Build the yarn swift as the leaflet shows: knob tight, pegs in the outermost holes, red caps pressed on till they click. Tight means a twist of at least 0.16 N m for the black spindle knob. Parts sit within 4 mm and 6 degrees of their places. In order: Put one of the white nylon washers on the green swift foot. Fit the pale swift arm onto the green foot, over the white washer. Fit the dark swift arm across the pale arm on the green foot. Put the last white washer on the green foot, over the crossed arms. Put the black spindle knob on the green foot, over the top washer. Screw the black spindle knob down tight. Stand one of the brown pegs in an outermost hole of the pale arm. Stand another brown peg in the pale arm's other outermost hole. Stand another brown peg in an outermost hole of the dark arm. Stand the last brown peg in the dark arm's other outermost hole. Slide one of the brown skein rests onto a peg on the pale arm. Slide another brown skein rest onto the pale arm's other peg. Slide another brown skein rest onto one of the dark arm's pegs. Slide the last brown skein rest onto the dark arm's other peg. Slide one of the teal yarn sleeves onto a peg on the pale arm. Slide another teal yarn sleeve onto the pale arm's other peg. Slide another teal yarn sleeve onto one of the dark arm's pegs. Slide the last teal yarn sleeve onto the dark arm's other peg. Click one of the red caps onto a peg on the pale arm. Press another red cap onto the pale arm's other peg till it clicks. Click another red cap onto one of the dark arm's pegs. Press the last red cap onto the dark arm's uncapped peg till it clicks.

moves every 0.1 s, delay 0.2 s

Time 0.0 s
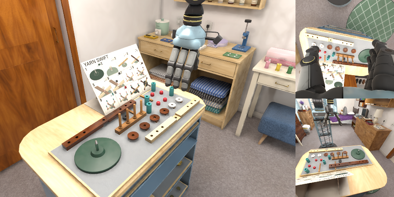C532 R537580424500600500449500414152t500408676i530590678m500590678r470590678e620432408

hold
B504500502
B514500507
B529500513
B542501520
B553501525
R499500499 B560502528
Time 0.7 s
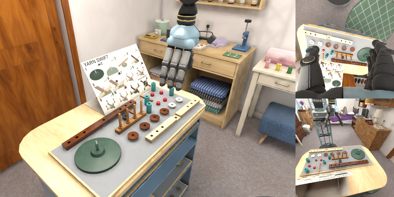C532 R529580425499600500451500413152t500408676i530590678m500590678r470590678e614432410

B564502529
B564502529
B559501526
B551501524
B540501519
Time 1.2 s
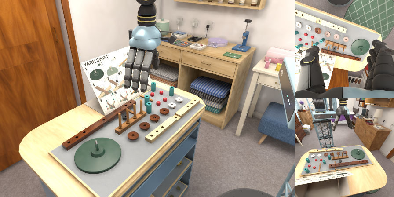C532 R497580423500600500460500408152t500408676i530590678m500590678r470590678e584432417

R502499500 B527500513
hold
hold
hold
hold
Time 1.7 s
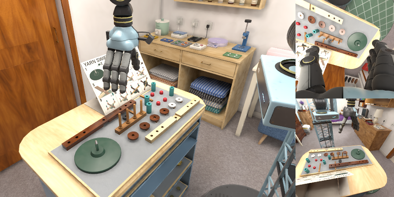C532 R482580421500600500464500407152t500408676i530590678m500590678r470590678e566432420

hold
hold
hold
hold
hold
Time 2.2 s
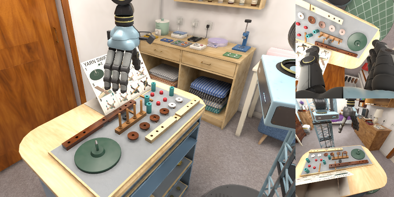C532 R482580421500600500465500406152t500408676i530590678m500590678r470590678e567432420

Ri500502499r500502499
Ri500511495r500511495
Ri500517491r500517491
Ri500523487r500523487
Ri500521487r500521487
Ri500518487r500518487
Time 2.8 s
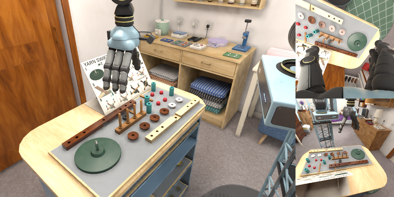C532 R482580421500600500465500406152t500408676i530600674m500590678r470600674e567432420

hold
hold
hold
R505504506500504500500t500504500m500497500
R510510513500508500500t500507500m500493500
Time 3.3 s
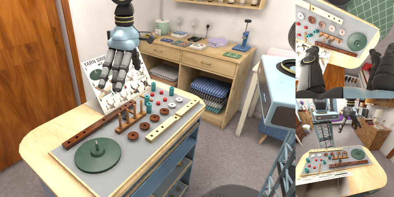C532 R482580421500600500465500406152t500407676i530624657m500590678r470624657e567432420

R516515521500514500500t500509500m500491500
R520518525500517500500t500510499m500490499
R521518526500519500500t500510499m500490499
R520518525500519500500t500508500m500490500
R518517524500520500500t500507500m500490500
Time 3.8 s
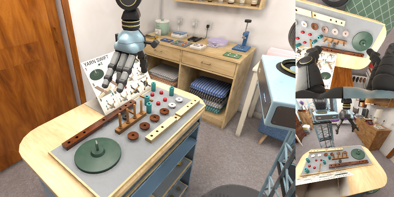C532 R488585428500600500449500414139t500418676i530625657m500579678r470625657e567432421

R517516522500520500500t500506500m500490500
R516515521501520500500t500507500m500489500
R516515521501519500500t500507499m500489500
R516515519500519499500t500508499m500489500
R516515519500519499500t500508500m500489500
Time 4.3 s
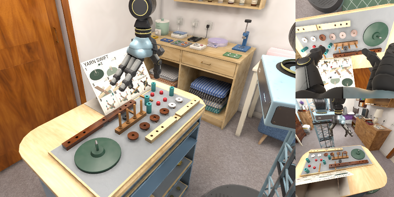C532 R497594440499600500422500438111t500429676i530625657m500563678r470625657e566434424

R515514519500520500500t500508500m500489498
R514513519501520500500t500509500m500488493
R514513519501519500500t500509500m500489488
R514513518500519500500t500510500m500490485
R514513518500519500500t500509499m500496492
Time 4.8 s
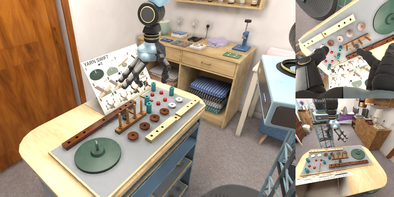C532 R505602450500600500405500469082t500440676i530625657m500545675r470625657e563436427

R514512518500520500500t500510495m500496495
R514513517501520500500t500511490m500498498
R514513517501519500500t500511485
R513513517500519500500t500509489m500500499
R514512517500519500500t500507499i500498501m500492497r500498501
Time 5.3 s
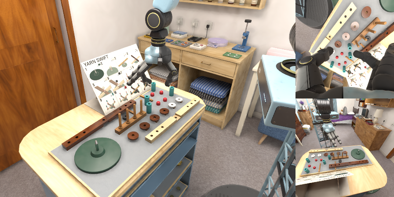C532 R512609459500600500400500504056t500455671i530625657m500534661r470625657e560439431

R514513518500520500500t500496503i500500499m500500499r500500499
R513512517500519500500t500498498i500501499m500501500r500501499
R513512517500519500500t500501496m500501500
R514513518501519500500t500506498i500496503m500491497r500496503
R514513517501520500500t500499501i500499501m500501501r500499501
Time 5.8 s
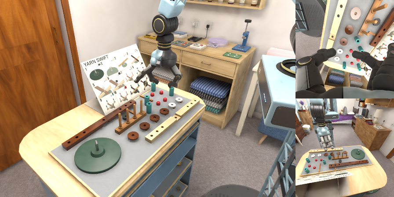C532 R519615468500600500408500538046t500462663i530624657m500532659r470624657e557442436

R513512517500520500500t500500498
R514513518500520500500m500506502
R514513519500519500500
R514513518500519500500
R514513518500519500500
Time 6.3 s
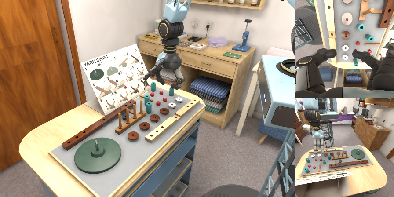C532 R526622477500600500427500568044t500465659i530624657m500532660r470624657e555447443

R515514518501519500500
R515514519501520500500
R516515519500520500500
R516515520500519500500
R517516521500519500500
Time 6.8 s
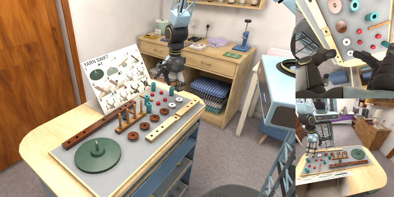C532 R534629487500600500455500589045t500465658i530624657m500533660r470624657e553452451

R516516521501519500500
R516519521501520500500
R516522520501519500500
R514528517500519500500
R511531513500518500500
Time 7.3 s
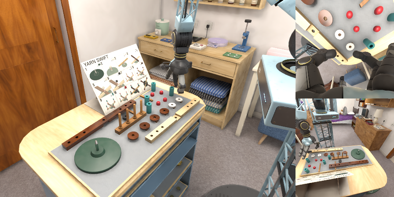C532 R542638497500600500489500599045t500465658i530624657m500533660r470624657e553460462

R506528508500515500500
R503522503501510501500
R500512500501505501500
hold
hold
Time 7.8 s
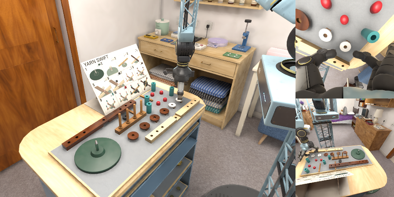C532 R547651503500600499518501598045t500465658i530624657m500533660r470624657e553471475

hold
hold
R499505501
R498510501
R499514501
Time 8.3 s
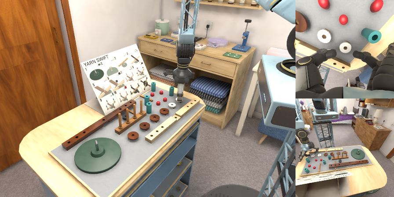C532 R547653503500600500519500598045t500465658i530624657m500533660r470624657e553472476

R500513501m500498500
R500508501500501500500t500503500m500495500
hold
Rt500504500m500495500
Rt500506500m500495500
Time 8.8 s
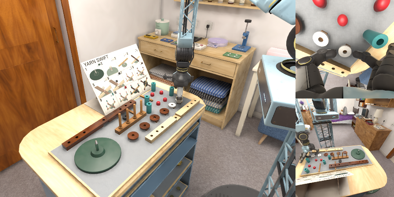C532 R546658504500600500519500598043t500465658i530624657m500531660r470624657e552477479

Rm500495500
Rt500504500m500495500
Rt500503500m500495500
Rt500500499m500498499
R500500499500499500500t500503498i500495504m500494497r500495504
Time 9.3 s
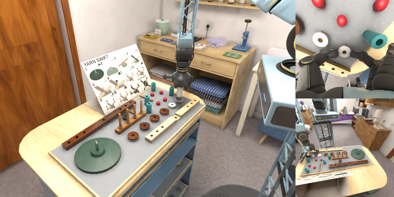C532 R546658504500600500520500598030t500471658i530624657m500525660r470624657e552477479

Rt500505497i500493506m500490495r500493506
R500500500t500506497i500492506m500490495r500492506
Rt500508497i500492506m500488495r500492506
Ri500492506r500492506
R500499500i500492505r500492505
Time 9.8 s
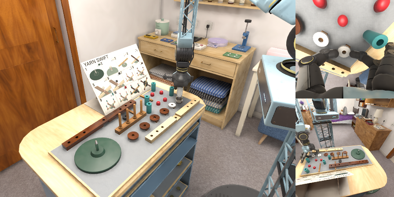C532 R546658504500600500519500598029t500471658i530618662m500523660r470618662e552477479

R500497500i500492505r500492505
R500491500t500508496i500492505r500492505
R500485500i500492505r500492505
R500481500i500492505r500492505e497485484
R501481500
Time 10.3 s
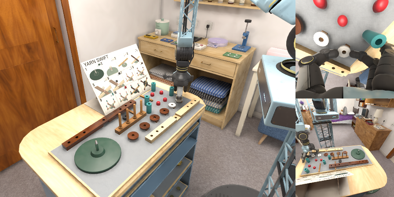C532 R546656504500600500519500598029t500471658i530606671m500523660r470606671e552475478

R500487500
hold
hold
hold
R500490500
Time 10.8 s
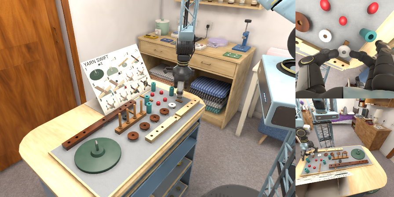C532 R546649504500600500519500598029t500471658i530598675m500523660r470598675e552470473

R500480500
R499466499
R497459496
R488457488
R479463478
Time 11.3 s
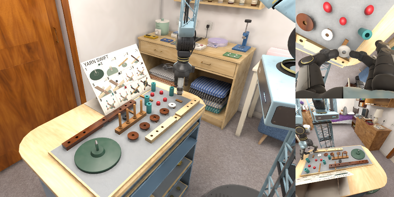C532 R546642504500600500519500598029t500471658i530598676m500523660r470598676e553464467

R470477468500500499500
R465491462
R462499459
R461500459
R462500459
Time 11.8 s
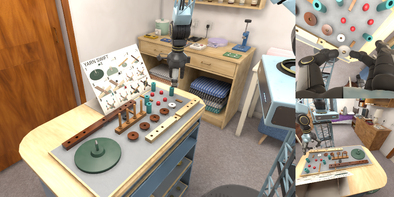C532 R535627492500600500519500598029t500471658i530598676m500523660r470598676e548453446

R462500459
R463500459
R463500460
R462500460
R462500459
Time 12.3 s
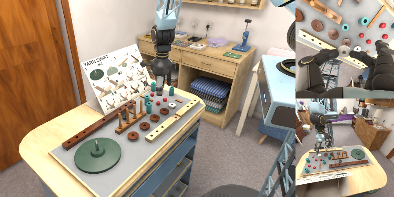C532 R515627471500600500519500598029t500471658i530598676m500523660r470598676e539455426

R462500459
R462500460e489509460
R463500460
R463500459
R462500460
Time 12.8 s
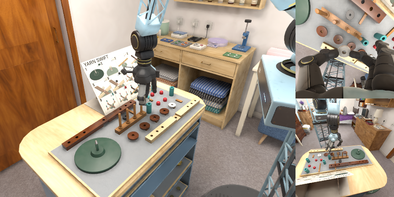C532 R495627450500600500519500598029t500471658i530598676m500523660r470598676e532458406

R462500460
R462501460
R463500459500500501500
R463500459
R462500459
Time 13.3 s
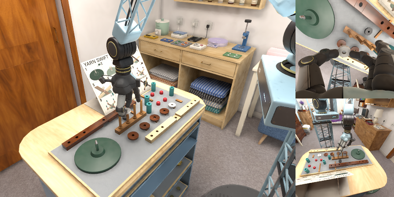C532 R476627429501600500519500598029t500471658i530598676m500523660r470598676e528464387

R462501460
R463503461
R468511466
R475519472e489526482
R485521484
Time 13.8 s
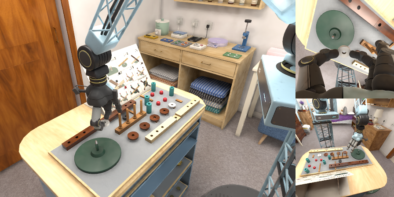C532 R456627408500600500519500598029t500471658i530598676m500523660r470598676e524473373

R494517494
R500511500
R501506501
hold
R500500500
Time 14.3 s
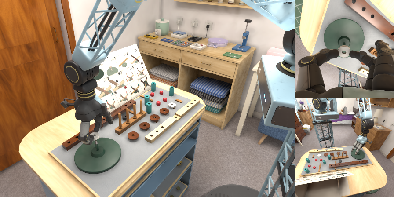C532 R449636401500600500519500598029t500471658i530598676m500523660r470598676e520483368

hold
hold
hold
R501502500
R502504500
R502505499
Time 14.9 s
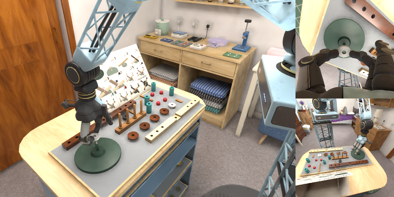C532 R449636401500600500519500598029t500471658i530598676m500523660r470598676e520483368

R502505499
R502507499
R501509500
R500509500
R500508500
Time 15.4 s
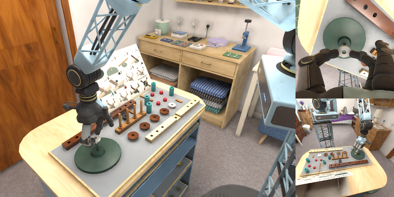C532 R450639400500600500519500598029t500471658i530598676m500523660r470598676e519484368

hold
R500501501
R500500501
hold
hold
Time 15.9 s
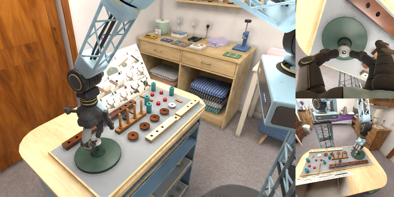C532 R450642400500600500519500598029t500471658i530598676m500523660r470598676e518486369

hold
R500501501m500489496
R501502501
R501503501
R501503500
R500503500
hold
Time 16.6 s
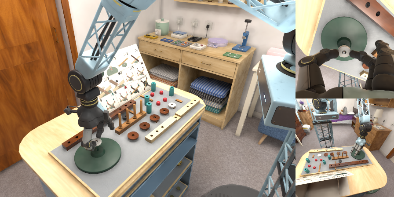C532 R450643400500600500519500598028t500472658i530598676m500523661r470598676e518486369

R500503500
R500504500
hold
hold
hold
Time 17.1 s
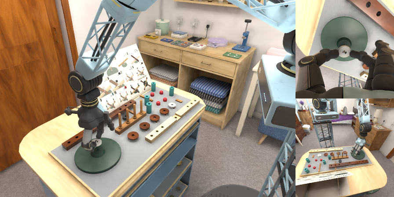C532 R450644400500600500519501598029t500472657i530598676m500524661r470598676e517487369

R500502500
R501501500m500487494
hold
R502501499
R502501501
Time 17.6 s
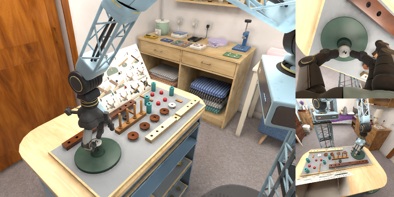C532 R450644400500600500519501598029t500472657i530598676m500524661r470598676e517487369

R501501502
R499501501
R498501500
R499501498
R501500498
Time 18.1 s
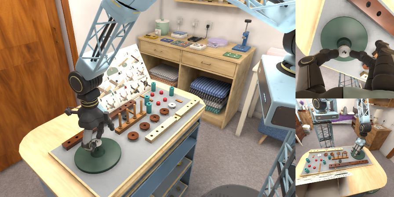C532 R450644400500600500519501598029t500472658i530598676m500523661r470598676e517487369

R502500499
R503500500
R501500502
R499501502
R500501501
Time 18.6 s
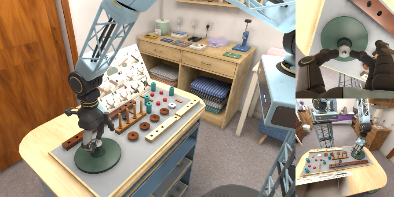C532 R450644400500600500519500598029t500472658i530598676m500524661r470598676e517487369

R501502500
hold
hold
R500500500
hold
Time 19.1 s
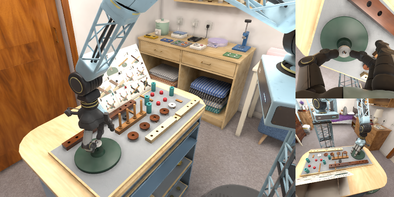C532 R450645400500600500519500598028t500472658i530598676m500524661r470598676e517488369

R500501500
R501505500
R501510500
R501514500
R500516500
R501515501
R501512501t500506498m500490495
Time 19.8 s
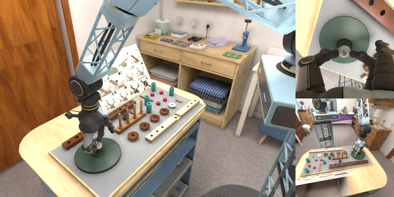C532 R450648400500600500519500598029t500472658i530598676m500523661r470598676e516490370

R501507501t500502499m500497498
R500503500500501500500t500500499m500500501
Rt500500499m500501501
R500501500t500499500m500502502
Rm500502501
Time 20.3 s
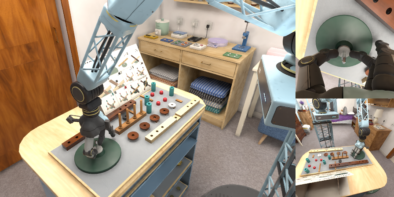C532 R450653400500600500520500598029t500471658i530598676m500523659r470598676e514494370

Rt500496500m500504501
Rt500492500i500509495m500509500r500509495
Rt500491501i500515491m500510500r500515491
Rt500496500i500515490m500506499r500515490
Ri500514490m500502499r500514490
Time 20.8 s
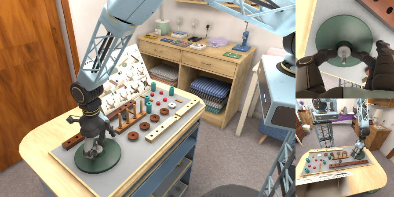C532 R450653400500600500520500598041t500466658i530603673m500530661r470603673e514494370

R500497500t500501500i500513490r500513490
R500491500
R500486500t500501500i500505495r500505495
R500483500
R500487500i500502498r500502498
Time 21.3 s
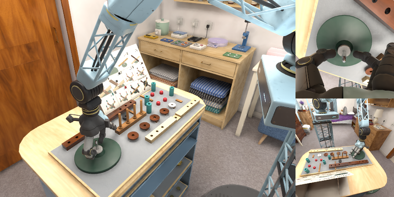C532 R450651400500600500520500598047t500464658i530623659m500534660r470623659e514493370

R500493500
hold
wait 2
Rt500498503i500498502m500502503r500498502
Rt500491511i500490508m500514512r500490508
Rt500468520i500479516m500534519r500479516
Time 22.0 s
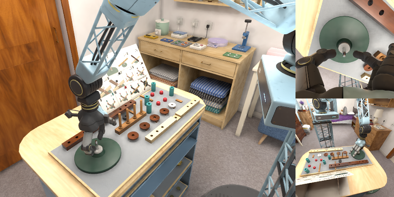C532 R450647400500600500520500598047t500464658i530625657m500534660r470625657e516489369

Rt500452516i500472518m500542515r500472518
Rt500459508i500475514m500535506r500475514
Rt500473499m500518500
Rt500488497m500511498
hold
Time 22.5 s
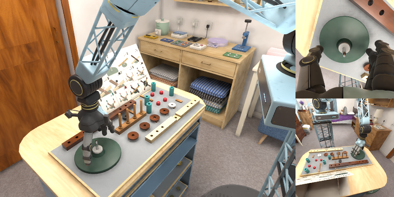C532 R450647400500600500520500598144t500415678i530594677m500583680r470594677e516489369

hold
R501491500500499500500t500502500i500496500m500497500r500496500
R501480501500498500500t500506500i500493500m500492500r500493500
R502466502500496500500t500509499i500491499m500490499r500491499
R506459504500494500500t500510499i500491499m500490499r500491499e517471499
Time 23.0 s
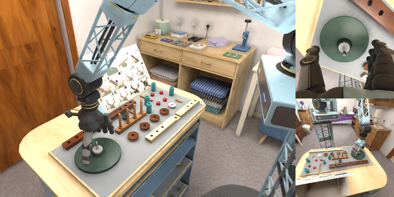C532 R450645400500600500519500598152t500410677i530588679m500587679r470588679e517488369

R516460513500492500500t500509499i500490499m500490499r500490499
R529469523500491499500t500507500i500490500m500490500r500490500
R538482531500490499500t500507500i500490500m500490500r500490500
R542493534500489499500t500507499i500490500m500490500r500490500
R544499534500489499500t500507499i500489500m500489500r500489500
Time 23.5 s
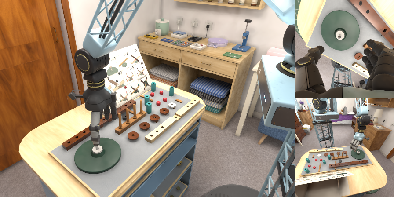C532 R459627407500600500506500600123t500423676i530572678m500570678r470572678e525472372

R545500534500488499500t500508499i500489500m500489500r500489500
R545500535500488500500t500508500i500489500m500489500r500489500
R545500534500488500500t500509500i500489500m500489500r500489500
R544500534500488499500t500510500i500488500m500488500r500488500
R544499534500487499500t500510500i500488500m500488500r500488500
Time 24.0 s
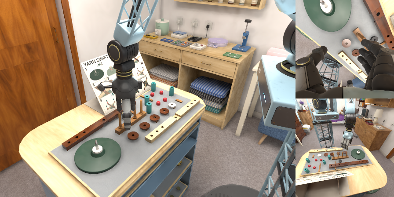C532 R482627424499600500485500599096t500434676i530555678m500553678r470555678e531460389

R544499534500487499500t500510500i500488500m500488500r500488500
R545500534500488499500t500510500i500489500m500495500r500489500
R544500534500488500500t500510500i500495500m500495500r500495500
R544500534500487500500t500511500i500496500m500496500r500496500
R545499534500487500500t500512500
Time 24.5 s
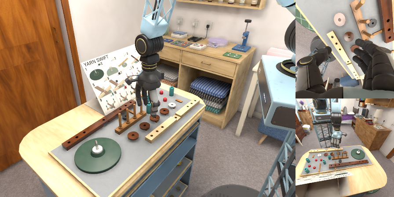C532 R505626441500600500463500593067t500448676i530538678m500539678r470538678e538452410

R545499534500488499500t500501500m500499500
R543499533500489499500t500504500i500496500m500497500r500496500
R542500533500489499500i500499500m500499500r500499500
R542501533500489500500t500505500e521496538
R542503532500490500500t500501500e522498539
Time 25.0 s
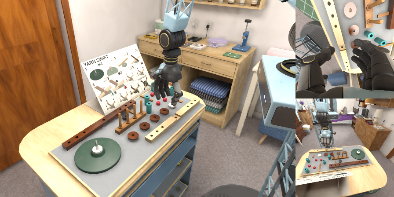C532 R527626459499600501443499582053t500458676i530534678m500534678r470534678e549447433

R537514528500491500500t500501500i500501500m500501500r500501500e517508544
R531528523500491500500
R520539515500492500500t500505499i500499500m500499500r500499500
R509543507500493500500t500508498i500496499m500496499r500496499
R503538501500494500500t500501500i500501500m500501500r500501500
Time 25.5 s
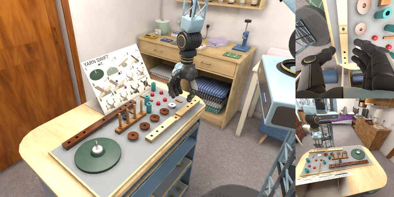C532 R546634473499600501429499571051t500460676i530534678m500535678r470534678e559450455

R500528499500496500500t500499500
R500515500t500498501m500502501
hold
hold
hold
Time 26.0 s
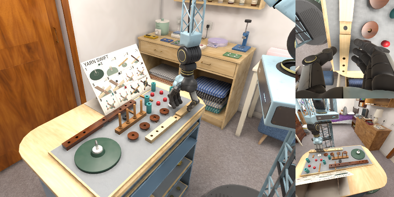C532 R547649474499600500424499565049t500463675i530535678m500535678r470535678e554465470

hold
R501507501
R502514502500500499500
R501519502
R500517501t500501500i500499500m500498500r500499500
R500511499t500505500i500495500m500495500r500495500
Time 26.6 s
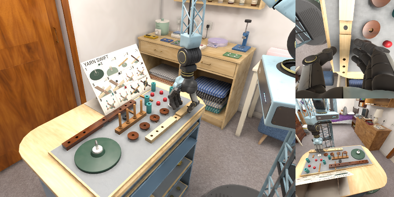C532 R548651474500600500425500566049t500463676i530535678m500535678r470535678e553467472

Rm500495500
R500500500t500505500i500495500m500495500r500495500
Rt500505500i500495500m500495500r500495500
Rt500504500i500495500m500495500r500495500
Rt500504500i500495500m500495500r500496500
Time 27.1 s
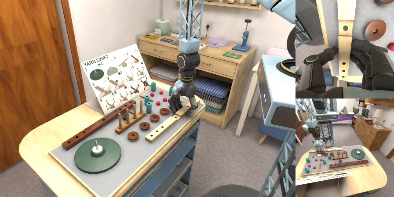C532 R547656474500600500424500566039t500467676i530530678m500530678r470530678e551472474

Rt500499500i500495500m500499500r500501500
Rt500505499i500498500m500497499r500498500
Rt500516495i500493498m500491497r500492498
R500499500t500527490i500488496m500486496r500486496
R500496500t500529488i500485495m500484495r500485495
R500491500t500529488i500484495m500483495r500484495
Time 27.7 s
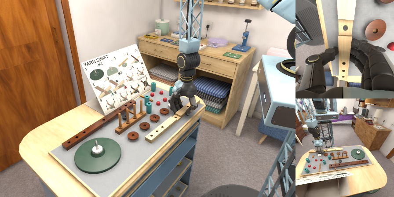C532 R547656475500600500425500566031t500471676i530525678m500526678r470526678e551472474

R500487499
R500484500
R500482500
R500488500
R500495500
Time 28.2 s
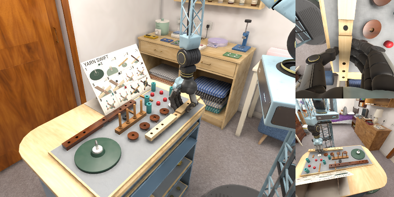C532 R547651475500600501424500566030t500472675i530525678m500525678r470526678e553468471

hold
hold
R501490500499499500500
R500479500499498501500
R499466499499497501500
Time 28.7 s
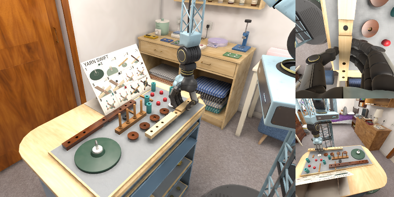C532 R547649475500600501424500565030t500472675i530525678m500525678r470526678e553465469

R497458497500497500500
R486456491500496500500
R473462483500495500500
R462477477499494500500
R455491472499494500500
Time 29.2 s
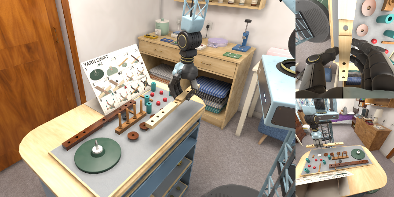C532 R544630472499600500421499561030t500472675i530525678m500525678r470526678e560450456

R453499470499494500500
R452499469500493500500
R453499470500493501500
R453500470500493501500
R454500470499493501500
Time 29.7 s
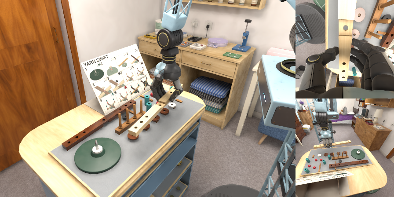C532 R521626458500600500414500551030t500472675i530525678m500525678r470526678e551447437

R453499470499493501500
R453499470499493501500
R453500470500493501500
R453500470500493501500e483512472
R454500470499493501500t500528489i500483494m500483494
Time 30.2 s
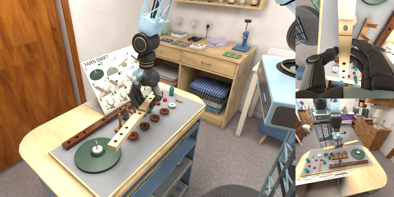C532 R497626442499600499408500540030t500472675i530525678m500525678r470526678e540452423

R454499470499493501500
R454499471500494501500
R453499470500494501500
R453501470499495501500
R457505473499495501500
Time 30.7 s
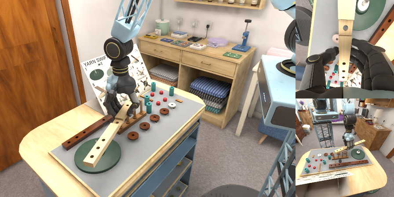C532 R472626427499600500404499529030t500472675i530525678m500525678r470526678e532459409

R464509477499496501500
R476511484
R489512493500498502500
R498510499
R499505499
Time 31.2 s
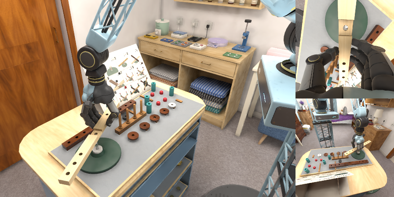C532 R454630416499600499403499523030t500472675i530525678m500525678r470526678e523469402

hold
R500500500499500500500
hold
hold
hold
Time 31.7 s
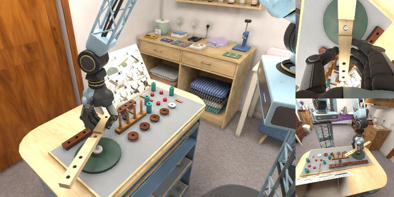C532 R454632415498600499402498522030t500472675i530525678m500525678r470526678e522471402

R500501501
R500503502
R499505503
R499505503
R499506502
R500508501
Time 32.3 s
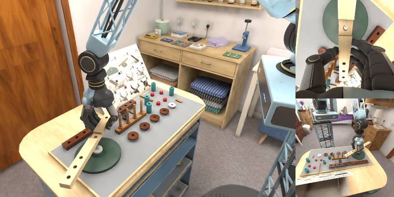C532 R454634416498600499402498522030t500472675i530525678m500525678r470526678e521472402

R500508500
R501508500
hold
hold
R500499500
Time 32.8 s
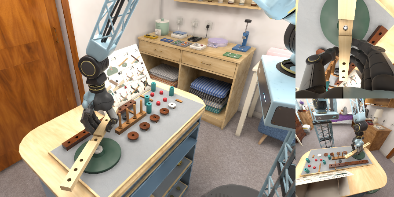C532 R453638416498600499402498522030t500472675i530525678m500525678r470526678e519475403

hold
hold
R500500500
R499502500
R499503500
R499503500
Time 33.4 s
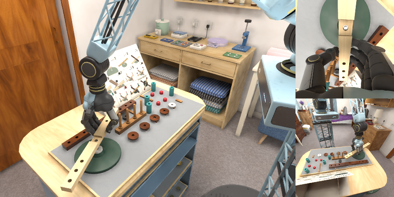C532 R453639416498600499402498522030t500472675i530525678m500525678r470526678e519475403

hold
R501500499
hold
R502500500
R501500501
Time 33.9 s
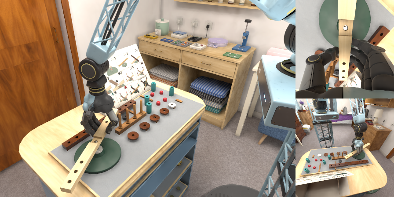C532 R453640416498600499402498522030t500472675i530525678m500525678r470526678e519476403

R500500502
R499500501
R499500500
R500500500
R501500500
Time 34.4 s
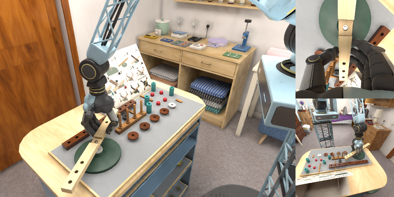C532 R453640416498600499402498522030t500472675i530525678m500525678r470526678e518477404

R501500500
R501500500499501500500t500527489i500482493
hold
R500499500
R500500500
R500505500
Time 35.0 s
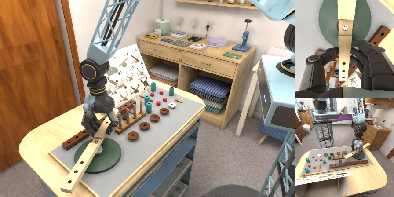C532 R453641416498600498403499522030t500472675i530525678m500525678r470526678e518477404

R500512500
R500515500
R500515500500500500500t500521493i500487495m500487496r500488497
R500508500t500507498i500495499m500496499r500496499
R500503500500501501500t500499500i500501500m500501500r500501500
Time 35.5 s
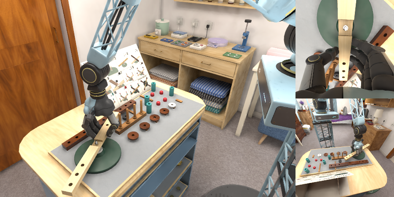C532 R453645416498600498403499522030t500472675i530525678m500525678r470526678e516480404

hold
Ri500501500m500501500r500501500
Rt500500499i500501500m500501500r500501500
Rt500498500i500503500m500503500r500503500
Rt500493500i500507500m500508500r500507500
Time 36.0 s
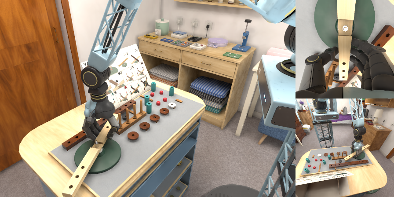C532 R453647416498600499403498523034t500470676i530527678m500527678r470527678e516481404

Rt500492501i500507500
Rt500495501
Rt500498500i500503500
R501498500
R501492500
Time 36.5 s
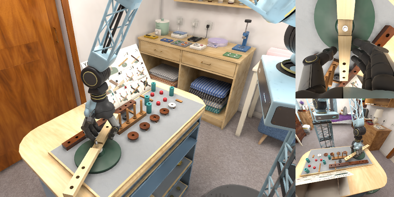C532 R453647416498600499403498523048t500463676i530534678m500535678r470534678e516482404

R500483501
R496471504500503499500
R492465509501508499500
R483472521501513499500
R474486532502516499500
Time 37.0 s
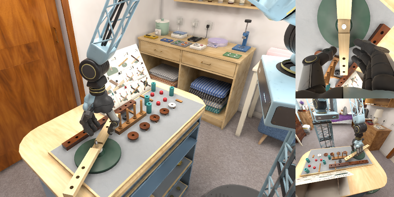C532 R452639417498600499403498526049t500463676i530535678m500535678r470535678e518477404

R471504537502518498500
R472517534501518499500
R478527528501516499500
R483531523502513500500
R489528514501509500500e487530499
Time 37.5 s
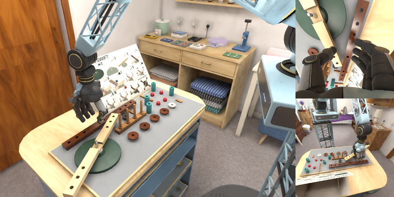C532 R440637433500600501415500553049t500463676i530535678m500535678r470535678e515483405

R493519508501506500500e491521499
R497509504e496510499
R499503502
R500500500500500501500
hold
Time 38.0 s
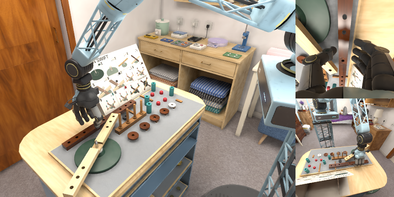C532 R435648439502600502422500563049t500463676i530535678m500535678r470535678e509497406

hold
R501508498
R501515496
R501521496
R500519498t500501500i500498500m500497500r500498500
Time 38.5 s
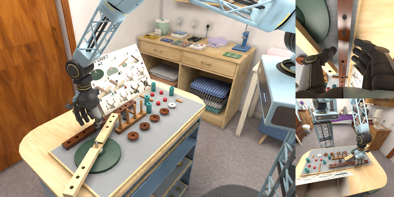C532 R436650438501600502423500563049t500463676i530535678m500535678r470535678e509497406

R501512500500501501500t500505500i500494500m500494500r500495500
R500504500r500495500
Rt500505500i500495500m500494500r500495500
R500501500500499499500t500505500i500494500m500494500r500495500
Rt500505500m500494500r500495500
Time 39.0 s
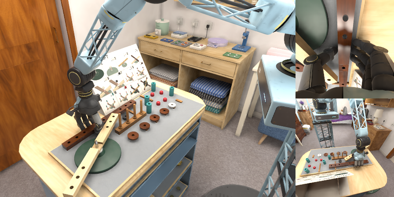C532 R436656438500600502423499564040t500467676i530532679m500530678r470530678e507502407

Rt500499500i500494500m500494500r500495500
Rt500499500i500493499m500499499r500495500
Ri500493499m500500499r500500499
R502501499i500493499r500501500
R502500499i500494500
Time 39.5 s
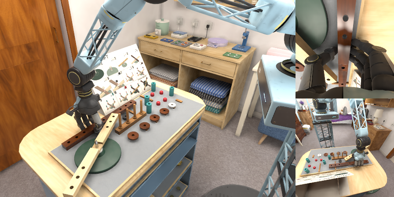C532 R435656438501600502423499563034t500468676i530527679m500525678r470525678e507502407

R501498499i500499500
R500493500500500500500t500511497i500494498m500494499r500494499
R500487500t500522493i500489496m500489497r500488497
R500482501t500530488i500485494m500485495r500484495
R500481500
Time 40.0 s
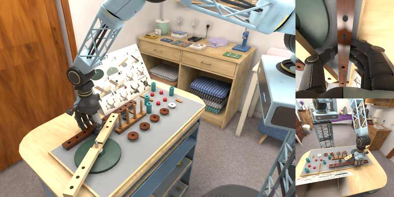C532 R436654437501600502423499563032t500469676i530524678m500524678r470525678e507501406

R500488501t500529488i500484495m500484495r500484494
R500495500t500528489
hold
hold
R500489500500501499500
R500478500501503499500
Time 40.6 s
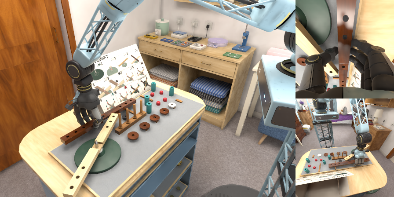C532 R436649438501600502423499563030t500471675i530524678m500524678r470524678e509496406

R499463500501505500500
R500453499501506500500
R500445501501508500500
R501442501500510499500
R499441500500511499500
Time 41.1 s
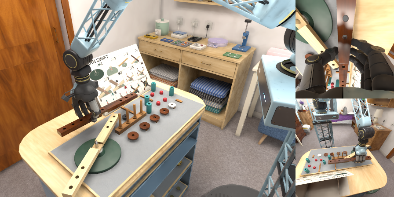C532 R435635437501600503427499568030t500471675i530524678m500524678r470524678e513488404

R499441501501511499500e517472487
R500442500501511499500e517474486
R500441499501512499500e517475488
R500441500501513499500e517477490
R499442500501513499500e516479491
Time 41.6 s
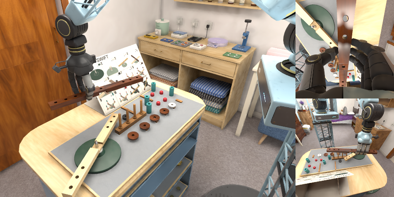C532 R436606437501600503441498581030t500471675i530524678m500524678r470524678e522471398

R499444495501513499500e515482490
R498448486501513499500e514484486
R497466468500514499500e510492478
R495485451500514499500
R494498443501513498500
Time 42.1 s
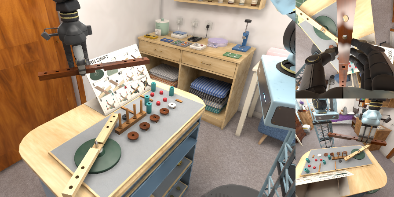C532 R435577435502600503461498592030t500471675i530524678m500524678r470524678e531460393

R494502443501513499500
R496515454501513499500
R498531466500513499500
R499548482500512499500
R499554494500512500500
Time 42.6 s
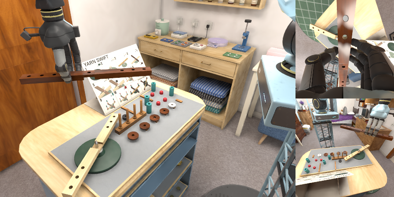C532 R433575409503600503485497599030t500471675i530524678m500524678r470524678e532461378

R501557500500512500500
R501557501500511500500
R501558501500510500500e481532494
R500557501500510500500
R501554501501509500500
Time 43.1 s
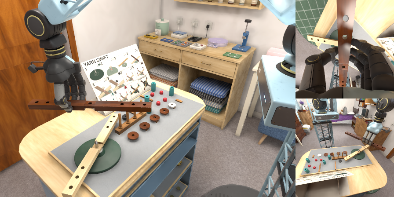C532 R432603404505600503506497600030t500471675i530524678m500524678r470524678e523475374

R500548501501508500500
R501536501500505500500
R501523501500503500500
R501511501
R501505500
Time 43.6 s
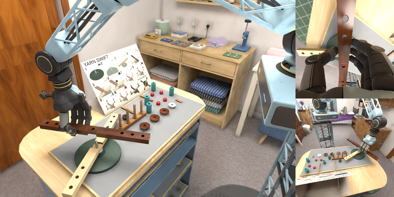C532 R432629404506600503521496598030t500471675i530524678m500524678r470524678e515491372

R500501500
R500500500499500500500
hold
hold
hold
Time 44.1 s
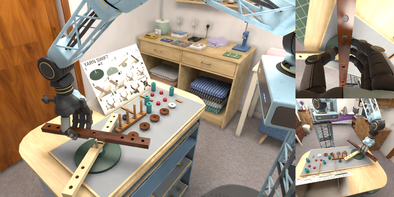C532 R432632405506600502522496597030t500471675i530524678m500524678r470524678e514493372

R501502499
R502505499
R502506498
R502506498501501500500
R501509499
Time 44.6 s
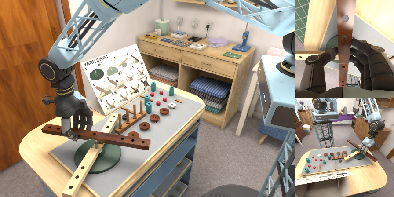C532 R433634404506600502522497597030t500471675i530524678m500524678r470524678e514493372

R501512500
R501513501
R501511500
R500506500
R500502500
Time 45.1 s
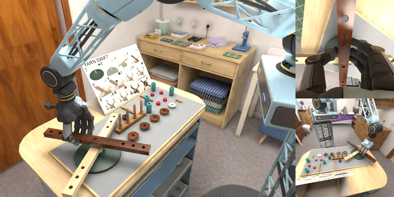C532 R433639404505600503523496597030t500471675i530524678m500524678r470524678e512496372

Rm500483494r500483494
hold
hold
R500501501500499499500
R500503501
R500504501
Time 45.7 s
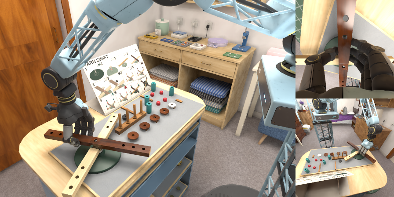C532 R433641404505600503523496597030t500471675i530524678m500524678r470524678e512498372

R500503501
hold
R500500500
R500500499
hold
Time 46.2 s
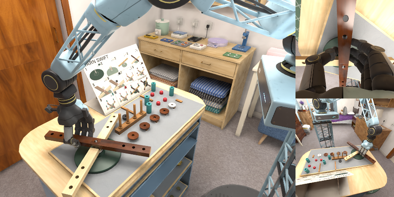C532 R433642404506600503522496597030t500471675i530524678m500524678r470524678e511499372

R501500499
R501500500
R501500501
hold
R500501501
R499501500
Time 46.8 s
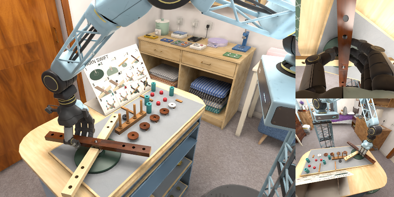C532 R433643404506600503522496597030t500471675i530524678m500524678r470524678e511499372

R499501499
hold
hold
R501501500
hold
hold
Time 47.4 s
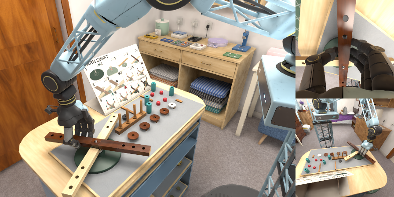C532 R433643404506600503522496597030t500471675i530524678m500524678r470524678e511500372

hold
hold
hold
hold
R500503501
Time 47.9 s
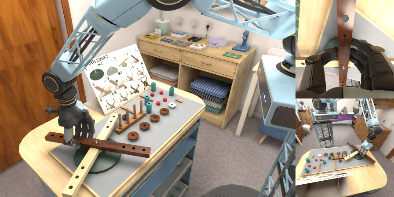C532 R433644404506600503522496597030t500471675i530524678m500524678r470524678e511500372

R500507501
R500509500
R500508500
hold
hold
hold
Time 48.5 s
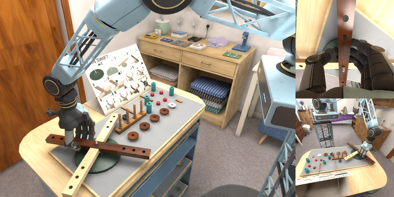C532 R433647404506600503522496597030t500471675i530524678m500524678r470524678e510502372

hold
R500500499500498500500
R500499498500496500500
R499499496500493499500
R499499494500490499500
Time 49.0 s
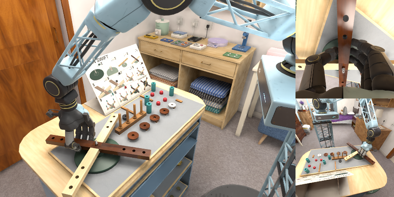C532 R433647404506600503520496598030t500471675i530524678m500524678r470524678e510502372

R499500493500488500500
R500499493499488500500t500527490
R500499493499488500500
R500499494500489499500
R500499495500491499500
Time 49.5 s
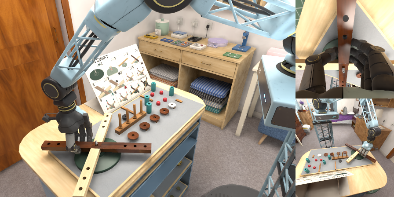C532 R433647400505600504502496600030t500471675i530524678m500524678r470524678e510501372

R500500496500494500500t500521493i500488496m500487495r500487495
Rt500507498i500496499m500495499r500495499
R500499499500500500500t500499500i500501500m500501500r500501500
hold
R500500500500501500500i500501500m500501500r500501500
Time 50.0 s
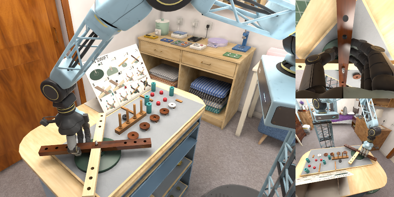C532 R433647399504600505491496599031t500470676i530524678m500524678r470524678e511500372

Rt500500499i500501500m500501500
Rt500498500i500503500m500503500r500503500
Rt500493500i500509500m500509500r500509500
Rt500491501i500509500r500509500
Rt500495501
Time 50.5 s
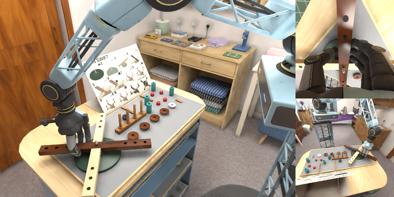C532 R433647398504600505492496600037t500467675i530527678m500528678r470528678e511501372

Rr500502500
R500498500t500501500
R500492500
R500487500
R501483500e505490495
R501486500
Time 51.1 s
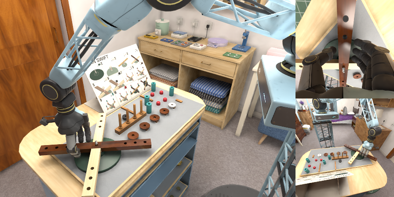C532 R432646398505600505492496600050t500462676i530535678m500535678r470535679e511500372

R500492500
hold
hold
hold
Rt500499500i500502500m500502500r500502500
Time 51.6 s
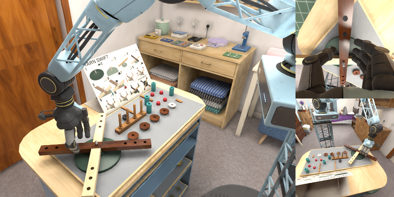C532 R433641398504600505492496600049t500462676i530535678m500535678r470535679e513496371

Rt500488504i500520503m500513503r500520503
Rt500468505i500548501m500532504r500548501
Rt500456502i500575484m500544501r500575484
Rt500461497i500565477m500541496r500565476
Rt500472494i500533484r500539479
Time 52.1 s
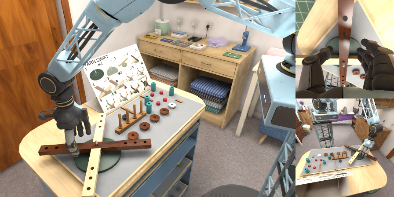C532 R433641398505600505492496600091t500443681i530569682m500557683r470570682e513497371

Ri500516489m500511497r500516489
Ri500508494r500506495
Rt500496499i500506495r500503498
R502497502t500501500m500497500
R506491506500502500500t500506500m500493500
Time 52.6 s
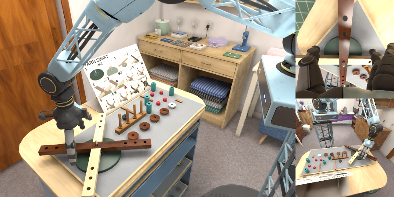C532 R433641398505600505492496600152t500409676i530624658m500590678r470623658e513497371

R513484512500505500500t500509500m500491500
R521476519500508500500t500510500m500490500
R528472525500511500500t500510500m500490500
R533473531500514500500t500508499m500490499
R537479534500515500500t500507499m500490499
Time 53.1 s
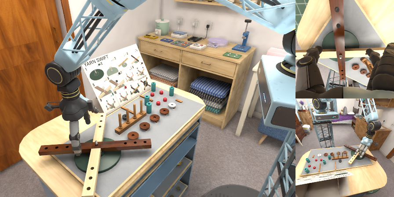C532 R439633404504600504500496600136t500419677i530623659m500578678r470625657e515489372

R540486536499516500500t500506499m500490500
R542492537499517500500t500506499m500490500
R542497538500518500500t500507500m500489500
R542499537500519500500t500508500m500489500
R541500537500519500500t500509500m500489500
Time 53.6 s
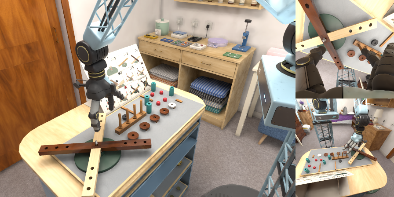C532 R459625422504600502528497596109t500429676i530623659m500562678r470625657e523473379

R541499537500519500500t500509500m500489498
R540499536500520500500t500509500m500488493e504491516
R540500535500520500500t500509500m500488488
R539500536501519500500t500509500m500490485
R539500536501519500500t500509500m500496493
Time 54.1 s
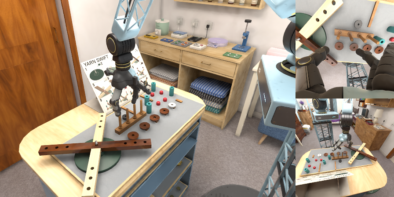C532 R480625440503600500560498580078t500441676i530623659m500543673r470625657e526466389

R540499536500520500500t500510495m500497495
R540500535500520500500t500511490
R540499536500519500500t500511486
R541500536501519501500t500509487m500500499
R542501537501519501500t500507498i500501499m500494498r500498502
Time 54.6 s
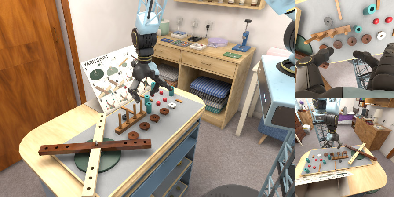C532 R501626458502600499584499554054t500457669i530623659m500534661r470625657e529461401

R542506536500519500500t500496504i500502498m500500499r500499500
R539514535500518500500t500498500m500501500e498508534
R536524533501517500500t500501495m500502500r500501499
R532533528501516500500t500506498i500501499m500492498r500501499
R528539524501514500500t500498501i500503497m500501500r500504496
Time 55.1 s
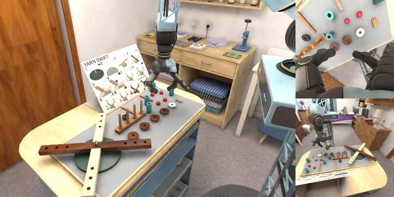C532 R521629477500600499597500523047t500462662i530622660m500533660r470620661e531460418

R523541520501512500500t500500498i500504496r500505496
R519537516500510500500r500505496
R514528511500508500500m500502501r500504496
R509517507501505501500i500503497
R503507503r500502498
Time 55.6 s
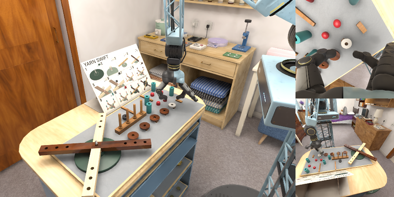C532 R534649488501600499600499501046t500464658i530621660m500533659r470624658e528473441

R501501501r500504496
hold
Ri500503497
hold
hold
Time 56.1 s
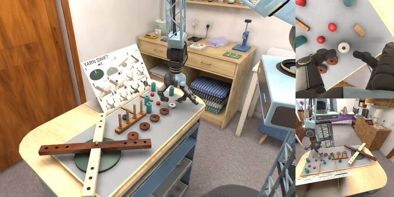C532 R535652489500600500600500498046t500464658i530620661m500534660r470622660e529476447

R498507500i500503497
R496513500e492513502
R497518500i500503497e492516505
R498517500i500507494m500498500r500503497e495514508
R500510500t500503500i500507494m500495500e499508507
R500503501500501500500m500495500e500502503
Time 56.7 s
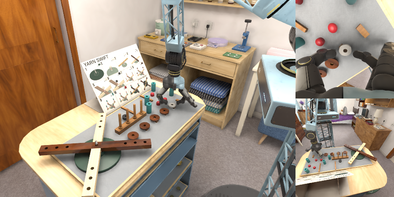C532 R534657489500600500600500498046t500464658i530618663m500534660r470622660e527480448

R500500500t500503500m500495500e501500501
R500500500500499500500t500505500m500495500e501500501
R500500500500500500500t500505500m500495500e501500501
Rt500505500m500495500
Rt500500499m500498499
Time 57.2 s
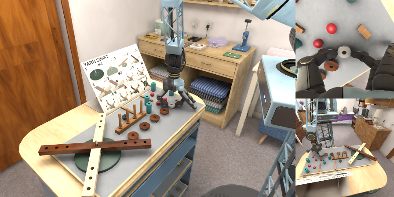C532 R534659489500600500600500498035t500468658i530625657m500527660r470621660e527482450

R500500500500499500500t500501498i500497502m500495497r500501499
Ri500496504r500499500
Rt500504499i500495504m500495498r500499501
Ri500493505r500499500
Rr500501499
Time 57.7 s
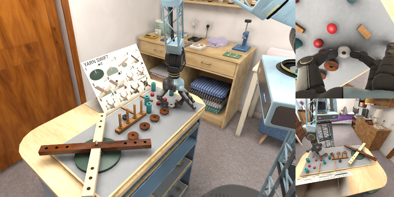C532 R534659489500600500600500498032t500469657i530621660m500524659r470617663e527482450

Ri500494505m500495499
Rt500504499i500494504m500494499r500494504
Rt500505499i500493505m500493498
Rt500506498i500496503m500492497r500493505
Ri500495503m500491497r500492505
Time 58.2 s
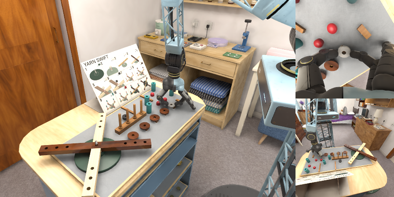C532 R534659489500600500600500498031t500470658i530611668m500524660r470614665e527482450

Rt500507498m500490497r500492505
hold
Rt500508497i500495503m500489495r500494503
R501500500i500494503m500488495r500494503
R501498500i500494503r500494503
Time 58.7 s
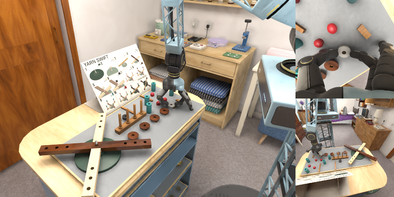C532 R534659489500600500600500498031t500470658i530605671m500524660r470604672e527482450

R500492500i500495503r500494503
R499486500t500509497i500494503m500488495r500495503
R500481500
R500480500i500498501r500498501
R500486500i500499500
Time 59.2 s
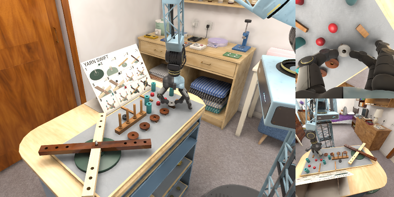C532 R534655489500600500600500498028t500471658i530597676m500523660r470596676e528479448

hold
hold
hold
R497492496500499500500
R492483492500497500500
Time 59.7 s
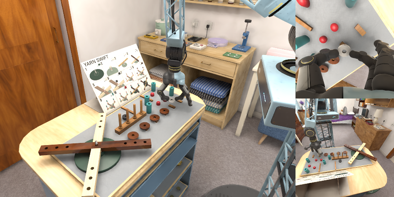C532 R534650489500600500600500498028t500471658i530595676m500523660r470595676e529475444

R486471486500495500500
R483464481500493500500
R477462476500491500500
R473465470500490499500
R467474465500489499500
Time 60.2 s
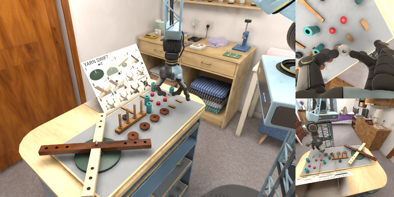C532 R528637483499600500600501506028t500471658i530595676m500523660r470595676e530467433

R463483461501488499500
R462492460500487500500e496499456
R461498459500487500500e494503460
R461501459500487500500
R461501458500487500500
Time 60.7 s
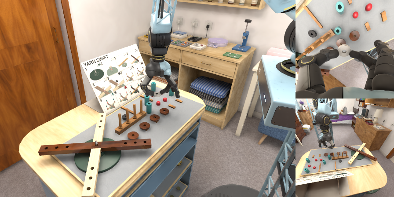C532 R511627464500600501596500527028t500471658i530595676m500523660r470595676e530460409

R462500458500486500500
R462500458500486501500
R462500459500486501500
R462500459500487500500
R462500459500487500500
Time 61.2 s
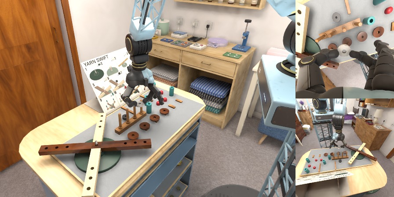C532 R491628443500600501587499549028t500471658i530595676m500523660r470595676e528463391

R461500458500487501500
R462500459500487501500
R462500459500488501500
R461502459500489501500e496517473
R462506460500489501500e495520474
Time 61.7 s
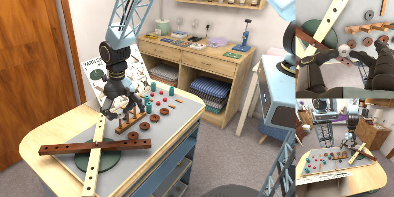C532 R471628422500600502573499568028t500471658i530595676m500523660r470595676e527468376

R466512463500491501500e492523480
R471517468500492501500e491522486
R480516478500495501500e491519492
R488513487500497501500e494513496
R494508494e496507500
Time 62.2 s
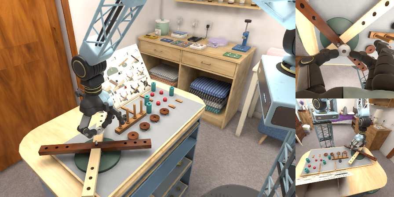C532 R453633403499600502560499580028t500471658i530595676m500523660r470595676e523479364

R497504497500499501500
hold
hold
hold
hold
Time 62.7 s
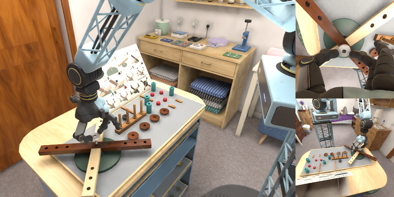C532 R450636400498600503559499581028t500471658i530595676m500523660r470595676e521483363

hold
R500502499
R501504499
R501506499
R502506499
R501507499
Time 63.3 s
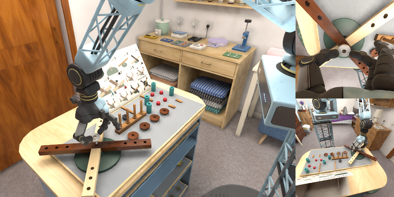C532 R450637400498600502559499581028t500471658i530595676m500523660r470595676e521483363

R501509500
R500510501
R500509501
hold
hold
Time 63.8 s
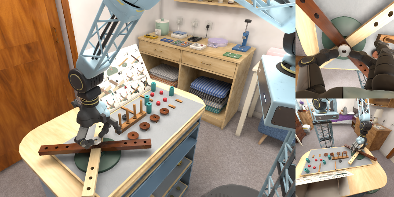C532 R451641400498600503559499581028t500471658i530595676m500523660r470595676e520486363

hold
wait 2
R500502499
R501503499
R501504500
hold
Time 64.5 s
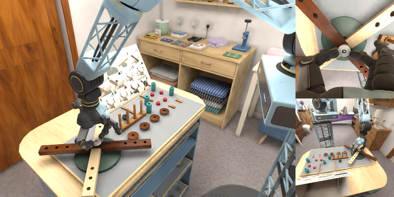C532 R451642399498600503559499581028t500471658i530595676m500523660r470595676e519487363

R500502501
R500502500
R500503500
R500504500500500499500
hold
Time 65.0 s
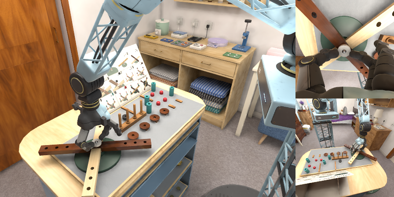C532 R451644399498600503559499581028t500471658i530595676m500523660r470595676e519488364

hold
R500502500
R500501501
R501501500
hold
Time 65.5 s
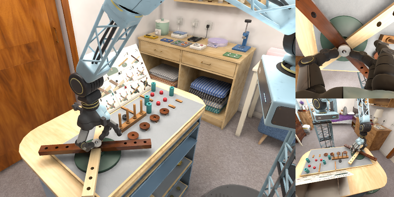C532 R451644399499600503559499581029t500471658i530595676m500523660r470595676e519488363

R501500501
R501500502
R499501502
R498501501
R498500499
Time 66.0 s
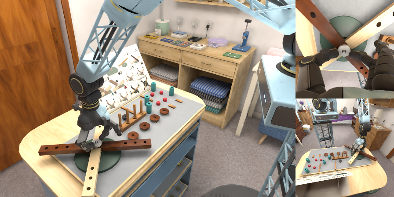C532 R451644400499600503559499581028t500471659i530595676m500523660r470595676e518488364

R499499497
R501499498
R503500499
R502500501
R500501502
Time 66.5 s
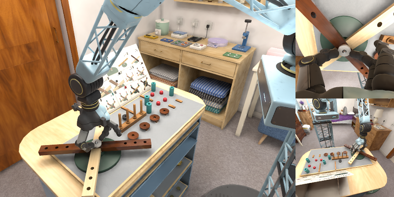C532 R451644399499600503559499581028t500472658i530595676m500523660r470595676e518489363

hold
R500502500
hold
hold
hold
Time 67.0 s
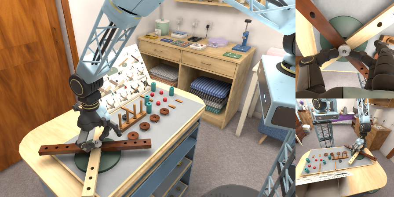C532 R451645400499600503559499581028t500472659i530595676m500523660r470595676e518489364

R500502500
R500504500t500506497m500491496
Rt500502499m500497499
R500501500500501500500t500499500m500501500
hold
Rt500498500
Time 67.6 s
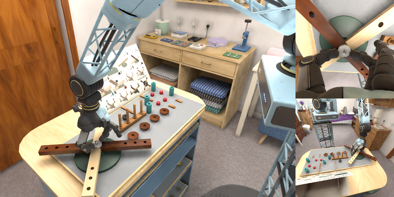C532 R451646400499600503559499581029t500472658i530595676m500524660r470595676e518489364

Rm500502500
Rt500496500m500504500
Rt500494500i500510495m500508500r500510495
Rt500494500i500519489m500508500r500517491
Rt500496500i500520488r500519489
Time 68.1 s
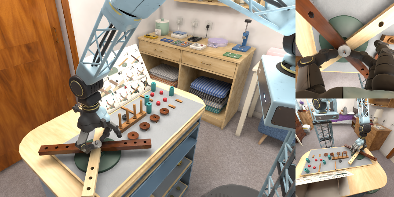C532 R451646399499600503559498580035t500469658i530595676m500527660r470595676e518490364

Ri500518488r500515490
R501497500i500511492r500510492
R501491500i500507494r500508493
R500486500i500504496r500507494
R500483500
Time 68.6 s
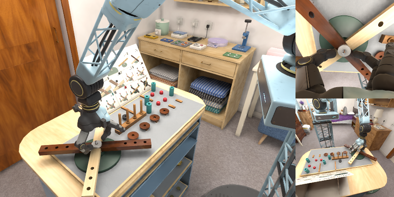C532 R451645399499600503559498580046t500464658i530621660m500534660r470619662e518489364

R500487500
hold
R500499501
hold
hold
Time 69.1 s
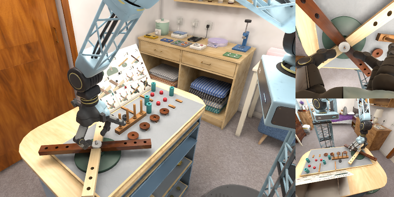C532 R451640399499600503559499580046t500464658i530624657m500534660r470625657e520485363

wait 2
Rt500493508m500508507
Rt500474519m500526517
Rt500460519m500539518
Rt500455510m500541510
Rt500470501
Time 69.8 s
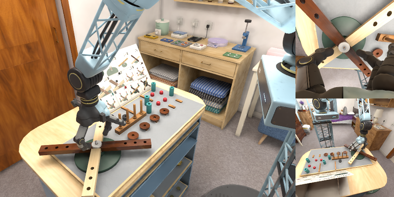C532 R451640400499600503559499580080t500449672i530624657m500552674r470625657e520485363

Rt500482497m500516498
hold
hold
R500491500t500500499m500499499
R500482502500499500500t500505500m500495500
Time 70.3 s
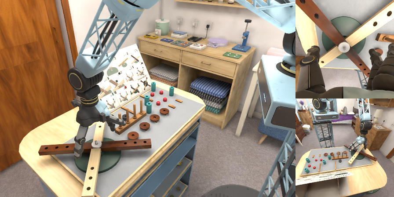C532 R451640400499600503559499580152t500408676i530624657m500590678r470625657e520485363

R503472510499498500500t500508500m500492500
R507471520499497500500t500509500m500490500
R511477534500496500500t500510499m500490499
R515488544500496499500t500509499m500490499
R516496550499496499500t500507500m500490500
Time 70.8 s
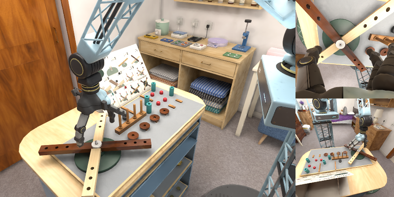C532 R453629405498600502557499582138t500418677i530624657m500579679r470625657e523478366

R516499551499495499500t500506500m500490500e496493534
R517499551499495500500t500506500m500489500e496495533
R517500550500495500500t500507499m500489500e497495534
R516500550500495500500t500508499m500489500
R516500551500495499500t500508499m500489500
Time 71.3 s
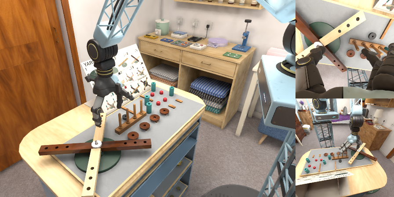C532 R461627430499600501549500587110t500429676i530624657m500562678r470625657e523472382

R517502550500495499500t500509500m500489500
R516507548500495499500t500509500m500489500
R514520540499496499500t500509500m500488500
R510533530499496500500t500509500m500488500
R506542516500496500500t500509500m500495500
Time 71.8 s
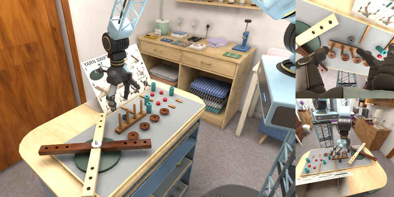C532 R470629456500600501541500591082t500440676i530624657m500546678r470625657e522471402

R502541506500497500500t500510500m500496500
R500533500t500511500m500496500
R500522500500499501500t500511500
R500511500t500503500m500499500
Rt500503500i500499502m500493499r500499501
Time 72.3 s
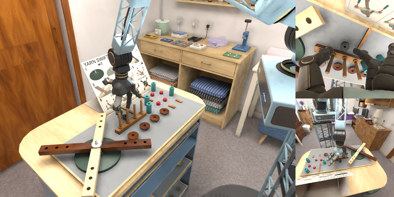C532 R471648461501600499536500593058t500454676i530624657m500536678r470625657e515483414

R500500499i500501500m500499500r500500499
Rt500505500m500501500
Rt500505500r500501499
Rt500501500m500499500
Rt500504499i500499501m500492498r500502498
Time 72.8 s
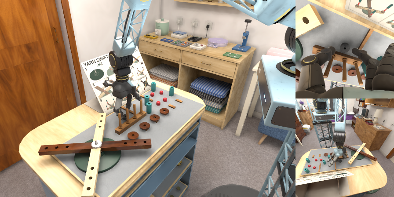C532 R472649461500600500536500593050t500460676i530625657m500533678r470621660e515485415

Rt500501500i500501499m500501500r500503497
R501501500t500502500r500504496
R502506500
R503511500i500502498
R502515500r500503497
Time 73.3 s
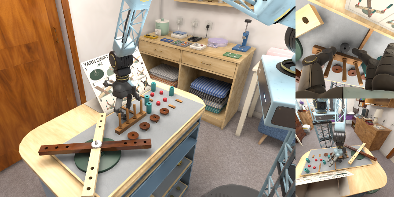C532 R472650461500600500536500593047t500463676i530623658m500533678r470621660e515485415

R501514500t500501500i500502498m500499500r500504497
R501509499t500505500m500496500
R501503500500501500500i500502498
R500500500t500504500m500496500
R500500500501499500500t500504500m500496500
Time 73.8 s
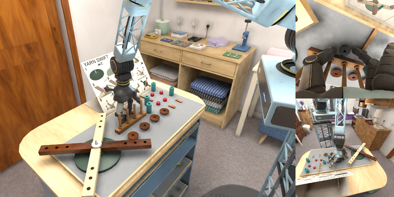C532 R472656461500600500536500593043t500465676i530622659m500532678r470624658e513489417

Rt500504500m500496500
Rt500504500m500496500
Rt500504500m500496500
Rt500504500m500496500
Rt500503499m500495499
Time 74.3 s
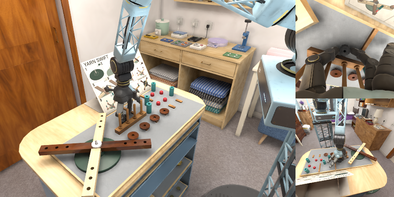C532 R473656461500600500535500593032t500471676i530622659m500527678r470625657e513489416

R500498500t500511496i500499500m500482494r500495504
R500496500t500520493i500496503m500470487r500493506
R500491500t500522491i500493506m500466484r500493506
R500486500t500523491i500494504m500466484r500492506
R500481500i500495503m500466485r500492506
R500480500i500496503r500492506
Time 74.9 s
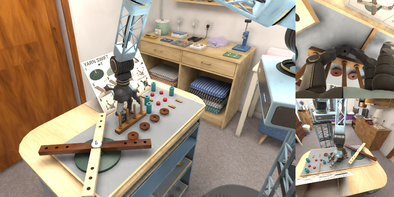C532 R472654461500600500536500593027t500474675i530615666m500524677r470619662e513488416

R500486500i500492505r500492505
Ri500493504r500492505
Ri500497502r500493504
Ri500497501r500493504
R500498500
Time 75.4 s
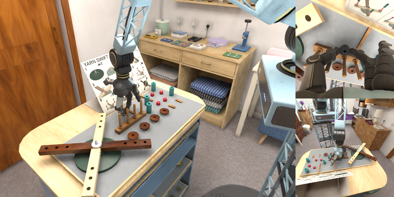C532 R472647461500600500536500593027t500474675i530604672m500524677r470606671e516482414

R500490500500498500500
R500480500500494500500i500496502r500497501
R500467499499489500500i500495502
R499459497499485499500e516472492
R495459489500482499500i500496502r500497501e516473486
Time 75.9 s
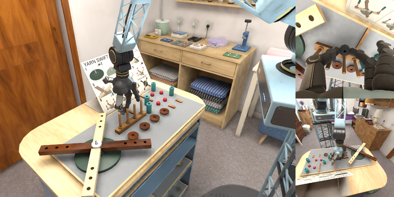C532 R472643461500600501532500595027t500474675i530601674m500524677r470599675e517479413

R492466478500480499500e515477483
R489478470500480500500e510484483
R488488466500480500500
R487496463500481499500
R487500463500481499500
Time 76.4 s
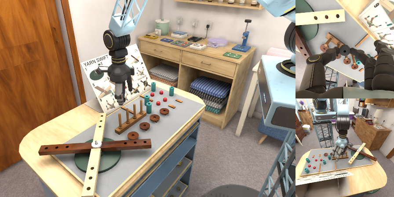C532 R470625453500600500501500600027t500474675i530595676m500524677r470595676e525467407

R487500464499480500500
R488500465499480500500
R488500464499481500500
R487500463500481500500
R486500463500481500500
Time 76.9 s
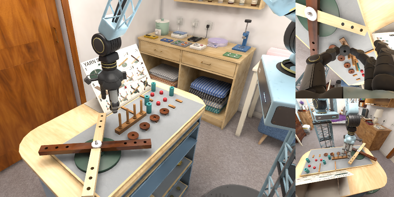C532 R463624435500600500466500594027t500474675i530595677m500524677r470595676e526466400

R487500463500480500500
R487500460499480500500
R485501459499481501500
R485506459500482501500
R487511462500484500500
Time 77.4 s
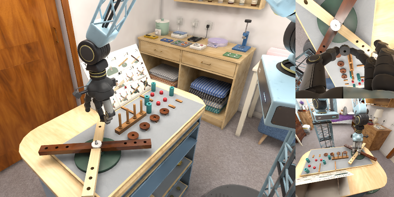C532 R456625415501600500436500576027t500474675i530595677m500524677r470595676e525467393

R491514474500488500500
R496514489500493500500
R500511498499497501500
R500506499499498501500
R500502500
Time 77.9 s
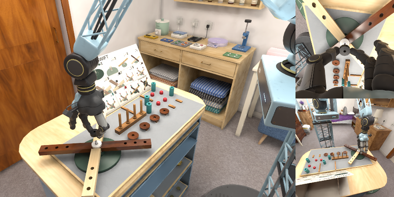C532 R450630400500600501419500558027t500474675i530595677m500524677r470595676e522472387

R500500500500500500500
hold
hold
hold
R500502501501500500500
R500504501502500500500
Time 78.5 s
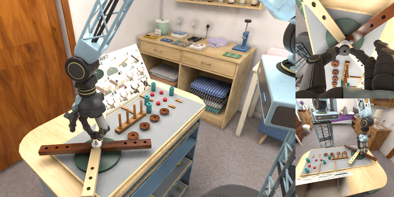C532 R450631400500600500418500557027t500474675i530595677m500524677r470595676e521473388

R500505500502500501500
R500505500502500501500
R501506501
R501508500
R500508500
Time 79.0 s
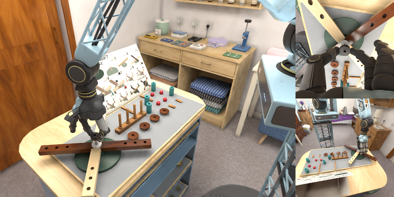C532 R450634400499600503418498557027t500474675i530595677m500524677r470595676e521474386

R500506500
R500504500
R500505500
R500505500
R500505500
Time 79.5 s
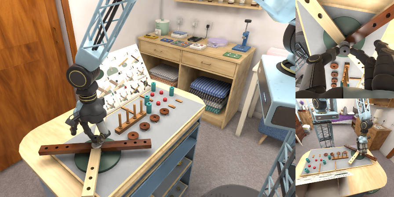C532 R450637400499600503418498557027t500474675i530595677m500524677r470595676e519477386

hold
hold
R501500502500508500500t500520492m500468486
R501499503500518501500t500518494m500473489
R501500503500532501500t500516495m500476491
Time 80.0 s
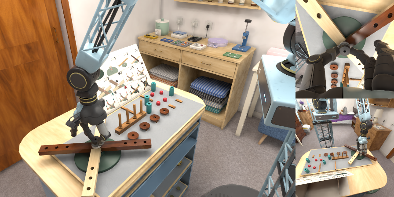C532 R450638400499600503418498557027t500474675i530595677m500524677r470595676e519478386

R501500503500542501500t500514496m500478492
R501500503500548501500t500513496m500479493
R501499503500550502500m500481493
R501500503501550502500t500512496
R501500503501550502500m500482494e503512469
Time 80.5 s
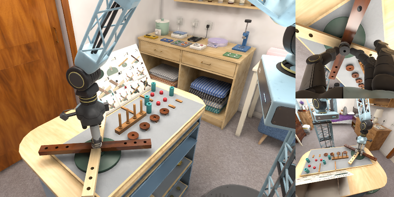C532 R450638400499600502470498595027t500473675i530595677m500524677r470595676e519479378

R500500502500549501500m500484494
R500499502500549502500
R500499503500550502500
R500499503501550502500t500509497m500488496
R500499503501550501500t500503499m500496499
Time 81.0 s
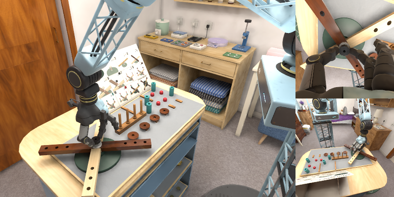C532 R450638400499600502555499584028t500472675i530595677m500523677r470595676e520484365

R500499503500546501500t500499500m500501500
R500499503500530501500
Rm500501500
Rt500499500m500501500
Rt500498500m500503500
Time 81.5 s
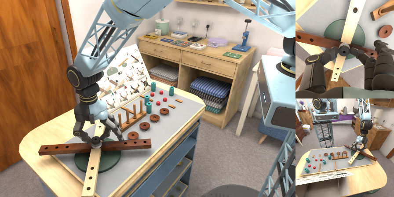C532 R450638401499600503596500528032t500470676i530595677m500525678r470595676e521490355

Rt500496500m500504500
hold
R500500500500498500500i500502499m500502500r500502499
R500500500500482500500t500500499i500516491m500502500r500515492
R500500500500464499500t500501500i500519489m500502500r500517491e498492513
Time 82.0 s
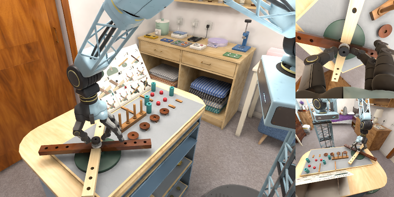C532 R450638401499600503596500528039t500466676i530595677m500529678r470595676e521490354

R500500501500453498500i500519488m500502500r500516490
R500500500500450498500i500515489r500515489
R500499500500450498500i500511492r500512491
R501499500500450499500
R500499500500449499500
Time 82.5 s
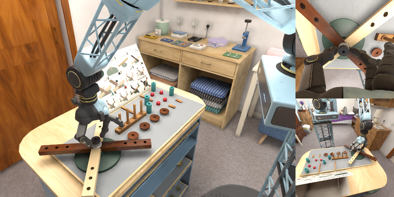C532 R450639401499600503555498583041t500467676i530619662m500531678r470618662e520486361

R500500500500447498500r500501499
R500500500500446498500
R501500500500446498500
R501500500500446498500i500501499r500501499
R500500500500445498500
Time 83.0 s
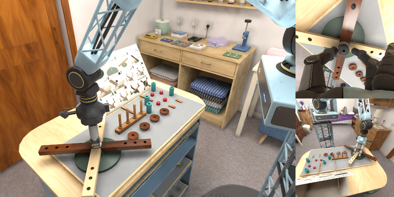C532 R450638401499600503464497593041t500467676i530624658m500531678r470623658e519480375

R500500500500444498500r500501499
R500500501500444498500
R501499500500444498500
R500499500500444498500e499498527
R500500500500443498500
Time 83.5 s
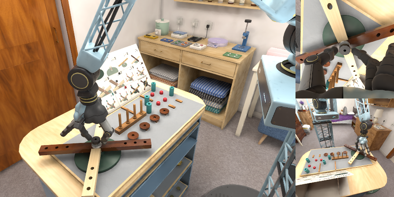C532 R450639401499600504402498519041t500467676i530624657m500531678r470624657e519477390

R500500500500443498500
R500500500500444498500
R500500500500444498500
R501500500500444498500
R500500500500443498500
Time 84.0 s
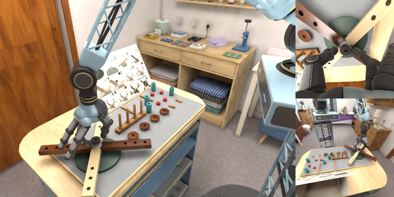C532 R450638401499600504433502426041t500467676i530624657m500531678r470625657e519476405

R500500501500443498500t500502500m500499500
R500500500500445498500t500505500m500496500
R501500500500447498500t500505500
R500500499500457499500t500505500m500496500
R500500498500471499500t500505500m500496500
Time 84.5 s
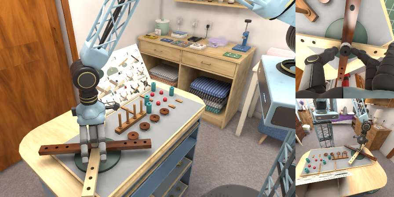C532 R450638401499600504528504404036t500469676i530625657m500529678r470625657e519479420

R500501498500485499500t500501500m500498500
Rt500504499i500497503m500492498r500496503
Rt500509497i500493506m500486496r500493506
Rt500511496i500493506m500484494r500492506
Rt500513496i500492506m500483495r500492506
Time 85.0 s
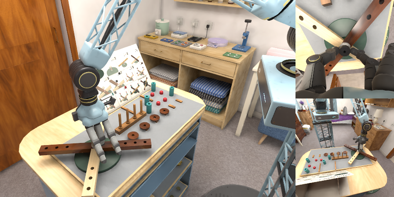C532 R450638400499600504561503421030t500472676i530623658m500526678r470622659e519481427

R500500500499506500500i500492506r500492506
R500500500499515501500i500492506m500484495r500492505
R500500500500530501500i500492505r500492505
R500500499500545501500i500492505r500492505
R500500500500553501500i500494504r500492505
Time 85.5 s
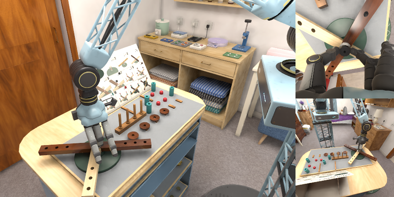C532 R450639400499600503549503413028t500473676i530611668m500525678r470610668e519481427

R500500500500555502500i500493504r500492504e499492467
R500500500500555502500i500496502r500491504
R500500500500556502500
R500500501500556501500i500498501m500483494r500496502
R500500501500557501500
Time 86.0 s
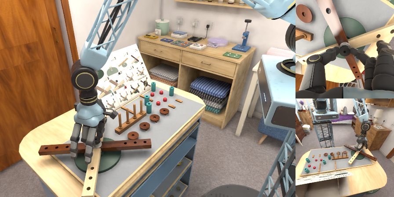C532 R450639400499600502457502410028t500474676i530601674m500525678r470597675e518477412

R500500501501557502500
R500499501501557502500
R500499501500557502500
R500500502500557502500
R500499502500557502500
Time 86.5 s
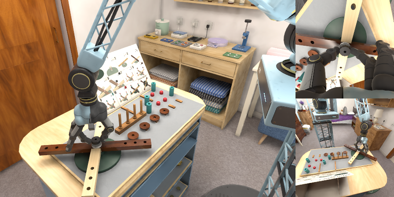C532 R450639400499600503401499490028t500474676i530599675m500526678r470595676e518477397

R500500501500557502500
R501500502500556502500
R501499502500556502500
R501500502500556502500
R500500501500556501500i500499500
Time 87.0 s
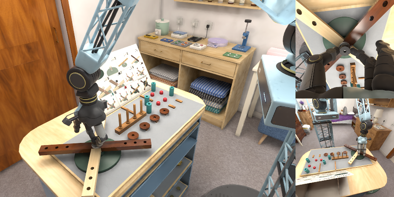C532 R450639400499600503440497580028t500474676i530599675m500525678r470595676e519478382

R501499501500554501500e503512467
R501499502501552502500i500498500
R501499502501551502500i500497501
R501499502500551502500
R501499502500550501500t500509497m500488496
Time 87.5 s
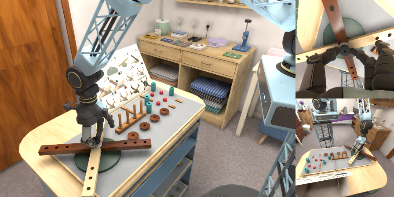C532 R450639400499600503533498594028t500474676i530597675m500525678r470595676e520483367

R501499501500549501500t500503499i500501500m500496499
R501499501501549501500t500501500m500501500
R501499501501535501500t500499500
R501500501500516501500m500501500
R501501501500503500500t500499500m500501500
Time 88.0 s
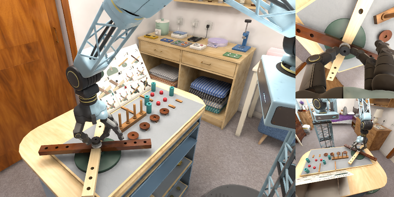C532 R450638400499600503594500534031t500472676i530597676m500526678r470595676e521490355

Rt500498500m500503500
Rt500495500i500509495m500505500r500510495
Rt500494499i500516490r500517491
Rt500496499i500516490r500517490
R500500500500498500500t500499500i500517488r500515490
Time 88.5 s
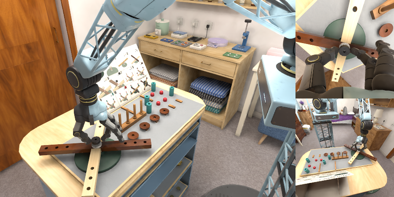C532 R450639400499600503596500528038t500468676i530601673m500530678r470600674e521491353

R500500500500482500500i500513491r500512491
R500500500500463499500i500509493r500509493
R500499500500453498500r500507495e498488519
R500499500500451498500i500502498
R500500499500450498500r500502498
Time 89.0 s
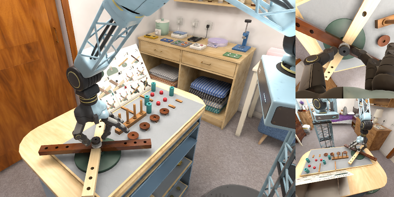C532 R450639400499600503581499559042t500466676i530623658m500531678r470621660e521489357

R501500501500449498500
R500499501500448498500r500501499
R500499500500447498500r500505496
R500500499500447498500r500505496
R500500500500446498500r500502498
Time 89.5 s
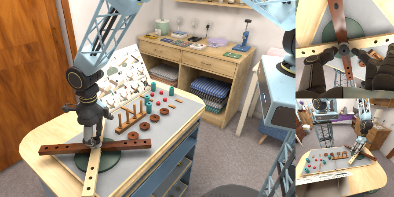C532 R450639400499600504502497600042t500466676i530625657m500531678r470621660e520483369

R501500500500446498500
R501500500499445498500r500501499e498493528
R501500500499444498500
R500500501500444498500
R500500501500444498500
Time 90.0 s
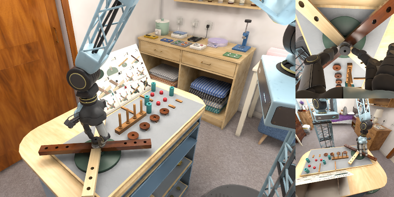C532 R450639400499600503418497557042t500466676i530625657m500531678r470623659e519478383

R500499500500443498500
R500499500500443498500
R501500500500443498500
R501500500500444498500
R500500500500444498500
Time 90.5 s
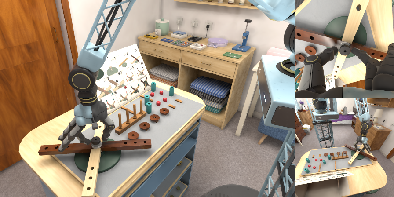C532 R450639400499600504409501458042t500466676i530625657m500531678r470623658e518476398

R500500500500444498500
R500500500500444498500
R500500500500445498500t500501500m500499500r500501499
R500500500500446498500t500505500m500495500
R500500500499447498500
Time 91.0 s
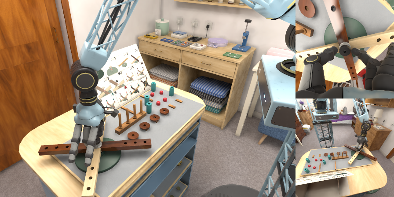C532 R450638400499600504488503401042t500466676i530625657m500531678r470623658e518478413

R500500500499456499500t500505500m500495500r500502498
R500500499500469499500t500505500m500495500
R501501498500484500500t500502499m500498499
R500501498500494500500t500505498i500496503m500491497r500500499
Rt500510496i500493506m500486495r500496503
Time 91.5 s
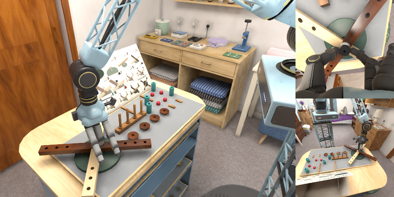C532 R450638400499600503560503420032t500471676i530625657m500526678r470622659e519481426

Rt500512496i500492506m500484494r500493506
Ri500492506m500484495r500494505
R500500499500506500500t500512497i500492506r500495503
R500500499500515500500i500492505r500496503
R500500499500529501500i500492505m500485495r500498502
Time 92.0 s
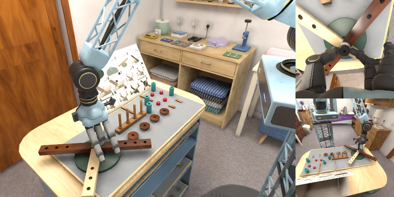C532 R450639400499600503561503421029t500472675i530615664m500524677r470613667e519481427

R501500500500544502500i500492505
R501500500500553502500i500492505
R501500500499555501500i500492504r500497501e500493469
R501500500499556501500i500491504r500496502
R501500500500557502500i500493503r500495503
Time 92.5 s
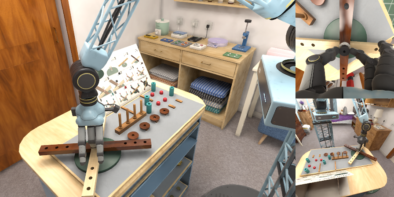C532 R450639400499600503499503400028t500472676i530603672m500524677r470608670e518479418

R501500500500557502500r500494503
R501500500500558502500
R501500500500558501500
R501500500500558501500r500496502
R501500500500558502500
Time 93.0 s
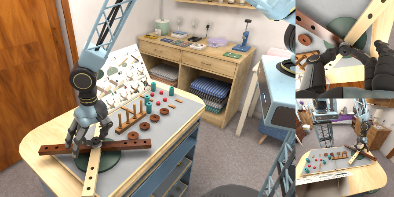C532 R450639400499600503414500448028t500473675i530595676m500525678r470599674e518477403

R501500500500558502500
R501500500500558502500
R500500500500558502500
R501499500500558502500
R501499500500557502500
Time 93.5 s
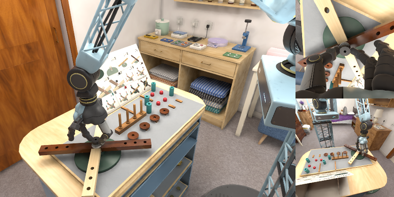C532 R450639400499600503412498547028t500474675i530595676m500526678r470596676e519478388

R500500500500556502500t500509497m500482494r500498500
R500499500500556502500
R501499501501555502500
R501499501501553502500
R501499500500551502500
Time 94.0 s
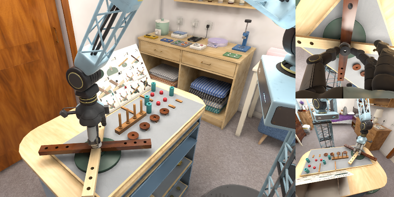C532 R450639400499600502494498600028t500474675i530595676m500526678r470594676e519481373

R501499500500550502500
R501499501500550501500t500508497m500486495
R501499500500550501500t500503499m500495498
R500499500500549502500t500501500m500501500e504517471
R500499500500537502500t500500499e504517473
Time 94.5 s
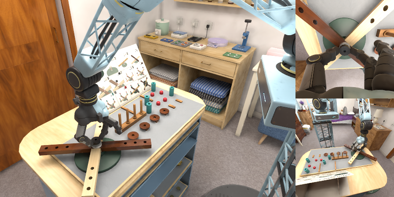C532 R450639400499600503576499565029t500473675i530595676m500525678r470594676e521487360

R500500500501518501500t500499500m500501500
R500500501m500501500
Rt500497500i500502499m500503500r500502499
Rt500495500i500510495m500505500r500510495
Rt500495500i500519489m500504500r500520489
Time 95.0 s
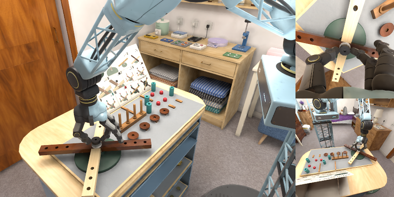C532 R450639400499600503596500527033t500471675i530595676m500527678r470594676e522493350

Ri500518490r500518490
R501500501500489499500i500514491r500514490e497491515
R501500500500470498500i500510493r500512491
R500499501500456498500i500509493r500509493
R500500500500451498500r500506495
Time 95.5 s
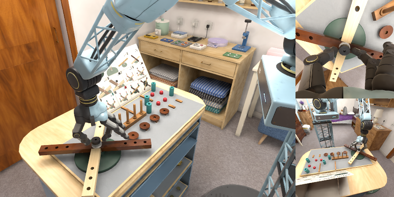C532 R450639399499600504593499538042t500466676i530616664m500532678r470616664e522492352

R500500499500450499500i500504497
R500500500500449498500
R500499501499448498500
R500499500499447498500
R500500500500447498500
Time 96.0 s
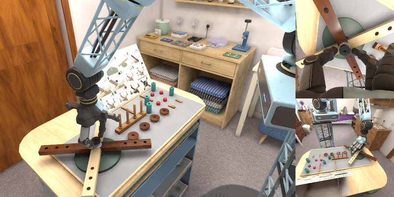C532 R450639400499600504528497596042t500466676i530624657m500532678r470624657e520484365

R501499500500446498500i500501499
R501500500500444498500
R500500501500443498500
R500500500500443498500
R500499500500443498500
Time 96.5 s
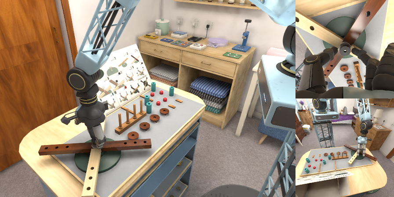C532 R450639400499600503435497576042t500466676i530623658m500532678r470624657e519479380

R501500500500443498500i500502498
R501500501500443498500
R500500500500443498500
R500500500500443498500
R500500500500444498500
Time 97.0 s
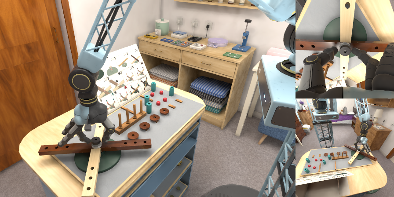C532 R450639400499600504402499482042t500466676i530623659m500532678r470624657e518477395

R500500500500444498500
R500500500500443498500
R500500500500443498500
R500500500500445498500
R500500500500447498500t500503500i500502498m500496500
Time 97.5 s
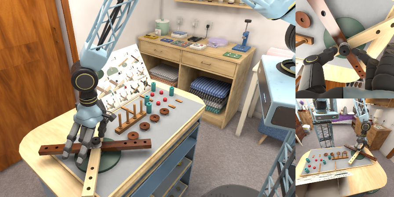C532 R450639400499600504465503406042t500466676i530623659m500532678r470624657e518477411

R501500500500448498500t500504500m500495500
R500500500500453498500t500504500m500495500
R500500500500465499500t500504500m500495500
R500501500500478499500t500504500m500495500
R500500499499490500500t500502500i500502498m500496499r500499501
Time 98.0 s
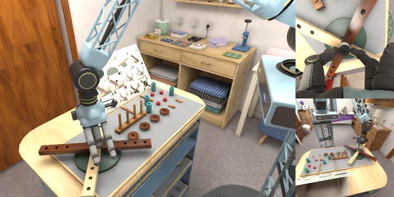C532 R450639400499600504553503415034t500469676i530622659m500527678r470624657e519481426

Rt500506498i500499501m500491496r500495504
R500500500500500500500t500511496i500495504m500485494r500493506
Ri500492506m500484494r500492506
Rt500512497i500492506m500484495r500492506
R500499499500504500500i500492506r500492506
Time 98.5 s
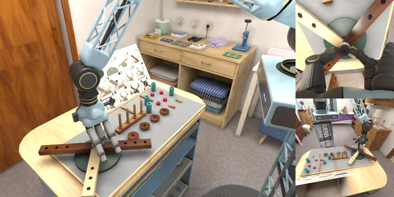C532 R450639400499600503564503423030t500471675i530618663m500524677r470619661e519482429

R500500499500511500500t500511497i500492505r500492505
R500500500500522501500i500493504r500492505
R501500500500536502500i500495503r500492505
R501500500500547502500i500494503r500492505
R501500500499553501500i500494503r500492504
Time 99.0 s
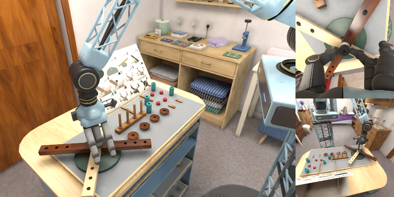C532 R450639400499600503546503411029t500471675i530606671m500524677r470607670e519482427

R501500500499555501500r500492504
R501500500500556501500i500495502r500494503
R501500500500557501500
R501500500500558502500i500495502
R502500500500558502500
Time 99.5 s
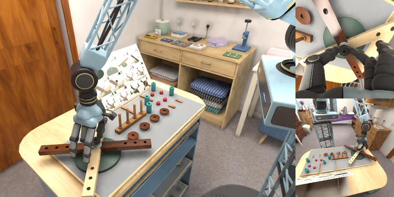C532 R450639400499600503453502412029t500471675i530598675m500523678r470596676e518478414

R502500500500557501500
R501500500500557501500
R501500500500558501500e501501464
R502499500500558502500
R502499500500558502500
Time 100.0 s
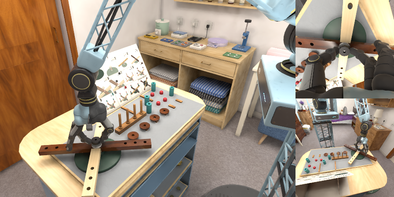C532 R450639400499600503400499496028t500472675i530594676m500524678r470595676e518477399

R502500500500557501500
R502500500500557501500
R501499500500557502500m500482493
R502499500500557502500
R502499500500556501500
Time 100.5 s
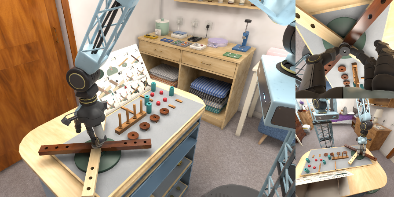C532 R450639400499600503445497584028t500473675i530594676m500525678r470595676e519479382

R501499499500554501500
R501499499500553502500
R501499499500552502500
R501499499500550501500
R501499499500550501500t500505499m500490497
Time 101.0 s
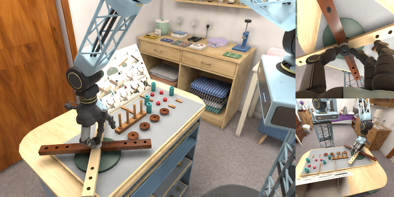C532 R450639400499600502540498592028t500473675i530594676m500525678r470595676e520483368

R501499499500550502500t500501500m500499500
R501499499500545502500t500499500m500501500
R501499499500528501500
Rt500499500m500501500
R500500501t500499500
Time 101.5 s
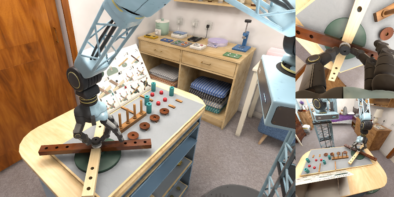C532 R450639399499600503595501531031t500472675i530594676m500527679r470595676e521489356

Rt500495500m500504500
hold
Rt500497500i500504498r500504498
Ri500515492m500502500r500516491
R501500500500488499500i500520489r500520489
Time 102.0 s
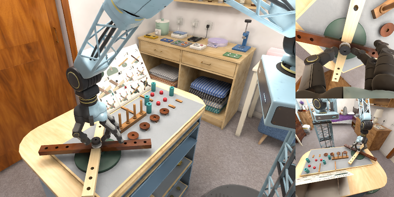C532 R450639399499600503596500528039t500468675i530594676m500530679r470595676e521490355

R501500500500469498500t500499500i500519488r500519488e498495510
R500500501500455498500i500514490r500514489
R500500501500450499500i500510492r500509492
R500499500500449499500i500507494r500506495
R500499500500449498500
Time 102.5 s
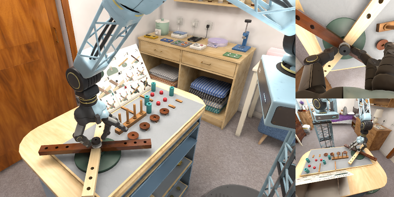C532 R450639400499600503573498568041t500467676i530619662m500532679r470619661e521488358

R500499500500449498500r500502499
R500500500500448498500
R501500500500447499500
R500500500500447498500
R500500500500447498500r500501499
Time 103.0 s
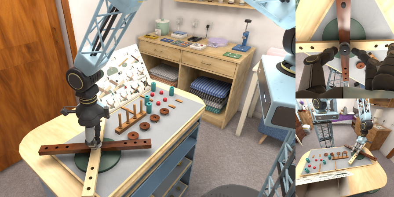C532 R450639399499600503489497599042t500466676i530624657m500532679r470624657e519482372

R500500500500447498500
R501499500500447498500
R501499500500447498500r500502498
R500500500500447498500
R500501501500447498500
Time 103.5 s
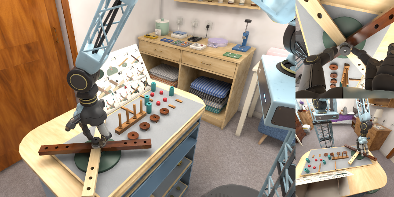C532 R450639399499600504412497547042t500466676i530624657m500532679r470623658e519478386

R500500501500447498500
R500499500499447498500
R500499500500447498500
R501500500500447498500
R501501500500447498500e499503525
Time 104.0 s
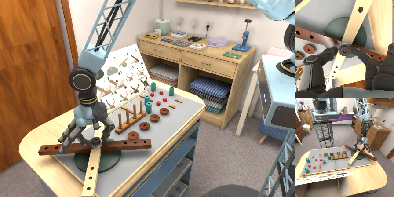C532 R450639399499600503411500454042t500466676i530624657m500532679r470623659e518477401

R500500500500447498500
R500500500500447498500
R500500500500447498500
R500500501500447498500t500502500m500496499r500502498
R500500500499447499500t500504500m500494499
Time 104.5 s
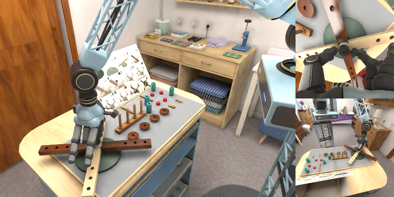C532 R450639399499600504488503401042t500466676i530624657m500532679r470623659e518478414

R500500500499451499500m500494500
R500500500500463499500t500504500m500495500
R500500499500477499500t500500501m500499500
R500500499500489500500t500503499i500498502m500495498r500502498
Rt500508498i500494505m500488496r500498502
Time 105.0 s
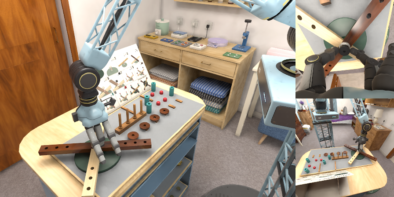C532 R450639400499600503564503423033t500469676i530624657m500526678r470622660e519482428

R500500500500500500500t500512496i500493506m500484494r500494505
Ri500492506r500492506
Rt500512497i500492506m500484495r500492506
R500500499500503500500i500492506r500494504
R500500499500510500500i500492505
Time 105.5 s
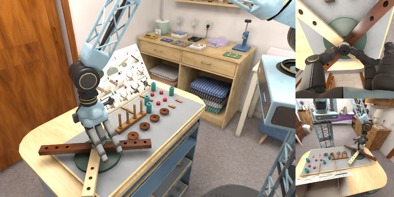C532 R450639400499600503568503427030t500470675i530616664m500524677r470613667e519483429

R500500500500520501500i500492505
R500500500500536501500i500492505r500503498
R501500500500548501500i500492505
R501500500500553502500i500491504
R501500500500554502500
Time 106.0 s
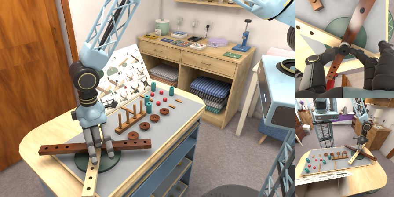C532 R450639400499600503536503407029t500470676i530604672m500523677r470605672e518481425

R501500500500554502500i500495502r500503498
R501500500500554501500
R501500500500554501500
R501500500500554501500
R501500500500553502500
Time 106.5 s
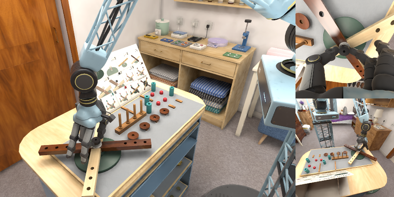C532 R450639400499600503443502418029t500471676i530595676m500523677r470606672e518478411

R501500500500553502500
R502500500500554502500
R502500500500554501500
R501500499500554501500m500483494
R501500499500554502500
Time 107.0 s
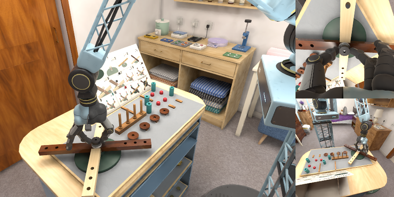C532 R450639400499600503400499500029t500472676i530595676m500524678r470606672e518477397

R501500499500554502500
R501500499500553502500
R501500499500553501500e502507467
R501499499500554502500
R501499499500554502500
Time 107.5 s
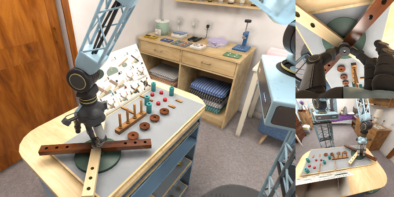C532 R450639400499600503443497582028t500473675i530595676m500525678r470606672e518479383

R501499499500554502500
R501499499500553502500t500508497m500481493
R501499499500553502500
R501499499500552501500
R501499499500551501500t500506498m500487495r500501499
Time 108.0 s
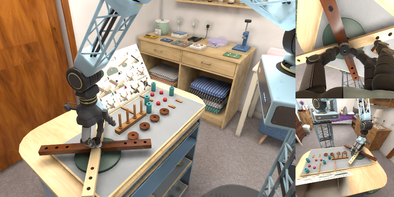C532 R450639400499600503535498594029t500473675i530595676m500525678r470606672e519483368

R500499499500550502500t500502500m500496499r500501500
R500499499500547502500t500501500m500501500r500501500
R500499499500531501500t500499500
R500500500500513500500m500501500
Rt500498500
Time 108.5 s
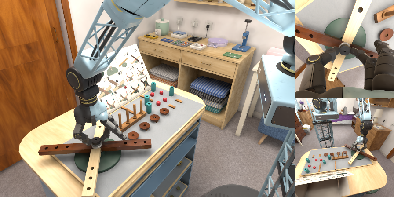C532 R450639399499600503595500532031t500472676i530595676m500527678r470606672e521489356

Rt500496500m500503500
Rt500495500i500511494m500506500r500508495
Ri500517491m500504500
Ri500517490r500514490
R500500500500489500500i500515490r500509493e501499501
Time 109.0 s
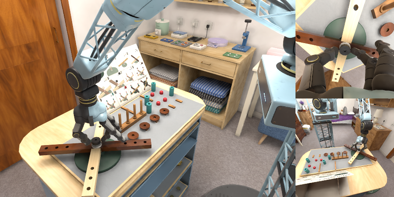C532 R450639399499600503596500528040t500468676i530600673m500531679r470607671e521490354

R500500500500470499500i500513491
R501500501500456499500i500510493r500505496
R500499501500451499500i500506495r500506495
R500499500500450498500
R500500499501449498500i500502498r500505496
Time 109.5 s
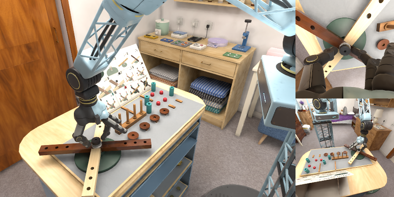C532 R450639400499600503574499567042t500466676i530623658m500532679r470615665e521488358

R500500500500448498500r500505496
R501499501500447498500r500505496
R501499501500446498500r500505495
R500500499500445498500r500504496
R500500500500445498500r500504496
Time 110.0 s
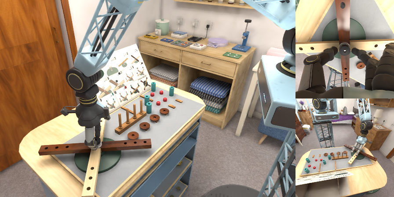C532 R450639400499600504490496599042t500466676i530622659m500532679r470621660e519482371

R500500500500446498500i500503497r500503497
R501499500500446498500
R501500500500446498500
R500500501499446498500i500504496r500503497
R500500501499446498500e498498528
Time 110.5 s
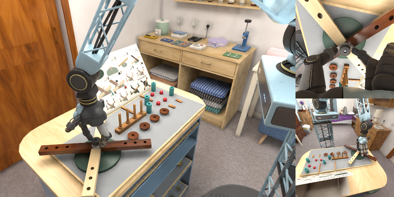C532 R450639399499600504411497546042t500466676i530622659m500532679r470620661e519478386

R500500500500445498500r500503497
R501500499500445498500r500506494
R500500500500446498500
R500500502500446498500
R501500500500446498500
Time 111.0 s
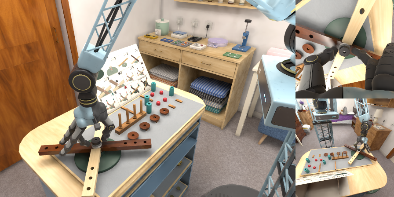C532 R450639399499600503413501451042t500466676i530622659m500532679r470618663e518477400

R500500500500446498500
R500500500500446499500
R500500501500445499500r500503497
R501500500500445498500t500501500i500503498m500497499r500506495
R500500500500447498500t500504500m500494499
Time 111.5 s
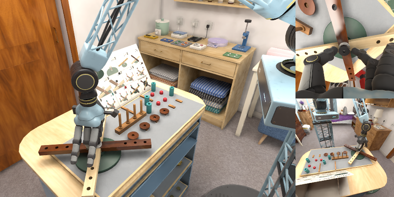C532 R450639399499600503493503400042t500466676i530622659m500532679r470619662e518479415

R500500500500450498500
R500500500500460499500t500504500m500495500
R500500499500472499500t500499500m500496500
R500500499500486500500t500502500m500498500
Rt500506498i500496504m500492497r500498502
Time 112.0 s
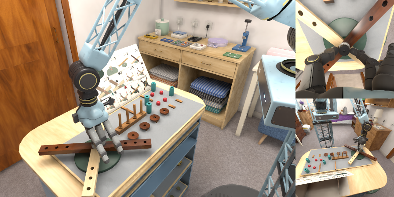C532 R450639400499600503571503429034t500469676i530624657m500526678r470625657e519483429

Rt500511497i500493506m500486495r500493506
Rt500512497i500493506m500485495r500490508
R500500500t500512496i500492506m500483494r500491507
R500500500499507500500t500515495i500492506m500478492r500492506
R500500500499517500500t500516495i500492506m500477491r500492505
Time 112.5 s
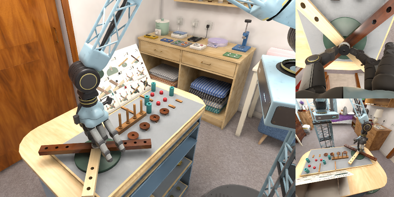C532 R450639399499600503576503435030t500471675i530618663m500524677r470617664e519483430

R501500500500531501500t500517495i500492505m500476491r500492505
R501500500500544501500i500492505r500492505
R501500500500551501500i500493504r500492505
R501500500500554501500i500493504r500493504
R502500500500555502500
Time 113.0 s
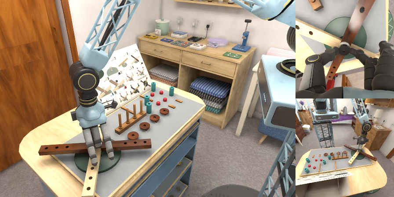C532 R450639399499600503536503407029t500471675i530606671m500523677r470605672e518481425

R502500500500556502500i500495502
R502500500500557501500r500498501
R502500499500557501500i500497501r500498501
R502500499500557501500i500497501
R503500499500557502500
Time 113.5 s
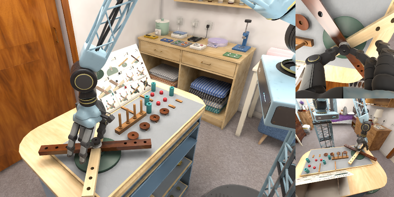C532 R449639400499600503441502419029t500472675i530598675m500523677r470599675e518478411

R502500498500558502500
R502500498500558501500
R502500498500557501500
R502500498500557502500
R501500497500557502500
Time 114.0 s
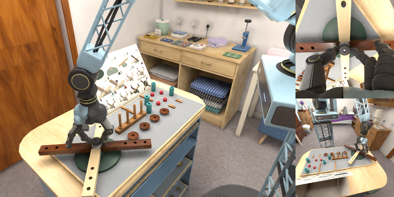C532 R450639400499600503400499509028t500472675i530595676m500524678r470598675e518477396

R501500497500557502500t500515495m500474489r500499500
R500500498500556502500
R500499498500555502500
R500499498500555502500r500498501e503509466
R499499498500555502500
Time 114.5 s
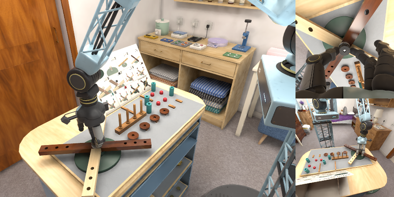C532 R450640400499600503455497589028t500473675i530595676m500525678r470597676e519479381

R499499498500554502500
R499499499500553502500
R499499499500553502500
R497499500501552502500
R498500500500549502500
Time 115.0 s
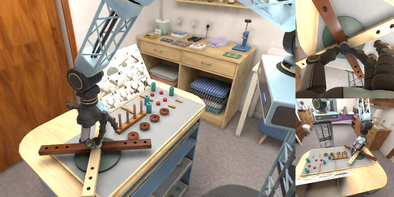C532 R451640399499600502548498588028t500473675i530595676m500524678r470595676e520484366

R500499499500532501500
R500499499500514501500
hold
hold
R499500501500501500500t500511496m500478492
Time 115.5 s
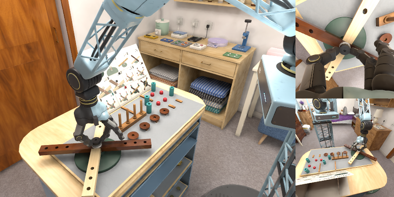C532 R450640399499600503587500549029t500473675i530595676m500525678r470595677e521489357

Rt500504499m500491498
R499499502500501500500t500499500m500500501
Rm500501500
R499500502t500499500
Rm500500499
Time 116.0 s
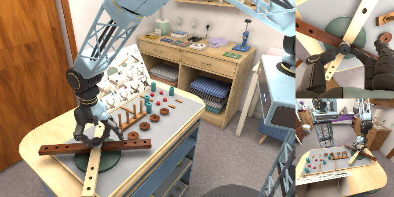C532 R450639399499600503588499548032t500472675i530595676m500527679r470595677e521489357

Rt500498500m500501500
R500500500500497500500t500496500m500503500
R500500500500481499500t500496499m500503499
R500500500500462499500t500501500i500530481m500499500r500527483
R500500500500452498500t500504500m500495500r500530480e498489520
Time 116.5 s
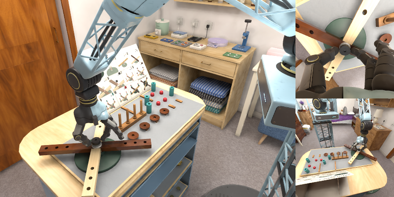C532 R450639399499600503586499551037t500469676i530595676m500529678r470595677e521489357

R501500500500451498500t500503501m500496501
R501500499500460499500t500504501m500495500
R500500500500472500500t500504501m500500499
R501500500500486499500t500502499m500494498
Rt500508497i500497502m500484495r500495504
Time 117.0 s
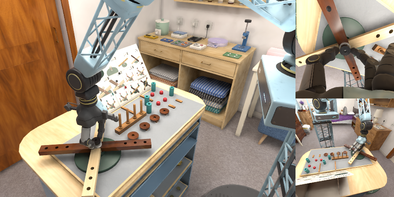C532 R450639399499600503527497596033t500471676i530625657m500528679r470624657e520484367

R500500500500500500500t500514495i500493506m500475492r500493506
Rt500511496i500490508m500478493r500492506
Rt500513496i500492506m500477492r500492506
R500499499500501500500t500516494i500495504m500474490r500492506
R500499499500508500500i500498501r500492505
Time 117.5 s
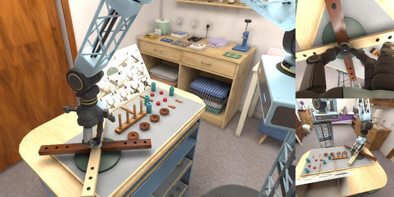C532 R450640400499600503519497598029t500473675i530613667m500526678r470617663e519483368

R500499499499517501500r500492505
R500499499499529501500i500499500r500492505
R499499500500539502500i500495503r500492505
R498499501500545502500i500493504r500492504
R498499501500545502500r500491504
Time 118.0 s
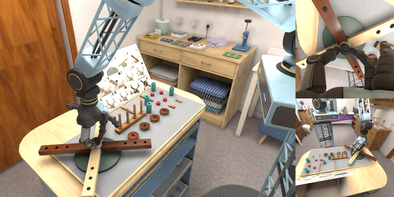C532 R451640399500600503546498589028t500474675i530608670m500525678r470605671e520484366

R500499500500531501500
Rt500514495i500496502r500496502
hold
hold
R499499501500502500500t500508497m500485495
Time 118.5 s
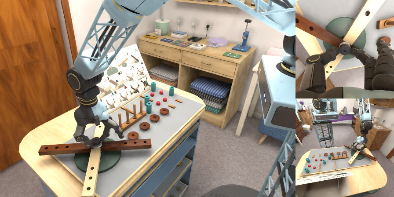C532 R450640399499600503583499556028t500474675i530600674m500525678r470595676e521488358

Rt500501500i500501499m500499500r500501500
Rt500499500i500502499m500501500
hold
Rt500499500
Rm500500499
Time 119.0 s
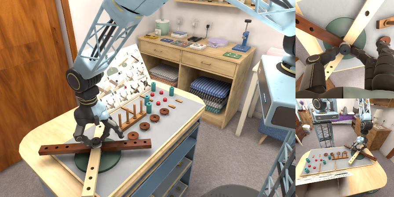C532 R450640399499600503584499554032t500472675i530600674m500528678r470596676e521489357

Rt500496500i500501499m500504500r500501499
Rt500491500i500512493m500508500r500515492
Rt500491500i500516490r500517491
Rt500495500i500515490m500503500r500516490
Ri500510492r500514490
R501494500i500507494r500512491
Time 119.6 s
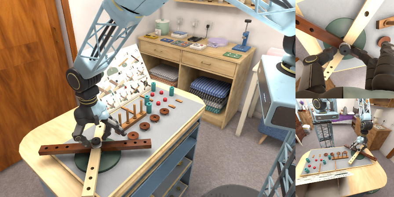C532 R450640399499600503584499554048t500464676i530614666m500535678r470610668e521489357

R501485500i500505496r500508493
R503474505500502500500e509484498
R507467514499505500500i500505496r500503498e511479502
R512470529499508500500t500503500m500496500
R519482543499510499500t500507500m500493500
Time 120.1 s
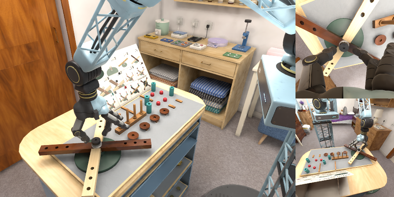C532 R451632400499600503585499552048t500463676i530623659m500535678r470620661e523485357

R523493551499512499500t500510500m500490500
R524499552499513499500t500510500m500495500
R524500550499512500500t500504500m500495500
R523502547499511500500m500499500
R518505539499508500500t500503499i500501499m500492498r500498502
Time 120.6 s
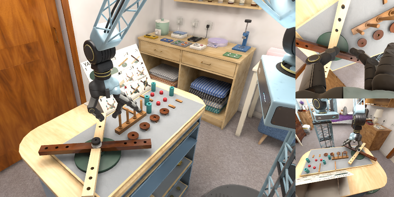C532 R461626423500600501594500535030t500473675i530623659m500526678r470624657e524476367

R513507527500505499500t500501500i500502498m500498500r500501500
R507506514500503499500t500502500i500502498m500496499r500500501
R503503505t500508498i500499501m500488496r500496504
Rt500499500i500503497m500501500r500499500e499502497
Rt500499501r500501499
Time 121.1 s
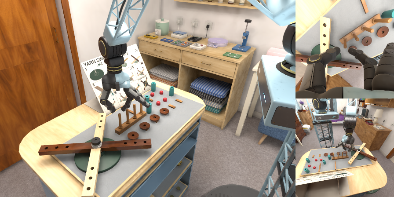C532 R469628437500600500597500524022t500475675i530622659m500520677r470624658e521476379

Rm500507503
Ri500504496
hold
hold
R500501500
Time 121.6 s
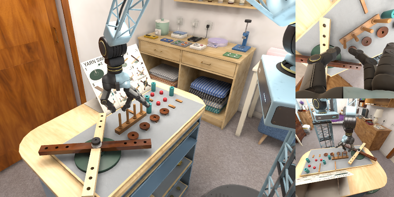C532 R469628438500600500597500524024t500475676i530622660m500522678r470624657e521476378

R500508499i500503497
R500517499
R501524499i500504496
R501527499t500502500i500503497m500497500
R501526500t500505500m500494500
R500522500t500505500
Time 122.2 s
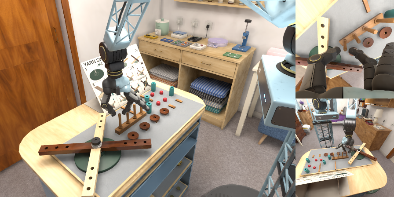C532 R469634437501600500597499524024t500475676i530621660m500522678r470624657e519480379

R500513500t500505500m500494500
R500504500500501501500t500505500m500494500
R500499500500500501500t500505500m500494500
Rt500502500m500499499
R500500500500499500500t500508497i500503498m500486494r500497502
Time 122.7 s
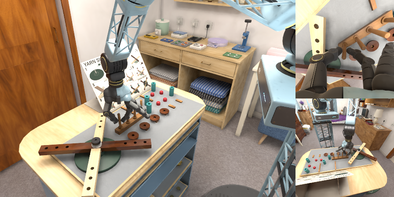C532 R469643437500600500597500524011t500481676i530620661m500515679r470624657e515486381

Rt500516492i500499501m500473486r500493506
Rt500523489i500495504m500465480r500492506
Rt500522489i500492506r500492506
R500498500i500492506m500465481r500492506
R500496500i500492506r500492505
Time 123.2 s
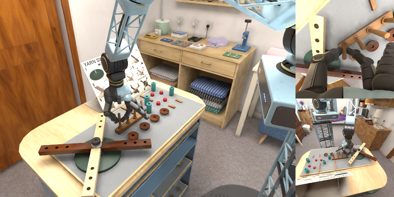C532 R469643437500600500597500524005t500484675i530620662m500512678r470618662e515485381

R500492500i500492505r500492505
R500488500i500493504r500492505
R500482500r500492505
R500477500i500494503r500492505
R500477500i500493504r500492504
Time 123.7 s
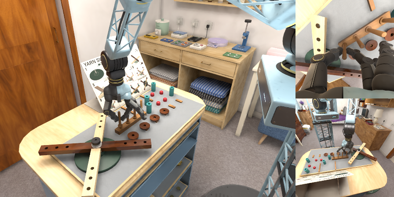C532 R469640437500600500597500525005t500484675i530606671m500512678r470606670e516483381

R500481500
R500490500i500495502m500465480r500496502e504496494
hold
hold
Ri500498501r500499500
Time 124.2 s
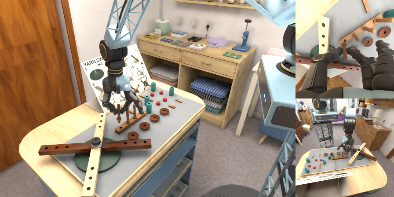C532 R469631437500600500597500525005t500484675i530598675m500512678r470596676e520477379

R500499499
R499495492500499500500
R497492482500498500500
R495491468500496499500
R493492457500495499500
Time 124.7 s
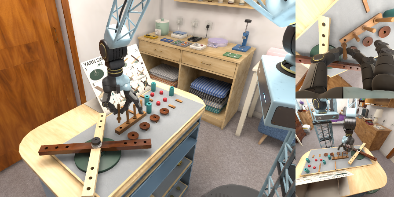C532 R469630436500600500597500525005t500484675i530595676m500512678r470594676e521477377

R491494450501493499500
R491496446501492499500
R491497444500491499500
R491498444500491499500
R492498445500491499500e513504467
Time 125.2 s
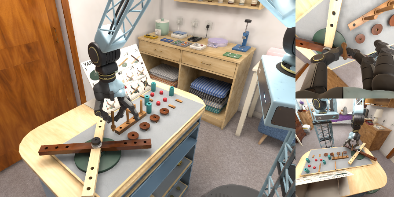C532 R465626414501600501594498535005t500484675i530595676m500512678r470594676e526475364

R492498444500491499500
R491499444500491499500
R491499445501490499500
R491499445501491500500
R491498445500491500500
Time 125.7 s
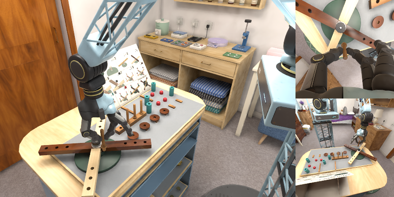C532 R460625385503600502587496549005t500484675i530595676m500512678r470594676e532477347

R492498448500493499500
R492498454500494499500
R495499465500496500500
R496499478
R498499490499499500500
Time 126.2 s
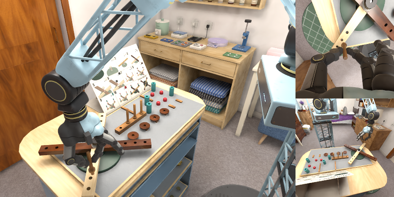C532 R456625359504600504579494561005t500484675i530595676m500512678r470594676e538481335

R499500495
R500500498
hold
hold
hold
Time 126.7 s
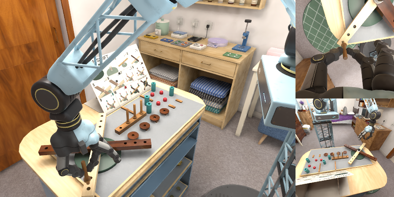C532 R455625352504600503578495563005t500484675i530595676m500512678r470594676e539482333

hold
R500502499
R500505499e500506494
R499506499e500507494
R499506498e499505497
R499507499e498504500
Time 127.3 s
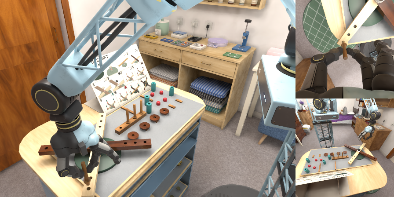C532 R454626352504600503578495563005t500484675i530595676m500512678r470594676e538483332

R500509500e497505500
R500509500e498505499
R500507500e498504499
R500507501e498504499
R500509501e497505500
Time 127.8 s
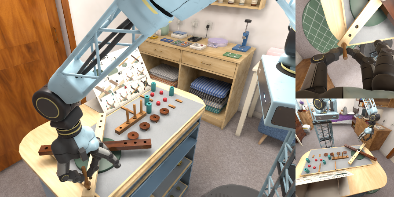C532 R454630351504600503578495563005t500484675i530595676m500512678r470594676e537486331

R500510500e497506500
R500509500e498505500
R501505500e499503500
hold
hold
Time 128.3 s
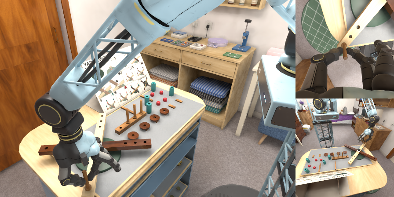C532 R454634351504600503578495563005t500484675i530595676m500512678r470594676e536489331

hold
Rt500511496m500481492
R500500500501501500500t500501500m500499500
Rt500499500m500501500
R500500500
Rt500499499
Rm500500499
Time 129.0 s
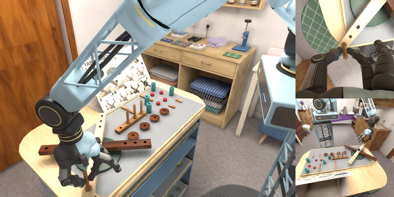C532 R454634351504600504578494562009t500483675i530595676m500515679r470594676e536490330

Rt500495500i500502499m500504499r500502499
Rt500491500i500516492m500509499r500515492
Rt500492501i500519489m500508500r500517491
Rt500496501i500516490m500504501r500516490
R500494500t500500501i500512491r500515489
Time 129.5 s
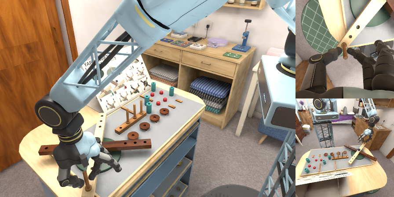C532 R454634351504600504578494562017t500478675i530600674m500519678r470599674e536490330

R500486500t500501500i500512491r500513491
R500473501i500509493
R500462501r500505496
R502463512500502500500i500502498
R507473528499504500500
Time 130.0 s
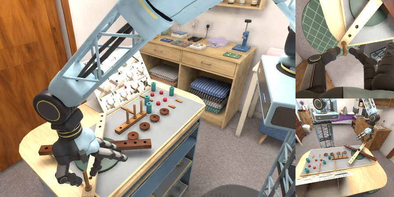C532 R454629351504600504578494562025t500475676i530623659m500523679r470623659e538486331

R510486545499506500500
R511494552500507500500i500503497
R512498553500507500500
R512499551500508501500
R512499553500508501500
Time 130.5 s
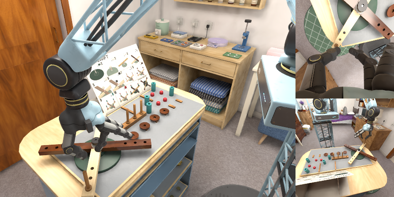C532 R458617367503600503583496556024t500475676i530622660m500523679r470624657e540475338

R513500553500509500500e491493522
R512500553499509500500e490494522
R512500552500509501500e490495523
R512500553500509501500e490495526
R513501553500509501500e490497527
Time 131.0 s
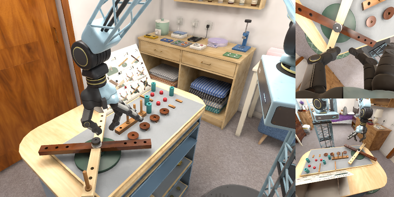C532 R464617393503600501590497543024t500475676i530622659m500523679r470624657e535470351

R513504553500509500500
R512506552500509500500
R512510552500508501500
R512514551500508501500
R511516548500507501500
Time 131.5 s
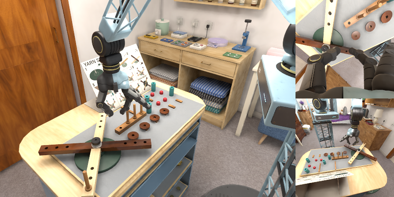C532 R470619420501600500596499528024t500475676i530622659m500523679r470624657e530469365

R510516543500506500500
R508515534500504500500
R506512524500502501500
R503507514501502501500
R502502506501501500500
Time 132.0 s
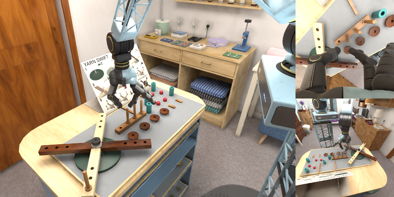C532 R476626443501600500598499517024t500475676i530622659m500523679r470624657e522473382

hold
hold
hold
R500508500
R500517499e492512502
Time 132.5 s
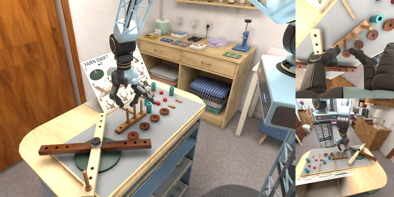C532 R477628447500600500599500516024t500475676i530622659m500523679r470624657e521474384

R500525499e490516504
R501527499t500501500i500503498m500497499e489517506
R501526500t500505500m500494499e490516507
R501522501m500494500e491514506
R500513500t500504500m500495500e495509504
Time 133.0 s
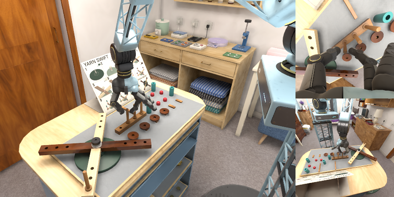C532 R477639447501600500599499516022t500475676i530623658m500521678r470624657e518480386

R500504500500501501500t500505500m500495500e498503502
Rm500495500
R500499500500500500500t500504500m500495500
R500500500t500503499i500500501m500494498
Rt500512495i500494505m500481491r500495505
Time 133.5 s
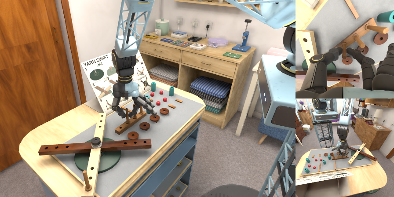C532 R477643447500600500599500515009t500482676i530625657m500514679r470624657e515484387

Rt500520491i500493506m500470483r500493506
Rt500522489i500490508m500467481r500493506
R500499500t500522489i500494505m500467481r500492506
R500497500i500496503r500492506
R500492500t500521490i500498501r500492506
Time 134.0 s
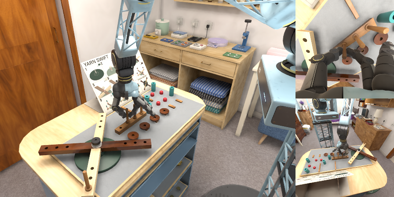C532 R477643447500600500599500515005t500484675i530612667m500512677r470618663e515484387

R500487500i500498501m500466481r500492505
R500481500i500498501r500493504
R500477500i500495503r500495503
R500477500i500494503r500494503
R501481500
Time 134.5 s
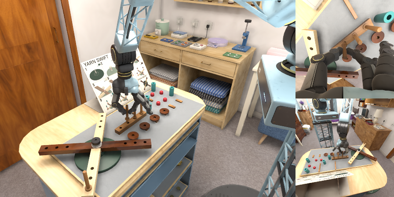C532 R477637447500600500599500515005t500484675i530608670m500512677r470605671e517481386

R500489501i500496502r500495502
Ri500495503r500495502
hold
Rr500496502
R499500500
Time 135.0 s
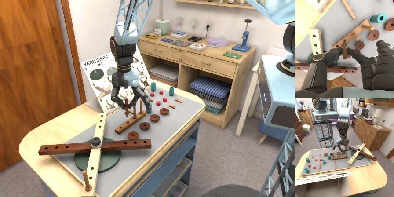C532 R477631447500600500599500515005t500484675i530600674m500512677r470597675e520476384

R494498500
R486497500
R475495501
R466494502500499499500
R459492503
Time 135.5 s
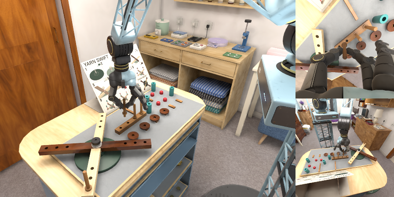C532 R473630447500600500599500515005t500484675i530598676m500512677r470594677e520477384

R456492502500500499500
R458491502500500499500e490522497
R464493502501500499500e491520498
R474495501e493514501
R483496501
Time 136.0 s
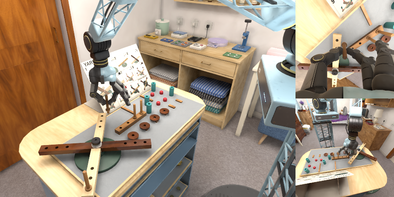C532 R452626448503600501599497516005t500484675i530598676m500512677r470594677e515486382

R492498501
R495499500
hold
hold
hold
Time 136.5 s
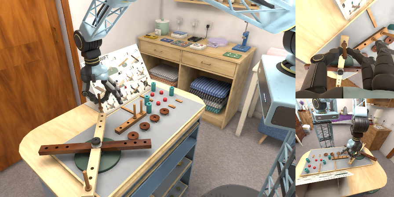C532 R445624448503600501599497516005t500484675i530598676m500512677r470594677e513491383

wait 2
R501503500
R502505499
R502506499
R502506499
R501508500
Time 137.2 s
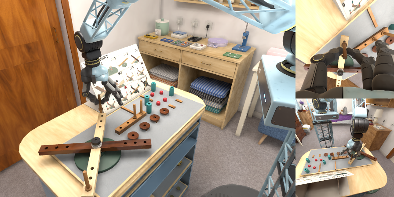C532 R446626448503600501599497516005t500484675i530598676m500512677r470594677e512491383

R501510500
R500509500
R500507500
R500507500
R501509501
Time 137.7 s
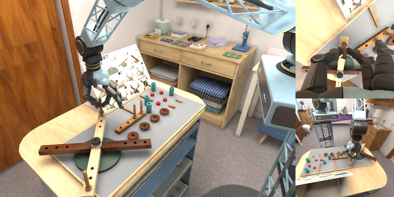C532 R446630448503600501599497516005t500484675i530598676m500512677r470594677e511493383

R501510500
R500509500
R500505500
R500502501
hold
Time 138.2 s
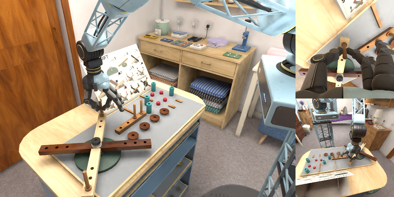C532 R446634448503600501599497516005t500484675i530598676m500512677r470594677e510496384

hold
Rt500516493m500474487
R500500500500501500500t500506498m500491496
Rt500499500m500500501
Rm500501500
Rt500499500
Rt500499500m500500499
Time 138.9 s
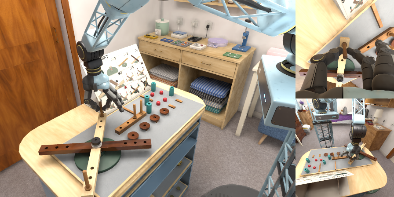C532 R446635448503600501599497515008t500483675i530598676m500514678r470594677e510496384

Rt500497499m500502499
Rt500493500i500509495m500508500r500510495
Rt500492500i500515491m500508500r500517491
Rt500495501i500519487r500517490
Rt500499500i500517488m500502500r500516489
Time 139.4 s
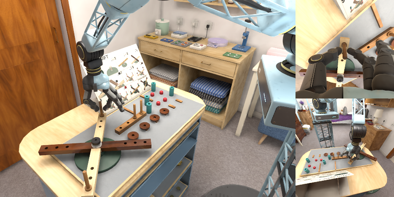C532 R446635448503600501599497515018t500478675i530602673m500519678r470600674e510496384

R500494500i500512491r500514489
R500485500t500501500i500507494r500511492
R500472500i500503497r500507495
R501462500i500502498
R512464503i500505496e513474494
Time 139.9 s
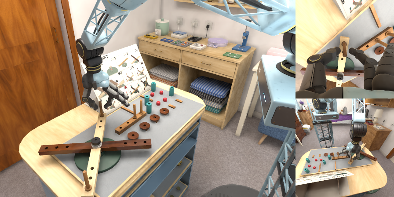C532 R446631448503600501599497515024t500475675i530622659m500523678r470623658e511494384

R527473506r500501499e515472496
R541485509499500500500i500502498e516471500
R549494511499500501500
R552503512
R551509512500500500500
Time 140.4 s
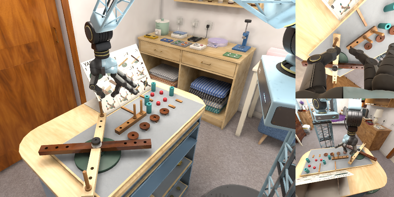C532 R458617451502600501599498515024t500476675i530625657m500523678r470623659e518481382

R545516510500499500500
R538521509
R529522507
R519518504500500500500
R510511502
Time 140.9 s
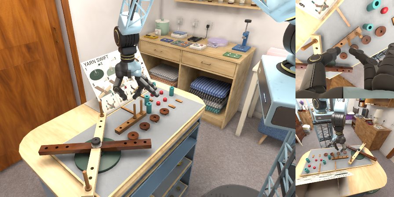C532 R481625456500600500599500516024t500476675i530624657m500523678r470623659e523471389

hold
hold
hold
hold
R500509500
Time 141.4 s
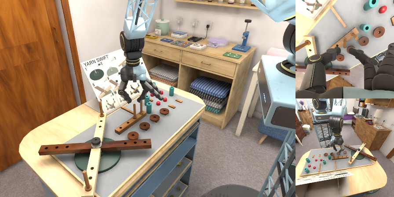C532 R485628456500600500599500516024t500476675i530624657m500523678r470623659e522472392

R499518500e491513502
R499525500
R500526500m500499500
R501526500t500504500m500496500
R501522500
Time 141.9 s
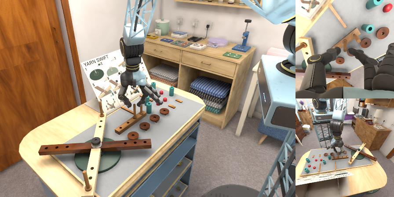C532 R484636456500600500599500516024t500476675i530624657m500523678r470623659e519476393

R500513500500501500500m500496500
Rt500504500m500496500
Rm500496500
Rt500504500m500496500
R500500500500499500500t500504500m500496500
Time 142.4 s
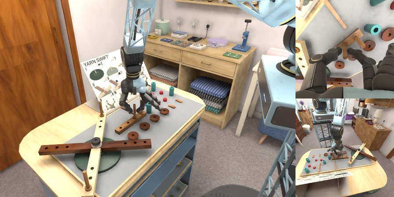C532 R485643456500600500599500515013t500480675i530624657m500517678r470623659e515482396

Rm500499500
Rt500503499i500499501m500493497r500501499
Rt500511495i500494505m500480491r500498502
R500499500t500519490i500493506m500468483r500494505
R500497500t500521490i500492506m500467482r500491507
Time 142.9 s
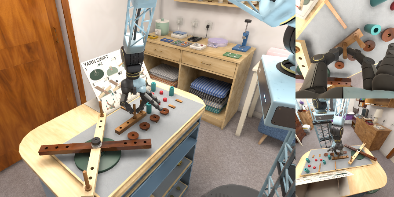C532 R485643456500600500599500516008t500483676i530624658m500514678r470623659e516482396

R500492500t500521490i500492506m500467482r500491507
R500488500i500492506r500494504
R500482500i500492505r500498502
R500478500i500492505
R500477501i500492505r500501499
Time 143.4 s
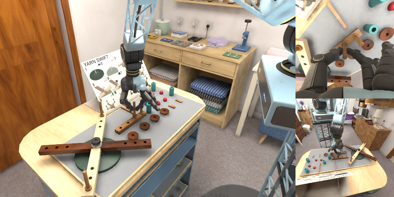C532 R485640456500600500599500516005t500485675i530612667m500513677r470608670e517480395

R500480501i500492505r500499501
R500489500i500493504r500496502
hold
hold
Ri500498501r500496502
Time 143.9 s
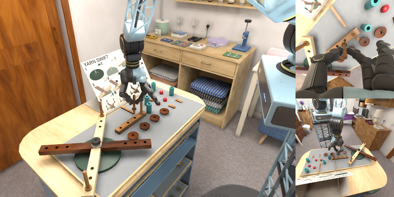C532 R485631456500600500599500516005t500485675i530600674m500513677r470605672e521473392

R499499499r500495503
R494496495
R487493490500499500500
R476492483500498500500
R468493476500497500500e498509477
R462494472500496499500e496513474
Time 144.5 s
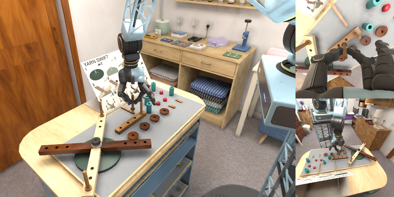C532 R482630455500600500599500516005t500485675i530598676m500513677r470600675e521473390

R459496469500495499500e496514475
R457497469500494500500e495515479
R457498469500494500500
R457499468500494500500
R457499468500494500500
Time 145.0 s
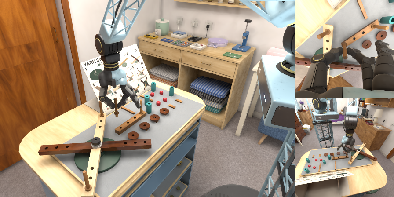C532 R463627441501600500597499524005t500485675i530598676m500513677r470599675e519480378

R457499469500494500500
R457498469500494500500
R458499468500494500500
R457499468500494500500
R457499469500494501500
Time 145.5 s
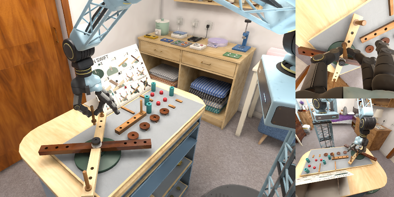C532 R440626425503600501594497534005t500485675i530598676m500513677r470599675e515490371

R457499469500494501500e491528495
R458499469500495500500
R458499468500495500500
R460499471499496501500
R465499475499497501500
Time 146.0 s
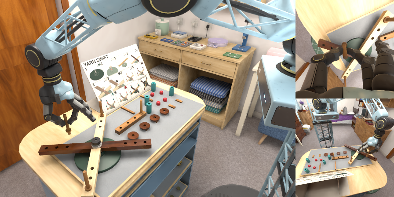C532 R418625408504600502590496543005t500485675i530598676m500513677r470599675e511504368

R475500482499498501500
R484500488499498501500
R491500494
R495499497
hold
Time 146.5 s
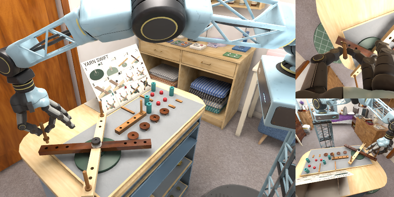C532 R403625397504600502588495548005t500485675i530598676m500513677r470599675e506518372

hold
hold
hold
hold
R501502499
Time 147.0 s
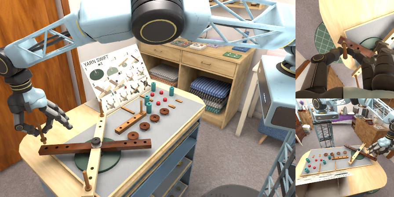C532 R401625396503600502587496548005t500485675i530598676m500513677r470599675e506519373

R501504498
R501506498
R501506498
R501507499
R501508499
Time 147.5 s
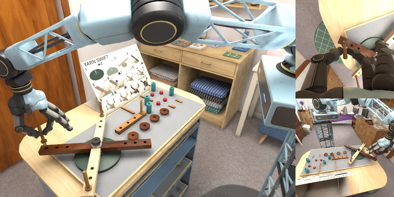C532 R401626395503600502587497548005t500485675i530598676m500513677r470599675e506519372

R500508500
R500507500
R500507501
R501509501
R500510500
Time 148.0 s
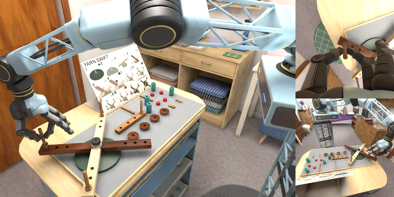C532 R402630395503600502587496548005t500485675i530598676m500513677r470599675e505522372

R500509500
R500506500
hold
hold
hold
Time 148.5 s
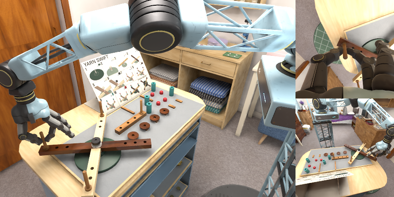C532 R401635395503600502587496548005t500485675i530598676m500513677r470599675e505524373

Rt500511496m500483493
R501499500500501500500t500499500m500499500
Rm500501500
hold
Rt500500499m500500499
Rt500499499m500500499
R500500501t500495500i500502499m500504500r500502499
Rt500492501i500514492m500507500r500513492
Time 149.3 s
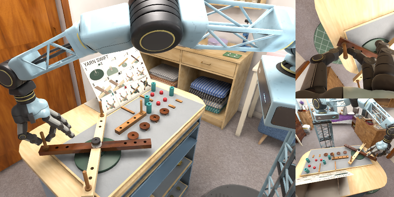C532 R402634395503600502588497548009t500483675i530598676m500516678r470599675e505524373

Ri500516490r500514491
R500500500t500496501i500515490r500514491
R500495500i500513490m500501501r500513490
R500486500i500511491r500511491
R500473500i500508493
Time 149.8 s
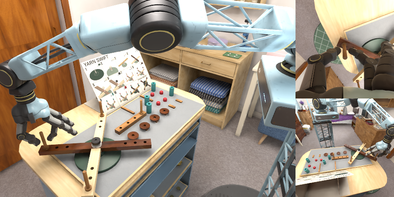C532 R402634395503600502588496548023t500476675i530612667m500522677r470613667e505524373

R501461500r500504496e505479493
R509461507500501500500r500502498e508470491
R525473519500502500500i500501499
R537487531500504500500
R543494535500504500500
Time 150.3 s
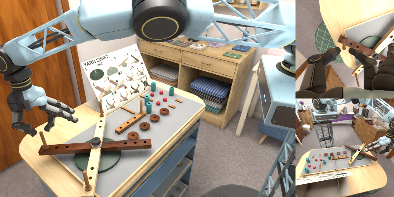C532 R403621396503600502588497547024t500475676i530624657m500522678r470624658e507515370

R544498535501504499500
R544500535501504499500
R544500536500505500500
R544499536500505500500
R544499536500506499500e510477506
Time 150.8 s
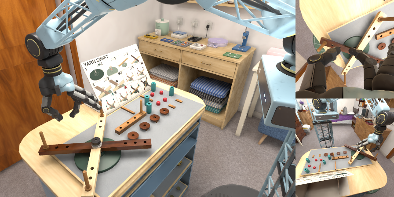C532 R424617412502600501591498541024t500475676i530624657m500522678r470624657e514494368

R544499535500506499500e509480507
R544500535500506500500
R544499536500505500500
R544500536501505500500
R544502535501505499500
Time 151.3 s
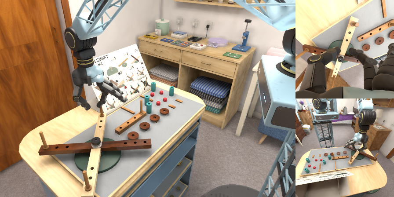C532 R447617430501600500595499532024t500475676i530624657m500522678r470624657e519481373

R544504534500505499500
R544507534500505500500
R543510535500505500500e501492521
R542513534500505500500
R540515532500504500500
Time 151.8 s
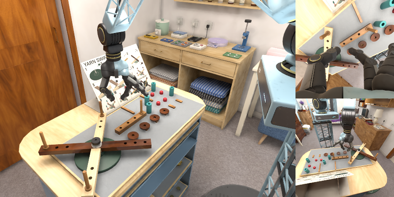C532 R469619448500600500597500523024t500475676i530624657m500522678r470624657e523472383

R538516530500503500500
R532514525500503500500
R522511518
R513507510
R506503504
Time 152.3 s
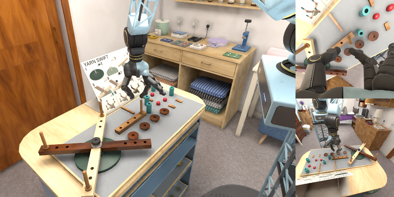C532 R489627464499600500599501517024t500475676i530624657m500522678r470624657e523470397

hold
hold
hold
hold
R500508500
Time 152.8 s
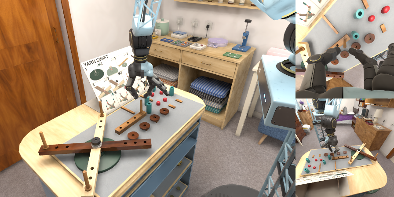C532 R493629466500600500599500516024t500475676i530624657m500522678r470624657e522470400

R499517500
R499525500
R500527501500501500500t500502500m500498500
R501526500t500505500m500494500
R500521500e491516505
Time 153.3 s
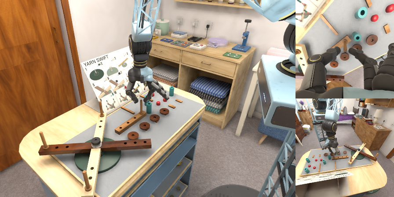C532 R492636466500600500599500516024t500475676i530624657m500522678r470624657e520474402

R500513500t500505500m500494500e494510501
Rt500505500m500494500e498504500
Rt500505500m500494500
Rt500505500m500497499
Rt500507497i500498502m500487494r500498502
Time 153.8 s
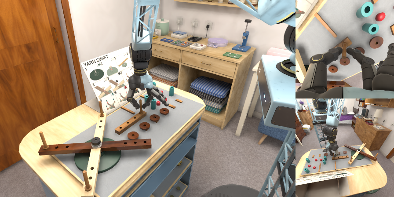C532 R492644466500600500599500515010t500481676i530624657m500514679r470624657e516481405

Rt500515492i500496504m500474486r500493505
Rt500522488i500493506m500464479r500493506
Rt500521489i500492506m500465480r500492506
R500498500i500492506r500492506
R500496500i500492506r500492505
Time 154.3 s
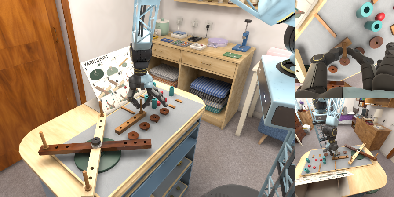C532 R492643466500600500599500515005t500484675i530619661m500513678r470618662e516480405

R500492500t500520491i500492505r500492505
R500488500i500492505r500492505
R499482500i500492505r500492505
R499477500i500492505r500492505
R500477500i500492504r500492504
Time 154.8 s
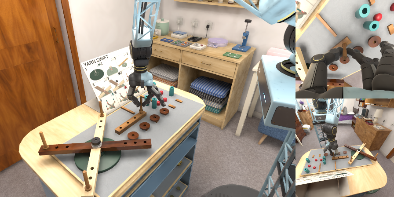C532 R493640466500600500599500515005t500484675i530607670m500512678r470606670e517478404

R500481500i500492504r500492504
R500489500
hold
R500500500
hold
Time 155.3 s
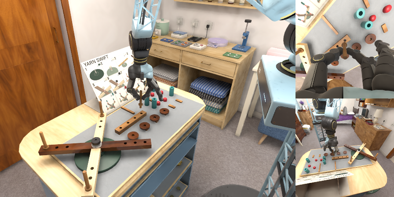C532 R492631466500600500599500515005t500484675i530596676m500512678r470595676e521472401

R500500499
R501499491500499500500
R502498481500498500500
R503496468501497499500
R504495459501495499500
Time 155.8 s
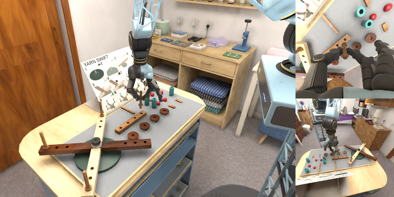C532 R492631464500600500599500516005t500484675i530595676m500512678r470595676e521472400

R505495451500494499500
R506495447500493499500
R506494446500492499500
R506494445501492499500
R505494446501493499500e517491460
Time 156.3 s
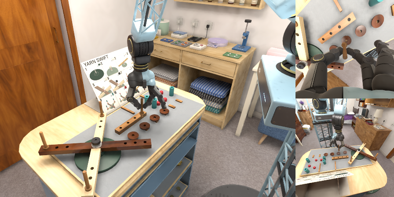C532 R495628441501600501597499526005t500484675i530595676m500512678r470595676e527465386

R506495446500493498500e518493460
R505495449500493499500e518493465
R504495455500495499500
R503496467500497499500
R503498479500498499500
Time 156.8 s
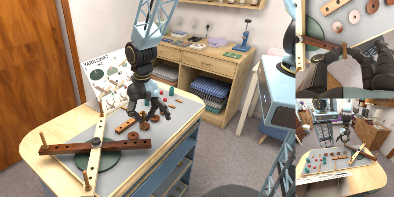C532 R497625414502600502592497538005t500484675i530595676m500512678r470595676e536460367

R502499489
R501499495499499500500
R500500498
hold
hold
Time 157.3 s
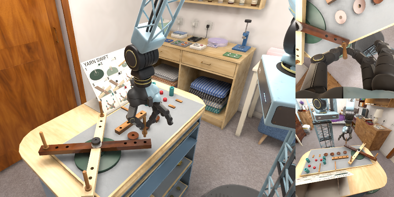C532 R498624405503600502591496541005t500484675i530595676m500512678r470595676e540459359

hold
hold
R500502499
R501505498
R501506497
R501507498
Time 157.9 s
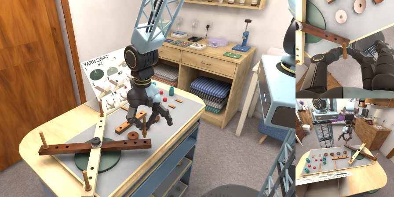C532 R498625405503600502591496541005t500484675i530595676m500512678r470595676e540459360

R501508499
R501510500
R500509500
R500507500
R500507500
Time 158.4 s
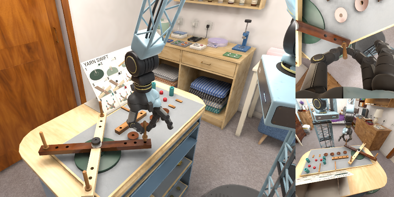C532 R499630404503600502591496541005t500484675i530595676m500512678r470595676e538461360

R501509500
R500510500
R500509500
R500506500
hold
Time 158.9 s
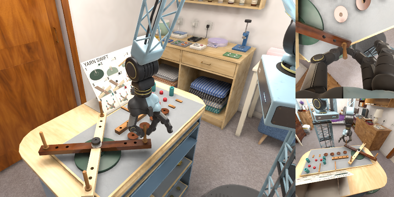C532 R499634404503600502591496541005t500484675i530595676m500512678r470595676e535464361

hold
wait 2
R500499501500501500500t500510496m500482492
Rt500499500m500499500
R500500500m500501500
hold
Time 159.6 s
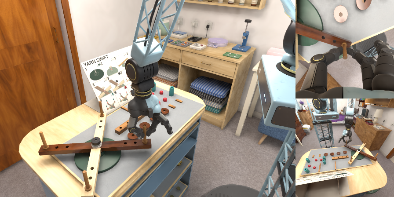C532 R499635404503600502592496540006t500484675i530595676m500513678r470595676e534465362

Rt500500499m500500499
Rt500499500
Rt500495500i500502499m500504500r500502499
Rt500491501i500515492m500508500r500515492
Ri500517491r500517491
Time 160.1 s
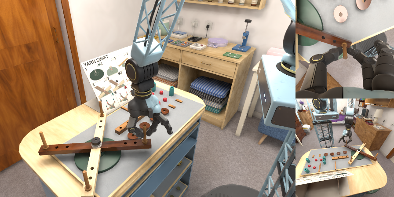C532 R499635404503600502592496540010t500482675i530595676m500515678r470595676e534465362

Rt500496500i500516490m500504500r500516490
R500496500t500500501i500514490r500516489
R500488500t500501500i500512490r500513490
R501476501t500497500m500504500
R501463503t500493500i500504496m500507500r500503497
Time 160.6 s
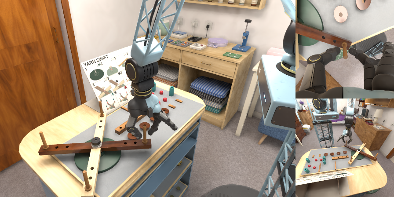C532 R498634404503600502592496540024t500475676i530618663m500522678r470619662e534465362

R504462511500501500500t500490500i500503498m500510500r500504496
R510476530500503500500t500489500m500511500
R516492547500504500500t500488500m500512500r500505496
R518500555500504500500t500489500m500510500r500503497e490496536
R519500555500505500500r500503497e489498537
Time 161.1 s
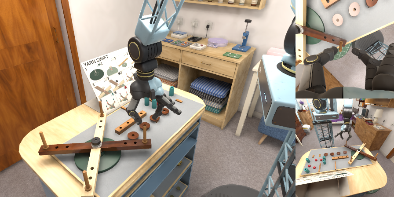C532 R501620412502600502593497538046t500464676i530625657m500534678r470621660e543455363

R519501554500505500500r500501499e489499539
R519504554500506501500e489501542
R518509554500506501500m500501500
R518515551500506501500
R517523548500505500500
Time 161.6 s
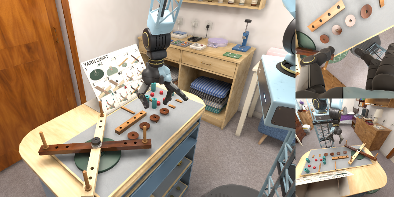C532 R511621440501600501596498529063t500456676i530625657m500542678r470625657e538454383

R516530545500505500500
R514535541499505501500
R513539536500505501500e482527553
R512540532500504501500e484529549
R509536525500503501500e489526543
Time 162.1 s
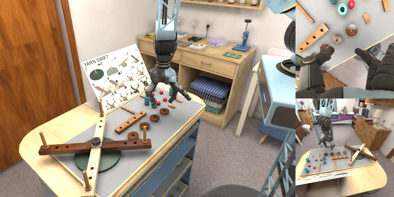C532 R519635463501600500598499520063t500455676i530625657m500542678r470625657e529462410

R507526519500503501500e495519534
R505516513e498512522
R502507505e499506511
Re500501504
hold
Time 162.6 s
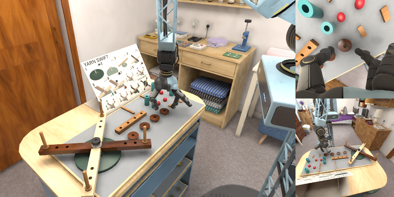C532 R523650474500600500599500516063t500455676i530625657m500542678r470625657e524474429

hold
hold
R500506501
R500512502
R499516502
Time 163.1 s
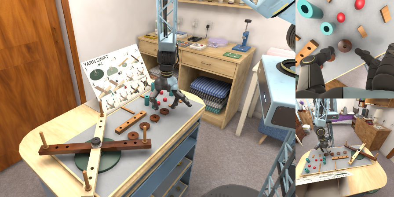C532 R523650474500600500599500516063t500455676i530625657m500542678r470625657e524474430

R499514500t500502500m500498500
R500509499t500505500m500495500
R500503500500501500500
Rt500505500m500495500
R500499500500500500500t500505500m500495500
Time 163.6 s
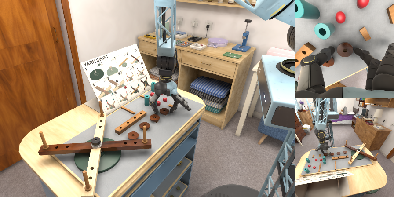C532 R523656474500600500599500516058t500458676i530625657m500539678r470625657e522479434

R500500500500499500500t500505500m500495500
Rt500505500m500495500
R500500500t500501500m500499500
Rt500505499i500499501m500492498r500498502
Rt500510497i500495504m500483495r500493506
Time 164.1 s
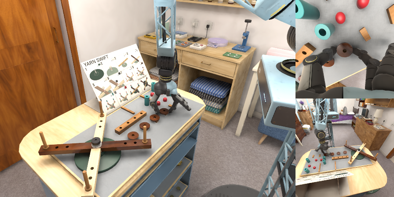C532 R523656474500600500599500516047t500463676i530625657m500534678r470625657e522479434

Rt500515496i500492507m500477493
R500499500i500493506r500492506
R500496500t500515496i500492506m500478494r500492506
R500491500i500491506r500492506
R500486500i500493505r500492505
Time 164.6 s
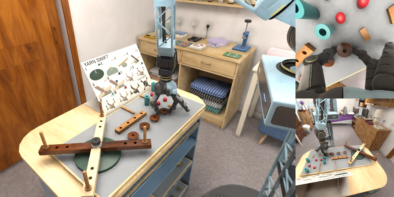C532 R523656474500600500599500516044t500464676i530617663m500532677r470616664e522479434

R500481500i500492505r500492505
R501480500i500492505r500492505
R500486500r500492505
Ri500495503
hold
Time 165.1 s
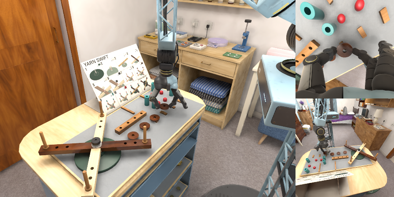C532 R523648474500600500599500516044t500465676i530604672m500532678r470604672e524474429

hold
R500491499
R500480499500499500500
R498466497500498500500
R496460492500498500500
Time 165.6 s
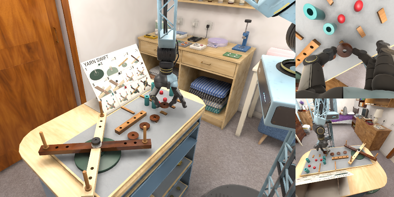C532 R522645474500600500599500516044t500465676i530601674m500532678r470599675e525472428

R487462478500497500500
R480471465500497500500
R475483456500497499500
R474492452500496499500e501497450
R473495451500496500500
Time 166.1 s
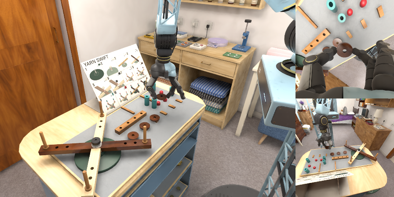C532 R517628464499600500598501520044t500465676i530601674m500532678r470599675e531460411

R473496451500496500500
R473495451500496500500
R472496451500496500500
R472496451500496500500
R473496452500496500500
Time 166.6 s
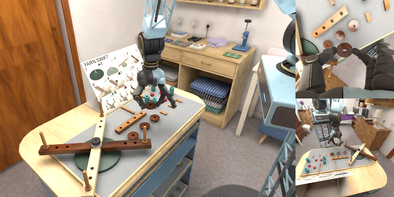C532 R503625439500600500596500527044t500465676i530601674m500532678r470599675e532459388

R473495452500495500500
R473495451499495500500
R473496451499496501500e508506465
R473496452500496501500
R473496451500496500500
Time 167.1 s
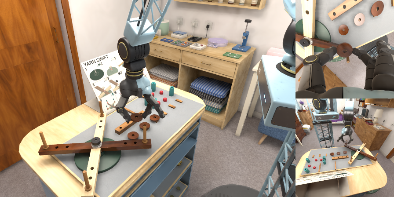C532 R489623414501600500594499534044t500465676i530601674m500532678r470599675e536460368

R473495451500496500500
R473496452499496500500
R473496452499495501500
R473496452500496501500
R473496451500496500500
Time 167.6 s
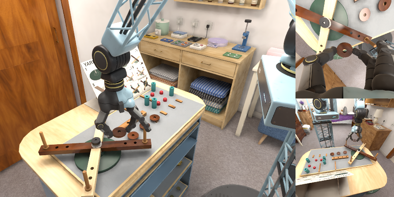C532 R474621389501600500591499541044t500465676i530601674m500532678r470599675e540465351

R473495450500497500500
R473495452499497501500
R475496455499497501500e503515480
R478497460
R484498470500498500500
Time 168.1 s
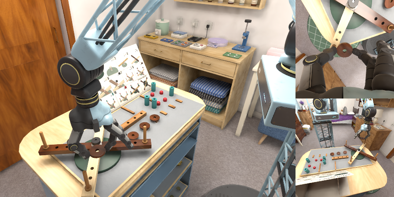C532 R460618363500600500589500546044t500465676i530601674m500532678r470599675e542472338

R489498481
R494498491
R497499495
R499500498499500501500
hold
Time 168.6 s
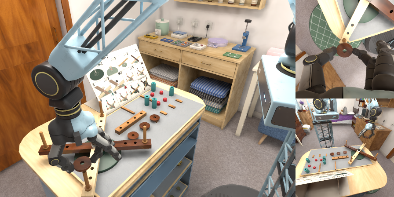C532 R454617352501600501587499548044t500465676i530601674m500532678r470599675e542478332

hold
hold
hold
R501502500
R502505499
R502507499
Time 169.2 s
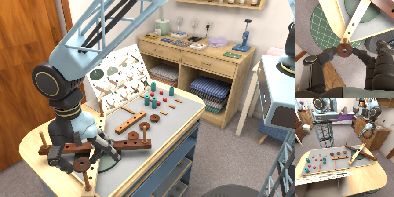C532 R453617351500600500587500548044t500465676i530601674m500532678r470599675e542478333

R502508500
R501509501
R501511500
R500510500
R500508500
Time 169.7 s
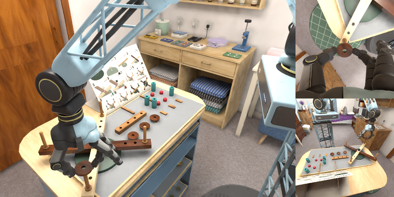C532 R454621351500600500587500548044t500465676i530601674m500532678r470599675e541479332

R500506500
R501507500
R501507500
R500506500
R500504501
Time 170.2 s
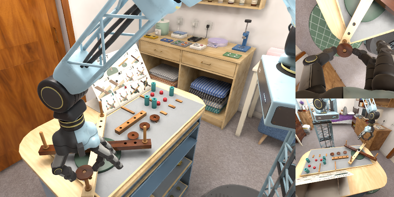C532 R454626351500600500587500548044t500465676i530601674m500532678r470599675e540482332

hold
hold
R500499500
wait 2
R500501500
R500509500
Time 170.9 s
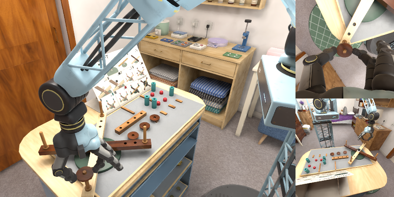C532 R454627351500600500587500548044t500465676i530601674m500532678r470599675e539483332

R500519500
R501527500
R500529500
R500526500
R500521501t500511498m500483496
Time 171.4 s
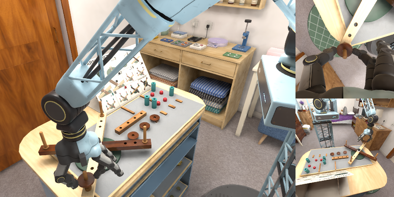C532 R454635351500600500587500548044t500465676i530601674m500532678r470599675e536487332

R501513500500500500500t500504499m500494499
R501505500500501500500t500499500m500501500
R500499500
Rt500499500
Rt500499500m500500499
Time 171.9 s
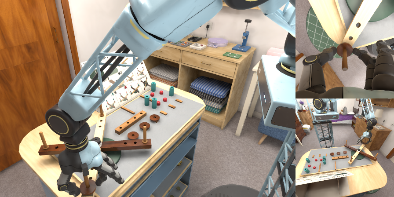C532 R454643351500600500588500548047t500464676i530601674m500534678r470599675e533493332

Rt500497500m500502500
Rt500493500i500508495m500507500r500508495
Rt500492500i500514491m500508500r500514491
Rt500495500i500514490m500506500r500519487
Ri500514490r500515489
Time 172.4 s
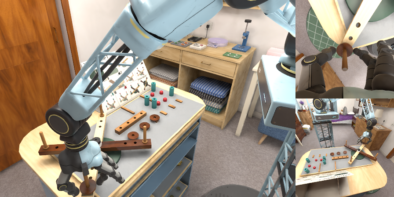C532 R454643351500600500588500548056t500459676i530604672m500539678r470603673e533493332

R500494500i500511491r500511491
R500485500i500508493e506492497
R500472500r500504497e511484497
R500461500i500503497
R500452502i500503497r500501499
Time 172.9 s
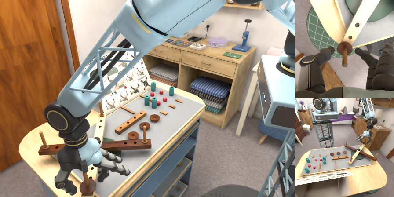C532 R454639351500600500588500548063t500456676i530620661m500543678r470623658e534491331

R501447504500501500500i500503497
R506454515500502500500i500506494
R512467531500503499500r500504496
R517482546500504499500r500503497
R519492552500505499500e500483518
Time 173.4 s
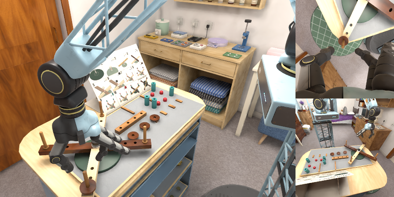C532 R456616355499600500589501546063t500456676i530618663m500543678r470621660e543476333

R521497552501505499500
R520499552501505500500
R520500552500505500500r500503497
R520500553500506500500
R520500552500506499500
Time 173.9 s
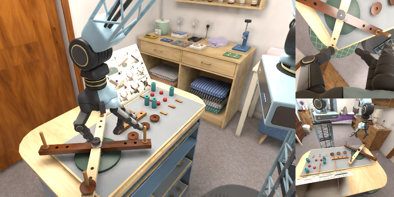C532 R466612381499600500592501538063t500456676i530619662m500543678r470620661e543466343

R520499551501506499500r500503497
R520504552501506499500
R520510550500506500500r500503497e487501524
R517523544500506500500r500503497e481509523
R514535535501505500500
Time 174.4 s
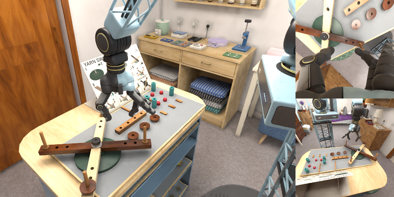C532 R476614407500600500596500528063t500456676i530619662m500543678r470618663e539461357

R510546526501505500500
R508551518500505500500r500506495
R506551514500504500500i500503497
R505547512500504500500
R504538509i500506495r500505496
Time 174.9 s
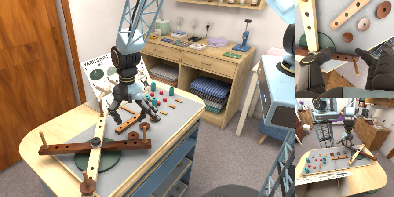C532 R482634422500600500598500519063t500456676i530619662m500543678r470617664e527471370

R503528507500502501500r500505496
R502516504i500508493r500505496
Ri500503497r500504496
R500500500500500500500r500502498
Rr500503497
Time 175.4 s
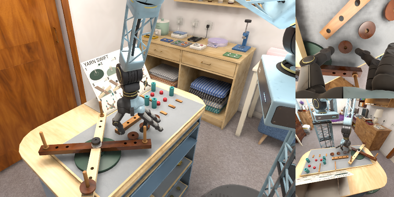C532 R484650426500600500599500516063t500456676i530625657m500543678r470623659e518482378

hold
hold
R502506499e498505498
R502512498
R502516498
R501514500t500502500m500499500r500502498
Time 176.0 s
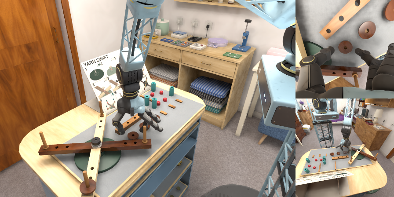C532 R484650426500600500599500516063t500456676i530625657m500543678r470622659e517483378

R501509500t500505500m500495500
R500503500500501500500
Rt500505500m500495500r500503497
R500500500500500500500t500505500m500496500
R500500501t500505500m500495500
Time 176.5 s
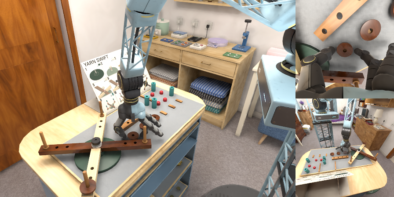C532 R484656425500600500599500515057t500459676i530625657m500539678r470621660e515487379

Rt500505500
Rt500505500m500496500
Rt500503499i500499501m500495499
Rt500507498i500494505m500486497r500500499
Rt500513497i500493506m500478494r500496503
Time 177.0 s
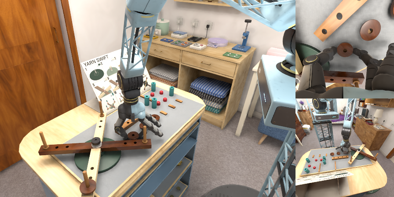C532 R484656425500600500599500515047t500465676i530625657m500535678r470621661e515487379

R500498500t500514496i500492506m500478493r500494505
R500496500t500515496i500492506m500477493r500495504
R500491500i500492506r500496503
R500486500t500515496i500492505
R500481500i500492505r500497502
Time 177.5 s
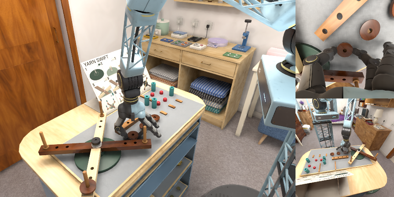C532 R484655425500600500599500515044t500465676i530614665m500533678r470612667e515486379

R500480500i500492505
R501487500i500492505
R500495500i500492504r500499501
hold
R500500500i500495502
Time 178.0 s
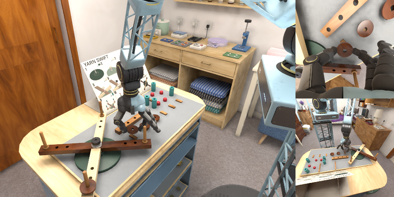C532 R484647425500600500599500515044t500465676i530602673m500533678r470609670e519480377

R500498500
R500491500
R498483501
R492473505
R484467509
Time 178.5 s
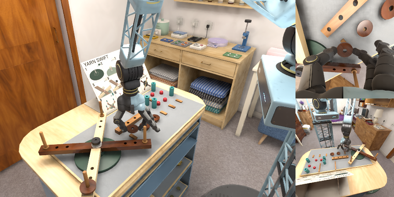C532 R484645425500600500599500515044t500465676i530596676m500533678r470606672e520480376

R474468515
R466473521
R460477524e493509503
R458480525e491513506
R459481524e490513510
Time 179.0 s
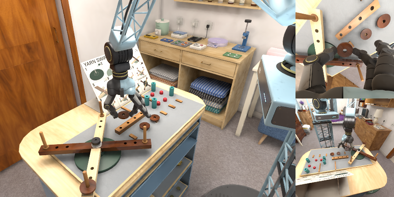C532 R472630433500600500599500515044t500465676i530596676m500533678r470606672e523475375

R459481524e490512513
R462482523e490511514
R467484520e491511513
R476488515
R484492509
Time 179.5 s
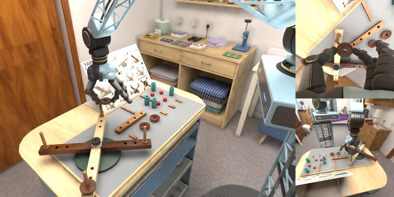C532 R452620445501600500599499515044t500465676i530596676m500533678r470606672e517482379

R491496505500499501500
R495498503
hold
hold
hold
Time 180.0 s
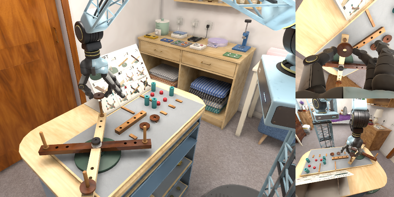C532 R446617449500600500599500516044t500465676i530596676m500533678r470606672e515485383

hold
hold
R501502499
R501505499
R501507498
R501507499
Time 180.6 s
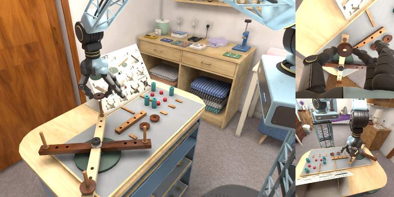C532 R446618448500600500599500516044t500465676i530596676m500533678r470606672e515485383

R501509499
R501511500
R500511500
R500508501
R500506501
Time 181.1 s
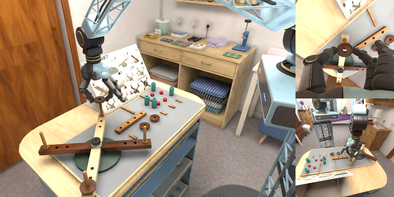C532 R446623448500600500599500516044t500465676i530596676m500533678r470606672e514487383

R500506500
R500507500
R501507500
hold
hold
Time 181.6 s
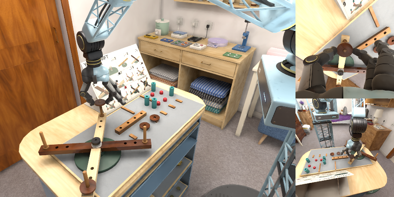C532 R446626448500600500599500516044t500465676i530596676m500533678r470606672e513489384

R500500500
R500500500
R500502500
R500509500
R500518500
R500526500
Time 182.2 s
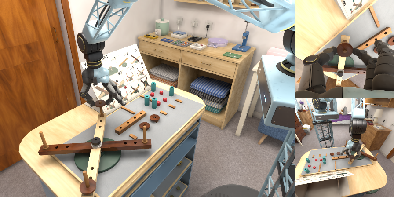C532 R446628448500600500599500516044t500465676i530596676m500533678r470606672e513490384

R500529500
R501527500
R500521500t500512497i500499500m500483496
R500512500500501501500t500504499m500494499r500501500
Rt500499500i500501500m500501500
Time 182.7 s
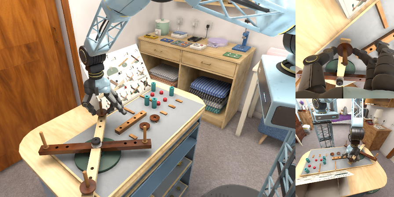C532 R446641448500600500599500516044t500465676i530596676m500533678r470606672e509497386

R501500500500501500500i500501500
Rt500499500r500500501
Rt500499500m500500499r500500501
Rt500497500m500502500r500499501
Rt500492500i500509495m500507500r500507495
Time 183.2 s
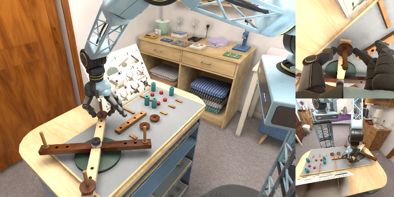C532 R446643448500600500599500515048t500463676i530596676m500535678r470607671e508499387

Rt500492500i500517491m500508500r500511492
Ri500517490m500505500r500514490
Rt500497500i500516489r500511491
R500495500t500499500i500512490r500509493e501499496
R500487500i500509492
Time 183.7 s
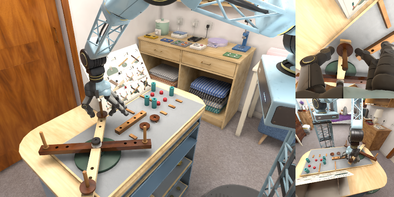C532 R446643448500600500599500515063t500456676i530612667m500542678r470617663e508499387

R500475500i500506495r500503497
R499463501
R501455500r500501499
R503450500
R515457503
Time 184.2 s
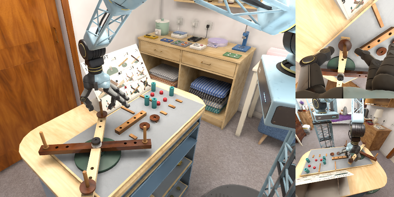C532 R446631448500600500599500515063t500455676i530625657m500542678r470624658e511494385

R533473507500501500500e517470495
R548489509
R553496509500502499500
R553499510
R553503511500502499500
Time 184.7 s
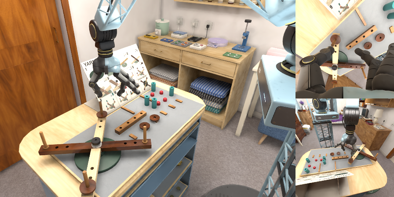C532 R461616450499600500599501514063t500455676i530625657m500542678r470624657e520477383

R552508510
R551514509500502499500
R547523508500502499500
R543531508500502499500e495504518
R537537507
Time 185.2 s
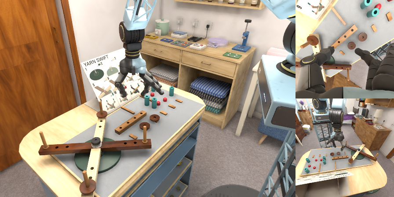C532 R487620455499600500599501510063t500455676i530625657m500542678r470624657e526466388

R533542506500502499500
R529543505
R526541505
R520533504500501500500
R515524502e493512521
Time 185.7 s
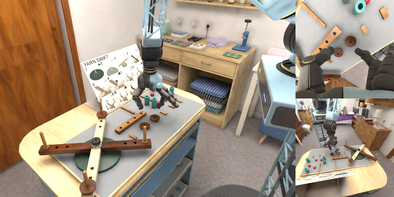C532 R505641458500600500600500508063t500455676i530625657m500542678r470624657e522471401

R509514501e496508512
hold
hold
R500500500
hold
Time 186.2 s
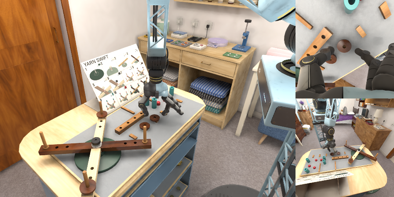C532 R510650459500600500600500507063t500455676i530625657m500542678r470624657e519477411

hold
hold
R499506501
R498512501
R498516501
R499515500t500502500m500499500
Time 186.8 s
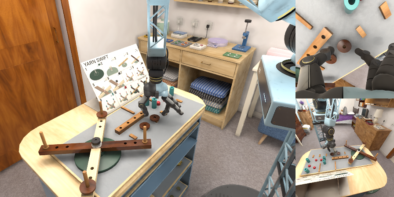C532 R510650459500600500600500507063t500455676i530625657m500542678r470624657e518477411

R500510500t500505500m500495500
R500504501500501500500
R500500501t500505500m500496500
R500500500500500500500t500505500m500496500
Rm500496500
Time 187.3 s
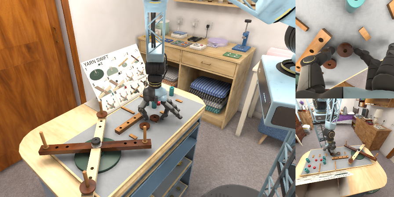C532 R509656459500600500600500507057t500458676i530625657m500539678r470624657e516482415

Rt500505500m500496500
Rt500505500m500496500
Rt500505500m500496500
Rt500503499i500499501m500496499
Rt500508498i500494505m500488497r500494505
R501499500t500513496i500493506m500479494r500493506
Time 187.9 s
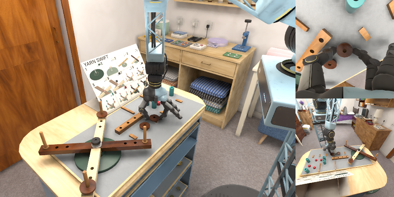C532 R509656459500600500600500507047t500463676i530625657m500534678r470624657e516482415

R500497500t500514497i500492506m500479494r500492506
R500491500t500515497i500492506m500478494r500492506
R500486500i500492506r500492506
R500481500i500492505r500492505
R500480500t500514496i500492505r500492505
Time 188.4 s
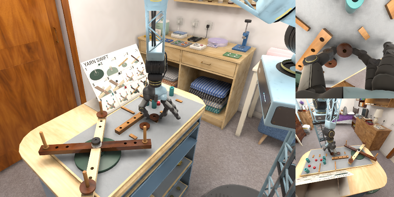C532 R509654459500600500600500507044t500465676i530614665m500532678r470614665e517481414

R500486500i500492505r500492505
Ri500492505r500492505
Ri500492505r500492504
hold
R500498500500499500500m500477493r500495502
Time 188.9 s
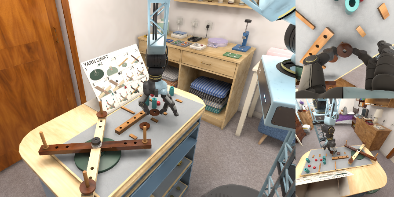C532 R509648459500600500600500507044t500465675i530602673m500533678r470602673e520475410

R500490500500498500500
R500480500500496500500
R499466500500493500500
R496457497500489500500e519472477
R485456491500487500500e518475469
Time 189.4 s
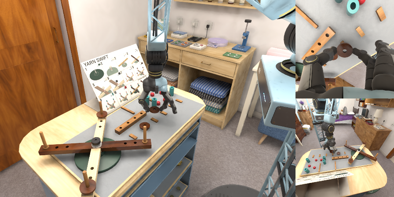C532 R509642459500600500599500511044t500465675i530598676m500533678r470596676e521472408

R472462483500485500500
R460476477500483499500
R454488473500482499500
R451496471500481499500
R451497471500481500500
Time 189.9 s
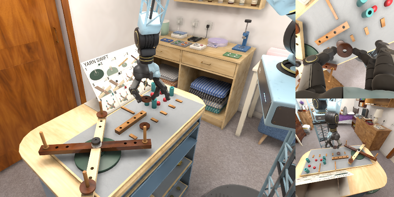C532 R497624452500600500593500536044t500465675i530598676m500533678r470596676e529462395

R452497471500480500500
R453497472499480501500
R454497473499480501500
R454497473500481501500
R454497472500481501500
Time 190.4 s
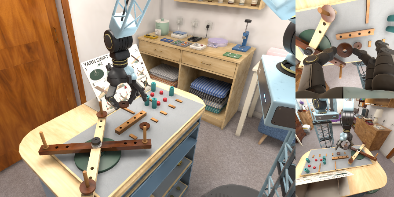C532 R472622438501600500575500566044t500465675i530598676m500533678r470596676e526467384

R455497472500480500500e491516490
R454497474499480500500e491517491
R453497473499480501500
R453497472499481501500
R452497471500481501500
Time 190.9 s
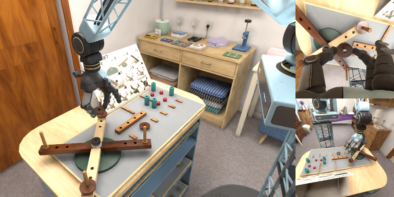C532 R448621424501600500547499588044t500465675i530598676m500533678r470596676e522475378

R452497471500481501500
R452497471499482501500
R452497472499483500500
R452496473499484501500
R454497472499486501500
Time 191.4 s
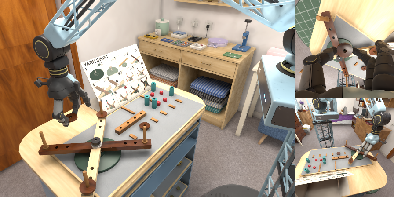C532 R423619409501600500515500599044t500465675i530598676m500533678r470596676e515487377

R459497475500489501500
R470499483500492501500
R481499489499495501500
R490499494
R495499497
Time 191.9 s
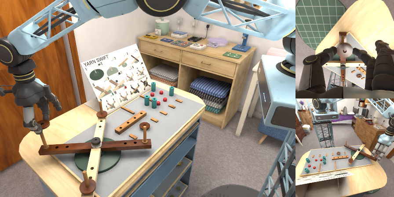C532 R403617397501600501494499600044t500465675i530598676m500533678r470596676e508504379

R498500499
hold
hold
hold
hold
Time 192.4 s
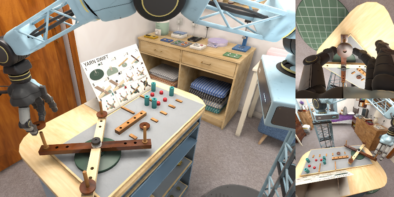C532 R401617396500600500493500600044t500465675i530598676m500533678r470596676e507507380

R501503500
R501506499
R501507499
R501507499
R501509500
R501511500
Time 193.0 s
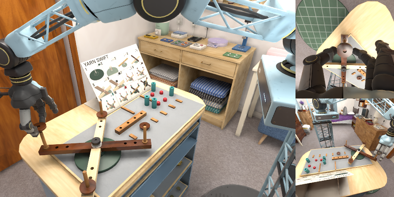C532 R401619396500600500494500600044t500465675i530598676m500533678r470596676e507508380

R500511500
R500508500
R500507501
R500506501
R501507501
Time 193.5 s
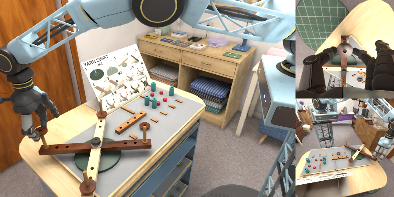C532 R401624395500600500493500600044t500465675i530598676m500533678r470596676e506510380

R500506500
R500504500
hold
hold
hold
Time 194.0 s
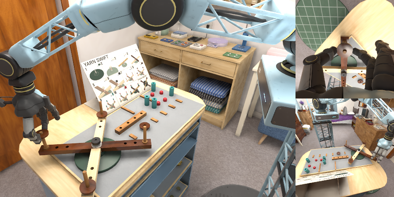C532 R401627396500600500494500600044t500465675i530598676m500533678r470596676e506512380

R500509500
R500519500
R501528500
R501529500e497519498
R501526500
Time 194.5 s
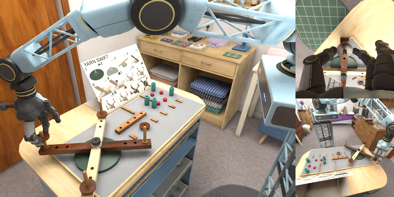C532 R401632396500600500493500600044t500465675i530598676m500533678r470596676e505515380

R500522500t500510497m500482495r500499501
R500512501t500503499m500494499r500499500
Rt500499500m500501500r500500499
R500499500r500501500
Rm500501500r500501500
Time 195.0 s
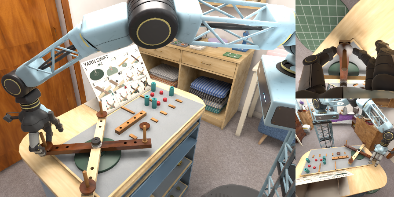C532 R401643396500600500494500600046t500464675i530598676m500533678r470595676e503523381

Rt500499500
Rt500497500m500502500
Rt500492500i500509495m500507500r500509495
Rt500492500i500515491m500508500r500517491
Ri500519487m500506500r500517490
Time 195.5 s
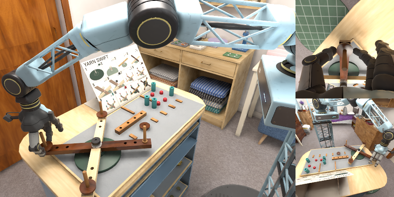C532 R401643396500600500494500600051t500462676i530598675m500536678r470596676e503523381

Rt500498500i500516488m500502500r500516489
R501496500i500512491r500513490
R500488500i500507494
R500476500i500504497r500505496
R500464500i500502498r500502498
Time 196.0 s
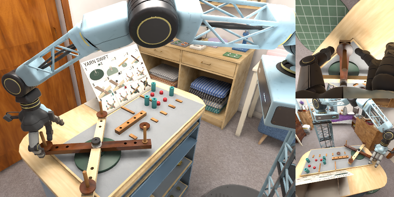C532 R401642396500600500494500600063t500456676i530622660m500542678r470621660e504523380

R501454500500501500500r500501499
R502448501500503500500
R509450505500506500500r500503497
R524463513500509499500
R538477519500512499500e520454489
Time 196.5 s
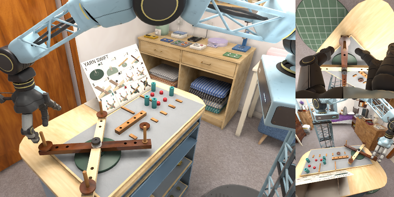C532 R402621396499600500496500600063t500456676i530624657m500542678r470622659e507509379

R547489524500514499500
R549496525501515499500
R550499526501515499500
R550500526501516499500
R550499526500517499500
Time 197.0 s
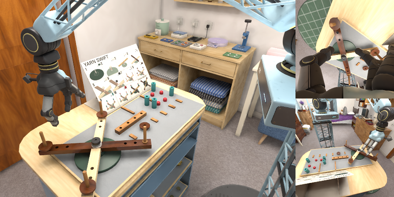C532 R423613406499600500519500598063t500456676i530624657m500542678r470622659e516486375

R550500526500518499500
R549500526501519499500
R549499525501519499500
R549499525500519499500
R550499527500519499500e513482502
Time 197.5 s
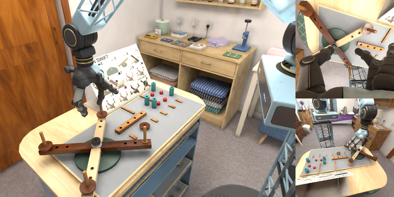C532 R449613419499600500549500587063t500456676i530624657m500542678r470622659e525471376

R550500527500519499500
R549500524501519499500
R549500525501519499500
R549501526500518499500
R549505526500518499500
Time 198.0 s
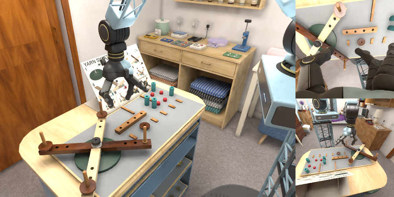C532 R474613432499600500576501565063t500456676i530624657m500542678r470622659e532461378

R544514522500517499500
R533530516501516499500
R520544510501516499500
R509553505500515500500
R503554501500514500500e471536514
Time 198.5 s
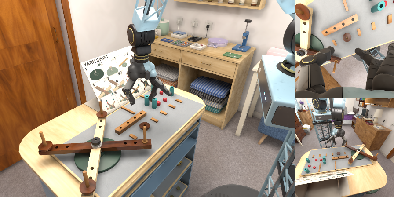C532 R495621443500600500592500539063t500456676i530624657m500542678r470622659e533458386

R501550500500511500500e473536511
R500543499500509500500
R500532500500507501500
R501520501500504501500
R501509500
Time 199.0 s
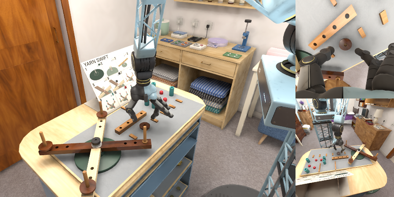C532 R497646443501600500598499518063t500456676i530624657m500542678r470622659e519475393

hold
hold
hold
hold
R500505500
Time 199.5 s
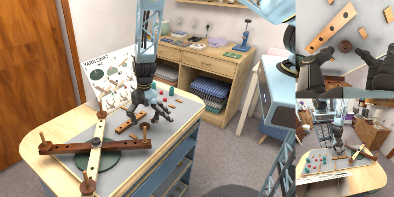C532 R497650443500600500599500516063t500456676i530624657m500542678r470622659e517479396

R500511500
R500514500
R501513500t500501500m500498500r500502498
R501508500500501500500t500505500m500495500
R500503500
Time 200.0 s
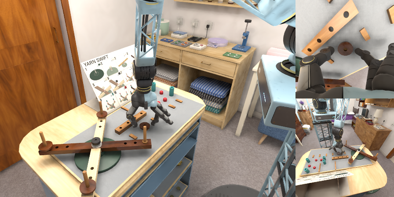C532 R497654443500600500599500516063t500456676i530624657m500542678r470622659e516481397

Rt500505500m500495500r500503497
Rt500505500m500495500
R501500500500499500500t500505500m500495500
Rt500505500m500495500
Rt500501500m500495500
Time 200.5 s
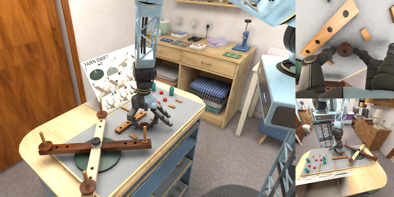C532 R497656443500600500599500515050t500462676i530624657m500535678r470621661e515483398

Rt500504499i500498502m500492498r500503497
Rt500510498i500493506m500484496r500499500
Rt500515496i500493506m500478493r500496504
R500499500i500492506r500494505
R500496500t500516496i500492506m500478493r500494504
R500491500i500492506r500494504
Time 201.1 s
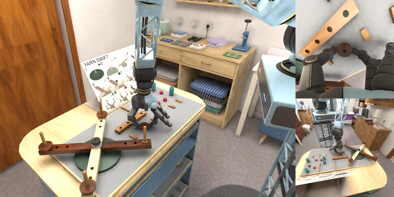C532 R497656443500600500599500516045t500464676i530619662m500532678r470616664e515483399

R500486500i500492505r500495504
R500481500i500492505r500493504
R500480500i500492505
R499486501i500492505
R500495500i500493504r500495502
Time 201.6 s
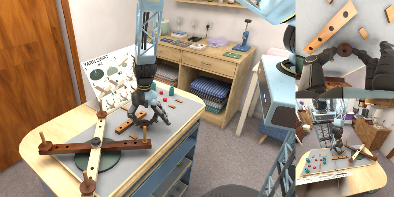C532 R497651443500600500599500516044t500465675i530607670m500532678r470608670e517479396

Ri500496502r500495503
Rr500495503
R500498500i500498500r500495502
R500491500500497500500i500498501r500498500
R500483500500492500500i500497501r500499500
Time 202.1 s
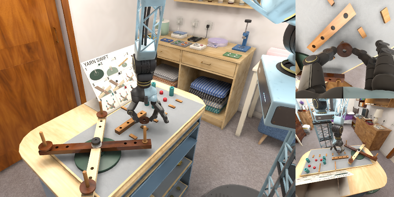C532 R497647443500600500599500516044t500465675i530598675m500532678r470599675e519476395

R500474499500487500500r500499500
R500469497500483500500e516477489
R500469493500481500500e518477487
R501473489500481499500e518479489
R501478485500481499500e517481490
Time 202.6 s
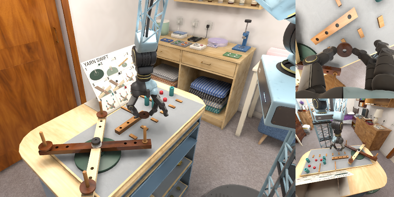C532 R497637443500600500595500532044t500465675i530595676m500532678r470595676e524469392

R500481482500481500500
R500486478500481500500
R501489477500481499500
R501491476500481499500
R501492476500481500500
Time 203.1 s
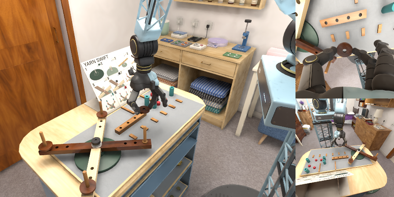C532 R497626435500600500578500563044t500465675i530595676m500532678r470595676e533458387

R501493475499482500500
R501493475499482500500
R501493474500481499500
R501491473500481500500
R501491470499482500500
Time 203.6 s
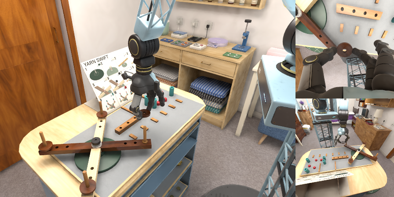C532 R498622422500600500553500585044t500465675i530595676m500532678r470595676e539453383

R501491470499483500500
R501493475500486499500
R501495481500491500500
R500497489500495500500
R500498495
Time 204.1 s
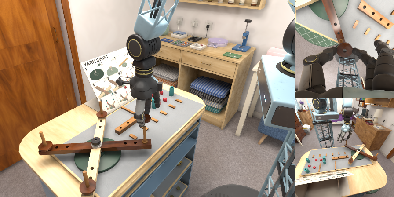C532 R498618408500600500524500597044t500465675i530595676m500532678r470595676e545448377

R500499498
hold
hold
hold
hold
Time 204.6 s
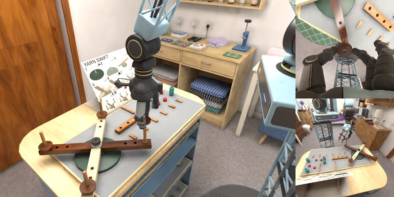C532 R498617404500600500519500598044t500465675i530595676m500532678r470595676e546448376

R501503500500499500500
R502505500
R503507501
R502507500
R501510500
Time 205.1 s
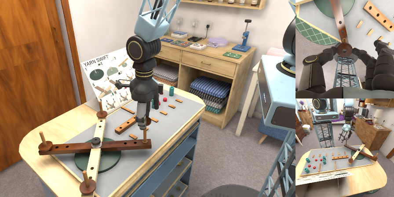C532 R498618404500600500519500598044t500465675i530595676m500532678r470595676e546448376

R500512500
R501511501
R501507501
R500505500
R500506499
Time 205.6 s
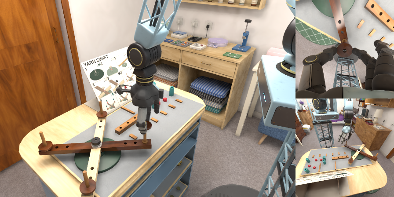C532 R499624405500600500519500598044t500465675i530595676m500532678r470595676e542451378

R500508500
R500507500
R500504501
hold
hold
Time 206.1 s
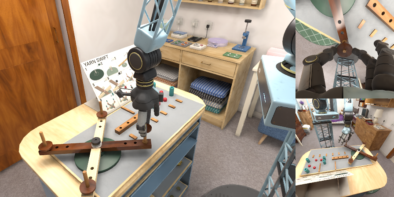C532 R499627404500600500519500598044t500465675i530595676m500532678r470595676e539453379

hold
R501509500
R501519500
R500527500
R499529500
R500527499
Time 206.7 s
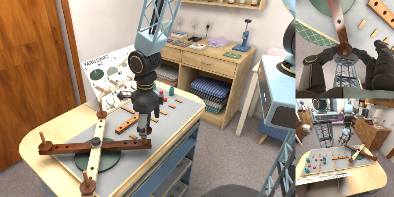C532 R499631404500600500519500598044t500465675i530595676m500532678r470595676e537456380

R501522500t500511497m500483495
R501512500500501500500t500504499m500494499
Rt500499500m500501500
R500500500
Rt500499500
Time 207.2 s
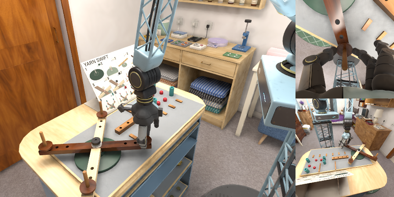C532 R499643404501600501519499598045t500464675i530595676m500533678r470595676e528464385

Rt500499500m500500499
Rt500497500m500502500
Rt500493500i500510495m500508500r500510495
Rt500492500i500517491m500508500r500517491
Rt500495500i500517490r500517490
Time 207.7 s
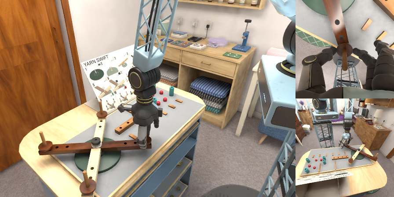C532 R499643404500600500519499598050t500462675i530595676m500535678r470595676e528464385

Ri500516489m500502500r500516490
R501495500i500514490r500513491
R500486500i500510492r500509492
R500472500t500503500i500506495m500497500r500505495
R500460500t500507500m500493500
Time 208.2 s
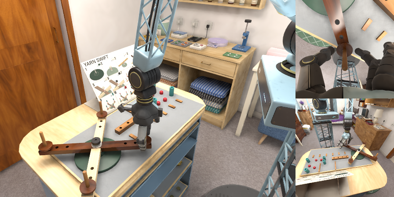C532 R499642404500600500519499598063t500456675i530618662m500542678r470620662e529464385

R500451502500501500500t500510500m500490500
R500447506t500502500m500497500
R502455518500500500500t500506499i500496503m500490498r500503497
R504471536t500502500i500500499m500498500r500505495e515484512
R505487551t500501500i500501499
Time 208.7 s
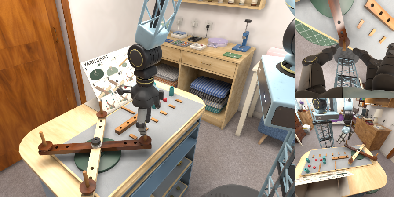C532 R499622405500600500520500598049t500463676i530624657m500535678r470619662e543450378

R506495557t500506499i500499501m500493499r500504496
R507498557t500500501i500501499m500500501r500506495
R507499557t500501500m500499500
R507500557t500500501m500503501r500505496
R507501557r500503497
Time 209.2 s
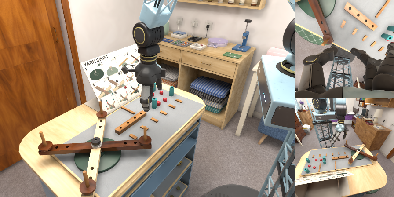C532 R502613429500600500520500598038t500467675i530623658m500528677r470619662e546445391

R507500556i500501500
R507500556
R507504555500499500500
R507511555
R506522550
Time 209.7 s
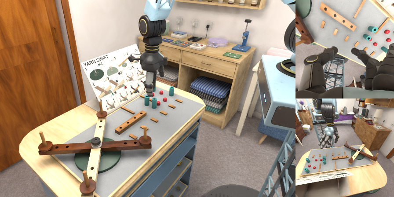C532 R506614458500600500520500598041t500466676i530626656m500531678r470624657e543447410

R505534541e481528536
R504542531e479532535
R503545523e482532534
R503539516e487527530
R502529511e491520522
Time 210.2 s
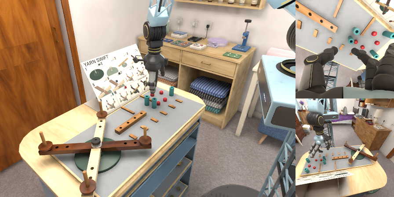C532 R508627482500600499519500598041t500466676i530625657m500531678r470625657e536459430

R501517505e496512514
R500507502e499505506
Re501501502
R500499500
hold
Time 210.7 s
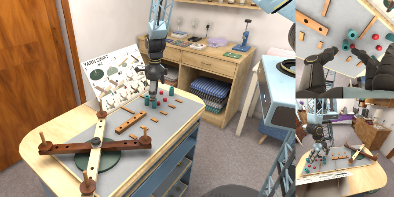C532 R509640487500600500519500598041t500466676i530625657m500531678r470625657e531469440

hold
R501505501
R501511502
R501517502
R500519501t500502500m500498500
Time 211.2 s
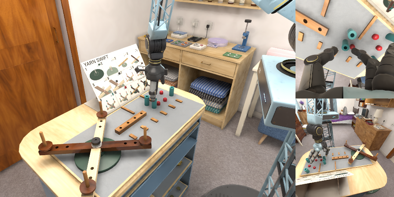C532 R510641487500600500519500598041t500466676i530625657m500531678r470625657e531469440

R501518500t500505500m500495500
R501514500t500505500
R501508500500501500500t500505500m500495500
R500503500t500505500m500495500
Rt500505500m500495500
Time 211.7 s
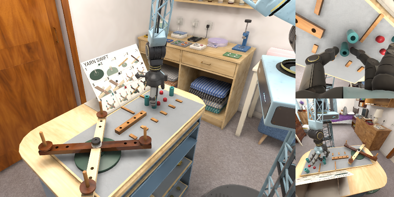C532 R510650488500600500519500598032t500471676i530625657m500527678r470625657e529475445

R500499500500499500500t500505500m500495500
Rt500505500m500495500
Rt500503499m500495498r500499501
Rt500510496i500496503m500484493r500494505
Rt500516493i500493506m500474488r500493506
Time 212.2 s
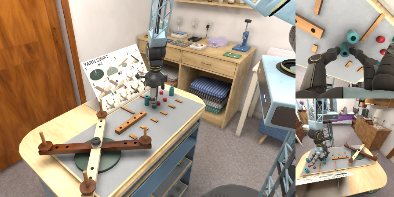C532 R510650488500600500519500598023t500476676i530625657m500522679r470625657e529476445

R500499500t500518492i500493506m500472487r500492506
R500497500t500518493i500492506m500472488r500492506
R500491500i500492506r500492506
R500486500i500492506r500492505
R500481500i500492505r500492505
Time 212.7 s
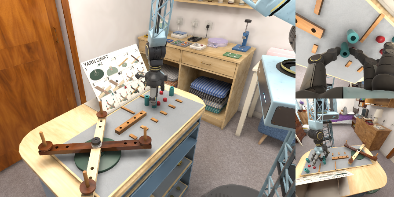C532 R510649488500600500519500598019t500478675i530615665m500520677r470614665e529475445

R500480500i500492505r500492505
R500486500r500492505
Ri500494503r500492504
Rr500493503
hold
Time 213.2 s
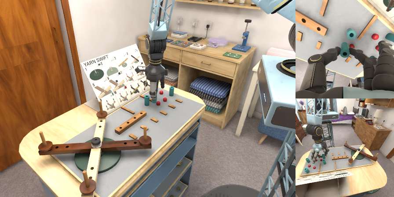C532 R510641488500600500519500598019t500478675i530604672m500520677r470602673e531469441

R500499499i500496502r500497502
R497497491
R492495482i500496502r500498501
R487493468
R483491458
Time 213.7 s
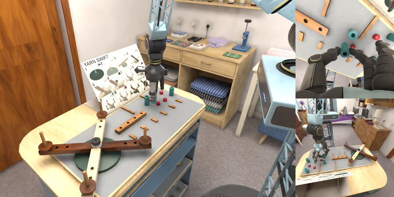C532 R509640485500600500519500598019t500478675i530598675m500520677r470596676e531469440

R481489451
R479487449
R479487447
R479488447
R479488447501500500500
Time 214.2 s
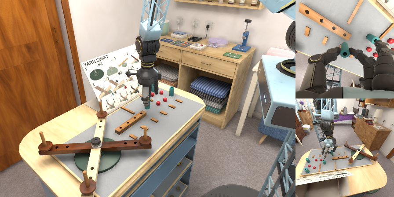C532 R499635463500600500519500598019t500478675i530596676m500520677r470594676e529464422

R478488448
R479488447
R478488447
R479488447
R479488447
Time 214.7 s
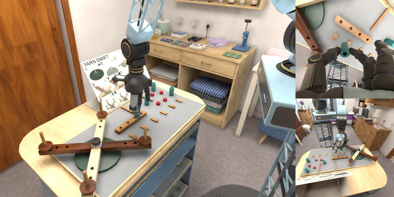C532 R488629436500600501519499598019t500478675i530596676m500520677r470594676e530461398

R479488447
R478488447e509502455
R479488448e510504457
R479488447e510504461
R479488448e510504465
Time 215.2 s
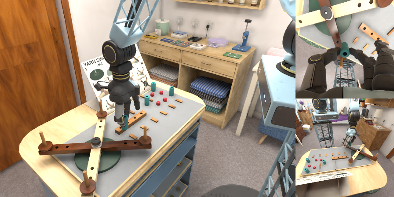C532 R477622408500600501519499598019t500478675i530596676m500520677r470594676e534460375

R478488448501500500500e510505467
R478488447e510507469
R479488446e510508470
R479488447e509508472
R479488449e507510474
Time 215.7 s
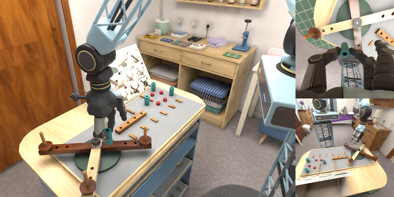C532 R466616381501600502519498598019t500478675i530596676m500520677r470594676e539463356

R480489451
R482490455
R487492466
R491495479
R495497490
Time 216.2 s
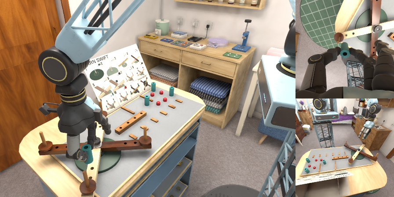C532 R456610356501600502519498598019t500478675i530596676m500520677r470594676e543468343

R497498495
hold
R500500499
hold
hold
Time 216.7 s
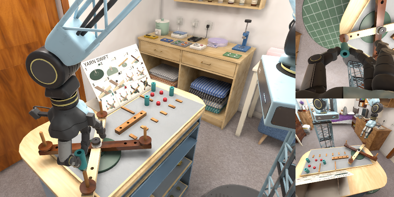C532 R454609351500600502519498598019t500478675i530596676m500520677r470594676e543469340

hold
R501502501
R501505500500500499500
R502507500
R501507500499500499500
R501508500
R500510501
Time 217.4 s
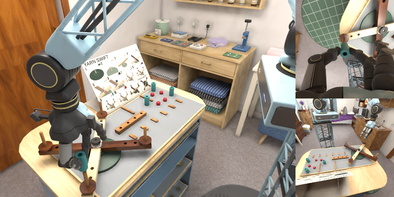C532 R454612351501600502519498598019t500478675i530596676m500520677r470594676e542470340

R500510500
R500507500
R501505500
R501506500
R500507500
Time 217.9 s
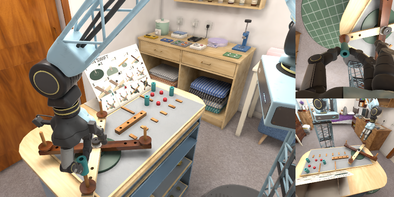C532 R454616351502600501519499598019t500478675i530596676m500520677r470594676e540473340

R500507500
R500504501
hold
R500500500
hold
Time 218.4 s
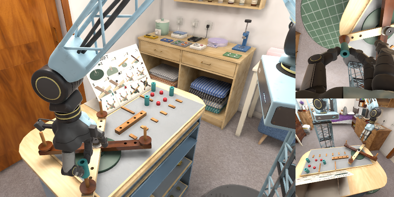C532 R454619351502600501519499598019t500478675i530596676m500520677r470594676e539474340

R500501500
R500507500
R500515500
R500523500
R500526500
R501524501
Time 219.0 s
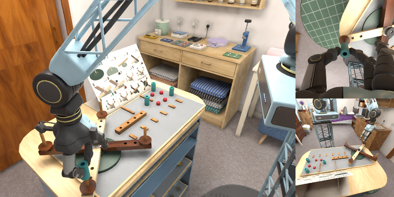C532 R454622351502600501519499598019t500478675i530596676m500520677r470594676e538476340

R500518501t500513495i500499500m500478491
R501510500t500504499m500492498
R500503499500501500500t500499500i500501500m500500501
Ri500501500m500501500
R500500500
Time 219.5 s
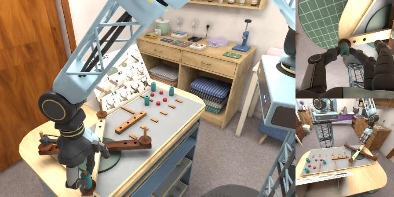C532 R454632351502600501519499598020t500477675i530595676m500521678r470594676e534482340

Rt500499500m500500499
Rt500497499m500502499
Rt500492500i500509495m500507500r500510495
Rt500491500i500516491m500509500r500519490
Rt500494500i500516490m500506500r500520488
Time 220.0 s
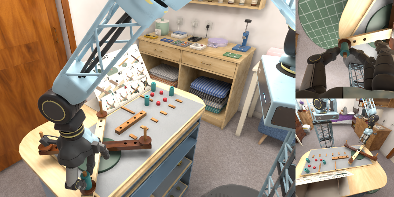C532 R454633351502600501520499598025t500475675i530596676m500523678r470594676e534483340

Rt500497500i500515489r500516489
R501495500i500513490r500512491
R500486500i500510492r500509493e507493497
R500473501i500506495
R501462502r500502498
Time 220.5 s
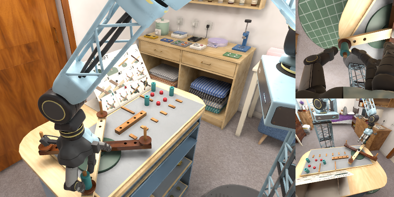C532 R454632351502600501520499598041t500467675i530618662m500531678r470619662e534482340

R504461514
R509470531i500501499r500502498
R514482546
R515491552
R516496553500500500500
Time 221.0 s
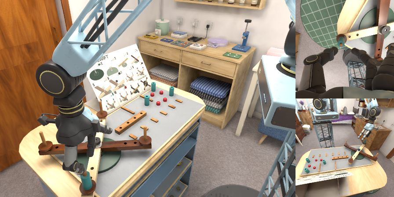C532 R456616356502600501520499598041t500467675i530624657m500531678r470622660e540471343

R517499553
R517500553r500503497e496488524
R517500553e495491524
R516499553
R517499553
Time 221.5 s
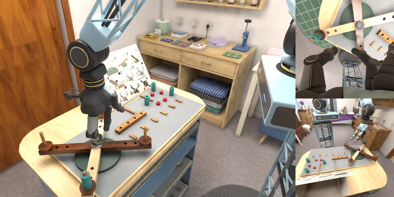C532 R464614383501600501520499598041t500467675i530625657m500531678r470623659e539462357

R517499554500500500500
R516500553
R516500553
R517500552
R517500552
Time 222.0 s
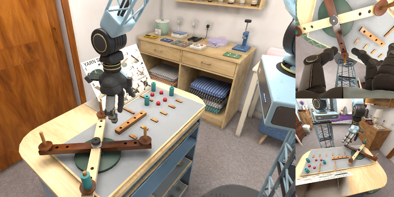C532 R473614411501600500520500598041t500467675i530625657m500531678r470622659e537457373

R517499553500500500500e496497531
R516499554e496498531
R516500553e497499532
R517501552e498500534
R517500553500500500500e499500534
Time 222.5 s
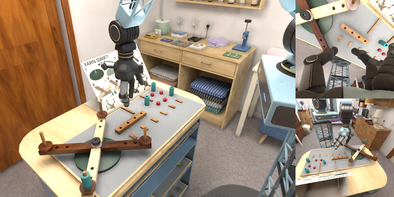C532 R482614438501600500519500598041t500467675i530625657m500531678r470622659e535455390

R517500553e498501534
R517502553e498504535
R516509551e496508536
R515517549e493513538
R513527544e489519539
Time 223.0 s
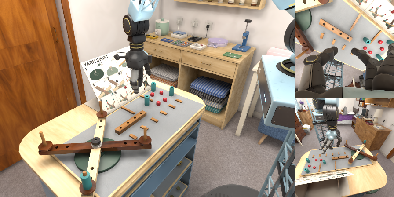C532 R490614465501600500519500598041t500467675i530625657m500531678r470622659e534456408

R512536538500500501500e487525539
R511540533
R510539528
R508533522
R505525516
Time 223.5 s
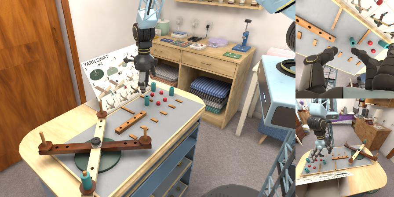C532 R497629487501600500519500598041t500467675i530625657m500531678r470622659e529466428

R503515509
R501506504
hold
hold
hold
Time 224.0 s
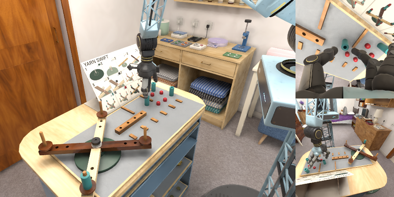C532 R500640494500600500519500598041t500467675i530625657m500531678r470622659e526475438

hold
R500505500
R500511500
R500517501
R500518501t500501500m500499500r500503498
R500518500t500504500m500496500
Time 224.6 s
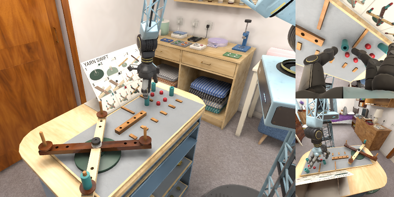C532 R500642494500600500519500598041t500467675i530625657m500531678r470622659e526476439

R500515499
R500508500t500504500m500496500
R500502500500501500500t500504500m500496500
R500500500500500500500t500504501m500496501
R500500500t500504501m500496501
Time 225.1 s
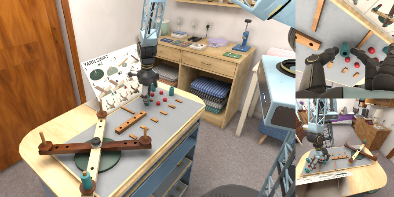C532 R500650494500600500519500598033t500470675i530625657m500527678r470624657e524481442

Rt500504500m500495500
Rt500505500m500494500
Rt500504499i500499501m500494498r500500501
Rt500510496i500495504m500483493r500494505
R500499500t500517493i500493506m500473488r500493506
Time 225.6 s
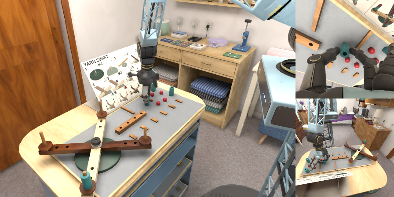C532 R500650495500600500519500598025t500475676i530625657m500523679r470625657e524482442

R500497500t500519492i500492506m500472487r500490508
R500491500i500492506m500472488r500494505
R500485500i500492506r500496503
R500480500i500492505r500498501
R500480500i500492505r500498501
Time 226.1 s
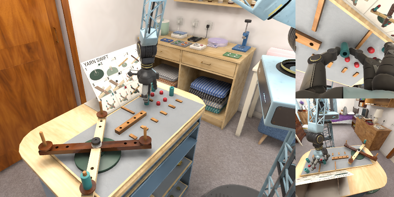C532 R499649495500600500519500598020t500477675i530616664m500521678r470611668e524480442

R500487500i500492505r500498501
Ri500492505r500495503
Ri500492504r500494503
Ri500492504r500495503
R500499499i500494503r500496502
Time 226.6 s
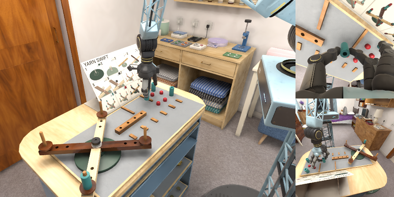C532 R499641494500600500519500598020t500477675i530603672m500521678r470607670e526475439

R494495494r500495502
R486491488
R476486479r500496502
R468482472501500500500r500496502
R463478468
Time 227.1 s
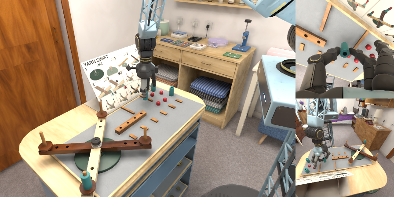C532 R497639492500600500519500598020t500477675i530595676m500521678r470598675e526474436

R460477466
R460477466501499500500e494497457
R460477466
R460477465501500500500
R460477466
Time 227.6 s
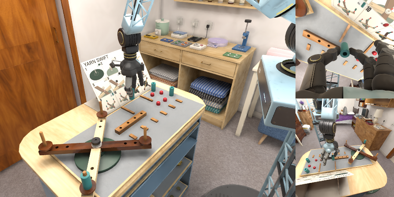C532 R478629477500600501519499598020t500477675i530595676m500521678r470595676e523472417

R460477466501500500500
R460477466
R462478467
R466480471
R475485478500500500500
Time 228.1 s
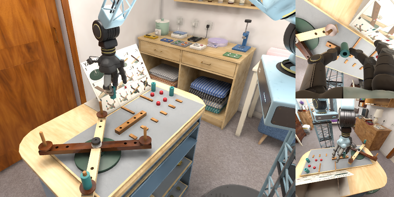C532 R458617459500600503519497598020t500477675i530595676m500521678r470595677e521472399

R484491485
R491496493
R495498497500500500500
hold
R500499499
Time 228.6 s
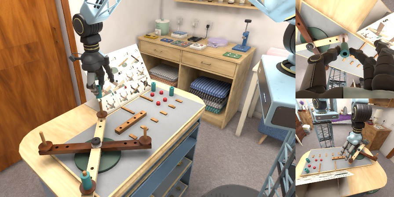C532 R446610449500600503519497598020t500477675i530595676m500521678r470595677e521473392

hold
hold
hold
R502503501
R503505501
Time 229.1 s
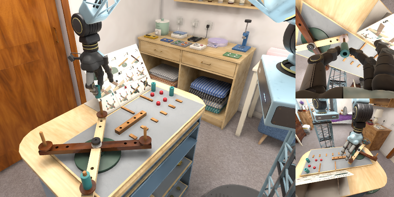C532 R445610448500600503519497598020t500477675i530595676m500521678r470595677e521473392

R504507501
R504507500
R503510500
R501511500
R500511500
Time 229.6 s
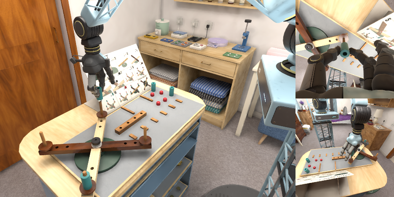C532 R447613448501600503519497598020t500477675i530595676m500521678r470595677e520474393

R500507499
R501506500
R501506500
R500507500
R500506500
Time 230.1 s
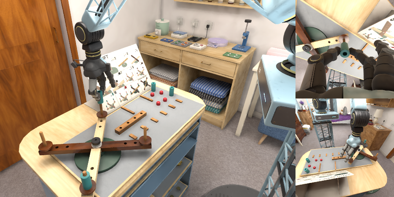C532 R447617448501600503519497598020t500477675i530595676m500521678r470595677e519476393

hold
R500501501
hold
hold
R500508500
R500516500
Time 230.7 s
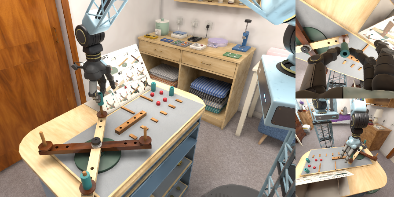C532 R447619448501600503519497598020t500477675i530595676m500521678r470595677e518478394

R500524500e492515500
R500526500e491517500
R501525499
R500519500t500513495m500478491
R500511500t500505499m500492498
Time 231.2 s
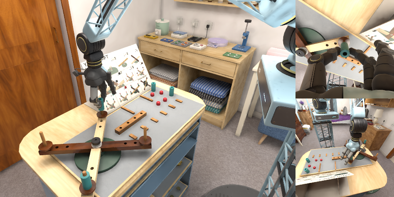C532 R447628448501600503519497598020t500477675i530595676m500521678r470595677e515483394

R500503500500501501500t500499500m500500501
Rm500501500
hold
Rt500499500m500500499
Rt500497499m500502499
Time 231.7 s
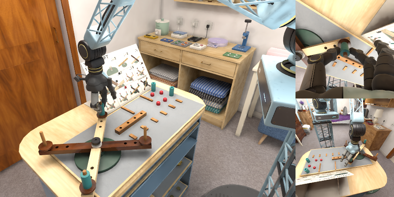C532 R447633448500600503520497598024t500476675i530595676m500523679r470595677e513486395

Rt500492500i500510495m500507499r500510495
Rt500491500i500517491m500509500r500517491
Rt500494501i500517490m500506501r500517490
Ri500516489r500515490
R500494500i500513490r500512491
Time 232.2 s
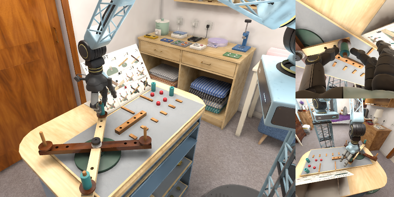C532 R447633448500600503520497598036t500469675i530604672m500529678r470604672e513486395

R500486500i500510492r500510492
R501472501i500506495r500507494
R501461502
R509464512500501499500
R521479529i500501499
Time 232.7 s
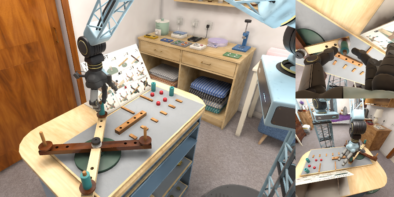C532 R447628448500600503520497598041t500466676i530623658m500531678r470623659e515482394

R530493542499502499500
R533498547499502500500
R533499546499502500500e505492528
R533500545500502500500
R532500545500503500500
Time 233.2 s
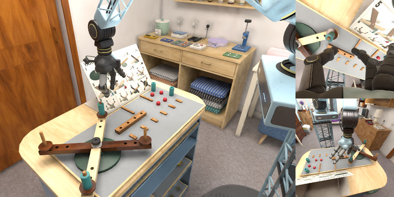C532 R457617463500600503522497597041t500466676i530624657m500531678r470624657e521473402

R533499545500503500500
R533499546499503500500
R533500545
R532500545500502499500
R532500545500503500500
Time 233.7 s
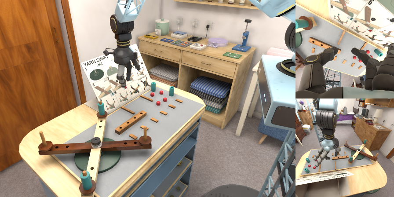C532 R474617486500600502526498596041t500466676i530625657m500531678r470624657e524470418

R533500545500503500500
R533500546500503500500e507502530
R532503545499503500500e506506530
R531509543
R530519541500502500500
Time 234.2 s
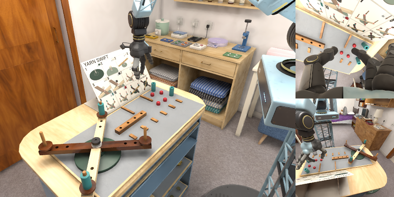C532 R491617510500600501531499595041t500466676i530625657m500531678r470624657e529469434

R527529537500502500500
R522536530500502500500
R517539523500502500500
R513534517
R509525511
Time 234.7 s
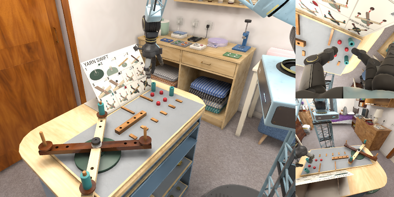C532 R506629529500600500534500594041t500466676i530625657m500531678r470624657e531478453

R505514507
R503506502
hold
hold
hold
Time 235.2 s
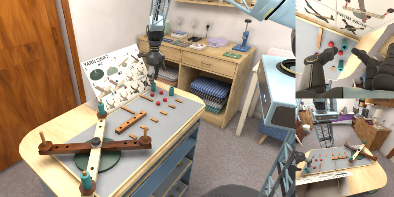C532 R510640535500600500535500594041t500466676i530625657m500531678r470624657e531486461

R500501500500501500500
R499505500
R499510500
R499516500
R499518500t500502500m500497500
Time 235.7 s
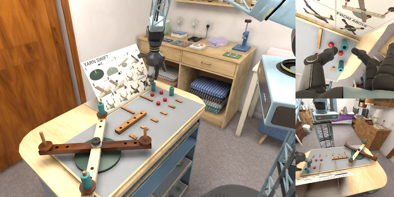C532 R510641535500600500536500593041t500466676i530625657m500531678r470624657e530486461

R499517499t500505500m500494500
R500514500t500505500
R501509500t500505500m500494500
Rt500505500m500494500
Rt500505500m500494500
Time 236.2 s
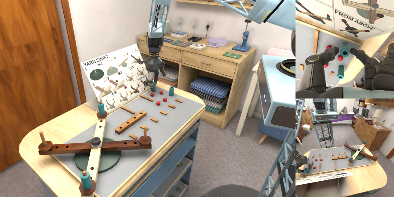C532 R509650535500600500536500593032t500471676i530625657m500526678r470624657e529492463

Rt500505500m500494500
Rt500501500m500498499
Rt500507497i500497503m500488495r500498501
Rt500514495i500493506m500477490r500495504
Rt500519493i500493506m500471487r500493506
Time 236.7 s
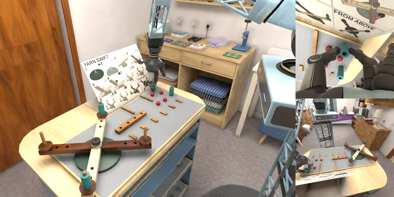C532 R509650535500600500536500593023t500475676i530625657m500521679r470624657e529493464

R500498500t500518493i500492506r500492506
R500496500t500519493i500492506r500492506
R500491500i500492506r500492506
R500486500i500492505r500492505
R500481500i500492505m500472487r500492505
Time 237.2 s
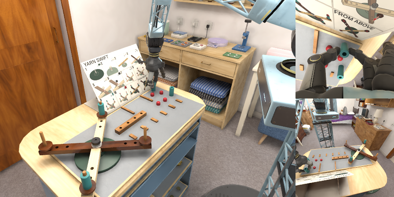C532 R509649535500600500536500593020t500476675i530613666m500519678r470613666e529492464

R500480500i500492505r500492505
R500486500i500492505r500492505
hold
R500500500
hold
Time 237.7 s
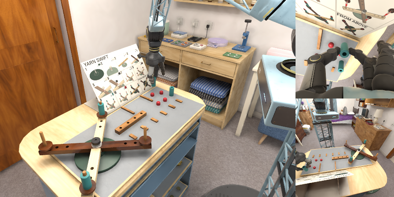C532 R510641535500600500536500593020t500476675i530601674m500519678r470601674e531486461

R499499499
R495496493
R489491486e495494485
R481484476e492489475
R475480468e492485468
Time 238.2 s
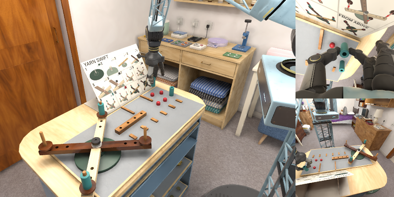C532 R508640533500600500536500593020t500476675i530599675m500519678r470599675e530486460

R471477464e492483464
R470476462e493483462
R469474460e494483461
R469475460e496485462
R468476460e496487462
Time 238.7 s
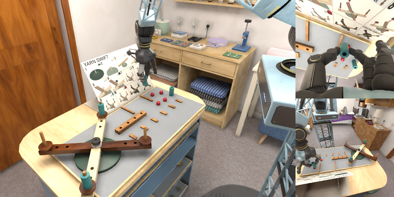C532 R495629516500600500536500593020t500476675i530599675m500519678r470599675e526478444

R468478459
R467481458
R467484458
R466487457
R465489457
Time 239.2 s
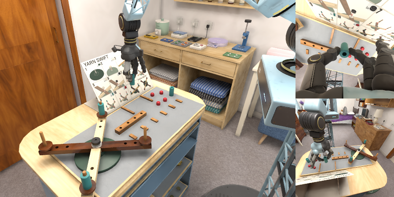C532 R478618495500600500536500593020t500476675i530599675m500519678r470599675e524472425

R466493455
R466496455
R465497456e493508468
R465497456
R465498456
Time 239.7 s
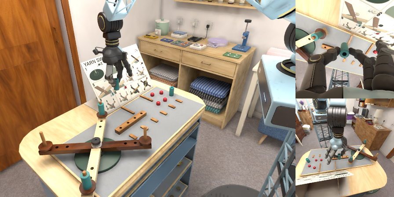C532 R460613472500600500536500593020t500476675i530599675m500519678r470599675e522472409

R466498455
R466498456
R465498455
R465498455
R465497456
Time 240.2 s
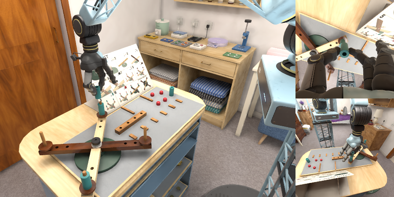C532 R442612449501600500536500593020t500476675i530599675m500519678r470599675e518477395

R466497456
R466498455e494519478
R466498456
R465498455
R465497457
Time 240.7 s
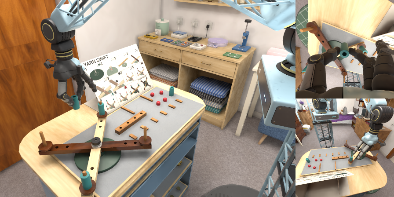C532 R424611426501600500536500593020t500476675i530599675m500519678r470599675e515486384

R466498457
R468498459500499501500
R471499462
R479499472500500501500
R486499482
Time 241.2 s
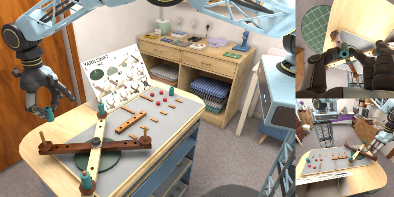C532 R406609405501600501536499593020t500476675i530599675m500519678r470599675e510498377

R493499491
R496499495
hold
hold
hold
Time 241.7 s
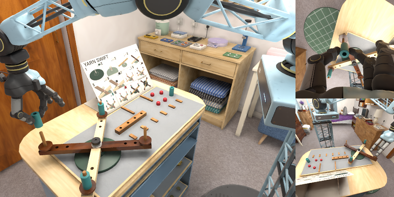C532 R401609397500600501536499593020t500476675i530599675m500519678r470599675e508505376

hold
hold
R500502499499500499500
R501505498499500498500
R501507498499500498500
R500507498499500498500
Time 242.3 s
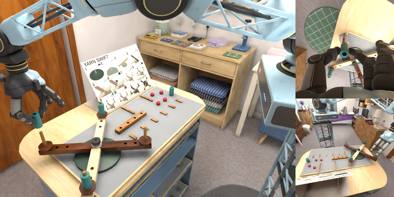C532 R401610397501600500536500593020t500476675i530599675m500519678r470599675e508506377

R500508499
R500511500
R500511500
R500508500
R500506501
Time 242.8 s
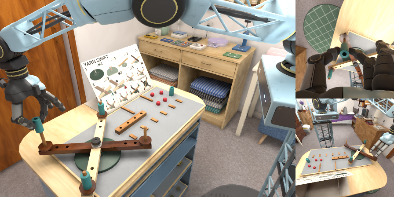C532 R401615396503600499536500593020t500476675i530599675m500519678r470599675e507510378

R501506501
R501507500
R500507500
hold
Rt500519492m500473488
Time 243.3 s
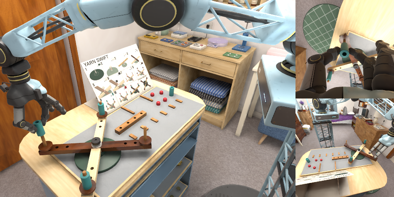C532 R401618396503600499536500593020t500476675i530599675m500519678r470599675e506512378

hold
R501500500
hold
R500501500
R500507500
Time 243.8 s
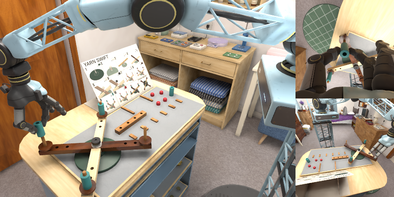C532 R401619396503600499536500593019t500477675i530599675m500520678r470599675e506513378

R501516500
R501523500e496516498
R500525500
R500523500
R500519500t500514495m500479492
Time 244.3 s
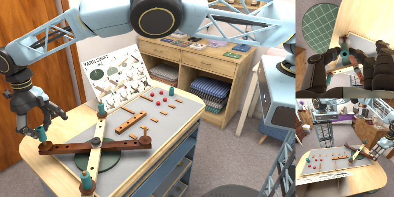C532 R401626396504600499536500593019t500477675i530599675m500520678r470599675e505516378

R501510500t500505499m500492498
R501504500500501500500t500499500m500499500
Rm500500499
Rt500499499m500500499
Rm500500499
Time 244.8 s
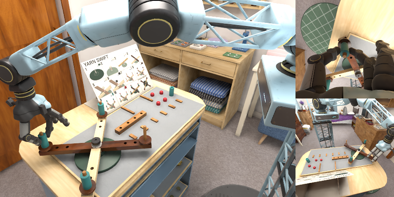C532 R401633396503600499536500593023t500475676i530599675m500521679r470599675e504521378

Rt500498500m500502500
Rt500493500i500508495m500508500r500508495
Rt500490501i500514491m500510500r500514491
Rt500493501i500519487m500507500r500519487
Rt500497500i500515489m500503500r500515489
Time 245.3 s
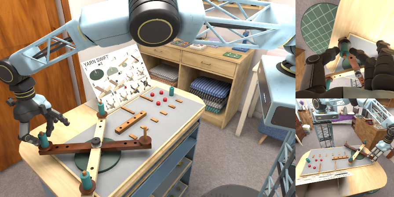C532 R401633396503600499537500593032t500471675i530603673m500526678r470603673e504521378

R500499500i500511491r500511491
R500492500t500501500i500507494r500507494
R500483500
R501469501
R504461504i500501499r500501499
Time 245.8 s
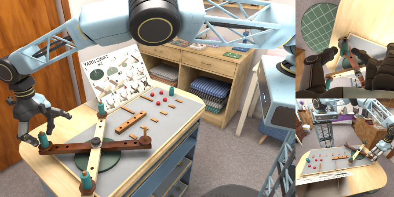C532 R401631396503600499537500593041t500467676i530623658m500531678r470623658e504521378

R515466515
R530483529
R539495537e513460499
R541498539500500500500e513464500
R542498538
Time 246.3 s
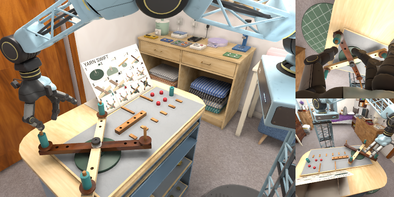C532 R409617404503600499536500593041t500467676i530624657m500531678r470624657e508505377

R542499538
R541499538
R541499539
R541499539
R541499538
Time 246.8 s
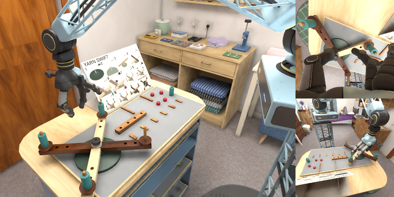C532 R431617423502600498536501593041t500467676i530624657m500531678r470624657e515487380

R541500538501500500500e509480514
R541500538e509481515
R541499538e508483518
R541499539e508484521
R541499539e509484523
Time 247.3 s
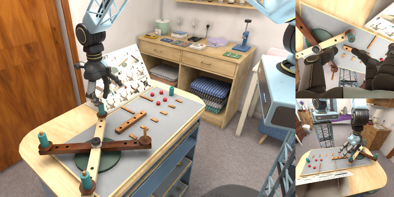C532 R452617443501600499536500593041t500467676i530624657m500531678r470624657e520475389

R541500539e509486524
R541500539500500500500e509487525
R541500538
R541500538
R541501538
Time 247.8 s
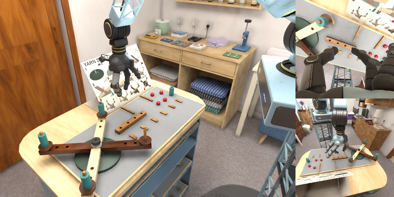C532 R473617462501600499536501593041t500467676i530624657m500531678r470624657e525467401

R541503538501500500500
R541506537
R541509537
R540511538
R540514537500500500500
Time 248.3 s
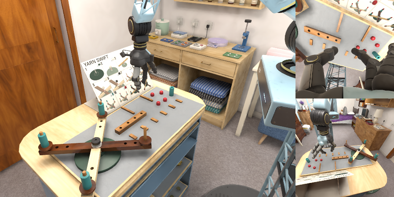C532 R494619482501600500536500593041t500467676i530624657m500531678r470624657e530462417

R539517536
R539519535e505508538
R538520535e506510539
R538520536e509511541
R538521535e512511543
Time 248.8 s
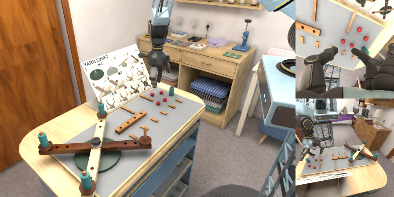C532 R515627500501600499536500593041t500467676i530624657m500531678r470624657e534464436

R536519534500500501500e513511541
R533518531
R527514524
R519510517
R510505508
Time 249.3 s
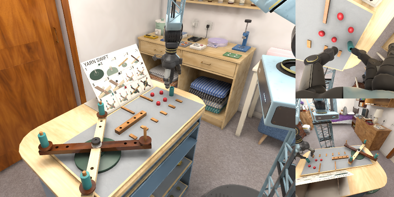C532 R533638518500600499536501593041t500467676i530624657m500531678r470624657e540470458

R504502503
hold
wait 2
R500506500
R500512500
R500517501
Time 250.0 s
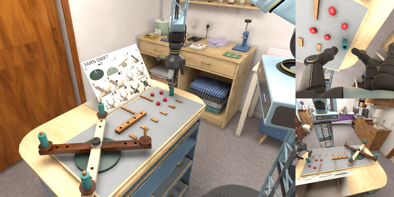C532 R537640521500600500536500593041t500467676i530624657m500531678r470624657e542471463

R500518501t500502500m500498500
R500518500t500505500m500495500
R500515500
R500509500t500505500m500495500
R500503500501501500500t500505500m500495500
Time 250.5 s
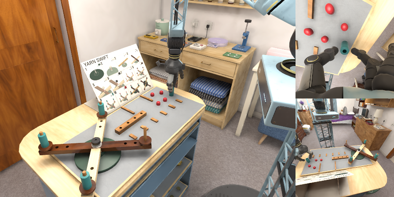C532 R537648521500600499536500593037t500469676i530624657m500529678r470624657e541477468

R500500500t500505500m500495500
R500500499500500500500t500505500m500495500
Rt500501500m500499500
Rt500506498i500497503m500488496r500497503
Rt500513495i500494505m500478491r500495505
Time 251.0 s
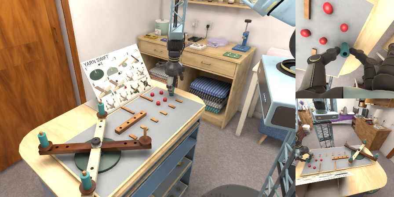C532 R537650521500600500536500593025t500475676i530624657m500523678r470624657e541479469

R500499500t500518492i500493506m500472487r500492506
Rt500518493i500492506m500474488r500492506
R500496500t500518493i500492506m500473488r500492506
R500491500i500492505r500492505
R500485500i500492505r500492505
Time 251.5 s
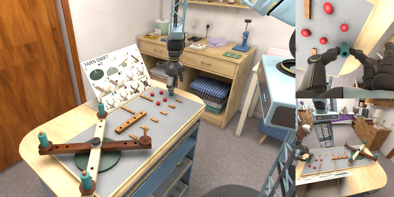C532 R537650521500600500536500593020t500477675i530617663m500520677r470616664e541479469

R501481500i500492505r500492505
R500480500i500492505r500492505
R499487500i500492505r500492505
R500495500i500491504r500491504
Ri500492504r500494503
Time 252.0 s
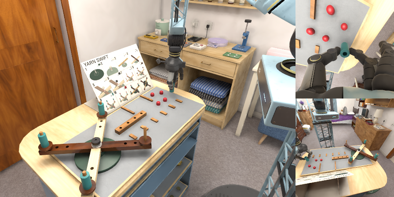C532 R537642521500600500536500593020t500477675i530605671m500520677r470604671e542473465

Rr500495502
R500499498
R497498491
R494495481
R489491468
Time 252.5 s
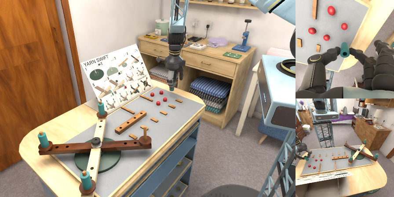C532 R537641521500600500536500593020t500477675i530595676m500520677r470595676e542472464

R485488457
R484486450
R483485447
R483485446500500500500e494481456
R482486446
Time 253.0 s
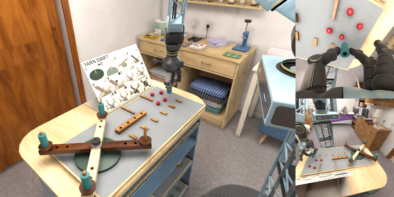C532 R531636504500600500536500593020t500477675i530595676m500520677r470594676e540465452

R482486446500499500500
R483485447
R483485447500500500500
R482485446
R482486446
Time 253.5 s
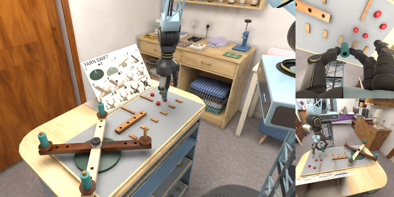C532 R522629476500600501536499593020t500477675i530595676m500520677r470594676e539456430

R482486447
R483486447
R483485446
R483485446501500500500
R482486446e512495447
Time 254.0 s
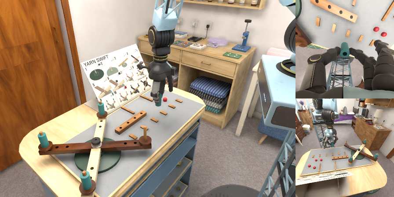C532 R513621449500600501536499593020t500477675i530595676m500520677r470594676e541449405

R482486446e513496450
R482486447e514497454
R483486450
R485488455
R489491466
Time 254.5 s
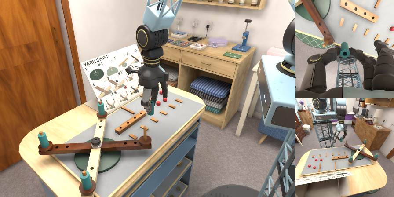C532 R504614421500600502536498593020t500477675i530594676m500520677r470594676e547446379

R493494478
R496497489
R498498495
R499499498
hold
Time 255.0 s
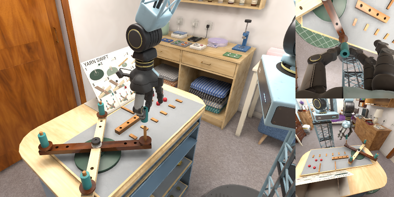C532 R498610405500600502536498593020t500477675i530594676m500520677r470594676e552446367

hold
hold
hold
R501503499
R502506499500500499500
R502507499
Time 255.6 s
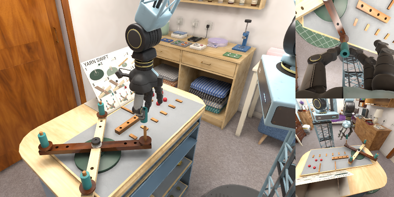C532 R498609404500600502536499593020t500477675i530594676m500520677r470594676e552445367

R502507499500500498500
R502509499
R501512499
R500510500
R500507501
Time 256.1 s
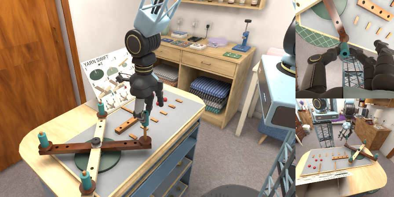C532 R499614404502600502536498593020t500477675i530594676m500520677r470594676e549448366

R500506500
R500507500
R500507500
R500506501
R500504501
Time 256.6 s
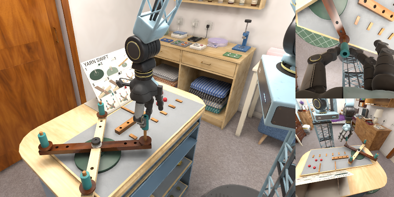C532 R499618404502600502536498593020t500477675i530594676m500520677r470594676e546451367

hold
hold
hold
R501508500
R501516500
R500524500
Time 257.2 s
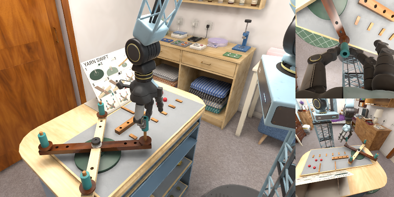C532 R499619404502600502536498593020t500477675i530594676m500520677r470594676e545452368

R500525500
R501524500
R500519500t500514495m500479492
R500511500t500505499m500493498
R500503500500501501500t500499500m500500501
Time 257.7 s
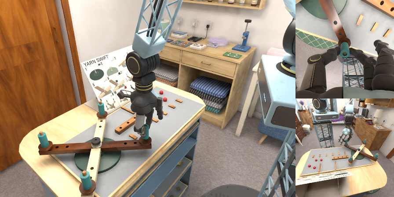C532 R499630404502600502536498593020t500477675i530594676m500520677r470594676e537458370

Rm500500499
Rm500500499
Rt500499499m500500499
Rt500497500m500502500
Rt500492500i500510495m500507500r500510495
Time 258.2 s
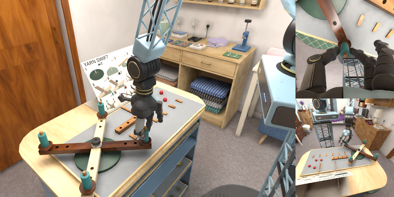C532 R499633404501600502537498593024t500475675i530594676m500523678r470594676e535460372

Rt500492500i500519490m500508500r500519489
Rt500495500i500520488r500520488
Rt500498501i500515489r500518488
R500493500i500511491r500512491
R500484500i500509493r500508494
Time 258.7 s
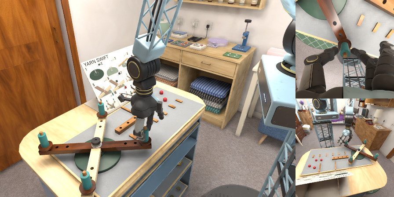C532 R499633404501600502537498593039t500468675i530611668m500530678r470611667e535460372

R501472501i500506495
R501462504t500501500r500502498e526479489
R503468519e519482501
R507484538t500506499i500501499m500493499r500499501e503490521
R510498553t500502500i500504496m500499501r500503497e491497535
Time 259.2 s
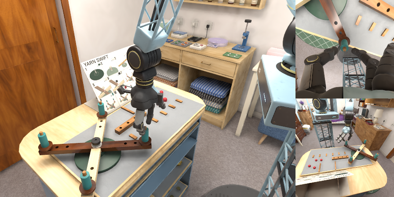C532 R499623404501600502537498593041t500467676i530622659m500531678r470624658e542453369

R509501557t500503499m500498500e490499539
R510500555t500499500i500503497m500501501e491500538
R510499554500500500500r500505496e493501538
R510500555i500503497e493501537
R510500555500500500500i500503497r500503497e494503537
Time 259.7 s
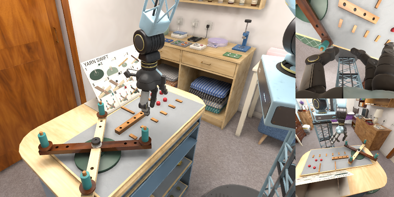C532 R503619428501600501537498593035t500471675i530620661m500528678r470621660e541450385

R510500554i500506494e495503537
R510500554500500500500i500507494e496504537
R510500555e496505536
R510500555i500505496e497506536
R511500554500500500500i500502498e498507536
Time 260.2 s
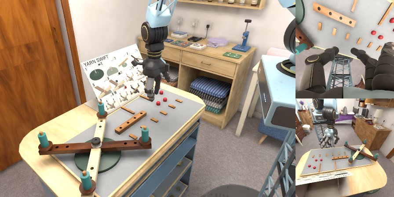C532 R509619456501600501537499593036t500470676i530619662m500529678r470625657e538451405

R510500554i500501499e498508535
R510500554500500501500e499508535
R510500554
R510502554
R509504554
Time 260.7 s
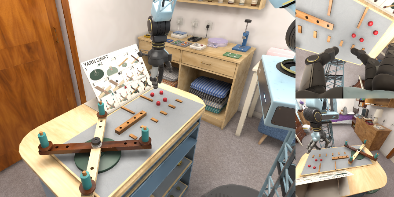C532 R514619484501600500536499593036t500470676i530624657m500529678r470625657e537455424

R509513551
R509524547
R508535539500500501500
R506543532
R505545525
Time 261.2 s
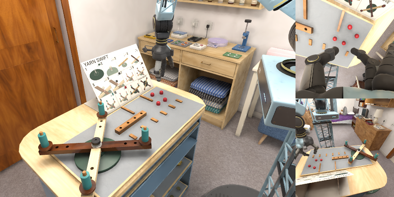C532 R519624511501600500536500593036t500470676i530624657m500529678r470625657e536464443

R504543521e492535529
R503535516
R502525511
R501514507
hold
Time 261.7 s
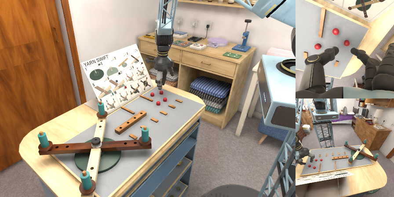C532 R521645524500600499536500593036t500470676i530624657m500529678r470625657e533482460

hold
hold
hold
R500505499
R500511498
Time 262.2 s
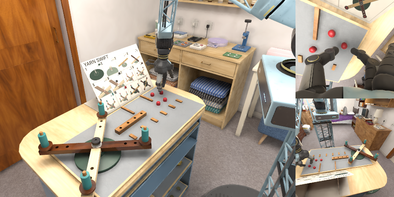C532 R522649526500600500536500593036t500470676i530624657m500529678r470625657e533484463

R500516499
R499516500500499500500
R500514499
R500509499
R500504500
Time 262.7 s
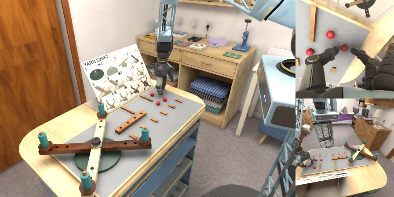C532 R522654526500600500536500593036t500470676i530624657m500529678r470625657e532488465

hold
hold
R500501500500501500500t500503500m500496500
R500500500t500504500m500495500
hold
R500500499t500504500m500494500
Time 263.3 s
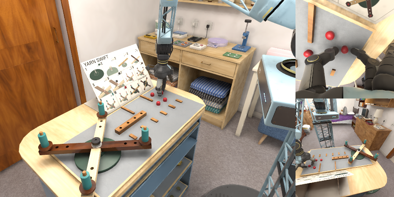C532 R522656526500600500536500593036t500470676i530624657m500528678r470625657e532490466

Rt500504500m500495500
Rt500504500m500495500
Rt500504500m500494499
Rt500504501m500494500
Rt500501500m500498499
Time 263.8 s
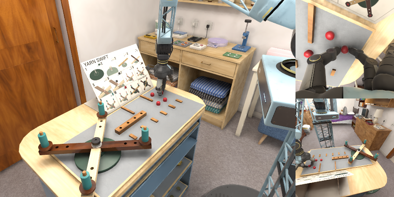C532 R522656526500600500536500593023t500475676i530624657m500522678r470625657e532490466

Rt500508497i500497502m500486495r500496503
R500499500t500517492i500494505m500473487r500493506
R500497500t500523489i500493506m500465482r500493506
R500491500t500522490i500492506r500492506
R500486500t500522491i500492506r500492506
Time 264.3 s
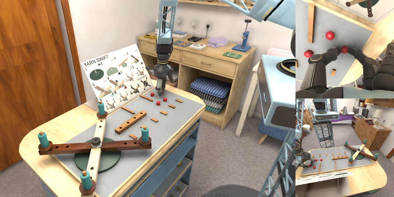C532 R521656526500600500536500593018t500478675i530621660m500519678r470621660e532489466

R500481500i500492506r500492505
R500480500i500492505r500492505
R499486500i500492505r500492505
R500495500i500492505r500492505
Ri500492505r500492505
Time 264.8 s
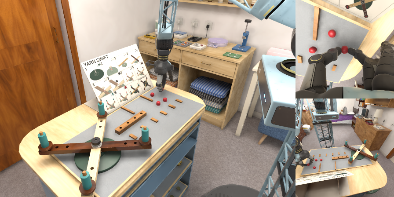C532 R522649526500600500536500593017t500479675i530610669m500519677r470609668e533484463

Rr500491504
R500499499500499500500
R497498492500498500500
R493497482500497500500r500498501
R488494469500495500500
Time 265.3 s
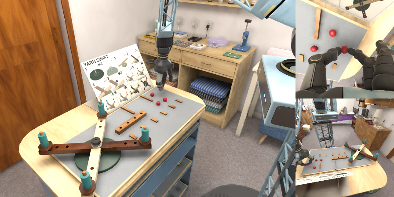C532 R521647526500600500536500593017t500479675i530599675m500519677r470596675e533483462

R484492460500493500500
R482491453500491500500
R481491450500489500500
R481491448500488499500e493485464
R480491448500488499500e493487463
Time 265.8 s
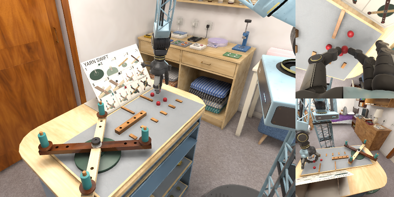C532 R515644510500600500526500597017t500479675i530599675m500519677r470594676e532477453

R480491448499487500500e495487464
R480490449499487500500e497487466
R481490450500486500500e498488466
R480491449500486500500
R480491448499485500500
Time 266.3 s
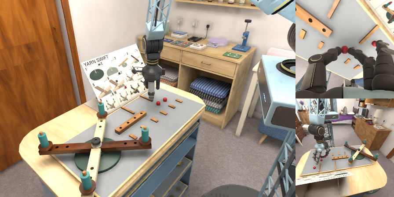C532 R505640483500600500504500600017t500479675i530599675m500519677r470594676e529469435

R481491449499485499500
R480490449499485499500
R480491448500485500500
R480491449500484500500
R481491449499484500500
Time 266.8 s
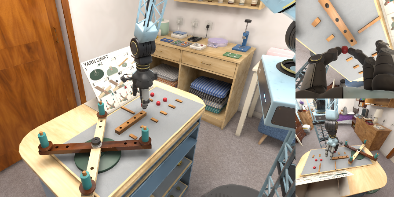C532 R495635457500600500478500597017t500479675i530599675m500519677r470594676e529464417

R480491449499484500500
R480491449500484500500
R480490449500485500500
R480490448500485500500e505498464
R481491449499485500500e505499465
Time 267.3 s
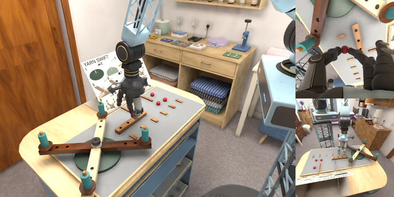C532 R484630430500600500451500587017t500479675i530599675m500519677r470594676e530460399

R480491449499485500500e505500468
R480491449500485500500e505500472
R480491449500485500500e505500473
R481491448500486500500
R480491448500487500500
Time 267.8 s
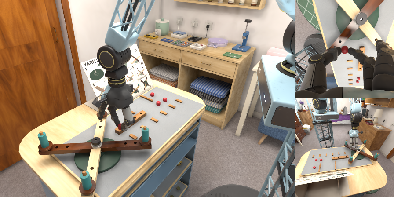C532 R474625404500600500429500571017t500479675i530599675m500519677r470594676e532460382

R480491449500487500500
R481491449499488501500
R481491449499488501500
R481491450500489500500
R482492452500490500500
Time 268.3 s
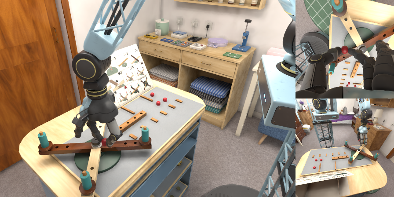C532 R463620377500600500414500552017t500479675i530599675m500519677r470594676e535461368

R484492457500492500500
R488494469499494500500
R492496480
R496498490
R498498495500499501500
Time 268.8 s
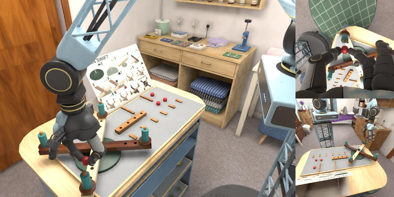C532 R455616354500600500407500537017t500479675i530599675m500519677r470594676e535465359

R499499498
hold
hold
hold
R501500500
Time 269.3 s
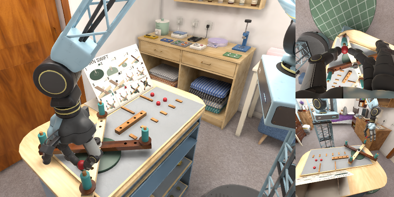C532 R453616351500600500407500536017t500479675i530599675m500519677r470594676e535466358

hold
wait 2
R500502501499500499500
R500505501
R501507501498500498500
R501508500498500498500
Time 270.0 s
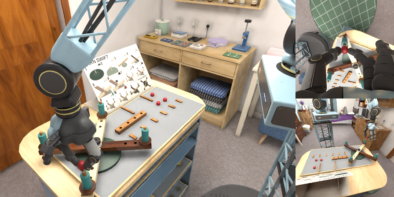C532 R454616351500600499407501536017t500479675i530599675m500519677r470594676e535466358

R501509501
R501511501
R501510500
R500508500
R499506500
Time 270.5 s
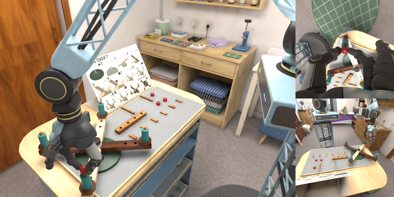C532 R454621351502600498407503536017t500479675i530599675m500519677r470594676e532469360

R500506500
R500507500
R501507501
R501505501
Rt500522490i500500499m500467484
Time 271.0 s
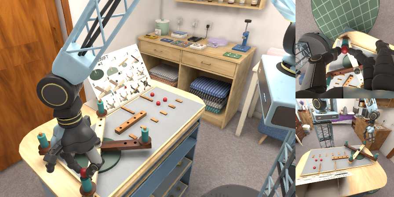C532 R454625351502600498407503536017t500479675i530599675m500519677r470594676e530471359

hold
R500502501i500499500
R500501501i500496501
R500494501e503498497
R500487501
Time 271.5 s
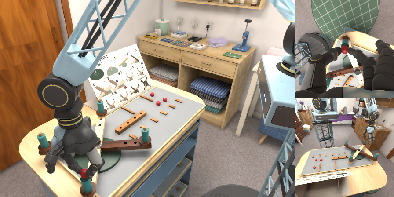C532 R454625351502600497407503536017t500479675i530598675m500519677r470594676e530472359

R500483500
R500483500
R500489500
hold
hold
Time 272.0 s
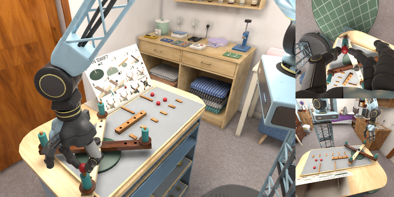C532 R454618351502600497407503536017t500479675i530594676m500519677r470594676e533468359

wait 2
R500501500
R500503500
R500505500
R500505501
R500505501
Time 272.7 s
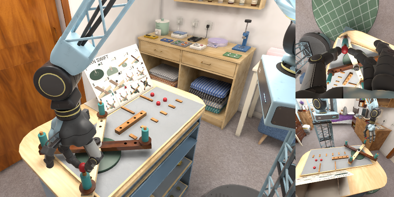C532 R454619351502600498407503536017t500479675i530594676m500519677r470594676e533468359

R499505500
R500506500
R500506500
R500506501
R500506500
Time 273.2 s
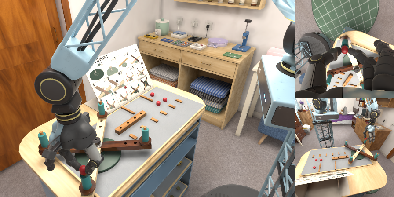C532 R454622351502600498407503536017t500479675i530594676m500519677r470594676e531470359

R500507500
R500507500
hold
hold
hold
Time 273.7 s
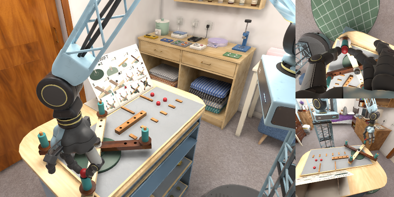C532 R454625351502600498407503536017t500479675i530594676m500519677r470594676e530472359

R501500501
hold
hold
R500500500
R500503499t500526488m500461480
R500508499t500527487m500460479
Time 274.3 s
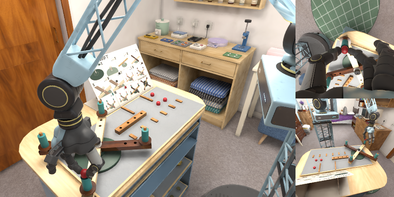C532 R454626352502600498407503536017t500479675i530594676m500519677r470594676e530472359

R500512499
R500514499
R501513499
R501511500
R501507501t500526488m500458477
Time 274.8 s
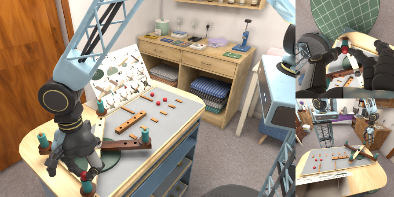C532 R453628351502600498407503536016t500479675i530594676m500519677r470594676e529474358

R501502502
R501496503
R501491503
R501488502
R500486501
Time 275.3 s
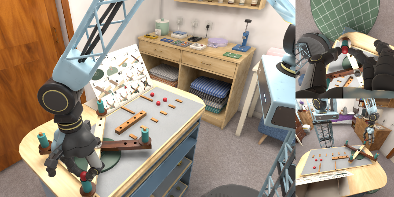C532 R453627351502600498407503536016t500479674i530594676m500519677r470594676e529473358

R500489501
hold
hold
hold
hold
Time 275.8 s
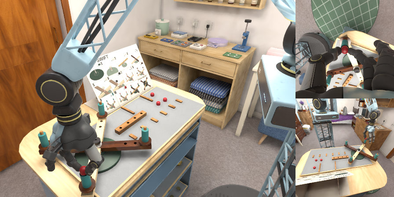C532 R454622352502600498407503536016t500479675i530594676m500519677r470594676e531470359

R500504500
R500508500t500520491m500468484
R500507500t500507498m500488496
R500503500500501500500t500499500m500500501
Rm500501500
Rt500500499
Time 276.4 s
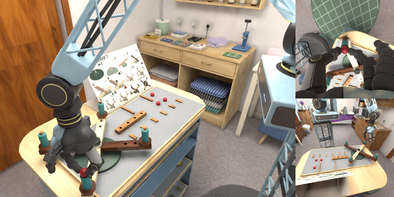C532 R453625351502600498407503536017t500478675i530594676m500519677r470594676e530472359

Rt500500499m500500499
Rt500497500i500504498m500503500r500504498
Rt500493501i500512494m500507500r500513494
Rt500491501i500516491m500508500r500517491
Rt500494501i500520488m500505500r500516490
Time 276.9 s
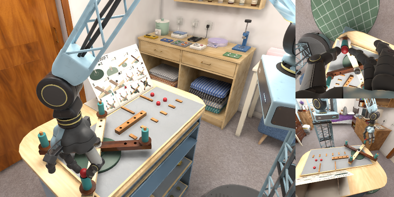C532 R453625351502600498407503537023t500476675i530595676m500522678r470595676e530472359

Rt500498500i500514491r500515489
R501499500i500510493r500513490
R501492500i500508494r500509493
R500483501r500505496
R503473508i500504497
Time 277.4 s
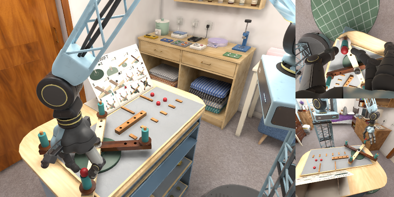C532 R454625351502600498407503537036t500469676i530618662m500529678r470619661e530472359

R508468519500499500500e515476510
R514473533e515474517
R519484545500498500500e510477524
R521494552e506481528
R522498554500498499500e505484529
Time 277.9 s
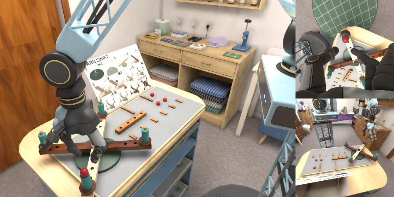C532 R457613358502600498407502536036t500469675i530625657m500529678r470624657e536462363

R523500554500497499500e504486529
R523499554500497500500
R523500554501498500500
R523500554501498500500
R523500553501497500500
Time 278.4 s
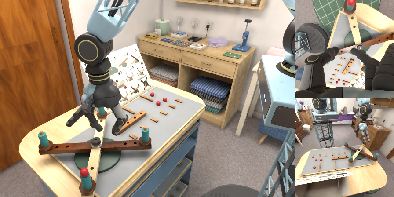C532 R468611386501600497405502531036t500469675i530625657m500529678r470624657e539453379

R522499554500497500500
R523499554500497499500
R523499554501498499500
R523500553501497500500
R523500553500497500500
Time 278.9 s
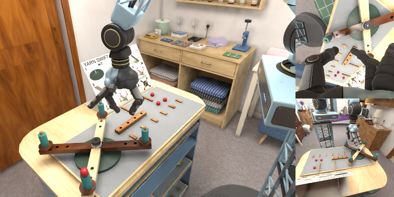C532 R480611413501600498404502527036t500469675i530625657m500529678r470624657e542448396

R522500554500497500500
R523500554501497500500e506497529
R523500553501497500500e507498528
R523500553e508499531
R523500554500498500500e508500533
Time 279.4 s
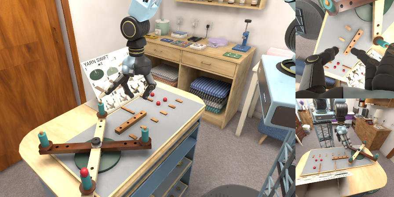C532 R492611441501600499402501521036t500469675i530625657m500529678r470624657e546445413

R523500554500497500500
R522506552501497500500
R521514551501497500500
R519527545
R517537539500498500500
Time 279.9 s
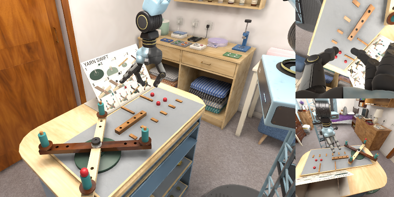C532 R504612468501600499401501517036t500469675i530625657m500529678r470624657e550445430

R514545531500498501500
R511549526501498501500
R510549523501498501500
R509547521
R508538517500499501500
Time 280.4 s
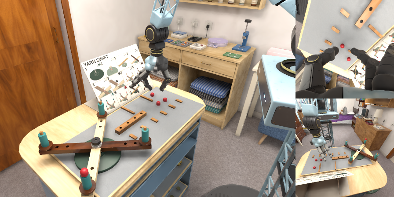C532 R512631487501600499401501513036t500469675i530625657m500529678r470624657e546459451

R506527512
R503514506501499501500
hold
R500501500
hold
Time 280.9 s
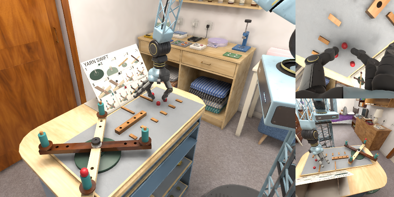C532 R515648495500600500401500511036t500469675i530625657m500529678r470624657e543472465

hold
hold
R500505500
R501511501
R501516502
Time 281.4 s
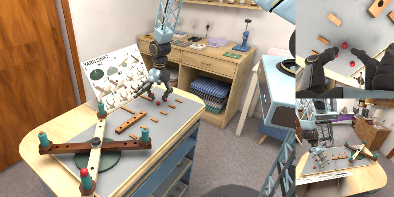C532 R515649495500600500401500510036t500469675i530625657m500529678r470624657e543472465

R500517502
R501514500
R501510500
hold
hold
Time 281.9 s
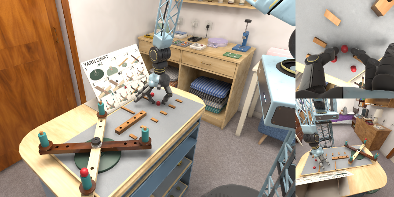C532 R516656496500600500401500510036t500469675i530625657m500529678r470624657e541478468

R500501500500501500500t500504499i500499501m500493498r500498501
R500499500t500512497i500496504m500481494r500494505
Rt500520494i500493506m500470489r500492506
R500499500500499500500t500522492i500491507m500471487r500492506
Rt500521493i500492506m500474489r500492506
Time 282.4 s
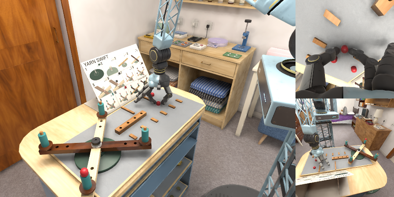C532 R516656496500600500401500511019t500475674i530622659m500518674r470620660e541478468

Ri500492506r500492505
Rt500517494i500492505m500476490r500492505
Rt500518493i500492505m500474488r500492505
Rt500519492i500492505m500472487r500492505
Rt500520492i500492505m500471486r500492504
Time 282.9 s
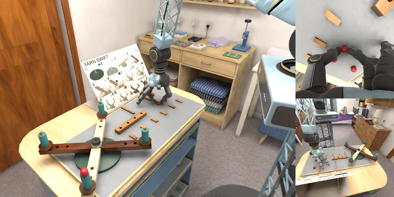C532 R516656496500600500401500510016t500478674i530609669m500517675r470608669e541478468

R500500500r500492504
R500497500r500493504
R500492500t500518493m500474488r500495503
R500486500t500512496i500498501m500481493r500495502
R500481500t500507498m500489496r500496502
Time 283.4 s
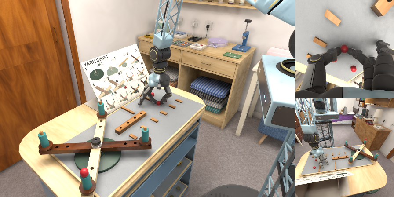C532 R516655496500600500401500510016t500478674i530600675m500517675r470596675e541478468

R500479500m500488496r500498501
R500486500r500501500
Rt500509498m500487496
hold
hold
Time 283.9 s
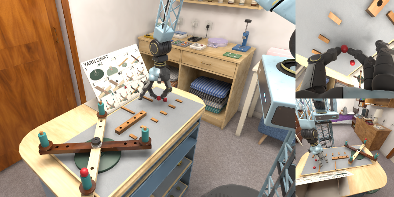C532 R516647496500600500401499510017t500478675i530599675m500518676r470593677e544471465

R493496495t500509497m500485494
R484492489
R472487481e487493474
R464484475500500501500e486492468
R458481471500500502500t500511496i500500499m500483493r500501499
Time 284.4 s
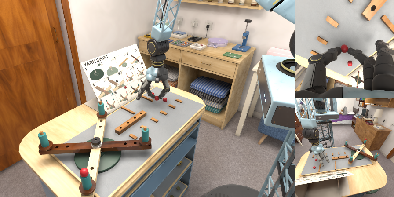C532 R512645493500600500401500510017t500478675i530598675m500518677r470594677e543470462

R457480470501500502500t500510497m500485494
R456479470501500502500i500499500
R455479469500500502500i500497501
R455480469500500503500
R455480470m500484494
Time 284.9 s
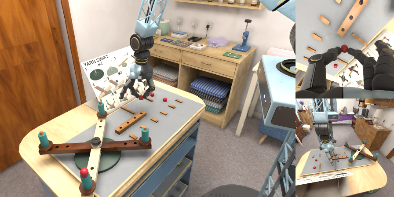C532 R490635478497600501401496510017t500478675i530598675m500518677r470595676e536466445

R456480469500500503500t500511496m500483493
R455479469t500509497m500484494
R456479470501500503500
R456480470
R458481471500500502500t500511496m500483493
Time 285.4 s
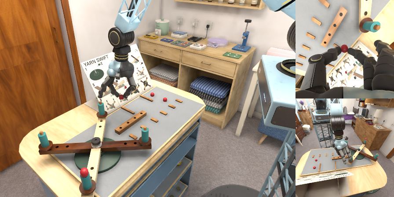C532 R466625463493600501401493510016t500478676i530595676m500518677r470595676e532464430

R462482474500500502500t500509497m500484494e493503475
R472487481
R482492487
R490496494
R495498498
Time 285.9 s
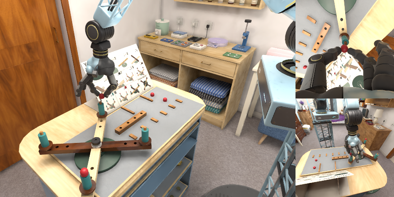C532 R448616450490599502401490511016t500478676i530595676m500518677r470595676e528465416

R498499498
hold
hold
hold
hold
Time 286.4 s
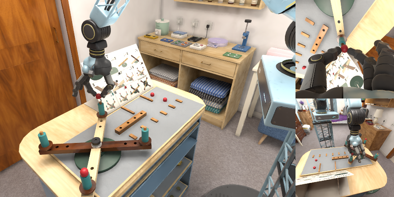C532 R446615448490599502401490510016t500478676i530595676m500518677r470595676e527465415

hold
R501502501
R502505502
R503507502
R503507502
R502508501
R500509500
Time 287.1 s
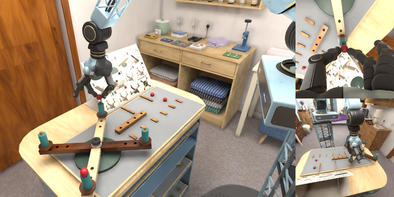C532 R446617449490599502401490511016t500478676i530595676m500518677r470595676e527466416

R500509500
R500507501
R501507501
R500507500
R500508500
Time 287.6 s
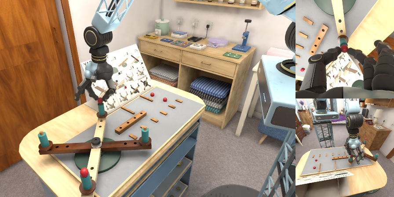C532 R447621449490599502401490510016t500478676i530595676m500518677r470595676e525468417

R500507500
hold
R500502500
hold
hold
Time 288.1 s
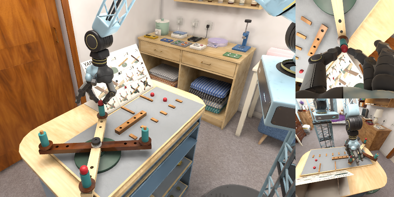C532 R447625449490599502401489510016t500478676i530595676m500518677r470595676e524470417

hold
R500506501t500510497m500482492
R500511502t500511496m500480491
R500514502t500513495m500478490
R501513501t500516494m500474488
R501512499t500518493m500470485
R501509498t500521491m500466482
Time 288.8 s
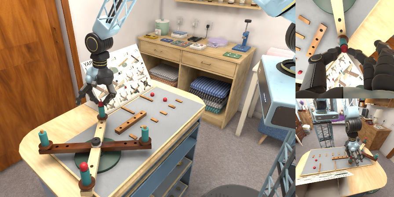C532 R446627450489599502401489511016t500478675i530595676m500518676r470595676e523472418

R501504497t500525489m500465482
R501499497t500527487m500461479
R500493496
R500488497
R501486498
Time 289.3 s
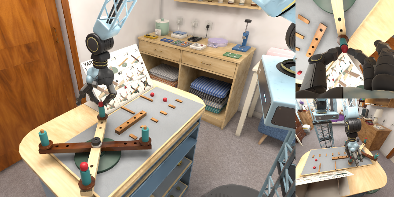C532 R447627450489599502401489511015t500479675i530595676m500517676r470595676e523472418

R501487499t500522490i500498501m500468484r500498501
R500492500t500517493i500494502m500475489r500495502
Rt500511496i500495502m500483493
Ri500499501r500499501
R500500500i500502500m500482493r500502499
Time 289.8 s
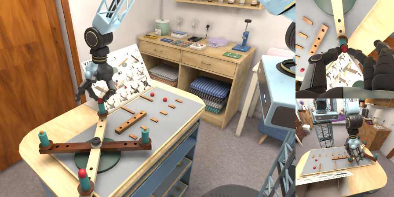C532 R447622449489599502401489510015t500479675i530593677m500518677r470593677e525468417

hold
Ri500502499r500502499
hold
R500500500
R498501500
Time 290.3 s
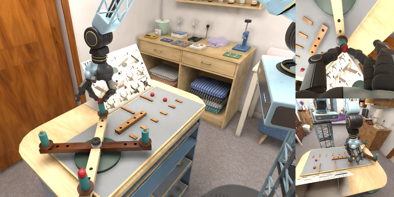C532 R447622449490599502401489510016t500479675i530593677m500518677r470594677e525468417

R496503500
R495504500
R495504499
R495503499
R495503500t500509497m500486494
R497502500t500503499m500495498
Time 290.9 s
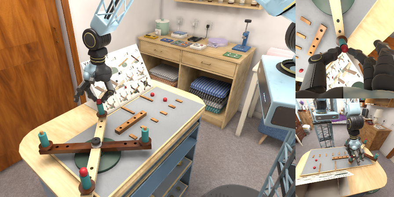C532 R445623449490599502401490510016t500479675i530594677m500518677r470594676e524470417

R499502500500501500500t500499500m500501500
hold
Rt500499500
Rt500499500m500500499
Rt500497500m500502500
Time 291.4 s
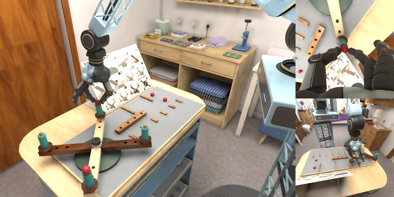C532 R443624449490599502401490511019t500478675i530594677m500521677r470594676e523472417

Rt500492500i500510495m500507500r500510495
Rt500492500i500517491m500508501r500517491
Rt500495501i500517490r500517491
Ri500516489m500502501r500516489
Ri500514490r500514489
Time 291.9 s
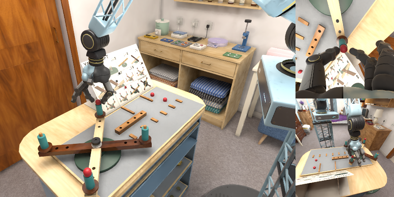C532 R443624449490599502401490511031t500471675i530603672m500526677r470603672e523472417

R500495500i500510492r500511491
R500486500i500506495
R504477503500501500500i500503497
R511470508500505500500r500502499
R522471516500508500500
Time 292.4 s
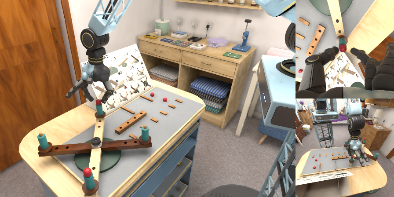C532 R443622449490599502401490511036t500469676i530622659m500528678r470623658e524470416

R534482524500511499500
R543493530499514498500i500501500
R546499533499516498500e513486508
R546499532499516498500
R547500532500517498500
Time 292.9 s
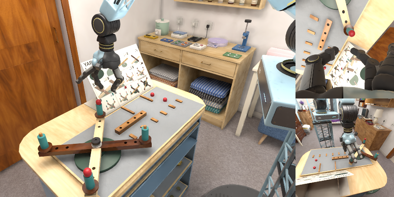C532 R457611458491600503404490527035t500469676i530625657m500528678r470625657e532459418

R546500533500518498500
R546500533499519498500
R546499532499519498500
R546499532499519498500
R546500532499519498500
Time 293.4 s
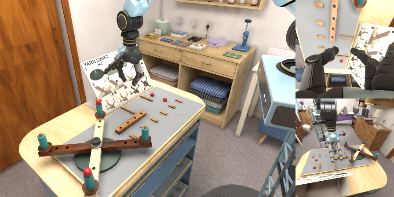C532 R481611475494600504417493555035t500469676i530625657m500528678r470625657e539453424

R546500533499519499500
R546503532499519499500
R545509531499519499500e503504519
R541521528499519498500e497512522
R533533523499518498500e491520528
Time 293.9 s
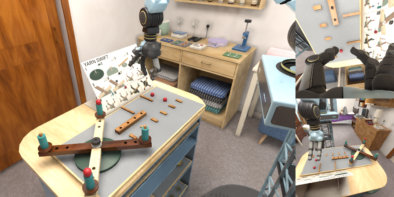C532 R505611491497600503441495580035t500469676i530625657m500528678r470625657e545450433

R527543519499517499500e487527532
R520550514499516500500e485532533
R516552510499514500500
R513549509499512500500
R511541508500510500500
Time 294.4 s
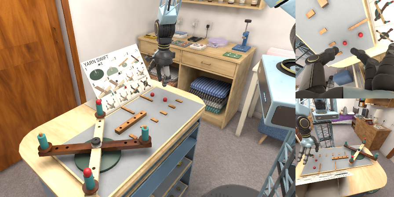C532 R521629502500600501469499595035t500469676i530625657m500528678r470625657e541461447

R508530505500507500500
R505518502
R503507501500501501500
R501502501
hold
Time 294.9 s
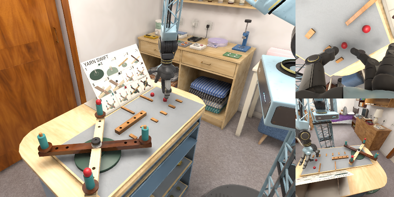C532 R526648506501600500484500599035t500469676i530625657m500528678r470625657e537475460

hold
hold
hold
R500505499
R500511498
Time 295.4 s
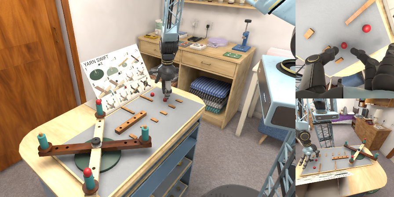C532 R526649506500600500484500599035t500469676i530625657m500528678r470625657e538475461

R500516498
R499516499
R500513500
R500509500
R500504500
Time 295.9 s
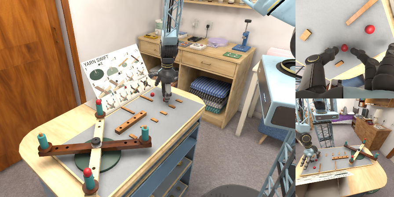C532 R526654505500600500484500599035t500469676i530625657m500528678r470625657e537479464

Rm500501500
hold
hold
R500501500500501500500t500504500m500496500
R500499500t500505500m500495500
Rt500506500
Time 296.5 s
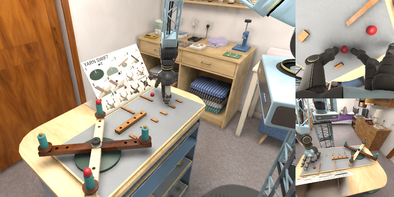C532 R526656506500600500484500599035t500469676i530625657m500528678r470625657e537480465

Rt500506500m500495500
Rt500505500m500495500
R500500500500499500500t500505500m500495500
Rt500502500m500499500
Rt500508497i500498502m500487495r500498502
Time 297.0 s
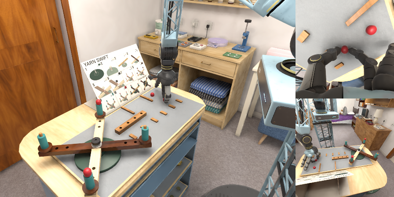C532 R526656506500600500485500599022t500476676i530625657m500522678r470625657e537480465

Rt500517493i500494505m500474489r500495505
Rt500524489i500492506m500465482r500491507
R500498500i500492506m500467483r500492507
R500496500i500492506m500466483r500492506
R500491500t500523490i500492505r500492506
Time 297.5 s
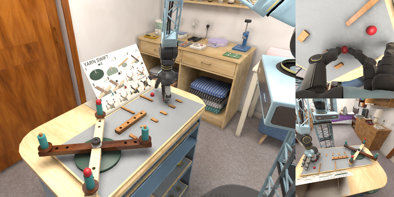C532 R526656506500600500484500599017t500479676i530619662m500519677r470619662e537480465

R500486499i500492505r500492505
R500481500i500492505r500492505
R500480500i500492505r500493504
R500487500i500492505r500493504
Ri500491504
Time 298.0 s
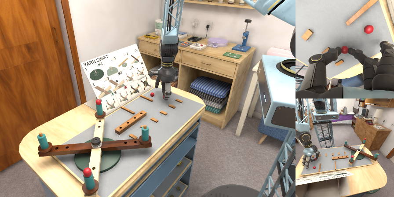C532 R526651505500600500484500599017t500479675i530607670m500519677r470607670e538476462

R500500500r500495502
Ri500495502
Rr500497501
Rr500496502
R497498497
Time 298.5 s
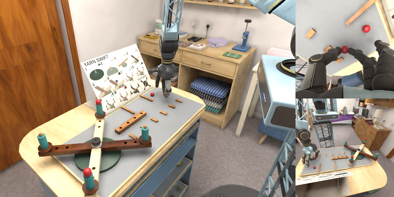C532 R526647506500600500484500599017t500479675i530596675m500519677r470598675e539473460

R491493491
R482487483
R473481476
R467477470
R464474467e485488448
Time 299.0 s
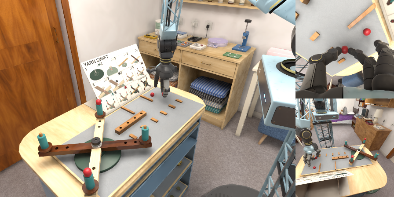C532 R522645502500600500484500599017t500479675i530594676m500519677r470594677e537472456

R462473465e487488447
R461474465e491489450
R461476466e494490454
R461477465e494493456
R460480464e494496459
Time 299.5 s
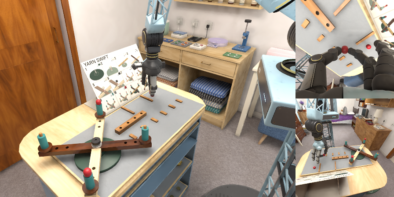C532 R504632485500600500484500599017t500479675i530594676m500519677r470594677e531465432

R459484462e494499461
R458487463501500500500e494503464
R458490462e494505466
R458493462500500500500e492509468
R458496461
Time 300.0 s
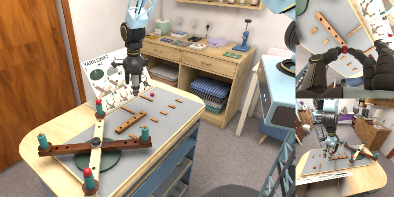C532 R483622467500600500484500599017t500479675i530594676m500519677r470594677e528463411

R457497461
R457497461
R457497461
R457498462
R458498462
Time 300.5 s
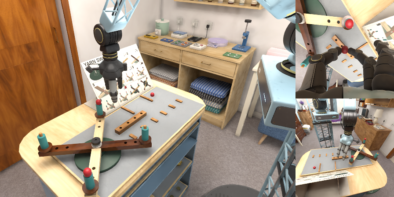C532 R461619447500600500485500599017t500479675i530594676m500519677r470594677e523469395

R458497461
R458497461
R457498461e490524479
R457498462
R458498461
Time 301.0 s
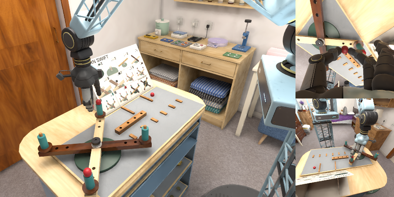C532 R439618427501600500484500599017t500479675i530594676m500519677r470594677e519479384

R458497462
R458498461
R459498462
R461498464
R468498472
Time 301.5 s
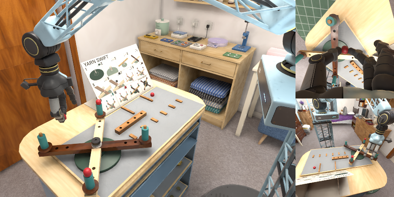C532 R417616407501600500484500599017t500479675i530594676m500519677r470594677e513493376

R478499481
R488500489
R494499494
R497499498
R498499500
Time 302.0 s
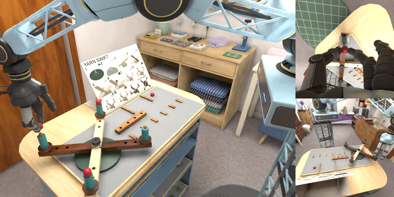C532 R402616394501600500484500599017t500479675i530594676m500519677r470594677e508506375

hold
hold
hold
hold
R501502500
R501505500
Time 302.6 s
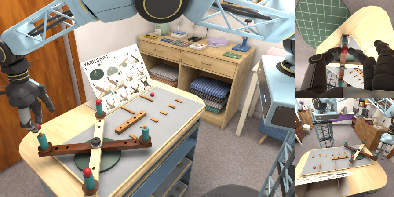C532 R401615393500600500484500599017t500479675i530594676m500519677r470594677e508507376

R501507501
R501507501
R501509501
R501510500
R500510500
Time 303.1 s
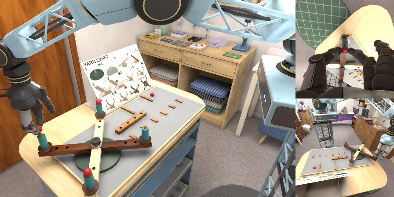C532 R402618394500600500484500599017t500479675i530594676m500519677r470594677e508508376

R500508500
R500507500
R501506500
R501507500e499506496
R500507500
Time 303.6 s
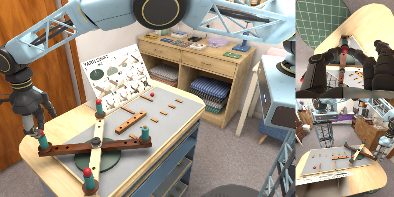C532 R402623394500600500484500599017t500479675i530594676m500519677r470594677e507511376

hold
R500501501
hold
hold
hold
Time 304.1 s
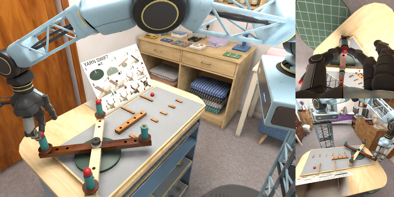C532 R402625394500600500484500599017t500479675i530594676m500519677r470594677e507513375

R500506500t500525488m500462480
R499511500t500527487m500460478
R499514500t500528487m500459478
R499513500m500459477
R500512500
R500510500
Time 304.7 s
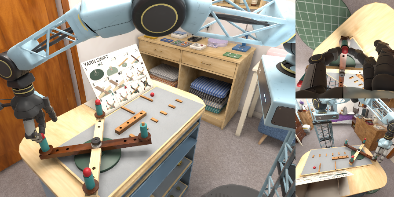C532 R401628394500600500484500599016t500480675i530594676m500519677r470594677e506515375

R502504500
R503499500
R503493500
R502488500
R502486500
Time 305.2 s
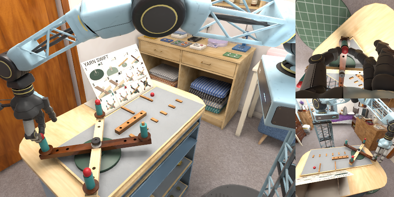C532 R401627394500600500484500599016t500480675i530594676m500519677r470594677e506515376

R502487501
R501492501
hold
hold
hold
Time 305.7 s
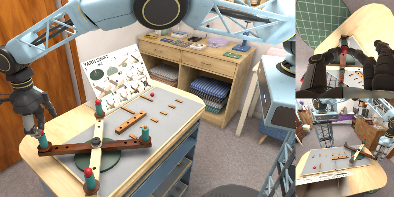C532 R402622394500600500484500599016t500479675i530594676m500519677r470594677e507510375

R500504500
R500508500t500521491m500468485
R500507500t500507497m500488496
R500502501500501500500t500499500m500499500
Rm500500499
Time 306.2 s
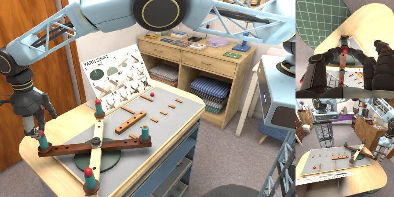C532 R402624394500600500484500599017t500479675i530594676m500519677r470594677e507511375

hold
Rt500499500m500500499
Rt500497500m500502500
Rt500493500i500510495m500506500r500510495
R500500500t500492500i500517491m500507501r500517491
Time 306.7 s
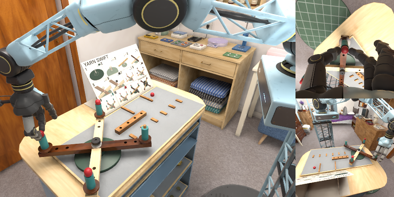C532 R402624394500600500485500599022t500477675i530594676m500522677r470594677e507512375

Rt500495500i500517490r500523486
Ri500516489m500502500
Ri500513491r500511492
R500492500i500509493r500506494
R501483500i500506495r500505496
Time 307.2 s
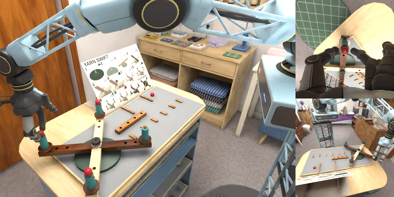C532 R402624394500600500485500599035t500470676i530616664m500528678r470618663e507512375

R506472507500502500500r500505496
R513468516500505500500i500503497
R522474528500508500500
R531486537500510500500e512466501
R536495543500512499500i500503497r500501499
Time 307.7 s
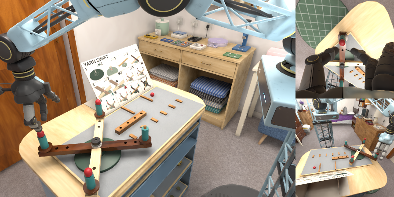C532 R405613398500600500490500599035t500470676i530620661m500528678r470623658e509503375

R536498544500513499500i500503497
R536499545500513499500i500503497
R537499545501513499500i500507494
R536499544501514500500e508481508
R536499544501515500500i500508493e507484509
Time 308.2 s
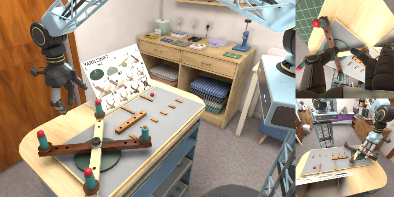C532 R423611420500600499512501599035t500470676i530617663m500528678r470625657e515488378

R536499545500516499500i500503497e506486511
R537500544500516499500
R536500544501516499500
R536500543501516499500
R536499544500517500500
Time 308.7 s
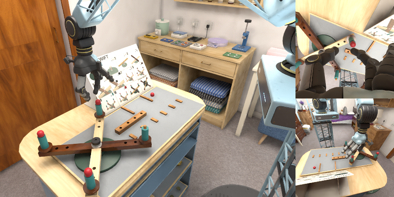C532 R442611442500600500538500592035t500470676i530625657m500528678r470625657e518478384

R537499545500517500500
R537499544500517500500e502494517
R536499543500517499500
R536500543500517499500
R536500545501517499500
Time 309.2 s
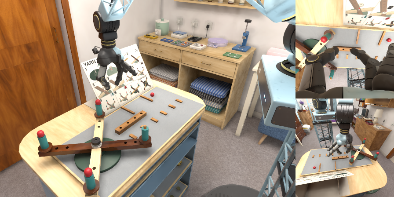C532 R461611465499600500564501577035t500470676i530625657m500528678r470625657e521473394

R537500545501517500500
R536500544500516500500
R537500543500516500500e500502523
R536501544500516500500
R536508542500515499500
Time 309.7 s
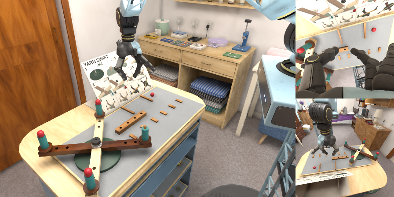C532 R480611487499600500584501554035t500470676i530625657m500528678r470625657e522471406

R534517541501515499500
R530530536501514500500
R524539530500513500500
R521546525500513500500e487532529
R518549522501512500500
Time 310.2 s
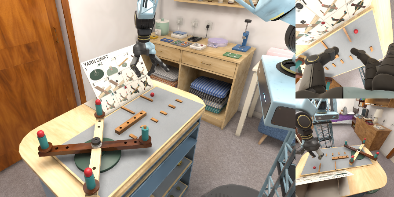C532 R497620507500600500596500530035t500470676i530625657m500528678r470625657e520476420

R517547519501511500500
R516544517501509500500
R513535514501507500500
R508525510501505501500
R504512504
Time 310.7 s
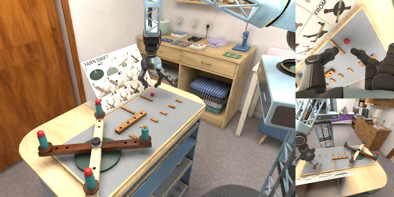C532 R506644518501600500599499510035t500470676i530625657m500528678r470625657e515493435

R503504502
R500500500500500500500
hold
hold
hold
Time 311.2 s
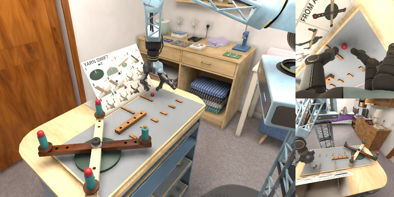C532 R508648520500600500600500507035t500470676i530625657m500528678r470625657e515497440

R500506498
R499512497e496510499
R499516497
R498516498
R500514499
R500510500
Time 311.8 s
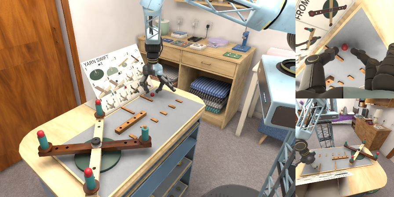C532 R507653519500600500600500507035t500470676i530625657m500528678r470625657e514501440

hold
Rt500499501
R501502500
Rm500500501
Rt500500501
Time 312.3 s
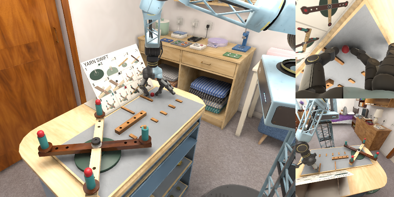C532 R507656519500600500600500507035t500470675i530625657m500528678r470625657e513503441

R500501500t500504500m500496500
R500500500500501499500m500495500
Rt500505500
R501500501500500500500t500505500m500495500
R501501501500499500500t500505500m500495500
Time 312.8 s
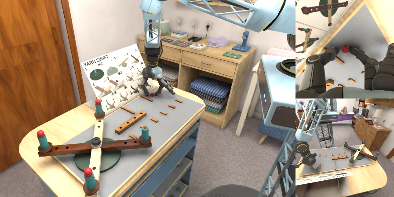C532 R507656519500600500600500506030t500472676i530625657m500525678r470625657e513503441

Rt500505500m500495500
Rt500505500m500495500
Rt500503500m500499500
R501501500t500509497i500497503m500487495r500497503
Rt500518493i500493506m500475488r500493506
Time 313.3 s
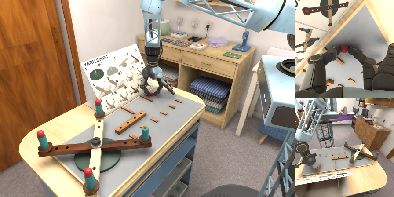C532 R507656519499600500600501507021t500475677i530625657m500520679r470625657e514503441

R501500500t500525489i500493506m500466482r500493506
R501497500i500492506m500468483r500492506
R501491500i500492506m500467484r500492506
R500485500t500518493i500492506m500474489r500492506
R500481500t500513495i500492505m500482493r500492505
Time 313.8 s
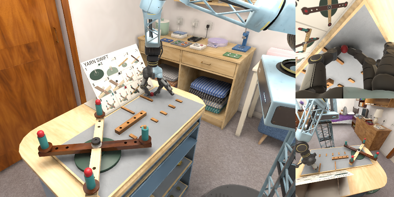C532 R507655519500600500600500507016t500477675i530616664m500517677r470616664e514503441

R500480500t500510496i500492505m500485494r500492505
R500487500i500492505r500492505
R500495500i500492505r500492504
hold
R500500500
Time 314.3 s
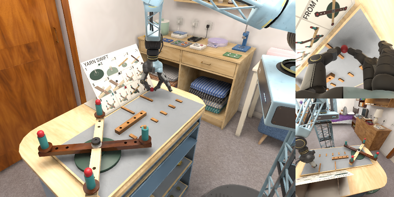C532 R507647519500600500600500507018t500477676i530604672m500518678r470604672e515497439

R500499498r500496502
R499497491500498500500
R499495482500496500500
R498491470500493500500e500485477
R497488460500491500500
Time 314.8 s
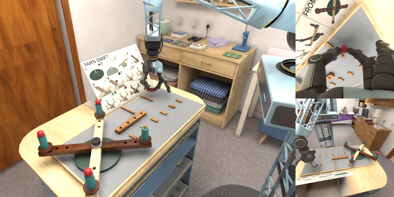C532 R507647517500600500600500509018t500477675i530599675m500518678r470596676e515496438

R496486452500488499500
R496485449500486499500
R496485448500484500500t500512496m500483493r500499500
R496485447499483500500t500514495m500479491
R496485447499482499500t500517494m500476490e510475466
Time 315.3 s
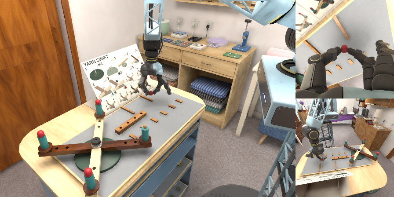C532 R505641494500600501596500529018t500477675i530599675m500518678r470595676e516484424

R496485448499482499500t500519492m500473487e510477465
R496486447500481499500t500521491m500469485e512477467
R496486449500481500500t500523490m500466482e515477469
R496485449499481500500m500466483e516478469
R496485448499481499500
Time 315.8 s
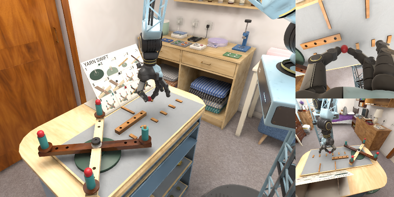C532 R503633467500600501581500558017t500478675i530599675m500518677r470594676e522470407

R496485448499481499500
R497486448500482500500
R496485448500482500500
R496485447499483499500
R496485447499484499500t500520492m500469485
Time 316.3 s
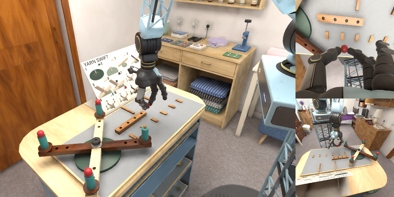C532 R501625441500600501557500582016t500478675i530599675m500517677r470594676e532459391

R496486449500485500500t500521491m500468484
R496486452500487500500t500520492m500469485r500499500
R497488456499489500500t500515495i500498500m500477490r500497501e518492472
R498492468499492500500t500510497i500498501m500485494e513495479
R498495480500496500500i500498501r500499500e509497488
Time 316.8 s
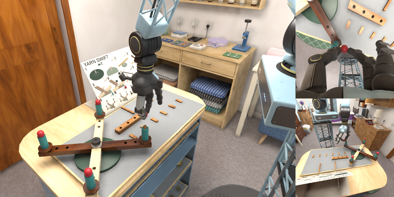C532 R499618414500600501534499594016t500478675i530599675m500518677r470594676e542451375

R499496490500498500500i500497501r500501500e505498495
R499498494i500499500
R500499498
Ri500499500r500501500
hold
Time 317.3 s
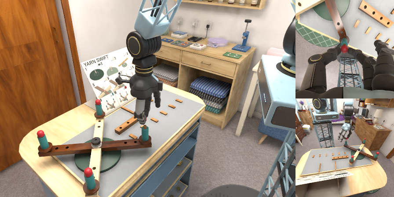C532 R498616406500600500528500596017t500477676i530596676m500518678r470593677e547449368

hold
hold
R502503500
R504506500
R505507500
R504507500
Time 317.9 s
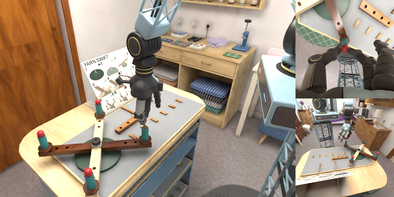C532 R498616406500600500528500596017t500477676i530594676m500518678r470594677e547450368

R502509500
R501512500
R500511500
R500508500
R500506500
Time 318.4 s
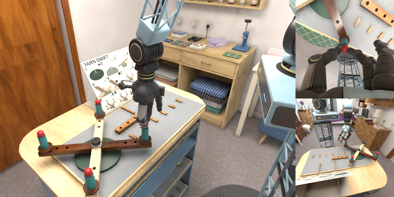C532 R500621406500600500528500596017t500477676i530594676m500518678r470594677e544452370

R500506500
R500507500
R500507500
hold
hold
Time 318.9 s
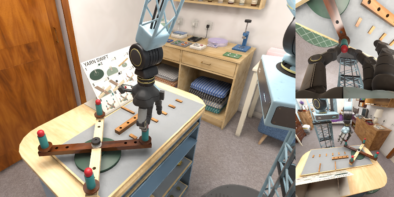C532 R500625406500600500528500596017t500477676i530594676m500518678r470594677e541454371

hold
R501506500t500512496m500482493
R502511501t500513495m500481492
R502514501
R502513500t500515495m500478491
R501511500t500516494m500473489
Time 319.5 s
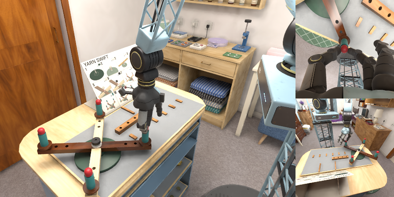C532 R500628406500600500528500596017t500477676i530594676m500518677r470594677e539456372

R499507500t500519493m500469486
R498500500t500522491m500466483
R498492499t500523490m500467483
R497488499t500525488m500464479
R497485499
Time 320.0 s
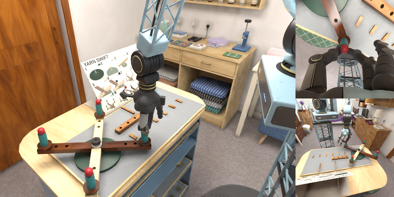C532 R501630406500600500528500596010t500481674i530594676m500514676r470594677e537457373

R498485500
R496487499m500470482
R498493500t500518492
Rt500492504i500531481m500509505r500530480
Rt500495504m500505505
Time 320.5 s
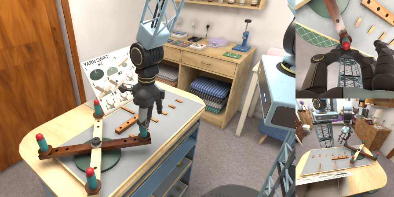C532 R500623406500600500528500596000t500489671i530594676m500506673r470594677e542453371

Rt500497504m500503504
Rt500500502m500499502
Rt500503501m500496500r500503498
Rt500505500m500496500
Rt500505500
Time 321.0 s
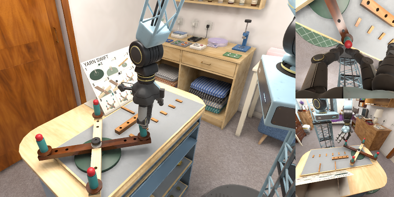C532 R500622406500600500528500596003t500485676i530624658m500511678r470623658e542452371

Rt500504498m500492497r500499501
R500499500t500515493i500495505m500475487r500496503
R500492500500499500500t500514493i500493506m500476488r500491508
R499484501500498500500t500509496i500493506m500484492
R496483506500495500500t500503497i500497502m500492495r500496503
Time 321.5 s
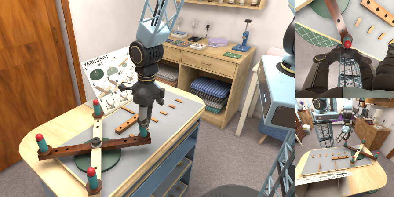C532 R500622406500600500528500596000t500489675i530624658m500507678r470624658e543452371

R492489512500493499500t500490500i500505495m500508499r500503498
R492496512500494499500t500480500i500510491m500521500
Rt500480501i500511491m500522501
Rt500486501r500505496
Rt500494500i500507493r500505496
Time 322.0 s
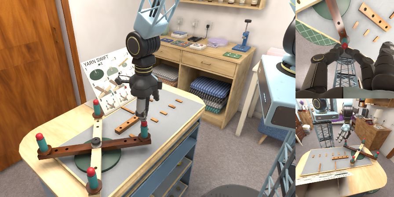C532 R497617409500600500520500598009t500481675i530616665m500514677r470618663e545450372

Rt500498500i500503497m500502500r500505496
hold
hold
R502507499t500501500i500504496m500499500
R503515499
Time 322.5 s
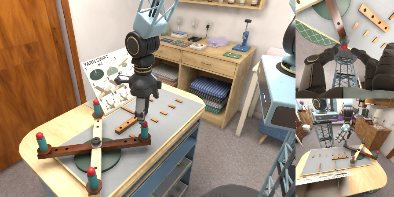C532 R497617409500600500519500598038t500468676i530622659m500530678r470624658e545450372

R503520500
R501519500t500501500i500503497m500499500
R501512500t500504500m500496500
R500504500499501500500t500504500m500495500
R500500500t500504500i500503497
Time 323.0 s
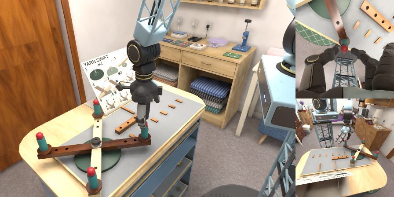C532 R498624409500600501519499598036t500469676i530622660m500529678r470624657e540454374

R500500500500500501500t500504500m500495500
R500500500500499501500t500504500m500496500
R500500500500499500500t500504500m500496500
Rt500504500m500495500
R500500500t500503499m500495498
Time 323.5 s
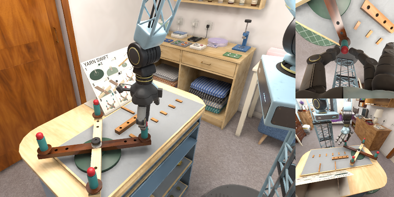C532 R498625409500600500519500598024t500475676i530621661m500522678r470624657e540454375

Rt500511496i500501499m500481493r500496504
Rt500519492i500497502m500470486r500493506
Rt500522490i500494505m500467483r500493506
R500501500t500524489i500494505m500464481r500492506
R501504500t500526488i500496503m500462478r500492506
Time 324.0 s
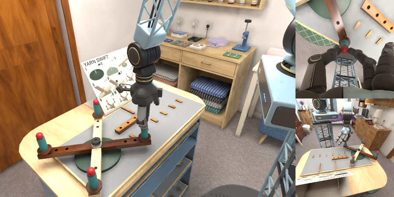C532 R498625409500600500519500598018t500477675i530618663m500519677r470621660e539454375

R501508500i500496503m500461478r500492506
R502511501r500492505
R502512501i500497502r500493504
R502511500r500495503
R501511500r500494503
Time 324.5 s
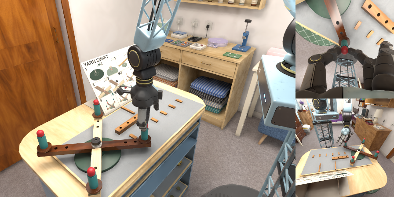C532 R498628409500600500519500598017t500478675i530610669m500519677r470609669e538456376

Rr500494503
R499507500
R498502500i500499500r500495502
R498496500
R498491500i500498501r500496502
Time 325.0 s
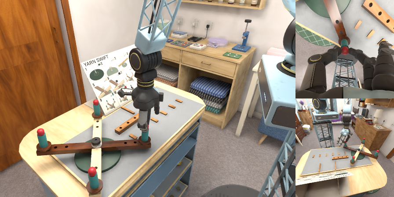C532 R499629409500600500519500598017t500479674i530608670m500519677r470600674e536456377

R499487500i500495503
R499486500
R499488500
R499493500
hold
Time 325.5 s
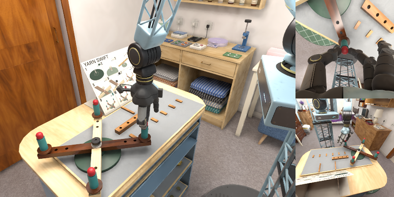C532 R498624409500600500519500598017t500479674i530603673m500519677r470595676e540454375

hold
hold
R501501498
R501502496
R501503494
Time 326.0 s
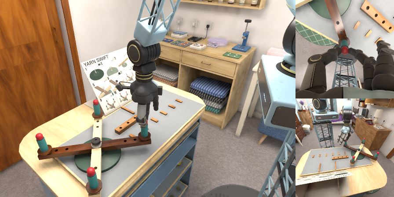C532 R498623409500600500519500598017t500479674i530602674m500519677r470595676e541453375

R501503494
R501502495
R501502495
R501503495
R502503495t500519492i500499500m500469485
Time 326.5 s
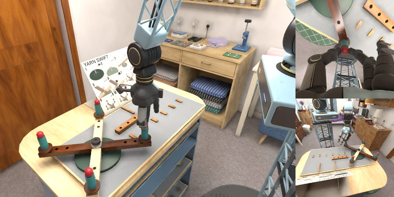C532 R499624406500600500519500598017t500479674i530602674m500519677r470595676e541453373

R501502497t500507498m500489496
R500500499500501500500t500499500i500501500m500500501
Rm500501500
hold
Rt500500499m500500499
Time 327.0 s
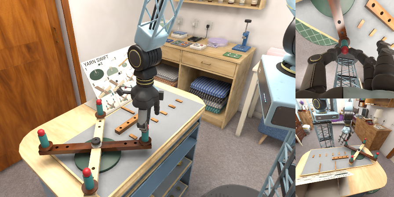C532 R499625405500600500520500598020t500477675i530602674m500521678r470595676e541454372

Rt500497499i500499500m500502499
Rt500493500i500507495m500506500r500510495
Rt500492501i500510493m500507500r500517491
R501500500t500495502i500514491m500505501r500519489
Rt500498501i500514490r500515490
Rt500501501i500513489m500498501r500514489
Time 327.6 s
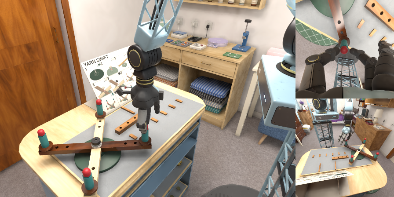C532 R499625405500600500520500598032t500472674i530607670m500527677r470604672e541454372

R500500500500501500500t500504500i500508493m500495500
Rt500504500m500495500
Rt500505500m500495500
R500500501500499500500t500504500m500495500
Rt500504500m500495500
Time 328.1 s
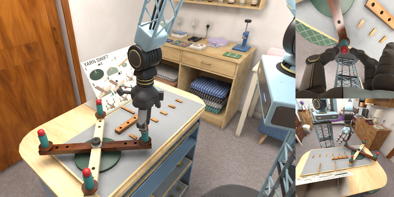C532 R499625405500600500521500598029t500472676i530621660m500525678r470623659e541454372

Rt500504500m500495500
R500499501t500501500m500498499
Rt500504499i500501499m500492497r500499500
R500500502t500508497i500497503m500486494r500496504
Rt500511496i500493506m500483493r500492506
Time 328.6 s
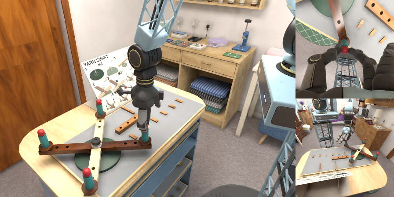C532 R499625405500600500520500598021t500476676i530622659m500520678r470623658e541454372

Ri500491507r500492506
R500500501t500511496i500491507m500484494r500492506
Ri500493505r500492505
Ri500495503r500492505
Rr500493504
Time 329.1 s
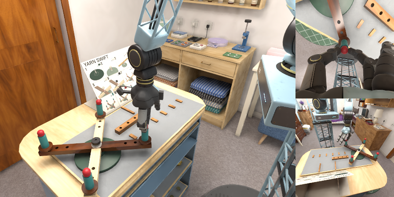C532 R499625405500600500520500598018t500477675i530612667m500519677r470612667e540454373

Rt500506498i500501500m500491497r500499501
R500499500500501500500t500501500i500503499m500499500r500504498
Rt500499500m500501500
hold
Rt500499500
Rt500499500m500500499
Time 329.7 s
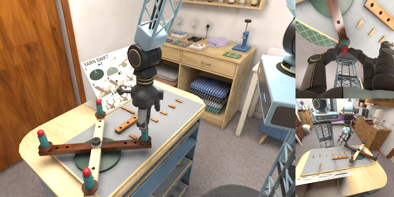C532 R499625405500600500521500598021t500476676i530611668m500520678r470609669e540454373

Rt500495500m500504500
Rt500492500i500506495m500509500r500507495
R500496500t500494500i500510492m500507500r500509493e503498497
R500487500t500498500i500509493m500504500r500511491e509493495
R506477500t500499500m500502500r500508493e519485494
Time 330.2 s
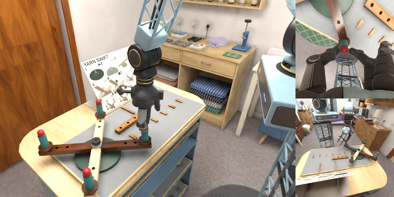C532 R499625405500600500521500598030t500471676i530610669m500524678r470611668e540454373

R517469500t500496500m500505500r500509492e529476496
R529465500t500492500i500505496m500508500r500508493e538470498
R536462499t500490500i500505496m500511500r500505496e545466499
R539462499500500500500t500488500i500505496m500511500r500504496e548467500
R538464499t500488500i500505496m500512500r500501499e549470502
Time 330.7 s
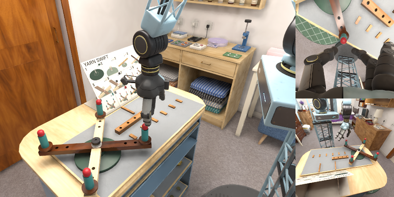C532 R505613405500600500521500598044t500465676i530616664m500532678r470621660e552444371

R532470499t500488500i500505495m500511500r500501499
R524479499
R514487500i500504496
R506495500
R501498500
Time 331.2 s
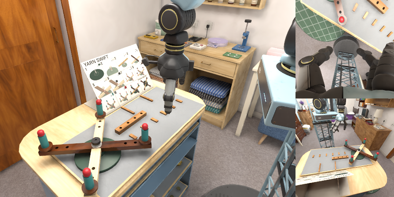C532 R522596405499600499521501598076t500450676i530621661m500549678r470625657e575430373

hold
hold
hold
Ri500505496
hold
Ri500503497
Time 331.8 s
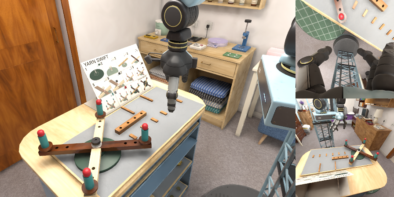C532 R524595405500600500521500598079t500448676i530621660m500550678r470625657e577429373

hold
hold
hold
hold
hold
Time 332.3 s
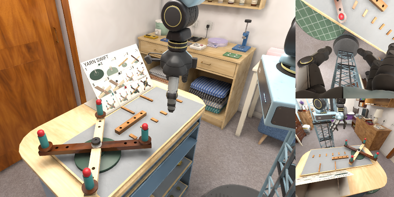C532 R524595405500600500521500598079t500448676i530625657m500550678r470625657e577429373

hold
hold
hold
hold
hold
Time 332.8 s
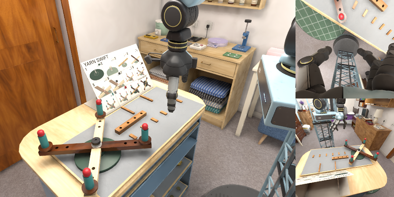C532 R524595405500600500521500598079t500448676i530625657m500550678r470625657e577429373

done
